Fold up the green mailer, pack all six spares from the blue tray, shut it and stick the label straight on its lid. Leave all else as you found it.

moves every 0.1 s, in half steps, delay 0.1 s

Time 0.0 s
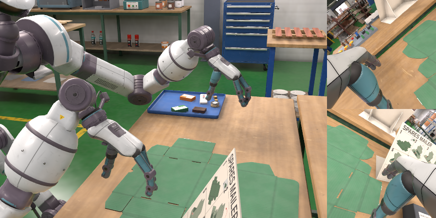C522 R477626445499600500588501452119t521486652i530630654m506630655e382651419 L560618566499600500412499548119t521514652i530370654m506370654e471631640

hold
R500494500 L500494500e499492504
R500480500e499480497 L500480500e499472512
R500462500e500464500 L500460500e501450517
R500446500498500499500e504454505 L500446500498500499500e501436517
R500436500e509452511 L500436500e502432516
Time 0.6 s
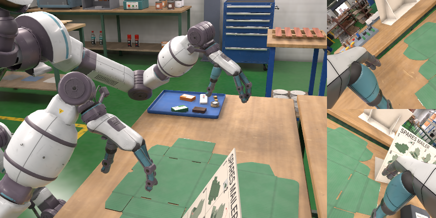C522 R477622445499600500588501452119t521486652i530630654m506630655e382647419 L560614566500600501412499548119t521514652i530370654m506370654e471626642

R500440500e507454514 L500440500e501436513
R500448500500500500500e502458516 L500448500e499440509
R500456500e496460517 L500456500e494444508
R501456498e496458517 L500456500e494444508
R500458500e494462520 L500456500e493442510
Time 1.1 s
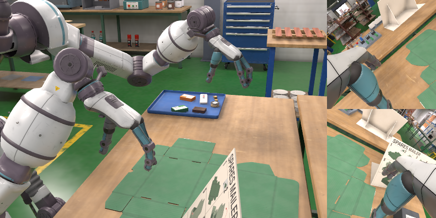C522 R477607445500600500588500452119t521486652i530630654m506630655e383636422 L560599565500600500412500548119t521514652i530370654m506370654e471610644

R500468500e489466524 L500468500e491446511
R499486502502500501500e482478527 Le486458510
R499502502e487496520 L498504499502500501500
Re496504509
hold
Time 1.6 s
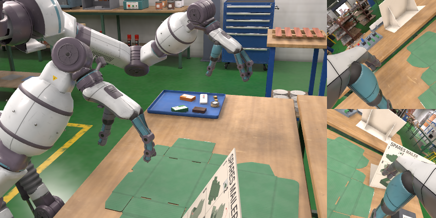C522 R476602445499600500588501452119t521486652i530630654m506630655e380629428 L560594566499600501412499548119t521514652i530370654m506370654e469598647

hold
hold
hold
B494502503
B482505509
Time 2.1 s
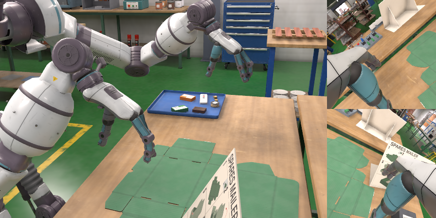C522 R476602445499600500588501452119t521486652i530630654m506630655e381630428 L560594566499600501412499548119t521514652i530370654m506370654e469599647

B467508517
B453510524
B443513529
B437514532
B437514532
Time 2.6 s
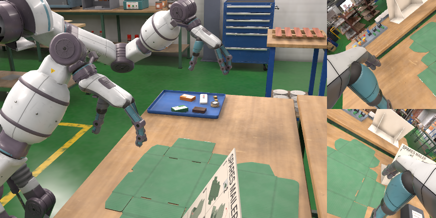C522 R470602465499600500591501458119t521486652i530630654m506630655e375630442 L545594590499600501409499542119t521514652i530370654m506370654e450599666

B440513530
L502500497 B447512527
B457510522
B470507516
R506504494 B485504508
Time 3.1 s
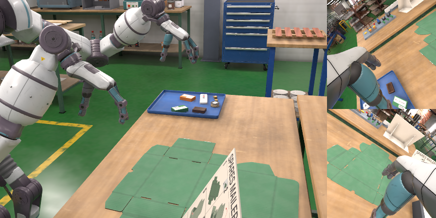C522 R453601499499600500595500467119t521486652i530630654m506630655e362630464 L514594632500600500405500532119t521514652i530370654m506370654e414599695

hold
hold
hold
hold
hold
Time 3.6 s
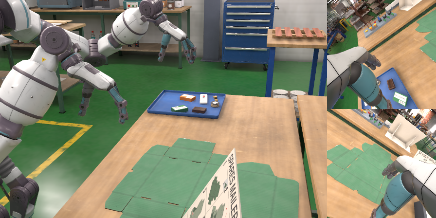C522 R453603500499600500595501468119t521486652i530630654m506630655e361630467 L514595634499600501405499532119t521514652i530370654m506370654e410599698

hold
hold
hold
hold
hold
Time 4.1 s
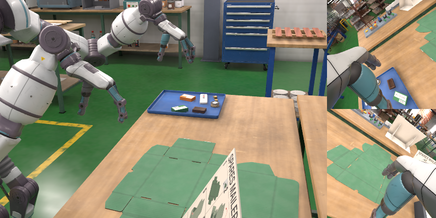C522 R452602500499600500595501468119t521486652i530630654m506630655e361630467 L513594634499600501405499532119t521514652i530370654m506370654e409599698

R527510475501500503500t500502501i500498501m500498500 L508514462501500503500t500498501i500502501m500502500
R559522448499500504500t500505501i500494501m500494500 L519530421t500495501i500506501m500506500
R578532430501502506500t500509501i500491501m500491500 L528542394501502506500t500491501i500509501m500509500
R579534428501502506500t500510501i500490500m500489500 L531540393504502505500t500490501i500510500m500511500
R576528430499502504500t500511500i500490500m500489500 L527538398502502504500t500489500i500510500m500511500
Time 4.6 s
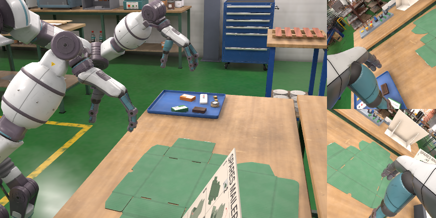C522 R463607491495600501594505468109t522493653i530622655m506623654e362627465 L517600619496600501405496532108t522507653i530378655m506377654e415602690

R573524434499500504500t500511500i500490500m500489500 L523536400502502504500t500489500i500510500m500511500
R573526434501500503500t500501500i500499500m500499500 L523536400501502506500t500498500i500501500m500501500
R576528430501502503500t500509501i500494500m500496500 L526538397t500487501i500509501m500505500
R577532429499502502500t500502500i500499500m500499500 L527540398501500503500t500498500i500501500m500502500
R577530431499500502500i500496500m500495500 L526540400502500504500t500497500i500503500m500505500
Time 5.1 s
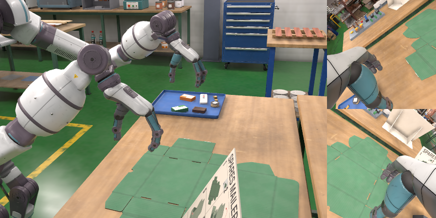C522 R481614474489599501594510467087t522505654i530611655m506613654e369621462 L523610594492600503406491533084t522493654i530390655m506387654e426605669

R575528435499500502500t500501499i500498500m500496500 L525538399502502504500t500501499m500501500
R574528432499502504500t500510500i500492500m500495500 L525538399501502503500t500487500i500508500m500505500
R574530432t499500500i500500499m500499500 L525538399501502503500t500501500i500499500m500501500
R576528433499502502500t500499500i500501500 L526538400499502504500t500499500i500500499m500502500
R574532436499500502500i500503500m500501500 L527540402501502506500t500506500m500499500
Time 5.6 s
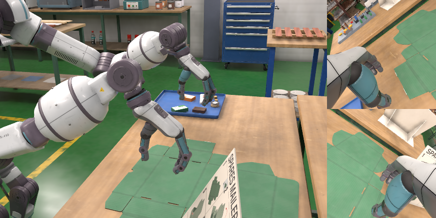C522 R500621457485599502593515466076t521510654i530606654m506608654e379611462 L529620569487599505407486534074t522488654i530393655m506392654e434606648

R570536439498500503500 L527546410
R562552447499500502500 L526558426502500501500
R554566459 L526572443500500500500
R544584474 L526588465
R533588483497502498500 L525592481
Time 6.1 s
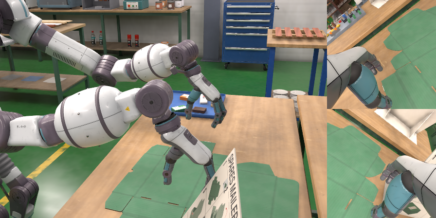C522 R515634444481598502592519466081t521507653i530608655m506609654e390599465 L536634549483598506408482534079t522491654i530392654m506392654e437604628

R519562493 L516566494
R508524498
hold
L497498501
hold
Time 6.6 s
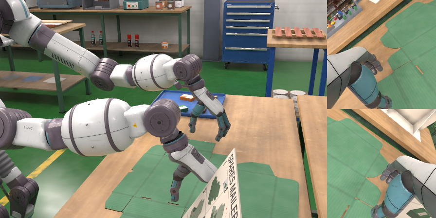C522 R518644442482598501592518465081t521507653i530608655m506609654e393598468 L538644548484599506408483535079t522492654i530392654m506391654e436607624

R503512499 L503512499
R503528499 L503528499
R503540499 L502538501
R500540500 L502538501
R500532500 L502534501
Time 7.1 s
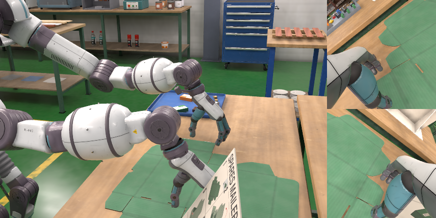C522 R519649442482598501592518465081t521507653i530608655m506609654e392599469 L539649547484599506408483535079t522492654i530392654m506391654e435608624

R499530502 L500532500
R500524500 L499524502
L499512502
Li500500501
hold
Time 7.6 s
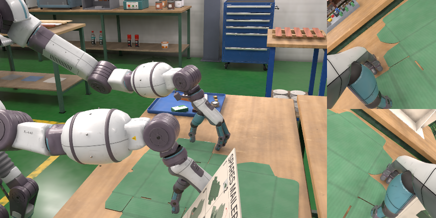C522 R519654442483599501592516465080t521507653i529608655m506609654e392601470 L539654548485599506408484535080t522492654i530392654m506391654e434610624

R500512500
R497512501i501501500 L499508502m500501500
R488506507 L490506508
R478502512 L479504513
R469500518e473526487 L471504519
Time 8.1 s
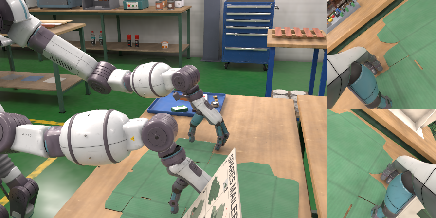C522 R517654443484599501592516465082t522507653i530610654m506609654e391602469 L537654548486599505408485535080t522492654i530390655m506392654e433611625

R467500521e471526486 L464502524i500503500e487514537
R463500526501498503500i500497501 L459502533502498504500
R462500535 L456502538i500503500
R456500540 L451502542
R452502543502498504500i500498500 L446504545501498503500
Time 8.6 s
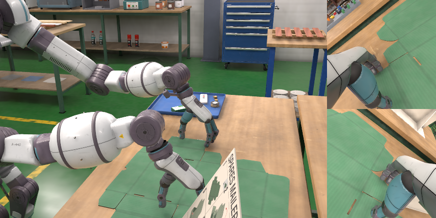C522 R509653450483599500593516466081t522507653i530608655m506609654e382611467 L528654555485599506407484534079t522492654i530392655m506392654e429616635

R450502546502496504500m500499500 L442504550
R451502549 L442504550501498503500
R451502549 L444502552501498503500
R452502547502498501500 L442504550i500500499
R452502543i500500499 L444504547501498503500
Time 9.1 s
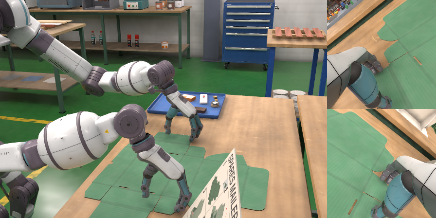C522 R497653461483598500593517467080t522507653i530607655m506608655e372621467 L514654567485599505407484532079t522492654i530393655m506392654e420622650

R454502539501498503500 L449504543e472506553
R462502535 L457502539502498504500i500499500
R470502530 L464502532m500500501
R481502518i500501501 L478502519i500499501
L490504508m499500501
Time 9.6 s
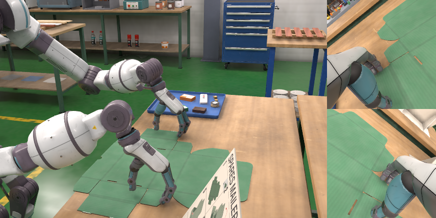C522 R487653470483598500593517468080t522507653i530607654m506608655e363628467 L503654576485599505406484531079t522492654i530392654m506392654e412625663

L499504502
hold
R502502501
R498492499 L502494497
R497474493 L504474486
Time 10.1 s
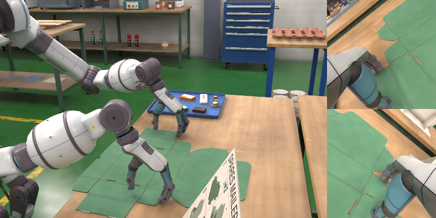C522 R486653471482598500593517469080t522507653i530608655m506608655e363628467 L502654577485599505406484531079t522492654i530392655m506392655e411625664

R486458493501492496500 L506458473498506499500
R463458497502482489500 L499458461498516496500
R437470504501472484500 L490472457496524495500m501500500
R420478512502468482500 L483480453496528492500
R412480516503466481500e392524457 L483486450494530491500
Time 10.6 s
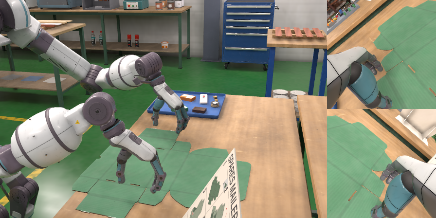C522 R478645470490600499598509482081t522507653i530608655m506608655e356630462 L502646569487599505410486542079t522492654i530392655m506392655e415623660

R410484519503464481500 L481490449494530491500
R410484517503464481500 L481490449494530491500
R410484517505464482500 L481490449494528491500
R411486518505466482500 L483490450493528493500
R417490519505466482500 L483492453493530493500
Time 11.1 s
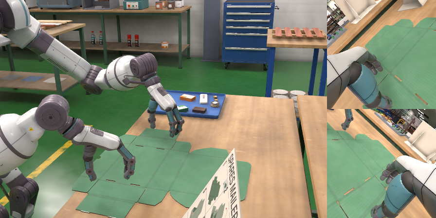C522 R457640475508600500599492512081t522507653i530608655m506608655e328634452 L498643555497600503424496565079t522492654i530392655m506392655e416623658

R427496523501466481500 L486496459494524494500
R439502527493468481500 L488500463498514496500
R450512532487470479500 L490504469
R462518535484472480500 L492506473
R468522537483472479500e443498498 L494506477
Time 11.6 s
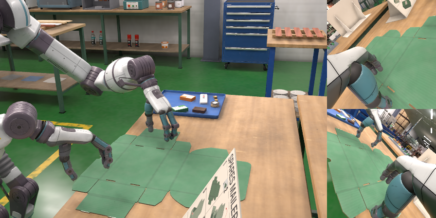C522 R441640481525597499589477540080t522507653i530608655m506608655e304633446 L495642546500600500434500575079t522492654i530392655m506392655e417624654

R470522538482472481500e446496498 L494506477
R468524537482472481500e447490493 L492508476
R468522537481472478500e447484489 L492506476
R468524537481472478500e450482486 L492508476
R468522537483470479500e453478483 L493506474
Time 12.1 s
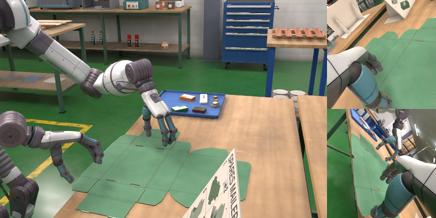C522 R434645490544590492571471564080t522507653i530608655m506608655e291631445 L493644540500600500434500575079t522492654i530392655m506392655e417625650

R468522537483470479500e458474479 L495506475
R469524535483472479500e462470477 L494506477
R469524535483472479500 L493508478
R469522535483472479500 L492508476
R469524535483472479500 L492508476
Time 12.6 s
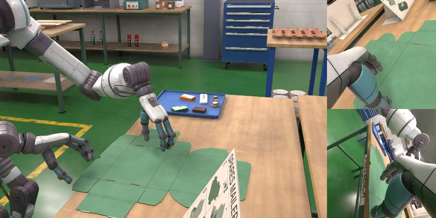C522 R428650499562578492547472584080t522507653i530608655m506608655e280625440 L492646534500600500434500575079t522492654i530392655m506392655e417626645

R469524535483472479500 L492508476
R471522533480472479500 L494506477
R469524535480472479500 L494508477
R477520528487478484500 L494506479
R487510513494488491500
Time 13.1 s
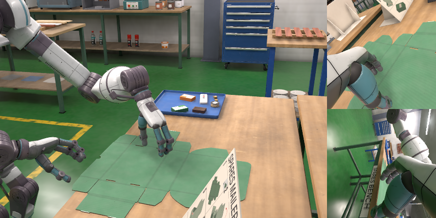C522 R421655508575566495523480595080t522507653i530608655m506608655e277614432 L490648528500600500434500575079t522492654i530392655m506392655e417627641

hold
hold
hold
R506520509 L500510500
R510540514 L500520500
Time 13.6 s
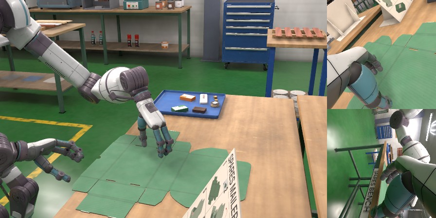C522 R420656509578562498517482597081t522507653i530608655m506608655e277611429 L490648527500600500434500575079t522492654i530392655m506392655e417628639

R516552520 L500528500
R521544516e519532522 L500526500
R526538515e524532521 L500526500
R532532509e528528519 L500524500
R540526508e537528517 L500524500
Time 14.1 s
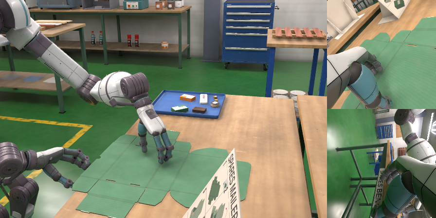C522 R425667513578562498517482597080t522507653i530608655m506608655e281619434 L490654527500600501434500575079t522492654i530392655m506392655e415629640

R545514504e540524515 L500522500
R537482503499500502500e526522515 L499520502499500502500m500499500
R526448498498502503500e512516515
R521426494498506511500e516516513 L499520502m500499500
R527424492499508519500e535516509
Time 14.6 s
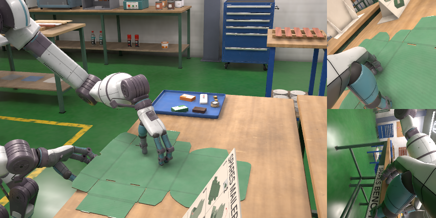C522 R432664514577564497518483597080t523507653i530608655m508607654e288624438 L490655527500600500434500575080t521492654i530392655m506392655e415630640

R538428490502510526500t497501500m498502500e559516508 Lt500500499m500499500
R547438488503510531500t494501500m497502500e580512506
R550448486504510534500t489501500
R550460486504508537500
R548472486504508537500t499500500m497503500
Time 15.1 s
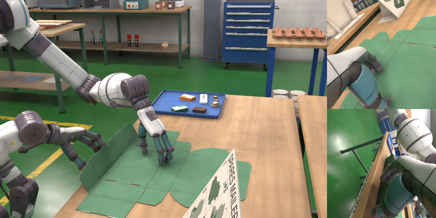C522 R440650512559581493529488595079t521508653i530608655m507607654e303627440 L490655527500600500434500575080t521492652i530392655m506392654e414630640

R548478486504506537500t501500500 Lt500500501
R548486486503506538500
R549492487503506538500m498504501
R550500486504506537500
R548504486506506535500
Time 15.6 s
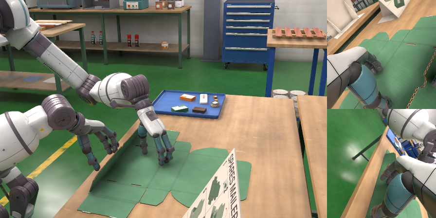C522 R449647509530595493535495593080t521508653i530608655m505608654e328624440 L490655527500600500433500575079t521491653i530392655m506391654e415630640

R533504491503504524500 Lt500502501m500501501
R512500493499502509500
R476500489495502489500 Lt500502500
R446498481491502474500
R426504470490502469500m499499500 Lt500499500i500502500m500501500
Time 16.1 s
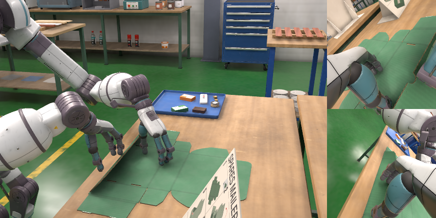C522 R450647507522597493537498593082t521508653i530608655m504612655e337622441 L490655527500600500434500575079t522492654i530392655m506392655e415630639

R423508463490502472500m500498500 Lt500493500i500506500m500503500
R425520454491500477500 Lt500491500i500507500
R426526446492500483500m501497500e375472464 Lt501493500i500503500
R431530437494500487500 Lt501495500i500499500m500502500
R440530436498500489500 Lt500497500i500498500m500501500
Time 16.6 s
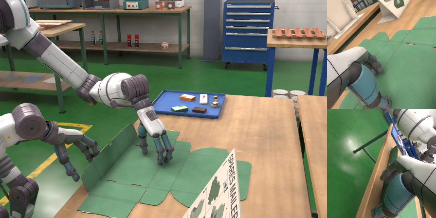C522 R432650496542590486537498593080t521508653i530608655m505609655e306618432 L490655527500600500434500575075t521490653i530397655m506392654e415630640

R455530431498500492500 L500520500t500498500i500498500
R465528431497500493500 Lt500499500i500497500
R473524429499502494500
R477522434499502494500 Lt501500500
R488516456 Li500497500m500499500
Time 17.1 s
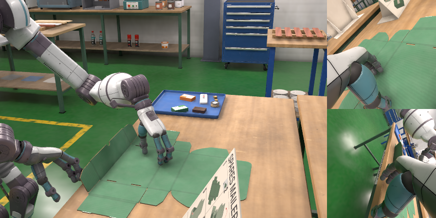C522 R421656479548586484537496593080t521508653i530608655m505608655e285606424 L490655527500600500434500575076t521491653i530395655m505393654e415630640

R498508482
hold
hold
hold
hold
hold
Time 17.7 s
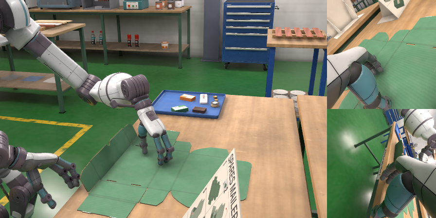C522 R420657475549586484537496593080t521508653i530608655m505608655e281602422 L490655527500600500434500575077t521491653i530395655m505393654e415630640

R503504499
Li500497500
Lt500501500
hold
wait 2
R531496487503500507500
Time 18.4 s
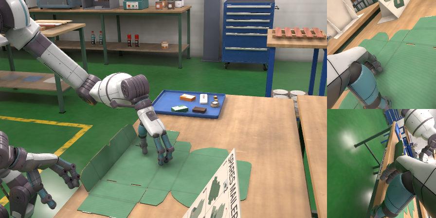C522 R420657475549586484537496593080t521508653i530608655m505608655e281602422 L490655527500600500434500575078t521491653i530393655m505393654e415630640

R559490477504498512500
R579484476507498522500
R579486478508500527500
R581486487509504533500
R573480496510504536500
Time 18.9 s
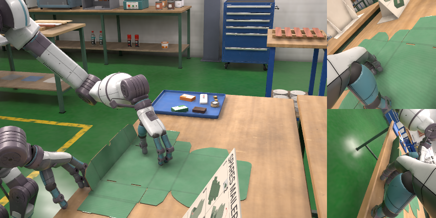C522 R432655471538592489536496593080t521508653i530609655m506608655e298607423 L490655527500600500434500575078t521491653i530393655m505393654e415630640

R569476508510502538500
R565476517512502537500m500501499
R563476528509502530500
R558480536506500521500
R544482546504500512500
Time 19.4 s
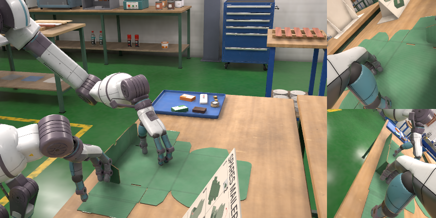C522 R447649473510600497538499592080t521508653i530609655m506607654e328610428 L490655527500600500434500575078t521492653i530393655m505393654e415630640

R528486552502500508500m500501500
R504496558500502507500
R488502562502500508500
R470512567i500500499
R466512562
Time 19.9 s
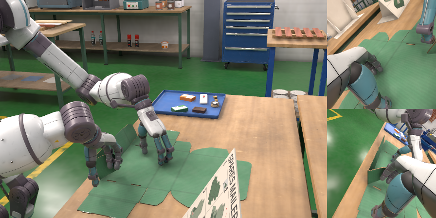C522 R452646487501600499539500592080t521508653i530608655m506609654e339612433 L490655527500600500434500575078t521492653i530393655m505393654e415630640

R476510539
R491504513i500502500
hold
R504498498501500498500
R515478488496500485500 L499518502
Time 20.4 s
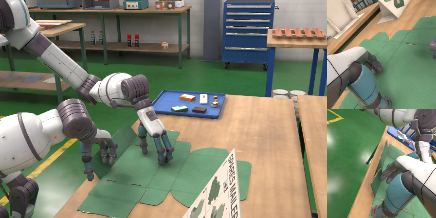C522 R447648495500600500538500592080t521508653i530608654m506609654e337614434 L490655527500600500434500575078t521491653i530393655m505393654e415630640

R530454477493500474500i500501500 L498514503
R537436467502504475500 L497508505
R539434463516508487500 L497500505
R541436460528510497500i500499500 L494488508500498500500
R542438458534512503500i500499500 L493478510
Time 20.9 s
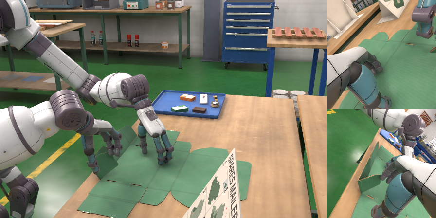C522 R453638491514599500540495592080t521508653i530609654m506609654e336612432 L489655527500600500434500575078t521490653i530392655m505391654e414630640

R547452455535514502500 L488476514
R556468448534514496500 L482482519
R567492439532514488500 L477490528500498500500
R576508433531516482500 L473494533
R583522430531518480500 L471500536500500500500
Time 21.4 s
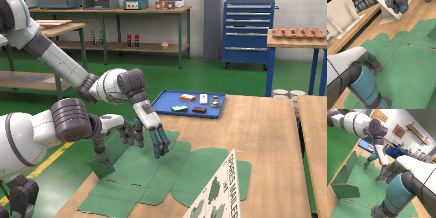C522 R467625479519594528549466580080t521508653i530608654m506609654e340613435 L486650531500600500433500574079t521492653i530392655m505392654e413630645

R587526428529518478500 L468502537
R588528426527518477500 L467502538
R582526432525518481500 L471502536
R553518456516512487500 L482502524
R521510483504506493500
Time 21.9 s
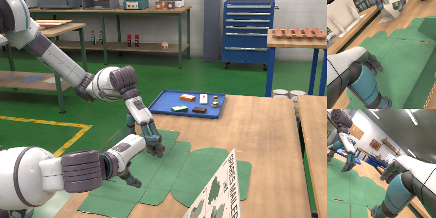C522 R489630462539579548551438560080t521508653i530608654m506609654e351618445 L478650540501600500433501574079t521492653i530392655m505392654e408631655

L497500501
hold
R499502502
hold
hold
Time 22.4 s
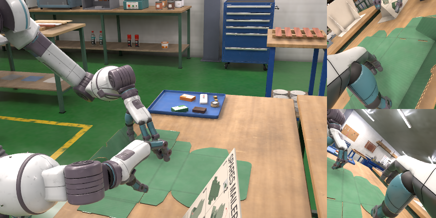C522 R492630459543576548551436557080t521508653i530608654m506609654e353619447 L477650542500600500433500574079t521492653i530392655m505392654e407631656

L502502501
hold
hold
L500502500
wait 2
L500512500
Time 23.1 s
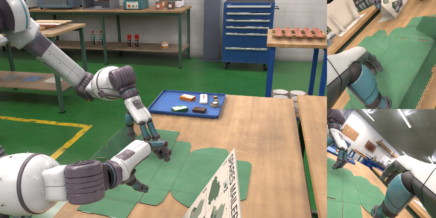C522 R492631460543577548551436557080t521508653i530608654m506609654e353619447 L477651542500600500433500574079t521492653i530392655m505392654e407631656

L500524500e496502507
L500532500
R502502501 L500526500499500497500
R510522499501504498500 L494516501496500488500
R517544499505506496500 L491506503494500479500
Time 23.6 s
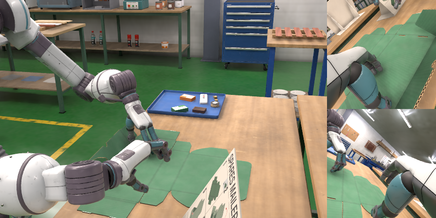C522 R492631460543577548551436558080t521508653i530608654m506609654e353619447 L477655542500600500433500574079t521492653i530392655m505392654e406632657

R521560502 L489506505492500476500
R521556504502504497500 L492508504492500476500t502501501
R517552507e509508516 L493512503491500477500t502502501
R511552512500502500500 L493514503492500480500
R513530528 L496518502494500487500
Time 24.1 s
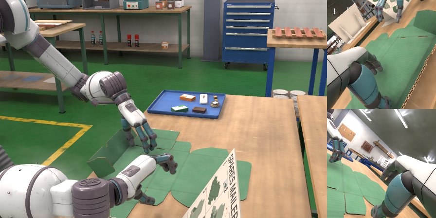C522 R496643461546574549551433554080t521508653i530608654m506609654e356622453 L476653542517598495434515574079t520491653i530392655m505392654e400635662

R517514547 L502520501497500493500t503503500
R515498553 L506522499499500504500
R508492546499498502500 L508526498502500516500t504504500
R503484543499496502500t503503500 L511528498505500525500
R502474544498498503500t506504500 L509530497506500528500t505504501
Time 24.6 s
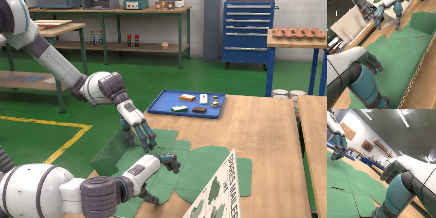C522 R498646470546575548551434555084t517504653i530608654m506609654e356625457 L476653542516599497434514574078t519491653i530392655m505392654e400635661

R503470550493500507500t502502500 L508528498503500521500
R507466558492500509500 L503526499501500513500
R516474566492500509500t499499500e511490495 Lt505503500
R523490570493500507500e519490503 L497522501497500501500t504503500
R527510568494500506500
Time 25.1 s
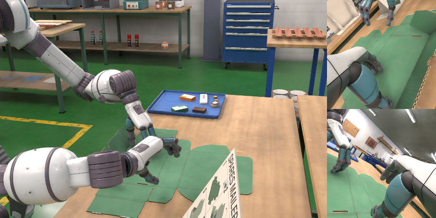C522 R499639484541580544554440559080t522508653i530608654m506609654e356624456 L477655542500600501433500574081t522493654i530392655m505392654e406632656

R527526561495500504500 Lt503502500m501500501
R522542553
R518544546 Lt503501500i500499500
R511532527500500500500
Lt502500500
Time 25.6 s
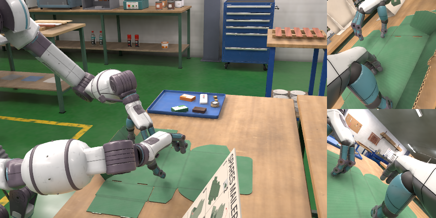C522 R504646498538583541556444561080t521508653i530608654m506609654e361626462 L478655542500600500433500574081t522494653i530393655m506392654e406632656

hold
R499496497
R489466491500498500500 Lt502499500
R479430481500496500500 Li500499500
R466410475501496498500 Lt501498500
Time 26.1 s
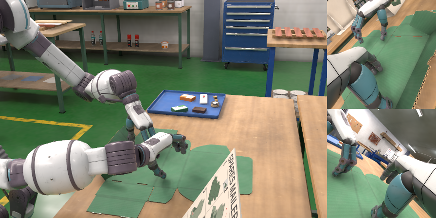C522 R505647500538583541556444561080t521508653i530608654m506609654e361626462 L478655542500600500433500574081t522494653i530392655m506392654e406632656

R457412474503494499500 Lm501499501
R448420473506494499500 Li500499500
R448426473504494498500 Lt501497501
R463458483e474492471 Lm500499501
R488482492503498499500e491494484
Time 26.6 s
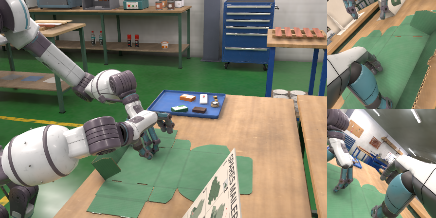C522 R493624493538582544553442562080t521508653i530608654m506609654e354622451 L477655542500600500433500574082t522494653i530392655m506392654e406632657

Lt500497500
hold
Li500501500m501499501
hold
Lt500496501
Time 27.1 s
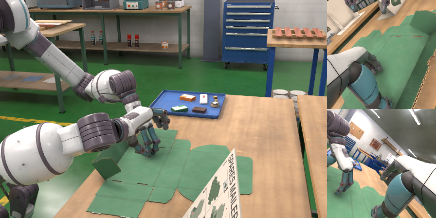C522 R491621492538581545552441562080t521508653i530608654m506609654e352622449 L477655542501600500432500574081t522494653i530392655m506392654e406632656

R504502498
hold
Lt500496500
hold
Lt500495500
hold
R487502479504496498500
R457502445509488494500
R433504417513482492500
R423508410514480490500
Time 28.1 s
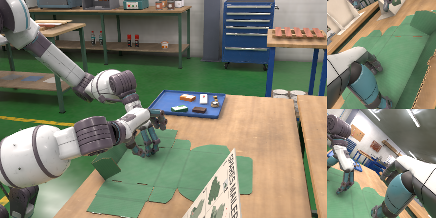C522 R487620488538579548548439562080t521508653i530608654m506609654e350622448 L477655542500600500432500574081t522493653i530392655m506391655e406632656

R422516414513486492500 Lt499494500
R421528423512492493500
R418540428511498495500
R415552436509502497500e413520490
R416560439509504497500
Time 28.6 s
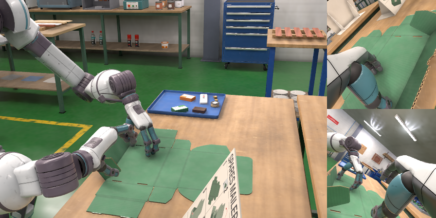C522 R467624468539570560537429559080t521508653i530608654m506609654e335626445 L477655542500600500432500574081t522493653i530392655m506391655e406632656

R418564443508506496500
R430572453507504497500
R446582466506504499500 Lt499494500
R468586483
R487584506e488518518 Lt499494500
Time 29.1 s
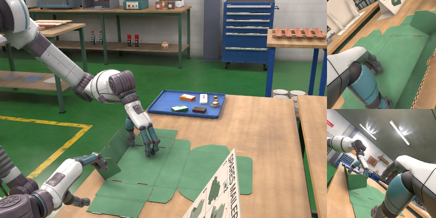C522 R448640456545564562537424553080t521508653i530608654m506609654e316632446 L477655542501600500432500574081t521493653i530392655m506391655e406632657

R506562523 Lm501500500
R515540539 Lt499493500
R520520545502500501500t501487501
R524498547507500497500t502483501 Lm501501501
R532478550511498495500t504483501 Lt503493501
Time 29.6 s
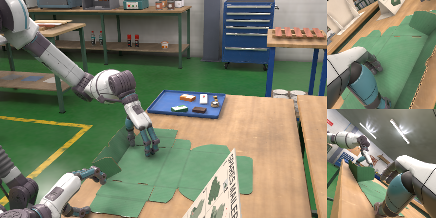C522 R447649459545565561538424553070t518518652i530608654m506609654e314635449 L477655542501600501432500574080t519492653i530392655m506391654e406632656

R537460549512496493500t506488500
R541448547514494493500t508497501 Lt506494501i501499500
R543438548516494491500t509507501e540504515 Lt507493501
R540442558512494493500t509512502e539502514 Lt508493501m500497501
R539448567506494499500t509515502
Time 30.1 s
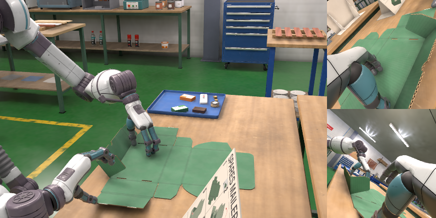C522 R453639467545562565534421551096t517492652i530608654m506609654e320635451 L478655542501600501432500574079t517493653i530392655m506394654e406632657

R541458575502494501500t509517501 Lt509493501m500496501
R543468584499494504500t508519501
R541480585497496505500t503514500 Lt509494501m501496501
R538482580490500508500t500509500 Lt509495500i499500500m500496501
R532488579483502511500t498505500 Lt509495500
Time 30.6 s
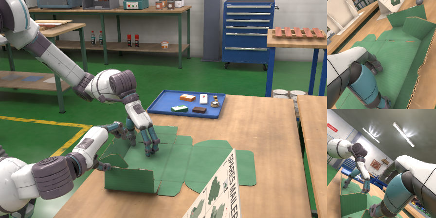C522 R462626485539565565534424556077t527511653i530608654m506609654e329633451 L477655542500600501433500574078t519491653i530392655m506393654e406632657

R530496580479500513500t497502500 Lt509495500m499495501
R527504578476500515500t495495500e534474485 Lt508496500
R526510573473502515500t496493500e537472481 Lm500495501
R521516562472504517500e537470481 Lt507497501m500494501
R518524553471508519500t498495500 Lt506498501
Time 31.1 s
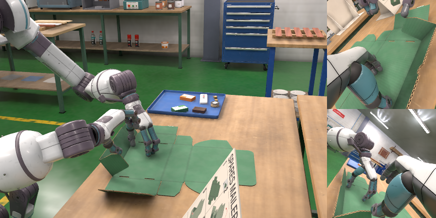C522 R469626504531581551542441569076t523512653i530608654m506609654e338628448 L477655542500600501433500574077t523490653i529392655m506393654e406632657

R517530543469512520500t499495500 Lt505498501
R514536536469516520500t500494500 Lt505499500
R508518510476514518500t501492500 Lm500494501
R493480467t502490500 Lt505500500
R484446427496504502500t501496500 Lt504500500
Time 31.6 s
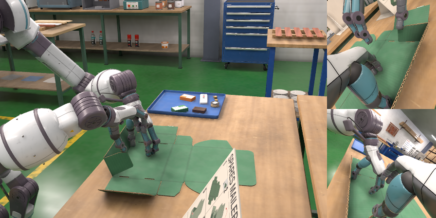C522 R472632514519595526557468576079t521509653i530608654m506609654e347621446 L477655542500600501433500574078t523490653i529391655m506392654e406632657

R478438411500506500500t500501500 Lm499494501
R480442419500510500500t500503500 Lt504500501
R482448430499514502500 Lt504500501m499493501
R485450447493518507500 Lt504501501
R489448466488522514500
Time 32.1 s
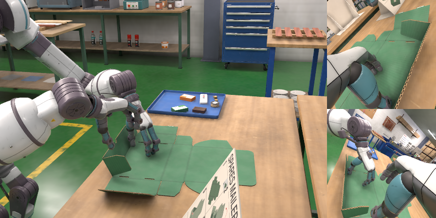C522 R467618495520595523563470572081t521507653i530608654m506609654e341613435 L477655542500600501433500574079t522491653i529391655m505391655e406632657

R494456484489520512500 Lm500495501
R500478493493512507500 Lt504502500
Lt503502500
hold
R503502499
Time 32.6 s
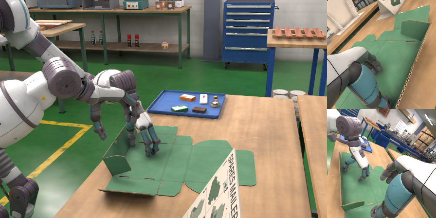C522 R465609490516598514573479565081t521507653i530608654m506609654e342607431 L477655542500600501433500574079t522491654i529391655m505391655e406632656

R503502502 L497516501t503503500m501496501
R508506513498504503500 L499478502497496501500
R512510525496510507500 L502436504497492501500
R513512531494512508500 L504406508498490499500t499501500m500500499
R510514531494512508500 L497408515501492498500t497499500m500504499
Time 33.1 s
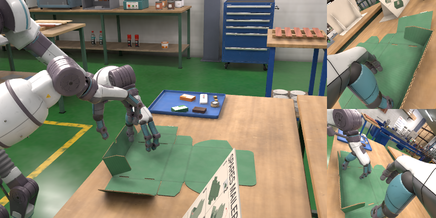C522 R466610492514598512576482563081t521507653i530608654m506609654e344607432 L477650542500600500431500572083t525493653i529392655m506387655e407631656

R509518530496514507500 L480430523502506494500
R510518528496518507500 L469448532502520489500
R509524526496520507500 L456474545502530487500
R509526526496522507500 L447488551500534486500
R509530523496522507500 L443496553500536486500
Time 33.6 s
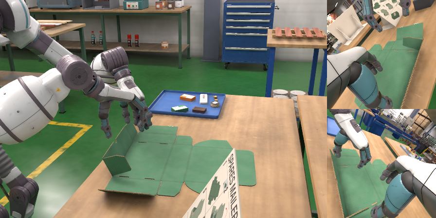C522 R469615500508600506586490551081t521507653i530608654m506609654e350608436 L471633550509600500440505580081t522493653i529392655m506391655e410626664

R507528522496522507500 L443494553503536485500
R507528522496520507500 L443496553503536485500
R509530523496520507500 L443498553500536486500
R507534522496518507500 L448504557500536486500
R506542521496516507500 L454508558503534485500
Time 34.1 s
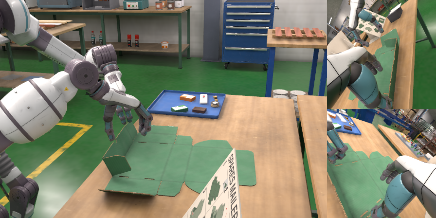C522 R471622505502600502594497534081t521507653i530608654m506609654e354612441 L458631563522597496468511594081t522493653i529392655m506391655e401619687

R502552516497510505500 L463518562505532482500
R502558516 L469526564506530477500
R498566513 L473532566507530476500
R499568512 L476534568507530476500
R499568512 L478534569506530477500
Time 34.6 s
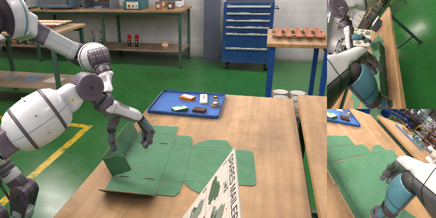C522 R471634509499600500596501529081t521507653i530608654m506609654e354617446 L451635577537593492494511599081t522493653i529392655m506391655e389604710

R498564511 L479534563504526479500
R497544508 L487524542504516486500
hold
hold
hold
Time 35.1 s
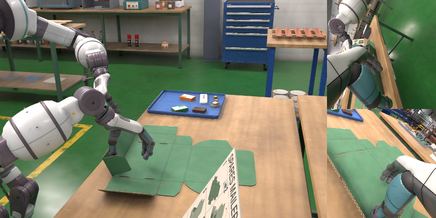C522 R470646511500600500596500529081t521507653i530608654m506609654e350622448 L447641589549586488513506599081t522493653i529392655m506391655e382586724

R500502500
hold
hold
R499500502 L499500502
R499500502
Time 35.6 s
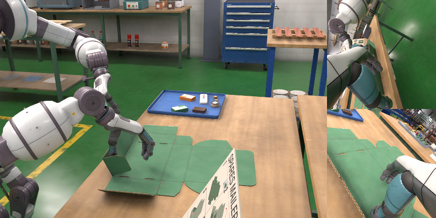C522 R470647511500600500596500529081t521507653i530608654m506609654e350622448 L447641589549587488513506599081t522493653i529392655m506391655e382587724

hold
hold
R499464509t500504500i500496500m500496500
R498430518501502498500t500507500i500492500m500493500e525480495
R490422522501508491500t500510500i500489500m500490500
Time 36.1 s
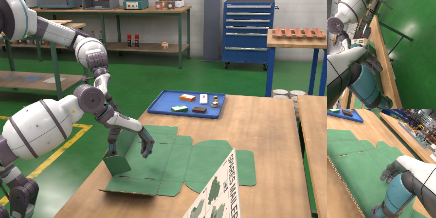C522 R470642512500600500596500529077t521509653i530606654m506607654e351622448 L447641589549587489513506599081t522493653i529392655m506391655e382586724

R476448522501516484500t500511500i500489500m500489500
R461472522501522477500t500511500i500489500m500489500 L498500499
R452486521501524474500t500510500i500489500m500489500
R446498519501526474500t500509500i500495500m500490500
R446498519502528472500t500507500i500496500m500496500
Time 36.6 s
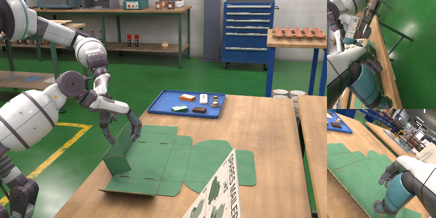C522 R463632518517599499598483513045t522524653i530589654m506590654e346624448 L447641589549587488513506599081t522493653i529392655m506391655e382586724

R445500521502528472500t500502500i500497500m500497500
R447500522502526472500t500499500i500501500m500501500
R451504520500526471500t500505499i500496500m500497500e430548540
R459510518499526473500t500501500i500499500m500499500e432546544
R474522514499520480500t500503500e446538538
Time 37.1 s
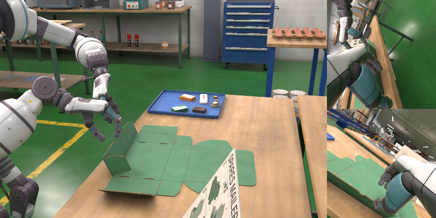C522 R452631522537593496592462492039t522528653i530587654m506587654e328637456 L447641589549587488513506599081t522493653i529392655m506391655e382586724

R489536509501512488500t500509498i500494498m500497499
R507550500t499500500i500501500m500500501
R519558496t500498500m500501500
R527562496498500499500t500495501i500504501e491506506
R526560498m500501500e494504506
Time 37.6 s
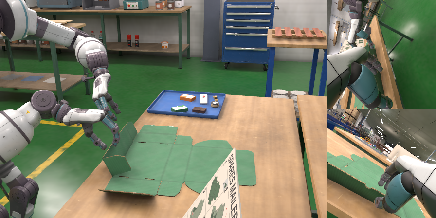C522 R451642523546589492587454484033t521531653i530585654m506585654e318643463 L447641589549587489513506599081t522493653i529392655m506391655e382586724

R517538497e495502504
hold
hold
hold
hold
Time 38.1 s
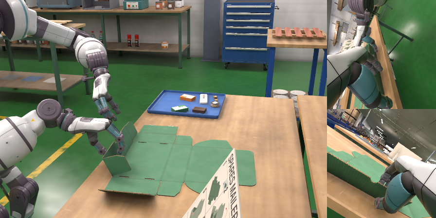C522 R454648523546588491587453484035t521530653i530586654m506586654e317644463 L447641589549587489513506599081t522493653i529392655m506391655e382586724

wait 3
Rt500503500i500497500m500496500
Rt500505500i500496500m500495500
Ri500496500m500495500
Rt500504500i500496500m500495500
Rt500503500i500496500m500495500
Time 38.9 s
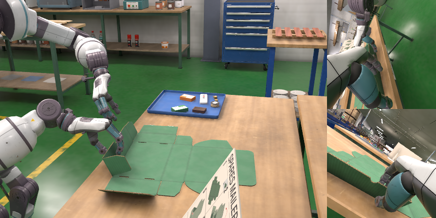C522 R454648523546588491587453484027t522535653i530582654m506581655e317644463 L447641589549587488513506599081t522493653i529392655m506391655e382586724

Rt500503500i500496500m500495500
Rt500503500i500496500m500495500
Rt500504500i500496500m500495500
Rt500504500i500496500m500495500
Rt500504500i500496500m500495500
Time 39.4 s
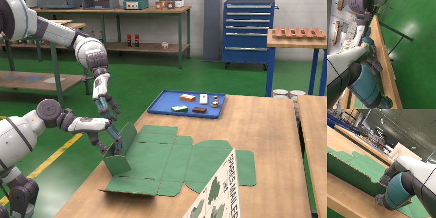C522 R454648523546588491587453484017t522539653i530577654m506574655e317644463 L447641589549587489513506599081t522493653i529392655m506391655e382586724

Rt500504500i500495500m500495500
Rt499504500i500495500m500495500
Rt499504500i500495500m500494500
Rt500504500i500495500
Rt500504500i500495500m500499499
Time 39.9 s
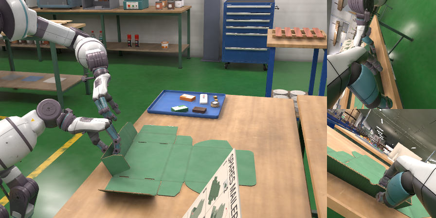C522 R454648523546588491587453484004t521544653i530570655m506567655e317644463 L447641589549587489513506599081t522493653i529392655m506391655e382586724

Rt500503499i500498499m500498499
Rt501510497i500496498m500496498
Rt502515494i500492496m501493497
Rt502516494i500491496
Rt502516494i500491496m501492496
hold
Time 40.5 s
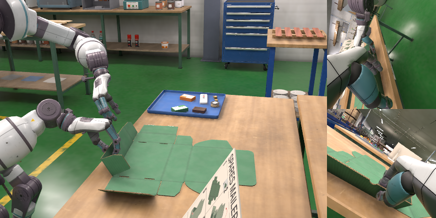C522 R454648523546588491587453484000t522547652i530565654m506566655e317644463 L447641589549587489513506599081t522493653i529392655m506391655e382586724

hold
B496500500
B483500500
B467500500
B453500500
R488492504 B448500500
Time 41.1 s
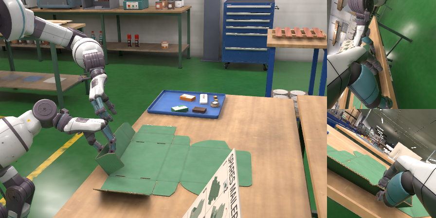C522 R448649525546589491587453484000t522547653i530565653m506565654e312644465 L440642591548587489513506599081t522493653i529392655m506391655e376587726

B453500500
B466500500
hold
hold
hold
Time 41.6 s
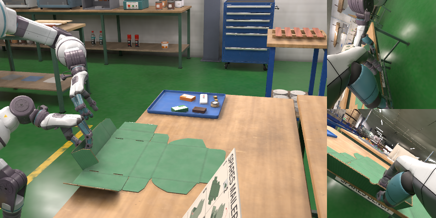C522 R429647531547588491586452484000t522547653i530565653m506565654e293644472 L421640598549586488513506599081t522493653i529392655m506391655e357586732

hold
hold
hold
hold
hold
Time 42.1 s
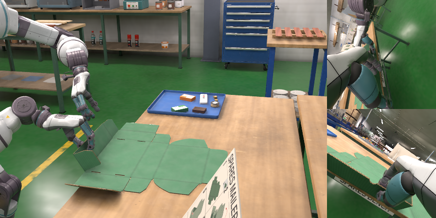C522 R430648531546588491587453484000t522547653i530566653m506565654e294644471 L423641597549587488513506599081t522493653i529392655m506391655e358587732

hold
hold
hold
R491500503
R485500504
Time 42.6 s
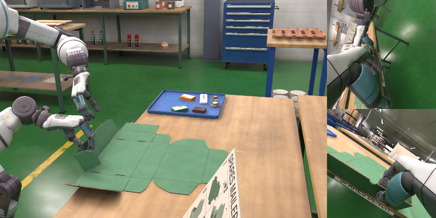C522 R431648531546588491587453484000t522547653i530566653m506565654e294644471 L423641597549587489513506599081t522493653i529392655m506391655e358586732

R479500506
R479500506
hold
hold
R500500500
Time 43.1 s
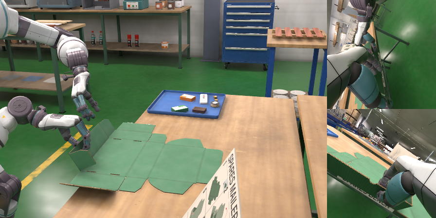C522 R426648532546588491587453484000t522547653i530566653m506565654e290644472 L423641597549587488513506599081t522493653i529392655m506391655e358586732

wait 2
Rt500508498i499496499m500496499
Rt500499500i500499500m500499500
Ri500501500m500501500
hold
Rt500500499i500501500m500502500
Ri500502500m500502500
Rt500496500i500505500m500505500
Rt500490500i500510500m500512499
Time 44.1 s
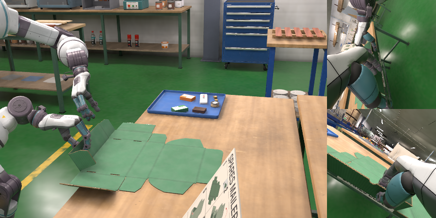C522 R426648532546588491587453484003t522544652i530568654m506567655e290644472 L423641597549587489513506599081t522493653i529392655m506391655e358586732

Rt500487501i500513501m500514500
Rt500487501i500514501m500515500
Rt500488501i500513501m500513501
Rt500489500i500512500m500512500
Rt500489500i500512500m500511500
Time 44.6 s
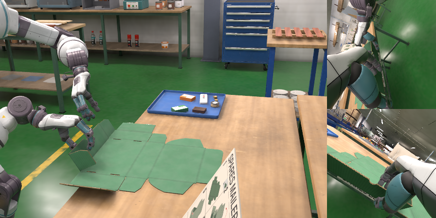C522 R426648532546588491587453484039t522528654i530586655m506587655e290644472 L423641597549587489513506599081t522493653i529392655m506391655e358586732

Rt500488500i500511500m500511500
Rt500488500i500511500m500511500
Rt500488500i500511500m500511500
Rt500491500i500510500m500509500
Rt500495500
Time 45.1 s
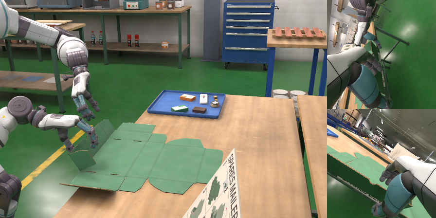C522 R426648532546588491587453484073t521510654i530604655m506604655e290644472 L423641597549587489513506599081t522493653i529392655m506391655e358586732

Rt500499500
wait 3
R493486503500502500500
R479462506500504500500
R473444508500506500500e509502504
R476442508500506500500
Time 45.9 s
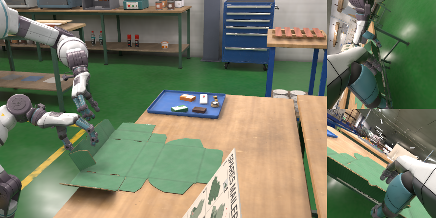C522 R425645532546588491587453483080t521508654i530608655m506608655e290645472 L423641597549587489513506599081t522493653i529392655m506391655e358587732

R491450503498500506500
R511462498499488516500
R532472492499478523500
R547484491498472528500
R555488489500470529500
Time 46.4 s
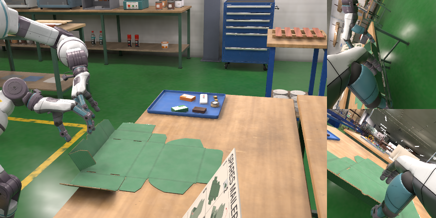C522 R424634533539592492591460488080t521508654i530608655m506608655e300641469 L423641597549587489513506599081t522493653i529392655m506391655e358587732

R558490488500470529500
R558490488500470529500
R560490490500468529500
R558492488502468530500
R554498488502470530500
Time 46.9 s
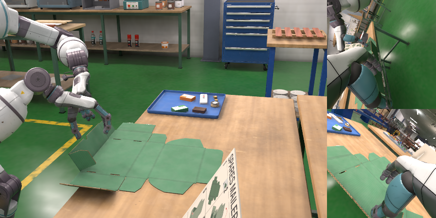C522 R437632530516599498598484513080t521508654i530608655m506608655e321629461 L423641597549587489513506599081t522493653i529392655m506391655e358587732

R544510488501476524500
R530526491
R516542491e497500498
R507550490
R503554488
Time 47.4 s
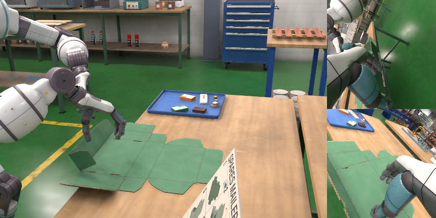C522 R446636528500600500596500529080t521508654i530608655m506608655e332622460 L423641597549587489513506599081t522493653i529392655m506391655e358587732

R502558489
R503548492
R502524497
hold
hold
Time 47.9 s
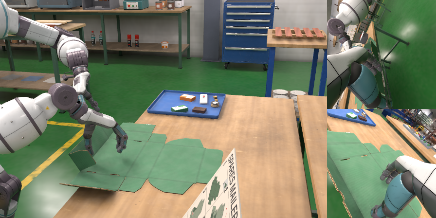C522 R447648526500600500596500528080t521508654i530608655m506608655e328625460 L423641597549587489513506599081t522493653i529392655m506391655e358586732

R500514500 L513522506501502498500
R500526500 L526546512
R500536500 L534560518501504498500
R502532501 L534558518501504498500
R500532500 L534556518501504498500
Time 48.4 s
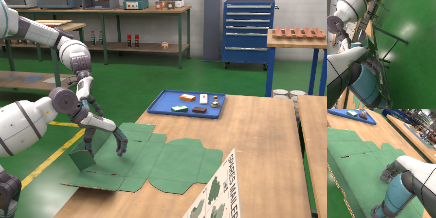C522 R446652526500600500596500528080t521508654i530608655m506608655e327626461 L427648599549586488514505599081t522493653i529392655m506391655e358588731

R500530500 L534552513503504499500
R499522497 L551522503504502508500
L568492488506500521500
L580472474508500532500
Ri499499500m500501501 L575472466509500537500
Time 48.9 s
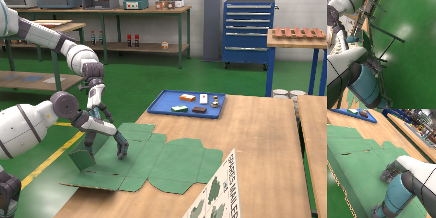C522 R447655526500600500596500528080t521507653i530609655m506608654e326627462 L438656601545589489516504599081t522493653i529392655m506391655e363592727

L568472459509498540500m499500500
Rt500501500 L558472452509498540500m499500500
L549472444509498537500
Rm499502501 L542472437509498533500m499500500
L526476433508498520500
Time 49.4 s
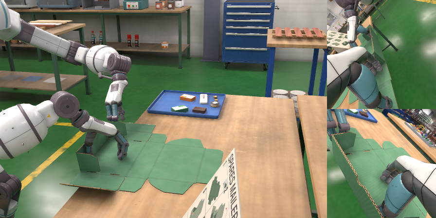C522 R447655526500600499596500528080t521507653i530608655m506607654e326627462 L452650592514599496515502599080t522493653i529392655m506392655e384602706

L506482434505500511500m499499500
L480492441503500507500
Rt500502500m499503501 L459498446502500508500
L440506453m501500500
L435512461501500503500
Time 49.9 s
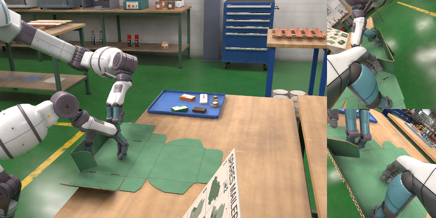C522 R447655526500600500596500529080t521507653i529608655m506607654e326627462 L451646576501600500515500599080t522493653i529392655m505392655e393605691

L455510477i501499500
Rm500503501
hold
L507500500498500499500
R499522497t501502501 L521478502497500486500
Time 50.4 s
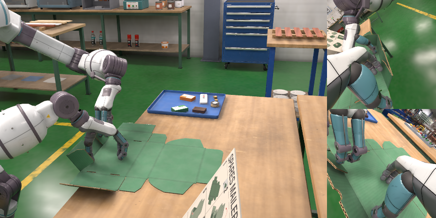C522 R447655526500600500596500529080t521507653i529608655m506608654e326627462 L441647571501600500515500599080t522493653i530392655m506392655e392608691

Rm500504501 L537454506493498474500
L549436509486496481500
Rm499504500 L551434510479492498500
L555436511474490514500
L559442513472488520500
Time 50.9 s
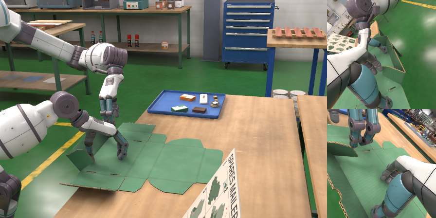C522 R446655526500600500596500528080t521508654i529608655m506608655e326627462 L449638572512599493513505599080t522493653i530392655m506392655e392605694

Ri501500500 L569454515471488519500
L579470515468486515500
Rt500502500m500502501 L593492516466486508500
L603510516463484502500
L611520517463482497500
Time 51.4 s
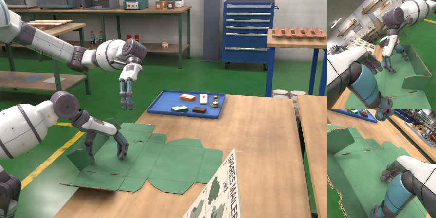C522 R447655526500600500596500528080t522508654i530608655m506610654e326627462 L467625575501594466499534594080t522493653i530392655m506392655e391607692

Ri500501500m500501501 L614526516463482497500
Rt500502500 L615526515465482496500
L606528513466482497500e508534438
Rm500501501 L572520507479488498500
L532510502491494499500
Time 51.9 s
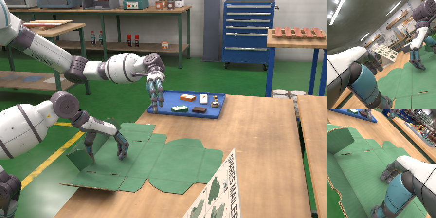C522 R447655526500600500596500528081t522507653i530609655m506609654e326627462 L495629578510579439488561578080t522493653i530392655m506392655e391617679

Rm500501501
hold
hold
hold
Rt500503500
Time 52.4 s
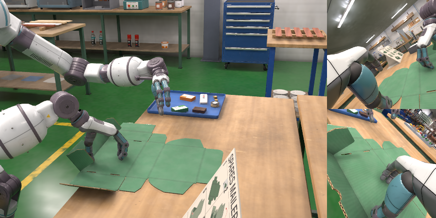C522 R447655526500600500596500528081t522507653i530609655m506609655e326627462 L498630579512576437486565575080t522493653i530392655m506392655e391618677

Rm500500501 L507504497
hold
L505504496
hold
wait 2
R496516499498500489500t500504501 L513526494498498499500
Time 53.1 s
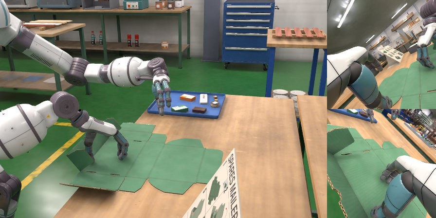C522 R447655526501600500596500528081t522507653i530609655m506609655e326627462 L499630578512576437486564575080t522493653i530392655m506392655e392618677

R493512500494500479500m501500500 L521548490496494499500
R490508501493500474500 L520562484496494499500
R490508501495500475500 L516556487496496499500
R492508502496500478500t499504500m500499500 L510556485
R494508501495500482500t500503500i500499500 L502552482
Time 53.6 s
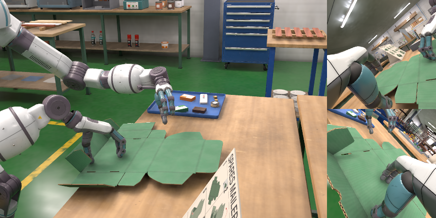C522 R446654526515599496595487528080t522508654i530609655m506609655e319630461 L502640576514574435484567573080t522493653i530392655m506392655e391622670

R497508501496500488500t500505500i500496500m499498500 L495534468
R501510498499500494500t500508500i500494500m500497500 L487514455e496510488
R504510498503500507500t500507500 L483500450e498506492
R508514496505500518500t500506500i500499500 L482494459503502499500
R514518497509500526500t500503500i500502500m500499500 L483484464
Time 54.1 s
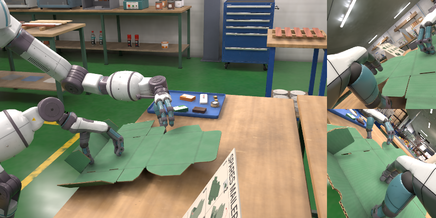C522 R445654526520598494594482529075t521510653i530603655m506608655e316631461 L500647567514574435484567573081t521493653i530392655m506392655e390625665

R514520497509500530500t500501500 L480478465506502502500
R509522497508498524500t500501500i500503500m500501500 L477472456509500504500
R507524497506498513500t501500500i500503500 L478468447512500503500t500498500
L478476435512500503500
L483488428511500502500t501498500
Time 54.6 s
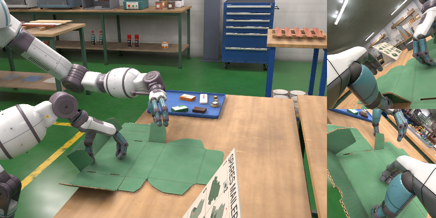C522 R447655526501600500596499529075t521509653i530604655m506606654e325627462 L495641557512578439484562577081t521493653i530392655m506392655e392623666

R500522500500500500500i500504500 L487510426509500501500e518494473
Rt500499500 L489526430506500502500e514500468
L491542441t501498500
L493548452
R498522499 L496534471500500500500t501498500
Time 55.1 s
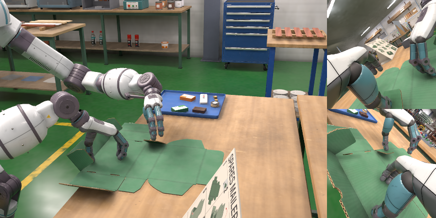C522 R447655526500600500596500529076t521509653i530605655m506606654e326627462 L491642542511583445484556581080t521493653i530392655m506392655e396622659

Lt501499500
hold
L502502501t502501500
L498470511t502502500
L491434525498502499500t502503500
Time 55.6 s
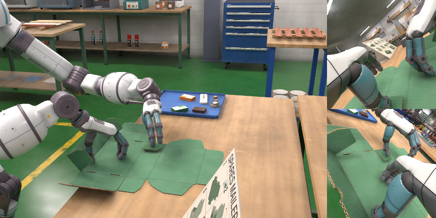C522 R447655526500600500596500528077t521509653i530606655m506606654e326627462 L490647537511583446484555582078t521490653i530392655m506392655e395623657

L485410540498504499500
L478414548497506501500t499501500
L473418552494506501500e496478560
L469428549494508501500e492480559
L479454534
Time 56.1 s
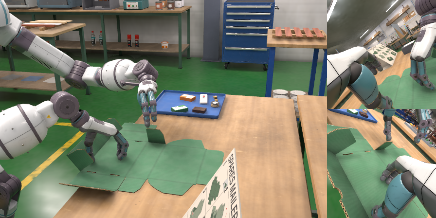C522 R447655526500600500596500529077t521509653i530606655m506606654e326627462 L485627546510582444487557581080t522492653i530392655m506392655e395619668

hold
hold
hold
hold
hold
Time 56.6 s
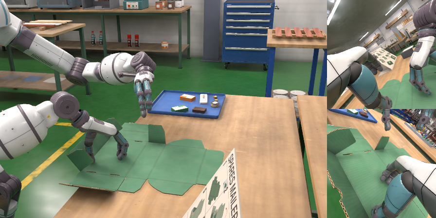C522 R447655526500600500596500529077t521509653i530606655m506606654e326627462 L482621551509581442488558580080t522492653i530392655m506392655e395617673

R499510494500504500500 L492502545493504500500
R499500490500508500500 L479500589487508498500
R499488487498510499500 L470502620484510499500
R499480487499510497500e498492492 L465502616484510499500
R497478486501512498500i500501500m500501500 L463512613484508499500
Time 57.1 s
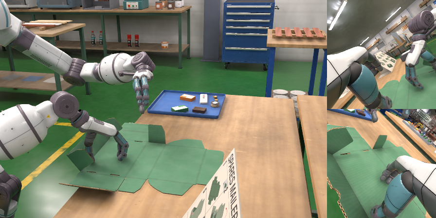C522 R447654525500600500597500525079t522508653i530607655m506607654e326627462 L479621564507577436492564576080t522492653i530392655m506392655e387620682

R498486482500514500500 L462526607487504498500
R499494483500516500500 L459542600488500499500e422518556
R501500481500516500500 L456552598490496501500
R496504481499516502500 L454558594490496501500
R494506479499516502500 L454564590490496501500
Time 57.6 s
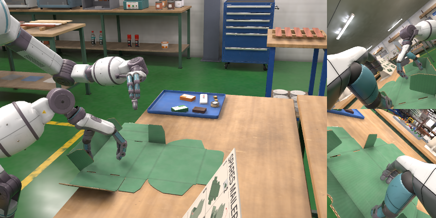C522 R447651520501600501599499512080t522508653i530608655m506608654e324627461 L469627590507569428494573569080t522492653i530392655m506392655e368624696

R498512482500516500500 L460570574493496500500
R499520487500514500500 L468582558494496501500e437522511
R500532493 L478596533e458526494
R501536496 L486602510e476528479
R499528497 L491568477e491524474
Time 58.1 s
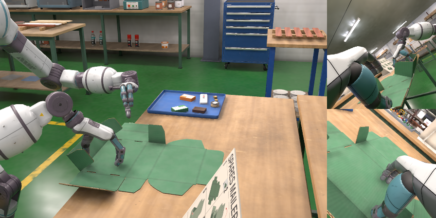C522 R446653517500600501600500501080t522508653i530608655m506608654e322629462 L460642607510564424492577564080t522492653i530392655m506392655e351631700

L493522452e499514480
L497482447500500500500e504508486
Rm499501501 L500462454496500499500e507504490
L504446462493502500500e513500492
L507436464491502499500e521498490
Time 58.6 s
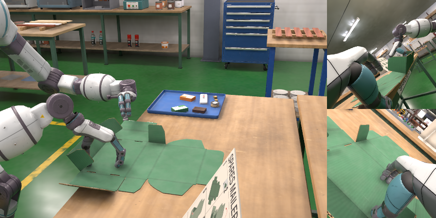C522 R446655517500600500600500501080t522508653i530608655m506608654e322629462 L458650598510563423492578563080t521492653i530392655m506392655e350634695

R499522497t499500501 L511432459491504499500
L509436451493506500500
L506440441497506501500
Rm500501501 L503446435503506499500
L498454427507504500500e544484491
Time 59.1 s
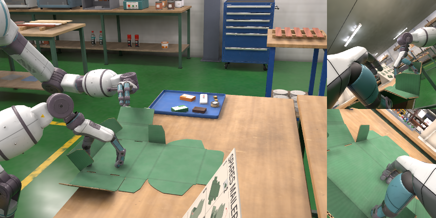C522 R446655517499600500600501501080t521508654i530608655m506608654e322629462 L459633587507559419495581558082t521494653i530392655m506392655e357634692

L497464421512504501500t500498501e546480492
L495476417516502501500t500497501e549476492
Rm500502501 L493482413521500502500e553472492
Rt499500499 L491492412525500502500t500497500e558468493
L488498413528500502500e560464490
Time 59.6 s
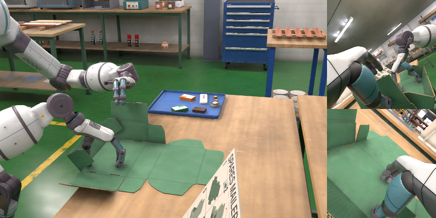C522 R446655517500600500600500501080t521508654i530608655m506607654e322629462 L457625568504568427496573568081t521493654i530392655m506392655e370628690

L488506417531498501500e562462486
Rt499501500m499503502 L488512425532496499500
L487520436535494502500
L492524444537492503500t501497500
L495530453537488506500
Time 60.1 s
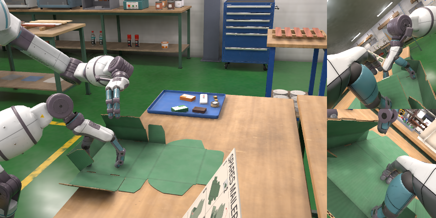C522 R446655517500600500600500501080t521507653i530608655m506608655e322629462 L454628550504586448494552585081t520493653i530392655m506392655e385619685

L497528464533484505500t502496500
L506498506521488502500t504495500
Rm500504501 L514462548507494500500t506494500
L521440577500494500500t506495500
Rt499502501 L521440584499492502500
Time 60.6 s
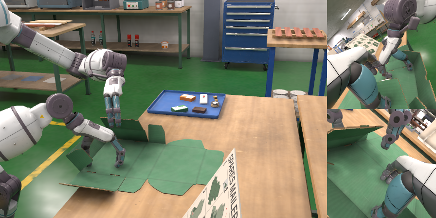C522 R446655517501600500600499501080t521507653i530608655m506607655e322629462 L454630547506595470485530594080t520492653i530392655m506392655e394611683

L519448575501488503500t502499500
L515450563505484503500t500501501
L508448542512480503500t498503500
L505448525518476505500
Rm499504500 L502466508514484504500t498502500
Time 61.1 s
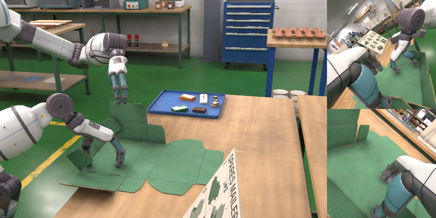C522 R446655517500600500600500501080t521508654i530608655m506608655e322629462 L458614566508596474473527592078t523490653i530392655m506392655e392602696

Rt499500500
L504504501502498501500
hold
Rm500504501
hold
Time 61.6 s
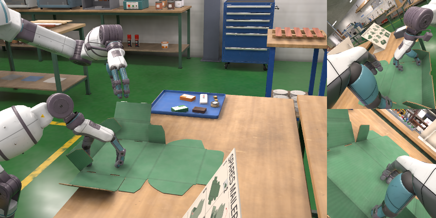C522 R446655517500600500600500501080t521508654i530608655m505608654e322629462 L458609568508598480466521591080t521493653i530392655m506392655e395599696

hold
R504476498498494499500 L501506484503496502500
R510432499498488499500 L500510471507492504500
R517396497499484497500t500500499m500501500 L498510463509490504500
R515396496501482498500t501500500m500497500 L496512466509488504500
R511414491503478495500 L494516469508486503500
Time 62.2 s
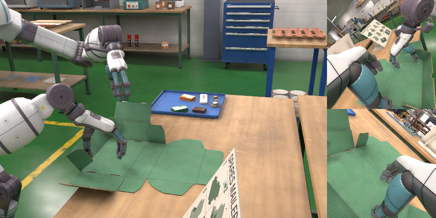C522 R448644516500600499600500507081t521508653i530608655m506612655e327625460 L458611564506599484461517591080t521493653i530392655m506392655e398600692

R512434486504472491500m500497500 L494518472507482504500
R511460476506466487500 L496524473507480504500
R513472470507464486500 L497528472507478504500
R513482466508464484500 L496530473509478504500
R513482466508464484500 L498528474509478504500
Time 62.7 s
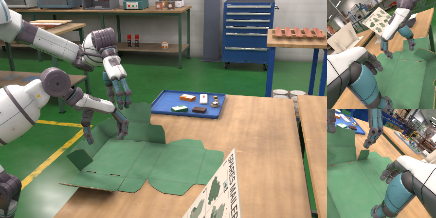C522 R451628512508600504594491532080t521508654i530608655m506608655e328618453 L456616557504600491447510584080t521493653i530392655m506392655e401603683

R513484466508462484500 L497528476507478504500
R516484465508464484500 L497532476507478504500
R521492458511466483500 L496538478507480504500
R528500447514470483500 L494546479505484503500
R536510432519476479500 L494556484503492502500
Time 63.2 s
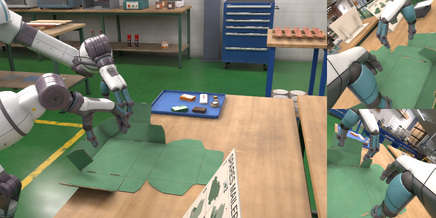C522 R455624504519597515578476558080t521508654i530608655m506608655e325613447 L455623551501600498432502573080t521493653i530392655m506392655e402608673

R541518424524482475500 L494564487e486520496
R546526417527484475500 L493572488501500498500
R551528414527484475500 L494574491
R555530414527484475500 L492576490
R552530419526486476500 L494570491
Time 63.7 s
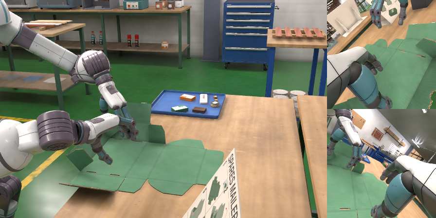C522 R465626488532588535561452563080t521508654i530608655m506608655e327617451 L454638548500600500429500570080t521493653i530392655m506392655e399614671

R533520450516492484500 L496546495
R512510482 L498518499
hold
hold
hold
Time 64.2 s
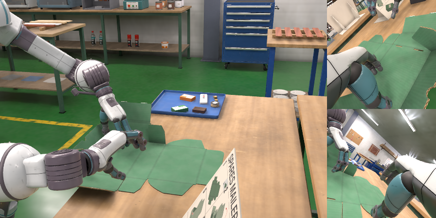C522 R474630476540576551548435560080t521508654i530608655m506608655e336617458 L453649547500600500429500570080t521493653i530392655m506392655e395617671

hold
hold
R501502498 L497500501
R500502500 L497498501
hold
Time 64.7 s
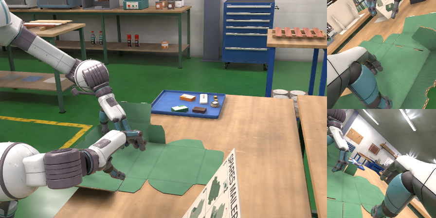C522 R474631476540577550548436560080t521508654i530608655m506608655e335617457 L453649547500600500429500570080t521493653i530392655m506392655e395618671

hold
hold
L500514500
L500528500
L498538499
R503504499 L500534500
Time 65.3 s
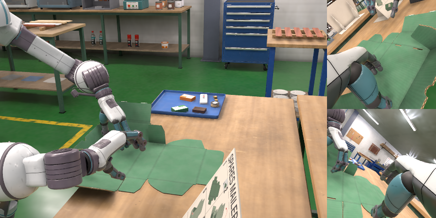C522 R474631476540577550548436560080t521508654i530608655m506608655e336617457 L453652547500600500429500570080t521493653i530392655m506392655e394618671

R510522499504502498500 L496522502497498491500
R519544501505504496500 L493506503493498478500
R522560503504506498500 L491502503493500474500t500499500
R521554504502504497500 L491502503492500476500e472512527
R516552508 L493504503493500478500
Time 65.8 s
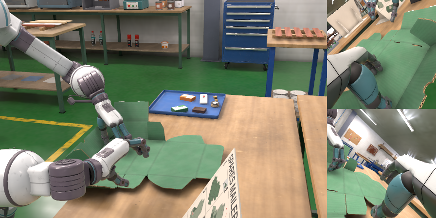C522 R476637476542575551548434558080t521508654i530608655m506608655e338619461 L452655547509600498429508570081t521493653i530392655m506392654e390622674

R511548512 L493504503493500481500t500499500
R510532531 L497504501496500488500
R510512545e497514512 L502506501498500496500
R509498552e494512508 L506508499502500508500
R503492545499498502500 L508510498505500518500
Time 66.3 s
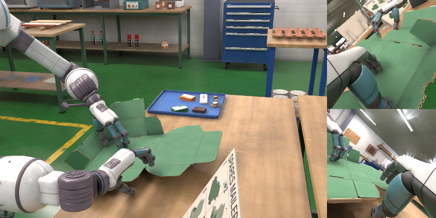C522 R480647482544574551548433556080t521508654i530608655m506608655e340622467 L451654547523597494431521569081t521493653i530392655m506392654e386624677

R498484542498498503500 L512514496508500527500t501499500m499500500
R498476542495498504500 L512518496509500530500
R501470549494500506500 L508518498506500523500
R506466559493500507500 L504520501503500514500
R512476568490500508500 L503518502500500507500
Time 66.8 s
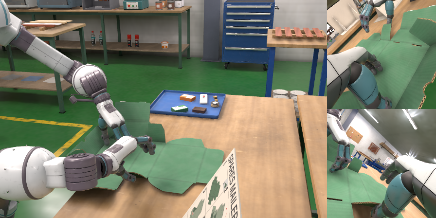C522 R480643492541576550549435559081t521507653i530608655m506608655e338623467 L452655547504600499429504570081t521493653i530392655m505392654e393620672

R517488572490500508500 L502518501t502497501m500499501
R524510569493500507500t501501499 L502518501500500500500i500501500
R524526564497500505500t501502499
R520540557e515508527
R515546546t501502500 Lm500499501
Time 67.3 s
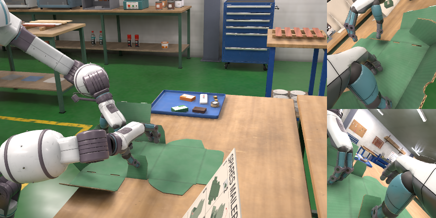C522 R483642510536583543553444564081t521507653i530608655m506608655e343622470 L453655547500600500429500570081t521493653i530392655m506392654e394619671

R510534528500500500500
Lt502496500m500498501
Rt502498501
R503506499
R498486496t502497501 Lm501498501
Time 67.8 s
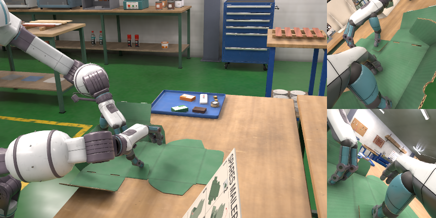C522 R485647516535583543553445564077t521511653i530608655m506608655e344623473 L453655547500600500429500570080t521493653i530392655m506392654e394619671

R494464491501498498500t502496501
R491444484
R489442483501498498500 Lm500498501
R493464488502498501500 Lt501496500
R499488494t499501499
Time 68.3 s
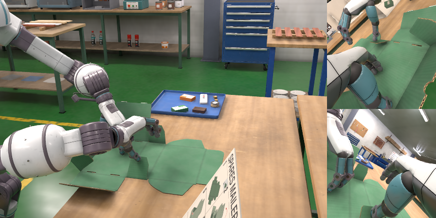C522 R483637514536583543552444565082t522506654i530608655m506608655e343622470 L453655547500600500429500570080t522493653i530392655m506392654e394619671

R503502499 Lt501495501m499498501
hold
Rt500501500
hold
Lt501495500m500497501
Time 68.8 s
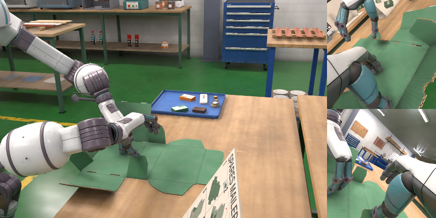C522 R482635514535583544552444565081t521507653i530608655m506608655e343621469 L453655547500600500429500570080t521493654i530392655m506392654e394619671

R504504498
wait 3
R498484484490490508500t500504500i500496500m500496499 L504506498
R492466468478482514500t500507500i500493500m500493499 L508492496
R490456457471478519500t500510500i500490500m500490500 L513482492500502500500
R487472462471478522500t500511500i500489500m500489500 L511478488500506500500t500501500m500500499
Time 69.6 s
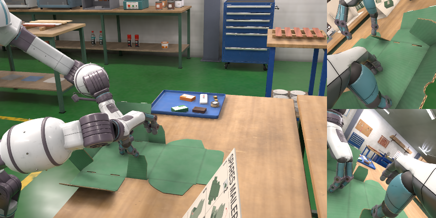C522 R482632511529587540550451571074t522511653i530605655m506605654e346616466 L453655546500600500429500570077t522489654i530392655m506390655e394619670

R491486467472478524500t500511500i500489500m500489500 L506484487500516500500t499503500m500502499
R494498472473480525500t500510500i500489500m500489500 L504492486500522500500t499504500
R498510474472480527500t500509500i500489500m500489500 L506498484500526500500
R499516476474482528500t500509500i500490500m500490500 L505498482497528501500
R499516476472482527500t500509500i500495500m500495500 L503500481497528501500
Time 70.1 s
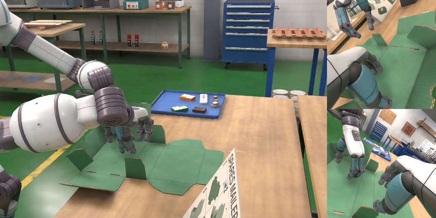C522 R478630501505598521542479588042t522526653i530588655m506588654e359598462 L455651543500600501439500579079t521492654i530392655m506391654e398616668

R497516479473482525500t500503500i500496500m500496500 L502502482500526500500
R498508484482488517500t500503500 L501500488500516500500
Ri500497500 L501500496
Rt500508498i500494498m500497499
Rt500502500i500501500m500501500
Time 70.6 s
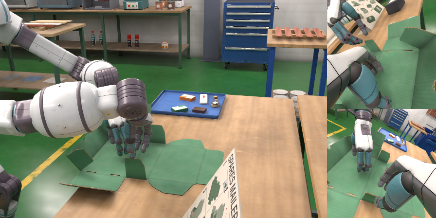C522 R477633496487599504533501594028t522533653i530581655m506581654e369587467 L456651540500600500454500589080t521492654i530392655m506391654e401613666

Ri500502500m500501500
hold
hold
R497500501 L499502502
hold
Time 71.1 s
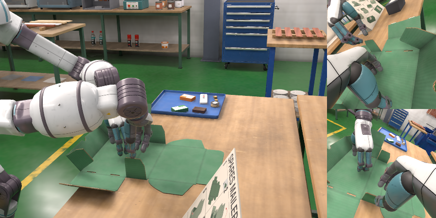C522 R477633496487599504534501594026t522535653i530581654m506581654e369587467 L456651540500600500454500589080t521492654i530392655m506391654e401614666

hold
hold
hold
R502526501 L500514500e501498503
R501550503 L500528500
R499566502 L501538503
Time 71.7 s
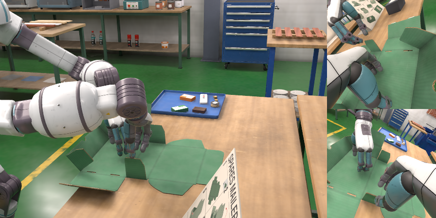C522 R477633496487599504534501594026t522535653i530581654m506581654e369588467 L456652540500600500454500589080t521492654i530392655m506391654e401613667

R502558501 L500536500
R502536501e499506504 L499528502
R502518501
hold
Lt500499500
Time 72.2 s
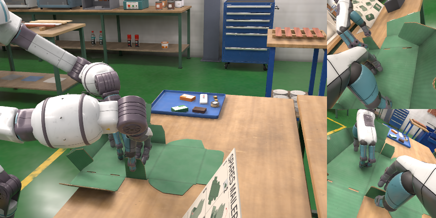C522 R476645497487599504533501594026t522535653i530581654m506581654e369591469 L456655540500600500453500589081t521493653i530392655m506392654e400614666

hold
Lt500498500
hold
R506500499 Li500499500
R507500497 Lm501500501
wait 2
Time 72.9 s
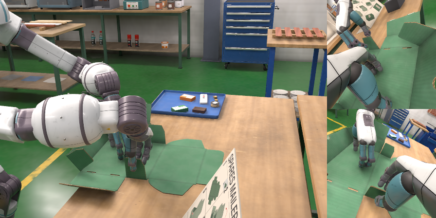C522 R477645496487599504533501594026t522535653i530581654m506581654e369591470 L456655540500600500453500589081t521493653i530392655m506392654e400614666

R503502499 Lt500497500
hold
Rt500504500i500497500m500497500 Li499500500
Rt500505500i500496500m500496500
Rt500505500i500496500m500495500
Rt500505500i500496500m500495500
Rt500504500i500496500m500495500 Lm500500502
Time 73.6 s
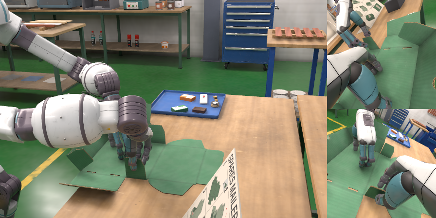C522 R477645496487599504534501594018t522539653i530578654m506578654e369591470 L456655540501600500453500588081t521493653i529391655m506392654e400614666

Rt500504500i500496500m500495500 Lt500496501i500501500
Rt499505500i500495500m500495500
Rt499505500i500495500m500495500 Li501500500
Rt500505500i500495500m500495500
Rt500505500i500495500m500495500
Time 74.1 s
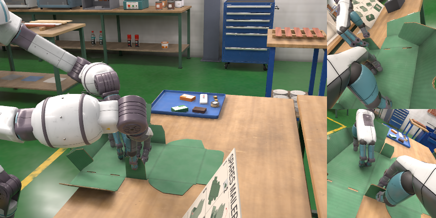C522 R477644496487599504534501594004t521546654i530571655m506570654e369591470 L456655540501600500453500588080t521493653i530392655m506392655e400614667

Rt500500499i500495500m500500499
Rt500504498i500499499m500498499
Rt501511496i500496498m500496498 Lt500496500m500500501
Rt502518495i500493497m500494498 Lm501500500
Rt502519494i500491496m501493497
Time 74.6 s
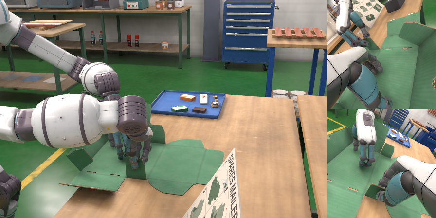C522 R477645496487599504533501594000t521548653i530567654m505569655e369591470 L456655540501600500453500589080t521493653i530392655m506392655e400614667

Rt502517494
Ri499490496
Rm500492496 Lm500500501
Lt500495501
R501502498501500503500
R489496502504500515500
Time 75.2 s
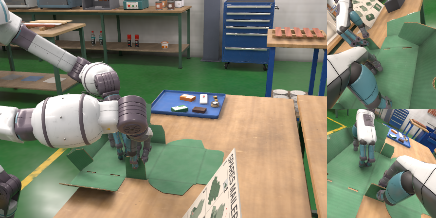C522 R477645496487599503533501594000t521549653i530567654m506569655e369591469 L456655540501600500453500588081t522493653i530392655m506391654e400614666

R477490506507498529500
R467490509508498532500 Lt500495500
R466492511506500521500
R466496508498500499500 Lm498499501
R466498508493502478500 Lt500493500
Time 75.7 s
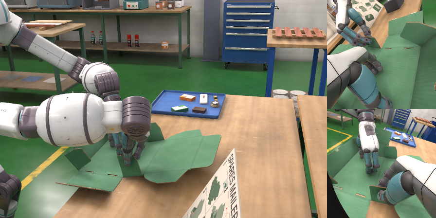C522 R469642498471595508533502595000t519549653i529567654m505567654e372589472 L456655540500600500454500589082t522495653i530392655m507393654e400614666

R463502509492502466500t506517494m501495498 Lt499492500
R462506510492500461500 Lt500491500m497498501
R464510510492500461500e407548441 Lt500491500
R464514510491500463500e410542447 Lt500491500
R464518510491500463500e412540456 Lt500490500
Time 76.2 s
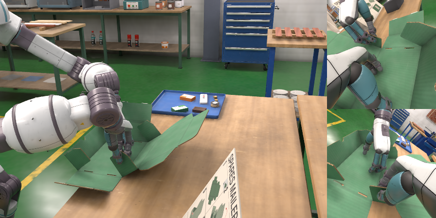C522 R463641500498600500533501594000t519549653i529567654m506567654e351601457 L455655540500600500454500589082t521494653i530392655m506392654e400614667

R467522509492498461500
R468526508492498461500
R468530508491498463500 Lt500490500
R471534507491498463500
R476536508491498463500 Lt500490500
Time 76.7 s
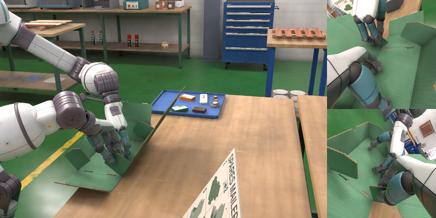C522 R457643501532594491533498594000t519550653i529567654m506567654e330610447 L455655540500600500454500589081t521493653i530392654m505391654e400614667

R478538504490498462500
R481540504490498464500t507516494m500495498 Lt501489500m499500501
R489534502492498476500
Lt501489501m500500501
R507516497
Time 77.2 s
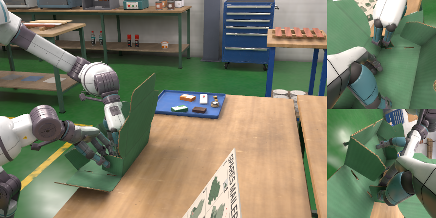C522 R451648503560579484530496595000t521550652i529567654m506567654e312618445 L455655540501600500454500589081t521492653i530392654m505391654e400614667

R507514497502500501500
Lm500501501
hold
Rt506513496i500491497m500496499
Rt505511497i500493497m500497499
R507516497502500508500t505509498i500494498
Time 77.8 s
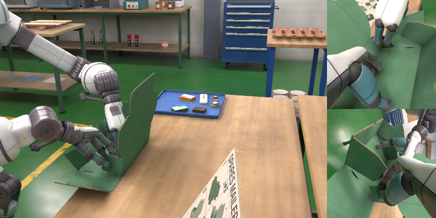C522 R452648503560578485530495595000t521549652i530568654m506568654e311618445 L455655540500600500454500589080t521492653i530392654m506391654e400614667

R507520497504502519500t505508498m500497499 Lm499501501
R508522496507502529500t504508498i500495498m500498499
R507524497509504533500t503507498
R505524496511504534500t502507498
R505524496510504536500t501506498 Lm499502501
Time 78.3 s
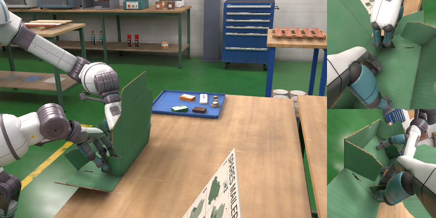C522 R451650503544589488533496594000t523549653i530568654m506568654e317616446 L455655540500600500454500589081t521493653i530392654m506391654e400614667

R505522496510504536500
R504524498510504536500 Lt500490500
R505524496509504533500i500496499
R509520497508502527500
R515516496508502524500 Lt500489499
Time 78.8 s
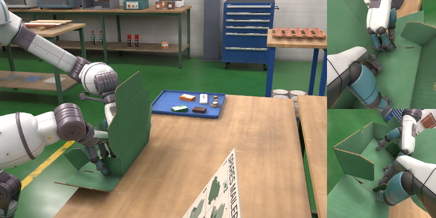C522 R450654503518598495537498593000t523549653i530567654m505568654e328613449 L455655540500600500454500589081t521493653i530392654m506392655e400614667

R518516495506500523500t501506499
R516520494504500519500
R512528496502500511500
R508534496t498506498
R505534496 Lt501493501
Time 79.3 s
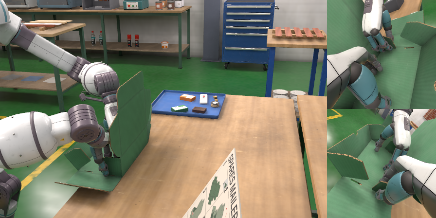C522 R452655502504600499537499593000t525549654i530568654m505568654e336611452 L455655540501600500454500589077t521489653i530392654m506391655e400614667

hold
Lt501495501
hold
L504522501m500503500
L503486499499502502500t502500501i500497500m500499500
L500442500499504502500t502506501i500493500m500495500
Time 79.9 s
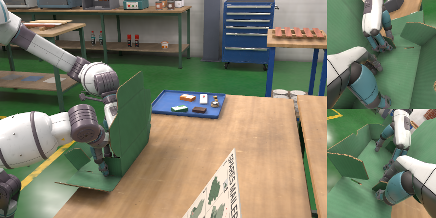C522 R452655502504600499537500593000t525549653i530568654m505568654e337610452 L455655540501600500454500589077t521489653i530392654m505391655e400614667

L499406502500506500500t501514500i500490500m500489500
L497400505500504500500t499517499i500489500m501487499
L491420513495492497500
L488440521493478493500
L483464529489468491500m500499500
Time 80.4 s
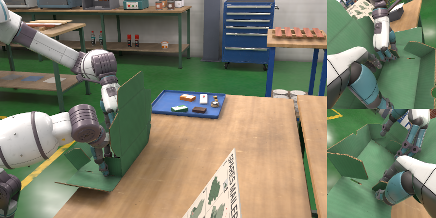C522 R452655502503600499537500593000t526549653i530568654m505569654e337610452 L454635541502600499455502589104t521504653i530378655m506379654e404608669

L482474534488464489500t500501500
L480484537488464489500e463518545
L481482535489464488500e464518539
L481482535489464488500
L479484534489464488500
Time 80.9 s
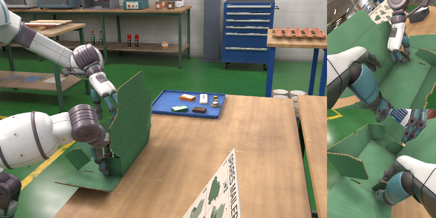C522 R452655502503600499537500593000t526549653i530568654m505568654e337610452 L449628549512599491434514574108t521506653i530378655m506378654e396612680

L479486534489464488500
L479486534489464488500
L481488535491462489500
L482492534491462489500
L486498532487464491500e463532502
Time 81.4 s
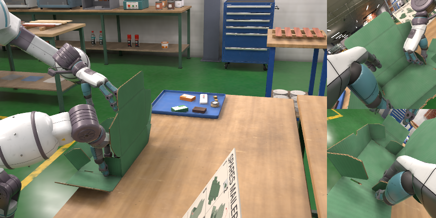C522 R452655502503600499537500593000t526549653i530568654m505568654e337610452 L442622559527595486416531544108t521506653i530378655m506378654e386619684

L489504534484466494500
L494510534481466497500
L494516534481464497500
L494518534481464497500
L492518533482464498500e453534495
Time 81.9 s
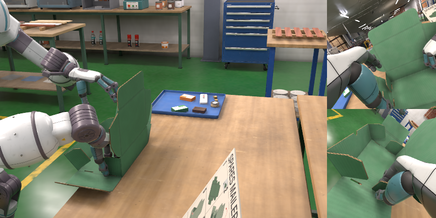C522 R452655502503600499537500593000t526549653i530568654m505568654e337610452 L439621568537591481409540512108t521506653i530378655m506378654e374628685

L493516532482466498500
L495516533481466497500
L495518533481464497500
L494518534481464497500
L493518532481464497500e455532482
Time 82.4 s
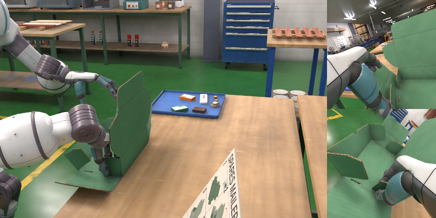C522 R452655502503600499537500593000t526549653i530568654m505568654e337610452 L436623576546586478412541477108t521506653i530378655m506378654e361636684

L493518532481464497500
L493518532481466497500
L493516532482466498500
L493516532481464499500e458528472
L494518530479464498500e459528468
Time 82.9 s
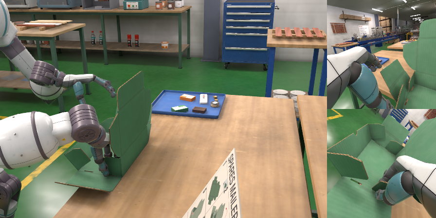C522 R452655502503600499537500593000t526549653i530568654m505568654e337610452 L434625584555580477423538448108t521506653i530378655m506378654e349644680

L498530525482466498500e440536460
L499546519485470497500e419542448
L504562508491480499500
L511572498
L524564489
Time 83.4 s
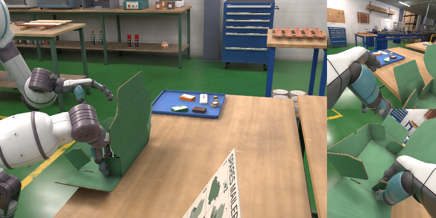C522 R452655502503600499537500593000t526549653i530568654m505568654e337610452 L432631591563575480442529424108t521506653i530378655m506378654e334652671

L534546485
L545520480e525502481
L551502478e538502475
L553490478e544500470
L553488478e540500469
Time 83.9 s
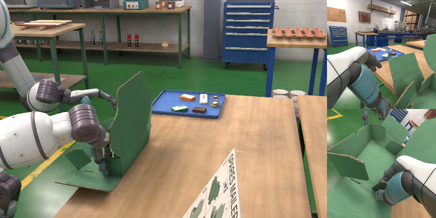C522 R452655502503600499537500593000t526549653i530568654m505569654e337610452 L439641588563575482443529423108t521506653i530378655m506378654e336652668

L537492484e529500478
L518500491e511500491
Lt502501500
hold
hold
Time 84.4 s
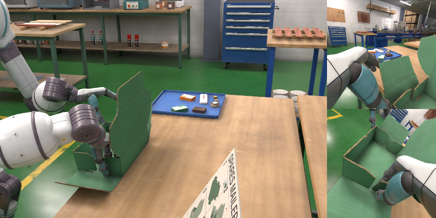C522 R452655502503600499537500593000t526549653i530568654m505568654e337610452 L447639585563575482443529423108t520506653i530378655m506378654e341652663

Lt503501500
hold
L507506497
L511506495
hold
hold
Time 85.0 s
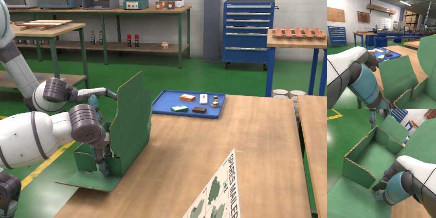C522 R452655502503600499537500593000t526549653i530568654m505568654e337610452 L447639585563575481443529423108t522507653i530378655m506378654e341652663

L504506498t502500501
hold
L505504496
L501498481510500492500t501498500
L494492462523502484500
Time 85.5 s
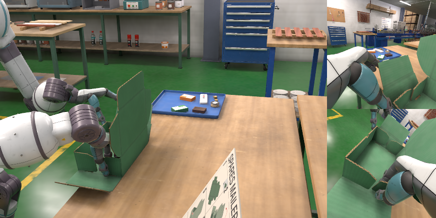C522 R452655502503600499537500593000t526549653i530568654m505568654e337610452 L447639585563575482443529423109t522507654i530378655m506378654e341652663

L490490450528504480500t501499499e523500484
L491490446528506480500e524498485
L491492446524508482500t500500499e520498484
L491496446519508486500e514500478
L491500446511506491500i499500500e512504472
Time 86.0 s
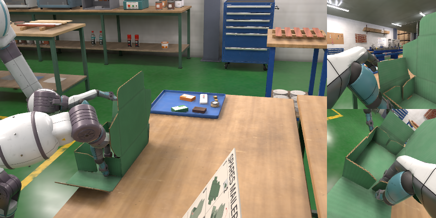C522 R452655502503600499537500593000t526549653i530568654m505568654e337610452 L444635573575566494447554435107t521506653i530378655m506378654e346652659

L491504446505504496500t501501500e507506464
L491506446503504499500t501501501
L492506447
L494510448497502505500
L494514448491500511500i501501500e496508449
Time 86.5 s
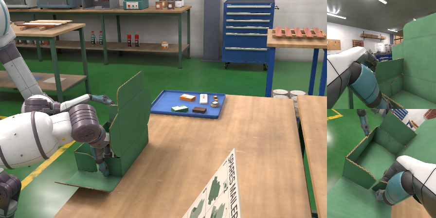C522 R452655502503600499537500593000t526549653i530568654m505568654e337610452 L440635560576564495446559439109t521507653i529377654m506378654e347654650

L495518451485502519500t502499500
L498522453480502523500
L501524460475502527500i501503501
L502524465472500527500i501503501
L501522474485504526500e492504468
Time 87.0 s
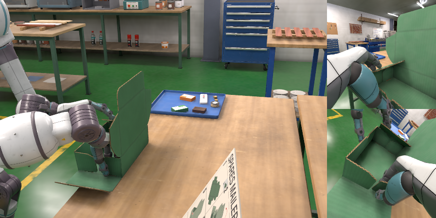C522 R452655502503600499537500593000t526549653i530568654m505568654e337610452 L438639549565574483438539432110t521506653i530378654m506374654e344656637

L499522483502508526500i500499500m500506501e509500482
L502516494518514524500m499508501e525494495
L500512500525518524500t499500500i499499500e529492500
L501508503528520523500m499508501e534490503
L499508504530520523500e535488502
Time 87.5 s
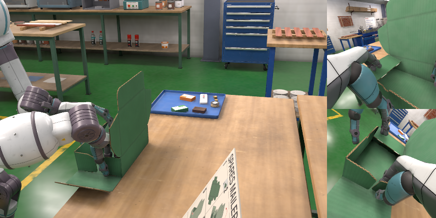C522 R452655502503600499537500593000t526549653i530568654m505568654e337610452 L436642547548587486426531441109t522506653i530377655m506376654e347655633

L501508506530520523500m499506501e538488501
L501508506530518523500e536486500
L499510504529518522500e537486498
L501508503529518522500m498503501
L501510503521512516500
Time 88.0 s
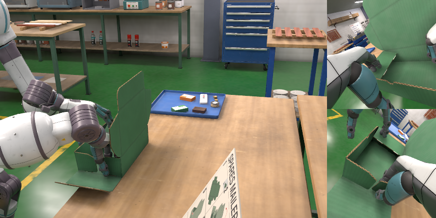C522 R452655502503600499537500593000t526549653i530568654m505568654e337610452 L434643549533594502413531461107t522506653i529378655m506379655e356652633

L503506499508506510500
Lm499502500
Lm499502500
L506506499499498502500
L506504502499504502500t500497500i500502500m500503500
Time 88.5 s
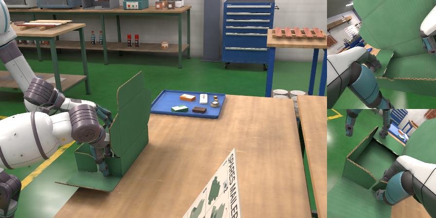C522 R452655502503600499537500593000t526549653i530568654m505569654e337611452 L433644550527596509409528470107t522506653i529378655m505379655e360651633

L511502509499518504500t500493500i500506500m500505500
L512500518498532506500t500491500i500509500m501508500
L514500522497540508500t500489500i500510500m501510500e510488579
L516500520497542508500t500495500i500504500m500505500
L516500520499542509500t499495500i500504500m500505500
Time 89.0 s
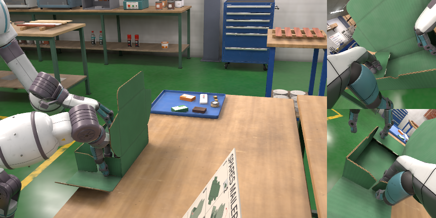C522 R452655502503600499537500593000t525549653i530568654m505569654e337611452 L435643553525597504404525491087t522496653i529388655m506389654e361650643

L516500520499542509500t500499500i501500500m500501500
L516500520497542508500t500491500i500506500m500502500
L517500518497542508500t501482500i500511500m500505500e518470582
L517502518497542508500t501480499i500513500m500506500e520464581
L519502518500542507500t500506500i500498500m500498501
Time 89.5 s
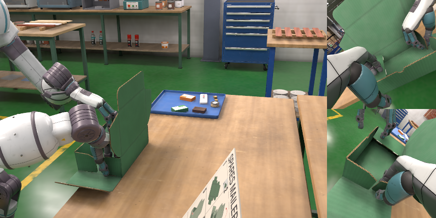C522 R452655502504600499537500593000t525549653i530568654m505569654e337611452 L437642558519598497405519526066t522483653i530397655m506395654e365644662

L518504517500542507500t499513500m500494501
L519504515499542504500m499492501
L520506513499542504500m499494500
L523504513499542504500
L523504513499542504500
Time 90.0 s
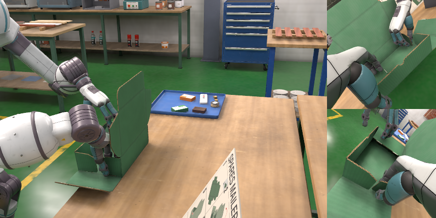C522 R452655502503600499537500593000t525549653i530568654m505569654e337611452 L439642561514599493419515556079t521491653i530392655m506391654e371634679

L524504511499542504500
L525506509501542506500m500500501
L528506509501542506500m500501501
L529506507502542504500
L529506507502540504500m500502500
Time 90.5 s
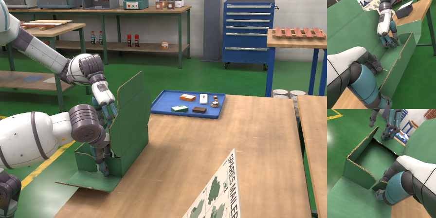C522 R452655502503600499537500593000t526549653i530568654m505569654e337611452 L444642565508599490447512584081t521492653i530392655m505390655e378622690

L528508504502540504500
L530508506502542504500m500502500
L531510504502542504500
L532510502505542503500m500501500
L532512499505540503500
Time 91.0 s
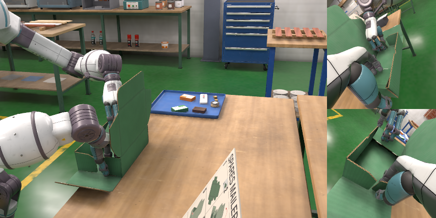C522 R452655502503600499537500593000t525549653i530568654m505569654e337611452 L450642567503600491480510598080t521492653i530392655m506392655e387613691

L534514499508540503500
L534520499508540503500
L536524500511538502500
L534532503512532501500
L530536506510524499500
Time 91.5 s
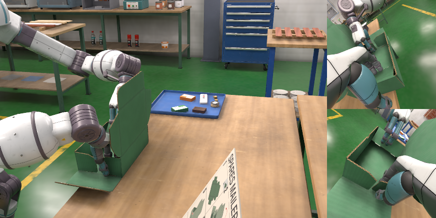C522 R452655502503600499537500593000t525549653i530568654m505569654e337611452 L456646568500600496515504599080t521492653i530392655m506391654e396609682

L525540509507512500500
L521534512m500502500
hold
L508510503
hold
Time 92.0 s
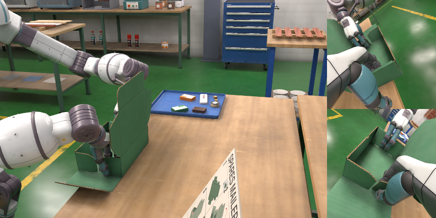C522 R452655502503600499537500593000t525549653i530568654m505569654e337611452 L460652570500600499523500597080t521492653i530392655m506391654e399609678

hold
Lt501496500i500498500m500499500
Lt503478500i500515500
Lt502478501i501510501
Lt503471497i500498499
Lt504468491i500492499m500513500
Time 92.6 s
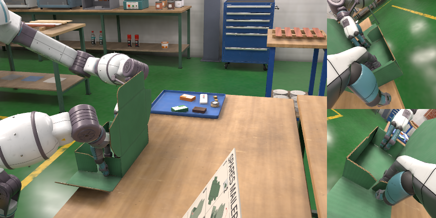C522 R452655502503600499537500593000t526549653i530568654m505569654e337611452 L460652570501600500523500597068t523481654i530395655m506390654e399609678

L504504498t505468489i500512499m498508503
Lt505471487m498516497
Lt505473485m498517497
Lt505474481i500508500m499517496
Lm500516496
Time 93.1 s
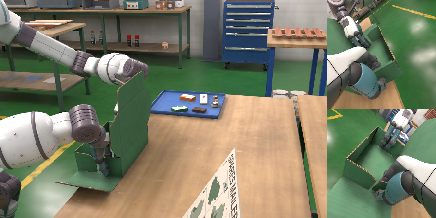C522 R452655502503600499537500593000t526549653i530568654m505568654e337611452 L460652570501600500523500597022t528443645i530401655m504399655e399609678

hold
Li500509500m501517496
Lt504477484
L505506496502498501500
L504508498495498504500
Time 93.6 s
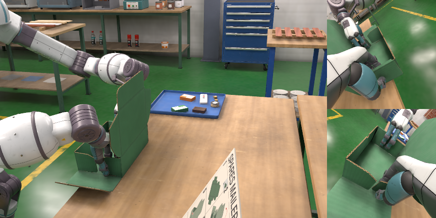C522 R452655502503600499537500593000t525549653i530568654m505568654e337611452 L460652570500600499524501597020t528441643i530401655m503400654e399609678

L506510499488498504500
L506510499484498506500
L504510498487498506500
L503508495492498504500
L503508495
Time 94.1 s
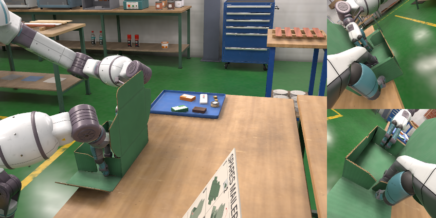C522 R452655502503600499537500593000t525549653i530567654m505568654e337611452 L461652571496599488524513596016t529439641i531403656m504402654e396612680

hold
hold
Lt498500503i499507499m502509500
Lt498494503i500511500m502509502
hold
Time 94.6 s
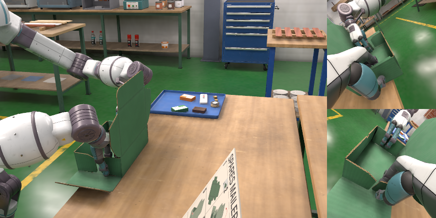C522 R452655502503600499537500593000t525549653i530567654m505568654e337611452 L461652571495599486524515596015t529439641i530403656m504403654e395612680

Lt500490499m501506501
hold
Lt500491498m501506500
Li499507499m501507500
hold
hold
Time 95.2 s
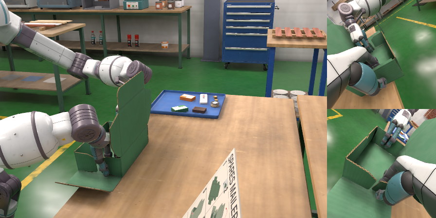C522 R452655502503600499537500593000t525549653i530568654m505568654e337611452 L461652570496599486523514596015t528441648i531407656m506405658e396612680

hold
Lt500500499i500484500m500486500
Lt500500499i500483500m500485501
Lt500499500i500483500m500483501
Lt500499500m500484499
Li500501500m500487498
Li500505500m500494498
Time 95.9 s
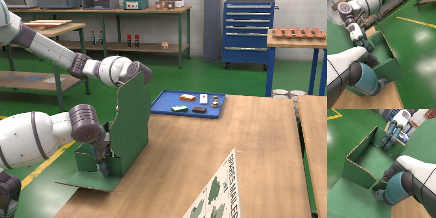C522 R452655502503600499537500593000t525549653i530568654m505568654e337611452 L461652570496599487523514596035t527443650i530389656m506386659e396612680

Li501510500m500506500
Li501512500m500511501
Li501514499m500510501
hold
hold
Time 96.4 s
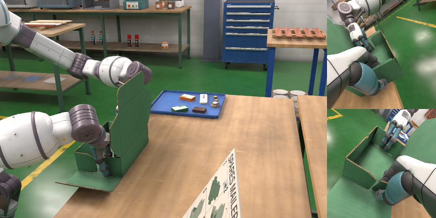C522 R452655502503600499537500593000t525549653i530568654m505568654e337611452 L460652570496599487523514596029t527444650i531399656m506389658e395612680

hold
hold
Lt502482491i498513499m500509498
Lt505471483i499511500m499517498
Lm499517497
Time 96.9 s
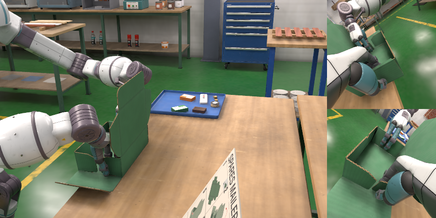C522 R452655502503600499537500593000t525549653i530568654m505568654e337611452 L460652570496599487523514596024t527443649i531405656m506392658e395612680

Lt504474484m500517496
Lt504476485i499512499m500517496
hold
Lm500515497
Lm500513497
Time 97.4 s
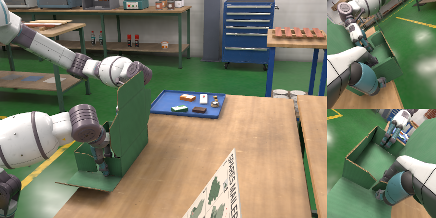C522 R452655502503600499537500593000t525549653i530567654m505568654e337610452 L461653571496599486523514596015t528439648i531405656m505404656e395612680

hold
hold
Lt503478487i499510498m501511498
Lt504473482i500513499m501512500
hold
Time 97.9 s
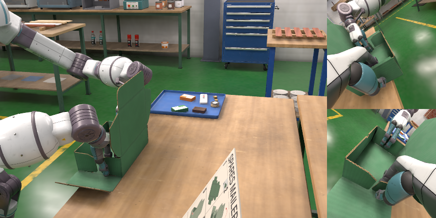C522 R452655502503600499537500593000t525549653i530567654m505568654e337611452 L461653571496599486524514596013t527439647i530407656m505405656e395612680

hold
Li499511499
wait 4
Lt500500501i500484500m500486501
Lt500500501i500483500m500485501
Lt500500499i500483500m500484501
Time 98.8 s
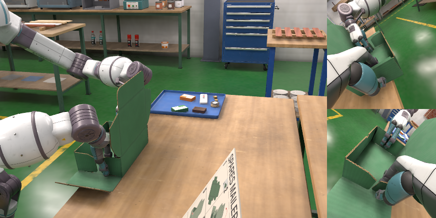C522 R452655502503600499537500593000t525549653i530567654m505568654e337611452 L461652571496599486524515596012t528439647i531407657m505406658e395612680

Lt500498499i500491499m500487499
Li500501500m500490498
Li500504500m500497498
Li500510500m500505499
Li500514500m500509500
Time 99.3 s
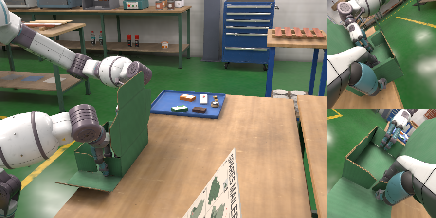C522 R452655502503600499537500593000t525549653i530568654m505568654e337611452 L460653570496599487523514596036t527443649i531389657m505383658e395612680

Li501515500m500508501
hold
Li501504501
Li500495501
hold
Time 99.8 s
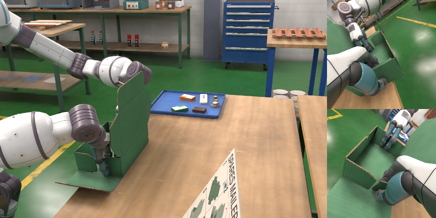C522 R452655502503600499537500593000t525549653i530568654m505568654e337610452 L460653570496599487523514596024t527443649i532404657m505393658e395612680

Lt504475485i498514498m501514497
Lt504472483i498520498m500514500
Lm500517497
Li499513499m499516496
Lm499517496
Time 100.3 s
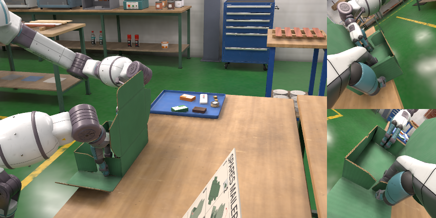C522 R452655502503600499537500593000t525548653i530567654m505568654e337610452 L461653571496599487523514596012t528438646i530406657m505404657e395612680

Lm499516495
Lt504478486i500508499m500516495
L501504491500498500500i500504499m502516494
L502504489
hold
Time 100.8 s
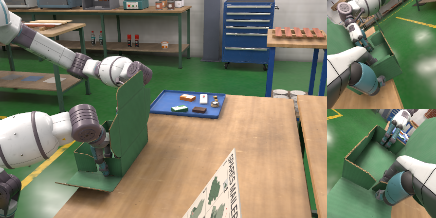C522 R452655502503600499537500593000t525548653i530567654m505568654e337610452 L461653571496599487524514596003t528436645i530413657m504412655e395612680

hold
Lt501490494i500501500m500508497
Lt499500500i500501500m499500500
Lt500501500i500499500m500499500
hold
Lt500498499i500498500m500498500
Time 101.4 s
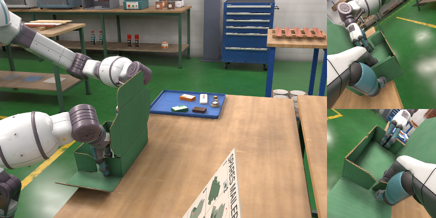C522 R452655502503600499537500593000t525548653i530567654m505568654e337610452 L460653570496599486523514596008t529440647i530412657m505412655e395612680

Li500498500m500498500
Lt499502499i500495499m500495500
Lt496520504i500497499m500493500
Lt493534505i500496499m501490500
Lt493537505i500496499m501489500
Lt496525503i500493499m501489500
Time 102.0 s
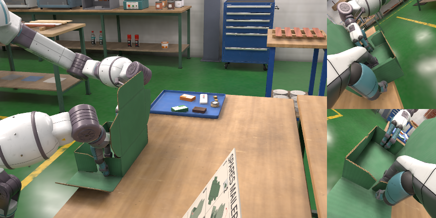C522 R452655502503600499537500593000t525549653i530567654m505568654e337610452 L460653570496599486523514596024t527451649i530408656m505405655e395612680

Li500495499m500494500
hold
Lm500501500
Lm500502500
Lm500503500
L506484499508500498500m500503500
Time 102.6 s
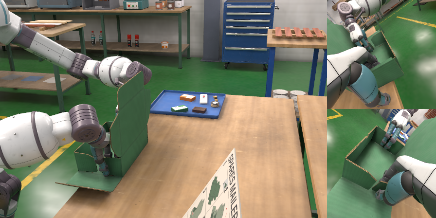C522 R452655502503600499537500593000t525549653i530567654m505568654e337610452 L460653570496599486523514596063t521482653i530401655m506395655e395612680

L504448498521500494500m500503500
L507422500524494492500m500503500
L510426507518486495500m500503500
L513448516507484500500m500503500
L515474517502488501500
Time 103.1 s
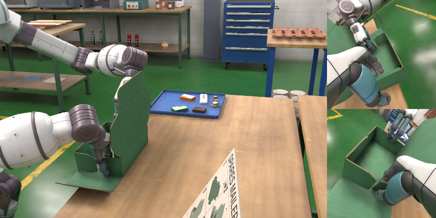C522 R452655502503600499537500593000t525549653i530567654m505569654e337610452 L461638571501600500517500599061t521482653i530401655m506400655e401605680

L513504513500492500500
L510530507
L506536502
Lm500502500
hold
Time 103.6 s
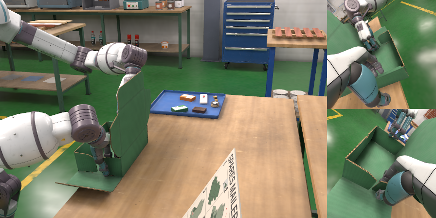C522 R452655502504600499537500593000t525549653i530567654m505569654e337610452 L463638574501600499512501599061t521482653i530401655m506401654e400605683

hold
L506514502503500502500i499501500m500504500
Lm500505500
Li499502500m500506500
Rt498505498i500498499m500498499 Li500502500m500507500
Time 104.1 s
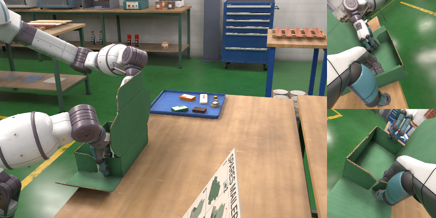C522 R452655502504600499537500593000t525549653i530567654m505569654e337611452 L463640573501600499513501599063t521482653i530401655m506398655e399605683

R501528498t499502500i500499500m500499500 L505496503m500508500
R501524498t500499500i500501500m500501500 L504484505502498501500i500502500m500509499e506484509
R501518498 L504474505i500503500
R501510498t500498500i500501500m500501500 L502472501502494501500m500509498
R500488500i500502500m500501500 L493480474502482501500i501500500m500507498
R500462500t500496500i500504500m500503500 L486490445500468500500i500499500m500499500
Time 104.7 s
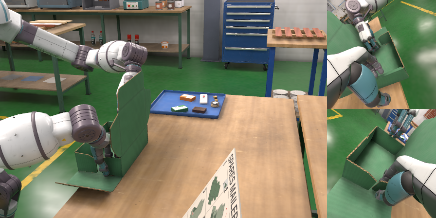C522 R452655502503600499537500593001t525548653i530569654m505570655e337611452 L463635574500600500511500599058t521482653i530403655m506405654e401603684

R500440500t498492500i500507500m500506500 L480494429500460500500m500495501
R497438498t497489500i500510500m500509500 L480496433498458499500
R493448496503500499500t497488500i500511500m500511500e499480483 L483500446498458499500
R490458493508502498500t498488500i500512500m500512500 L489504459498458499500
R486466488511506498500t499488500i500512500m500512500 L495504475498456499500
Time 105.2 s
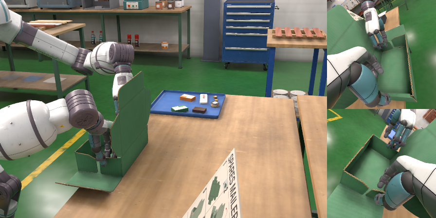C522 R452642502504600499537499593022t523537653i530579654m505579654e338606449 L459633560500600500479500598059t521482653i530402655m506402655e401606679

R483474486514506497500t499488500i500512500m500511500 L497504483498458499500
R481478482515506496500t499488500i499511500m500511500 L497506491500458500500
R481482485515508496500t500488500i499511500m500511500 L497506493500458500500
R479482484513508494500t500488500i500511500m501512500 L499506494500458500500
R481480485515508496500t500488500i500511500m501511500 L499506494500458500500
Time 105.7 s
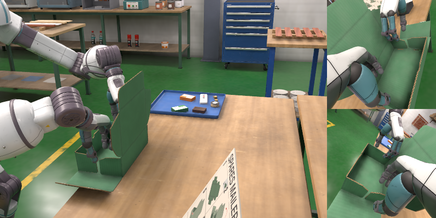C522 R448635499507599509541489591054t521521653i530595654m505595655e330607445 L458634555500600500448500585059t521482653i530402655m506402655e398611676

R481480485515506496500t500492500 L497508493500458500500
R479480484515506496500m500504500 L499506494501458498500
R478482483513506494500 L499508494501460498500
R476484479516508494500 L497510493501462498500
R470492470520508492500 L498518496503470499500
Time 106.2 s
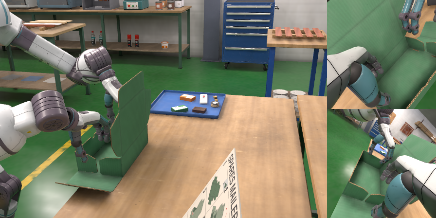C522 R443629495513597522546475585079t521508653i530608654m506608655e321609442 L458635554500600499419500558059t521482653i530402655m506402655e396617670

R462498460526508486500 L498524496503480499500
R453508447529510481500 L499530497
R448514441532510478500 L499536497500498500500
R444518436534510477500 L500538500
R444518436534510477500e408542523 L500538500
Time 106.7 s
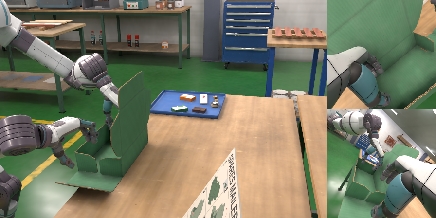C522 R434628485528587540548451573080t521508653i530608654m506608655e301617440 L458641553500600500411500545059t521482653i530402655m506402655e394622667

R444518436534510477500 L500536500
R449518439531510480500 L500534500
R466516461521506487500 L499528502
hold
hold
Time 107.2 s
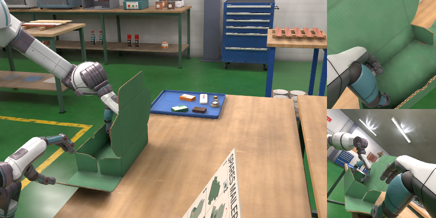C522 R422631472546568558542426553080t521508653i530608654m506608655e282627447 L458649553500600500411500545059t521482653i530402655m506402655e390624668

hold
R500504500500500500500
R498502499
hold
hold
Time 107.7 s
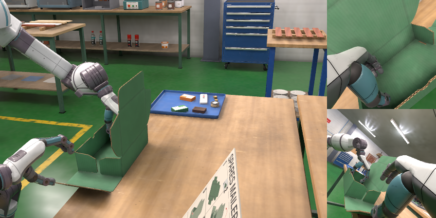C522 R422631472546567558542426552080t521508653i530608654m506608655e282627448 L458649553500600500411500545059t521482653i530402655m506402655e390624668

L500500500
R499500502 L497498501
R496500502 L496496502
Le504494505
hold
L500500500
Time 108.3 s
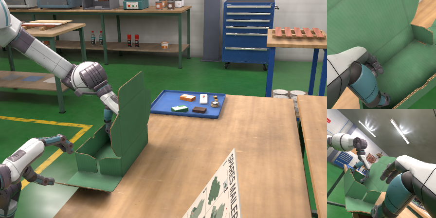C522 R422631472546567558542426553080t521508653i530608654m506608655e281627448 L457649553500600500411500545059t521482653i530402655m506402655e390624668

hold
R500502500 L500502500
R500530500504500498500 L500514500
R499566502505500496500 L499532497
R503584514508500496500e501536539 L501542496
R509568526 L502540497
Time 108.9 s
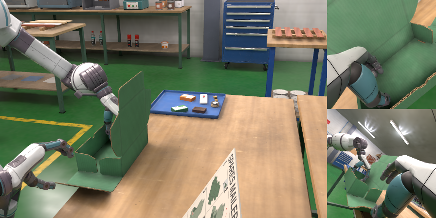C522 R421637472547565559540424551080t521508653i530608654m506608655e281630451 L457652553500600500411500545059t521482653i530402655m506402655e390624668

R515528542504500498500 L501526498
R523484556502500497500 Lm500499500
R529456560
R532446560499498502500
R533442556496496502500
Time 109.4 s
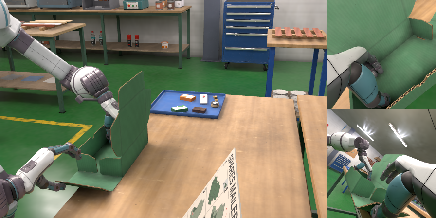C522 R426641483549562562538421548080t521507653i530608654m506608655e284635457 L457655553499600500411500545060t521482653i530402655m506402654e389625668

R534442557495494504500e538480480 Lm500499500
R537450561490494508500 Li500499500
R540460566484494513500t500502500
R542470574480496516500t500503500 Li501499500
R543478577478498514500 Lt501500500
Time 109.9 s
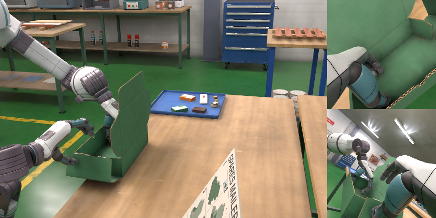C522 R433629496543568559540426555082t521506653i530608654m506608655e295630452 L457655553499600500411499545060t521482653i529402654m506402654e389625668

R542490578478502514500t501504501
R537498578478506514500
R532510572476508518500t501500500
R527518564474510521500t500499500 L499516502t501499500
R524528557470510523500
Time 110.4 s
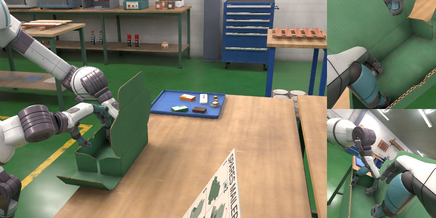C522 R443627517531585542551447568078t521509654i530608654m506608655e310622448 L457655553499600500411500545060t521482653i530402654m506402654e389626668

R520534549470510523500t500499500 Lm500500501
R515526532479508517500
R507512512490504508500
Lt501499501
hold
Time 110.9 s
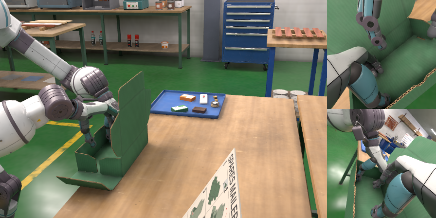C522 R446633526519596523562470572079t521508653i530608654m506608655e323617449 L457655553500600500411500545060t521482653i530402654m506402654e389626668

Li499500500
hold
Lt502500500
R504502501
hold
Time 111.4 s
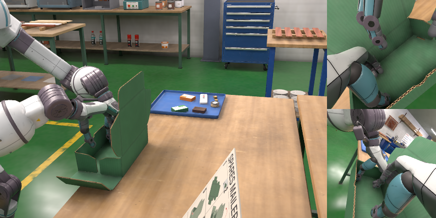C522 R446633526519596522562471573080t521508653i530608654m506608655e322617449 L457655553500600500411500545060t521482653i529401654m506402655e389625668

hold
hold
R492486458509498494500t500502500i500496500m500497500
R481470417516494487500t500506500i500492500m500494500
R472462390521494483500t500509500i500489500m500490500
R470466393521494483500t500511500i500489500m500489500
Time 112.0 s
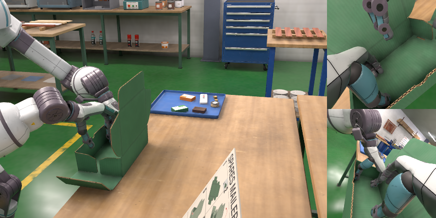C522 R445630519523593527560464572075t522510653i530604654m506606655e317616446 L457655553500600500411500545060t522483653i529401654m506402655e389625668

R470474393523496484500t500511500i500489500m500489500 Lm500499500
R469480392524494482500t500510500i500496500m500490500
R464494392524494482500t500508500i500496500m500495500
R460504394523494484500t500502500i500497500m500496500e444516501
R458520397521494487500t500503500e451516505
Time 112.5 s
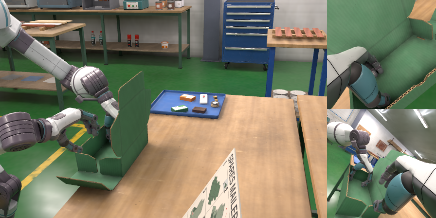C522 R438623496534583544550444566047t522524653i530592654m506591655e299618442 L457655553499600500411500545060t522482653i529401654m506402654e389625668

R460528406518492488500t500505499i500497500m500497499e463518509
R473526439512494493500t500501500i500500501m500499500e479514510 Li501501500
Rt500503499i500499500m500499500e492506504
R501502498500500500500t500499500m500501500
hold
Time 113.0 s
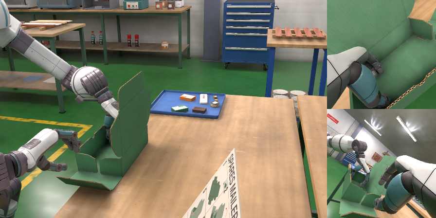C522 R429626475540572557541430559040t522528653i530589655m506588654e292622443 L457655553499600500411500545060t521482653i530402654m506402654e389625668

hold
R486514496497498486500t500496500i500504500m500504500 Lt501500500
R470530492496496471500t500492500i500508500m500507500
R458542491494496462500t500489500i500511500m500510500
R458540494494496462500t500488500i500511500m500511500 Lt501499501i499500501
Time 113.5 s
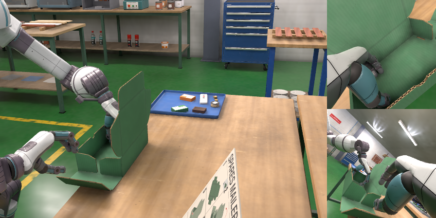C522 R426629475546569556533428561046t522525653i530591654m506592654e288625446 L457655553499600500411499545060t522483653i530402654m506402654e389625668

R460540495494496462500t500489500i500511500m500511500e460536538
R460540495494496462500 Li499500500
R463542497494496462500
R468546505494494462500 Lm500501500
R477552516494494462500
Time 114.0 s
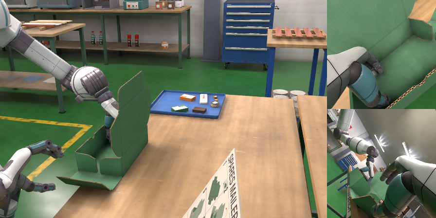C522 R417636473564555555509425565073t521511653i530605654m506605654e278635456 L457655553499600500411500545060t521482654i530402655m506401655e389625668

R484558528493494464500 Lt501500500
R492562540493494464500e506534552
R498562547493492464500e513532549 Li501500500
R504556551493494467500e518530548
R509548554494494472500e519526547
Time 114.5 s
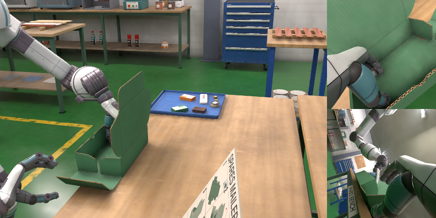C522 R412650481577532556478431569074t521511653i530605654m506606654e277644470 L457655553499600500411499545060t521482654i529402655m506401654e389625668

R515532556495496482500e518518538
R522516558e513514531 Lt502500500i500499500
R522498553e507510522
R520484545e504508515
R515466534e501504506
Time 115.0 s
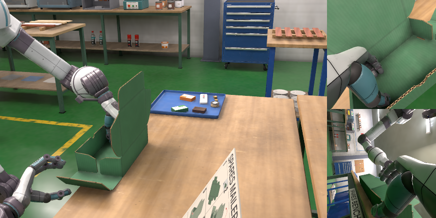C522 R416656495579523557467437570074t521511653i530605654m506606654e282649479 L457655553499600500411499545060t521482653i530402655m506401654e389625668

R511454527e499502502 Lm499501500
R509446526e498500499
R512446529e501500503
R514452541e504502508 Lm500501500
R517460547e508504513
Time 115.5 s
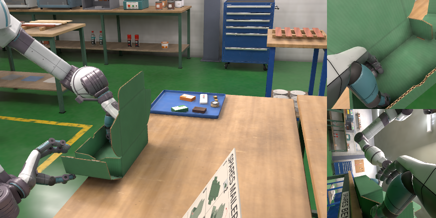C522 R419645503579524557468437571077t522508653i530605654m506606654e281649480 L457655553499600500411500545060t521482653i530402655m505402654e389625668

R518472553t499503500e509508516 Li499499500
R516482552e509508518
R511492534t499504501e507506514 Lt502499500
R506496513e503502507
Re502502501
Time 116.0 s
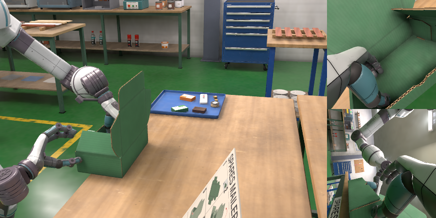C522 R422638514579523557468437571077t522508653i530605654m506606654e283650483 L457655553499600500411500545060t521482653i529402655m505402654e389625668

Rt499506500 Lm501501500
Rt499507500 Li501500500
Rt499508500
hold
R504500498509496501500t500508500
R506498492522490507500t500509500 Lm500500501
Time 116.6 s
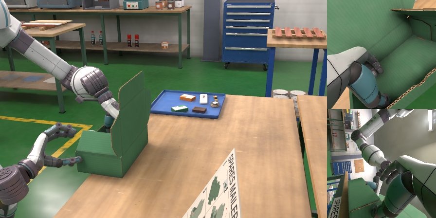C522 R422638514579523557468437571077t521508653i530605654m506606654e283651483 L457655553500600500411500545060t521482653i530401654m506402654e389626668

R507496486533486512500 Li500501500
R508494484536484514500
R508494484536484514500t500508500 Lm499499500
R510494485533484515500
R512494489530488520500
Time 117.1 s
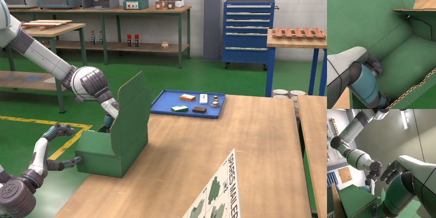C522 R422636511571516569469419550075t520510653i530605654m506606654e289651485 L457655553500600500411500545060t521483653i530402654m506403654e389626668

R516492491524492528500e507496493 Lm500498501
R518494495520496535500t502507500e497494486
R519492496519498537500e496492485
R519496496519498537500t503506500e494494487 Lt503498501
R519496496519498537500t504505500e496494485
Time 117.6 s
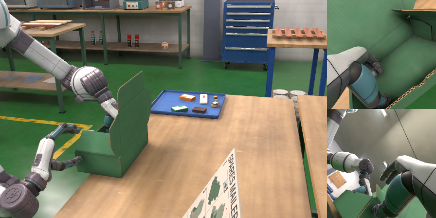C522 R426634508562520576493405530074t519512653i530605654m506606654e291650482 L457655553500600500411500545060t521483653i530402654m506402654e389625668

R519498496517500536500e491494484
R518498498514506536500
R517500499512512537500t505504500 Lm500497500
R519500501509516537500
R519500501507516536500t505503500 Lt504498500
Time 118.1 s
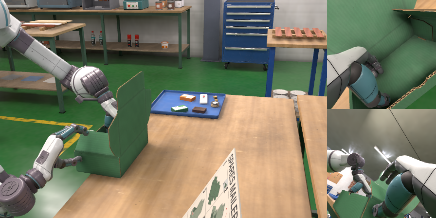C522 R429634507557531576525405520073t520512653i530605654m506606654e287647477 L457655553499600500411499545060t521483654i530402654m506402654e389625668

R519502501507516536500e468482464
R519504503503516536500t505502501e473470446
R519504508494514534500 Li500499500m499499501
R518504509485512533500
R518506512481512533500 Lt505497500
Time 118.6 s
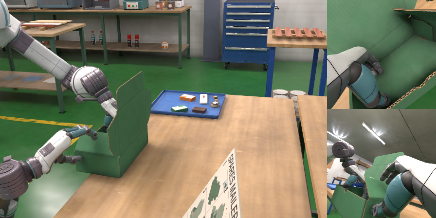C522 R434635506554549569555418516074t521512653i530605654m506606654e281640464 L457655553499600500411499545061t520483653i530402654m506401654e389625668

R517508514479512532500t505501500
R517510514478510529500
R514510514478508526500e541400414
R513510516473504523500t504500500e546420439
R511510519468500519500 Lt505497500
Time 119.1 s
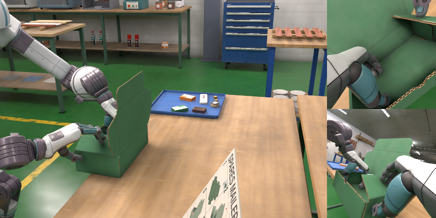C522 R436637508542574552575439526074t522512653i530606654m506606654e287615437 L457655553500600500411500546061t521483653i530402654m505401655e389625668

R512512518466500518500
R511514517465500520500 Lm500500501
R512516515465502520500t505501501m500500501
R512516515465502520500
R513516513467500524500 Lt505497500m501500500
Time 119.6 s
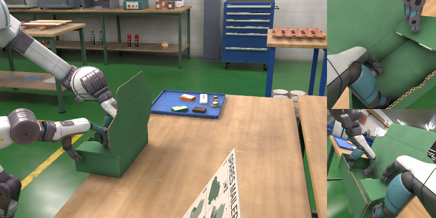C522 R438640510528592527583462542077t521509653i530606654m506606654e299606432 L457655553500600500411500546060t522482653i530402654m505401655e389625668

R511516509473498523500t504503501
R508512506483500515500
R503508502t501503500i500498500
Rt500507500i500495501m500498500
Rt500514499i500491500m500496499 Lt503497501
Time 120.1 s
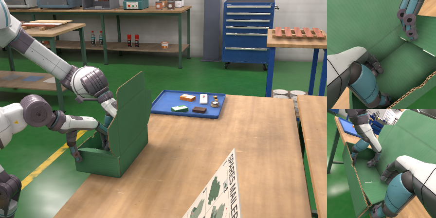C522 R439642512517598512586479547078t522507654i530605654m506606655e310605435 L457655553500600500411500545060t523482653i530402654m506401654e389625668

R503506499502500501500t501517499i500490500m500494499 Lm499501501
R502506497497490505500t502514499i500495499m500495499 Lt502497501
R503506495492478509500t503510500i500499500 Lt502498500
R504504493488472511500t502504500i500503500 Lm500501500
R503506492487470513500t501503500i500499500m500495500
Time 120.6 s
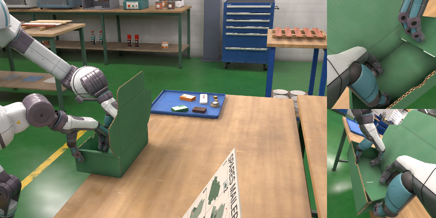C522 R438642511513599510581484556063t520516653i530596654m506603654e312604434 L457655553500600500411500545060t522482654i530401654m505401655e389625668

R502506489489468509500i500499500 Lt502498500
R502508489493464507500t500498500i500504500m500499501
R503510488497464505500t500494500i500508500m500504501
R506512487497464505500t500493500i500509500m500508501
R506516487496466507500i500506500m500507500 Lt501499500
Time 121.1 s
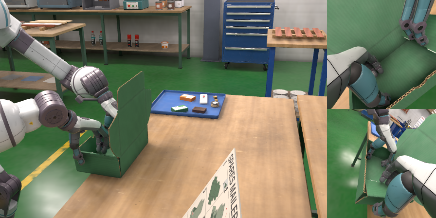C522 R438643509506600505562492578067t521514653i530601654m506602655e320599434 L457655553500600500411500545060t522482653i530401654m506401655e389625668

R506520487494466506500m500505500
R503526485492470504500
R502532482491474506500
R502530479494484506500m500499500
R502530482m500498500 Lt500499500
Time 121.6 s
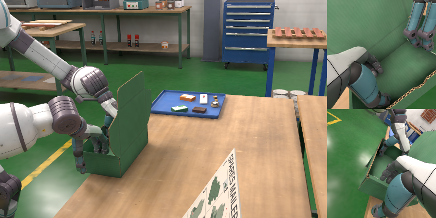C522 R438649505501600501539499592077t521511653i530607654m506609655e327598437 L457655553500600500411500545060t522482653i530401654m506402655e389626668

R499524487m500497500
Rm500497500 Lm501501500
R502502497i500498500m500497500
Rm500496500
hold
Rt503515500i500501500m500501500
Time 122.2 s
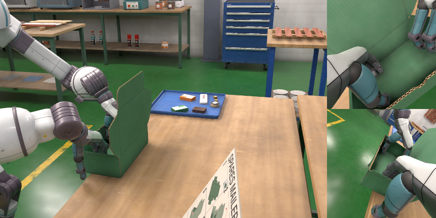C522 R438652503500600501538499593076t521511653i530606654m506608655e327599438 L457655553500600500411500545060t522482653i530401654m506402654e389626668

Rt502519501i500501500m500501500 Lt499499500
Rt503528498 Lm500501500
Rt504531493
Rt505532490i500486500m500487500
Rt505530487
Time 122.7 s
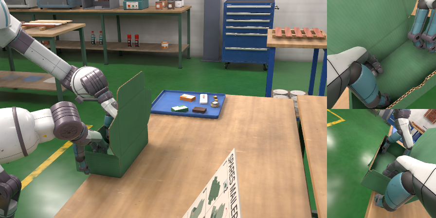C522 R438652503500600501538499593045t525544650i530608654m506610655e327599438 L457655553500600500411500545060t522482653i530401654m506402654e389626668

Rt505527485i500488500
Rt505526482i500493500 Li500501500m499500500
Rt504526481
Rt503525480
Rt503524479 Lt501499501
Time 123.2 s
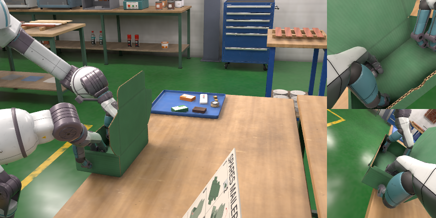C522 R438652502500600501538499593017t529564640i530601655m506602655e327599438 L457655553500600500411500545060t519482653i530402654m505402654e389626668

Rt502522482
Ri500494500 Li500500501
Lt505499501
R503498507503500499500 Lt506499501
R504498505507502497500e494500498 Li501499500m501499500
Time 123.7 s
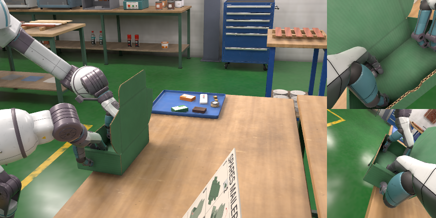C522 R438652502500600501537499593010t528570636i530600655m506602655e327599438 L458655553500600500411500545060t517483654i529403655m505402654e389625668

R504500505512502496500 Lt507498500
R505502503512500496500 Lt508498500
R504504505509500497500 Li501499500
Lt509498500i501499500
hold
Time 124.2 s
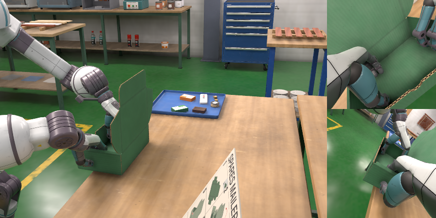C522 R438653502503600509537490592009t528571635i530599655m506601655e324601437 L458655553500600500411500545060t518482653i530402655m506401654e389625668

Lt510498500
Li500499501
Rt500499500i500511500m500511500
Rt500499500i500517499m500517501
Rt500501500i500517499m500517501 Lt505499500
Ri500517497m501517499
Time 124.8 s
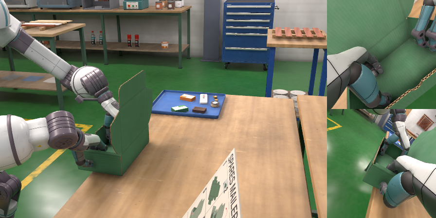C522 R438653502504599510538490592021t527568637i530608655m506610656e324601437 L457655553500600500411500545059t524482653i530402655m506401654e388625668

Rt501505497i500509499m501514498 Lt503500500
Ri500498501m500506498
Ri500488502m500494498 Lt502500501
Ri500483502m499489500 Lt501500501i501498500
Ri500490501m500490501
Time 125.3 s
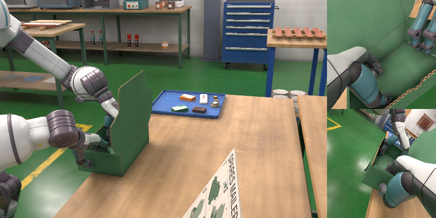C522 R438653502504599509538490592036t527566638i530619654m506626654e324601437 L457655553500600500411500545059t524482653i530402655m506401654e388625668

Ri500497501 Lt500501500i501498499
Ri500501500m500497501
Ri500501500 Lt500501500
Li499500500
Lt499501501i499501501
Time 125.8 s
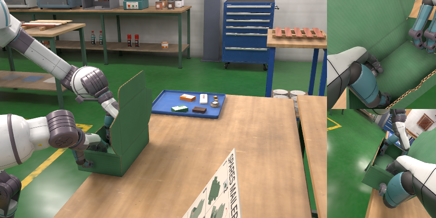C522 R438653502504599509538490592027t527566638i530612655m506616655e324601437 L457655553499600500411499545060t523482653i531400654m506401654e389625668

Rt503516491i500487500m500484499
Ri500483500m499487501 Li500502501m499500501
Rm498486499 Lt499502500i500502499
Ri500493500m498483497 Li500501499m500501500
Rt502511493m498483497 Lt501501500
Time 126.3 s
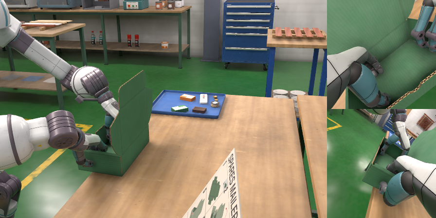C522 R438653502504599509538490592012t528571637i530603655m505605656e324601437 L457655553499600500411500545060t521482654i530402655m505401655e389625668

Rm499484497 Li500499500
Ri500497500m500484496
Ri500498500
R503498502
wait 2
Rt500499500i500513500m499515500 Lt502500500
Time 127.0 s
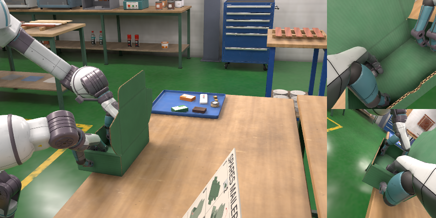C522 R438653502503599510537490592010t528571638i530600656m503601655e324601437 L457655553499600500411499545060t521483653i530402654m506401654e389625668

Rt500499500i500517499m499516501
Rt500501500i500517499m500517501
R503500502500502500500t500502499i500507499m500517499
Ri500499500m500511498
Ri500495500m500502498
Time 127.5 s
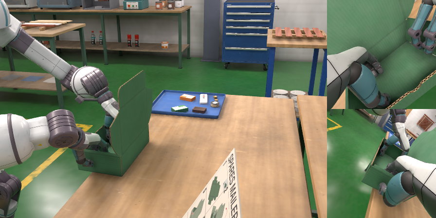C522 R438652502504599510537490592031t528568639i530618655m502620656e324601437 L457655553499600500411500545060t521482653i530402654m506401654e389625668

Ri500490501m500491500 Lm500501501
Ri500487502m500488501
Ri500490502m500491501
Ri500492502
Ri500499501m500498500
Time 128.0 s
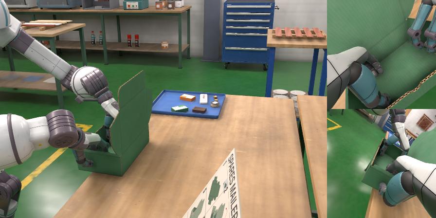C522 R438652503504599510538490592025t528568639i530609656m502616655e324601437 L457655553500600500411500545060t521483653i530402654m506402655e389625668

hold
Lm499501500
Rt504520486i500491500m503485500 Lt502500501
Ri500489500m502489502
Rm502483498 Lt503500501
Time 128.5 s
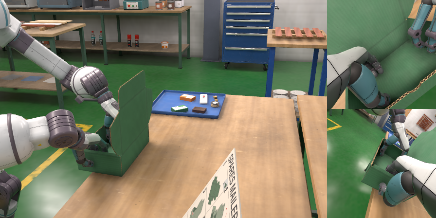C522 R438652502504599510538490592020t528569639i530607657m503611655e324601437 L457655553500600500411500545060t521482653i530402654m506402655e389625668

Rm501483497
Rt502513489 Lm501500500
Rm501486498
Lt504499500m501499500
Lt504499500
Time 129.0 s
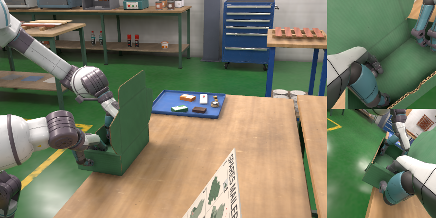C522 R438653502504599510537489592008t529573636i530601657m505602655e324601437 L457655553499600500411499545060t521483653i530402654m506402654e389625668

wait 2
Rt500500501i500513499m500515500 Lt504499500
Rt500500501i500517498m500517501 Lt505499500i500500501
Rt500501500i500517498m500517501
Rt500502498i500512498m500517499
Ri500502500m500510498
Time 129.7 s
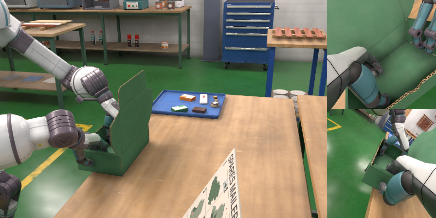C522 R438652502504599510537489592029t529570639i531618656m505620656e324601437 L457655553500600500411500545060t521482653i530402655m506402654e389625668

Ri500497501m499502497
Ri500493503m500491500
Ri501493502m500489501 Li501500500
Ri501491502m500491502
Ri501496501
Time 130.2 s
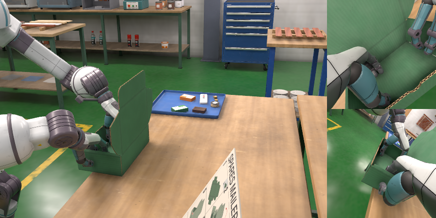C522 R438652502504599510538489592029t528569639i531618657m504620655e324601437 L457655553500600500411500545060t522482653i530402655m506402654e388625668

Ri501508498 Lt502499501
hold
Ri499508498 Li500500499m499500500
Rt504520485i498508498m502487498
Rm501484499 Lt502499500
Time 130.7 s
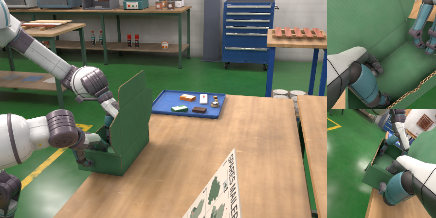C522 R438652502504599510538490592026t528569639i531616657m504615656e324601437 L457655553499600500411499545060t522482654i530402654m506402654e389625668

Rm499491502 Lt502499500
Rt502515488i500503499m498497503 Li500500501
Ri501500500
Rt502513489 Lm501500501
Ri500501500m500496500
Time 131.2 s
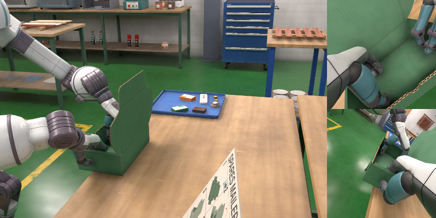C522 R438653502504599510538490592020t529575636i530621656m504609658e324601437 L457655553499600500411499545060t521483653i530402655m505402654e389625668

Lm501500500
Li500499500
hold
hold
Rt500500501i501514495m499515500
Rt500500501i502516494m500518499
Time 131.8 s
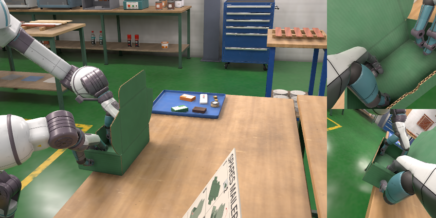C522 R438653502504599510537490592020t529575635i530622656m503609658e324601437 L457655553500600500411500545060t521482653i530402655m506402654e389625668

Rt500500499i502517494m500518499
Rt500502498i500502499m500518497 Lt503499500m499500500
Ri499495502
Rm499504500
Ri500495502m500489502
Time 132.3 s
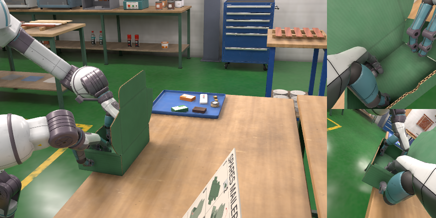C522 R438652503504599510538489592044t528572638i531634652m503638655e324601437 L457655553500600500411500545060t521482653i530402655m506402654e389625668

Ri500493503
Ri500493502m500491501
Ri500499500m500499500
Ri500504499m500502500 Li500500499
Ri500502500
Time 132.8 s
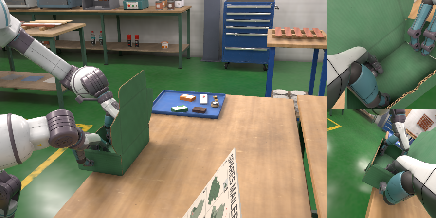C522 R438652503504599510538490592035t528572638i531626654m503628657e324601437 L457655553500600500411500545060t521482653i530402655m505402654e389625668

Ri500501500
Rt505520484i499498500m503494499 Lm501500500
R502502501t505520482i500490502m503490500 Lt504499500i500500501
Ri501483504m502490501
Rt503514487i503483503m500493501 Lm500499501
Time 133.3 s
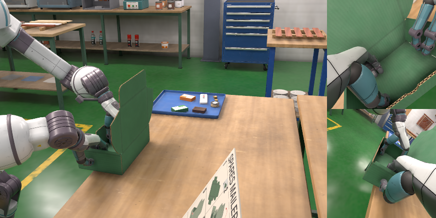C522 R438653502504599510538490592029t530578634i530627654m505627657e324601437 L457655553499600500411499545060t520483653i530402654m506402654e389625668

Rt502511491i504482503
Rt502513488i505482502m500499500
Rt500514487i503482501 Lt504498501i501499500
Ri501482501
Lt504497501i501498500m499500500
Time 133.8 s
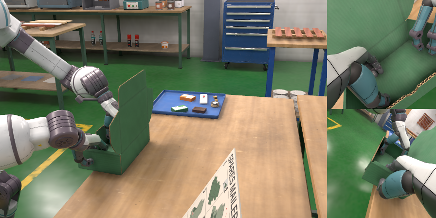C522 R438653502504600509538490592017t533578634i537610657m505620658e324601437 L457655553500600500411500545060t521483653i530403655m506402655e389625668

Ri499486501
hold
hold
hold
Rt501507494i500498500m501505497 Li499500500
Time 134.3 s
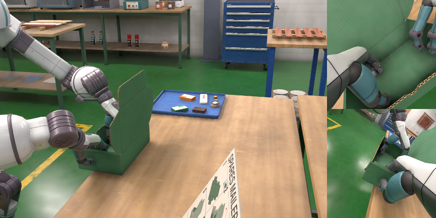C522 R438653502503600509538491592017t531578634i536609658m505620658e324601437 L457655553499600500411499545060t521482654i530401655m506402654e389625668

Rt500500501i499496501m501515497
Rt500501500i498492502m500515497
Rt500501499i498493501m500511498
Ri499492501 Lt504498499
Ri501499500
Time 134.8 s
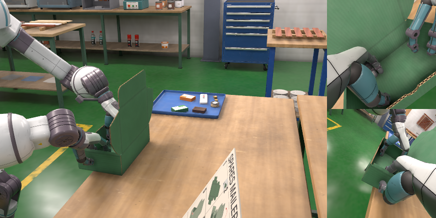C522 R438652503504600509538490592031t530572637i535611659m506636654e324601437 L457655553499600500411499545060t522482654i529401654m505402654e389625668

Ri503508499
hold
Lm501500500
Ri500507498 Lt503498501
Ri499507498 Li501501500
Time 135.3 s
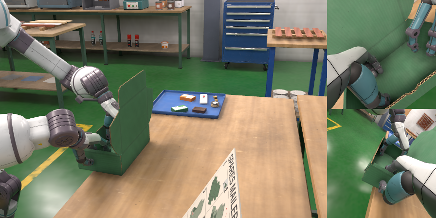C522 R438652503504599509538490592033t530573637i538617657m506636654e324601437 L457655553500600500411500545060t522482652i529402654m506402654e388625668

hold
Lm500499501
Rt503518485i493508497m500487501
Ri494501500m500483503
Ri495499500m499483502
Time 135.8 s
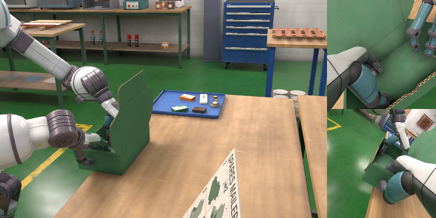C522 R438653502504599510538490592030t530576635i533623656m506630654e324601437 L457655553500600500411500545060t522482653i530402654m506402654e389625668

Rt503514488i500495501m498484501
Rm497483500 Li500500501
Rt501512489m497483499
Rm497483499
Rm499483498 Li500499500m499498500
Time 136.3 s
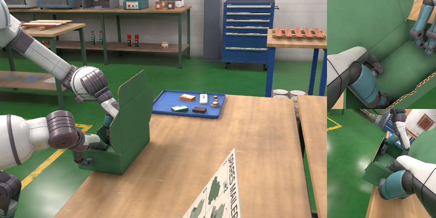C522 R438653502504599509537490592017t532579633i532620656m503612656e324601437 L457655553500600500411500545059t521482653i530403655m506402655e389625668

hold
Ri501499501
Li500499500
hold
hold
Rt500501500i501512496m499515500
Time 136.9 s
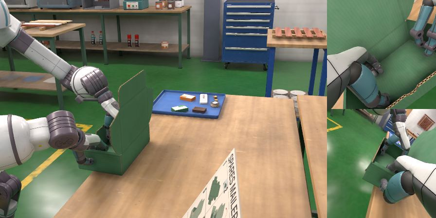C522 R438653502503599510537490592017t530578633i533622656m502609656e324601437 L457655553500600500411500545060t522482653i530402655m505401654e389625668

Rt500501500i502517494m499517499 Li500498499m501500500
Ri502517494m499517499
Rt500502498i501507497m500518497
Ri500499500m500513498 Li500500501m500501500
Ri500497501m500506500 Li500501501
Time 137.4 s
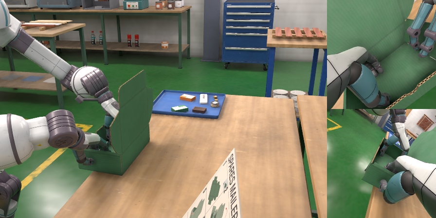C522 R438652502504599510537489592038t530576635i534637651m501633655e324601437 L457655553499600500411499545061t522482653i530401654m506401654e389625668

Rm500491503 Lt502499501
Rt500504498i500502499
Rt499504497i500504498
Ri500505498m500497501 Li500502499
Ri500504498m500499500
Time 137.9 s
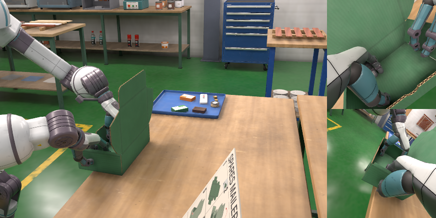C522 R438653502504599510538489592034t531575636i534631653m501629657e324601437 L457655553499600500411499545060t522482654i530401655m506402654e389625668

hold
hold
Rt508514492i497504498m505489500 Lt502500499i500499500
Rt508515492i497493502m505485501
Ri499483504
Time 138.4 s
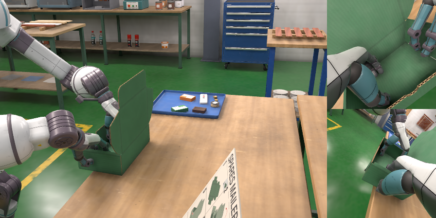C522 R438653502504599510538490592030t534577635i532630654m503625657e324601437 L457655553499600500411499545060t521483653i530402654m506402654e389625668

Rt501512493i503483505m500494501 Li500499501
Rt500512492i505482504m500499501 Lm500499501
Rt499514491i505482503m500501500
Ri503482502
Rt498514490m501494500 Lt503498501
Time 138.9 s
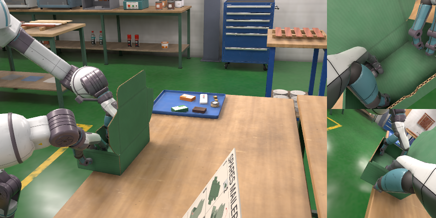C522 R438652502503600509538491592020t538577637i536617657m505618658e324601437 L457655553500600500411500545060t521483653i530403655m506402654e388625668

Ri500484502
Lm500498501
Li500498500
hold
hold
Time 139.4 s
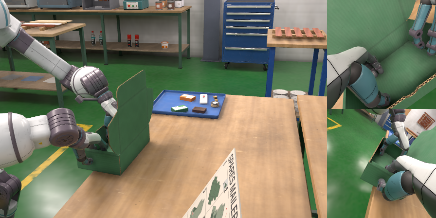C522 R438652502503600509538491592017t536577637i538614658m506615658e324600437 L457655553500600500411500545060t521482653i530402655m506402655e389625668

Rt500500501i499505499m500515499
Rt500500501i496510498m500518498 Lt503498500
Ri494511497m500518498 Lm500498500
Rt500501499i494507498m500507499 Li500501500
Ri497503499m500499500
Ri502498500m500495500
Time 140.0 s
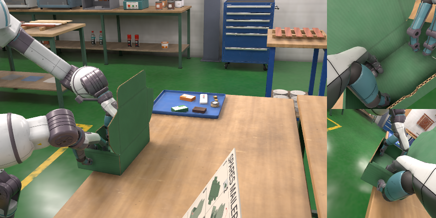C522 R438652503504599510538490592033t535575639i532624655m506634656e324601437 L457655553500600500411500545060t521482653i530401655m506402654e389625668

hold
hold
Li500502500
hold
hold
Lt504498501
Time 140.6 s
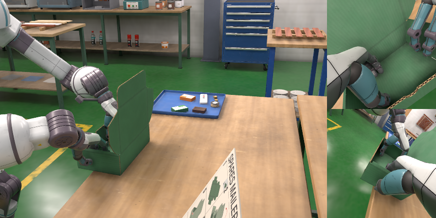C522 R438652503504599510538489592031t536575639i534623655m506629656e324601437 L457655553500600500411500545061t521483653i530401655m506401654e389625668

Lm499499501
R503502502t491470513i496501499m500498498 Lt504497501
R504502508499500502500t485457514m500494498 L500518500
R505500511496500502500t486441513m500492499 L500520500
R505500511496502502500t492444504m500490500 Lt504498500i500499500
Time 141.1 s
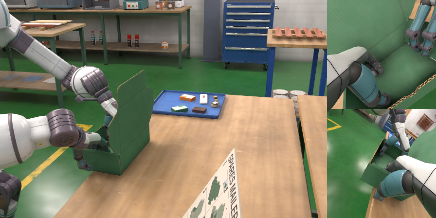C522 R438652504503599510538490592060t526545651i531624654m506625654e324601438 L457655553499600500411499545060t521482654i530403655m505401655e389625668

R505500511496502502500t497467501i499494501m500499500
R504500512t499498500i499486502m500497500 L500522500
R505498511497500501500t501525500i499478503m500494501 Lt503497499
R503500509496500502500t501525500 L499524502m500499500
R503500509494500501500t501517498i500485500m500490500
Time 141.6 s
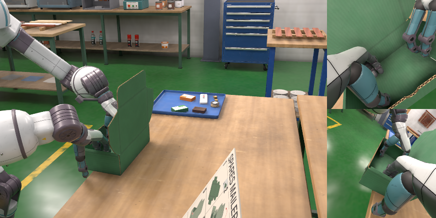C522 R439652507502600506539493592073t522520655i529610657m506617655e326601438 L457655553500600500411500545061t521483653i530402655m505402655e389625668

R505500511496502502500t501514496i500484497m500486499
R505500511496502502500t501514495i500483496m500484498 L500524500
R506500509t501518494i500480495m500481498 L500526500m501500501
R505500511497500501500t501516495i500482496m500484498 Lt504496501
R505500511496500502500t500514496i500484497m500487498
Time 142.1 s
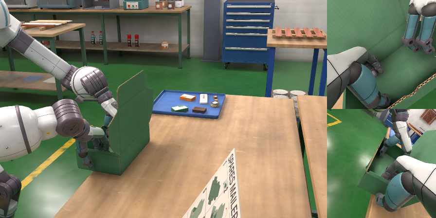C522 R439651509501600503540497592026t524545649i529586653m506595653e329600439 L457655553500600500411500545061t521483653i530402655m506401654e388625668

R505500511496500502500t501512497i500488498m500491499 L500528500
R506500513497502501500t500508498i500493499
Rt500504500i501498500m500498501 L498530499m500501500
R506506509499500502500t500500501i501503501m500502501 Lt503495500
R506510506t500498501i501506502m500503502
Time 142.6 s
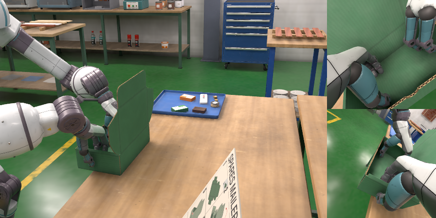C522 R439650510501600500541500591017t522544650i529578652m506584652e330600440 L457655553500600500411500545061t521483653i530402655m506402654e389625668

R504512505t501497501i500506502m500504501
R502512501t501497501i500504501
R503508499
Ri500499500m500500501 Lt503494501
Rt499499500
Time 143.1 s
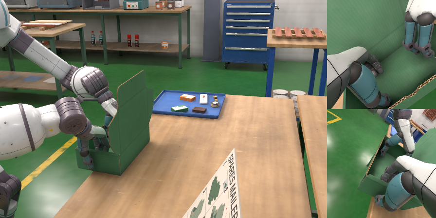C522 R439652511500600500540500591029t523537652i530586654m506588654e331600441 L457655553499600500411500545061t521483653i530402655m506401654e389625668

Ri500499500
Rt499498500 Lt503494500
hold
Rt500493501i500501500m500498500
R505504496t500492501i500503500m500501500 Lm500501501
Ri500503500m500501500
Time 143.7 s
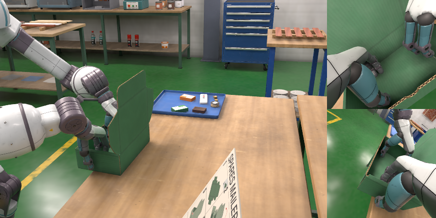C522 R439652511500600500540500591034t522533653i530586655m506588655e331600441 L457655553499600500411499545061t521483654i530402655m506401654e389625668

Lt503494499i500501500
hold
R504504498500500500500
Rt501510500i500492500m500501500
Rt502520498i501488499
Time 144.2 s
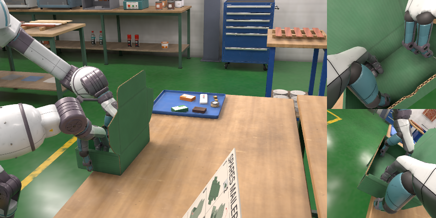C522 R440652511500600500540500591041t522528653i530589655m506589655e331600441 L457655553500600500411500545061t521483653i530402655m506402655e389625668

Rt505531490i500496499 Lt503493500
Rt505531488i500496500m499492502
Rt505531486i500487497m500485495
Rt504530485i500484495m500484494
Rt504529484m501484493 Lt504492500
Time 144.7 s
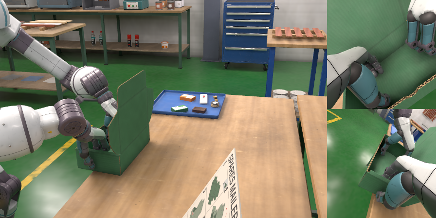C522 R439653509500600500541500591012t524548650i531579654m505582654e330600440 L457655553500600500411500545061t521484653i530402655m505402655e389625668

Rt503529484m501485493
Rm501485493
Ri500492497 Lt504491500
hold
Li500499500
Lm501500500
hold
R506494509504500498500 Lt504490500
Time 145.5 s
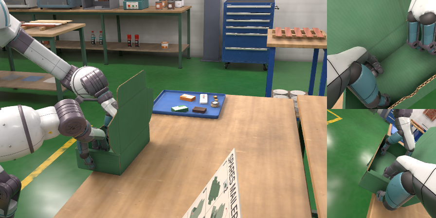C522 R439653510500600500540500592008t524548649i532576653m506578652e330600440 L457655553500600500411500545061t521483653i530402655m506402654e389625668

R504494508512500496500
R504494505519500493500e482508495
R504496505520500492500
R506496506516502494500 Lt505490500
Lm500500501
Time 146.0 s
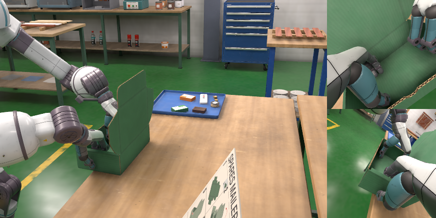C522 R439653509504599510540489591007t524549649i532576652m506577652e327602439 L457655553499600500411499545061t521483653i530401654m506402654e389625668

R506494509
Li500501500
hold
Rt499512498i498492500m500492501 Li501501500
Rt498508502i498485494m501485493
Rt498509501
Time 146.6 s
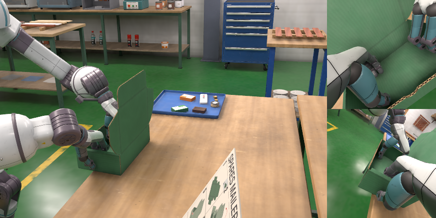C522 R439653509504599512540487591008t523548649i531576653m506577652e326603439 L457655553499600500411499545060t521482653i530401654m506402654e389625668

Ri500488494m501488492
Rt500515497i500492497m500491495 Lm499501501
Rt500515497i500493497m500491495 Li499500500
Rt500514498m500490495
Lt505492499
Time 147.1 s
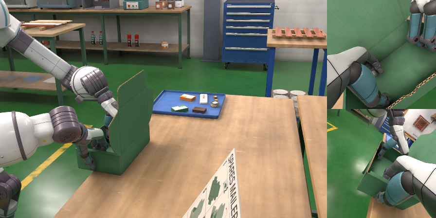C522 R439652511505599512540487591008t521543654i531570651m506572650e326602439 L457655553499600500411499546059t521482653i530402654m506401655e389625668

Lm500501500
hold
Lt505492500
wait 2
R506506499496498502500t500507499i500496499m500495498
R507508500489498505500t500499500i500499500m500499500 Li501500500m500502500
R509508501484498506500i500501500m500501500
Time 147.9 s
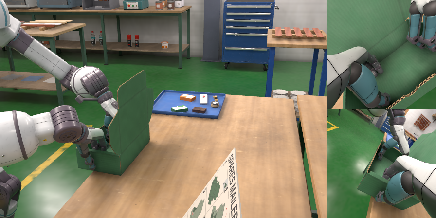C522 R440652511504599510539489591008t521542656i531570651m506572650e327602440 L457655553499600500411499546060t521482653i530402654m506401654e389625668

R509508501484498506500
R510508499484496506500t500500499i500501500m500501500 Lm499502501
R510506499484498506500t500499500i500501500m500501500 Lt504493500
R508504498484498506500t500496499i500505500m500505500
R508504498484498506500t500492498i500515502m500514502 Li500500501
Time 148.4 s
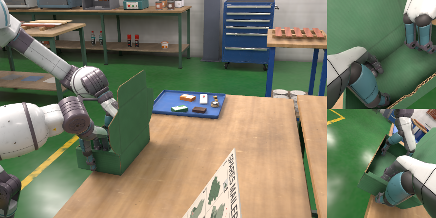C522 R441652511499600496538504592013t521540655i531573651m506574651e333599441 L457655553499600500411499546060t521482653i530402654m505402654e389625668

Rt500491498i499521503m500518503 Lm500501501
Rt500494499i499521503m500518504
Rt500498499m500513502 Li499499500
Ri500500501m499507502
Rt501501500i500494500
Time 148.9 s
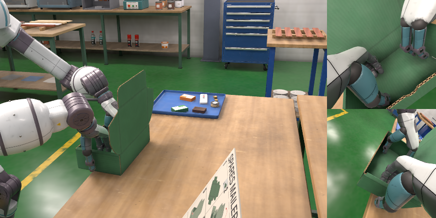C522 R441652510497599491537510592045t521532653i530598655m506597655e336597442 L457655553500600500411500546059t521482653i530402655m505402655e389625668

Rt501513501i500488500m500499500 L500530500
Rt504524495i500501499m500489500 Lm501500500
Rt504526493i500490500m500485497 Li500499499
Rt505529490i501484497m500484496
Rt504527489m501484494
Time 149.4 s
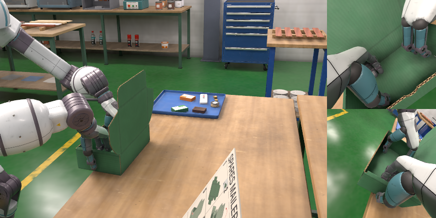C522 R441653509496599490537510592022t523547652i530589655m505589654e336597442 L457655553499600500411500546060t521482653i530402654m506402654e389625668

Rt504527489i501490497m501485494
Rt503527487m501485493 Li500500501m500499501
R505500511t503527488m500485493
Ri500496499m500487494
hold
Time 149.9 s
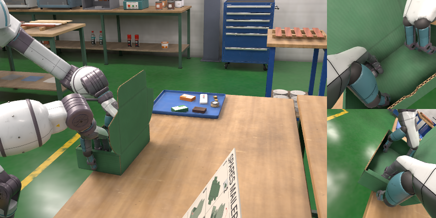C522 R441653509496599490537510592008t523550651i531579653m506579651e336597442 L457655553500600500411500545060t521482653i530402655m506402654e389625668

R506500509500500500500 Li500501500
hold
hold
Rt497491503i500508499m500508498 Lm500498501
Rt496485504m501508498 Li501501500
Rt495481504i499508499m501508498
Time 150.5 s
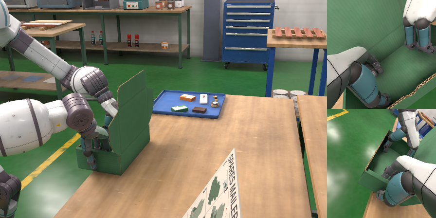C522 R441653509496599490536511592010t523549652i532580653m505579650e336597442 L457655553500600500411500545060t521482653i530402655m506402654e389625668

R505504503t496485502i500510500m501508498 Lt505493500
Rt500501500i501511500m501509499 Li500501500
Rt502510498i502511500m500511500
Rt503513497i501501500m498513502
Rt502508498i500496500m496509503 Lm499498500
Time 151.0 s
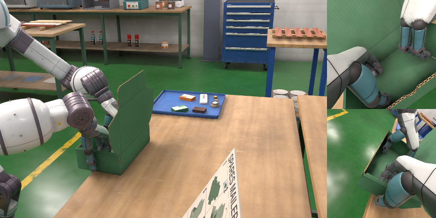C522 R441652510497599490537510592039t519536655i532596652m507594647e337597442 L457655553500600500411500545060t522482653i530402655m506402655e389625668

Rt502505499i499490501m498500503
Rt502507498i499491501m500493501 Lt504494500
Rt502511497i499491501m502491500
Rt502511497i499491500m501494499
Rt502512496i500494498 Lm500499501
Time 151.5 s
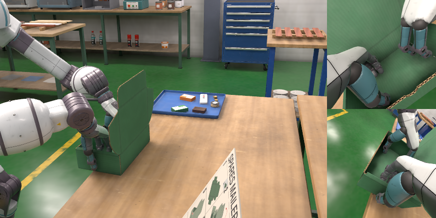C522 R441653510497599490537510592031t521543653i532590653m504598651e336597442 L457655553499600500411499545060t522482653i530402655m505401654e389625668

Ri499492501m500492503
Rt502511496i499484495m500491502 Li500501500
Rt502511496i500484495m501485494
Rt502512496i500486495m501485494
Rt502513496m501485493
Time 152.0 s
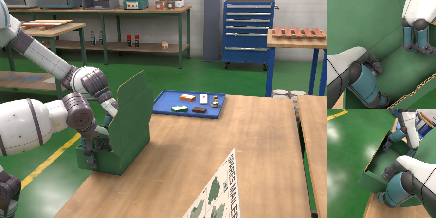C522 R441653510497599490537511592015t521546652i531577652m505584651e336597442 L457655553499600500411500545060t521482653i530402655m505402654e389625668

Rt502514496m501486493 Li499501500
Rm501487492
Rt502516496m500487492
Lm501499501
hold
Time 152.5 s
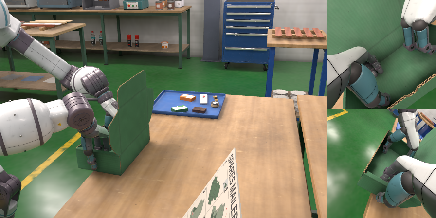C522 R441653510497599490537511592008t521544653i532572651m507573644e337597442 L457655553499600500411500545060t521482653i529402655m505402654e389625668

hold
hold
R503506499
R503510499 Li501500500
R504512498
R506514499 Lt503494500
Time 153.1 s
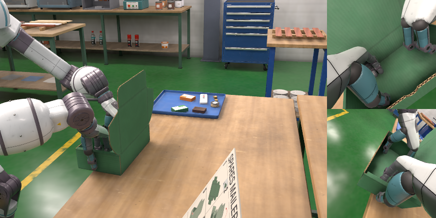C522 R441653510497599490536510593007t521544654i531571650m505572644e337597442 L457655553500600500411500545060t522482653i530402655m506401654e389625668

R506518499
R504518498t500502499
R504518498t500503498
Rt500504498 Lt503495500
Rt501509497i500498499
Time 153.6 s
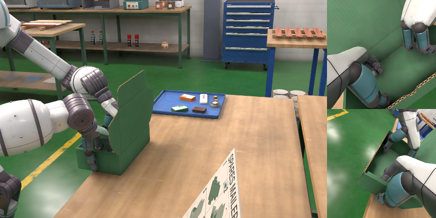C522 R441654511497599490536510593007t520540654i531568649m506568641e337598443 L457655553500600500411500545060t522482653i530402655m506401654e389625668

Rt502513496i500495498 Li499499500
Rt503517495i500492496 Lm500500501
hold
R502512497t501504500
R502514497t501507500 Lt502495500m500500501
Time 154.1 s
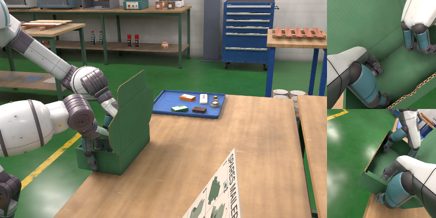C522 R441654511497599490536510593005t521542653i532566648m506567641e337598443 L457655553500600500411500545060t522482653i529402655m506401655e389625668

R502518497t502510500
R502520494t502515498
Rt503519496
Rt504523493 Li501500500
R502518494
hold
Rt500504498 Lt502496500
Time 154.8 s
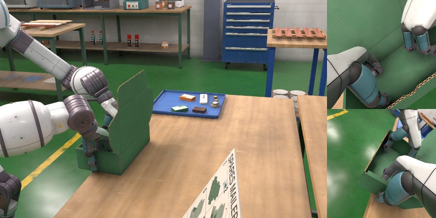C522 R441655511497599490536510593004t521541655i532564647m506567640e337598443 L457655553500600500411500545060t521482653i530402655m506401655e389625668

Rt500498499i501511503m499511506
Rt500497498i500509501m500513506
Ri499508500m500514507
Rt500497499i497508499m500512503
Rt501498502i498509500m499510502 Li499500500
Rt502502502i499511501m499507500
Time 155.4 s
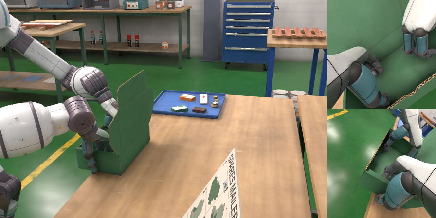C522 R441656511497599490537511592017t521539653i532574648m506579647e336599443 L457655553500600500411500545060t521482653i530402655m506402655e389625668

Rt503506502i503514503
Rt502505501i506514503m500500499
Rt502505501i506510503
R501512498t501503501i505504503 Li501500500m500500501
Rt501501500i504498502m500499500 Lm500500501
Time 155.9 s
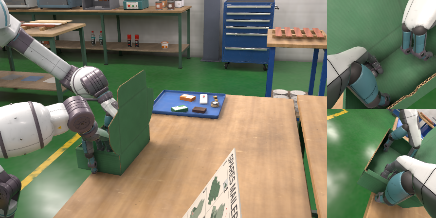C522 R441655510497599490537510592026t522542656i534588649m505588647e336598443 L457655553500600500411500545060t521482653i529402655m506402655e389625668

Rt499491500i501493502m500498500 Lm500500501
Rt497488500i499492501m500497500 Lm500500501
Rt497488500i496491500m500499500 Lm501500500
R500512493t498497499i495492499 Lm501500500
R504502491t500506498i495494497m500501500 Lm500501500
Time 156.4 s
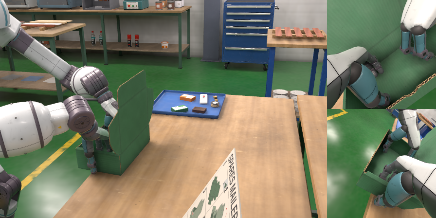C522 R442655511497600491537509592031t521533656i536584652m505586647e336599443 L457655553500600500411500545060t521482653i530402655m506402655e389625668

R512494489503500499500t500509499i496501498m500501500 Lt502496501i499500500m500501500
R519490489507500497500t500507499i499508499
R522494488512500496500i502508499
R527498489512500496500i505508499
R524502489509500497500i505505500
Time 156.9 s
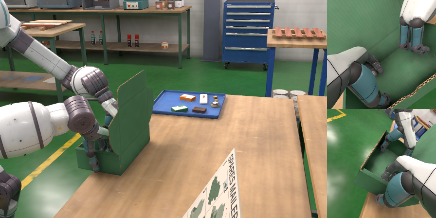C522 R444653509499600495537505593027t520539655i531586650m505587647e336599443 L457655553499600500411499545060t521482654i530402654m506402654e389625668

Ri504501501 Lm500500501
R506504499503500499500i500496501 Lt502496500
R503504499
Ri498496500
Ri498496500m500499499
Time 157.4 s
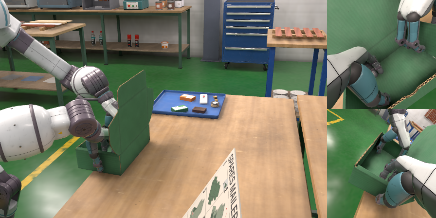C522 R447653508500600500537500593028t520539655i535587650m505587647e336600444 L457655553499600500411499545059t521482654i530402654m506402654e389625668

Ri497495500
R503504499i497494501 Li501499501
Ri498494500m500500501 Lt502496499
Ri500496500
Ri503499499 Lm500499500
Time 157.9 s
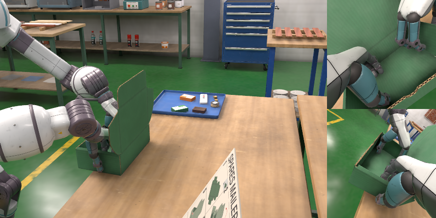C522 R447653509500600500537500593025t520539655i531582651m505586647e336600444 L457655553499600500411499545059t521482654i530402655m506402655e389625668

Rt500501500i505503498
Rt501502500i506507499
Rt501508499i502502500m501495501 Lt503496500i500498499
Rt506530489i495493501m501492502
Rt505531488i495493501 Lt503496501
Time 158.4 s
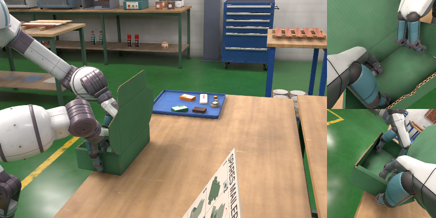C522 R447653508500600500537500593026t521540655i537586650m505586648e336600444 L457655553500600499411500545060t521482653i530402655m506402654e388626668

R503504502i495493501m500492502
Ri497493500m500492501 Lm500499501
Rt504522491i497492500m500492501
Ri498492500m500492501 Li501499501
Ri499492500m500492501 Lt504495500
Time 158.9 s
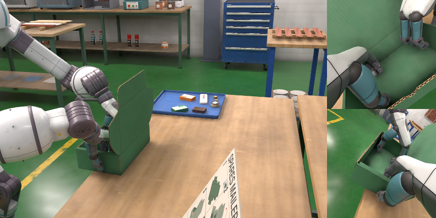C522 R446653507500600500537500593008t522549652i530576652m505577652e336600443 L457655553499600500411499545060t520483653i530401654m506402654e389625668

Li500500501
hold
hold
L499484502t505495500m500499501
L499440502
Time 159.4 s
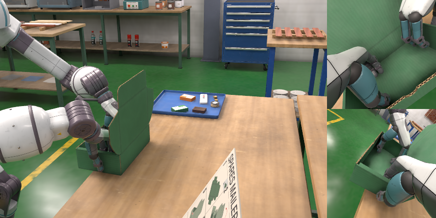C522 R446653507500600500537500593005t522547653i529572653m505573654e336600443 L457655553500600500411500545060t521482653i530401655m506402654e389625668

Ri501492499 L503400499t501500501i500501500e536470493
R503502499i502492500e506492499 L499394497t497503500m500501499e540464491
R504502498m500494498 L497414493498508499500t497504500
R511500495 L497438486497520498500
R515504496 L499466483494530498500t499502500
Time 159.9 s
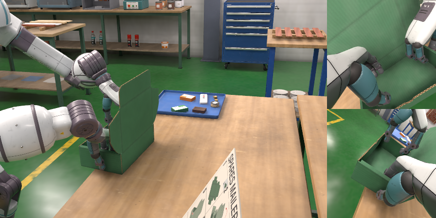C522 R448653508501600500537500593004t523550652i531575655m505574655e337599443 L457635552501600499411501546058t523481653i530402655m506402655e395619667

R521504494t503520492i500491497m501494498 L502482479491534496500
R523502494 L503494478489538498500
R524502492 L502498475488538497500
R524502489 L501498474488538497500
R523502491 L501500474488538497500
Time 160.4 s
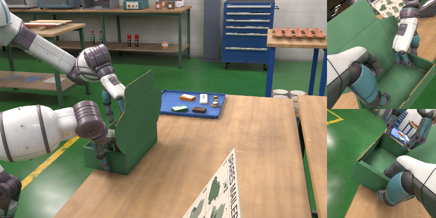C522 R453653507500600501537499593004t523550652i532574655m505575655e341598446 L458630546502600492429507570060t522482653i530402655m506402654e397616669

R523502494 L502498475489540495500
R523502494 L502498475489540495500
R523502491 L502498475488538497500
R523502491 L503500473488538497500
R524502492 L503500473488538497500
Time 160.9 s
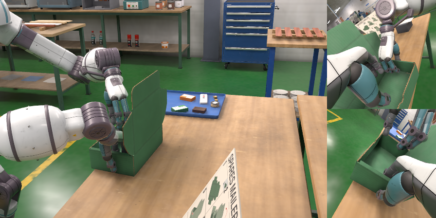C522 R458653505500600501537499593004t523550652i532574655m505575655e345598449 L458629539502598482456517588060t522482653i530402655m506402654e399614670

R524502492 L503498473489540498500
R524502492 L502498475489538498500
R522502493 L503498473488538497500
R523502491 L503498473488538497500
R523502491 L503496473491538496500
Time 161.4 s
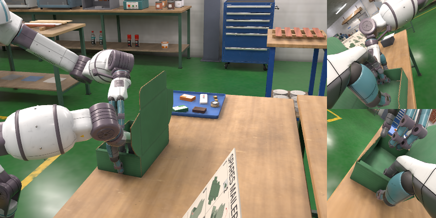C522 R464653503500600501537499593004t524550652i532574655m505575655e350597452 L458628533497596473488527596060t522482653i530402655m506402654e403612664

R524502492 L502498472491538496500
R524502492 L503498473491538496500
R524502492 L503500473489538498500
R522502493 L503498473489536498500
R514502497 L502498482494524498500
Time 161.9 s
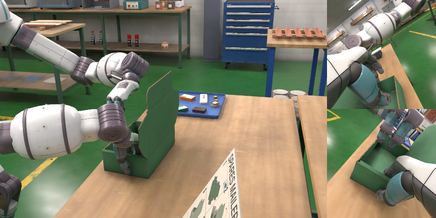C522 R470653501500600501537499593004t524550652i532574655m505575655e355595456 L459627526492594467518534592060t522482653i530402655m506402654e407611652

hold
hold
hold
hold
hold
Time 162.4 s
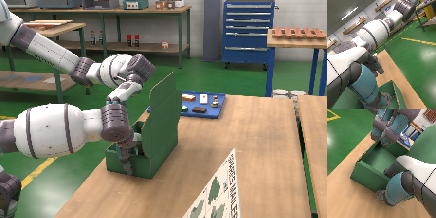C522 R472653500500600501537499593004t524550652i532574655m505575655e356595457 L459626523488593464531538587060t522482653i530402655m506402654e408611647

hold
R498500499
hold
R498500499
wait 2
L502522487500502500500
L504544476500504500500
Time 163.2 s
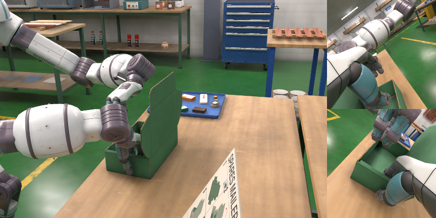C522 R472653500500600500537499593004t524550652i532574655m505575655e356595457 L459626523488593465531538587060t522482653i530402655m506402654e408610647

L502556472500506500500
L503548478
L502542487
L501536496
L500534500
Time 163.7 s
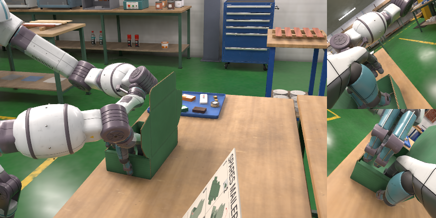C522 R472653500500600501537499593004t524550652i532574655m505575655e356595457 L459637518486593465533538586060t522482653i530402655m506402654e407613641

L498530499
L500520500
hold
L502514501i500503500
Li500504500m500503501
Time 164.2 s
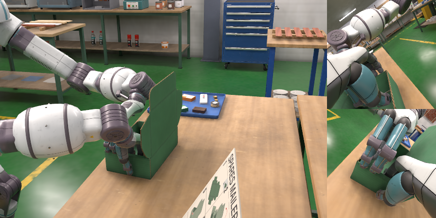C522 R472653500500600500537499593004t524550652i532574655m505575655e356595457 L459642518487592464533539586062t522482653i530399655m506400654e406615640

Li500505499
hold
Li500505499m500504500
L502508504i500505500
L503500507i500506500
L504496508m500504501
L504498508
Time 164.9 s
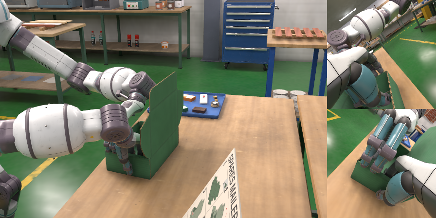C522 R472653500500600501537499593004t524551652i532575655m505575655e356595457 L459641518486592464533539586061t522483653i530401654m506401654e406615640

L504502505m500504500
L502508504
L502514501
L502518501e503498502
Re502492497 L502518504i500503500m501504499
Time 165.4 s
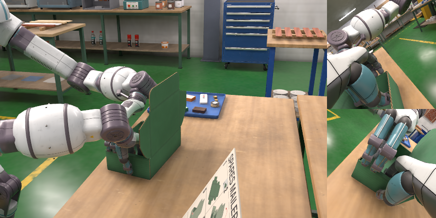C522 R472653500500600501537499593004t524551652i532576656m505575655e356595457 L460641519487592464534539586060t522483653i530403654m506402655e406615641

L502518504
hold
Lm500505499
hold
Rt497494502i501509500m500509500
Rt496489503i500508500m500508499
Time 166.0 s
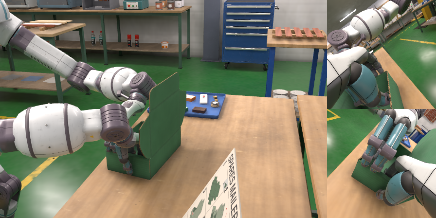C522 R472653500500600501537499593004t524551652i532576656m505575655e356594456 L460642519486592463533539586061t522483654i530402654m506401654e406615641

Rt496485504i500508500m501508499
Rt498491501i499508499m500510499
Rt500502499i500509499m500508500
Rt501507498i501509500m499505501 Li500503501m499505500
Rt501507499i502505501
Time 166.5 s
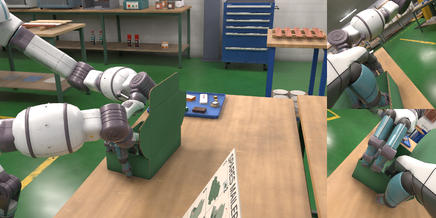C522 R471653500500600500537500593029t521541654i532591655m506589654e356594456 L460642519486592463533539586061t522483653i530402654m506401654e406615641

Ri501498501m500498501 Li500504501
Ri500494501m500497502 Lm500506500
Ri499493500m500496501 Li500505500
Rm500496501
Ri499494499m500497499 Li500505499
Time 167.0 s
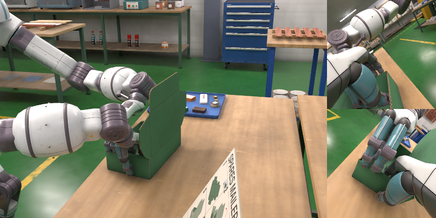C522 R471653500500600500537500593022t521546653i533589656m505588656e356594456 L460642519486592463534539586061t522483654i530401655m505401654e406615641

Ri500493499m500499498
Ri500493500m500502498 Lm501506500
hold
Ri500499500m500503500
R503502499i500503500m500501501
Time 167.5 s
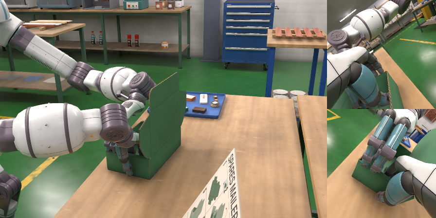C522 R472653500500600500537500593018t521547653i533582656m505588654e356594456 L460642518487592463534539586061t522483654i530402655m506401654e406615641

Ri500508500
Ri500509500 Lm500506500
R503502499i500509499
Ri500504499
Ri500497500
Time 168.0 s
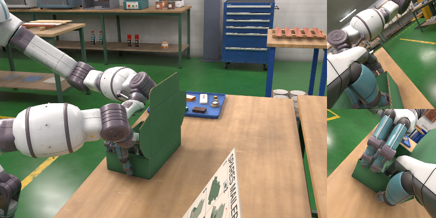C522 R472653500500600500537500593024t521547653i533593656m505588655e356594456 L460642518487592463534539586061t522483654i530402655m506401655e406615641

Ri500494501 L504510505
Ri500494501 L504498505m500507500
Ri500496500m500500499 L507486504507504500500i500505500
Ri500494500 L511476505509512497500
Ri499492499 L509476504509514497500i500500499m500503499
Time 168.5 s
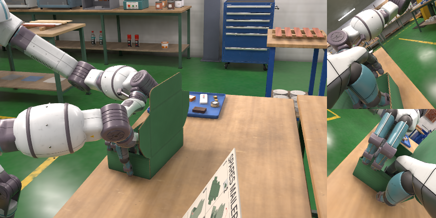C522 R472653500500600500537500593022t521547653i533589656m505588655e356594457 L460641519486593465534538586057t522483654i530405655m506405655e407614641

Ri499492499m500500501 Li500497500m500498500
Ri499495498 L498498499i500496500m500495500
Rt501502498i500499498 Lm500495500
Rt502500499i500504499 Li500498500m500496500
R500500500t502507497i498498499m501495499
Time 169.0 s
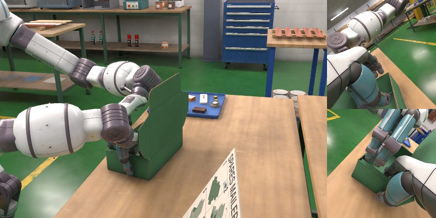C522 R472653500500600500537500593019t521546653i532582655m505588656e356594456 L461637520486594469540534585059t522483654i530403654m506404655e410610638

Rt503517494i497492500m500491500
Rt502518494m500491501
Rt502513495m500491500
Rt501508497i499492499m501489499
Rm501488498
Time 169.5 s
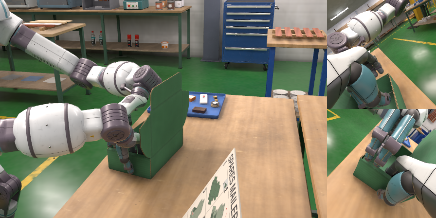C522 R472653500500600500537500593006t523555650i530581656m505580656e356594456 L461637520485594469540534585060t522483654i530402654m506402654e410610638

Rt500508497m501488497
hold
hold
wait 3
R498500499
R497500501
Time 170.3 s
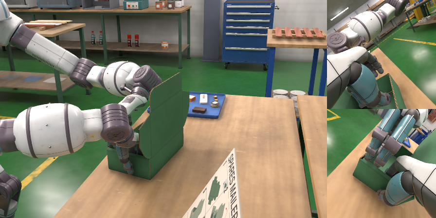C522 R472653500500600500537500593004t523552651i529578656m506576657e356594457 L461637520485594469540534585060t522483654i530402654m506402654e410610638

hold
hold
hold
L503506502500504500500
L507512504500510500500
L508516503
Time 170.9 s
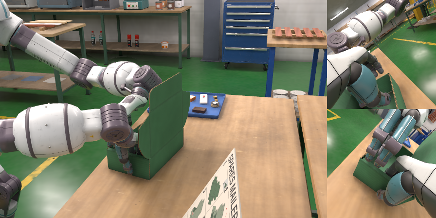C522 R472653500500600500537500593004t523552651i529578656m506575657e356594456 L461637520485594469540534585060t522483654i530402654m506402654e410609638

L506516502
L502518501
L501520503
Lm500502500
hold
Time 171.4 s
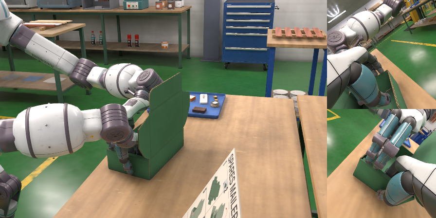C522 R472653500500600500537500593004t523552651i529578656m506575657e356594456 L462640520484594469544535583062t522483654i530401654m506399654e410609636

L500516500m500505500
Li500502500
Li500502501m500506501
Lm500506500
Li500503501m500507500
Rt498496501i500509500m500509500
Rt497493502i499508500m501508499 Li500503500m500508500
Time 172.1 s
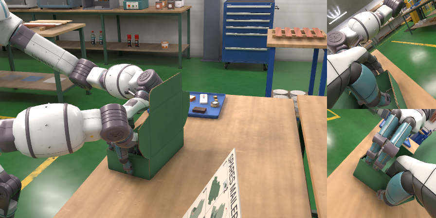C522 R472653500500600500537500593004t523552651i529578656m506575657e356594456 L462640520484593468544536582062t522483653i530401655m506399655e410610636

Rt497492503m501508499
Rt498495502i500507500m501509499 Lm500508499
Rt500502499i501503500m500510500
Rt501505498m499507501 Lm500508499
Ri501498500m499498501
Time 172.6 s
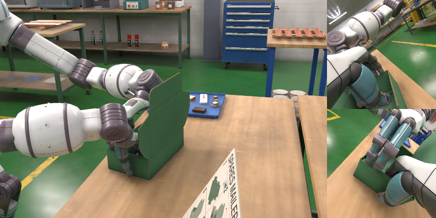C522 R471653500500600500537500593024t520545653i529590656m507589656e356594456 L462640520484593468544536582061t522483653i530402655m506400655e410610636

Ri501496501m499494501 Lm500509499
Ri500494501m500494501 Li500501499m500509498
Ri499493501
Ri499494499m500498500
Ri499497498 Lm500509499
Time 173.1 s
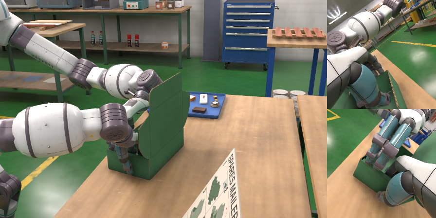C522 R471653500500600500537500593016t521550652i530586657m506586658e356594456 L462640520484593468544536582061t522483653i530402654m506400654e410610636

Ri499506499 Lm500510499
Ri499508499
Ri500508499 Li500501501
R503502499i501503500 Lm501510499
R506502499i501499501 Lm501511499
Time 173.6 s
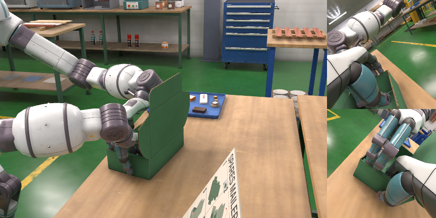C522 R471653500500600500537500593017t521550652i528590656m506585657e356594456 L462640520484593468544536582061t522483653i530402654m505400654e410610636

Ri501497501
Ri500496500m501498500
Rt500501500
Rt501502500 Lm500511498
Rt501504499m500498499
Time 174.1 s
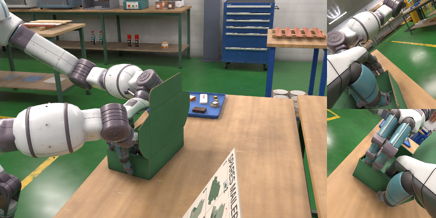C522 R472653500500600500537500593017t521550652i529588656m507585658e356594457 L462640520484593468544536582061t522483653i530402655m506401655e410610636

Rt502505498m499498499 Lm500512498
R501502498t502505497
Rt502504498m498499499
R501502498t502503497m498500499
R501502498t501503498m499501499
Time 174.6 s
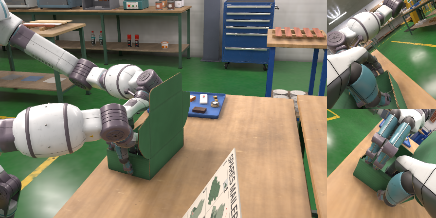C522 R472653500500600500537500593013t522552651i529588656m506584657e356594456 L462640520484593468544536582061t522483653i530402655m506401655e410610636

R499502497t501502499m501501500 Li501500500
hold
R501502498
R501502498t499494504m501498501 Lm501512497
R499502497t498492505i500499501m502497502 Lm501513497
hold
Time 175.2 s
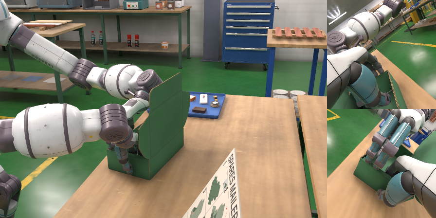C522 R471653499500600500537500593013t523554649i529588656m506586657e356594456 L462640520484593468544536582061t522483653i530402655m506401655e410610636

R501502496t500499501m501497501 Li500499500
Rt501503498m500497499
Ri500500499m498498497 Li499499500
R501502498m497502497
R499502497m496504498
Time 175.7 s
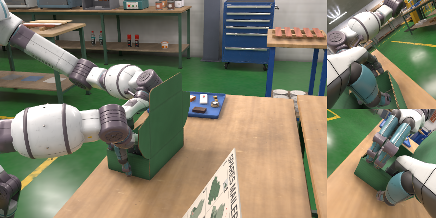C522 R471653499500600500537500593016t522549653i529587657m507584659e356594456 L462640520484593468544536582061t522483653i530402654m506401654e410610636

Rm497504498
R501502498m500502500
Ri500499500m502499501 Lm500513498
Rm503498502 Li500501500
Ri501498500
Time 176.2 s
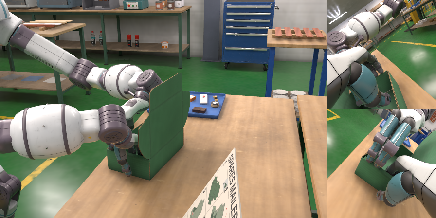C522 R471653498500600500537500593018t523550652i529589656m504588656e355594455 L462640520484593468544536582061t522483653i529401654m506401654e410610636

Ri501497500
Ri501496500m501497500 L502518504
Ri500497500m500496500 L504522505
Ri499497500 L504524505
Ri498498500 L504526505i501501500
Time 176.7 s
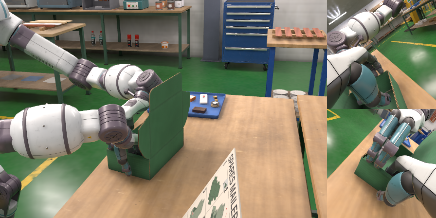C522 R471653498500600500537500593016t523550652i530587656m507585658e355594456 L462640520484593468544536582061t522483653i529401654m506401654e410610636

Ri498499500m500498499 L504530505
Ri499501499m500499498 L504532505
Ri500502499m500500498 L503532507i500502501
Ri501504499m500500498 Lm500514499
Ri502503499 L502532504
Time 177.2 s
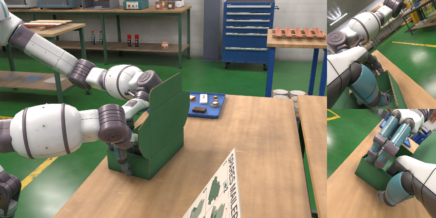C522 R470653498500600500537500593016t523550652i528588656m506585657e355594456 L462641520484593466544537582062t522483653i530401655m506401654e410610636

Ri501500500m500499500 Li500503500m501515499
Ri500498501m500498501 Li500504500
Rm500498502 L502532504
Rm500497502 L502534504m500516499
Ri500499500m500497502 L504534505i500504499m500516498
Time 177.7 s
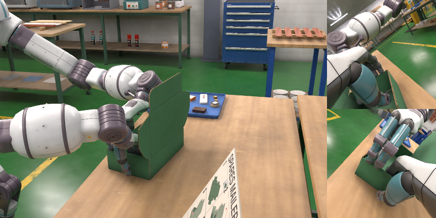C522 R470653498500600500537500593017t523550652i529589656m506585657e355594456 L462641520483593466544538582062t522483653i530400655m506401655e409611636

L503536507i500505499
Rm500497499
Rm500500498 L504538508
Rm500504498 L504540508i500505500
Rm501506498
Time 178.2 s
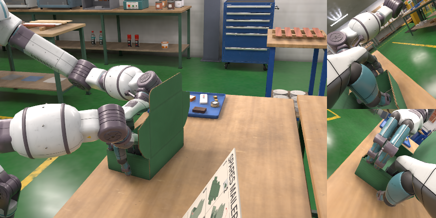C522 R470653498500600500537500593017t523550652i529588656m506585659e355594456 L462641520483592466544538581062t522483653i530400654m506400655e409611636

Rm501504498 Li500506500m500517497
Ri501498499m500499499
Rm500496500 Li500507500
Ri501497499 Lm500518497
Rm500497501 L506540506
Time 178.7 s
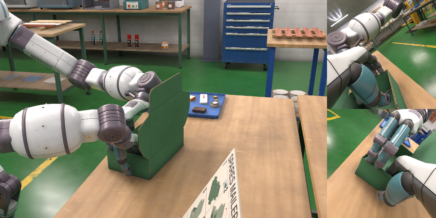C522 R470653498500600500537500593018t523550652i530588656m506588657e355594455 L462641520483592465544539581062t522483653i530400654m506400654e409611636

Ri499497500 L504544508i500508500
Rm499498500 L504546508m500519497
Ri498497501m499497500 L504550508
Ri498497501m499496499 L504552508i500509500
L506554509
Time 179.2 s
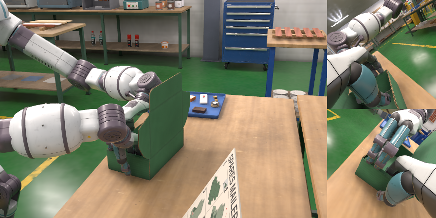C522 R470653499500600500537500593016t523550652i528587656m506585658e355594456 L462641520483592465544539581062t522483653i530400655m506400654e409611635

Ri500498500m500497499 L506556509
Ri502500499m501497498 Li501510499m501520497
Ri504506499m502497498 Lm501521497
Ri505507499m503498498 Li501511499
Ri504506499 Lm500522497
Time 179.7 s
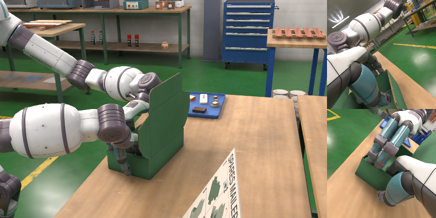C522 R470653499500600500537500593017t523550652i530590656m506585657e355594456 L462642520483591464544540580062t522483653i530400654m506400654e409611635

Ri499499500m501498499 L504554508
Ri497495500m499498500 L504556508i500511500
Rm497497501 L504560508m500523498
Rm496497501 L504562508m500523497
Rm496496501 L504564508i499512499
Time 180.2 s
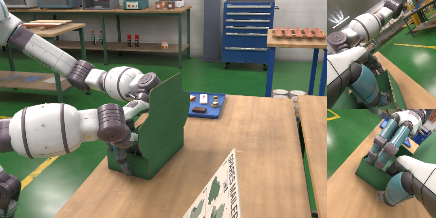C522 R470652499501600500537500593017t523550652i530589656m506585658e355594456 L462642520483591463544541580062t522483653i530400655m506400654e409612635

L504568508m500524497
Rm500496499
Rm504497497 L506568509i500512499m500525497
Ri499499500m504499497
Rm504500497 L506568506i500513499
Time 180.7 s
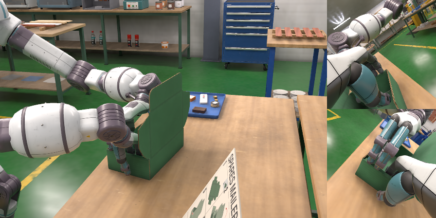C522 R470652499501600500537500593017t523550652i530588656m505585658e355594456 L462642520483591462544542580062t522483653i529401655m506399654e408612635

Ri499498500m504499497 L506568506m500526497
Ri500498500m503498499 Lm500527496
Ri500499500m500499500 L506554506
Ri500501500m499500501 L506530506
Rt500499500m498500501 L507504507i501513499m501527496
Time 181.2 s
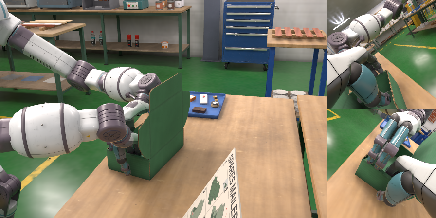C522 R470652499501600500537500593017t523550652i529588656m509586656e355594456 L462642520482591462544541580061t522483653i529402655m505400655e408612635

Ri500501500m499501500 L506480509m501526495e519474515
Rt500498500i500500499m499500500 L504460508i501505499e521470516
Rt500498500i500497499m499500499 L502440504i500494501m501512496
Rt500494500i500501499m499503499 L499444502i500489501m500491502
Rt500485501i501503499m499505499 Lm500483504
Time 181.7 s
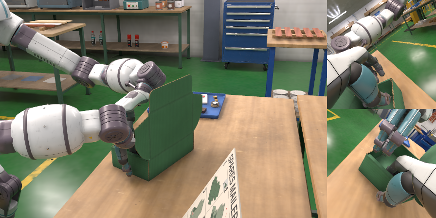C522 R471653498501600501537499593022t522548652i529592656m507588656e355595455 L463632522484594469544535583044t522483654i530410654m506426651e412607638

Rt499480502i501505499m499507499 L500498500i500494500m500481503
Rt499480501i502507499m499508499 Lm500485501
Rt499483501i501510499m500509499
Rt500488500i501509499
Ri501506499m500503500
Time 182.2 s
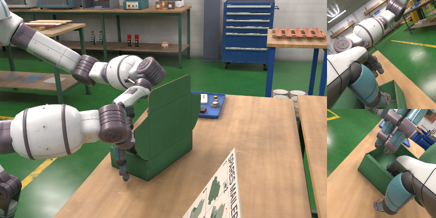C522 R471653498501600501537499593059t521523653i530604654m506599655e355595455 L463630522484594470544534583060t522483653i530402655m506402654e413606638

R497504501m500499500 L497504501
R494504501 L497506501
Ri499497501
Ri499496501m500498500 L498504499
R500504500i499496501
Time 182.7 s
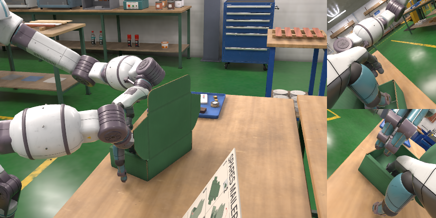C522 R470653498500600500537499593066t522518653i530607654m506600655e355595455 L463630522484594470544534583060t522483653i530402655m506402654e413606638

Ri500496501
hold
Ri500497500
hold
hold
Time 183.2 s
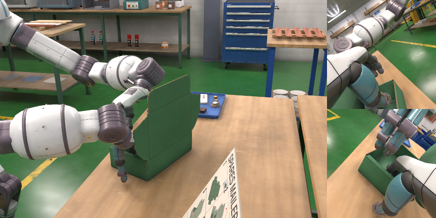C522 R470653498500600500537499593063t521518653i530603655m506599655e355595455 L463630521484594470544534583060t522483653i530402655m506402654e413606638

hold
R499480502499508502500 L518490541508492496500t500501500i500498500m500498500
R498458506499516502500 L538476580516482494500t500502500i500497500
R496442507500522500500i499500500 L551466607520478492500
R492442509500522500500 L548468604520478492500e507462579
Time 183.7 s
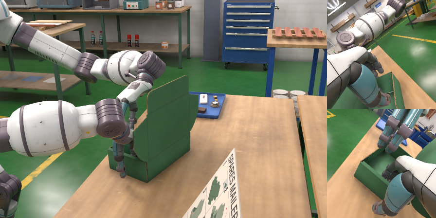C522 R471648499500600500544500590063t521518653i530602655m506599655e354594453 L468627532489596476538527589063t522484653i530400655m506400654e413604644

R484446502500520500500 L552476602519478493500e507462577
R479444496500518500500i501500500e472478462 L557480598516476494500e503464567
R468448491502516501500i501499500 L561492596515476496500e500470558
R459446482502514501500i501498500 L561492592514476497500
R442454471502516501500i500498500 L554496582513480499500
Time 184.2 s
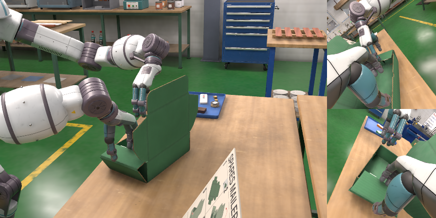C522 R465633498500600500558500581062t521518653i530602655m506599655e347589445 L482622557498599489520512597064t522484653i530399655m506400654e414596662

R428464459500520500500i500497500 L547500570508486498500
R415472448500524500500i500497500 L540500556506490499500
R407478438502526501500 L535500545506492499500
R399482435502526501500 L531500540506492499500
R400484433502526501500e380470442 L530502542504492498500
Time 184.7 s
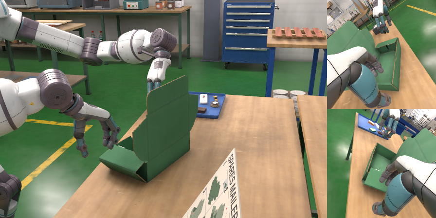C522 R445625486500600499573500568061t522518653i530598655m506599655e326586430 L493622573499600495509505599064t522484653i530399655m506400654e414591669

R399482435502526501500e380462446 L530504542503492499500
R399482435502526501500e378456452 L532504543503494499500
R399484435502526501500e380450460 L530504542504494501500
R400482433502526501500 L531502540503492499500
R400482433501526503500 L531502540503492499500
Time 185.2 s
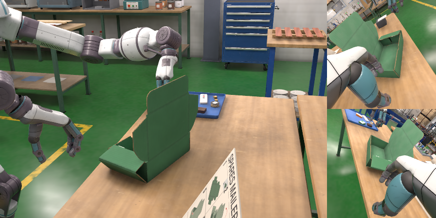C522 R422621471501600500586499552061t521518653i530598655m506599655e295576417 L500623583500600497504503600064t522484653i530399655m506400654e415589671

R399484435501526503500 L530504542503492499500
R401484436501526503500 L530500542506492499500
R406484439502524501500 L529502539
R440488460500514500500 L519500525503496499500
R475496483
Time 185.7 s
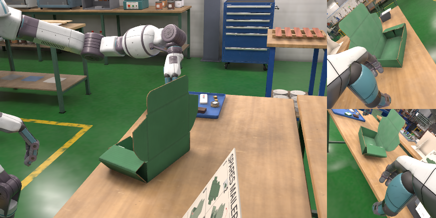C522 R395616454501600500596499529061t521518653i530598655m506599655e264557413 L508623594500600500497500600064t522484653i530399655m506400654e415586673

hold
R504504501501500503500
R503502499
hold
hold
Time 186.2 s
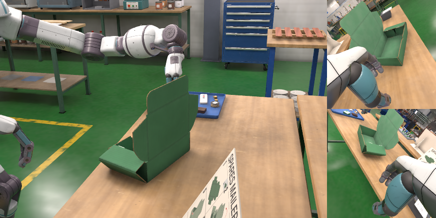C522 R394616453500600500596500529061t521518653i530598655m506599655e261554413 L509623595500600500496500600064t522484653i530399655m506400654e415586673

hold
R503498499 L500498500
Le501492506
hold
hold
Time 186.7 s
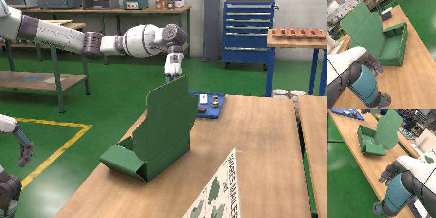C522 R395615453500600500596500529061t521518653i530598655m506599655e261554413 L509623595500600500496500600064t522484653i530399655m506400654e415585673

hold
R523504508508494488500t500503500i500497500m500496500 L498502482500502500500t500496500i500503500m500503500
R548508518516486477500t500506500i500495500m500493500 L496504463500504500500t500493500i500507500m500506500
R563512521519482472500t500509500i500495500m500495500 L493506450500504500500t500489500i500510500m500509500
R564514519520480470500t500504500i500495500m500495500 L493506450500504500500t500499500i500501500m499500500
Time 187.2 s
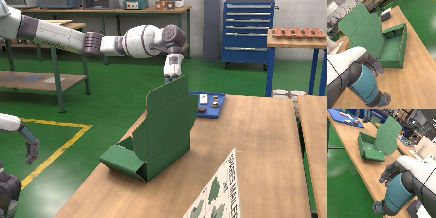C522 R401616456509599507593489534053t522521653i530595655m506594655e262556413 L508623590500600500498500600056t522480654i530404655m506404654e416585671

R565512522520480470500t500504500i500495500m500495500 L492508451500506500500t500492499i499505500m500502500
R564512523518482469500t500499500i500499500m500499500 L491506453t499500500i500501500m500501500
R564512523518482469500t500508499i500495499m500497499 L492506454500504500500t500496500i500505500m500505500
R563514521520482470500t500501500i500498500m500499500e540572515 L492506454500504500500t500498500i500504500m500505500
R564514519520482470500t500503500i500498500m500498500 L491508453500506500500t500498500i500502500m500500501
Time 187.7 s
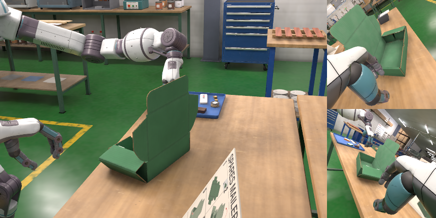C522 R418619462531591526580460545041t522528653i530589654m506590654e270569414 L506624578500600500502500600045t521474653i530409655m506408654e418587664

R566514520520482470500t500509498i500493499m500495499 L491508453500506500500t501486497i500509498m500503499
R564516523517482471500t500499500i499500500m500499500 L492506451t500499500i500501500m500501500
R565516522517480471500t500498500i500501500m500501500 L492506454498504499500t500496499i500503499m500503499
R565516522517480471500 L492506454498506499500t499506501i500496501m500501500
R567518523520482470500 L491508453500506500500
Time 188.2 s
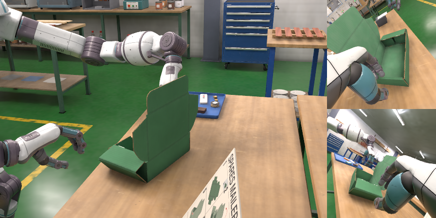C522 R435621468546576546558435548038t522529653i530587654m506588654e283594423 L504626566500600500506500600035t522468652i530415654m506411654e420588656

R564522526519482472500e583590570 L488510446500504500500m500500501e507498468
R560528528517484475500 L481516439500504500500
R556534535510490485500 L473524432
R550546541 L465536423
R545548544 L464550428
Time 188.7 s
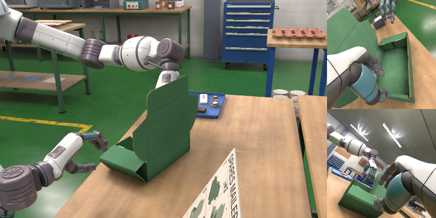C522 R450628477552558562538419544040t522528653i530588654m506589654e303616440 L499631551500600500510500600039t521472653i530412655m506412655e421589648

R541550547e538522533 L467562437
R539552546e537520532 L478582457
R537544542e535518531 L486588474
R524528528e522512522 L495564489
Re507504507
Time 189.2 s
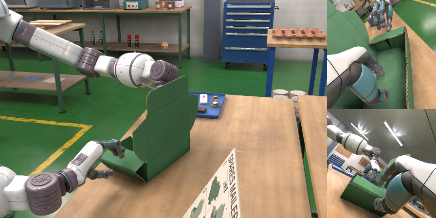C522 R460640488552559562538419544040t522528653i530588654m506589654e314622450 L493649539500600501509500600039t521472653i530412655m506412655e418597639

hold
hold
hold
hold
hold
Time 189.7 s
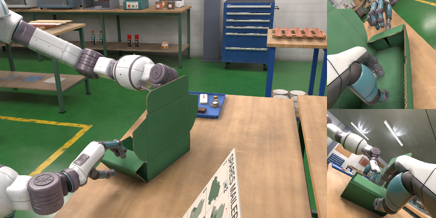C522 R460640488552559562538419545040t522528653i530588654m506589654e315622450 L493650539500600500510500600039t521472653i530412655m506412655e417599639

R502502501 L502502501
L502502501
hold
hold
R507506507 L500514500
R514514514 L499528502
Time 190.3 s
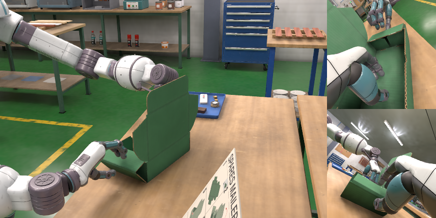C522 R461641488552559562538419545040t522528653i530588654m506589654e315622451 L493650539500600500510500600039t521472653i530412655m506412655e417599639

R517520521 L499538502
R517516521497500501500 L500534500
R518502524489500509500 L500522500
R519490525478500519500
R523484527471500526500e525428445
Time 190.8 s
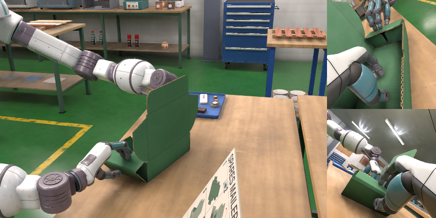C522 R464644493551562560540421547040t522528653i530588654m506589654e319623453 L493655539500600500509500600040t521472653i530412654m506412655e416600638

R523486527468500527500e534420446
R523488527468500527500e540418455 Lt500500501
R523492527469500525500e547422466
R523494527471500526500t500501500m500499500
R524500526471500526500 Li500499500
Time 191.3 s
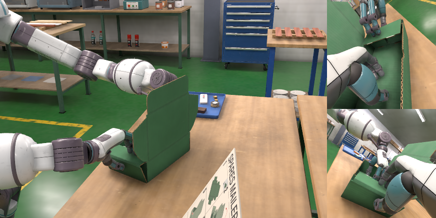C522 R468642498536583543554444563042t521527653i530588654m506589654e328604442 L493655539500600500509500600040t521472653i530412654m506412655e416600638

R520506523471500526500t500502500
R519512522469500525500
R515522517471500526500 Lm500500499
R514526512473500523500t500502500 Lt500501500i500499501
R508520506483500515500
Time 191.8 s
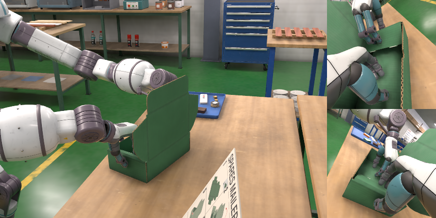C522 R472644503514598517563478574041t521527653i530588654m506588654e343589442 L493655539501600501509499600039t521472653i530412654m506412655e416600637

hold
Rt500503500 Lm500500501
hold
hold
R504502501 Li500498500
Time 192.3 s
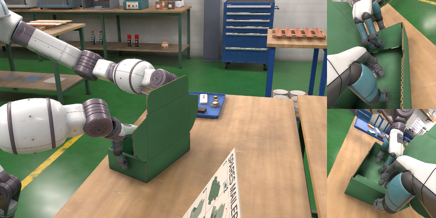C522 R472646504508599509564488576041t521527654i530588654m506588654e347586444 L493655539500600500509500600040t521472653i530413655m506412655e416600638

Ri500499500m500498500 L499516502t500502500i500496500m500499500
R501508498499500502500t500502500i500496500m500495500 L500498500t500506500i500492500m500495500
R498514496495500504500m499500500e502492497 L498476499t501511500i501488500m500492500
R496518495494502506500i500496500m500501500e504490498 L496454499t501513500i501486500m500491500e508484517
R495514497495502504500i500496500 L489442502497504501500t500506500i500495500e508480520
R493514496495500504500t501506499i500498500m500498500 L478442504493514503500i499500500
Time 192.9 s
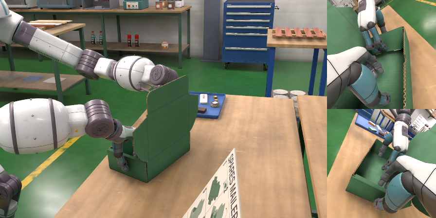C522 R472649503505600506565492576037t521528654i530584654m506588655e348585443 L493649539500600500510500600061t522483653i530399655m506403655e417599639

R493514496495498504500t501507498i500498499m500497499 L468446505488528504500
R496514495495498504500t501507498i500498499m500496499 L462446506485536504500t500499500i500502500
R498512496495498504500t500505499i500497499 L457448507484538506500t500499500
R497510498t500504500i500497500m500498500 L453452502484536506500
R497508498496498502500t500504500i500497500m500498500 L452462492486536507500
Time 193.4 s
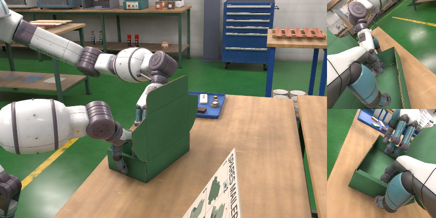C522 R471651502502600502564497577026t522536652i530581654m506584654e349585444 L483635540496599489534511593061t522483653i530401655m506402655e418597643

R498508496t500505500i500497500m500498500 L453478476486528507500
R501508496499498502500t500506499i500495499m500497500 L455494460486520510500
R501510496499498502500t500506499i500495499m500497500 L456508447488514511500
R501508498499498502500t500507499i500494499m500496500 L457514438488514511500
R501506498499498502500t500507498i500495499m500496499 L457518435486514510500e492516454
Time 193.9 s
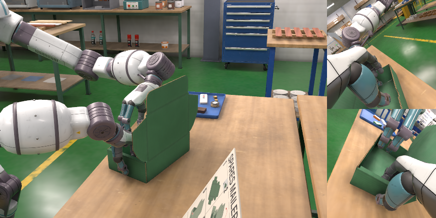C522 R470653501501600501563499578017t522541652i530576653m506580654e350585444 L472632531487597479550525583060t522482653i530402655m506402655e416600638

R499506497t500508498i500495499m500496499 L458518441486514510500
Rt501508498i500494499m500496499 L472512462491508506500
Rt501507498
Rt501507498i500494499m500497500
Rt501509498i499493498m500497500
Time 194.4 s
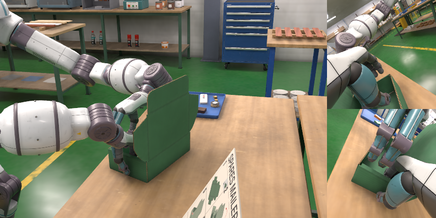C522 R470654500500600501563499578006t522547651i530572653m506575653e350585445 L464634521480594473555534576060t522482653i530402655m506402655e415603630

Rt501510497i499492497m500496499
Rt501512496i499491497m500496499 L501510498
Rt501513496i500490497m500496499 L501524498
R502504501t501514496 L499534497
R502506501t502515495i500489496m500495498 L498532499
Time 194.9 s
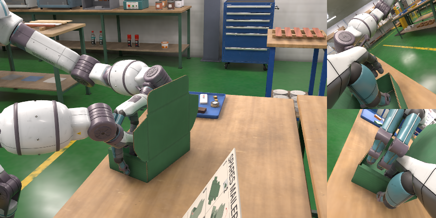C522 R470654500500600501563499578005t522547651i529571653m506573653e350585445 L464637521480594472555534576060t522482653i530402655m506402655e414604629

Rt502517494i500488496m501494498 L500528500
R502508501t502518494i500487496 L503524499
R502510501499498502500 L501528498
R502512501t502520493i499486495m500493498 L501534498m500504500
R502514501t502521492i499486494m500493497 L501534498m500505499
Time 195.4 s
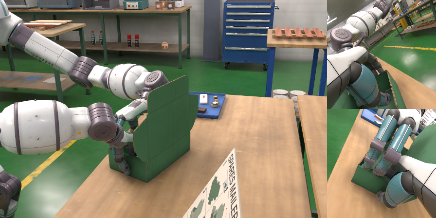C522 R470654500500600500562500578004t522547652i530570654m506573653e350585445 L464641520480593471555536576063t522482653i530400654m506398655e413605628

Li500503500m500506499
Rt503523491i500485493m500492496
L500530500507498497500m500507500
Rt503524490i500484493 L502530501i500504501m500508501
Li500505501
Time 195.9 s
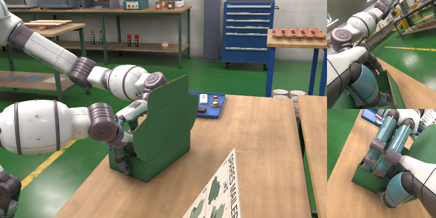C522 R470654500500600500562500578004t522547651i530570653m506572653e351585446 L464641520479593469554537575063t522482653i530400654m506399654e413606628

Rt504525489i499482493m501491496 L503528499m500509501
L502520501i500506500m500509500
L503510502m500510500
L505500503
R503512499 L506492506i500505500
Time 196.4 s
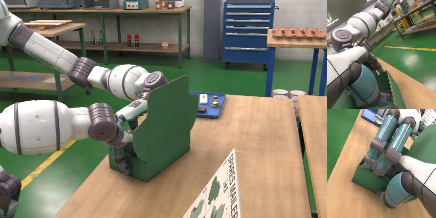C522 R470654500500600500562500578003t522548651i529570654m506572653e351585445 L464641520479593470554537576061t522482653i530402655m506400655e413606628

L507496507m500509498
L507504507
L507514504i500498500m500506498
L505522503i500497500
L507528504i500496500
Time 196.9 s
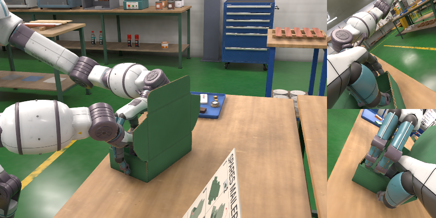C522 R470654501500600500562500579003t522548651i529571654m506572653e351585446 L464640521480594471554535576058t522482653i530405655m506402655e413606629

L506534506m500506499
L507540504i500498500
L505544503m500509499
L505542503m500511500
hold
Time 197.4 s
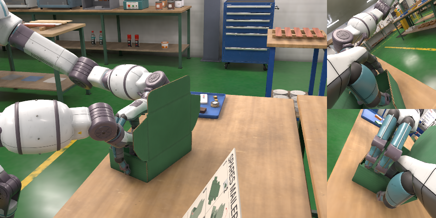C522 R470654501500600500562500578003t522548651i529571654m506572654e351585446 L465641522479592468554538575063t522482653i530400654m506398653e413606628

Rt503524490m500490495 L503540499m500513501
Li500503500m500514501
Lm500515501
Rt503522492i500483493 Lm500516501
Rt503518494i500486495m501492496 Li500504500m500517500
Rt502515495i500487495m501493496 Lm500517500
Rt502513496i500489496 Lm500518500
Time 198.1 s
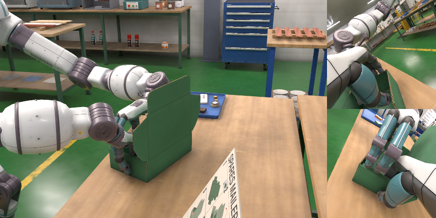C522 R470654501500600500562500578004t522548651i529571654m505572654e351585446 L465641522479592467554539574063t521482653i530401655m506398654e412607628

Rt502512496m500493497 Li500503500
Rt502511497i500489496 Li500503500m500518500
Rt502510497i500490496m500494497
Lm500518499
Rt502510497 L503544502m499519499
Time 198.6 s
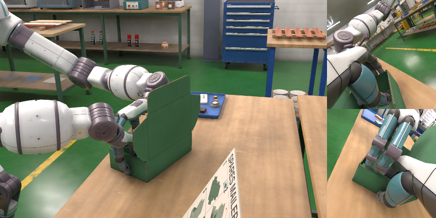C522 R470654501500600500562500578004t522547652i530571654m505573654e351585446 L465641521479592467554539574061t521482653i530402655m506399655e412607628

Rt502509497 L503548502
Ri500491497 L503554502
L503560502i500502500m500520499
L506564502
L504564501m500521498e500498500
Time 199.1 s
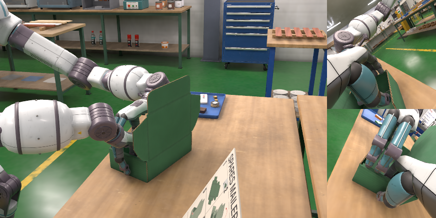C522 R470654501500600500562500578005t522547652i530572654m505573653e351585446 L465641522479591466554540574062t521482653i530402655m506399655e412607628

Lm500522498e502498501
Lm500523498
hold
Lm500524498
L504564501m500524497
L504566501i500504500
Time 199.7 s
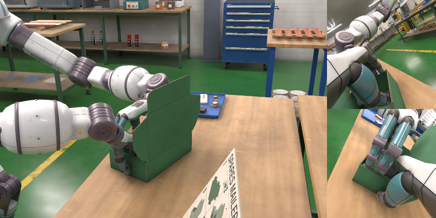C522 R470654501500600500562500578005t522547652i530572654m505573653e351585446 L465641522478591464554542573062t521482653i530401655m506399655e412606628

L504570501m500525497
L504572501m500526497
hold
L503572499m500527496
Lm500528496
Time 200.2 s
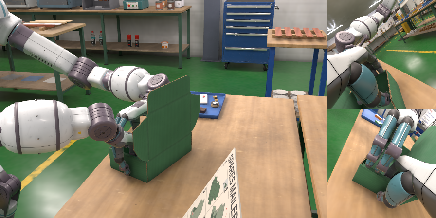C522 R470654501501600500562500578005t521548651i530572654m505573653e351586446 L465641522477590463554543572063t521482653i530401655m506398655e412607628

Li500505499
R508508496t502508498 L508508496502500501500t500501500i500504499
hold
Li500499500
Li500497501m500488502
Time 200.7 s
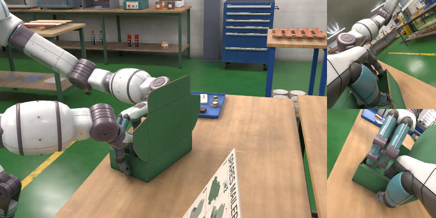C522 R471654501500600500562500579005t522546652i530570654m505572653e351586446 L466643521475589461553546571048t521483653i530405654m506424651e412608628

Li500496501m500482503
Li500496501m500481503
Rt502512497m501494498 Lm500487501
L502506501500500500500i500497500
L500506500
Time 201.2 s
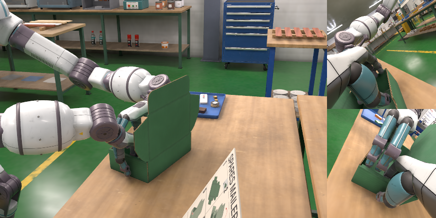C522 R471654500500600500562500579005t522545653i530570653m506571653e351585446 L466642521477590464554543572061t522483653i530401655m506403654e412607628

Rt501507498i500496499m500497499 L501500503
Rt500501500i500499500m500499500 L504484508
Rt500499500i500501500m499500500 L510470514
Rm500501500 L512462518i500501500
R500508500t500499499 L512464518
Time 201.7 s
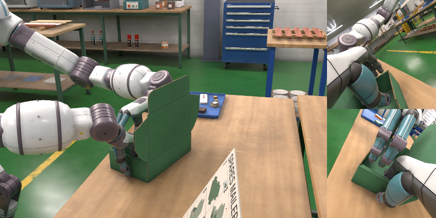C522 R471654500500600500562500579007t522544653i530571654m506572653e351585446 L467637523477590464554543572063t521484653i530399655m506401654e413606629

Ri500501500m500502500 L512462518
Rt500496500i500505500m500505500 L512468515e511482512
Rt500490500i500511500m500509500 L506482509
Rt500487500i500515500m500512500
Rt500488501i500512501m500512501
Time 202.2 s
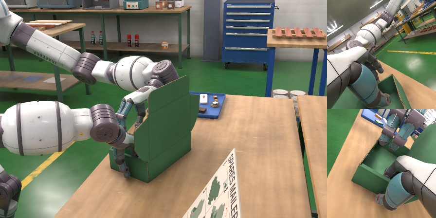C522 R471655500500600500562500579021t522537653i530578654m506579653e351585446 L470630526477590464554543572063t521484653i530400655m506401654e415602632

Rm500507501
hold
Rt500499500i499502501
Ri499502500
hold
Ri500502500
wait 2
Ri500502500 L498502499
hold
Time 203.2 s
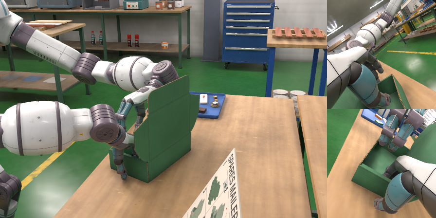C522 R471655500500600500562500579039t521528653i530588654m506588654e351585446 L470630526477590464554543572063t521484653i530400655m506401654e415602632

hold
Ri500502501
hold
Rt500502500m500499500 L501500503t500501500i500499500m500499500
Rt500505500i500498500m500496500 L512490529509492497500
R500502500500498500500t500505500i500495500m500495500 L524476564519480493500
R500500500t500505500m500495500 L532466589524472489500m500499500
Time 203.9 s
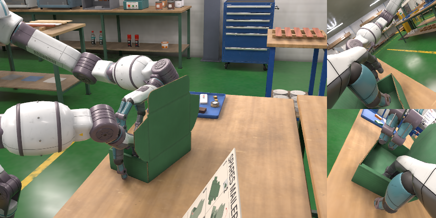C522 R471655500500600500562500579037t522530653i530588655m506587654e351586446 L470629528478591465553541574063t521484653i530400655m506400654e415602633

R499500502498498499500t500504500i500494500m500495500 L531466593524472489500
R499500502498498499500t500504500i500494500m500495500 L532470589524472489500e502472588
R498498499500496500500t500504500i500494500m500495500 L530476585523470491500e498470585
Rt500504500i500494500m500495500 L527486583518466495500
Rt500504500i500494500m500495500 L524494583513464499500
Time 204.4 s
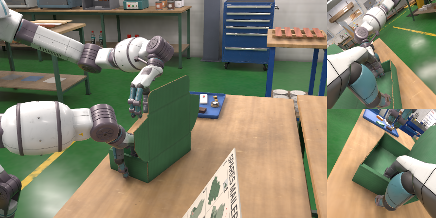C522 R471654501500600500560500580022t522536653i530579655m506579654e351586446 L479622551493598482535519592064t521484653i530399655m506399654e416596656

Rt500504500i500494500m500495500 L521500584509462501500
Rt499505500i500494500m500495500 L519502580506462502500
Rt499505500i500494500m500495500 L517504579507462500500
Rt500505500i500494500m500495500 L518506577507462500500
Rt500503499i500497499m500499499 L520504578507462500500e471486572
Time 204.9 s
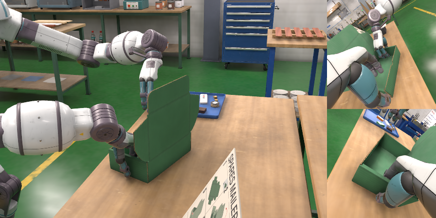C522 R471654501500600500560500580008t521543654i530570655m506571655e351585446 L485622574498599490500510600064t521484653i530399655m506399654e409595675

Rt502515495i500490496m500496498 L520504578507462500500
Rt503526489i499483492m500493495 L520504581509460501500
Rt504532486i499479490m501490495 L517506579509460501500
L519504580507462500500
Ri500479491m501490496 L519502575507464500500
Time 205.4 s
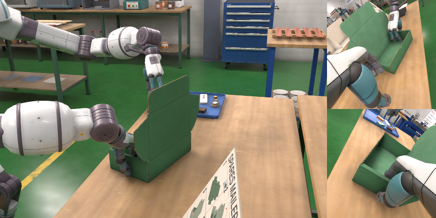C522 R471654500500600500560500580003t521546652i528569654m506570654e351585446 L490623594499600497466503594064t521484653i530399655m506399654e402592692

R503500499500494500500 L514504555506474499500
R506500499500484500500 L506504523503488499500
R508502498500478500500
R507502497498476499500
R507502497498476499500i504477491
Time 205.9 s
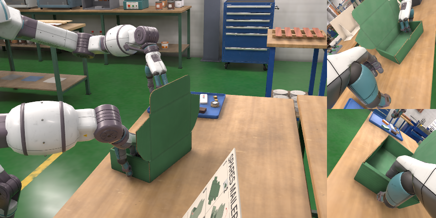C522 R472654500500600501552499585003t520546652i525569654m506569654e354586448 L492623603500600499452500588064t521484653i530399655m506399654e398589699

R506498499499476502500
R506500499499476502500
R507500497500478500500
R506502499498484499500 L500500500
hold
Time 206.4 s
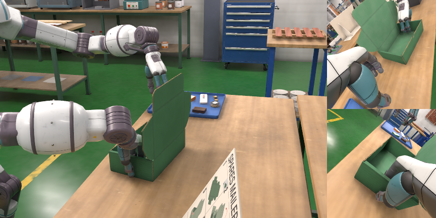C522 R473654500501600501532499595003t522545653i528569655m506568653e359586454 L492623603500600500452500588064t521484653i530399655m506399654e398589699

Rt502530487i501477489m500493496
hold
hold
Rt499532487i490484493
hold
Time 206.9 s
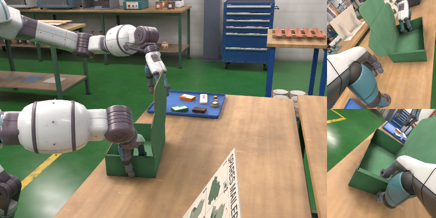C522 R473654500501600500531500595003t522544653i539564653m506571654e360586455 L492623603500600500452500588064t521484653i530399655m506399654e398589699

R498502499t503532486m501488495
Rt507531487i497482492
hold
hold
Rt506519494i501489496m500493497
Rt501503499i501498499m500499499
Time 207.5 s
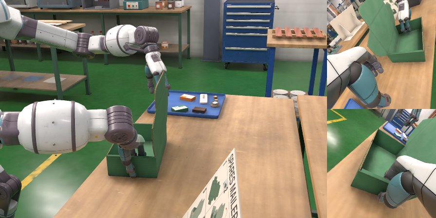C522 R473654500500600500530500595004t517545652i528567654m506571654e360586455 L492623603500600500452500588064t521484653i530399655m506399654e398589699

Rt500499500i501500500m500501500
Ri500501500
Rt500500499i500501500m500501500
Ri500501500m500501500
Rt501497500i499504500m500504500
Rt503493501i500511500m500509500
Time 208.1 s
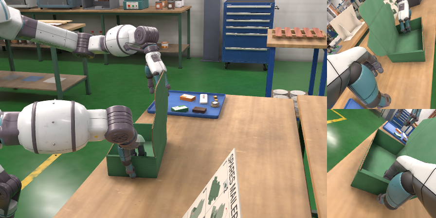C522 R473654500501600500531500595009t517542652i529569654m506573655e360586455 L492623603500600500452500588064t521484653i530399655m506399654e398589699

Rt504489501i500517500m500511500
Rt503489501i501516500m500511500
Rt502489500i501512500m500510500
Rt501489500i501509500m500510500
Rt501489500i501509500m500511500
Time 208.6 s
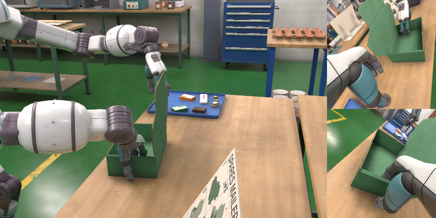C522 R473654500501600500531500595040t521528653i529589654m506589655e360586455 L492623603500600500452500588064t521484653i530399655m506399654e398589699

Rt500491500i500508500m500509500
Rm500505500
Ri500503500
hold
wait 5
R499484502
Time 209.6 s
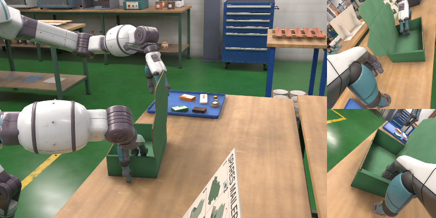C522 R473654500501600500531500595060t521518653i530598654m506598655e360586455 L492623603500600500452500588064t521484653i530399655m506399654e398589699

R495442504e496470481
R489402505e492454468
R483384501e490448462
R471398493502502501500e477460458
R457416478502510501500
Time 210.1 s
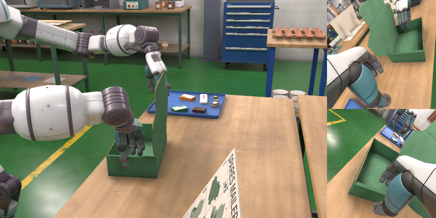C522 R471639500501600500531500595060t521518653i530598654m506598655e359578449 L492623603500600500452500588064t521484653i530399655m506399654e398589699

R440438464501518503500
R420460451501528503500
R408474443502534501500
R402484437503536499500e374482418
R400488438503536499500
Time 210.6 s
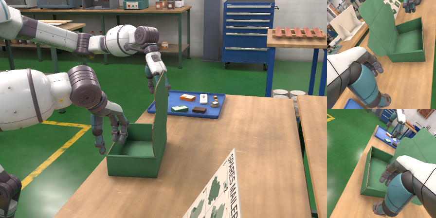C522 R455624491500600499547501588060t521518653i530598654m506598655e340573432 L492623603500600499452500588064t521484653i530399655m506399654e398589699

R400488438502536501500
R401488439502536501500
R402488437502536501500
R401490439502536501500
R401488439501536503500e374456469
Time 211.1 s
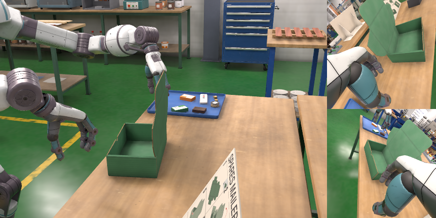C522 R433621477501600500571500571060t521518653i530598654m506598655e307567417 L492623603500600499452500588064t521484653i530399655m506399654e398590699

R401488439501536503500e374450476
R402488437500536500500
R402488437500536500500
R401490439502536501500
R417490447502532501500
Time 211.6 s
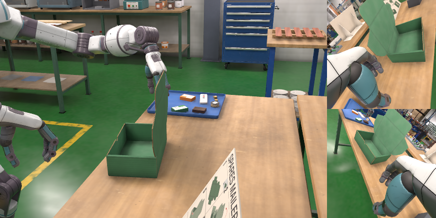C522 R405618460501600500591499542060t521518653i530598654m506598655e275555412 L492623603500600499452500588064t521484653i530399655m506399654e398590699

R451496469
R485498490499506502500
hold
hold
hold
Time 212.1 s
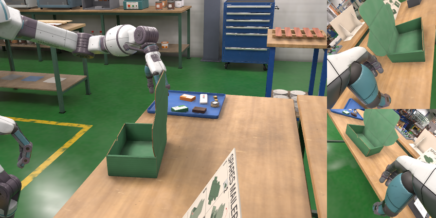C522 R394616453501600500596499528060t521518653i530598654m506598655e261548412 L492623603500600500452500588064t521484653i530399655m506399654e398590699

hold
hold
R500498500
R500498500
hold
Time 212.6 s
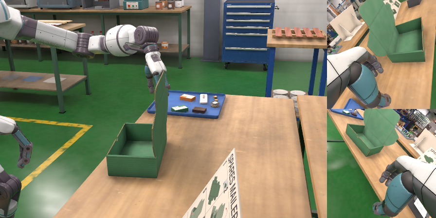C522 R394616453500600500596500528060t521518653i530598654m506598655e261548412 L492623603500600500452500588064t521484653i530399655m506399654e398590699

hold
hold
B505502500
B517507500
B531513500
B544518499
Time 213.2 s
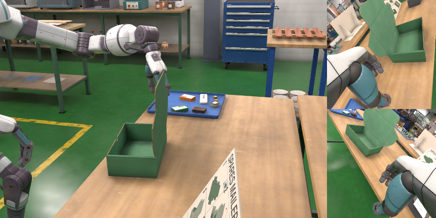C522 R395615453501600500596499528060t521518653i530598654m506598655e263548413 L493622603501600500452501588064t521484653i530399655m506399654e401590699

B553521499
B559523499
B559524500
B555523500
B547519500
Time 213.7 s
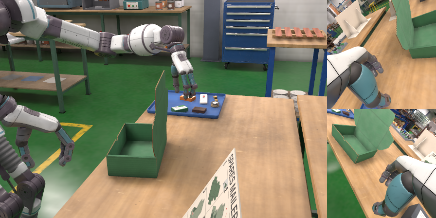C522 R425616454500600500596500528060t521518653i530598654m506598655e291548414 L523623605500600500453500588064t521484653i530399655m506399654e429590701

B536514499
B522509499
hold
hold
hold
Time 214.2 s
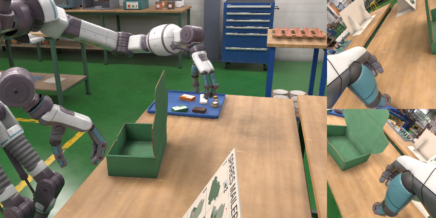C522 R443616455499600500596501528060t521518653i530598654m506598655e308548415 L541624606499600500453500588064t521484653i530399655m506399654e447590702

hold
hold
hold
hold
hold
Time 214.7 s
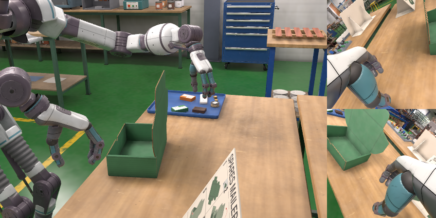C522 R441616455500600500596500528060t521518653i530598654m506598655e308548415 L539623606500600500453500588064t521484653i530399655m506399654e446590702

hold
hold
L493506543500484500500
L483510590500470500500
L475510620500462500500
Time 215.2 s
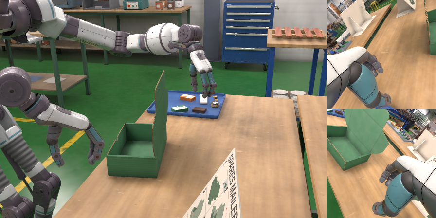C522 R441616455500600500596500527060t521518653i530598654m506598655e307548416 L539623607500600500450500587065t521484653i530399655m506399654e445589704

L473508619500462500500
L477510614500462500500
L479512611500462500500
L479512611499462502500e432430577
L478512613499462502500
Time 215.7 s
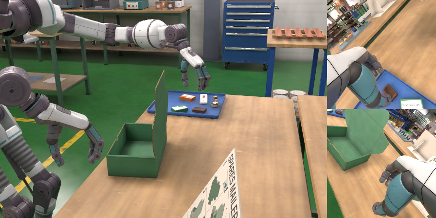C522 R441616455500600500596500528060t521518653i530598654m506598655e308548416 L533626637500600500424500565065t521484653i530399655m506399654e426579726

L477510614500462500500
L477512614502460501500
L478512613502462501500
L478512613500462500500
L478510613500462500500
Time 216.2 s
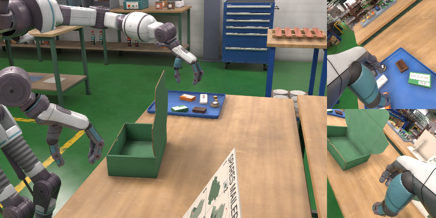C522 R441616455500600500596500528060t521518653i530598654m506598655e308548415 L528628663500600500408500539065t521484653i530399655m506399654e411557741

L478510605500464500500
L486508568502476501500
L494504527
hold
hold
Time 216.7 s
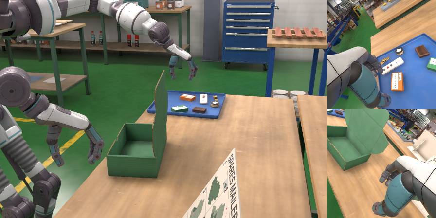C522 R441616455500600500596500527060t521518653i530598654m506598655e308548415 L523630686500600500401500513065t521484653i530399655m506399654e404536745

hold
L501500496500484500500
L501500491500468500500
L503500488500460500500
L505498489500460500500
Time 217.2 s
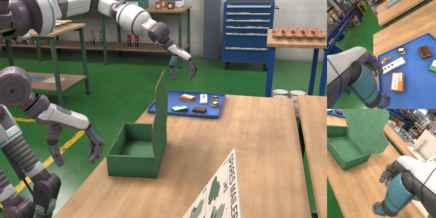C522 R441616455500600500596500528060t521518653i530598654m506598655e308548415 L523630685500600500400500503065t521484653i530399655m506399654e405538745

L503498488500460500500
L502498489501460498500
L501500488503460499500
L503500488502460501500
L503500488500458500500
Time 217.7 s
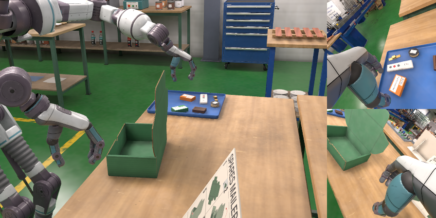C522 R441616455500600500596500528060t521518653i530598654m506598655e308548415 L524630683500600499404500472065t521484653i530399655m506399654e408550743

L503500488500458500500e528564476
L502500487502460501500
L503498488502460501500
L502502489502460501500
L502500489502460501500
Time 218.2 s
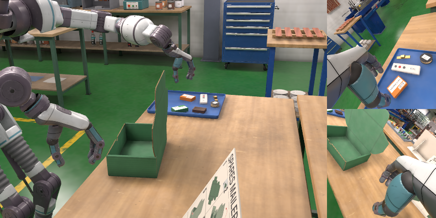C522 R441616455500600500596500528060t521518653i530598654m506598655e308548415 L524630680500600499422500437065t521484653i530399655m506399654e414566738

L503500488502460501500
L502500487502462501500
L501500491502474501500
hold
hold
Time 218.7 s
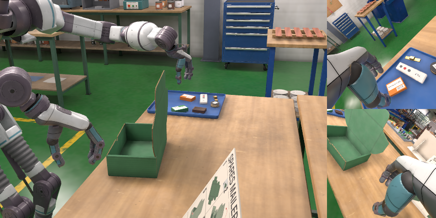C522 R441616455500600500596500528060t521518653i530598654m506598655e308548415 L525630677500600499446499416065t521484653i530399655m506399654e422579729

hold
hold
L516538501500504500500
L531574504500508500500
L532596507500508500500
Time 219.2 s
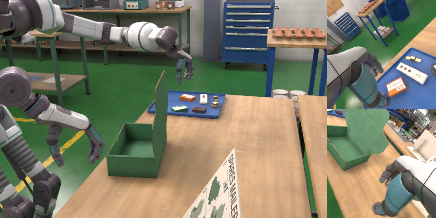C522 R441616455500600500596500528060t521518653i530598654m506598655e308548415 L526632677500600500446500416065t521484653i530399655m506399654e422580729

L524586507500506500500e500528486
L513578502e501524488
L506564502
L500540500
L502514501
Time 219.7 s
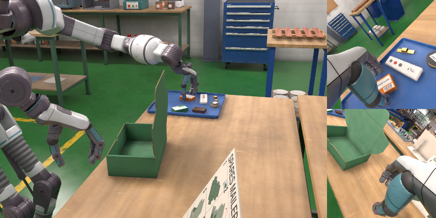C522 R441616455500600500596500528060t521518653i530598654m506598655e308549415 L531653678499600500442499419065t521484653i530399655m506399654e423588725

hold
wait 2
L500502500500500500500t500496500i500503500m500503500
Lt500495500i500505500m500505500
Lt500495500
Lt500496500i500505500m500505500
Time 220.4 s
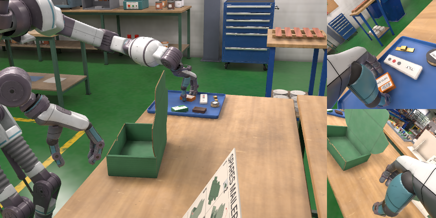C522 R441616455500600500596500528060t521518653i530598654m506598655e308549415 L531655678500600500442500419062t521483653i530400655m506400654e422589725

Lt500496500i500505500m500505500
Lt500496500i500505500m500505500
Lt500496500i500505500m500505500
Lt500496500i500505500m500505500
Lt500496500i500506500m500505500
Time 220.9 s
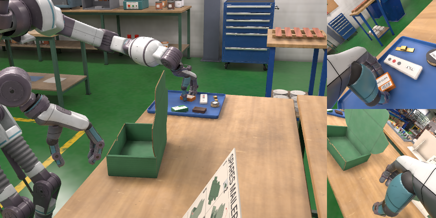C522 R441616455500600500596500528060t521518653i530598654m506598655e308549415 L531654678500600500442500419048t522477653i530407655m506409654e422589725

Lt500496500i500506500m500505500
Lt499500500i500506500m500499500
Lt500499500i500501500m500501500
Lt500492498i500505498m500502499
Lt501484497i500509498m500505499
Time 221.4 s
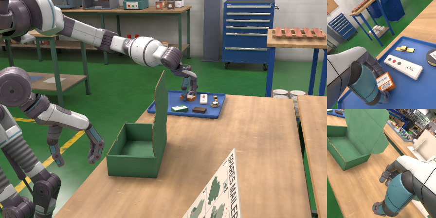C522 R441616455500600500596500528060t521518653i530598654m506598655e308549415 L531654678500600500442500419043t521476654i530413655m506412654e422589725

Lt502480496i500512497m500506498
hold
Lt502481496i500512497m500507498
hold
hold
L498468496
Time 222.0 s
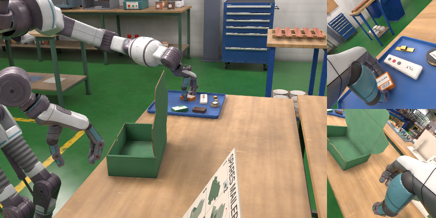C522 R441616455500600500596500528060t521518653i530598654m506598655e308549415 L531655678500600500442500419039t522473653i530414654m506414654e422589725

L494432491
L489406481
L479410467
L471424449500506500500
L466442439500516500500e505484503
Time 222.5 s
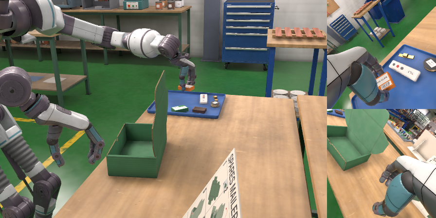C522 R441616455500600500596500528060t521518653i530598654m506598655e308548415 L528637673500600500442500419039t522473653i530414654m506414654e423585726

L461466433502526501500e500484507
L459482432502536501500
L458496429499540502500
L460498430499542502500
L460498430499542502500
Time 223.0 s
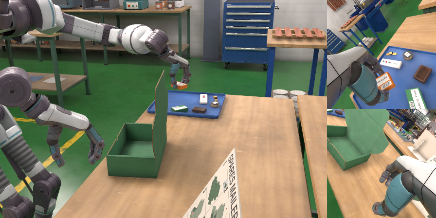C522 R441616455500600500596500528060t521518653i530598654m506598655e308548415 L518631656500600501422501437039t522473653i530414654m506414654e423582727

L459500432499542502500
L459500432497540501500
L459500432497540501500e497492505
L460500430498540499500e501494503
L462498431500542500500
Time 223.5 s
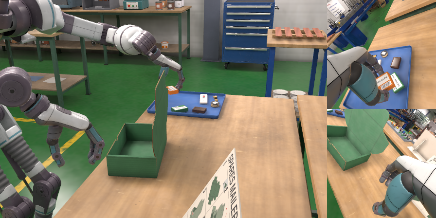C522 R441616455500600500596500528060t521518653i530598654m506598655e308548415 L508631639500600500405500468039t522473653i530414654m506414654e421581729

L460500430499542502500
L460498430497542501500
L460500430497540501500
L459500432500540500500
L462502431500540500500
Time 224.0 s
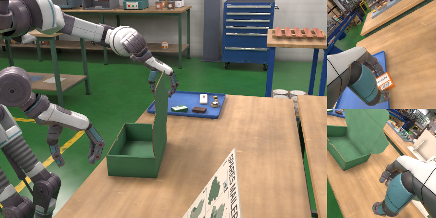C522 R441616455500600500596500528060t521518653i530598654m506598655e308549415 L498631621500600501400500504039t522473653i530414654m506414654e422583728

L460500430497542501500
L462500431497542501500
L461498433499540502500e516510484
L459500432499540502500
L462500431500540500500
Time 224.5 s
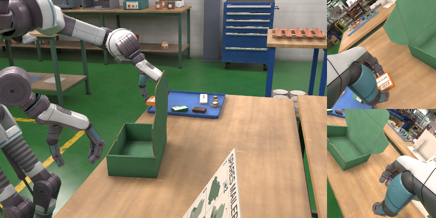C522 R441616455500600499596500528060t521518653i530598654m506598655e308549415 L488631604500600501408500538039t522473653i530414654m506414654e425587723

L466502429500542500500
L471500425497542501500
L482498423497540501500
L493500421499540502500
L503500416499540502500
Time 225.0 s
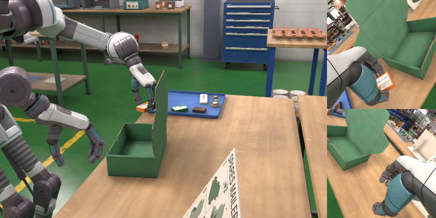C522 R441616455500600499596500528060t521518653i530598654m506598655e308548415 L481631587501600500425500566039t522473653i530414654m506414654e432593715

L510500413499540502500
L511500411500540500500e551516428
L511498411500542500500
L512498414498542499500
L512502414497540501500
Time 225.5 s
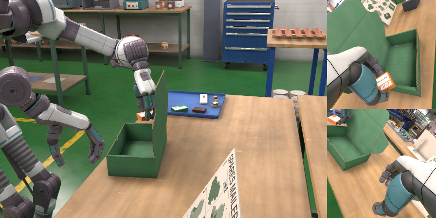C522 R441616455500600499596500528060t521518653i530598654m506598655e308548415 L483631565500600501453499588039t522473653i530414654m506414654e444598697

L511506418499540502500
L510516425500538500500
L508538441498528499500
L505560460498516499500
L503576481
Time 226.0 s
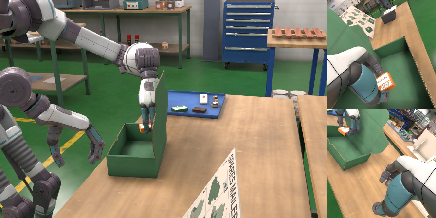C522 R441616455500600500596500528060t521518653i530598654m506598655e308548415 L485636545500600500485500599039t522473653i530414654m506414654e453601678

L502582494
L500578500
L500560500
L500536500500500500500
hold
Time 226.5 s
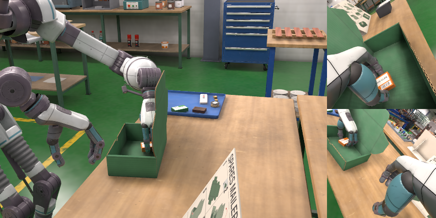C522 R441616455500600500596500528060t521518653i530598654m506598655e308548416 L486654543500600500487500599039t522473653i530414654m506414654e449609676

hold
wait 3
L500498500
hold
hold
hold
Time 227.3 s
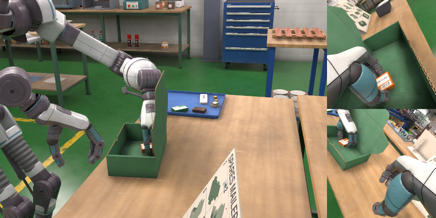C522 R441616455500600500596500528060t521518653i530598654m506598655e308548415 L486655543500600500487500599039t522473653i530414654m506414654e449609676

Lt501486497i499509498m501505498
Lt500495499i500503499m500502499
Lt500501500i500499500m500499500
hold
Li500499500m500499500
Lt500501500i500499500m500499500
Lt500502500i500497500m500497500
Lt500506500i500493500m500492500
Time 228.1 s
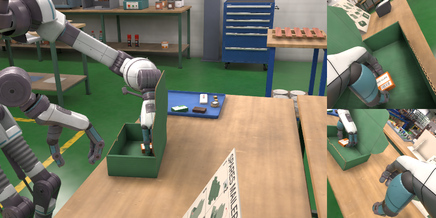C522 R441616455500600500596500528060t521518653i530598654m506598655e308548415 L486655543500600500487500599043t521475653i530411654m506412654e449609676

Li500494500m500493500
Lt500502500
Lm500499500
hold
hold
L500466500t500503500i500497500m500497500
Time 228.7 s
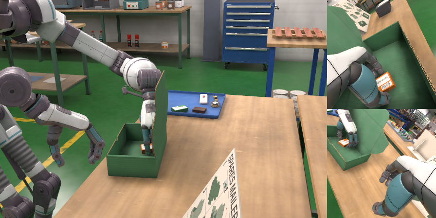C522 R441616455500600500596500528060t521518653i530598654m506598655e308548415 L486655543500600500487500599054t521480653i530405654m506404654e449609676

L499430502t500505500i500495500m500495500e521470504
L501404506i500495500
L499408516
L500422536500498500500
L499444559500496500500
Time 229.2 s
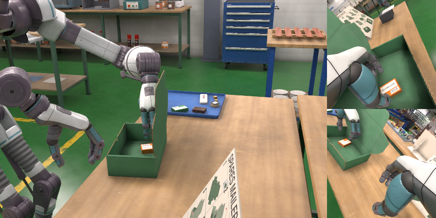C522 R441616455500600500596500528060t521518653i530598654m506598655e308548415 L485636545501600500486500599064t521484653i530400654m506400654e453603677

L498468585499492502500
L498486604501490503500
L497496613502490501500
L498500614502492501500
L503500615500492500500e446448603
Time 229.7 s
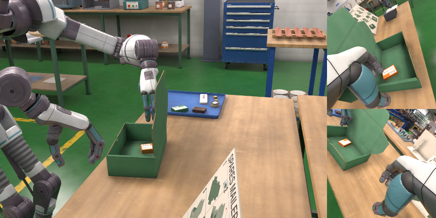C522 R441616455500600500596500528060t521518653i530598654m506598655e308548416 L485630568501600500479500598064t521484653i530400654m506400654e446595697

L509500612500490500500
L523498609502490501500
L534502604501492503500
L550502601501492503500
L560502598502490501500
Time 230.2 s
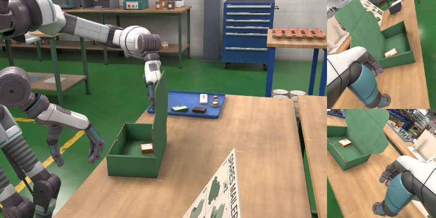C522 R441616455500600500596500528060t521518653i530598654m506598655e308548415 L490630596500600500472501596064t521484653i530400654m506400654e433582720

L566500595500490500500
L566500595500490500500
L565500597500490500500
L565500597502490501500e481466525
L564502595502490501500e484468521
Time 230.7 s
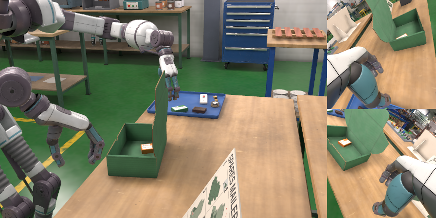C522 R441616455500600500596500528060t521518653i530598654m506598655e308548415 L506630621500600499464501593064t521484653i530400654m506400654e425573730

L566500595501490498500
L565502597501490498500
L561502589500492500500
L539500557500494500500
L516500523
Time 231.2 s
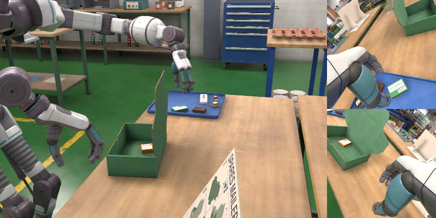C522 R441616455500600500596500528060t521518653i530598654m506598655e308548415 L522630644500600499456501590064t521484653i530400654m506400654e422567733

hold
hold
hold
L492536487
L485574476
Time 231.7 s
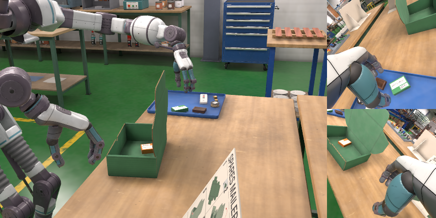C522 R441616455500600500596500528060t521518653i530598654m506598655e308548415 L522630645500600500456500590064t521484653i530400654m506400654e422567733

L481596471
L487586479e501528491
L492576487
L496562495
L499538497
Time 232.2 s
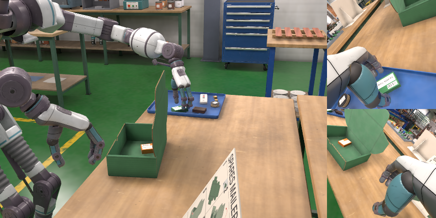C522 R441616455500600500596500528060t521518653i530598654m506598655e308548415 L519651640500600500456500590064t521484653i530400654m506400654e422574731

hold
L498502499
hold
hold
Lt500495500i500504500m500503500
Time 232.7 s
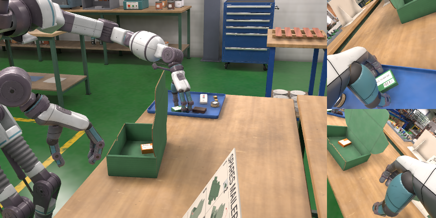C522 R441616455500600500596500528060t521518653i530598654m506598655e308548415 L519654640500600500456500590064t521484653i530400654m506400654e422576730

Lt500493500i500505500m500505500
Li500505500
Li500505500m500505500
Lt500497500i500505500m500505500
Lt500497500i500505500m500505500
Lt500497500i500505500m500505500
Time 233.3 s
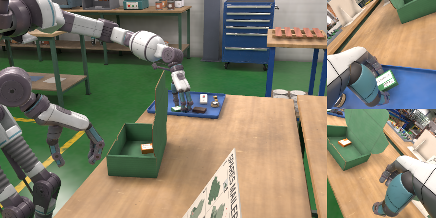C522 R441616455500600500596500528060t521518653i530598654m506598655e308548415 L519654640500600500456500590050t521478653i530407654m506406654e422576730

Lt500496500i500504500m500505500
Lt500496500i500504500m500505500
Lt500496500i500504500m500505500
Lt500497500i500502500m500501500
Lt501490498i500505499m500502499
Lt501483496i500509497m500504498
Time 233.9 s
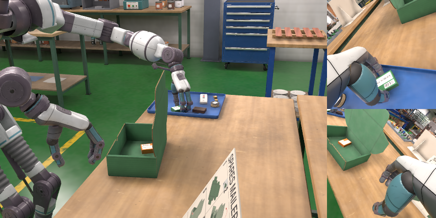C522 R441616455500600500596500528060t521518653i530598654m506598655e308548415 L519654640500600500456500590042t522475653i530413655m506412655e422576730

Lt501481496i500511497m500505498
Lt501481496i500512497m500507498
hold
hold
L499466497
L496430492
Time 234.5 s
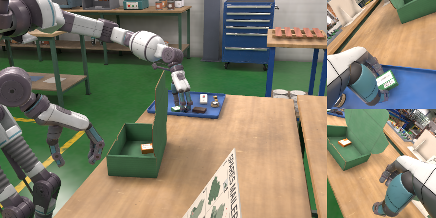C522 R441616455500600500596500528060t521518653i530598654m506598655e308548415 L519654640500600500456500590040t522473653i530413654m505413654e422576730

L487406479
L476410464
L465424445502502501500
L457442428502504501500
L448468412500506500500e519508486
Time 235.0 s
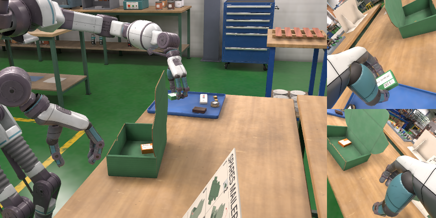C522 R441616455500600500596500528060t521518653i530598654m506598655e308548415 L513634631500600501456500590039t522473653i530413654m505413654e422570732

L444484405499508502500e523518480
L439494401499510502500
L438496398499512502500
L438502398500512500500
L440500400498510499500
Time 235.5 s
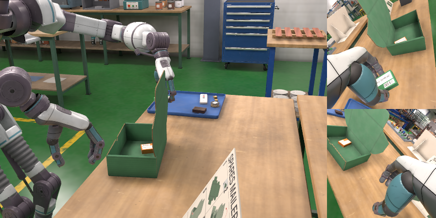C522 R441616455500600500596500528060t521518653i530598654m506598655e308548415 L500630609500600500463499593039t522473653i530413654m505413654e428576726

L441500398498510499500
L444498397499510502500
L451500393499510502500
L464500392500510500500e549546420
L479500387498510499500e554544409
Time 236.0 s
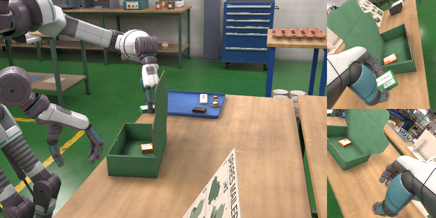C522 R441616455500600499596500528060t521518653i530598654m506598655e308548415 L485631580500600500472500596039t522473653i530413654m505413654e438588712

L490498385498510499500e555542400
L495500381500508500500e553542391
L498496381500508500500e550532386
L498498381500508500500
L498500384498508499500
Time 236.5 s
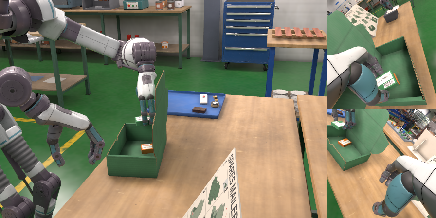C522 R441616455500600499596500528060t521518653i530598654m506598655e308548415 L483631554500600500479500598039t522473653i530413654m505413654e451599686

L500506389498508499500
L500516399498508499500
L500538421498506499500
L499560444498504499500
L499580473
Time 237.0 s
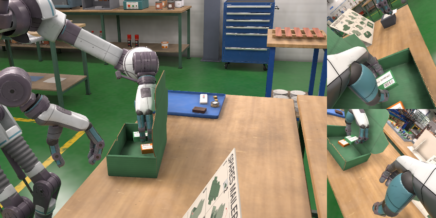C522 R441616455500600500596500528060t521518653i530598654m506598655e308548415 L483636526499600500486499599039t522473653i530413654m505413654e458604661

L501584491
L502578501
L501562503e486518507
L500534500
L499514502
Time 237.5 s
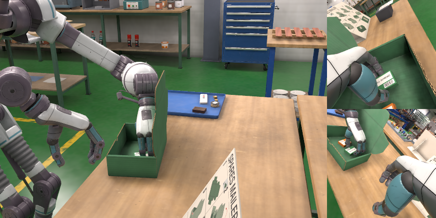C522 R441616455500600500596500528060t521518653i530598654m506598655e308548415 L483654524500600500487500599039t522473653i530413654m505413654e454611658

hold
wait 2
L502500501t500491498i500506499m500504499
Lt501500500i500501500m500501500
Lt500501500i500499500m500499500
hold
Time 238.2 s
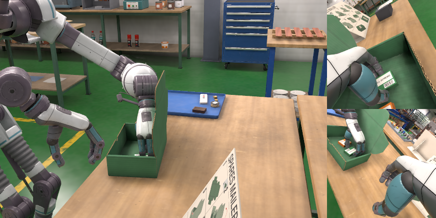C522 R441616455500600500596500528060t521518653i530598654m506598655e308548415 L483655524500600500487500599041t521474653i530413654m505413654e453612658

Lt499500500i500499500m500498500
Lt500501500i500499500
Lt500504500i500495500m500495500
Lt500506500i500493500m500494500
Lt500504500
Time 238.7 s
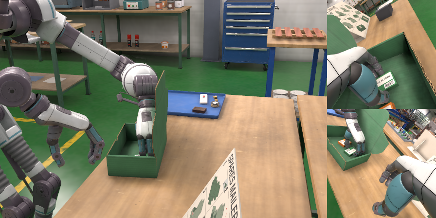C522 R441616455500600500596500528060t521518653i530598654m506598655e308548415 L483655524500600500487500599046t522476653i530410654m505410654e453612658

hold
hold
Lm501499500
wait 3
L500466500t500502500i500498500m500498500
L500430500t500505500i500495500m500495500
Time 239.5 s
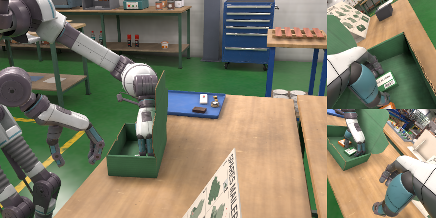C522 R441616455500600500596500528060t521518653i530598654m506598655e308548415 L483655524500600500487500599056t521480653i530404654m506404654e453612658

L499404504t500508500i500491500m500491500
L497410515t500510500i500490500m500490500
L498424535502494501500t500508500
L497442555502488501500
L496468582500482500500
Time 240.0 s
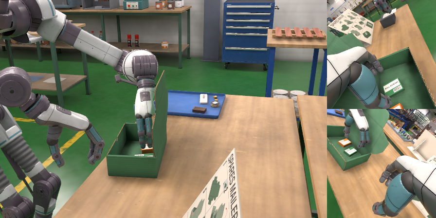C522 R441616455500600500596500528060t521518653i530598654m506598655e308548415 L483635527500600500485500599076t521490653i530393654m506393654e458605661

L494486599500478500500
L495496612500476500500e465482609
L494498614502476501500
L495500615502478501500
L494502614501478503500
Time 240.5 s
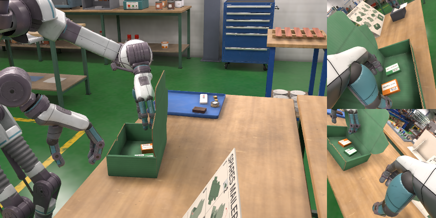C522 R441616455500600500596500528060t521518653i530598654m506598655e308548416 L482630551501600500467501594079t521492653i530393654m506392654e451601685

L494500614500476500500
L495500612502476501500
L502500609502476501500
L515500604502478501500
L534502597502478501500e456442574
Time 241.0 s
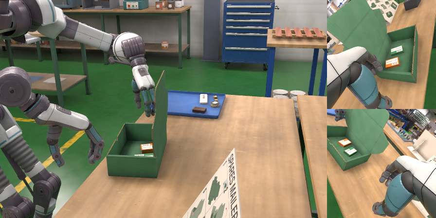C522 R441616455500600500596500528060t521518653i530598654m506598655e308548415 L480630580500600500448500586079t521492653i530393654m506392654e436592711

L554500589500476500500e464446558
L573500582500476500500e475456541
L581502576500476500500e481468528
L587502575502476501500e488474521
L588498573500476500500e492476516
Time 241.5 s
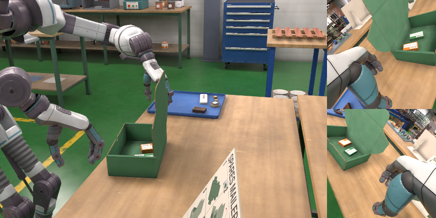C522 R441616455500600500596500528060t521518653i530598654m506598655e308548415 L494630602500600500432500573079t521492653i530393654m506392654e427580725

L587500575500476500500
L585500574501476498500
L585500574501476498500
L587500575501476498500
L587500575501476498500
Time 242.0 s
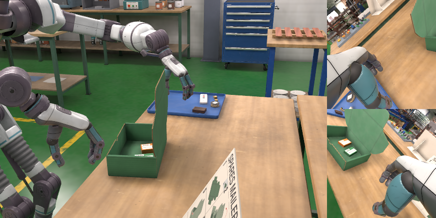C522 R441616455500600500596500528060t521518653i530598654m506598655e308549415 L514630619499600500419500559079t521492653i530393654m506392654e426576728

L587500575501478498500
L585500574501478498500
L581500569501478498500
L552502544501484498500
L521500516
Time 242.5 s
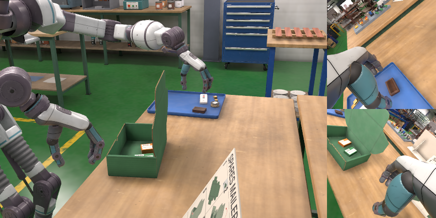C522 R441616455500600500596500528060t521518653i530598654m506598655e308549415 L537630640499600500408500540079t521492653i530393654m506392654e428576727

hold
hold
hold
L504538483e508514488
L509574468
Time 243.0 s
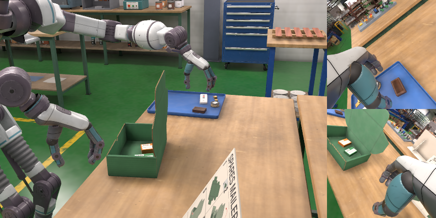C522 R441616455500600500596500528060t521518653i530598654m506598655e308549415 L540630642500600500407500537079t521492653i530393654m506392654e428576726

L510594463
L511586473
L504578486
L499566494
L499538497
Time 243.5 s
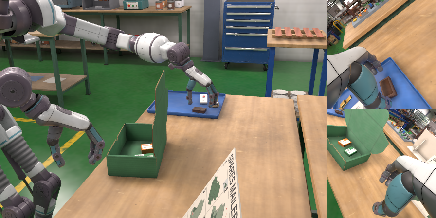C522 R441616455500600500596500528060t521518653i530598654m506598655e308549415 L542648636500600500407500538079t521492653i530393654m506392654e431586720

hold
L500502500
hold
hold
Lt500494500i500505500m500503500
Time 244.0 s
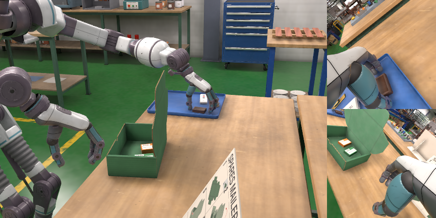C522 R441616455500600500596500528060t521518653i530598654m506598655e308548415 L542655636500600500407500538079t521492653i530393654m506392654e430588719

Lt500493500i500506500m500505500
hold
Lt500495500i500506500m500505500
Lt500496500i500505500m500505500
Lt500496500i500505500m500505500
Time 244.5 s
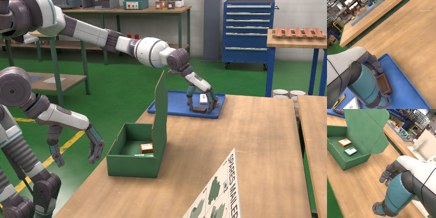C522 R441616455500600500596500528060t521518653i530598654m506598655e308549415 L542655636500600500407500538065t521485653i530400654m506398655e430588719

Lt500496500i500505500m500505500
Lt500496500i500505500m500505500
Lt500501500i499500500m500505500
Lm500505500
Lt500493500i500504500m500501500
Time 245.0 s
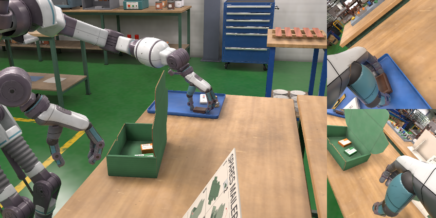C522 R441616455500600500596500528060t521518653i530598654m506598655e308549415 L542655636500600500407500538057t521482653i530405654m506404655e430588719

Lt501484498i500509499m500502499
Lt501478497i500513498m500504498
Lt501481497i500511498m500506498
Lt501481497i500513498m500508498
hold
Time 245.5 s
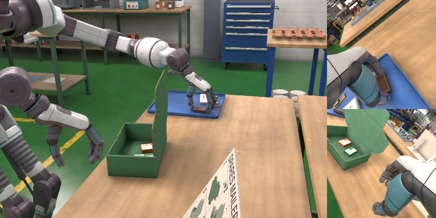C522 R441616455500600500596500528060t521518653i530598654m506598655e308549415 L542655636500600500407500538055t521480653i530405654m506405654e430588719

hold
L497466498
L492432494
L483406486e503460517
L468414476499502502500
L450424464499504502500
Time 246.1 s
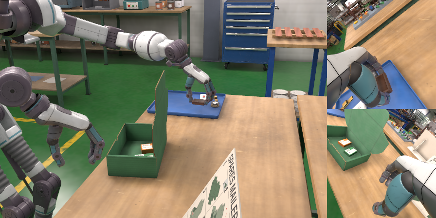C522 R441616455500600500596500528060t521518653i530598654m506598655e308548415 L539641634501600500407500538054t521480653i530406654m506405654e430584721

L433444453501508503500
L421466442502518501500
L415482436500524500500
L409496434499528502500
L407500431499528502500
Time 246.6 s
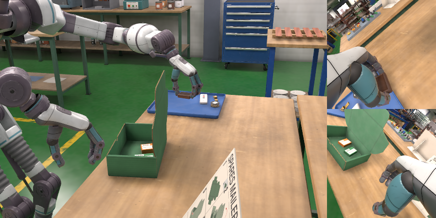C522 R441616455500600500596500528060t521518653i530598654m506598655e308548415 L522631620501600500413501549054t521480653i530406654m506405654e429579724

L407502431501528503500
L405502429499528502500
L407500431499528502500e504506493
L407500431499528502500
L410500430499528502500
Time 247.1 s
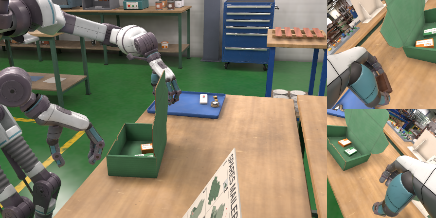C522 R441616455500600500596500528060t521518653i530598654m506598655e308548415 L498631603501600500427500569054t521480653i530406654m506405654e428581724

L412502427499528502500
L425500418500528500500
L439500411502526501500
L456500401501526503500
L467502394499526502500
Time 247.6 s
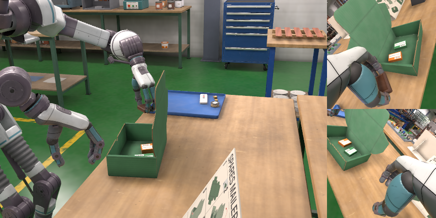C522 R441616455500600499596500528060t521518653i530598654m506598655e308548415 L479631583501600501445500584054t521480653i530406654m506405654e433589716

L476500388499524502500e556546405
L476500388500524500500
L477498386500524500500
L477498386500524500500
L477498386498524499500
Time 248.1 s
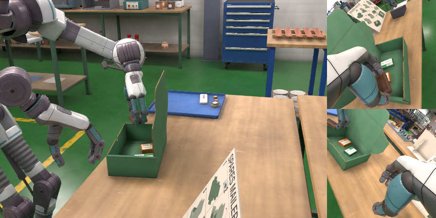C522 R441616455500600499596500528060t521518653i530598654m506598655e308548415 L473631554500600501465499594054t521480653i530406654m506405654e447601691

L476500388498524499500
L478508396498524499500
L481518406500522500500
L486540428499516502500
L490560450497508501500e494524462
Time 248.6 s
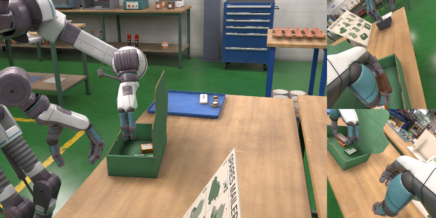C522 R441616455500600499596500528060t521518653i530598654m506598655e308548415 L467633528500600501485499599054t521480653i530406654m506405654e455607665

L496578478
L499582494498500499500
L499576502
L499560502
L502534501
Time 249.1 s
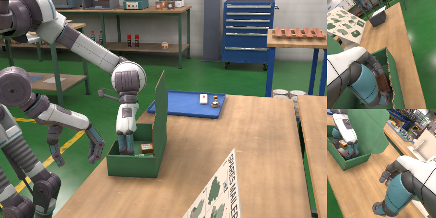C522 R441616455500600499596500528060t521518653i530598654m506598655e308548415 L466652523500600500487500599054t521480653i530406654m506405654e452614660

L502514501
hold
hold
Lt502485498i499510499m500505499
Lt500495500i500503500m500502500
Lt500501500i500499500m500499500
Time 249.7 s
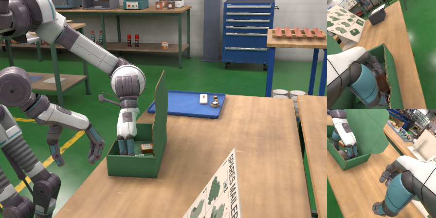C522 R441616455500600500596500528060t521518653i530598654m506598655e308548415 L466655523500600500487500599055t522480653i530405654m506405654e450615661

hold
Li500499500m500499500
Lt500501500i500499500m500499500
Lt500503500i500497500m500497500
Lt500506500i500493500m500493500
Lt500504500i500494500m500495500
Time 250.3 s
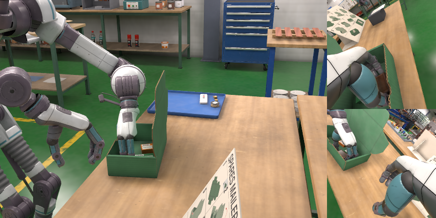C522 R441616455500600500596500528060t521518653i530598654m506598655e308548415 L466655523500600500487500599060t521483653i530403655m506403654e450615661

hold
Li500499500m500499500
hold
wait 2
L500464500t500498500i500502500m500502500
L499428502t500497500m500501500
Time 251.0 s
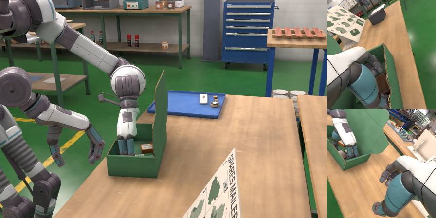C522 R441616455500600500596500528060t521518653i530598654m506598655e308548415 L466655524500600500487500599070t521487653i530397655m506397654e450615661

L501402506t501491500i500505500m500503500
L502410516t500499500i500501500m500501500
L510424536500504500500t500494500i500505500m500503500
L516444559502508501500t499503500i500499500m500501500
L524470586502510501500m499500500e500458579
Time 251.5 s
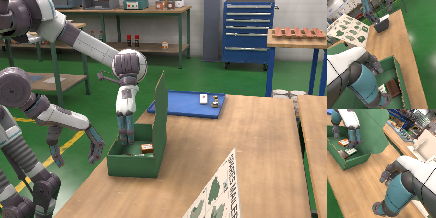C522 R441616455500600500596500528060t521518653i530598654m506598655e308548415 L468633528501600500488500599060t522482653i530402655m506400655e455608662

L529486604502512501500t500503500m500499500
L533498613500512500500
L531502615501512503500
L533502616501512503500
L534502614502512501500
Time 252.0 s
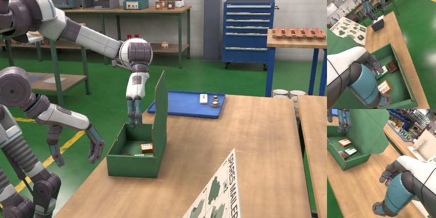C522 R441616455500600500596500528060t521518653i530598654m506598655e308548415 L474630551501600500497500600064t521484653i530400655m506400655e452599685

L533502613502512501500
L534502614502512501500
L539500610502512501500
L548502604502512501500
L563500593502512501500e483464539
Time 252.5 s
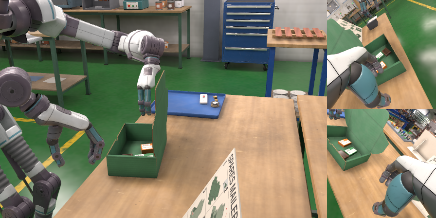C522 R441616455500600500596500528060t521518653i530598654m506598655e308548415 L484630583501600499509500600064t521484653i530400655m506400655e442589707

L576502584502512501500e494472523
L588502578502512501500e506482506
L591502573502512501500e512492493
L595498571502512501500e517492485
L595500571503512499500
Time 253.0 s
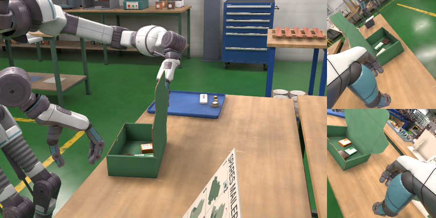C522 R441616455500600500596500528060t521518653i530598654m506598655e308549415 L504630603500600499519501598064t521484653i530400655m506400655e440583713

L595502571503512499500
L595502571501512498500
L598500570501512498500
L596500569503512499500
L595500571503512499500
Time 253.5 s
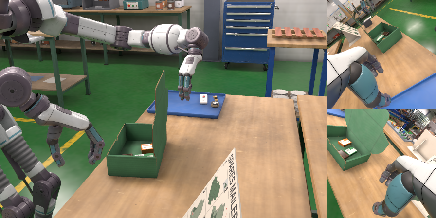C522 R441616455500600499596500528060t521518653i530598654m506598655e308548415 L527630622500600499530501595064t521484653i530400655m506400655e446582706

L595502571503512499500e548480446
L598502570504512498500e554472437
L596500569504512498500e559468426
L586500562504510498500e559468422
L579500555504510498500e558458416
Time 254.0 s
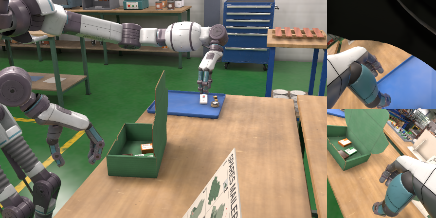C522 R441616455500600499596500528060t521518653i530598654m506598655e308548415 L551630640499600498540502592064t521484653i530400655m506400655e458578692

L569502548506508499500
L557500538506506499500
L544500527506504499500
L533500519504504498500
L518498512
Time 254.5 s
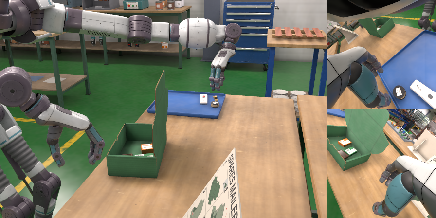C522 R441616455500600499596500528060t521518653i530598654m506598655e308548415 L565630650499600498545502589064t521484653i530400655m506400655e472566668

L507498504506502499500
L503500502
hold
hold
hold
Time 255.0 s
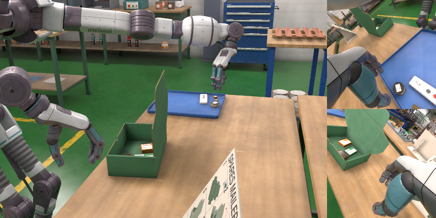C522 R441616455500600499596500528060t521518653i530598654m506598655e308548415 L566630652500600500546500589064t521484653i530400655m506400655e476559657

hold
hold
L494516501500494500500
L489532502500488500500
L484544509500484500500
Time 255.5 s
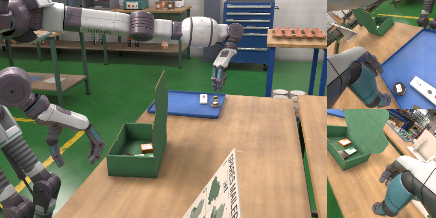C522 R441616455500600500596500528060t521518653i530598654m506598655e308548416 L566630651500600500545500589064t521484653i530400655m506400655e475561659

L487540506498484499500
L486548503497484501500
L484564502497486501500
L486574500497490501500
L491576503
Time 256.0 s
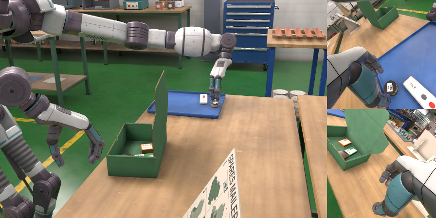C522 R441616455500600500596500528060t521518653i530598654m506598655e308548415 L563643652500600500533500594064t521484653i530400655m506400655e468574674

L497558501
L500532500
hold
hold
hold
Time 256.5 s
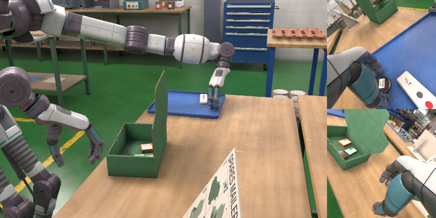C522 R441616455500600500596500528060t521518653i530598654m506598655e308548415 L562654652500600500531500595064t522484653i530400655m506400655e467579672

L499504502500500500500t500498500i500501500m500501500
Lt500495500i500505500m500505500
Lt500494500
Li500505500m500505500
Li500505500m500505500
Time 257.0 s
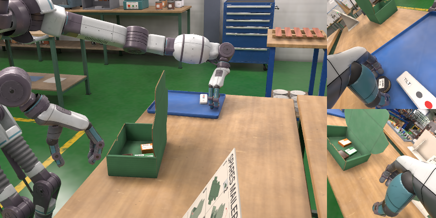C522 R441616455500600500596500528060t521518653i530598654m506598655e308548415 L561654652500600500531500595058t521482653i530404655m506404654e467579672

Lt500496500i500505500m500505500
Lt500496500i500505500m500505500
Lt500495500i500505500m500505500
Lt500495500i500505500m500505500
Lt500495500i500505500m500505500
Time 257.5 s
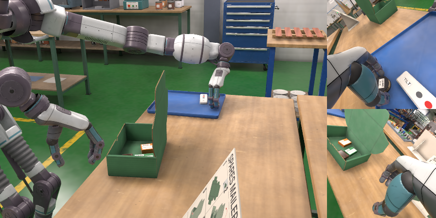C522 R441616455500600500596500528060t521518653i530598654m506598655e308548415 L561654652500600500531500595048t521479653i530410655m506411654e467579672

Lt500494500i500505500m500505500
Lt500494500i500505500m500505500
Lt500493500i500505500m500505500
Lt500493500i500502500m500505500
Lt500498500i500500499m500505500
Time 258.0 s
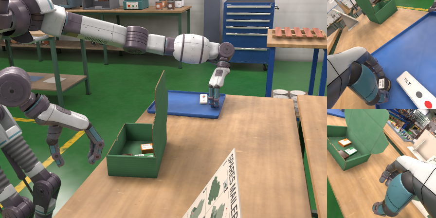C522 R441616455500600500596500528060t521518653i530598654m506598655e308548415 L561654652500600500531500595038t521476654i530416655m506419655e467579672

Lt500494499i500503499m500501499
Lt501487497i500508498m500502498
Lt501480496i500512498m500504498
Lt502477495i500514497m500506498
hold
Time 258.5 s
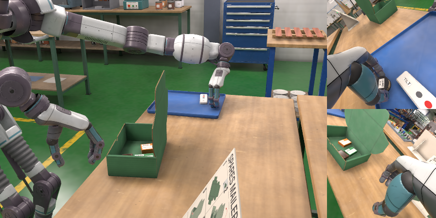C522 R441616455500600500596500528060t521518653i530598654m506598655e308548415 L561654652500600500531500595035t521474653i530417655m506420654e467579672

hold
L497470498
L492434494e484488552
L482408488e476484573
L467410478
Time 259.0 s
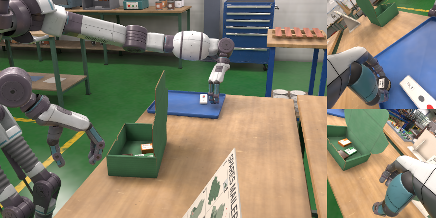C522 R441616455500600500596500528060t521518653i530598654m506598655e308548415 L561649652500600500531500595034t521474653i530417655m506420654e465578677

L449424461500498500500
L436440448499496502500
L421464438499492502500
L415482433497490501500e449514569
L409494427497490501500e449512562
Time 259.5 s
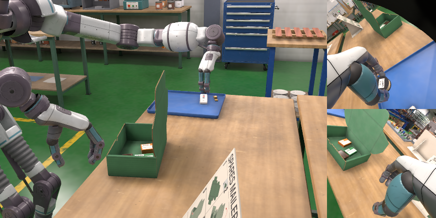C522 R441616455500600500596500528060t521518653i530598654m506598655e308548415 L548632641500600502529498596034t521474653i530417655m506420654e455579696

L407496426496488502500e454510554
L407500423496488502500e459510547
L409500424496488502500
L409500424497490501500
L407500426497488501500
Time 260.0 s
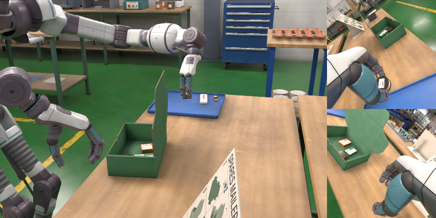C522 R441616455500600500596500528060t521518653i530598654m506598655e308549415 L526631623500600501519499598034t521473653i530417655m506420654e444581710

L407500426497488501500
L407500426498488503500
L409500424499490502500e487502513
L410500426497488501500
L411498424497488501500
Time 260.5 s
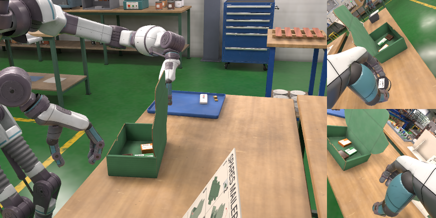C522 R441616455500600500596500528060t521518653i530598654m506598655e308549415 L503631604500600501509499600034t521473653i530417655m506420654e438583714

L415498422497488501500
L425500414497490501500
L437502407499490502500
L447500400499490502500
L456498393500490500500e537538431
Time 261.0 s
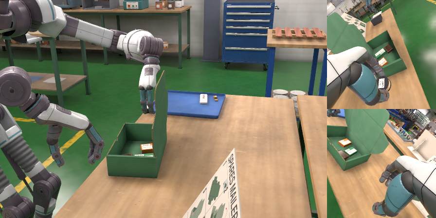C522 R441616455500600500596500528060t521518653i530598654m506598655e308549415 L482631580500600501498499600034t521473653i530417655m506420654e440588710

L460500391498490499500e538538422
L462500391498490499500
L462508398498490499500
L467518408498490499500
L475540430498492499500
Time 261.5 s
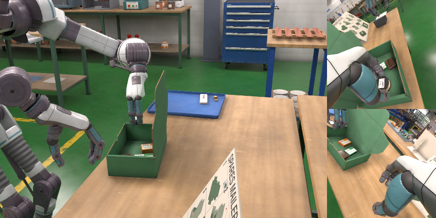C522 R441616455500600500596500528060t521518653i530598654m506598655e308548415 L472632553500600501489499599034t521473653i530417655m506420654e449598690

L483560453
L492578476
L498582492
L500576500
L501560503
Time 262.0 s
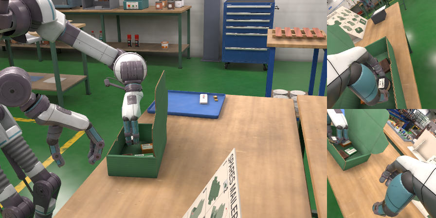C522 R441616455500600500596500528060t521518653i530598654m506598655e308548415 L469649545500600501487499599034t521473653i530417655m506420654e447608680

L501536503
hold
hold
hold
Lt502489498i499507498m500503499
Lt499500500i500501500m500501500
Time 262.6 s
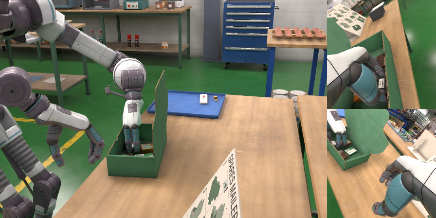C522 R441616455500600500596500528060t521518653i530598654m506598655e308548415 L469655545500600500487500599034t521473653i530417655m506420654e445611681

Lt500501500i500499500m500499500
hold
Lt500500499i500499500m500498500
Li500499500
Lt500504500i500495500m500495500
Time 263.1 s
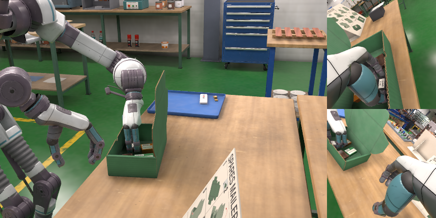C522 R441616455500600500596500528060t521518653i530598654m506598655e308548415 L469655545500600500487500599039t521476653i530415655m506418655e445611681

Lt501508500i500489499m500488500
Lt501507501m500488500
Lt500502500i500494500
Lt500498500
Lt500496500i499501500
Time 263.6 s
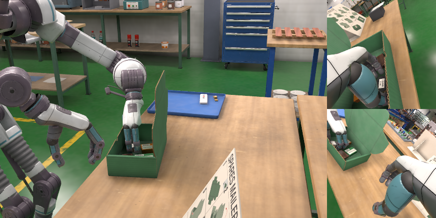C522 R441616455500600500596500528060t521518653i530598654m506598655e308548415 L469655545500600500487500599056t521481653i530404655m506405655e445611681

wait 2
L500464500t500502500i500497500m500498500
L500428500e524470499
L503402507m500498500
L503408517502498501500
L509424537501490503500
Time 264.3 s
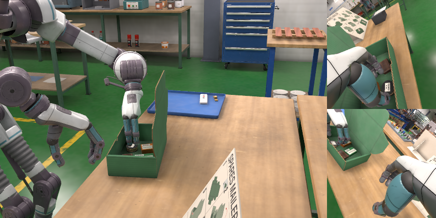C522 R441616455500600500596500528060t521518653i530598654m506598655e308548415 L469643545500600500487500599057t521481653i530403654m506403655e448606681

L513444559499484502500
L520470588500476500500
L524488608500472500500
L526498616502472501500
L528500617502472501500e447448604
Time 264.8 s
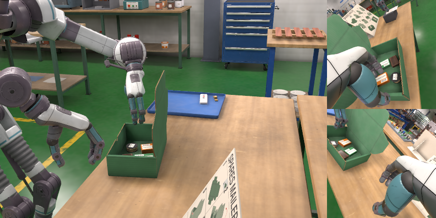C522 R441616455500600500596500528060t521518653i530598654m506598655e308548415 L472631559500600500474500597058t521481653i530403654m506403655e445598697

L531500612500472500500e446440599
L538500609500470500500
L547500606500470500500
L556500603502470501500
L565500597502472501500
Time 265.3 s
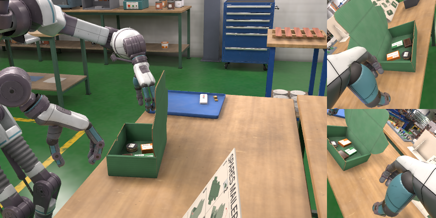C522 R441616455500600500596500528060t521518653i530598654m506598655e308548415 L482630591500600499448500585058t521481653i530403654m506403655e431584721

L572500594500472500500
L574502595500470500500
L573502597501470498500
L571500595501470498500
L572500594500472500500e479460524
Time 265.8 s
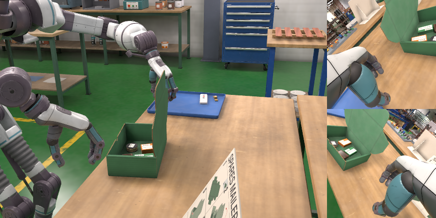C522 R441616455500600500596500528060t521518653i530598654m506598655e308548415 L499630615499600499428500569058t521481653i530403654m506403655e422572732

L572500594500472500500e486460517
L572500594503470499500
L572500594501470498500
L571500595501470498500
L571500595501470498500
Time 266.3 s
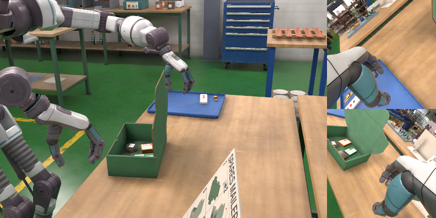C522 R441616455500600500596500528060t521518653i530598654m506598655e308548415 L517630639499600500413500549058t521481653i530403654m506403655e418563737

L572500594501470498500
L574500595500472500500
L574502595500472500500
L572502594501470498500
L566500588503472499500
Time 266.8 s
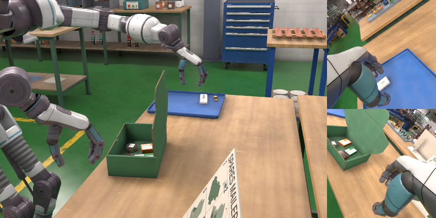C522 R441616455500600500596500528060t521518653i530598654m506598655e308548415 L535630664499600499403499526058t521481653i530403654m506403655e417563737

L543498558503482499500
L519500522
hold
L498500496501500498500
L498500499
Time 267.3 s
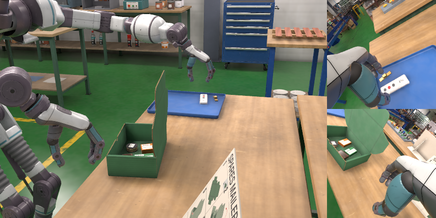C522 R441616455500600500596500528060t521518653i530598654m506598655e308548415 L545630676499600499401499512058t521481653i530403654m506403655e419565736

hold
L506520492
L515554474500498500500e518534481
L519582465
L519588467
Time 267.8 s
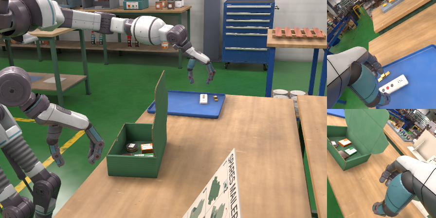C522 R441616455500600500596500528060t521518653i530598654m506598655e308548415 L545635674500600500401500512058t521481653i530403654m506403655e420567734

L513582480
L507574490
L501552498
L498526499
hold
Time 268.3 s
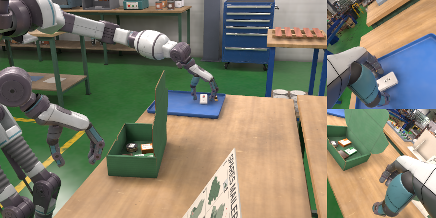C522 R441616455500600500596500528060t521518653i530598654m506598655e308548415 L548654669499600500401499512058t521481653i530403654m506403655e424579728

hold
hold
Lt500498500i500502500m500502500
Lt500494500i500505500m500505500
hold
Li500505500m500505500
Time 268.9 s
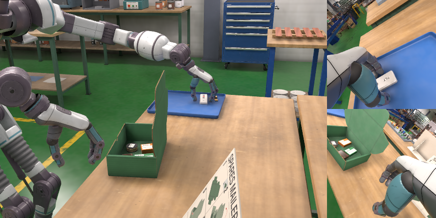C522 R441616455500600500596500528060t521518653i530598654m506598655e308548415 L548655669500600500401500512057t521481653i530403654m506404654e424579728

Lt500496500i500505500m500505500
Lt500496500i500505500m500505500
Lt500496500i500505500m500505500
Lt500495500i500505500m500505500
Lt500495500i500505500m500505500
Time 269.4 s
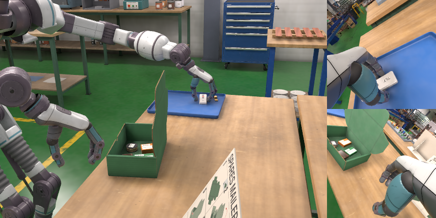C522 R441616455500600500596500528060t521518653i530598654m506598655e308548415 L548654669499600500401499512042t521475653i530412654m506412654e424579728

Lt500495500i500505500m500505500
Lt500494500i500505500m500505500
Lt500496499i500501499m500501499
Lt501488498i500505499m500502499
Lt501481495i500509497m500504497
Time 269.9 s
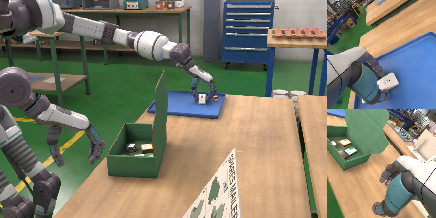C522 R441616455500600500596500528060t521518653i530598654m506598655e308548415 L548654669499600500401499512035t521473654i530417654m506417655e424579728

Lt501480495i500511497m500506498
Lt501480495i500513497m500508498
hold
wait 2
L498466496
L494430491
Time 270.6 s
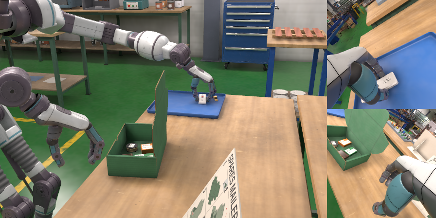C522 R441616455500600500596500528060t521518653i530598654m506598655e308548415 L548654669500600500401500512032t521470653i530418655m505417655e424579728

L484402480
L469408467
L453424447500504500500e491464518
L440444431500508500500e493470514
L429468419500514500500
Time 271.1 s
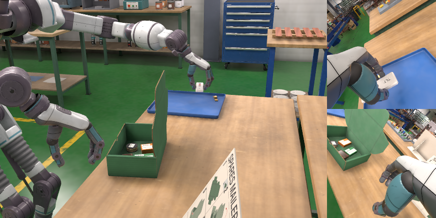C522 R441616455500600500596500528060t521518653i530598654m506598655e308548415 L543635663500600500401500512032t521470653i530417655m505417655e422571732

L424484413499518502500
L421496409501520503500
L421498409501520503500
L421502406499520502500
L419502405499520502500
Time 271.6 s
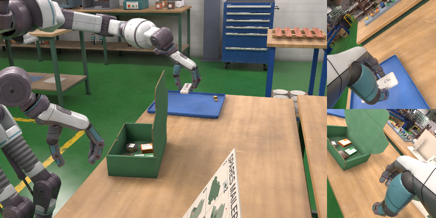C522 R441616455500600500596500528060t521518653i530598654m506598655e308549415 L524631641500600501404500526032t521470653i530417655m505417655e421569733

L418502407499520502500e511518488
L420498408499520502500
L421498409500520500500
L420500408500520500500
L420500408499520502500
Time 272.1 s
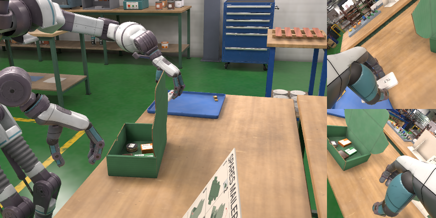C522 R441616455500600500596500528060t521518653i530598654m506598655e308549415 L506631620500600500409500541032t521470653i530417655m505417655e424575730

L421500406499520502500
L425500407499520502500
L432500404500520500500e535550444
L445500398500520500500e544554431
L460500391499520502500e551558416
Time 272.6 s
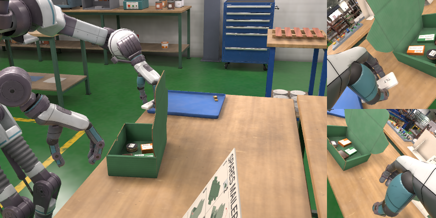C522 R441616455500600500596500528060t521518653i530598654m506598655e308548415 L484631594500600500418500558032t521470653i530417655m505417655e430588719

L476502385501518503500e554562401
L488498381500518500500e556554391
L492496379500518500500e554546387
L492500379500518500500e551542387
L493498377500518500500e548532385
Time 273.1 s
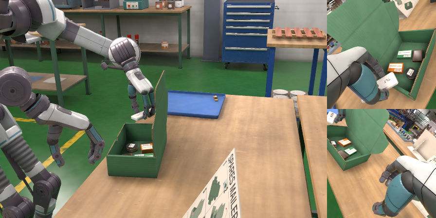C522 R441616455500600499596500528060t521518653i530598654m506598655e308548415 L478631567500600500428500569032t521470653i530417655m505417655e444602694

L493500377498518499500
L495500379497518501500
L494504383498518499500
L495520400498516499500
L496538420498512499500
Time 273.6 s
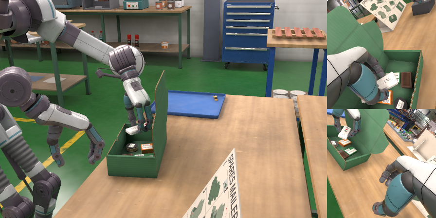C522 R441616455500600499596500528060t521518653i530598654m506598655e308548415 L477631537499600500440499580032t521470653i530417655m505417655e454608665

L498562453e493522467
L499572476498502499500
L500574493
L500562500
L501538503
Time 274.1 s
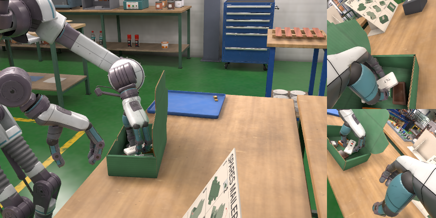C522 R441616455500600500596500528060t521518653i530598654m506598655e308548415 L476646521499600501446499584032t521470653i530417655m505417655e453614655

hold
hold
hold
Lt501490498i500506498m501504498
Lt499500500i500501500m500501500
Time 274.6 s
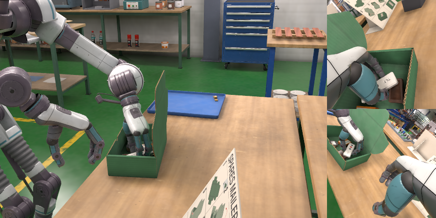C522 R441616455500600500596500528060t521518653i530598654m506598655e308548415 L476650522500600500446500584032t521470653i530417655m505417655e451616657

Lt500501500i500499500m500499500
hold
Lt500500499i500499500m500499500
Li500499500m500499500
Lt500504500i500494500m500494500
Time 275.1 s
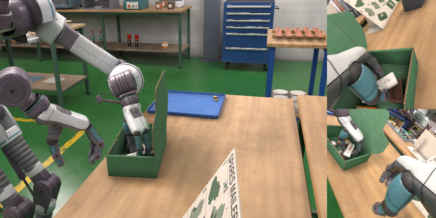C522 R441616455500600500596500528060t521518653i530598654m506598655e308548415 L476650522500600500446500584037t521473653i530416655m505416655e451616657

Lt500506500i500492499m500492499
Li500494500
Lt500501500m500497500
hold
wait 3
L500464500t500496501i500504500m500504500
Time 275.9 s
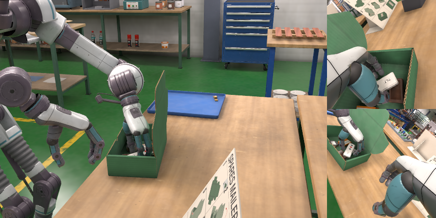C522 R441616455500600500596500528060t521518653i530598654m506598655e308548415 L476650522500600500446500584048t521477653i530408655m505408655e451616657

L501430503t500495501i500506500m500506500
L501410513t500495500
L499426531t500496499m500502499
L503444557500492500500m500501500e509470544
L504466580502486501500t500499500
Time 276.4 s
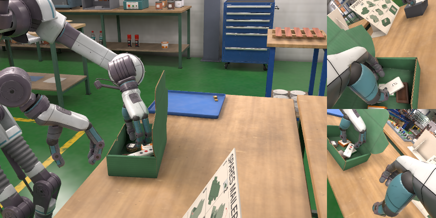C522 R441616455500600500596500528060t521518653i530598654m506598655e308548415 L476636524500600500445500584037t521471653i530414655m505413655e454611658

L507484601502482501500
L505494612502482501500
L506502617500482500500
L506500617500482500500e462474611
L506502617502482501500e460464610
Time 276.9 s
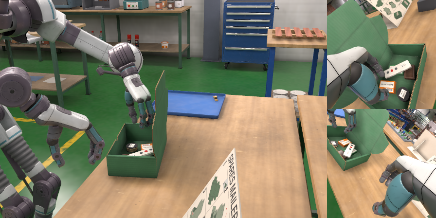C522 R441616455500600500596500528060t521518653i530598654m506598655e308548416 L477631549500600500434500575036t521470653i530414655m505414655e449607680

L506500617502482501500
L507500615502482501500
L510502615502482501500
L520502610502482501500
L534502604500482500500e454438587
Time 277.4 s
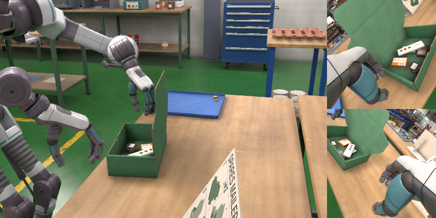C522 R441616455500600500596500528060t521518653i530598654m506598655e308548415 L479631576500600500424500565036t521470653i530414655m505414655e437596707

L551502599500482500500e461436573
L565500594500480500500e466440559
L573500589500482500500
L575502589501482498500
L575502589501482498500
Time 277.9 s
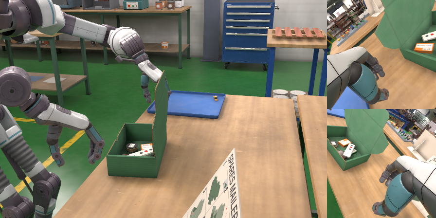C522 R441616455500600500596500528060t521518653i530598654m506598655e308548416 L490631601500600499414500552036t521470653i530414655m505414655e427582725

L575500589499482497500
L575500589499482497500
L575500589501480498500
L575502589501480498500
L576502587498482499500
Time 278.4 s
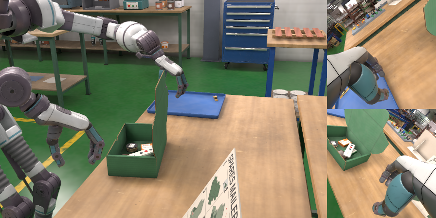C522 R441616455500600500596500528060t521518653i530598654m506598655e308548415 L511631626501600500407501536036t521470653i530414655m505414655e421573732

L576500587499482497500e495476511
L576500587499482497500
L575500589501482498500
L577498590501482498500
L577500590501482498500
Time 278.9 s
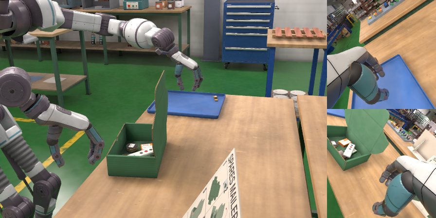C522 R441616455500600500596500528060t521518653i530598654m506598655e308548415 L530631649502600499402502521036t521470653i530414655m505414655e420568734

L576502587499480497500
L576502587499480497500
L576502587499482497500
L576500587502482497500e521510483
L571500584502482497500
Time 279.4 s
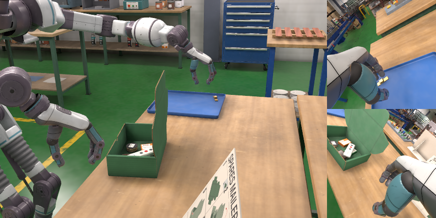C522 R441616455500600500596500528060t521518653i530598654m506598655e308548415 L549631671503600499400503505036t521470653i530414655m505414655e423570732

L547500553
L518502519501496498500
hold
L498498499
hold
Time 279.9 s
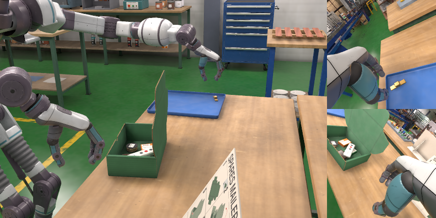C522 R441616455500600500596500528060t521518653i530598654m506598655e308548415 L559631683504600500400504497036t521470653i530414655m505414655e426572729

L507520490
L519554475
L524582463
L524590468
L516582479
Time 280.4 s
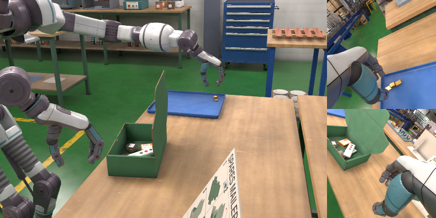C522 R441616455500600500596500528060t521518653i530598654m506598655e308548415 L562640679504600500400504497036t521470653i530414655m505414655e429578725

L507574490
L502552497
L500528500
hold
hold
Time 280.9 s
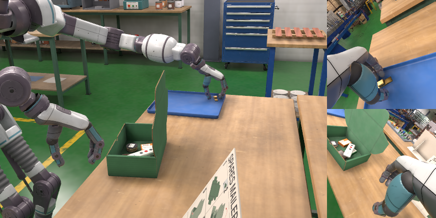C522 R441616455500600500596500528060t521518653i530598654m506598655e308548416 L564654676504600500400504497036t521470653i530414655m505414655e431585720

hold
Lt500499500i500503500m500502500
Lt500496500i500506500m500506500
hold
Li500506500m500506500
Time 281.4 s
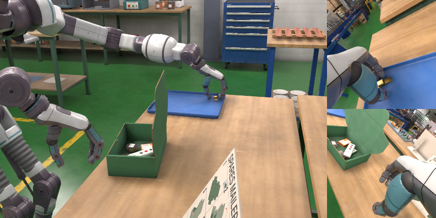C522 R441616455500600500596500528060t521518653i530598654m506598655e308548415 L564654676504600500400504497033t521470653i530417655m505416655e431585720

Lt501495500i500506500m500506500
Li500506500m500506500
Lt501494500i500506500m500506500
Lt500493500i500506500m500506500
Li500506500m500506500
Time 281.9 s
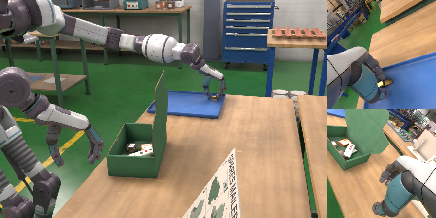C522 R441616455500600500596500528060t521518653i530598654m506598655e308548415 L564654676503600500400503497023t521468654i530425655m505424655e431585720

Lt500492499i500507499m500506499
Lt500491499i500507499m500506499
Lt501494499m500505499
Lt501490498i500504499m501502499
Lt502483495i499508496m501503497
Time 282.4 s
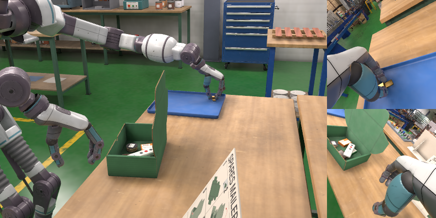C522 R441616455500600500596500528060t521518653i530598654m506598655e308548415 L564654676504600500400504497012t521465654i530433655m505432655e431585720

Lt502476493i499511495m501505497
Lt502478493
Lt502478494i499513495m500506498
Lt502479494
Lt502482495m500508497
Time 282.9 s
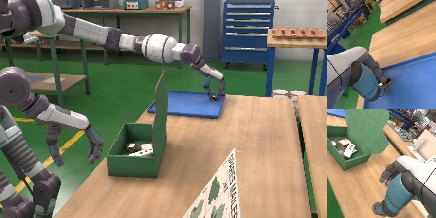C522 R441616455500600500596500528060t521518653i530598654m506598655e308548415 L564654676504600500400504497007t521460653i530435654m506432654e431586720

hold
L498492499e500488507
L497458498
L491424489t503485496i500509496m501507496
L478404478t503484495i500510496m501508495
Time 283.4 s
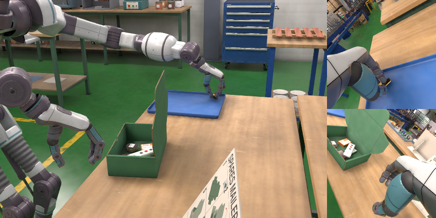C522 R441616455500600500596500528060t521518653i530598654m506598655e308549415 L564650676504600500400504497006t520460653i529435654m505432655e431584721

L462412460t503483495i500511496
L450426445
L441452429m501509496
L434474419501502503500e493486510
L428490413501504503500
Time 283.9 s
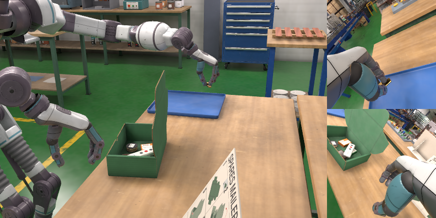C522 R441616455500600500596500528060t521518653i530598654m506598655e308548415 L553632663505600500400505497006t521460653i529435654m505431655e428577726

L423496410
L421500409498504503500
L421500409499504504500
L423500410499504504500
L421502409501504503500
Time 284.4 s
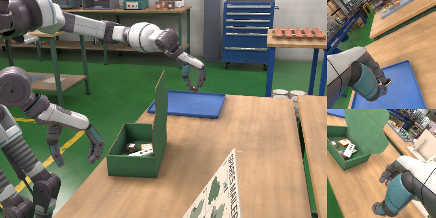C522 R441616455500600500596500528060t521518653i530598654m506598655e308548415 L534631640504600500400504500006t521460653i529435654m505432655e427578726

L423502410501504503500e513524480
L421502409501504503500e517526475
L423500410501504503500
L424500408498504503500
L424500408498504503500
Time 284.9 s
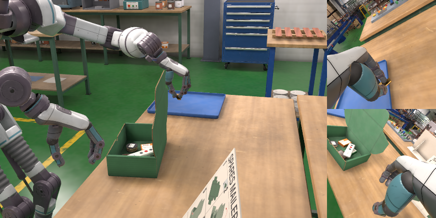C522 R441616455500600500596500528060t521518653i530598654m506598655e308548415 L514631618503600500400503503006t521460653i529435654m505432655e430584721

L423500410501504503500
L423500410501504503500e529544445
L423500410501504503500e531544439
L424500408501504503500e532548430
L428500406501504503500e532552420
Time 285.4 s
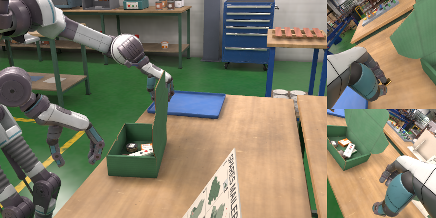C522 R441616455500600500596500528060t521518653i530598654m506598655e308548415 L495631595501600499400501507006t521460653i529435654m505432655e436596708

L436500405e533552411
L442500399500504500500e534550402
L450502395501504498500e533548392
L460500391499504497500t502483496m501510495e533542385
L466500388499504497500e529536385
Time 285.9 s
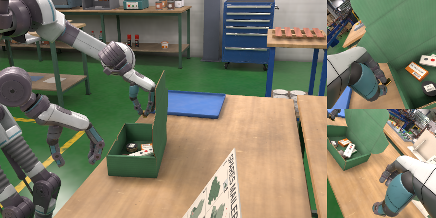C522 R441616455500600499596500528060t521518653i530598654m506598655e308548415 L481631572501600500400501509006t521460653i529435654m505432655e444609686

L468504390499504497500e525532384
L470514401499504497500e515528399
L475534418e502528425
L483554446e490526457
L491570470
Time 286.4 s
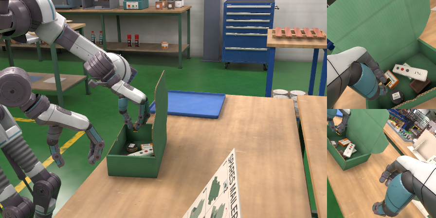C522 R441616455500600500596500528060t521518653i530598654m506598655e308548415 L473634546503600500401503512006t520460653i529435654m505432655e449617659

L497574491
L498566499498500499500
L499548502
L500524500
hold
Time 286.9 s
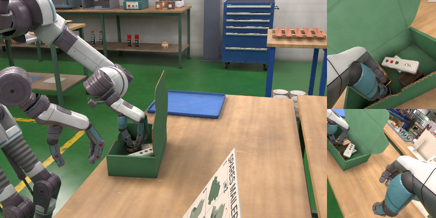C522 R441616455500600500596500528060t521518653i530598654m506598655e308548415 L472650542504600500401504512006t520460653i529435654m505432655e444623659

hold
hold
Lt502485495i500509496m501509495
Lt501493498i500504498m501504498
Lt500499500i500499500m500499500
Lt500501500
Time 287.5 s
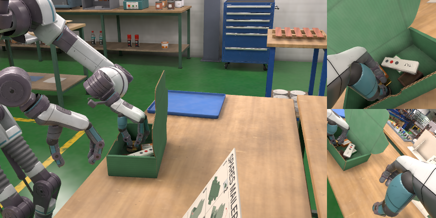C522 R441616455500600500596500528060t521518653i530598654m506598655e308548415 L472650542504600499401504512006t520460653i529435654m505432655e444623659

Li500499500m500499500
Lt500501500i500498500m500499500
Lt500502500i500497500m500498500
Lt501506500i500491501m500494500
Lt501509500i500483500m500489499
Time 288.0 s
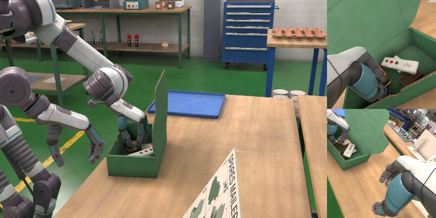C522 R441616455500600500596500528060t521518653i530598654m506598655e308548415 L472650542504600499401504512010t520462653i529433654m505429655e444623659

Lt502510500i500482500m500491499
Lt501509500i500490500m501495500
L499504502t501508500i501499500
hold
Lt501505501i500503500
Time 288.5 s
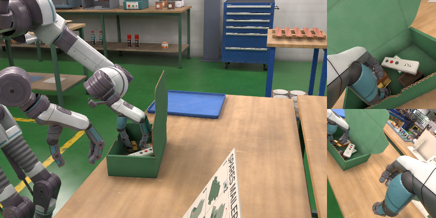C522 R441616455500600500596500528060t521518653i530598654m506598655e308548415 L472651542504600499401504512031t522469652i529416654m506419655e444623659

hold
Lt500503502
hold
Lt499502501
hold
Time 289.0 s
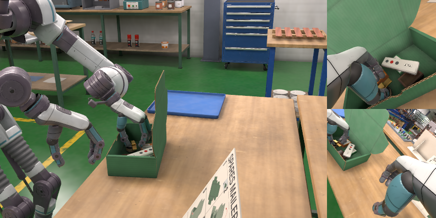C522 R441616455500600500596500528060t521518653i530598654m506598655e308548415 L472650542504600499401504512030t522470653i529419654m506419655e444623659

hold
Lt499502501
hold
hold
Lt499502500
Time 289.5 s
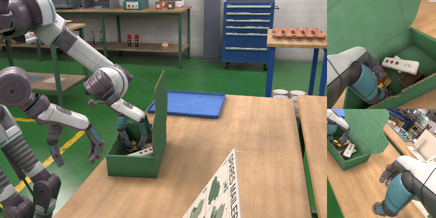C522 R441616455500600500596500528060t521518653i530598654m506598655e308548415 L472650542504600499401504512029t522469653i529419654m506419655e444623659

hold
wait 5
L500472500t500506500i500497500m500497499e514486497
L501440503t500510500i500493501m500493500e524476489
L502414504t500511500i500490501m500490500e529472486
L499416509500504500500i500491500m500490500e527474489
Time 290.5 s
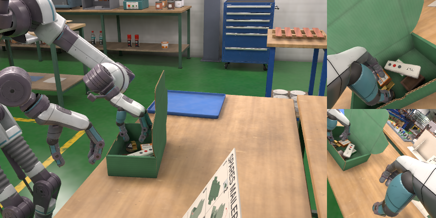C522 R441616455500600500596500528060t521518653i530598654m506598655e308548415 L472643543504600499401504512040t521476653i529415655m506415654e446621658

L501424513502514501500t500502500e528466509
L504434519502528501500t500499500
L504446527503536502500t500497500
L505456532502538504500
L503460531502538504500
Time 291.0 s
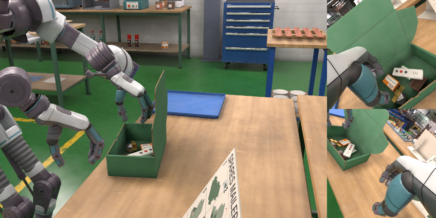C522 R441616455500600500596500528060t521518653i530598654m506598655e308548415 L473627546504600499404504528051t521479653i529407654m506407654e452612663

L506460531501538503500t500499500
L504458529501538503500
L504462529499534504500
L504476519499522504500
hold
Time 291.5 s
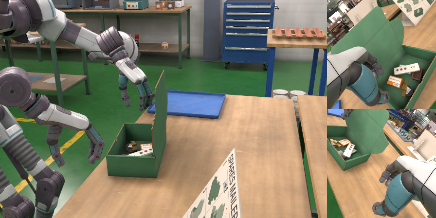C522 R441616455500600500596500528060t521518653i530598654m506598655e308548415 L474616554501600500419501559050t521477653i529407654m506406654e453602677

L500500500
L500502500500500500500
L500500500
B498498503
B493492511
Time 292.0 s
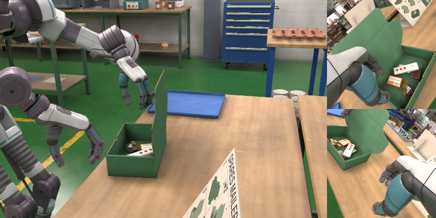C522 R441616455500600500596500528060t521518653i530598654m506598655e308548415 L474615555500600500420500560050t521477653i529407654m506406654e453601679

B487483524
B481475535
B476469542
B475467544
B476468543
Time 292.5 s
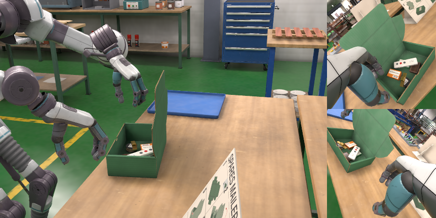C522 R443616459500600500593500536060t521518653i530598654m506598655e314548408 L467615561500600500415500553050t521477653i529407654m506406654e435601683

B480474536
B486482526
B493491513
hold
hold
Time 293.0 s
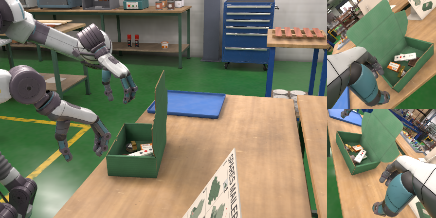C522 R444616464500600500589500546060t521518653i530598654m506598655e322548399 L456615568500600500410500543050t521477653i529407654m506406654e412601686

hold
hold
hold
R515484517501490498500t500502500i500499500m500499500 L513484499500516500500
R532470538501480498500t500505500i500496500m500495500 L528470502498532499500
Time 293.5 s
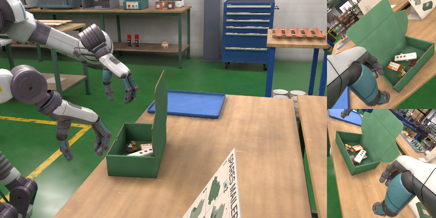C522 R445616464500600500589500546060t521518653i530598654m506598655e322548399 L457615568500600500410500544050t521477653i529407654m506406654e413601686

R543460551501474498500t501505500i500498500m500499500 L542462506497540498500
R543464551503472499500t501514498i500491499m500496499 L540466505497540498500
R543462548503474499500t500501500i500498500m500498500 L538462504498540499500
R541460547501474498500t500505500i500496500m500496500 L535460502498540499500
R539462546501474498500t500495501i500502501m500499501 L537460503497540498500
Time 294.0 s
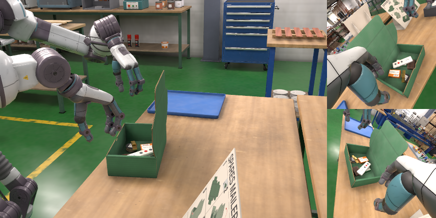C522 R454607475501600502578498563044t522528652i530591654m506594654e336553401 L465607569501600499428502569050t521477653i529407654m506406654e415594690

R541462547501474498500 L538462504497540498500
R543462548503474499500m500501500 L538462504497540498500
R543462548504474498500t500498500e574506523 L537464503497540501500
R540464541502474497500 L535466502498540499500
R535468533502472497500 L535468502498540499500
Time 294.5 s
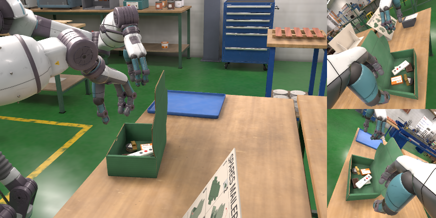C522 R465596488503600504559495581049t522523653i530593655m506593655e353558406 L476596570502600496459504591050t521477653i529407654m506406654e419587690

R532472521501468496500 L531472501498540496500
R529478510499464494500 L528478502499538494500
R526482501497462493500 L524482499500538493500
R524484497497462493500 L526484501501538491500
R523486494497462493500 L524486499501540491500
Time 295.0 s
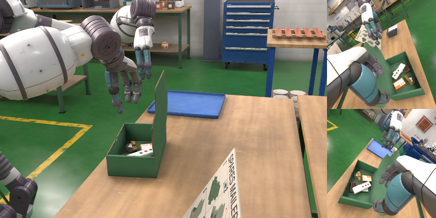C522 R473590492506600505532494595050t522523653i530593655m506594655e367559411 L483590570505600494493506600050t521477653i529407654m506406654e424584684

R525486495497460493500 L524484499501538491500
R526486493497460491500e545496526 L524486499500538493500
R525484495497462491500 L524486499502538494500
R523484494497462493500 L526484501503540492500
R523486494496462495500 L524486499501538491500
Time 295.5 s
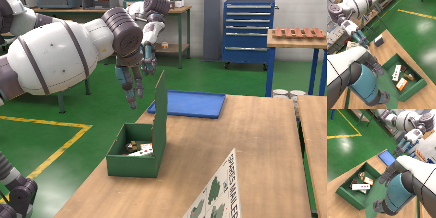C522 R479586491512599506498494600050t522523653i530593655m506594655e378560417 L490586570509599492527506596050t521477653i529407654m506406654e430580676

R524486492496462492500 L524486499501538491500
R526486493496462492500 L524486499503538492500
R523486494496462492500 L525484502503540492500
R523486494497462493500e544484532 L524484499500540493500
R525484495496462492500e545478533 L524486499500538493500
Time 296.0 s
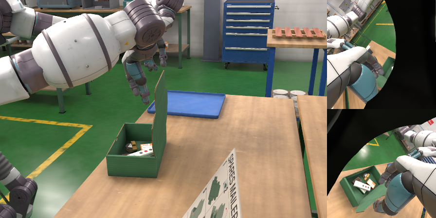C522 R485583489516598509464497593050t522523653i530593655m506594655e390559425 L496583570513598488559502581050t521477653i529407654m506406654e436575666

R523486494494464494500 L523486498503534492500
R514490497496476495500 L514492500503522495500
R506496499498490499500
L500500500
L500496500501500498500
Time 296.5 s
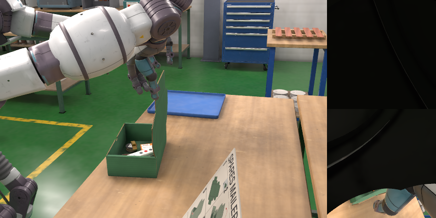C522 R489581488518598511445500584050t522523653i530593655m506594655e397556431 L500581569514598485574500567050t521477653i529407654m506406654e441571659

L500498500
hold
hold
hold
R502502501 L502502501
R503502502
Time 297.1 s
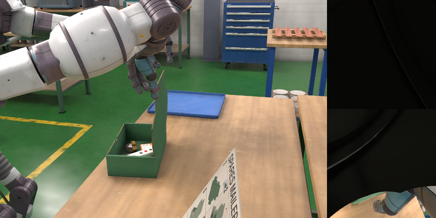C522 R489580488517598511445501584050t522523653i530593655m506594655e397556431 L500580569515598486574499567050t521477653i529407654m506406654e441570659

hold
hold
hold
R501536506 L500534493e495512504
R502570511 L500570486e491530503
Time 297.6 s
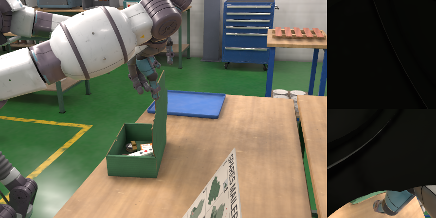C522 R490581488517598511445501584050t522523653i530593655m506594655e398556432 L500581569515598486574499567050t521477653i529407654m506406654e441571659

R503594517 L499594483e487544501
R507586514 L501588484e487542498
R504582512 L502578487e487538498
R501578510 L499578490e487536498
R501574510 L498572492
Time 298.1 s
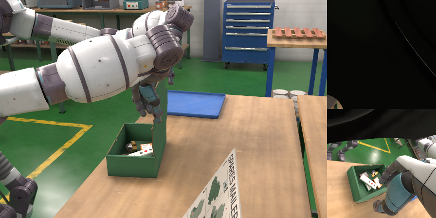C522 R491600492517598510445501584050t522523653i530593655m506594655e397564433 L500600566515598486574499567050t521477653i529407654m506406654e438579659

R502562508501502498500 L498564492498498499500
R498542506502514497500 L496542492497486498500
R492516504502528494500 L491518496496472495500
R487498506501536491500e450502459 L487498498496464492500
R483496508504538491500e448500458 L484496499496464492500
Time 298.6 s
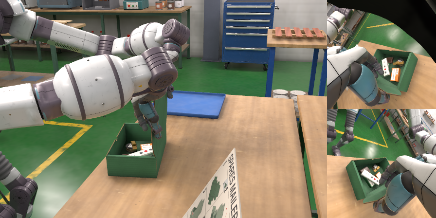C522 R491614494521597509456501590050t522523653i530593655m506594655e393571431 L499613564518597487565498576050t521477653i529407654m506406654e434587661

R486498507504536491500 L485498497493464493500
R491498506504536493500 L488500497494462494500
R493498507504538493500m500499500 L489502495494462494500t501500500
R491498511504538493500 L488500492496464495500m499501500e479510534
R488500514502538497500 L488500489497464498500
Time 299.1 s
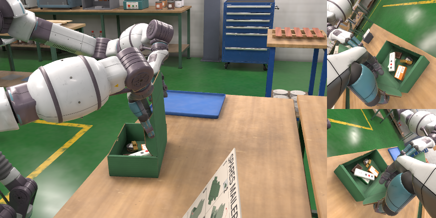C522 R488613495528596503484502599051t520522653i530593655m506594655e381571423 L497613563527596490540498591050t520478653i529407654m507406654e427592671

R489498517502538501500 L487498487499462502500
R491498521502538504500 L487498484499462504500t503499499
R493500522502536504500e486488488 L486500481499462504500t503498500
R492500526502536504500 L487500477499462504500m499498501
R492496526502534504500t502503501m499501500 L488498475499464504500t503497500
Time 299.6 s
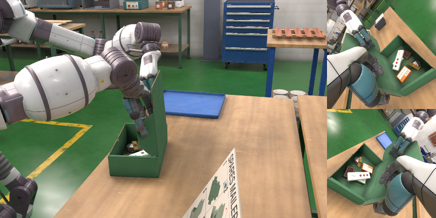C522 R486613499526596494519501598051t520521653i530593655m506592654e375571419 L493613560527596500506499600050t520479653i529407654m506409654e425593674

R495498518502524504500 L492498483498476503500m499497501
Rt503504500m499502500 L496500492
R501500503 L498502499500498500500t503497500m500497500
Rm500502500
Rt503503500
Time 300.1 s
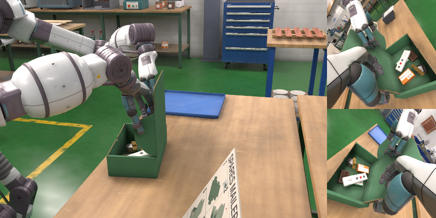C522 R485613502523597491532501595050t521522654i530593655m505592654e375569418 L492613557525597503492499600050t521478653i529407654m505406655e425595673

Rt501502500i500496500m500498500 Lt501499500i500502500m500503500
Rt501501500i500494500m500496501 Li500504500m500505500
Rt500501500i500494500 Lt501500500i500504500m500505500
Ri500494500m500495500 Lt500499500i500504500m500505500
Ri500494500m500494500 Li500504500m500505500
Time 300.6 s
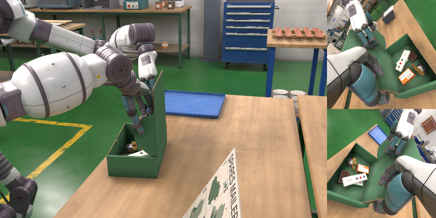C522 R485613502523597491532501595047t521521654i530587655m506589655e375570418 L492613557525597503493499600047t521478653i529411654m506410655e425595673

Ri500494500m500494500 Lt500499500i500504500m500505500
Ri500494500m500494500 Li500504500m500505500
Ri500494500m500494500 Lt501499500i500504500m500505500
Ri500494500m500494500 Li500504500m500505500
Ri500494500m500494500 Li500504500m500506500
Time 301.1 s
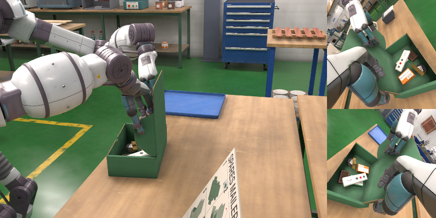C522 R485613502523597491532501595038t521521654i530578655m506580655e375570418 L492613557525597503493499600041t520479653i529417654m506418655e425595673

Ri500494499m500494499 Li500504500m500506500
Ri500493499m500494499 Li500504500m500506500
Ri500494500m500494500 Li500504500m500506500
Rm500495500 Li500504500m500506500
Ri500496500m500495500 Li500505500m500506500
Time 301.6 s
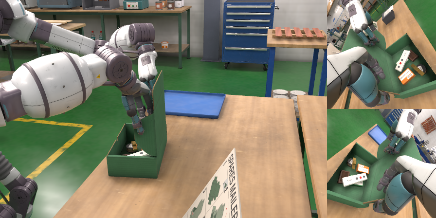C522 R485613502523597491532501595029t521521654i530569655m506571655e375570418 L492613557525597503493499600034t520479653i529423654m506427655e425595673

Ri500496500m500495500 Li500505500m500506500
Rt501507499i500498500m500498500 Li500505500m500506500
Rt501513498i500496498m500499499 Li501505500
Rt502520497i500493497m500498498 Li501505500
Rt502524495i500490495m500496497 Li500505500
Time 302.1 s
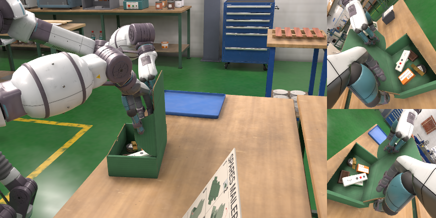C522 R485613502523597491532501595019t521526653i530563654m506567654e375570418 L492613557525597503493499600027t520480653i530430655m506435655e425595673

Lt501492500i500502500m500501500
Rt501515497i499493498m500495499 Lt501485498i499504498m500504498
Ri499494499 Lt502478497i500507496m501506497
Ri499493498m500495499 Lt502478496i499509496m501506497
Rt501514497i500491497m501494499
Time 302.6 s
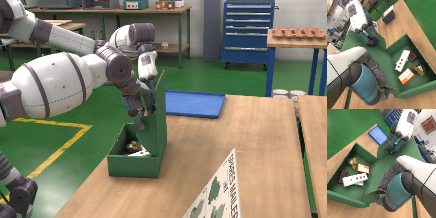C522 R485613502523597491532501595000t522539652i529557652m506562653e375570418 L492613558525597503492499600008t521467652i530438652m506440653e425595673

Lt501486497i500507499m500506498
Rt501510498i500495499m500497500 Lt500489497i500505499m500508497
Rt501512497i499494498m500497499 Lt500488497i500506499
Rt501514496i499493497m500496498 Lt501486497i500506499
Rt502517495i500492496
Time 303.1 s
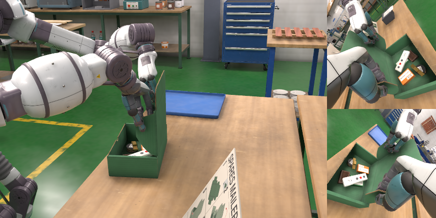C522 R485613502523597491532501595000t522538653i529556653m506561654e375569418 L491613557525597503493499600000t522462652i529444651m506440654e425595673

Rt502516495i500494497 L502500501t501485496i500506498
Rt502512497i500498499m500498499 Lt501484496i499507497
R495502504504494498500 L496500499494506498500
R486502507511482491500t502513497i500495498m500497499 L487502498487516494500
R476504508516476484500t502514496i500492497m500496498 L475504498482522488500
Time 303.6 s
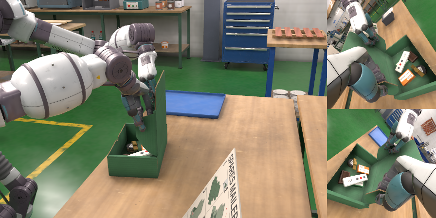C522 R485613502523597492531500595000t522539653i529556653m506561654e375570418 L491613557525597501494500600000t522462653i530445652m505441654e425595673

R470506509513478477500t502516495i499490496 L468506498481522482500
R467512509508486474500 L465512498485516476500
R462518510502492468500t501519495m500497500 L462518499490508469500t500482495i499508496m501502499
R460524509498496463500m500498500 L460524499493504464500
R460528509495498461500m501497499 L458528501495502461500
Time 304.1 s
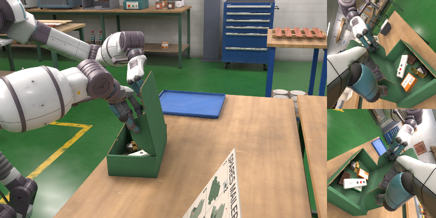C522 R477616505545589504515488598000t522538653i529556653m506557653e362573413 L484615557543589484510512599000t522462653i529443653m506445652e415602682

R461532508495500461500 L462532503495500461500t500483495i501511495m500501500
R462536506495500461500e432500479 L463534504495500461500
R465538506498500460500 L465536506494500462500
R468540505498498460500 L469538503495500461500
R469542503495498461500 L472542503495500461500
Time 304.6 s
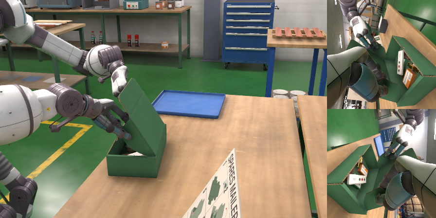C522 R470623506572569500511488599000t522538653i529556653m507557653e345574407 L476622558570569481515512598000t523462653i533444653m507444653e399611691

R473542501495498461500 L476542503495500461500
R478540504496500463500e446552509 L479540503493500464500
R482538502498500467500 L482538502495500468500
R483534503497500469500 L484534502497500469500i496511495m500501499
R486528500497500479500 L489528502498500477500
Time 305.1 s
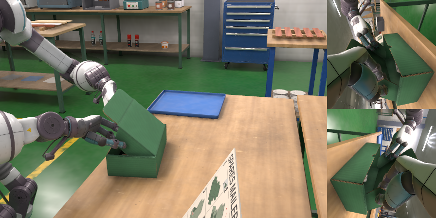C522 R465631506590544499507489599000t522538653i529556653m507557653e332584408 L471631559587544479518511598000t523462653i533444653m507444653e381622695

R493516500498500489500
L498502499
R502504501 Li494510495
hold
Rt503519494m500498499 Lt500486496
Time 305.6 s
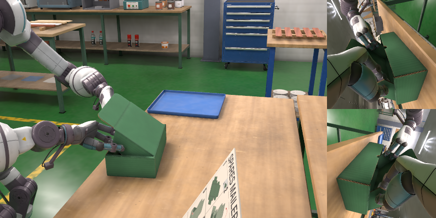C522 R463633506593538498506490599000t522538653i529556653m507557653e325592411 L470633559590537478519510598000t523463653i534446652m506443653e374626695

Lt500495499i497504498m500501500
Lt501500500i500499500m500499500
Lt501500500i501499500
Lt500500499i501499501m500498500
Lm500498500
Lt499501500i501494501m500494501
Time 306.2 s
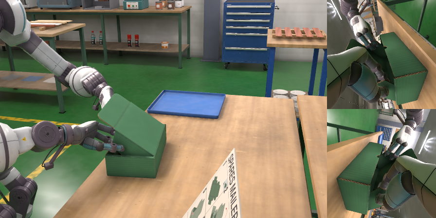C522 R463633506593538498506490599000t522539653i529556653m507558653e325592411 L470633559590537478519510598002t523466653i535444652m506442653e374627695

Lt499503500i501487502m500487501
Lt498505500i499484501m500482501
Lt498505500i498484502
Lt498503500i496489501
Lt499500500i497493501
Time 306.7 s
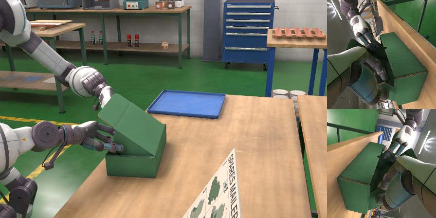C522 R463633506593537498506490599000t522539653i529556653m507558653e325592411 L470633559590537478519510598026t521472653i534427654m506424654e374626695

Lt500498500i497497500
Lt501496500
L499500502
L479492510500502500500t501496500
L456482519
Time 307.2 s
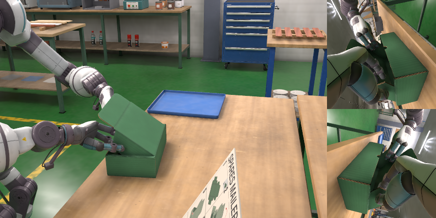C522 R463633506593538498506490599000t522539653i529556653m507558653e326592411 L470633559590537478519510598027t521470653i530422655m506422654e374626695

L442474529500502500500t500497500
L445472535501502503500t500499500
L457472546501500506500t500499500
L471472558501500510500t500499500
L487472573501500513500t500498500
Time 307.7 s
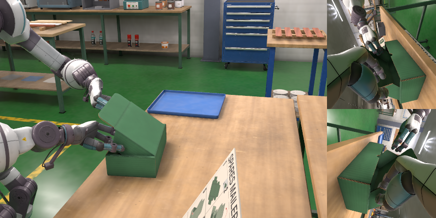C522 R463633506593537498506490599000t522539653i529556653m507558653e326592411 L458627567589539477520510597024t522467653i530422655m506422654e367620705

L502472583503500514500t500497500
L508480560
Rt504519494 Lt500497500
hold
hold
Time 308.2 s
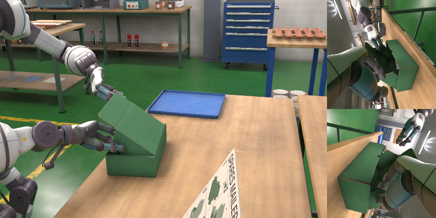C522 R463633506593537498506490599000t522539653i529556653m507558653e326592411 L457622581586546478519511598021t522464653i530422655m506422654e366603719

L502500501
L503498502498500503500t499502500i499497500m499497500
L519490501496498517500t499505500i499494500m499494500
L537480496492496530500t499509500i500491500m500491501
L548472493492496538500t500511500i500489500m500489501
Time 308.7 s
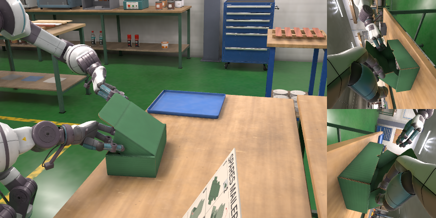C522 R463633506593537498506490599000t522539653i529556653m507559653e326592411 L459621581583552478517514598027t521466653i530418655m506418654e368602719

Rt504516496i500492497m499498500 L548474493489496541500t500511500i500489500m500489500
Rt504518495i500491496m499498499 L548474496489496541500t500511500i500489500m500489500
Rm500497499 L547476498489494541500t500512500i500489500m500489500
L549474499491494539500t500512500i500489500m500488500
L548474496489496541500t500512500i500488500m500488500
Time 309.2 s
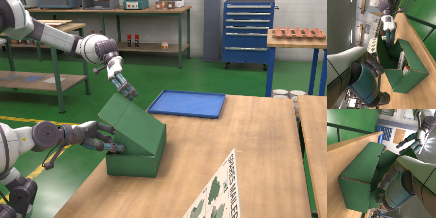C522 R463633506593537498506490599000t522540653i530557653m506559654e326592411 L470615580561575476505527596060t521482653i530401655m506402655e384594716

L547476495489496541500t500512500i500488500m500488500
L543480493491494539500t500512500i500489500m500489500
L538488490494488537500t500511500i500490500m500490500
L531494482497484537500
L524500478500482536500
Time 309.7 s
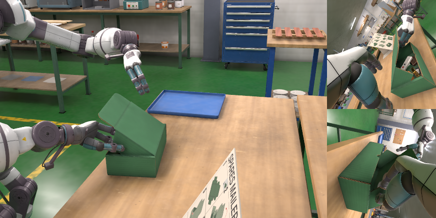C522 R463633506593537498506490599000t522540653i530557653m506559654e325592411 L479611579537589472491533594093t521499653i530386655m506385655e396592709

L521504476503480536500
L519506475503480536500
L518506473503480536500
L518508473503480536500
L518508473503478536500
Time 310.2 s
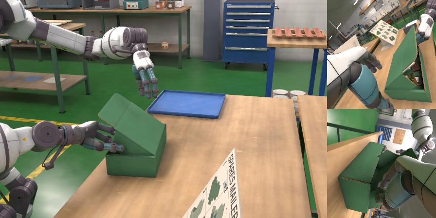C522 R463633506593537498506490599000t522540653i530557653m506559654e326592411 L483613572509597478463524590100t521502653i530382655m506382655e407594698

L519508475503478536500
L518508476504480534500
L518510476504480534500
L517510475503480536500
L519510475503480536500
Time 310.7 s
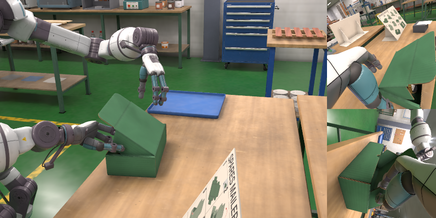C522 R463633506593537498506490599000t522540653i530557653m506559654e326592411 L487615566482596479442507582100t521502653i530382655m506382655e416594687

L519510475503480536500
L518510476503480536500
L518510476501480534500
L518512476504480534500
L517512475503480536500
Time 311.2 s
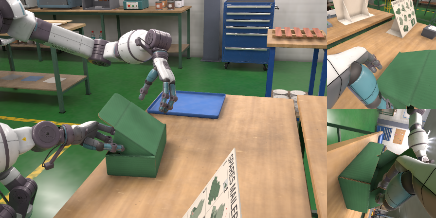C522 R463633506593537498506490599000t522540653i530557653m506559654e326592411 L490617559456586475430485570100t521502653i530382655m506382655e423594676

L518512476503480536500
L517514478503480536500
L516514477504480534500
L516512477504480534500
L516512477503480536500
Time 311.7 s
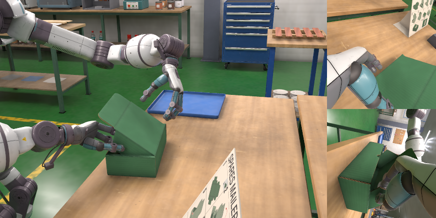C522 R463633506593537498506490599000t522540653i530557653m506559654e326592411 L493619554438572469428463558100t521502653i530382655m506382655e429595665

L516512477503480536500
L516514477503480536500
Rt505517494i499489495m500496497 L513514473502480533500
L508518462503482528500e511502462
L501522448502486523500e511504459
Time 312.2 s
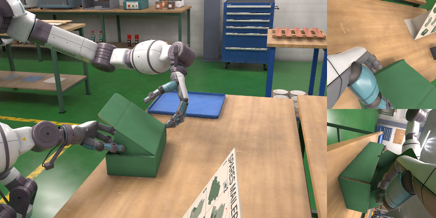C522 R463633506593537498506490599000t522540653i530557653m506559654e326592411 L496622547425551458434440545100t521502653i530382655m506382655e432595654

L492532440
L483544443500498500500
L476556460501500488500
L473558479501502481500
L482538495500502486500
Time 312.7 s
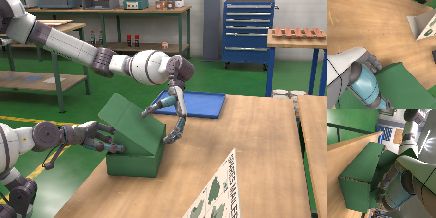C522 R463633506593538498506490599000t522540652i529557653m506559654e326592411 L493632534424547454435435541100t521502653i530382655m506382655e432599646

L492514502500500493500
Rt503511497i500493497m500498499
Lt498496500
Rt503513496i499492496 L498504499t497495501
Rt502507498i499496498m500498499
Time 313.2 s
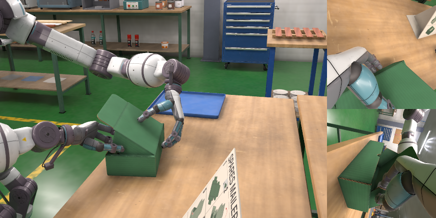C522 R463633506593538498506490599000t523539652i530557653m505559654e326592411 L492635534426550455433438541103t523506653i530382655m506382655e430602648

Rt500501500i500499500m500499500 Lt496494501
Rt500499500i501500500m500501500 Lt496493501
Ri500501500 Lt496492500
Ri500501500m500501499 Lt496492500
Rt500500499i500502501m500502500
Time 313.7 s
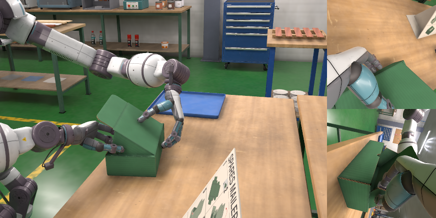C522 R463633506593538498506490599002t523536653i530558653m505560654e326592411 L491635533426550455433438541100t522503653i530382655m506382655e430602648

Rt500497499i500505500m500504500 Lt497494500
Rt499493500i500515502m500511501
Rt498489501i500519501m500514500
Rt499493501i500516501m500515501 Lt497497501
Rt499498501i500510500m500511501
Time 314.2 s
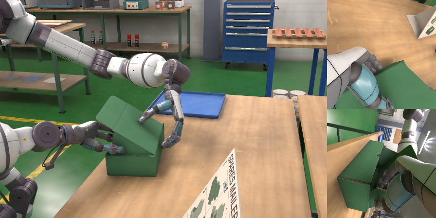C522 R463633506593538499506490599024t522528653i530574655m505572654e326592411 L491635533426550455433438541097t522500653i530382655m506382655e430602648

Rt500502500
Rt500503500i500503500 Lt497498500
Rt500503500 Lt497499500
R488496499t500503500
R462486499500502500500t500503500
R440476496t500503500 Lt497500500
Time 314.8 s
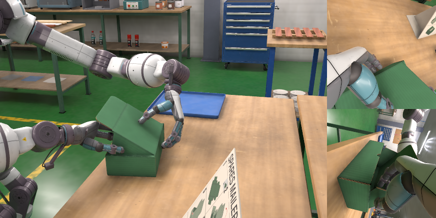C522 R463633506593538499506490599031t522530653i530581655m505581655e325592411 L491636533426550455433438541097t521500654i530382655m506382655e430602648

R428472488501502503500t500503500
R435468476501500506500
R446468454502500508500 Lt497500499
R463470447502500511500
R481476453501500513500 Lt498501499
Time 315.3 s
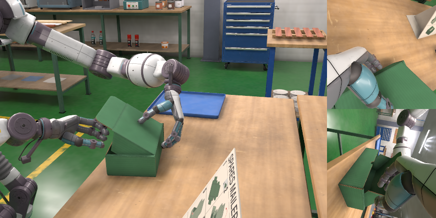C522 R447626501591541498507489599027t522534653i530581655m505581655e311581406 L491635533427550455433438541098t521501654i530382655m506382655e430602648

R493480467501500513500
R500482471502500511500
R501482474502498511500
R501486481501498510500
R502488489499500509500 Lt499500500
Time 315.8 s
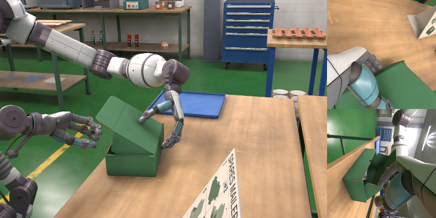C522 R445621492587550499508489599026t522534653i530581655m505581655e312559400 L491636534427550455433438541099t520502653i530382655m506382655e430602648

R500488493501500510500
R499490497502500508500
R498492496500500507500
R498494496500500507500
R501490496500500507500 Lt500500501
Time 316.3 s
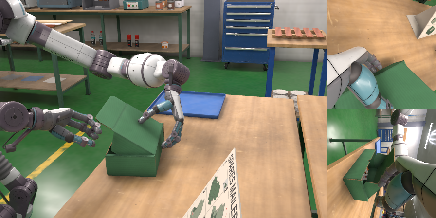C522 R445619490583556499509489599026t522534653i530581655m505581655e314551399 L491636534427551455433438541099t521502653i530382655m506382655e430602648

R502490497502500508500
R501490498502500508500
R500492500503498507500
R502486501502498511500
R504472501502498523500
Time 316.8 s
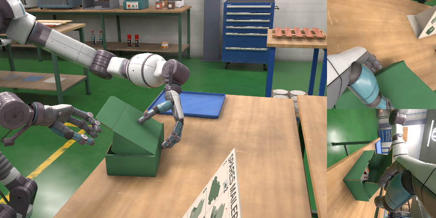C522 R444617489579561500509488599026t522534653i530581655m505581655e314550399 L491636534427551455433438541099t521502654i530382655m506382655e430602648

R505458503502496533500
R505452503505496539500e532498499 Lt500500499
R504454508505496539500e542504502
R505456518504498541500
R504462537504498541500
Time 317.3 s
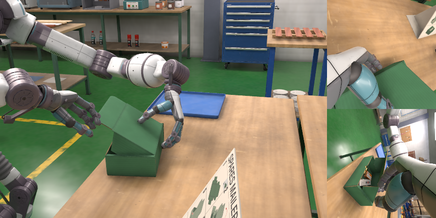C522 R444610490564577503509488599026t522534653i530581655m505581655e320550399 L491636534427551455433439541100t521503653i530382655m506382655e430602648

R502480559497500537500
R498488583494502534500
R494494602492502530500 Lt500499500
R493498611492502530500e629540538
R494500614492500530500e635532547
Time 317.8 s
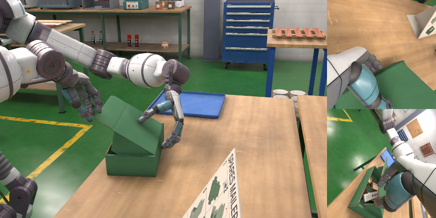C522 R443603504536593503512492599026t522534653i530581655m505581655e342559403 L491636533426550455433438541100t521503653i530382655m506382655e430602648

R495500598492500526500e617522545
R497500555497500515500 Lt500498501
R498500518 Lt499498501
hold
R497500498500500500500
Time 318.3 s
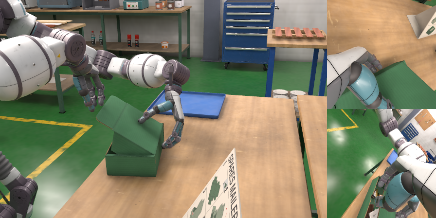C522 R441604525517599498514500599026t522534653i530581655m505581655e365564411 L492636534426550455433438541100t522503653i530382655m506382655e430602648

hold
hold
R502500501
hold
R498512503 L496502502499500494500
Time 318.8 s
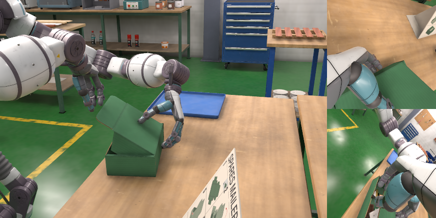C522 R441604525517599497514500599026t522534653i530581655m505581655e365564411 L491636534426550455433438541099t522502654i530382655m506382655e430602648

R488544514500496500500 L486506507499498483500
R482574524500494500500 L478510512500496471500
R479586524500494500500 L473510511497494464500t497500500
R482586519501496498500 L474510509497496462500t497500499e468516563
R486586510 L478512507495498461500t496500499
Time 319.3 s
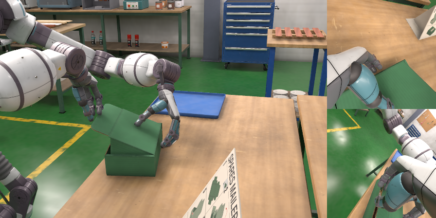C522 R439614528517599498511500599026t522534653i530581655m505581655e364569412 L489637535434560454425448539099t523501654i530382655m506382655e426605656

R492586504t497501500e488528504 L483512503496500463500
R496582502e491524503 L487512501496500473500
R499576502t495502500m501501500 L491510499498500482500t497501500
R500570500 L496506499
R501560498t496502499 L497502501498500496500t501501500
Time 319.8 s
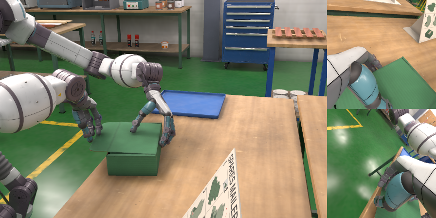C522 R436637530517599499510500600027t523534654i530581655m505580654e362577413 L486640536455575452412473540099t519502653i530382655m506382655e420608666

R501558498t496502499 Lt502500500
R504558498t499500499 L500502500501500503500
R508552498t501499500m500503502 L501500498502500508500t501498501
R514538497t502499500m500504502 L505494496502500516500
R519524496 L508492498502500526500
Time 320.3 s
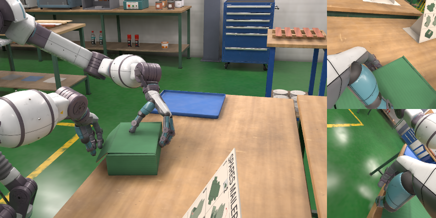C522 R436650530517598499509499600025t520535653i530581655m506580654e361582415 L485640536454575451412472540101t521502653i530381655m506382655e420608666

R523508498m499503501 L513490499502500533500
R526496498m499502501 L514490500502500537500t500501500i500503500
R526486498 L516490498503500538500
R524474497 L514490497502500537500i500504500m500504500
R522466496m498499500 L511492498501500532500m500506500
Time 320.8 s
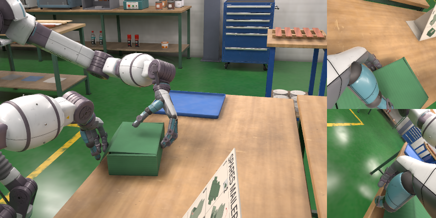C522 R441652530517599499509500600027t521535653i530581655m507584655e363584417 L488638536436560452423449538103t521502654i530380654m506378654e425605658

R519460496 L507496500500500522500i500503500m500507500
R517456497m499498499e513480499 L504496501499498512500i500503501
R516454498e514476497 Li500502501m500508501
R516456498m500498499 L498500499501500503500i500500501m500509501
R518464498 L498500499
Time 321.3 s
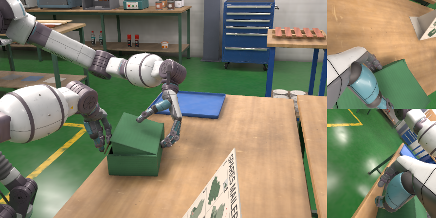C522 R445643530517598499509500600026t521535653i530581655m505582655e366580417 L490636536428549451432437537101t521503654i530383655m506378654e428603652

R522470496 Li500499500m500509500
R527476496 L497500501501500498500m501508500
R524484497m500499500 L496500499499500497500i500499500m501508500
R516492498
Lt500501500i500498500m500506500
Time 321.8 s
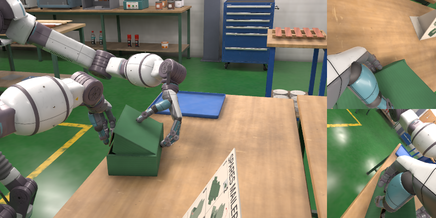C522 R449637529517598499509500600026t521535653i530581655m506582654e369578417 L490636536428550451431437537100t521503654i530383655m506382654e428603652

R504496498500500500500 Lt499496500i500502500m500503500
Lt499495501i500503500m499502500
R503496499
Li500502500
R500496500 L493506500501502488500t499496500m500503500
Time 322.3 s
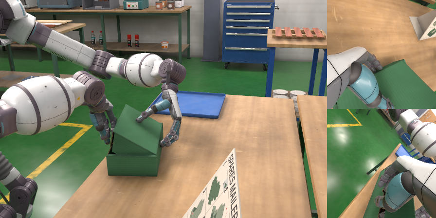C522 R450637529517599499509500600026t521535653i530581655m506581655e370578418 L490635536428549451431438538098t522501654i530384655m506382654e428603652

R496496499 L486508500502502472500e487502534
R488492499 L480512501499502461500t499496500e479506546
R480488501 L480512501499502458500t499496500i500501500m500503500
R471482504 L480516501498500460500t498495500m500501500
R463478504 L484518502495500461500t498497500m500502500
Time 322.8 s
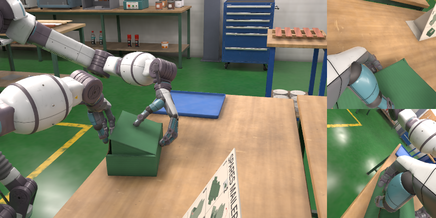C522 R448635529517598499509500600026t521535653i530581655m506581655e368577417 L488637536440564453420454539094t523500654i530385655m506384654e425604659

R460470502m500501500 L487518501495500461500t498498500
R460466502 L488518499494498462500t499499500
R472474503 L491512499496498473500t498500500
hold
Lt497500500
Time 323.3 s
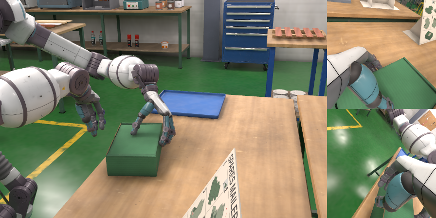C522 R439629530518598499509500600026t521535653i530581655m506582655e364574414 L486641536461578450410481539093t524499654i530385655m506386654e418609668

hold
Lt497502500i500497500m500496500
R497494491502504497500t500496500i500503500m500503500 L500498500499500502500t497496500i500502500m500501500
R490482464508514488500t500495500i500504500m500504500 L506480502501498510500t498490500i500506500m500504500
R483474438516524479500i500504500 L513458502502496518500t498488500i500508500
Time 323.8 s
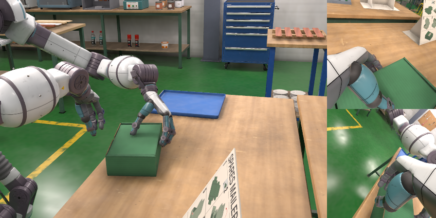C522 R439628530518598499510499599027t521534653i530582655m506582655e363574413 L486641536461577450410480539095t524500654i530384655m506384654e418609668

R480478426520528477500 L516446498502498518500t500490500i500507500m500505500
R478486425521528476500 L511452498503498517500t500490500i500508500m500506500
R480494429519528475500 L509456501503500514500t499504499i500499499m500501500e526472491
R483500431518528476500 L508460503t499502499i500500499m500502500e521472494
R485502444516524479500 L505468503501504503500t499500499i500502499m500504500
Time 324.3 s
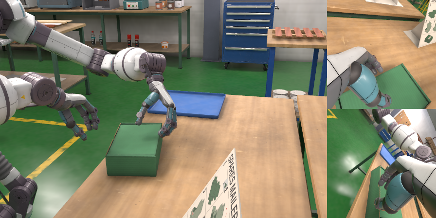C522 R435624513537593507530481593035t521530653i530586655m506586655e333563402 L488630536451572450413466537071t522486654i530396655m506393654e424603664

R491502467 L502482501t500493500i500508500m500509500
R497502491503504495500 Lt500490500i500510500m500511500
Lt500489500i500511500m500512500
Lt500490500i500511500m500511500
Lt500491500i500511500m500511500
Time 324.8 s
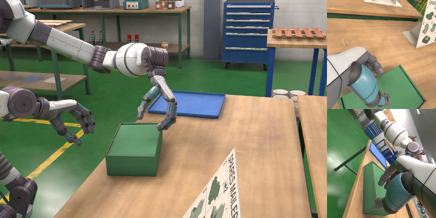C522 R433624506546588509538471588035t521530653i530586655m506586655e322556400 L489626536449571451414465538060t521482653i530402654m506402654e426600664

Lt500491500i500511500m500511500
R498500496501502498500 L499498502501502498500t500491500i500511500m500511500
R495500482504506493500 L501494503501510496500t500491500i500504500m500505500
R491502470508512491500 L499490504501516491500t500497500i500504500m500505500
R487502465509514489500 L499486504501518488500t500497500
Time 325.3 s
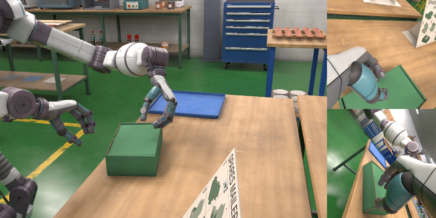C522 R434624504548587509539469587035t521530653i530586655m506586655e320555400 L489625537449572453415466540027t521467653i530420654m506419654e426600664

R488502468509512489500 L497488505501518488500t500499500i500501500m500501500
R492502476507510490500 L498490506501516491500t501491498i500505499m500503499
R497502483504508493500 L501496506500514493500t500499500i500500501m499500500
R496500488503504495500 L502498504500512493500t500498500i501500500m500501500
R497500486502504497500 L501498503500510493500t500494499i500503499m500502499
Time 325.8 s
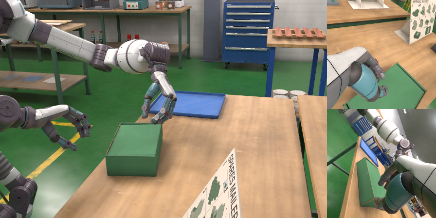C522 R431624497556582510544460580035t521530653i530586655m506586655e312549399 L489623538449577461419473552017t522460652i530423654m506423654e427598664

R498502484503506495500 L498496503500510493500t499500500i500501500m501500500
R497502486503506495500 L498496503502510494500i500499500m500499500
R496502485503506495500 L499498504502510494500
R496502485503506495500 L501498503500512493500t500502501
R496502488503506495500 L499500504500512493500
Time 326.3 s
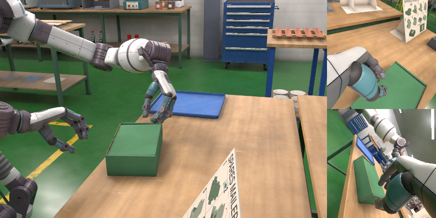C522 R431624494559580509546456577035t521530653i530586655m506586655e309546399 L489622539451580466423478559018t521461653i530422654m506422654e428597664

R496502488503506495500 L498498503500512493500
R496500485503506495500 L498496503501512491500
R495500482506506494500e497476501 L498496503499514490500e502496501
R493502474508510491500 L498494506500522486500
R490504464511514488500 L498494511501528481500
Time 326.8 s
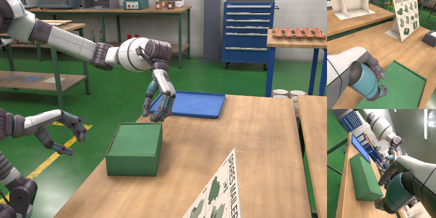C522 R430624490563577509548452573035t521530653i530586655m506586655e308542399 L488622540454584471428484568020t521462653i530422654m506422654e428596664

R489502459512518486500 L497492512501532477500
R491500460513518484500 L495492511501534477500
R489502459510518485500 L495490511501534477500
R489504459510516485500 L497492512501534477500
R489504459512518486500 L497492512503534478500
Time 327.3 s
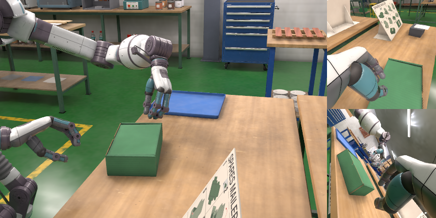C522 R428624482572569507551440562035t521530653i530586655m506586655e306535399 L488620543463591482445494583020t521462653i530422654m506422654e429594664

R492504458512518486500 L496494514503534478500
R492504458510518485500 L494492513501534477500
R491504460510518485500 L494494513501534477500
R491502460510518485500 L495494511501534477500e506486506
R492502458510518485500 L494494513502534479500
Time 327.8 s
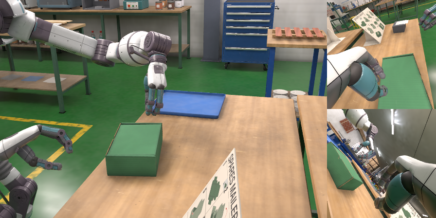C522 R425624470582558502550428547035t521530653i530586655m506586655e306534399 L487619547481598493474502597020t521462653i530422654m506422654e430592665

R490504457510518485500 L496492514502534479500
R491506456513518484500 L495494511502534479500
R495508451514520483500 L496496509502526482500
R498510446515524481500 L496498507501516488500
R499514437516528479500 L499498504501508496500
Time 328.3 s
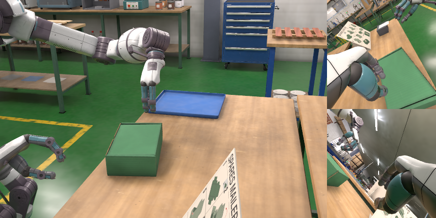C522 R423624459588547495546417531035t521530653i530586655m506586655e306538399 L487617550498600497503503600020t521462653i530422654m506422654e430590667

R501516433517528478500
R502516429517530475500
R503516427517530475500
R503518427518530476500
R502518425518530476500
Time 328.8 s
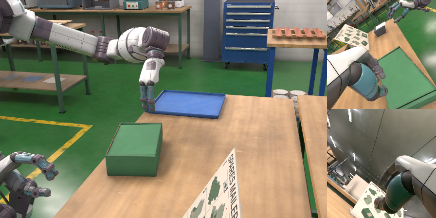C522 R423627443593533481535407511035t521530653i530586655m506586655e306552400 L487617551500600497507503600020t521462653i530422654m506422654e430589667

R497522418515524481500
R491526410509518487500
R485532401504510493500
R479538395
R475538390
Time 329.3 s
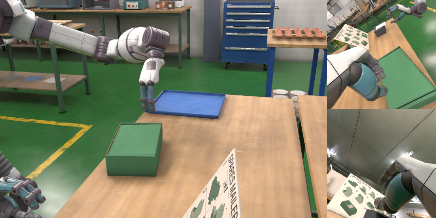C522 R422632419592521467520402493035t521530653i530586655m506586655e306560401 L487617551500600497507503600020t521462653i530422654m506422654e430589667

R476536395
R483524431
hold
R499502497
R502500501
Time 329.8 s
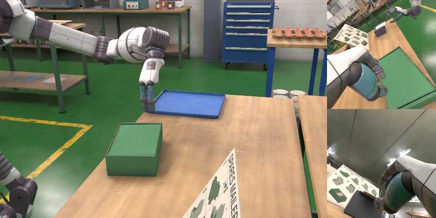C522 R417639399592521467519402493035t521530653i530586655m506586655e305560401 L487617551500600497507503600020t521462653i530422654m506422654e430589667

R502500501500502500500
hold
hold
L498500499
R500500500
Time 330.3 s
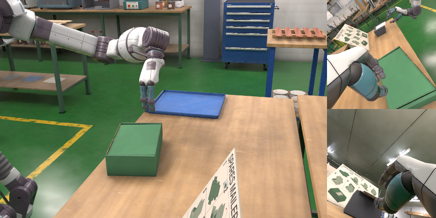C522 R417639399592521466519402493035t521530653i530586655m506586655e305560401 L487617551500600497507503600020t521462653i530422654m506422654e430589667

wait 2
R519508493
R536514486
R547516481 L500500500
R544512481
R540506483
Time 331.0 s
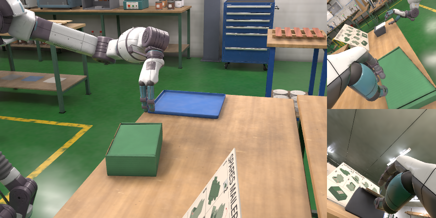C522 R422641398592521466519402493035t521530653i530586655m506586655e306565402 L487617551500600497507503600020t521462653i530422654m506422654e430589667

R532504488
R522500493
hold
hold
hold
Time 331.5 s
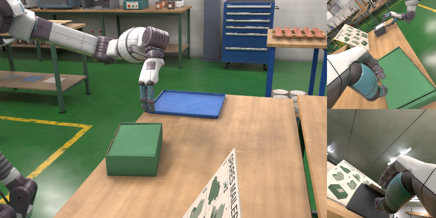C522 R430642394592520466519402493035t521530653i530586655m506586655e307569403 L487617551500600497507503600020t521462653i530422654m506422654e430589667

hold
hold
hold
R498500499
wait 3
Rt500503501i500497500m500496500
Rt500504501i500495500m500495500
Rt500505500m500495500
Rt500506500i500495500m500495500
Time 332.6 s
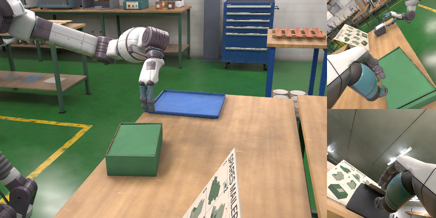C522 R430642394592521466519402493033t521531653i530584655m506584655e307569402 L487617551500600497507503600020t521462653i530422654m506422654e430589667

Rt500506500i500495500m500495500
Ri500495500m500495500
Rt500505500i500495500m500495500
Rt500505500i500495500m500495500
Rt500505500i500495500m500495500
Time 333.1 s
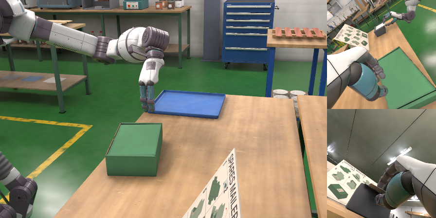C522 R430642394592521466519402493016t521539654i530576655m506575655e307569402 L487617551500600497507503600020t521462653i530422654m506422654e430589667

Rt500505500i500495500m500499500
Rt500505500i500499500
Rt500505499
Rt500506499
Rt500502499i500497499m500498499
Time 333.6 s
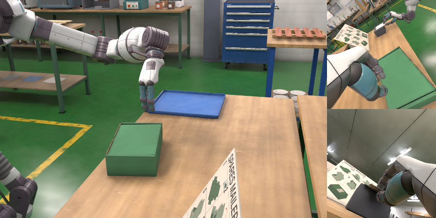C522 R429642394592521466519402493006t522547654i530573655m506573655e307569402 L487617551500600497507503600020t521462653i530422654m506422654e430589667

Rt500504498i500493498m500496498
Rt501508497i500490497m500495498
Rt501511496i499489496m501494498
hold
R499504502
Rm500496498
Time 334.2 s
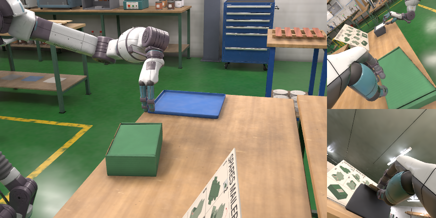C522 R430642394592520466519402493000t522553651i530570654m506571654e307569402 L487617551500600497507503600020t521462653i530422654m506422654e430589667

hold
R497500501
R493488503
R489472505
R483460508
R477452509
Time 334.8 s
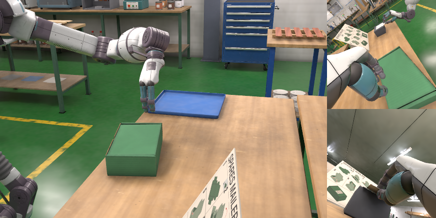C522 R429639395592521466519402493000t522553651i529568654m506570653e307566402 L487617551499600497507503600020t521462653i530422654m506422654e430589667

R477446509
R478444507
R477440509i500494498m500498499
R477440509
R484460506
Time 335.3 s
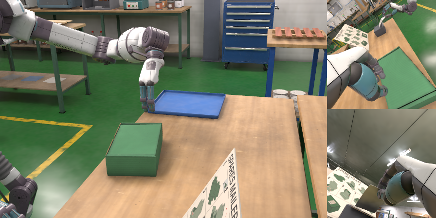C522 R423626397592521466520402493000t522553651i529568654m506570653e306550400 L487617551500600497507503600020t521462653i530422654m506422654e430589667

R493484503
hold
hold
hold
hold
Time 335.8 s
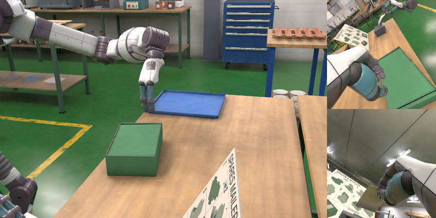C522 R421621397592521466519402493000t522553651i529568654m506570653e306544399 L487617551500600497507503600020t521462653i530422654m506422654e430589667

R513498545
R525496589
R534496614
R534494614
R534494614
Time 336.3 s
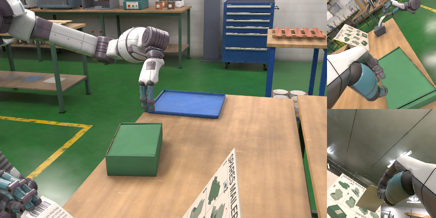C522 R426620414591521465519402493000t522553651i529568654m506570653e306549399 L487617551500600497507503600020t521462653i530422654m506422654e430589667

R534494612
R534494612e515568510
R533496613
R534492614
R533496613
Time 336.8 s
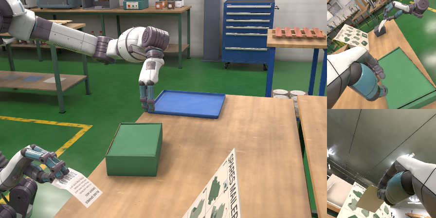C522 R434619439591521465519402493000t522553651i529568654m506570653e309566402 L486617551500600497507503600020t521462653i530422654m506422654e430589667

R534494612
R534496612
R533496613e537596539
R533496613e540594544
R535496613500496500500e544590549
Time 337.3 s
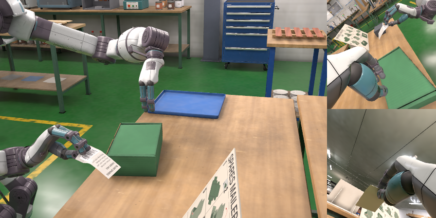C522 R443618471591521465519402493000t522553651i529568654m506570653e315591410 L486617551500600497507503600020t521462653i530422654m506422654e430589667

R536496611500492500500e544586553
R535500610500486500500e543572548
R536502608501480498500e543558543
R537502607499476497500e544546539
R537504607499474497500e545540540
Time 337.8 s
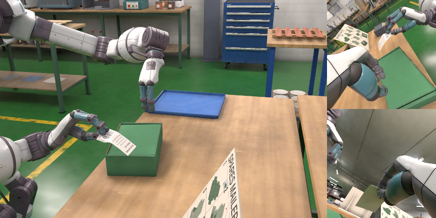C522 R453617499594520474519402494000t522553651i529568654m506570653e327611422 L487617551500600497507503600020t521462653i530422654m506422654e430589667

R538506605500474500500e548538539
R537504607500474500500e550536541
R538506605500476500500e552534544
R537506599500478500500e550530543
R524502564500484500500
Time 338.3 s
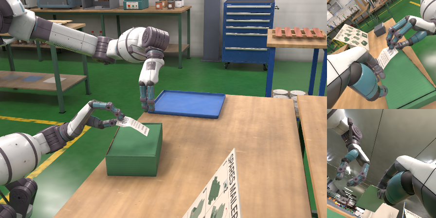C522 R462618527598519492519402499000t522553651i529568654m506570653e339622434 L487617551500600497507503600020t521462653i530422654m506422654e430589667

R508504527
Rt501510497i500495499m500498500
hold
hold
Rt501510496i500493498m500497499
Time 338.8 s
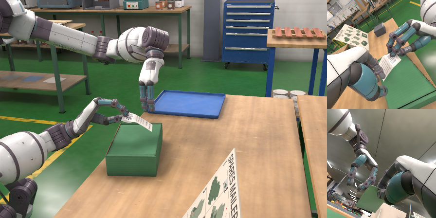C522 R464619532598519497519402499000t522553652i529569654m506570654e343624437 L486617551500600497507503600020t521462653i530422654m506422654e430589667

Rt500508497i500494498
Rt500506498i500495498m500498499
R501500498 L502500501
hold
R502500501i500496499
hold
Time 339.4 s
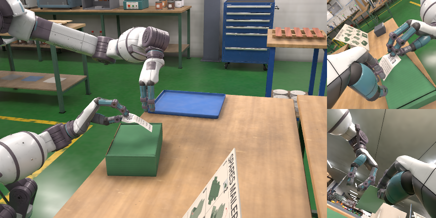C522 R464619532598519498519402500000t522553652i530568654m505570654e343624437 L487617551500600497507503600020t521462653i530422654m506422654e430589667

hold
R497516501500504507500 L493506478
R497532501500506514500 L486512459500502500500
R496540502500506514500 L484518448
R496532499502502508500 L490518455
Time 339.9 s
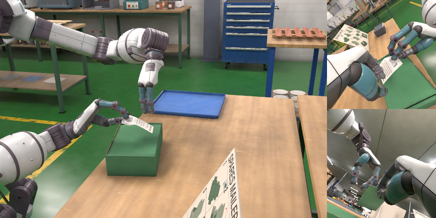C522 R464622533597524495524403499000t522553652i530568655m505570654e342625438 L485618547499600497507503600020t521462653i530422654m506422654e431590665

R494528501501500506500 L492522458
R494524501501500506500 L493524464
R494522501500500507500e498500499 L495526468
R494522501500500507500e499498497 L494528472
R496522499 L494530477
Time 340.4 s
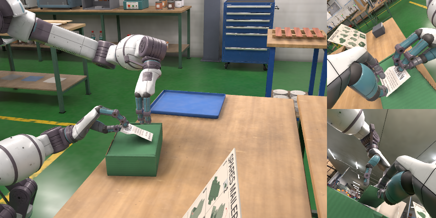C522 R463629533596529495529404498000t522553652i530568655m505570654e340627439 L484623538499600498507502600020t521462653i530422654m506422654e432593657

R494522501499500504500 L495534482
R494518501501500506500 L497536486e494512494
R494512501 L498538492e495510497
R497508501 L499536494
L499534497
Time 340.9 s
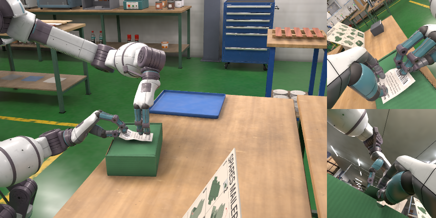C522 R461634533594534495534406498000t522553652i530568655m505570654e339627439 L482632533500600498508502600020t521462653i530422654m506422654e431596654

R500502500 L498520499
L500508500
Li500500501
hold
hold
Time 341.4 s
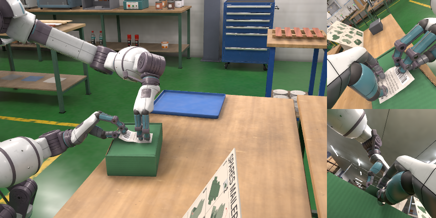C522 R461635533594534495534406498000t522553652i530569655m505570654e339627439 L482636532500600497508503600020t521462653i530422654m506422654e430598654

Rt500504499i500498499m500499500
Rt500501500i500499500m500501500
Rt500499500i500501500 Lt500500499
Rm500501500
Rt500499500i500501500m500501500
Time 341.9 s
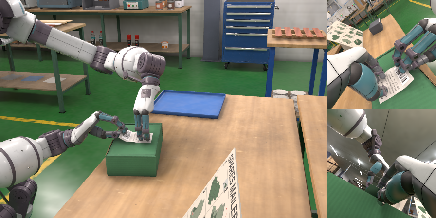C522 R461635533594534495534406498000t522552652i530570655m505570654e339627439 L482636532500600497508503600020t521462653i530422655m506422654e430598654

Rt500499500i500502500m500502500
Rt500494500i500505500m500505500
Rt500487500i500508500m500509500 Lt500500501i499499500
Rt500482500i500509500m500510500
Rt500482500m500506500
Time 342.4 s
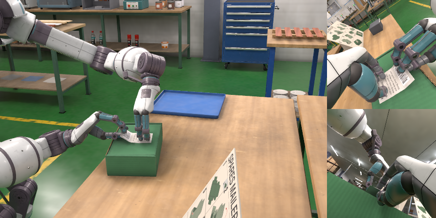C522 R461635533594534495534406498007t521547652i530574655m505575654e339627439 L482636532500600497508503600019t521462653i530422655m506422654e430598654

R498506499499500502500t500481501 Li500499500
Rt499481502 L502504501t500501500i501500500
Rt499480503 Lt500502500
Rt498479503
Rt498478503
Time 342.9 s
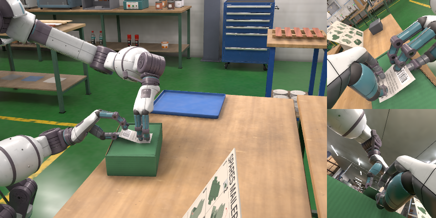C522 R462634533594534494534406498019t523542650i530580655m505581654e340627439 L482636533500600498508502600019t522461653i530421655m506422654e430598654

Rt497477503
Rt497477503 Lt499503501
Rt497476503
R486516500t497476503
R468518501t497476503
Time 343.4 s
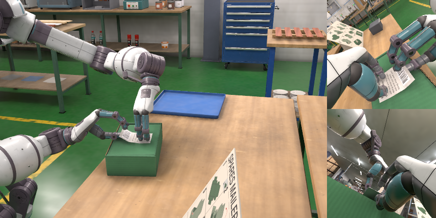C522 R462633533594534495534406498022t522539652i530580655m505581654e340627439 L482636532500600498508503600019t522461653i530422655m506422654e430598654

R453520502499500502500t497476502 Lt499504501
R447520500499500504500t496478501
R445528504501500510500e469496489
R441540509500500514500e468498491
R450550510500502522500e472502498
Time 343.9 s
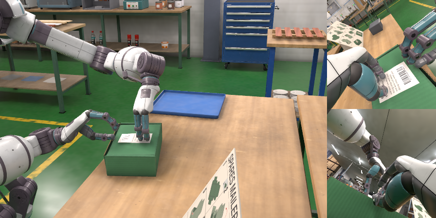C522 R451635534593537495537407497027t523533653i530581655m505581654e333627437 L482636532500600498508503600020t521462653i530422655m506422654e430598654

R469550510502504530500t500508500e482508505
R492550509501502524500t502518500 Lt499503500
R510548507t502518499 L501502503
R513532502501500503500t501511499 L486502503
R507514500 L469502503
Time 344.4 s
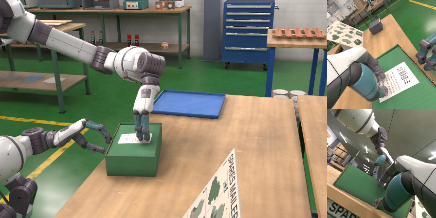C522 R444648536585552494552415496030t521530654i530581655m505581654e330629439 L482636532500600498508502600021t521463653i530422655m506422654e430598654

L453502505
L449502504t501500500
L449502504t501498500
L452502504
L455500503
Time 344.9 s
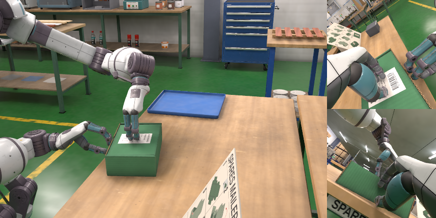C522 R445650536585553494553415496026t521535654i530581655m505581654e330629439 L472637533500600498508502600022t521464653i530422655m506422654e427601659

L453500502
L467500502
L484502502
hold
hold
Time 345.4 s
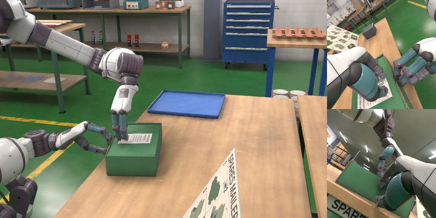C522 R445650536585553494553415496026t521535654i530581655m505581654e330629439 L463636534500600498508502600021t521463653i530422655m506422654e425603662

R500502500
hold
hold
R498500499
L498500499
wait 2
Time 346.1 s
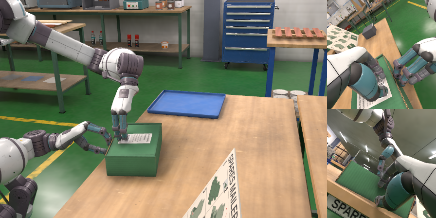C522 R445650536585553494553415496026t521535654i530581655m505581654e330629439 L463637534500600497508503600021t521463653i530422655m506422654e425603662

L500500500
hold
R491492496t500497500i500503500m500503501 L501488506t500502500i500497500m500497500
R466474482t500494500i500507500m500506501 L498460521t500506500i500494500m500494500e504476522
R448452466t500491500i500510500m500509501 L497434541t500509500i500491500m500491500e506464538
R446438452t500489500i500511500m500511500 L494424556t500511500i500489500m500489500
R454432443t500488500i500511500m500511500e471432435 L493430565t500512500i500489500m500488500
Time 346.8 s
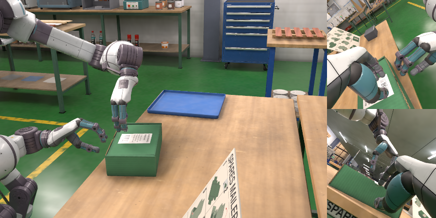C522 R438643531585553494553415496040t521528654i530588655m505588655e326625435 L462627539500600497508503600034t521469653i530415655m506415654e426599666

R461428436t500488500i500511500m500511500e473420432 L495428569500500500500t500512500i500489500m500488500
R465426433t500490500i500510500m500510500e473412432 L495430572t500512500i500489500m500489500
R463428432e470408434 L494432570t500509500i500491500m500491500
R468436443e473416446 L495440562m500495500
R481464468 L497466537
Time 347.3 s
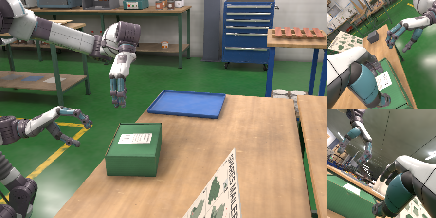C522 R428625515585553494553415496069t521514654i530603655m505603655e318605417 L461610556501600497507503600067t521485653i530398655m506398654e423590680

hold
R503502499
hold
hold
hold
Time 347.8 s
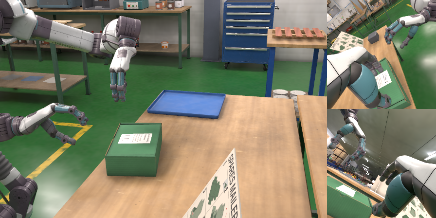C522 R427623512585553494553415496070t521513654i530603655m505604655e316598414 L461607559500600497507503600069t521487653i530397655m506397654e422588684

hold
R500500500 L500500500
L500500500
hold
hold
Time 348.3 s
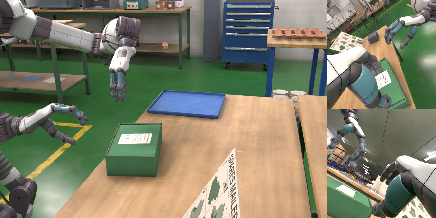C522 R427622512585553494553415496070t521513654i530603655m505604655e316598414 L460607559500600497508503600069t521487653i530397655m506397654e422587684

hold
hold
L500500500
hold
hold
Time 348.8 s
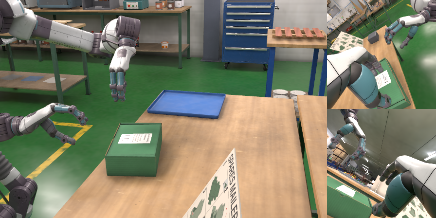C522 R427622512585553494553415496070t521513654i530603655m505604655e316598414 L460607559500600497507503600069t521487653i530397655m506397654e422587684

hold
hold
hold
hold
hold
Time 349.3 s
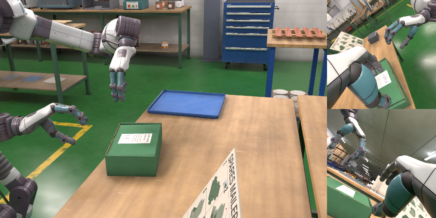C522 R427622512585553494553415496070t521513654i530603655m505604655e316598414 L460607559500600497507503600069t521487653i530397655m506397654e422587684

done
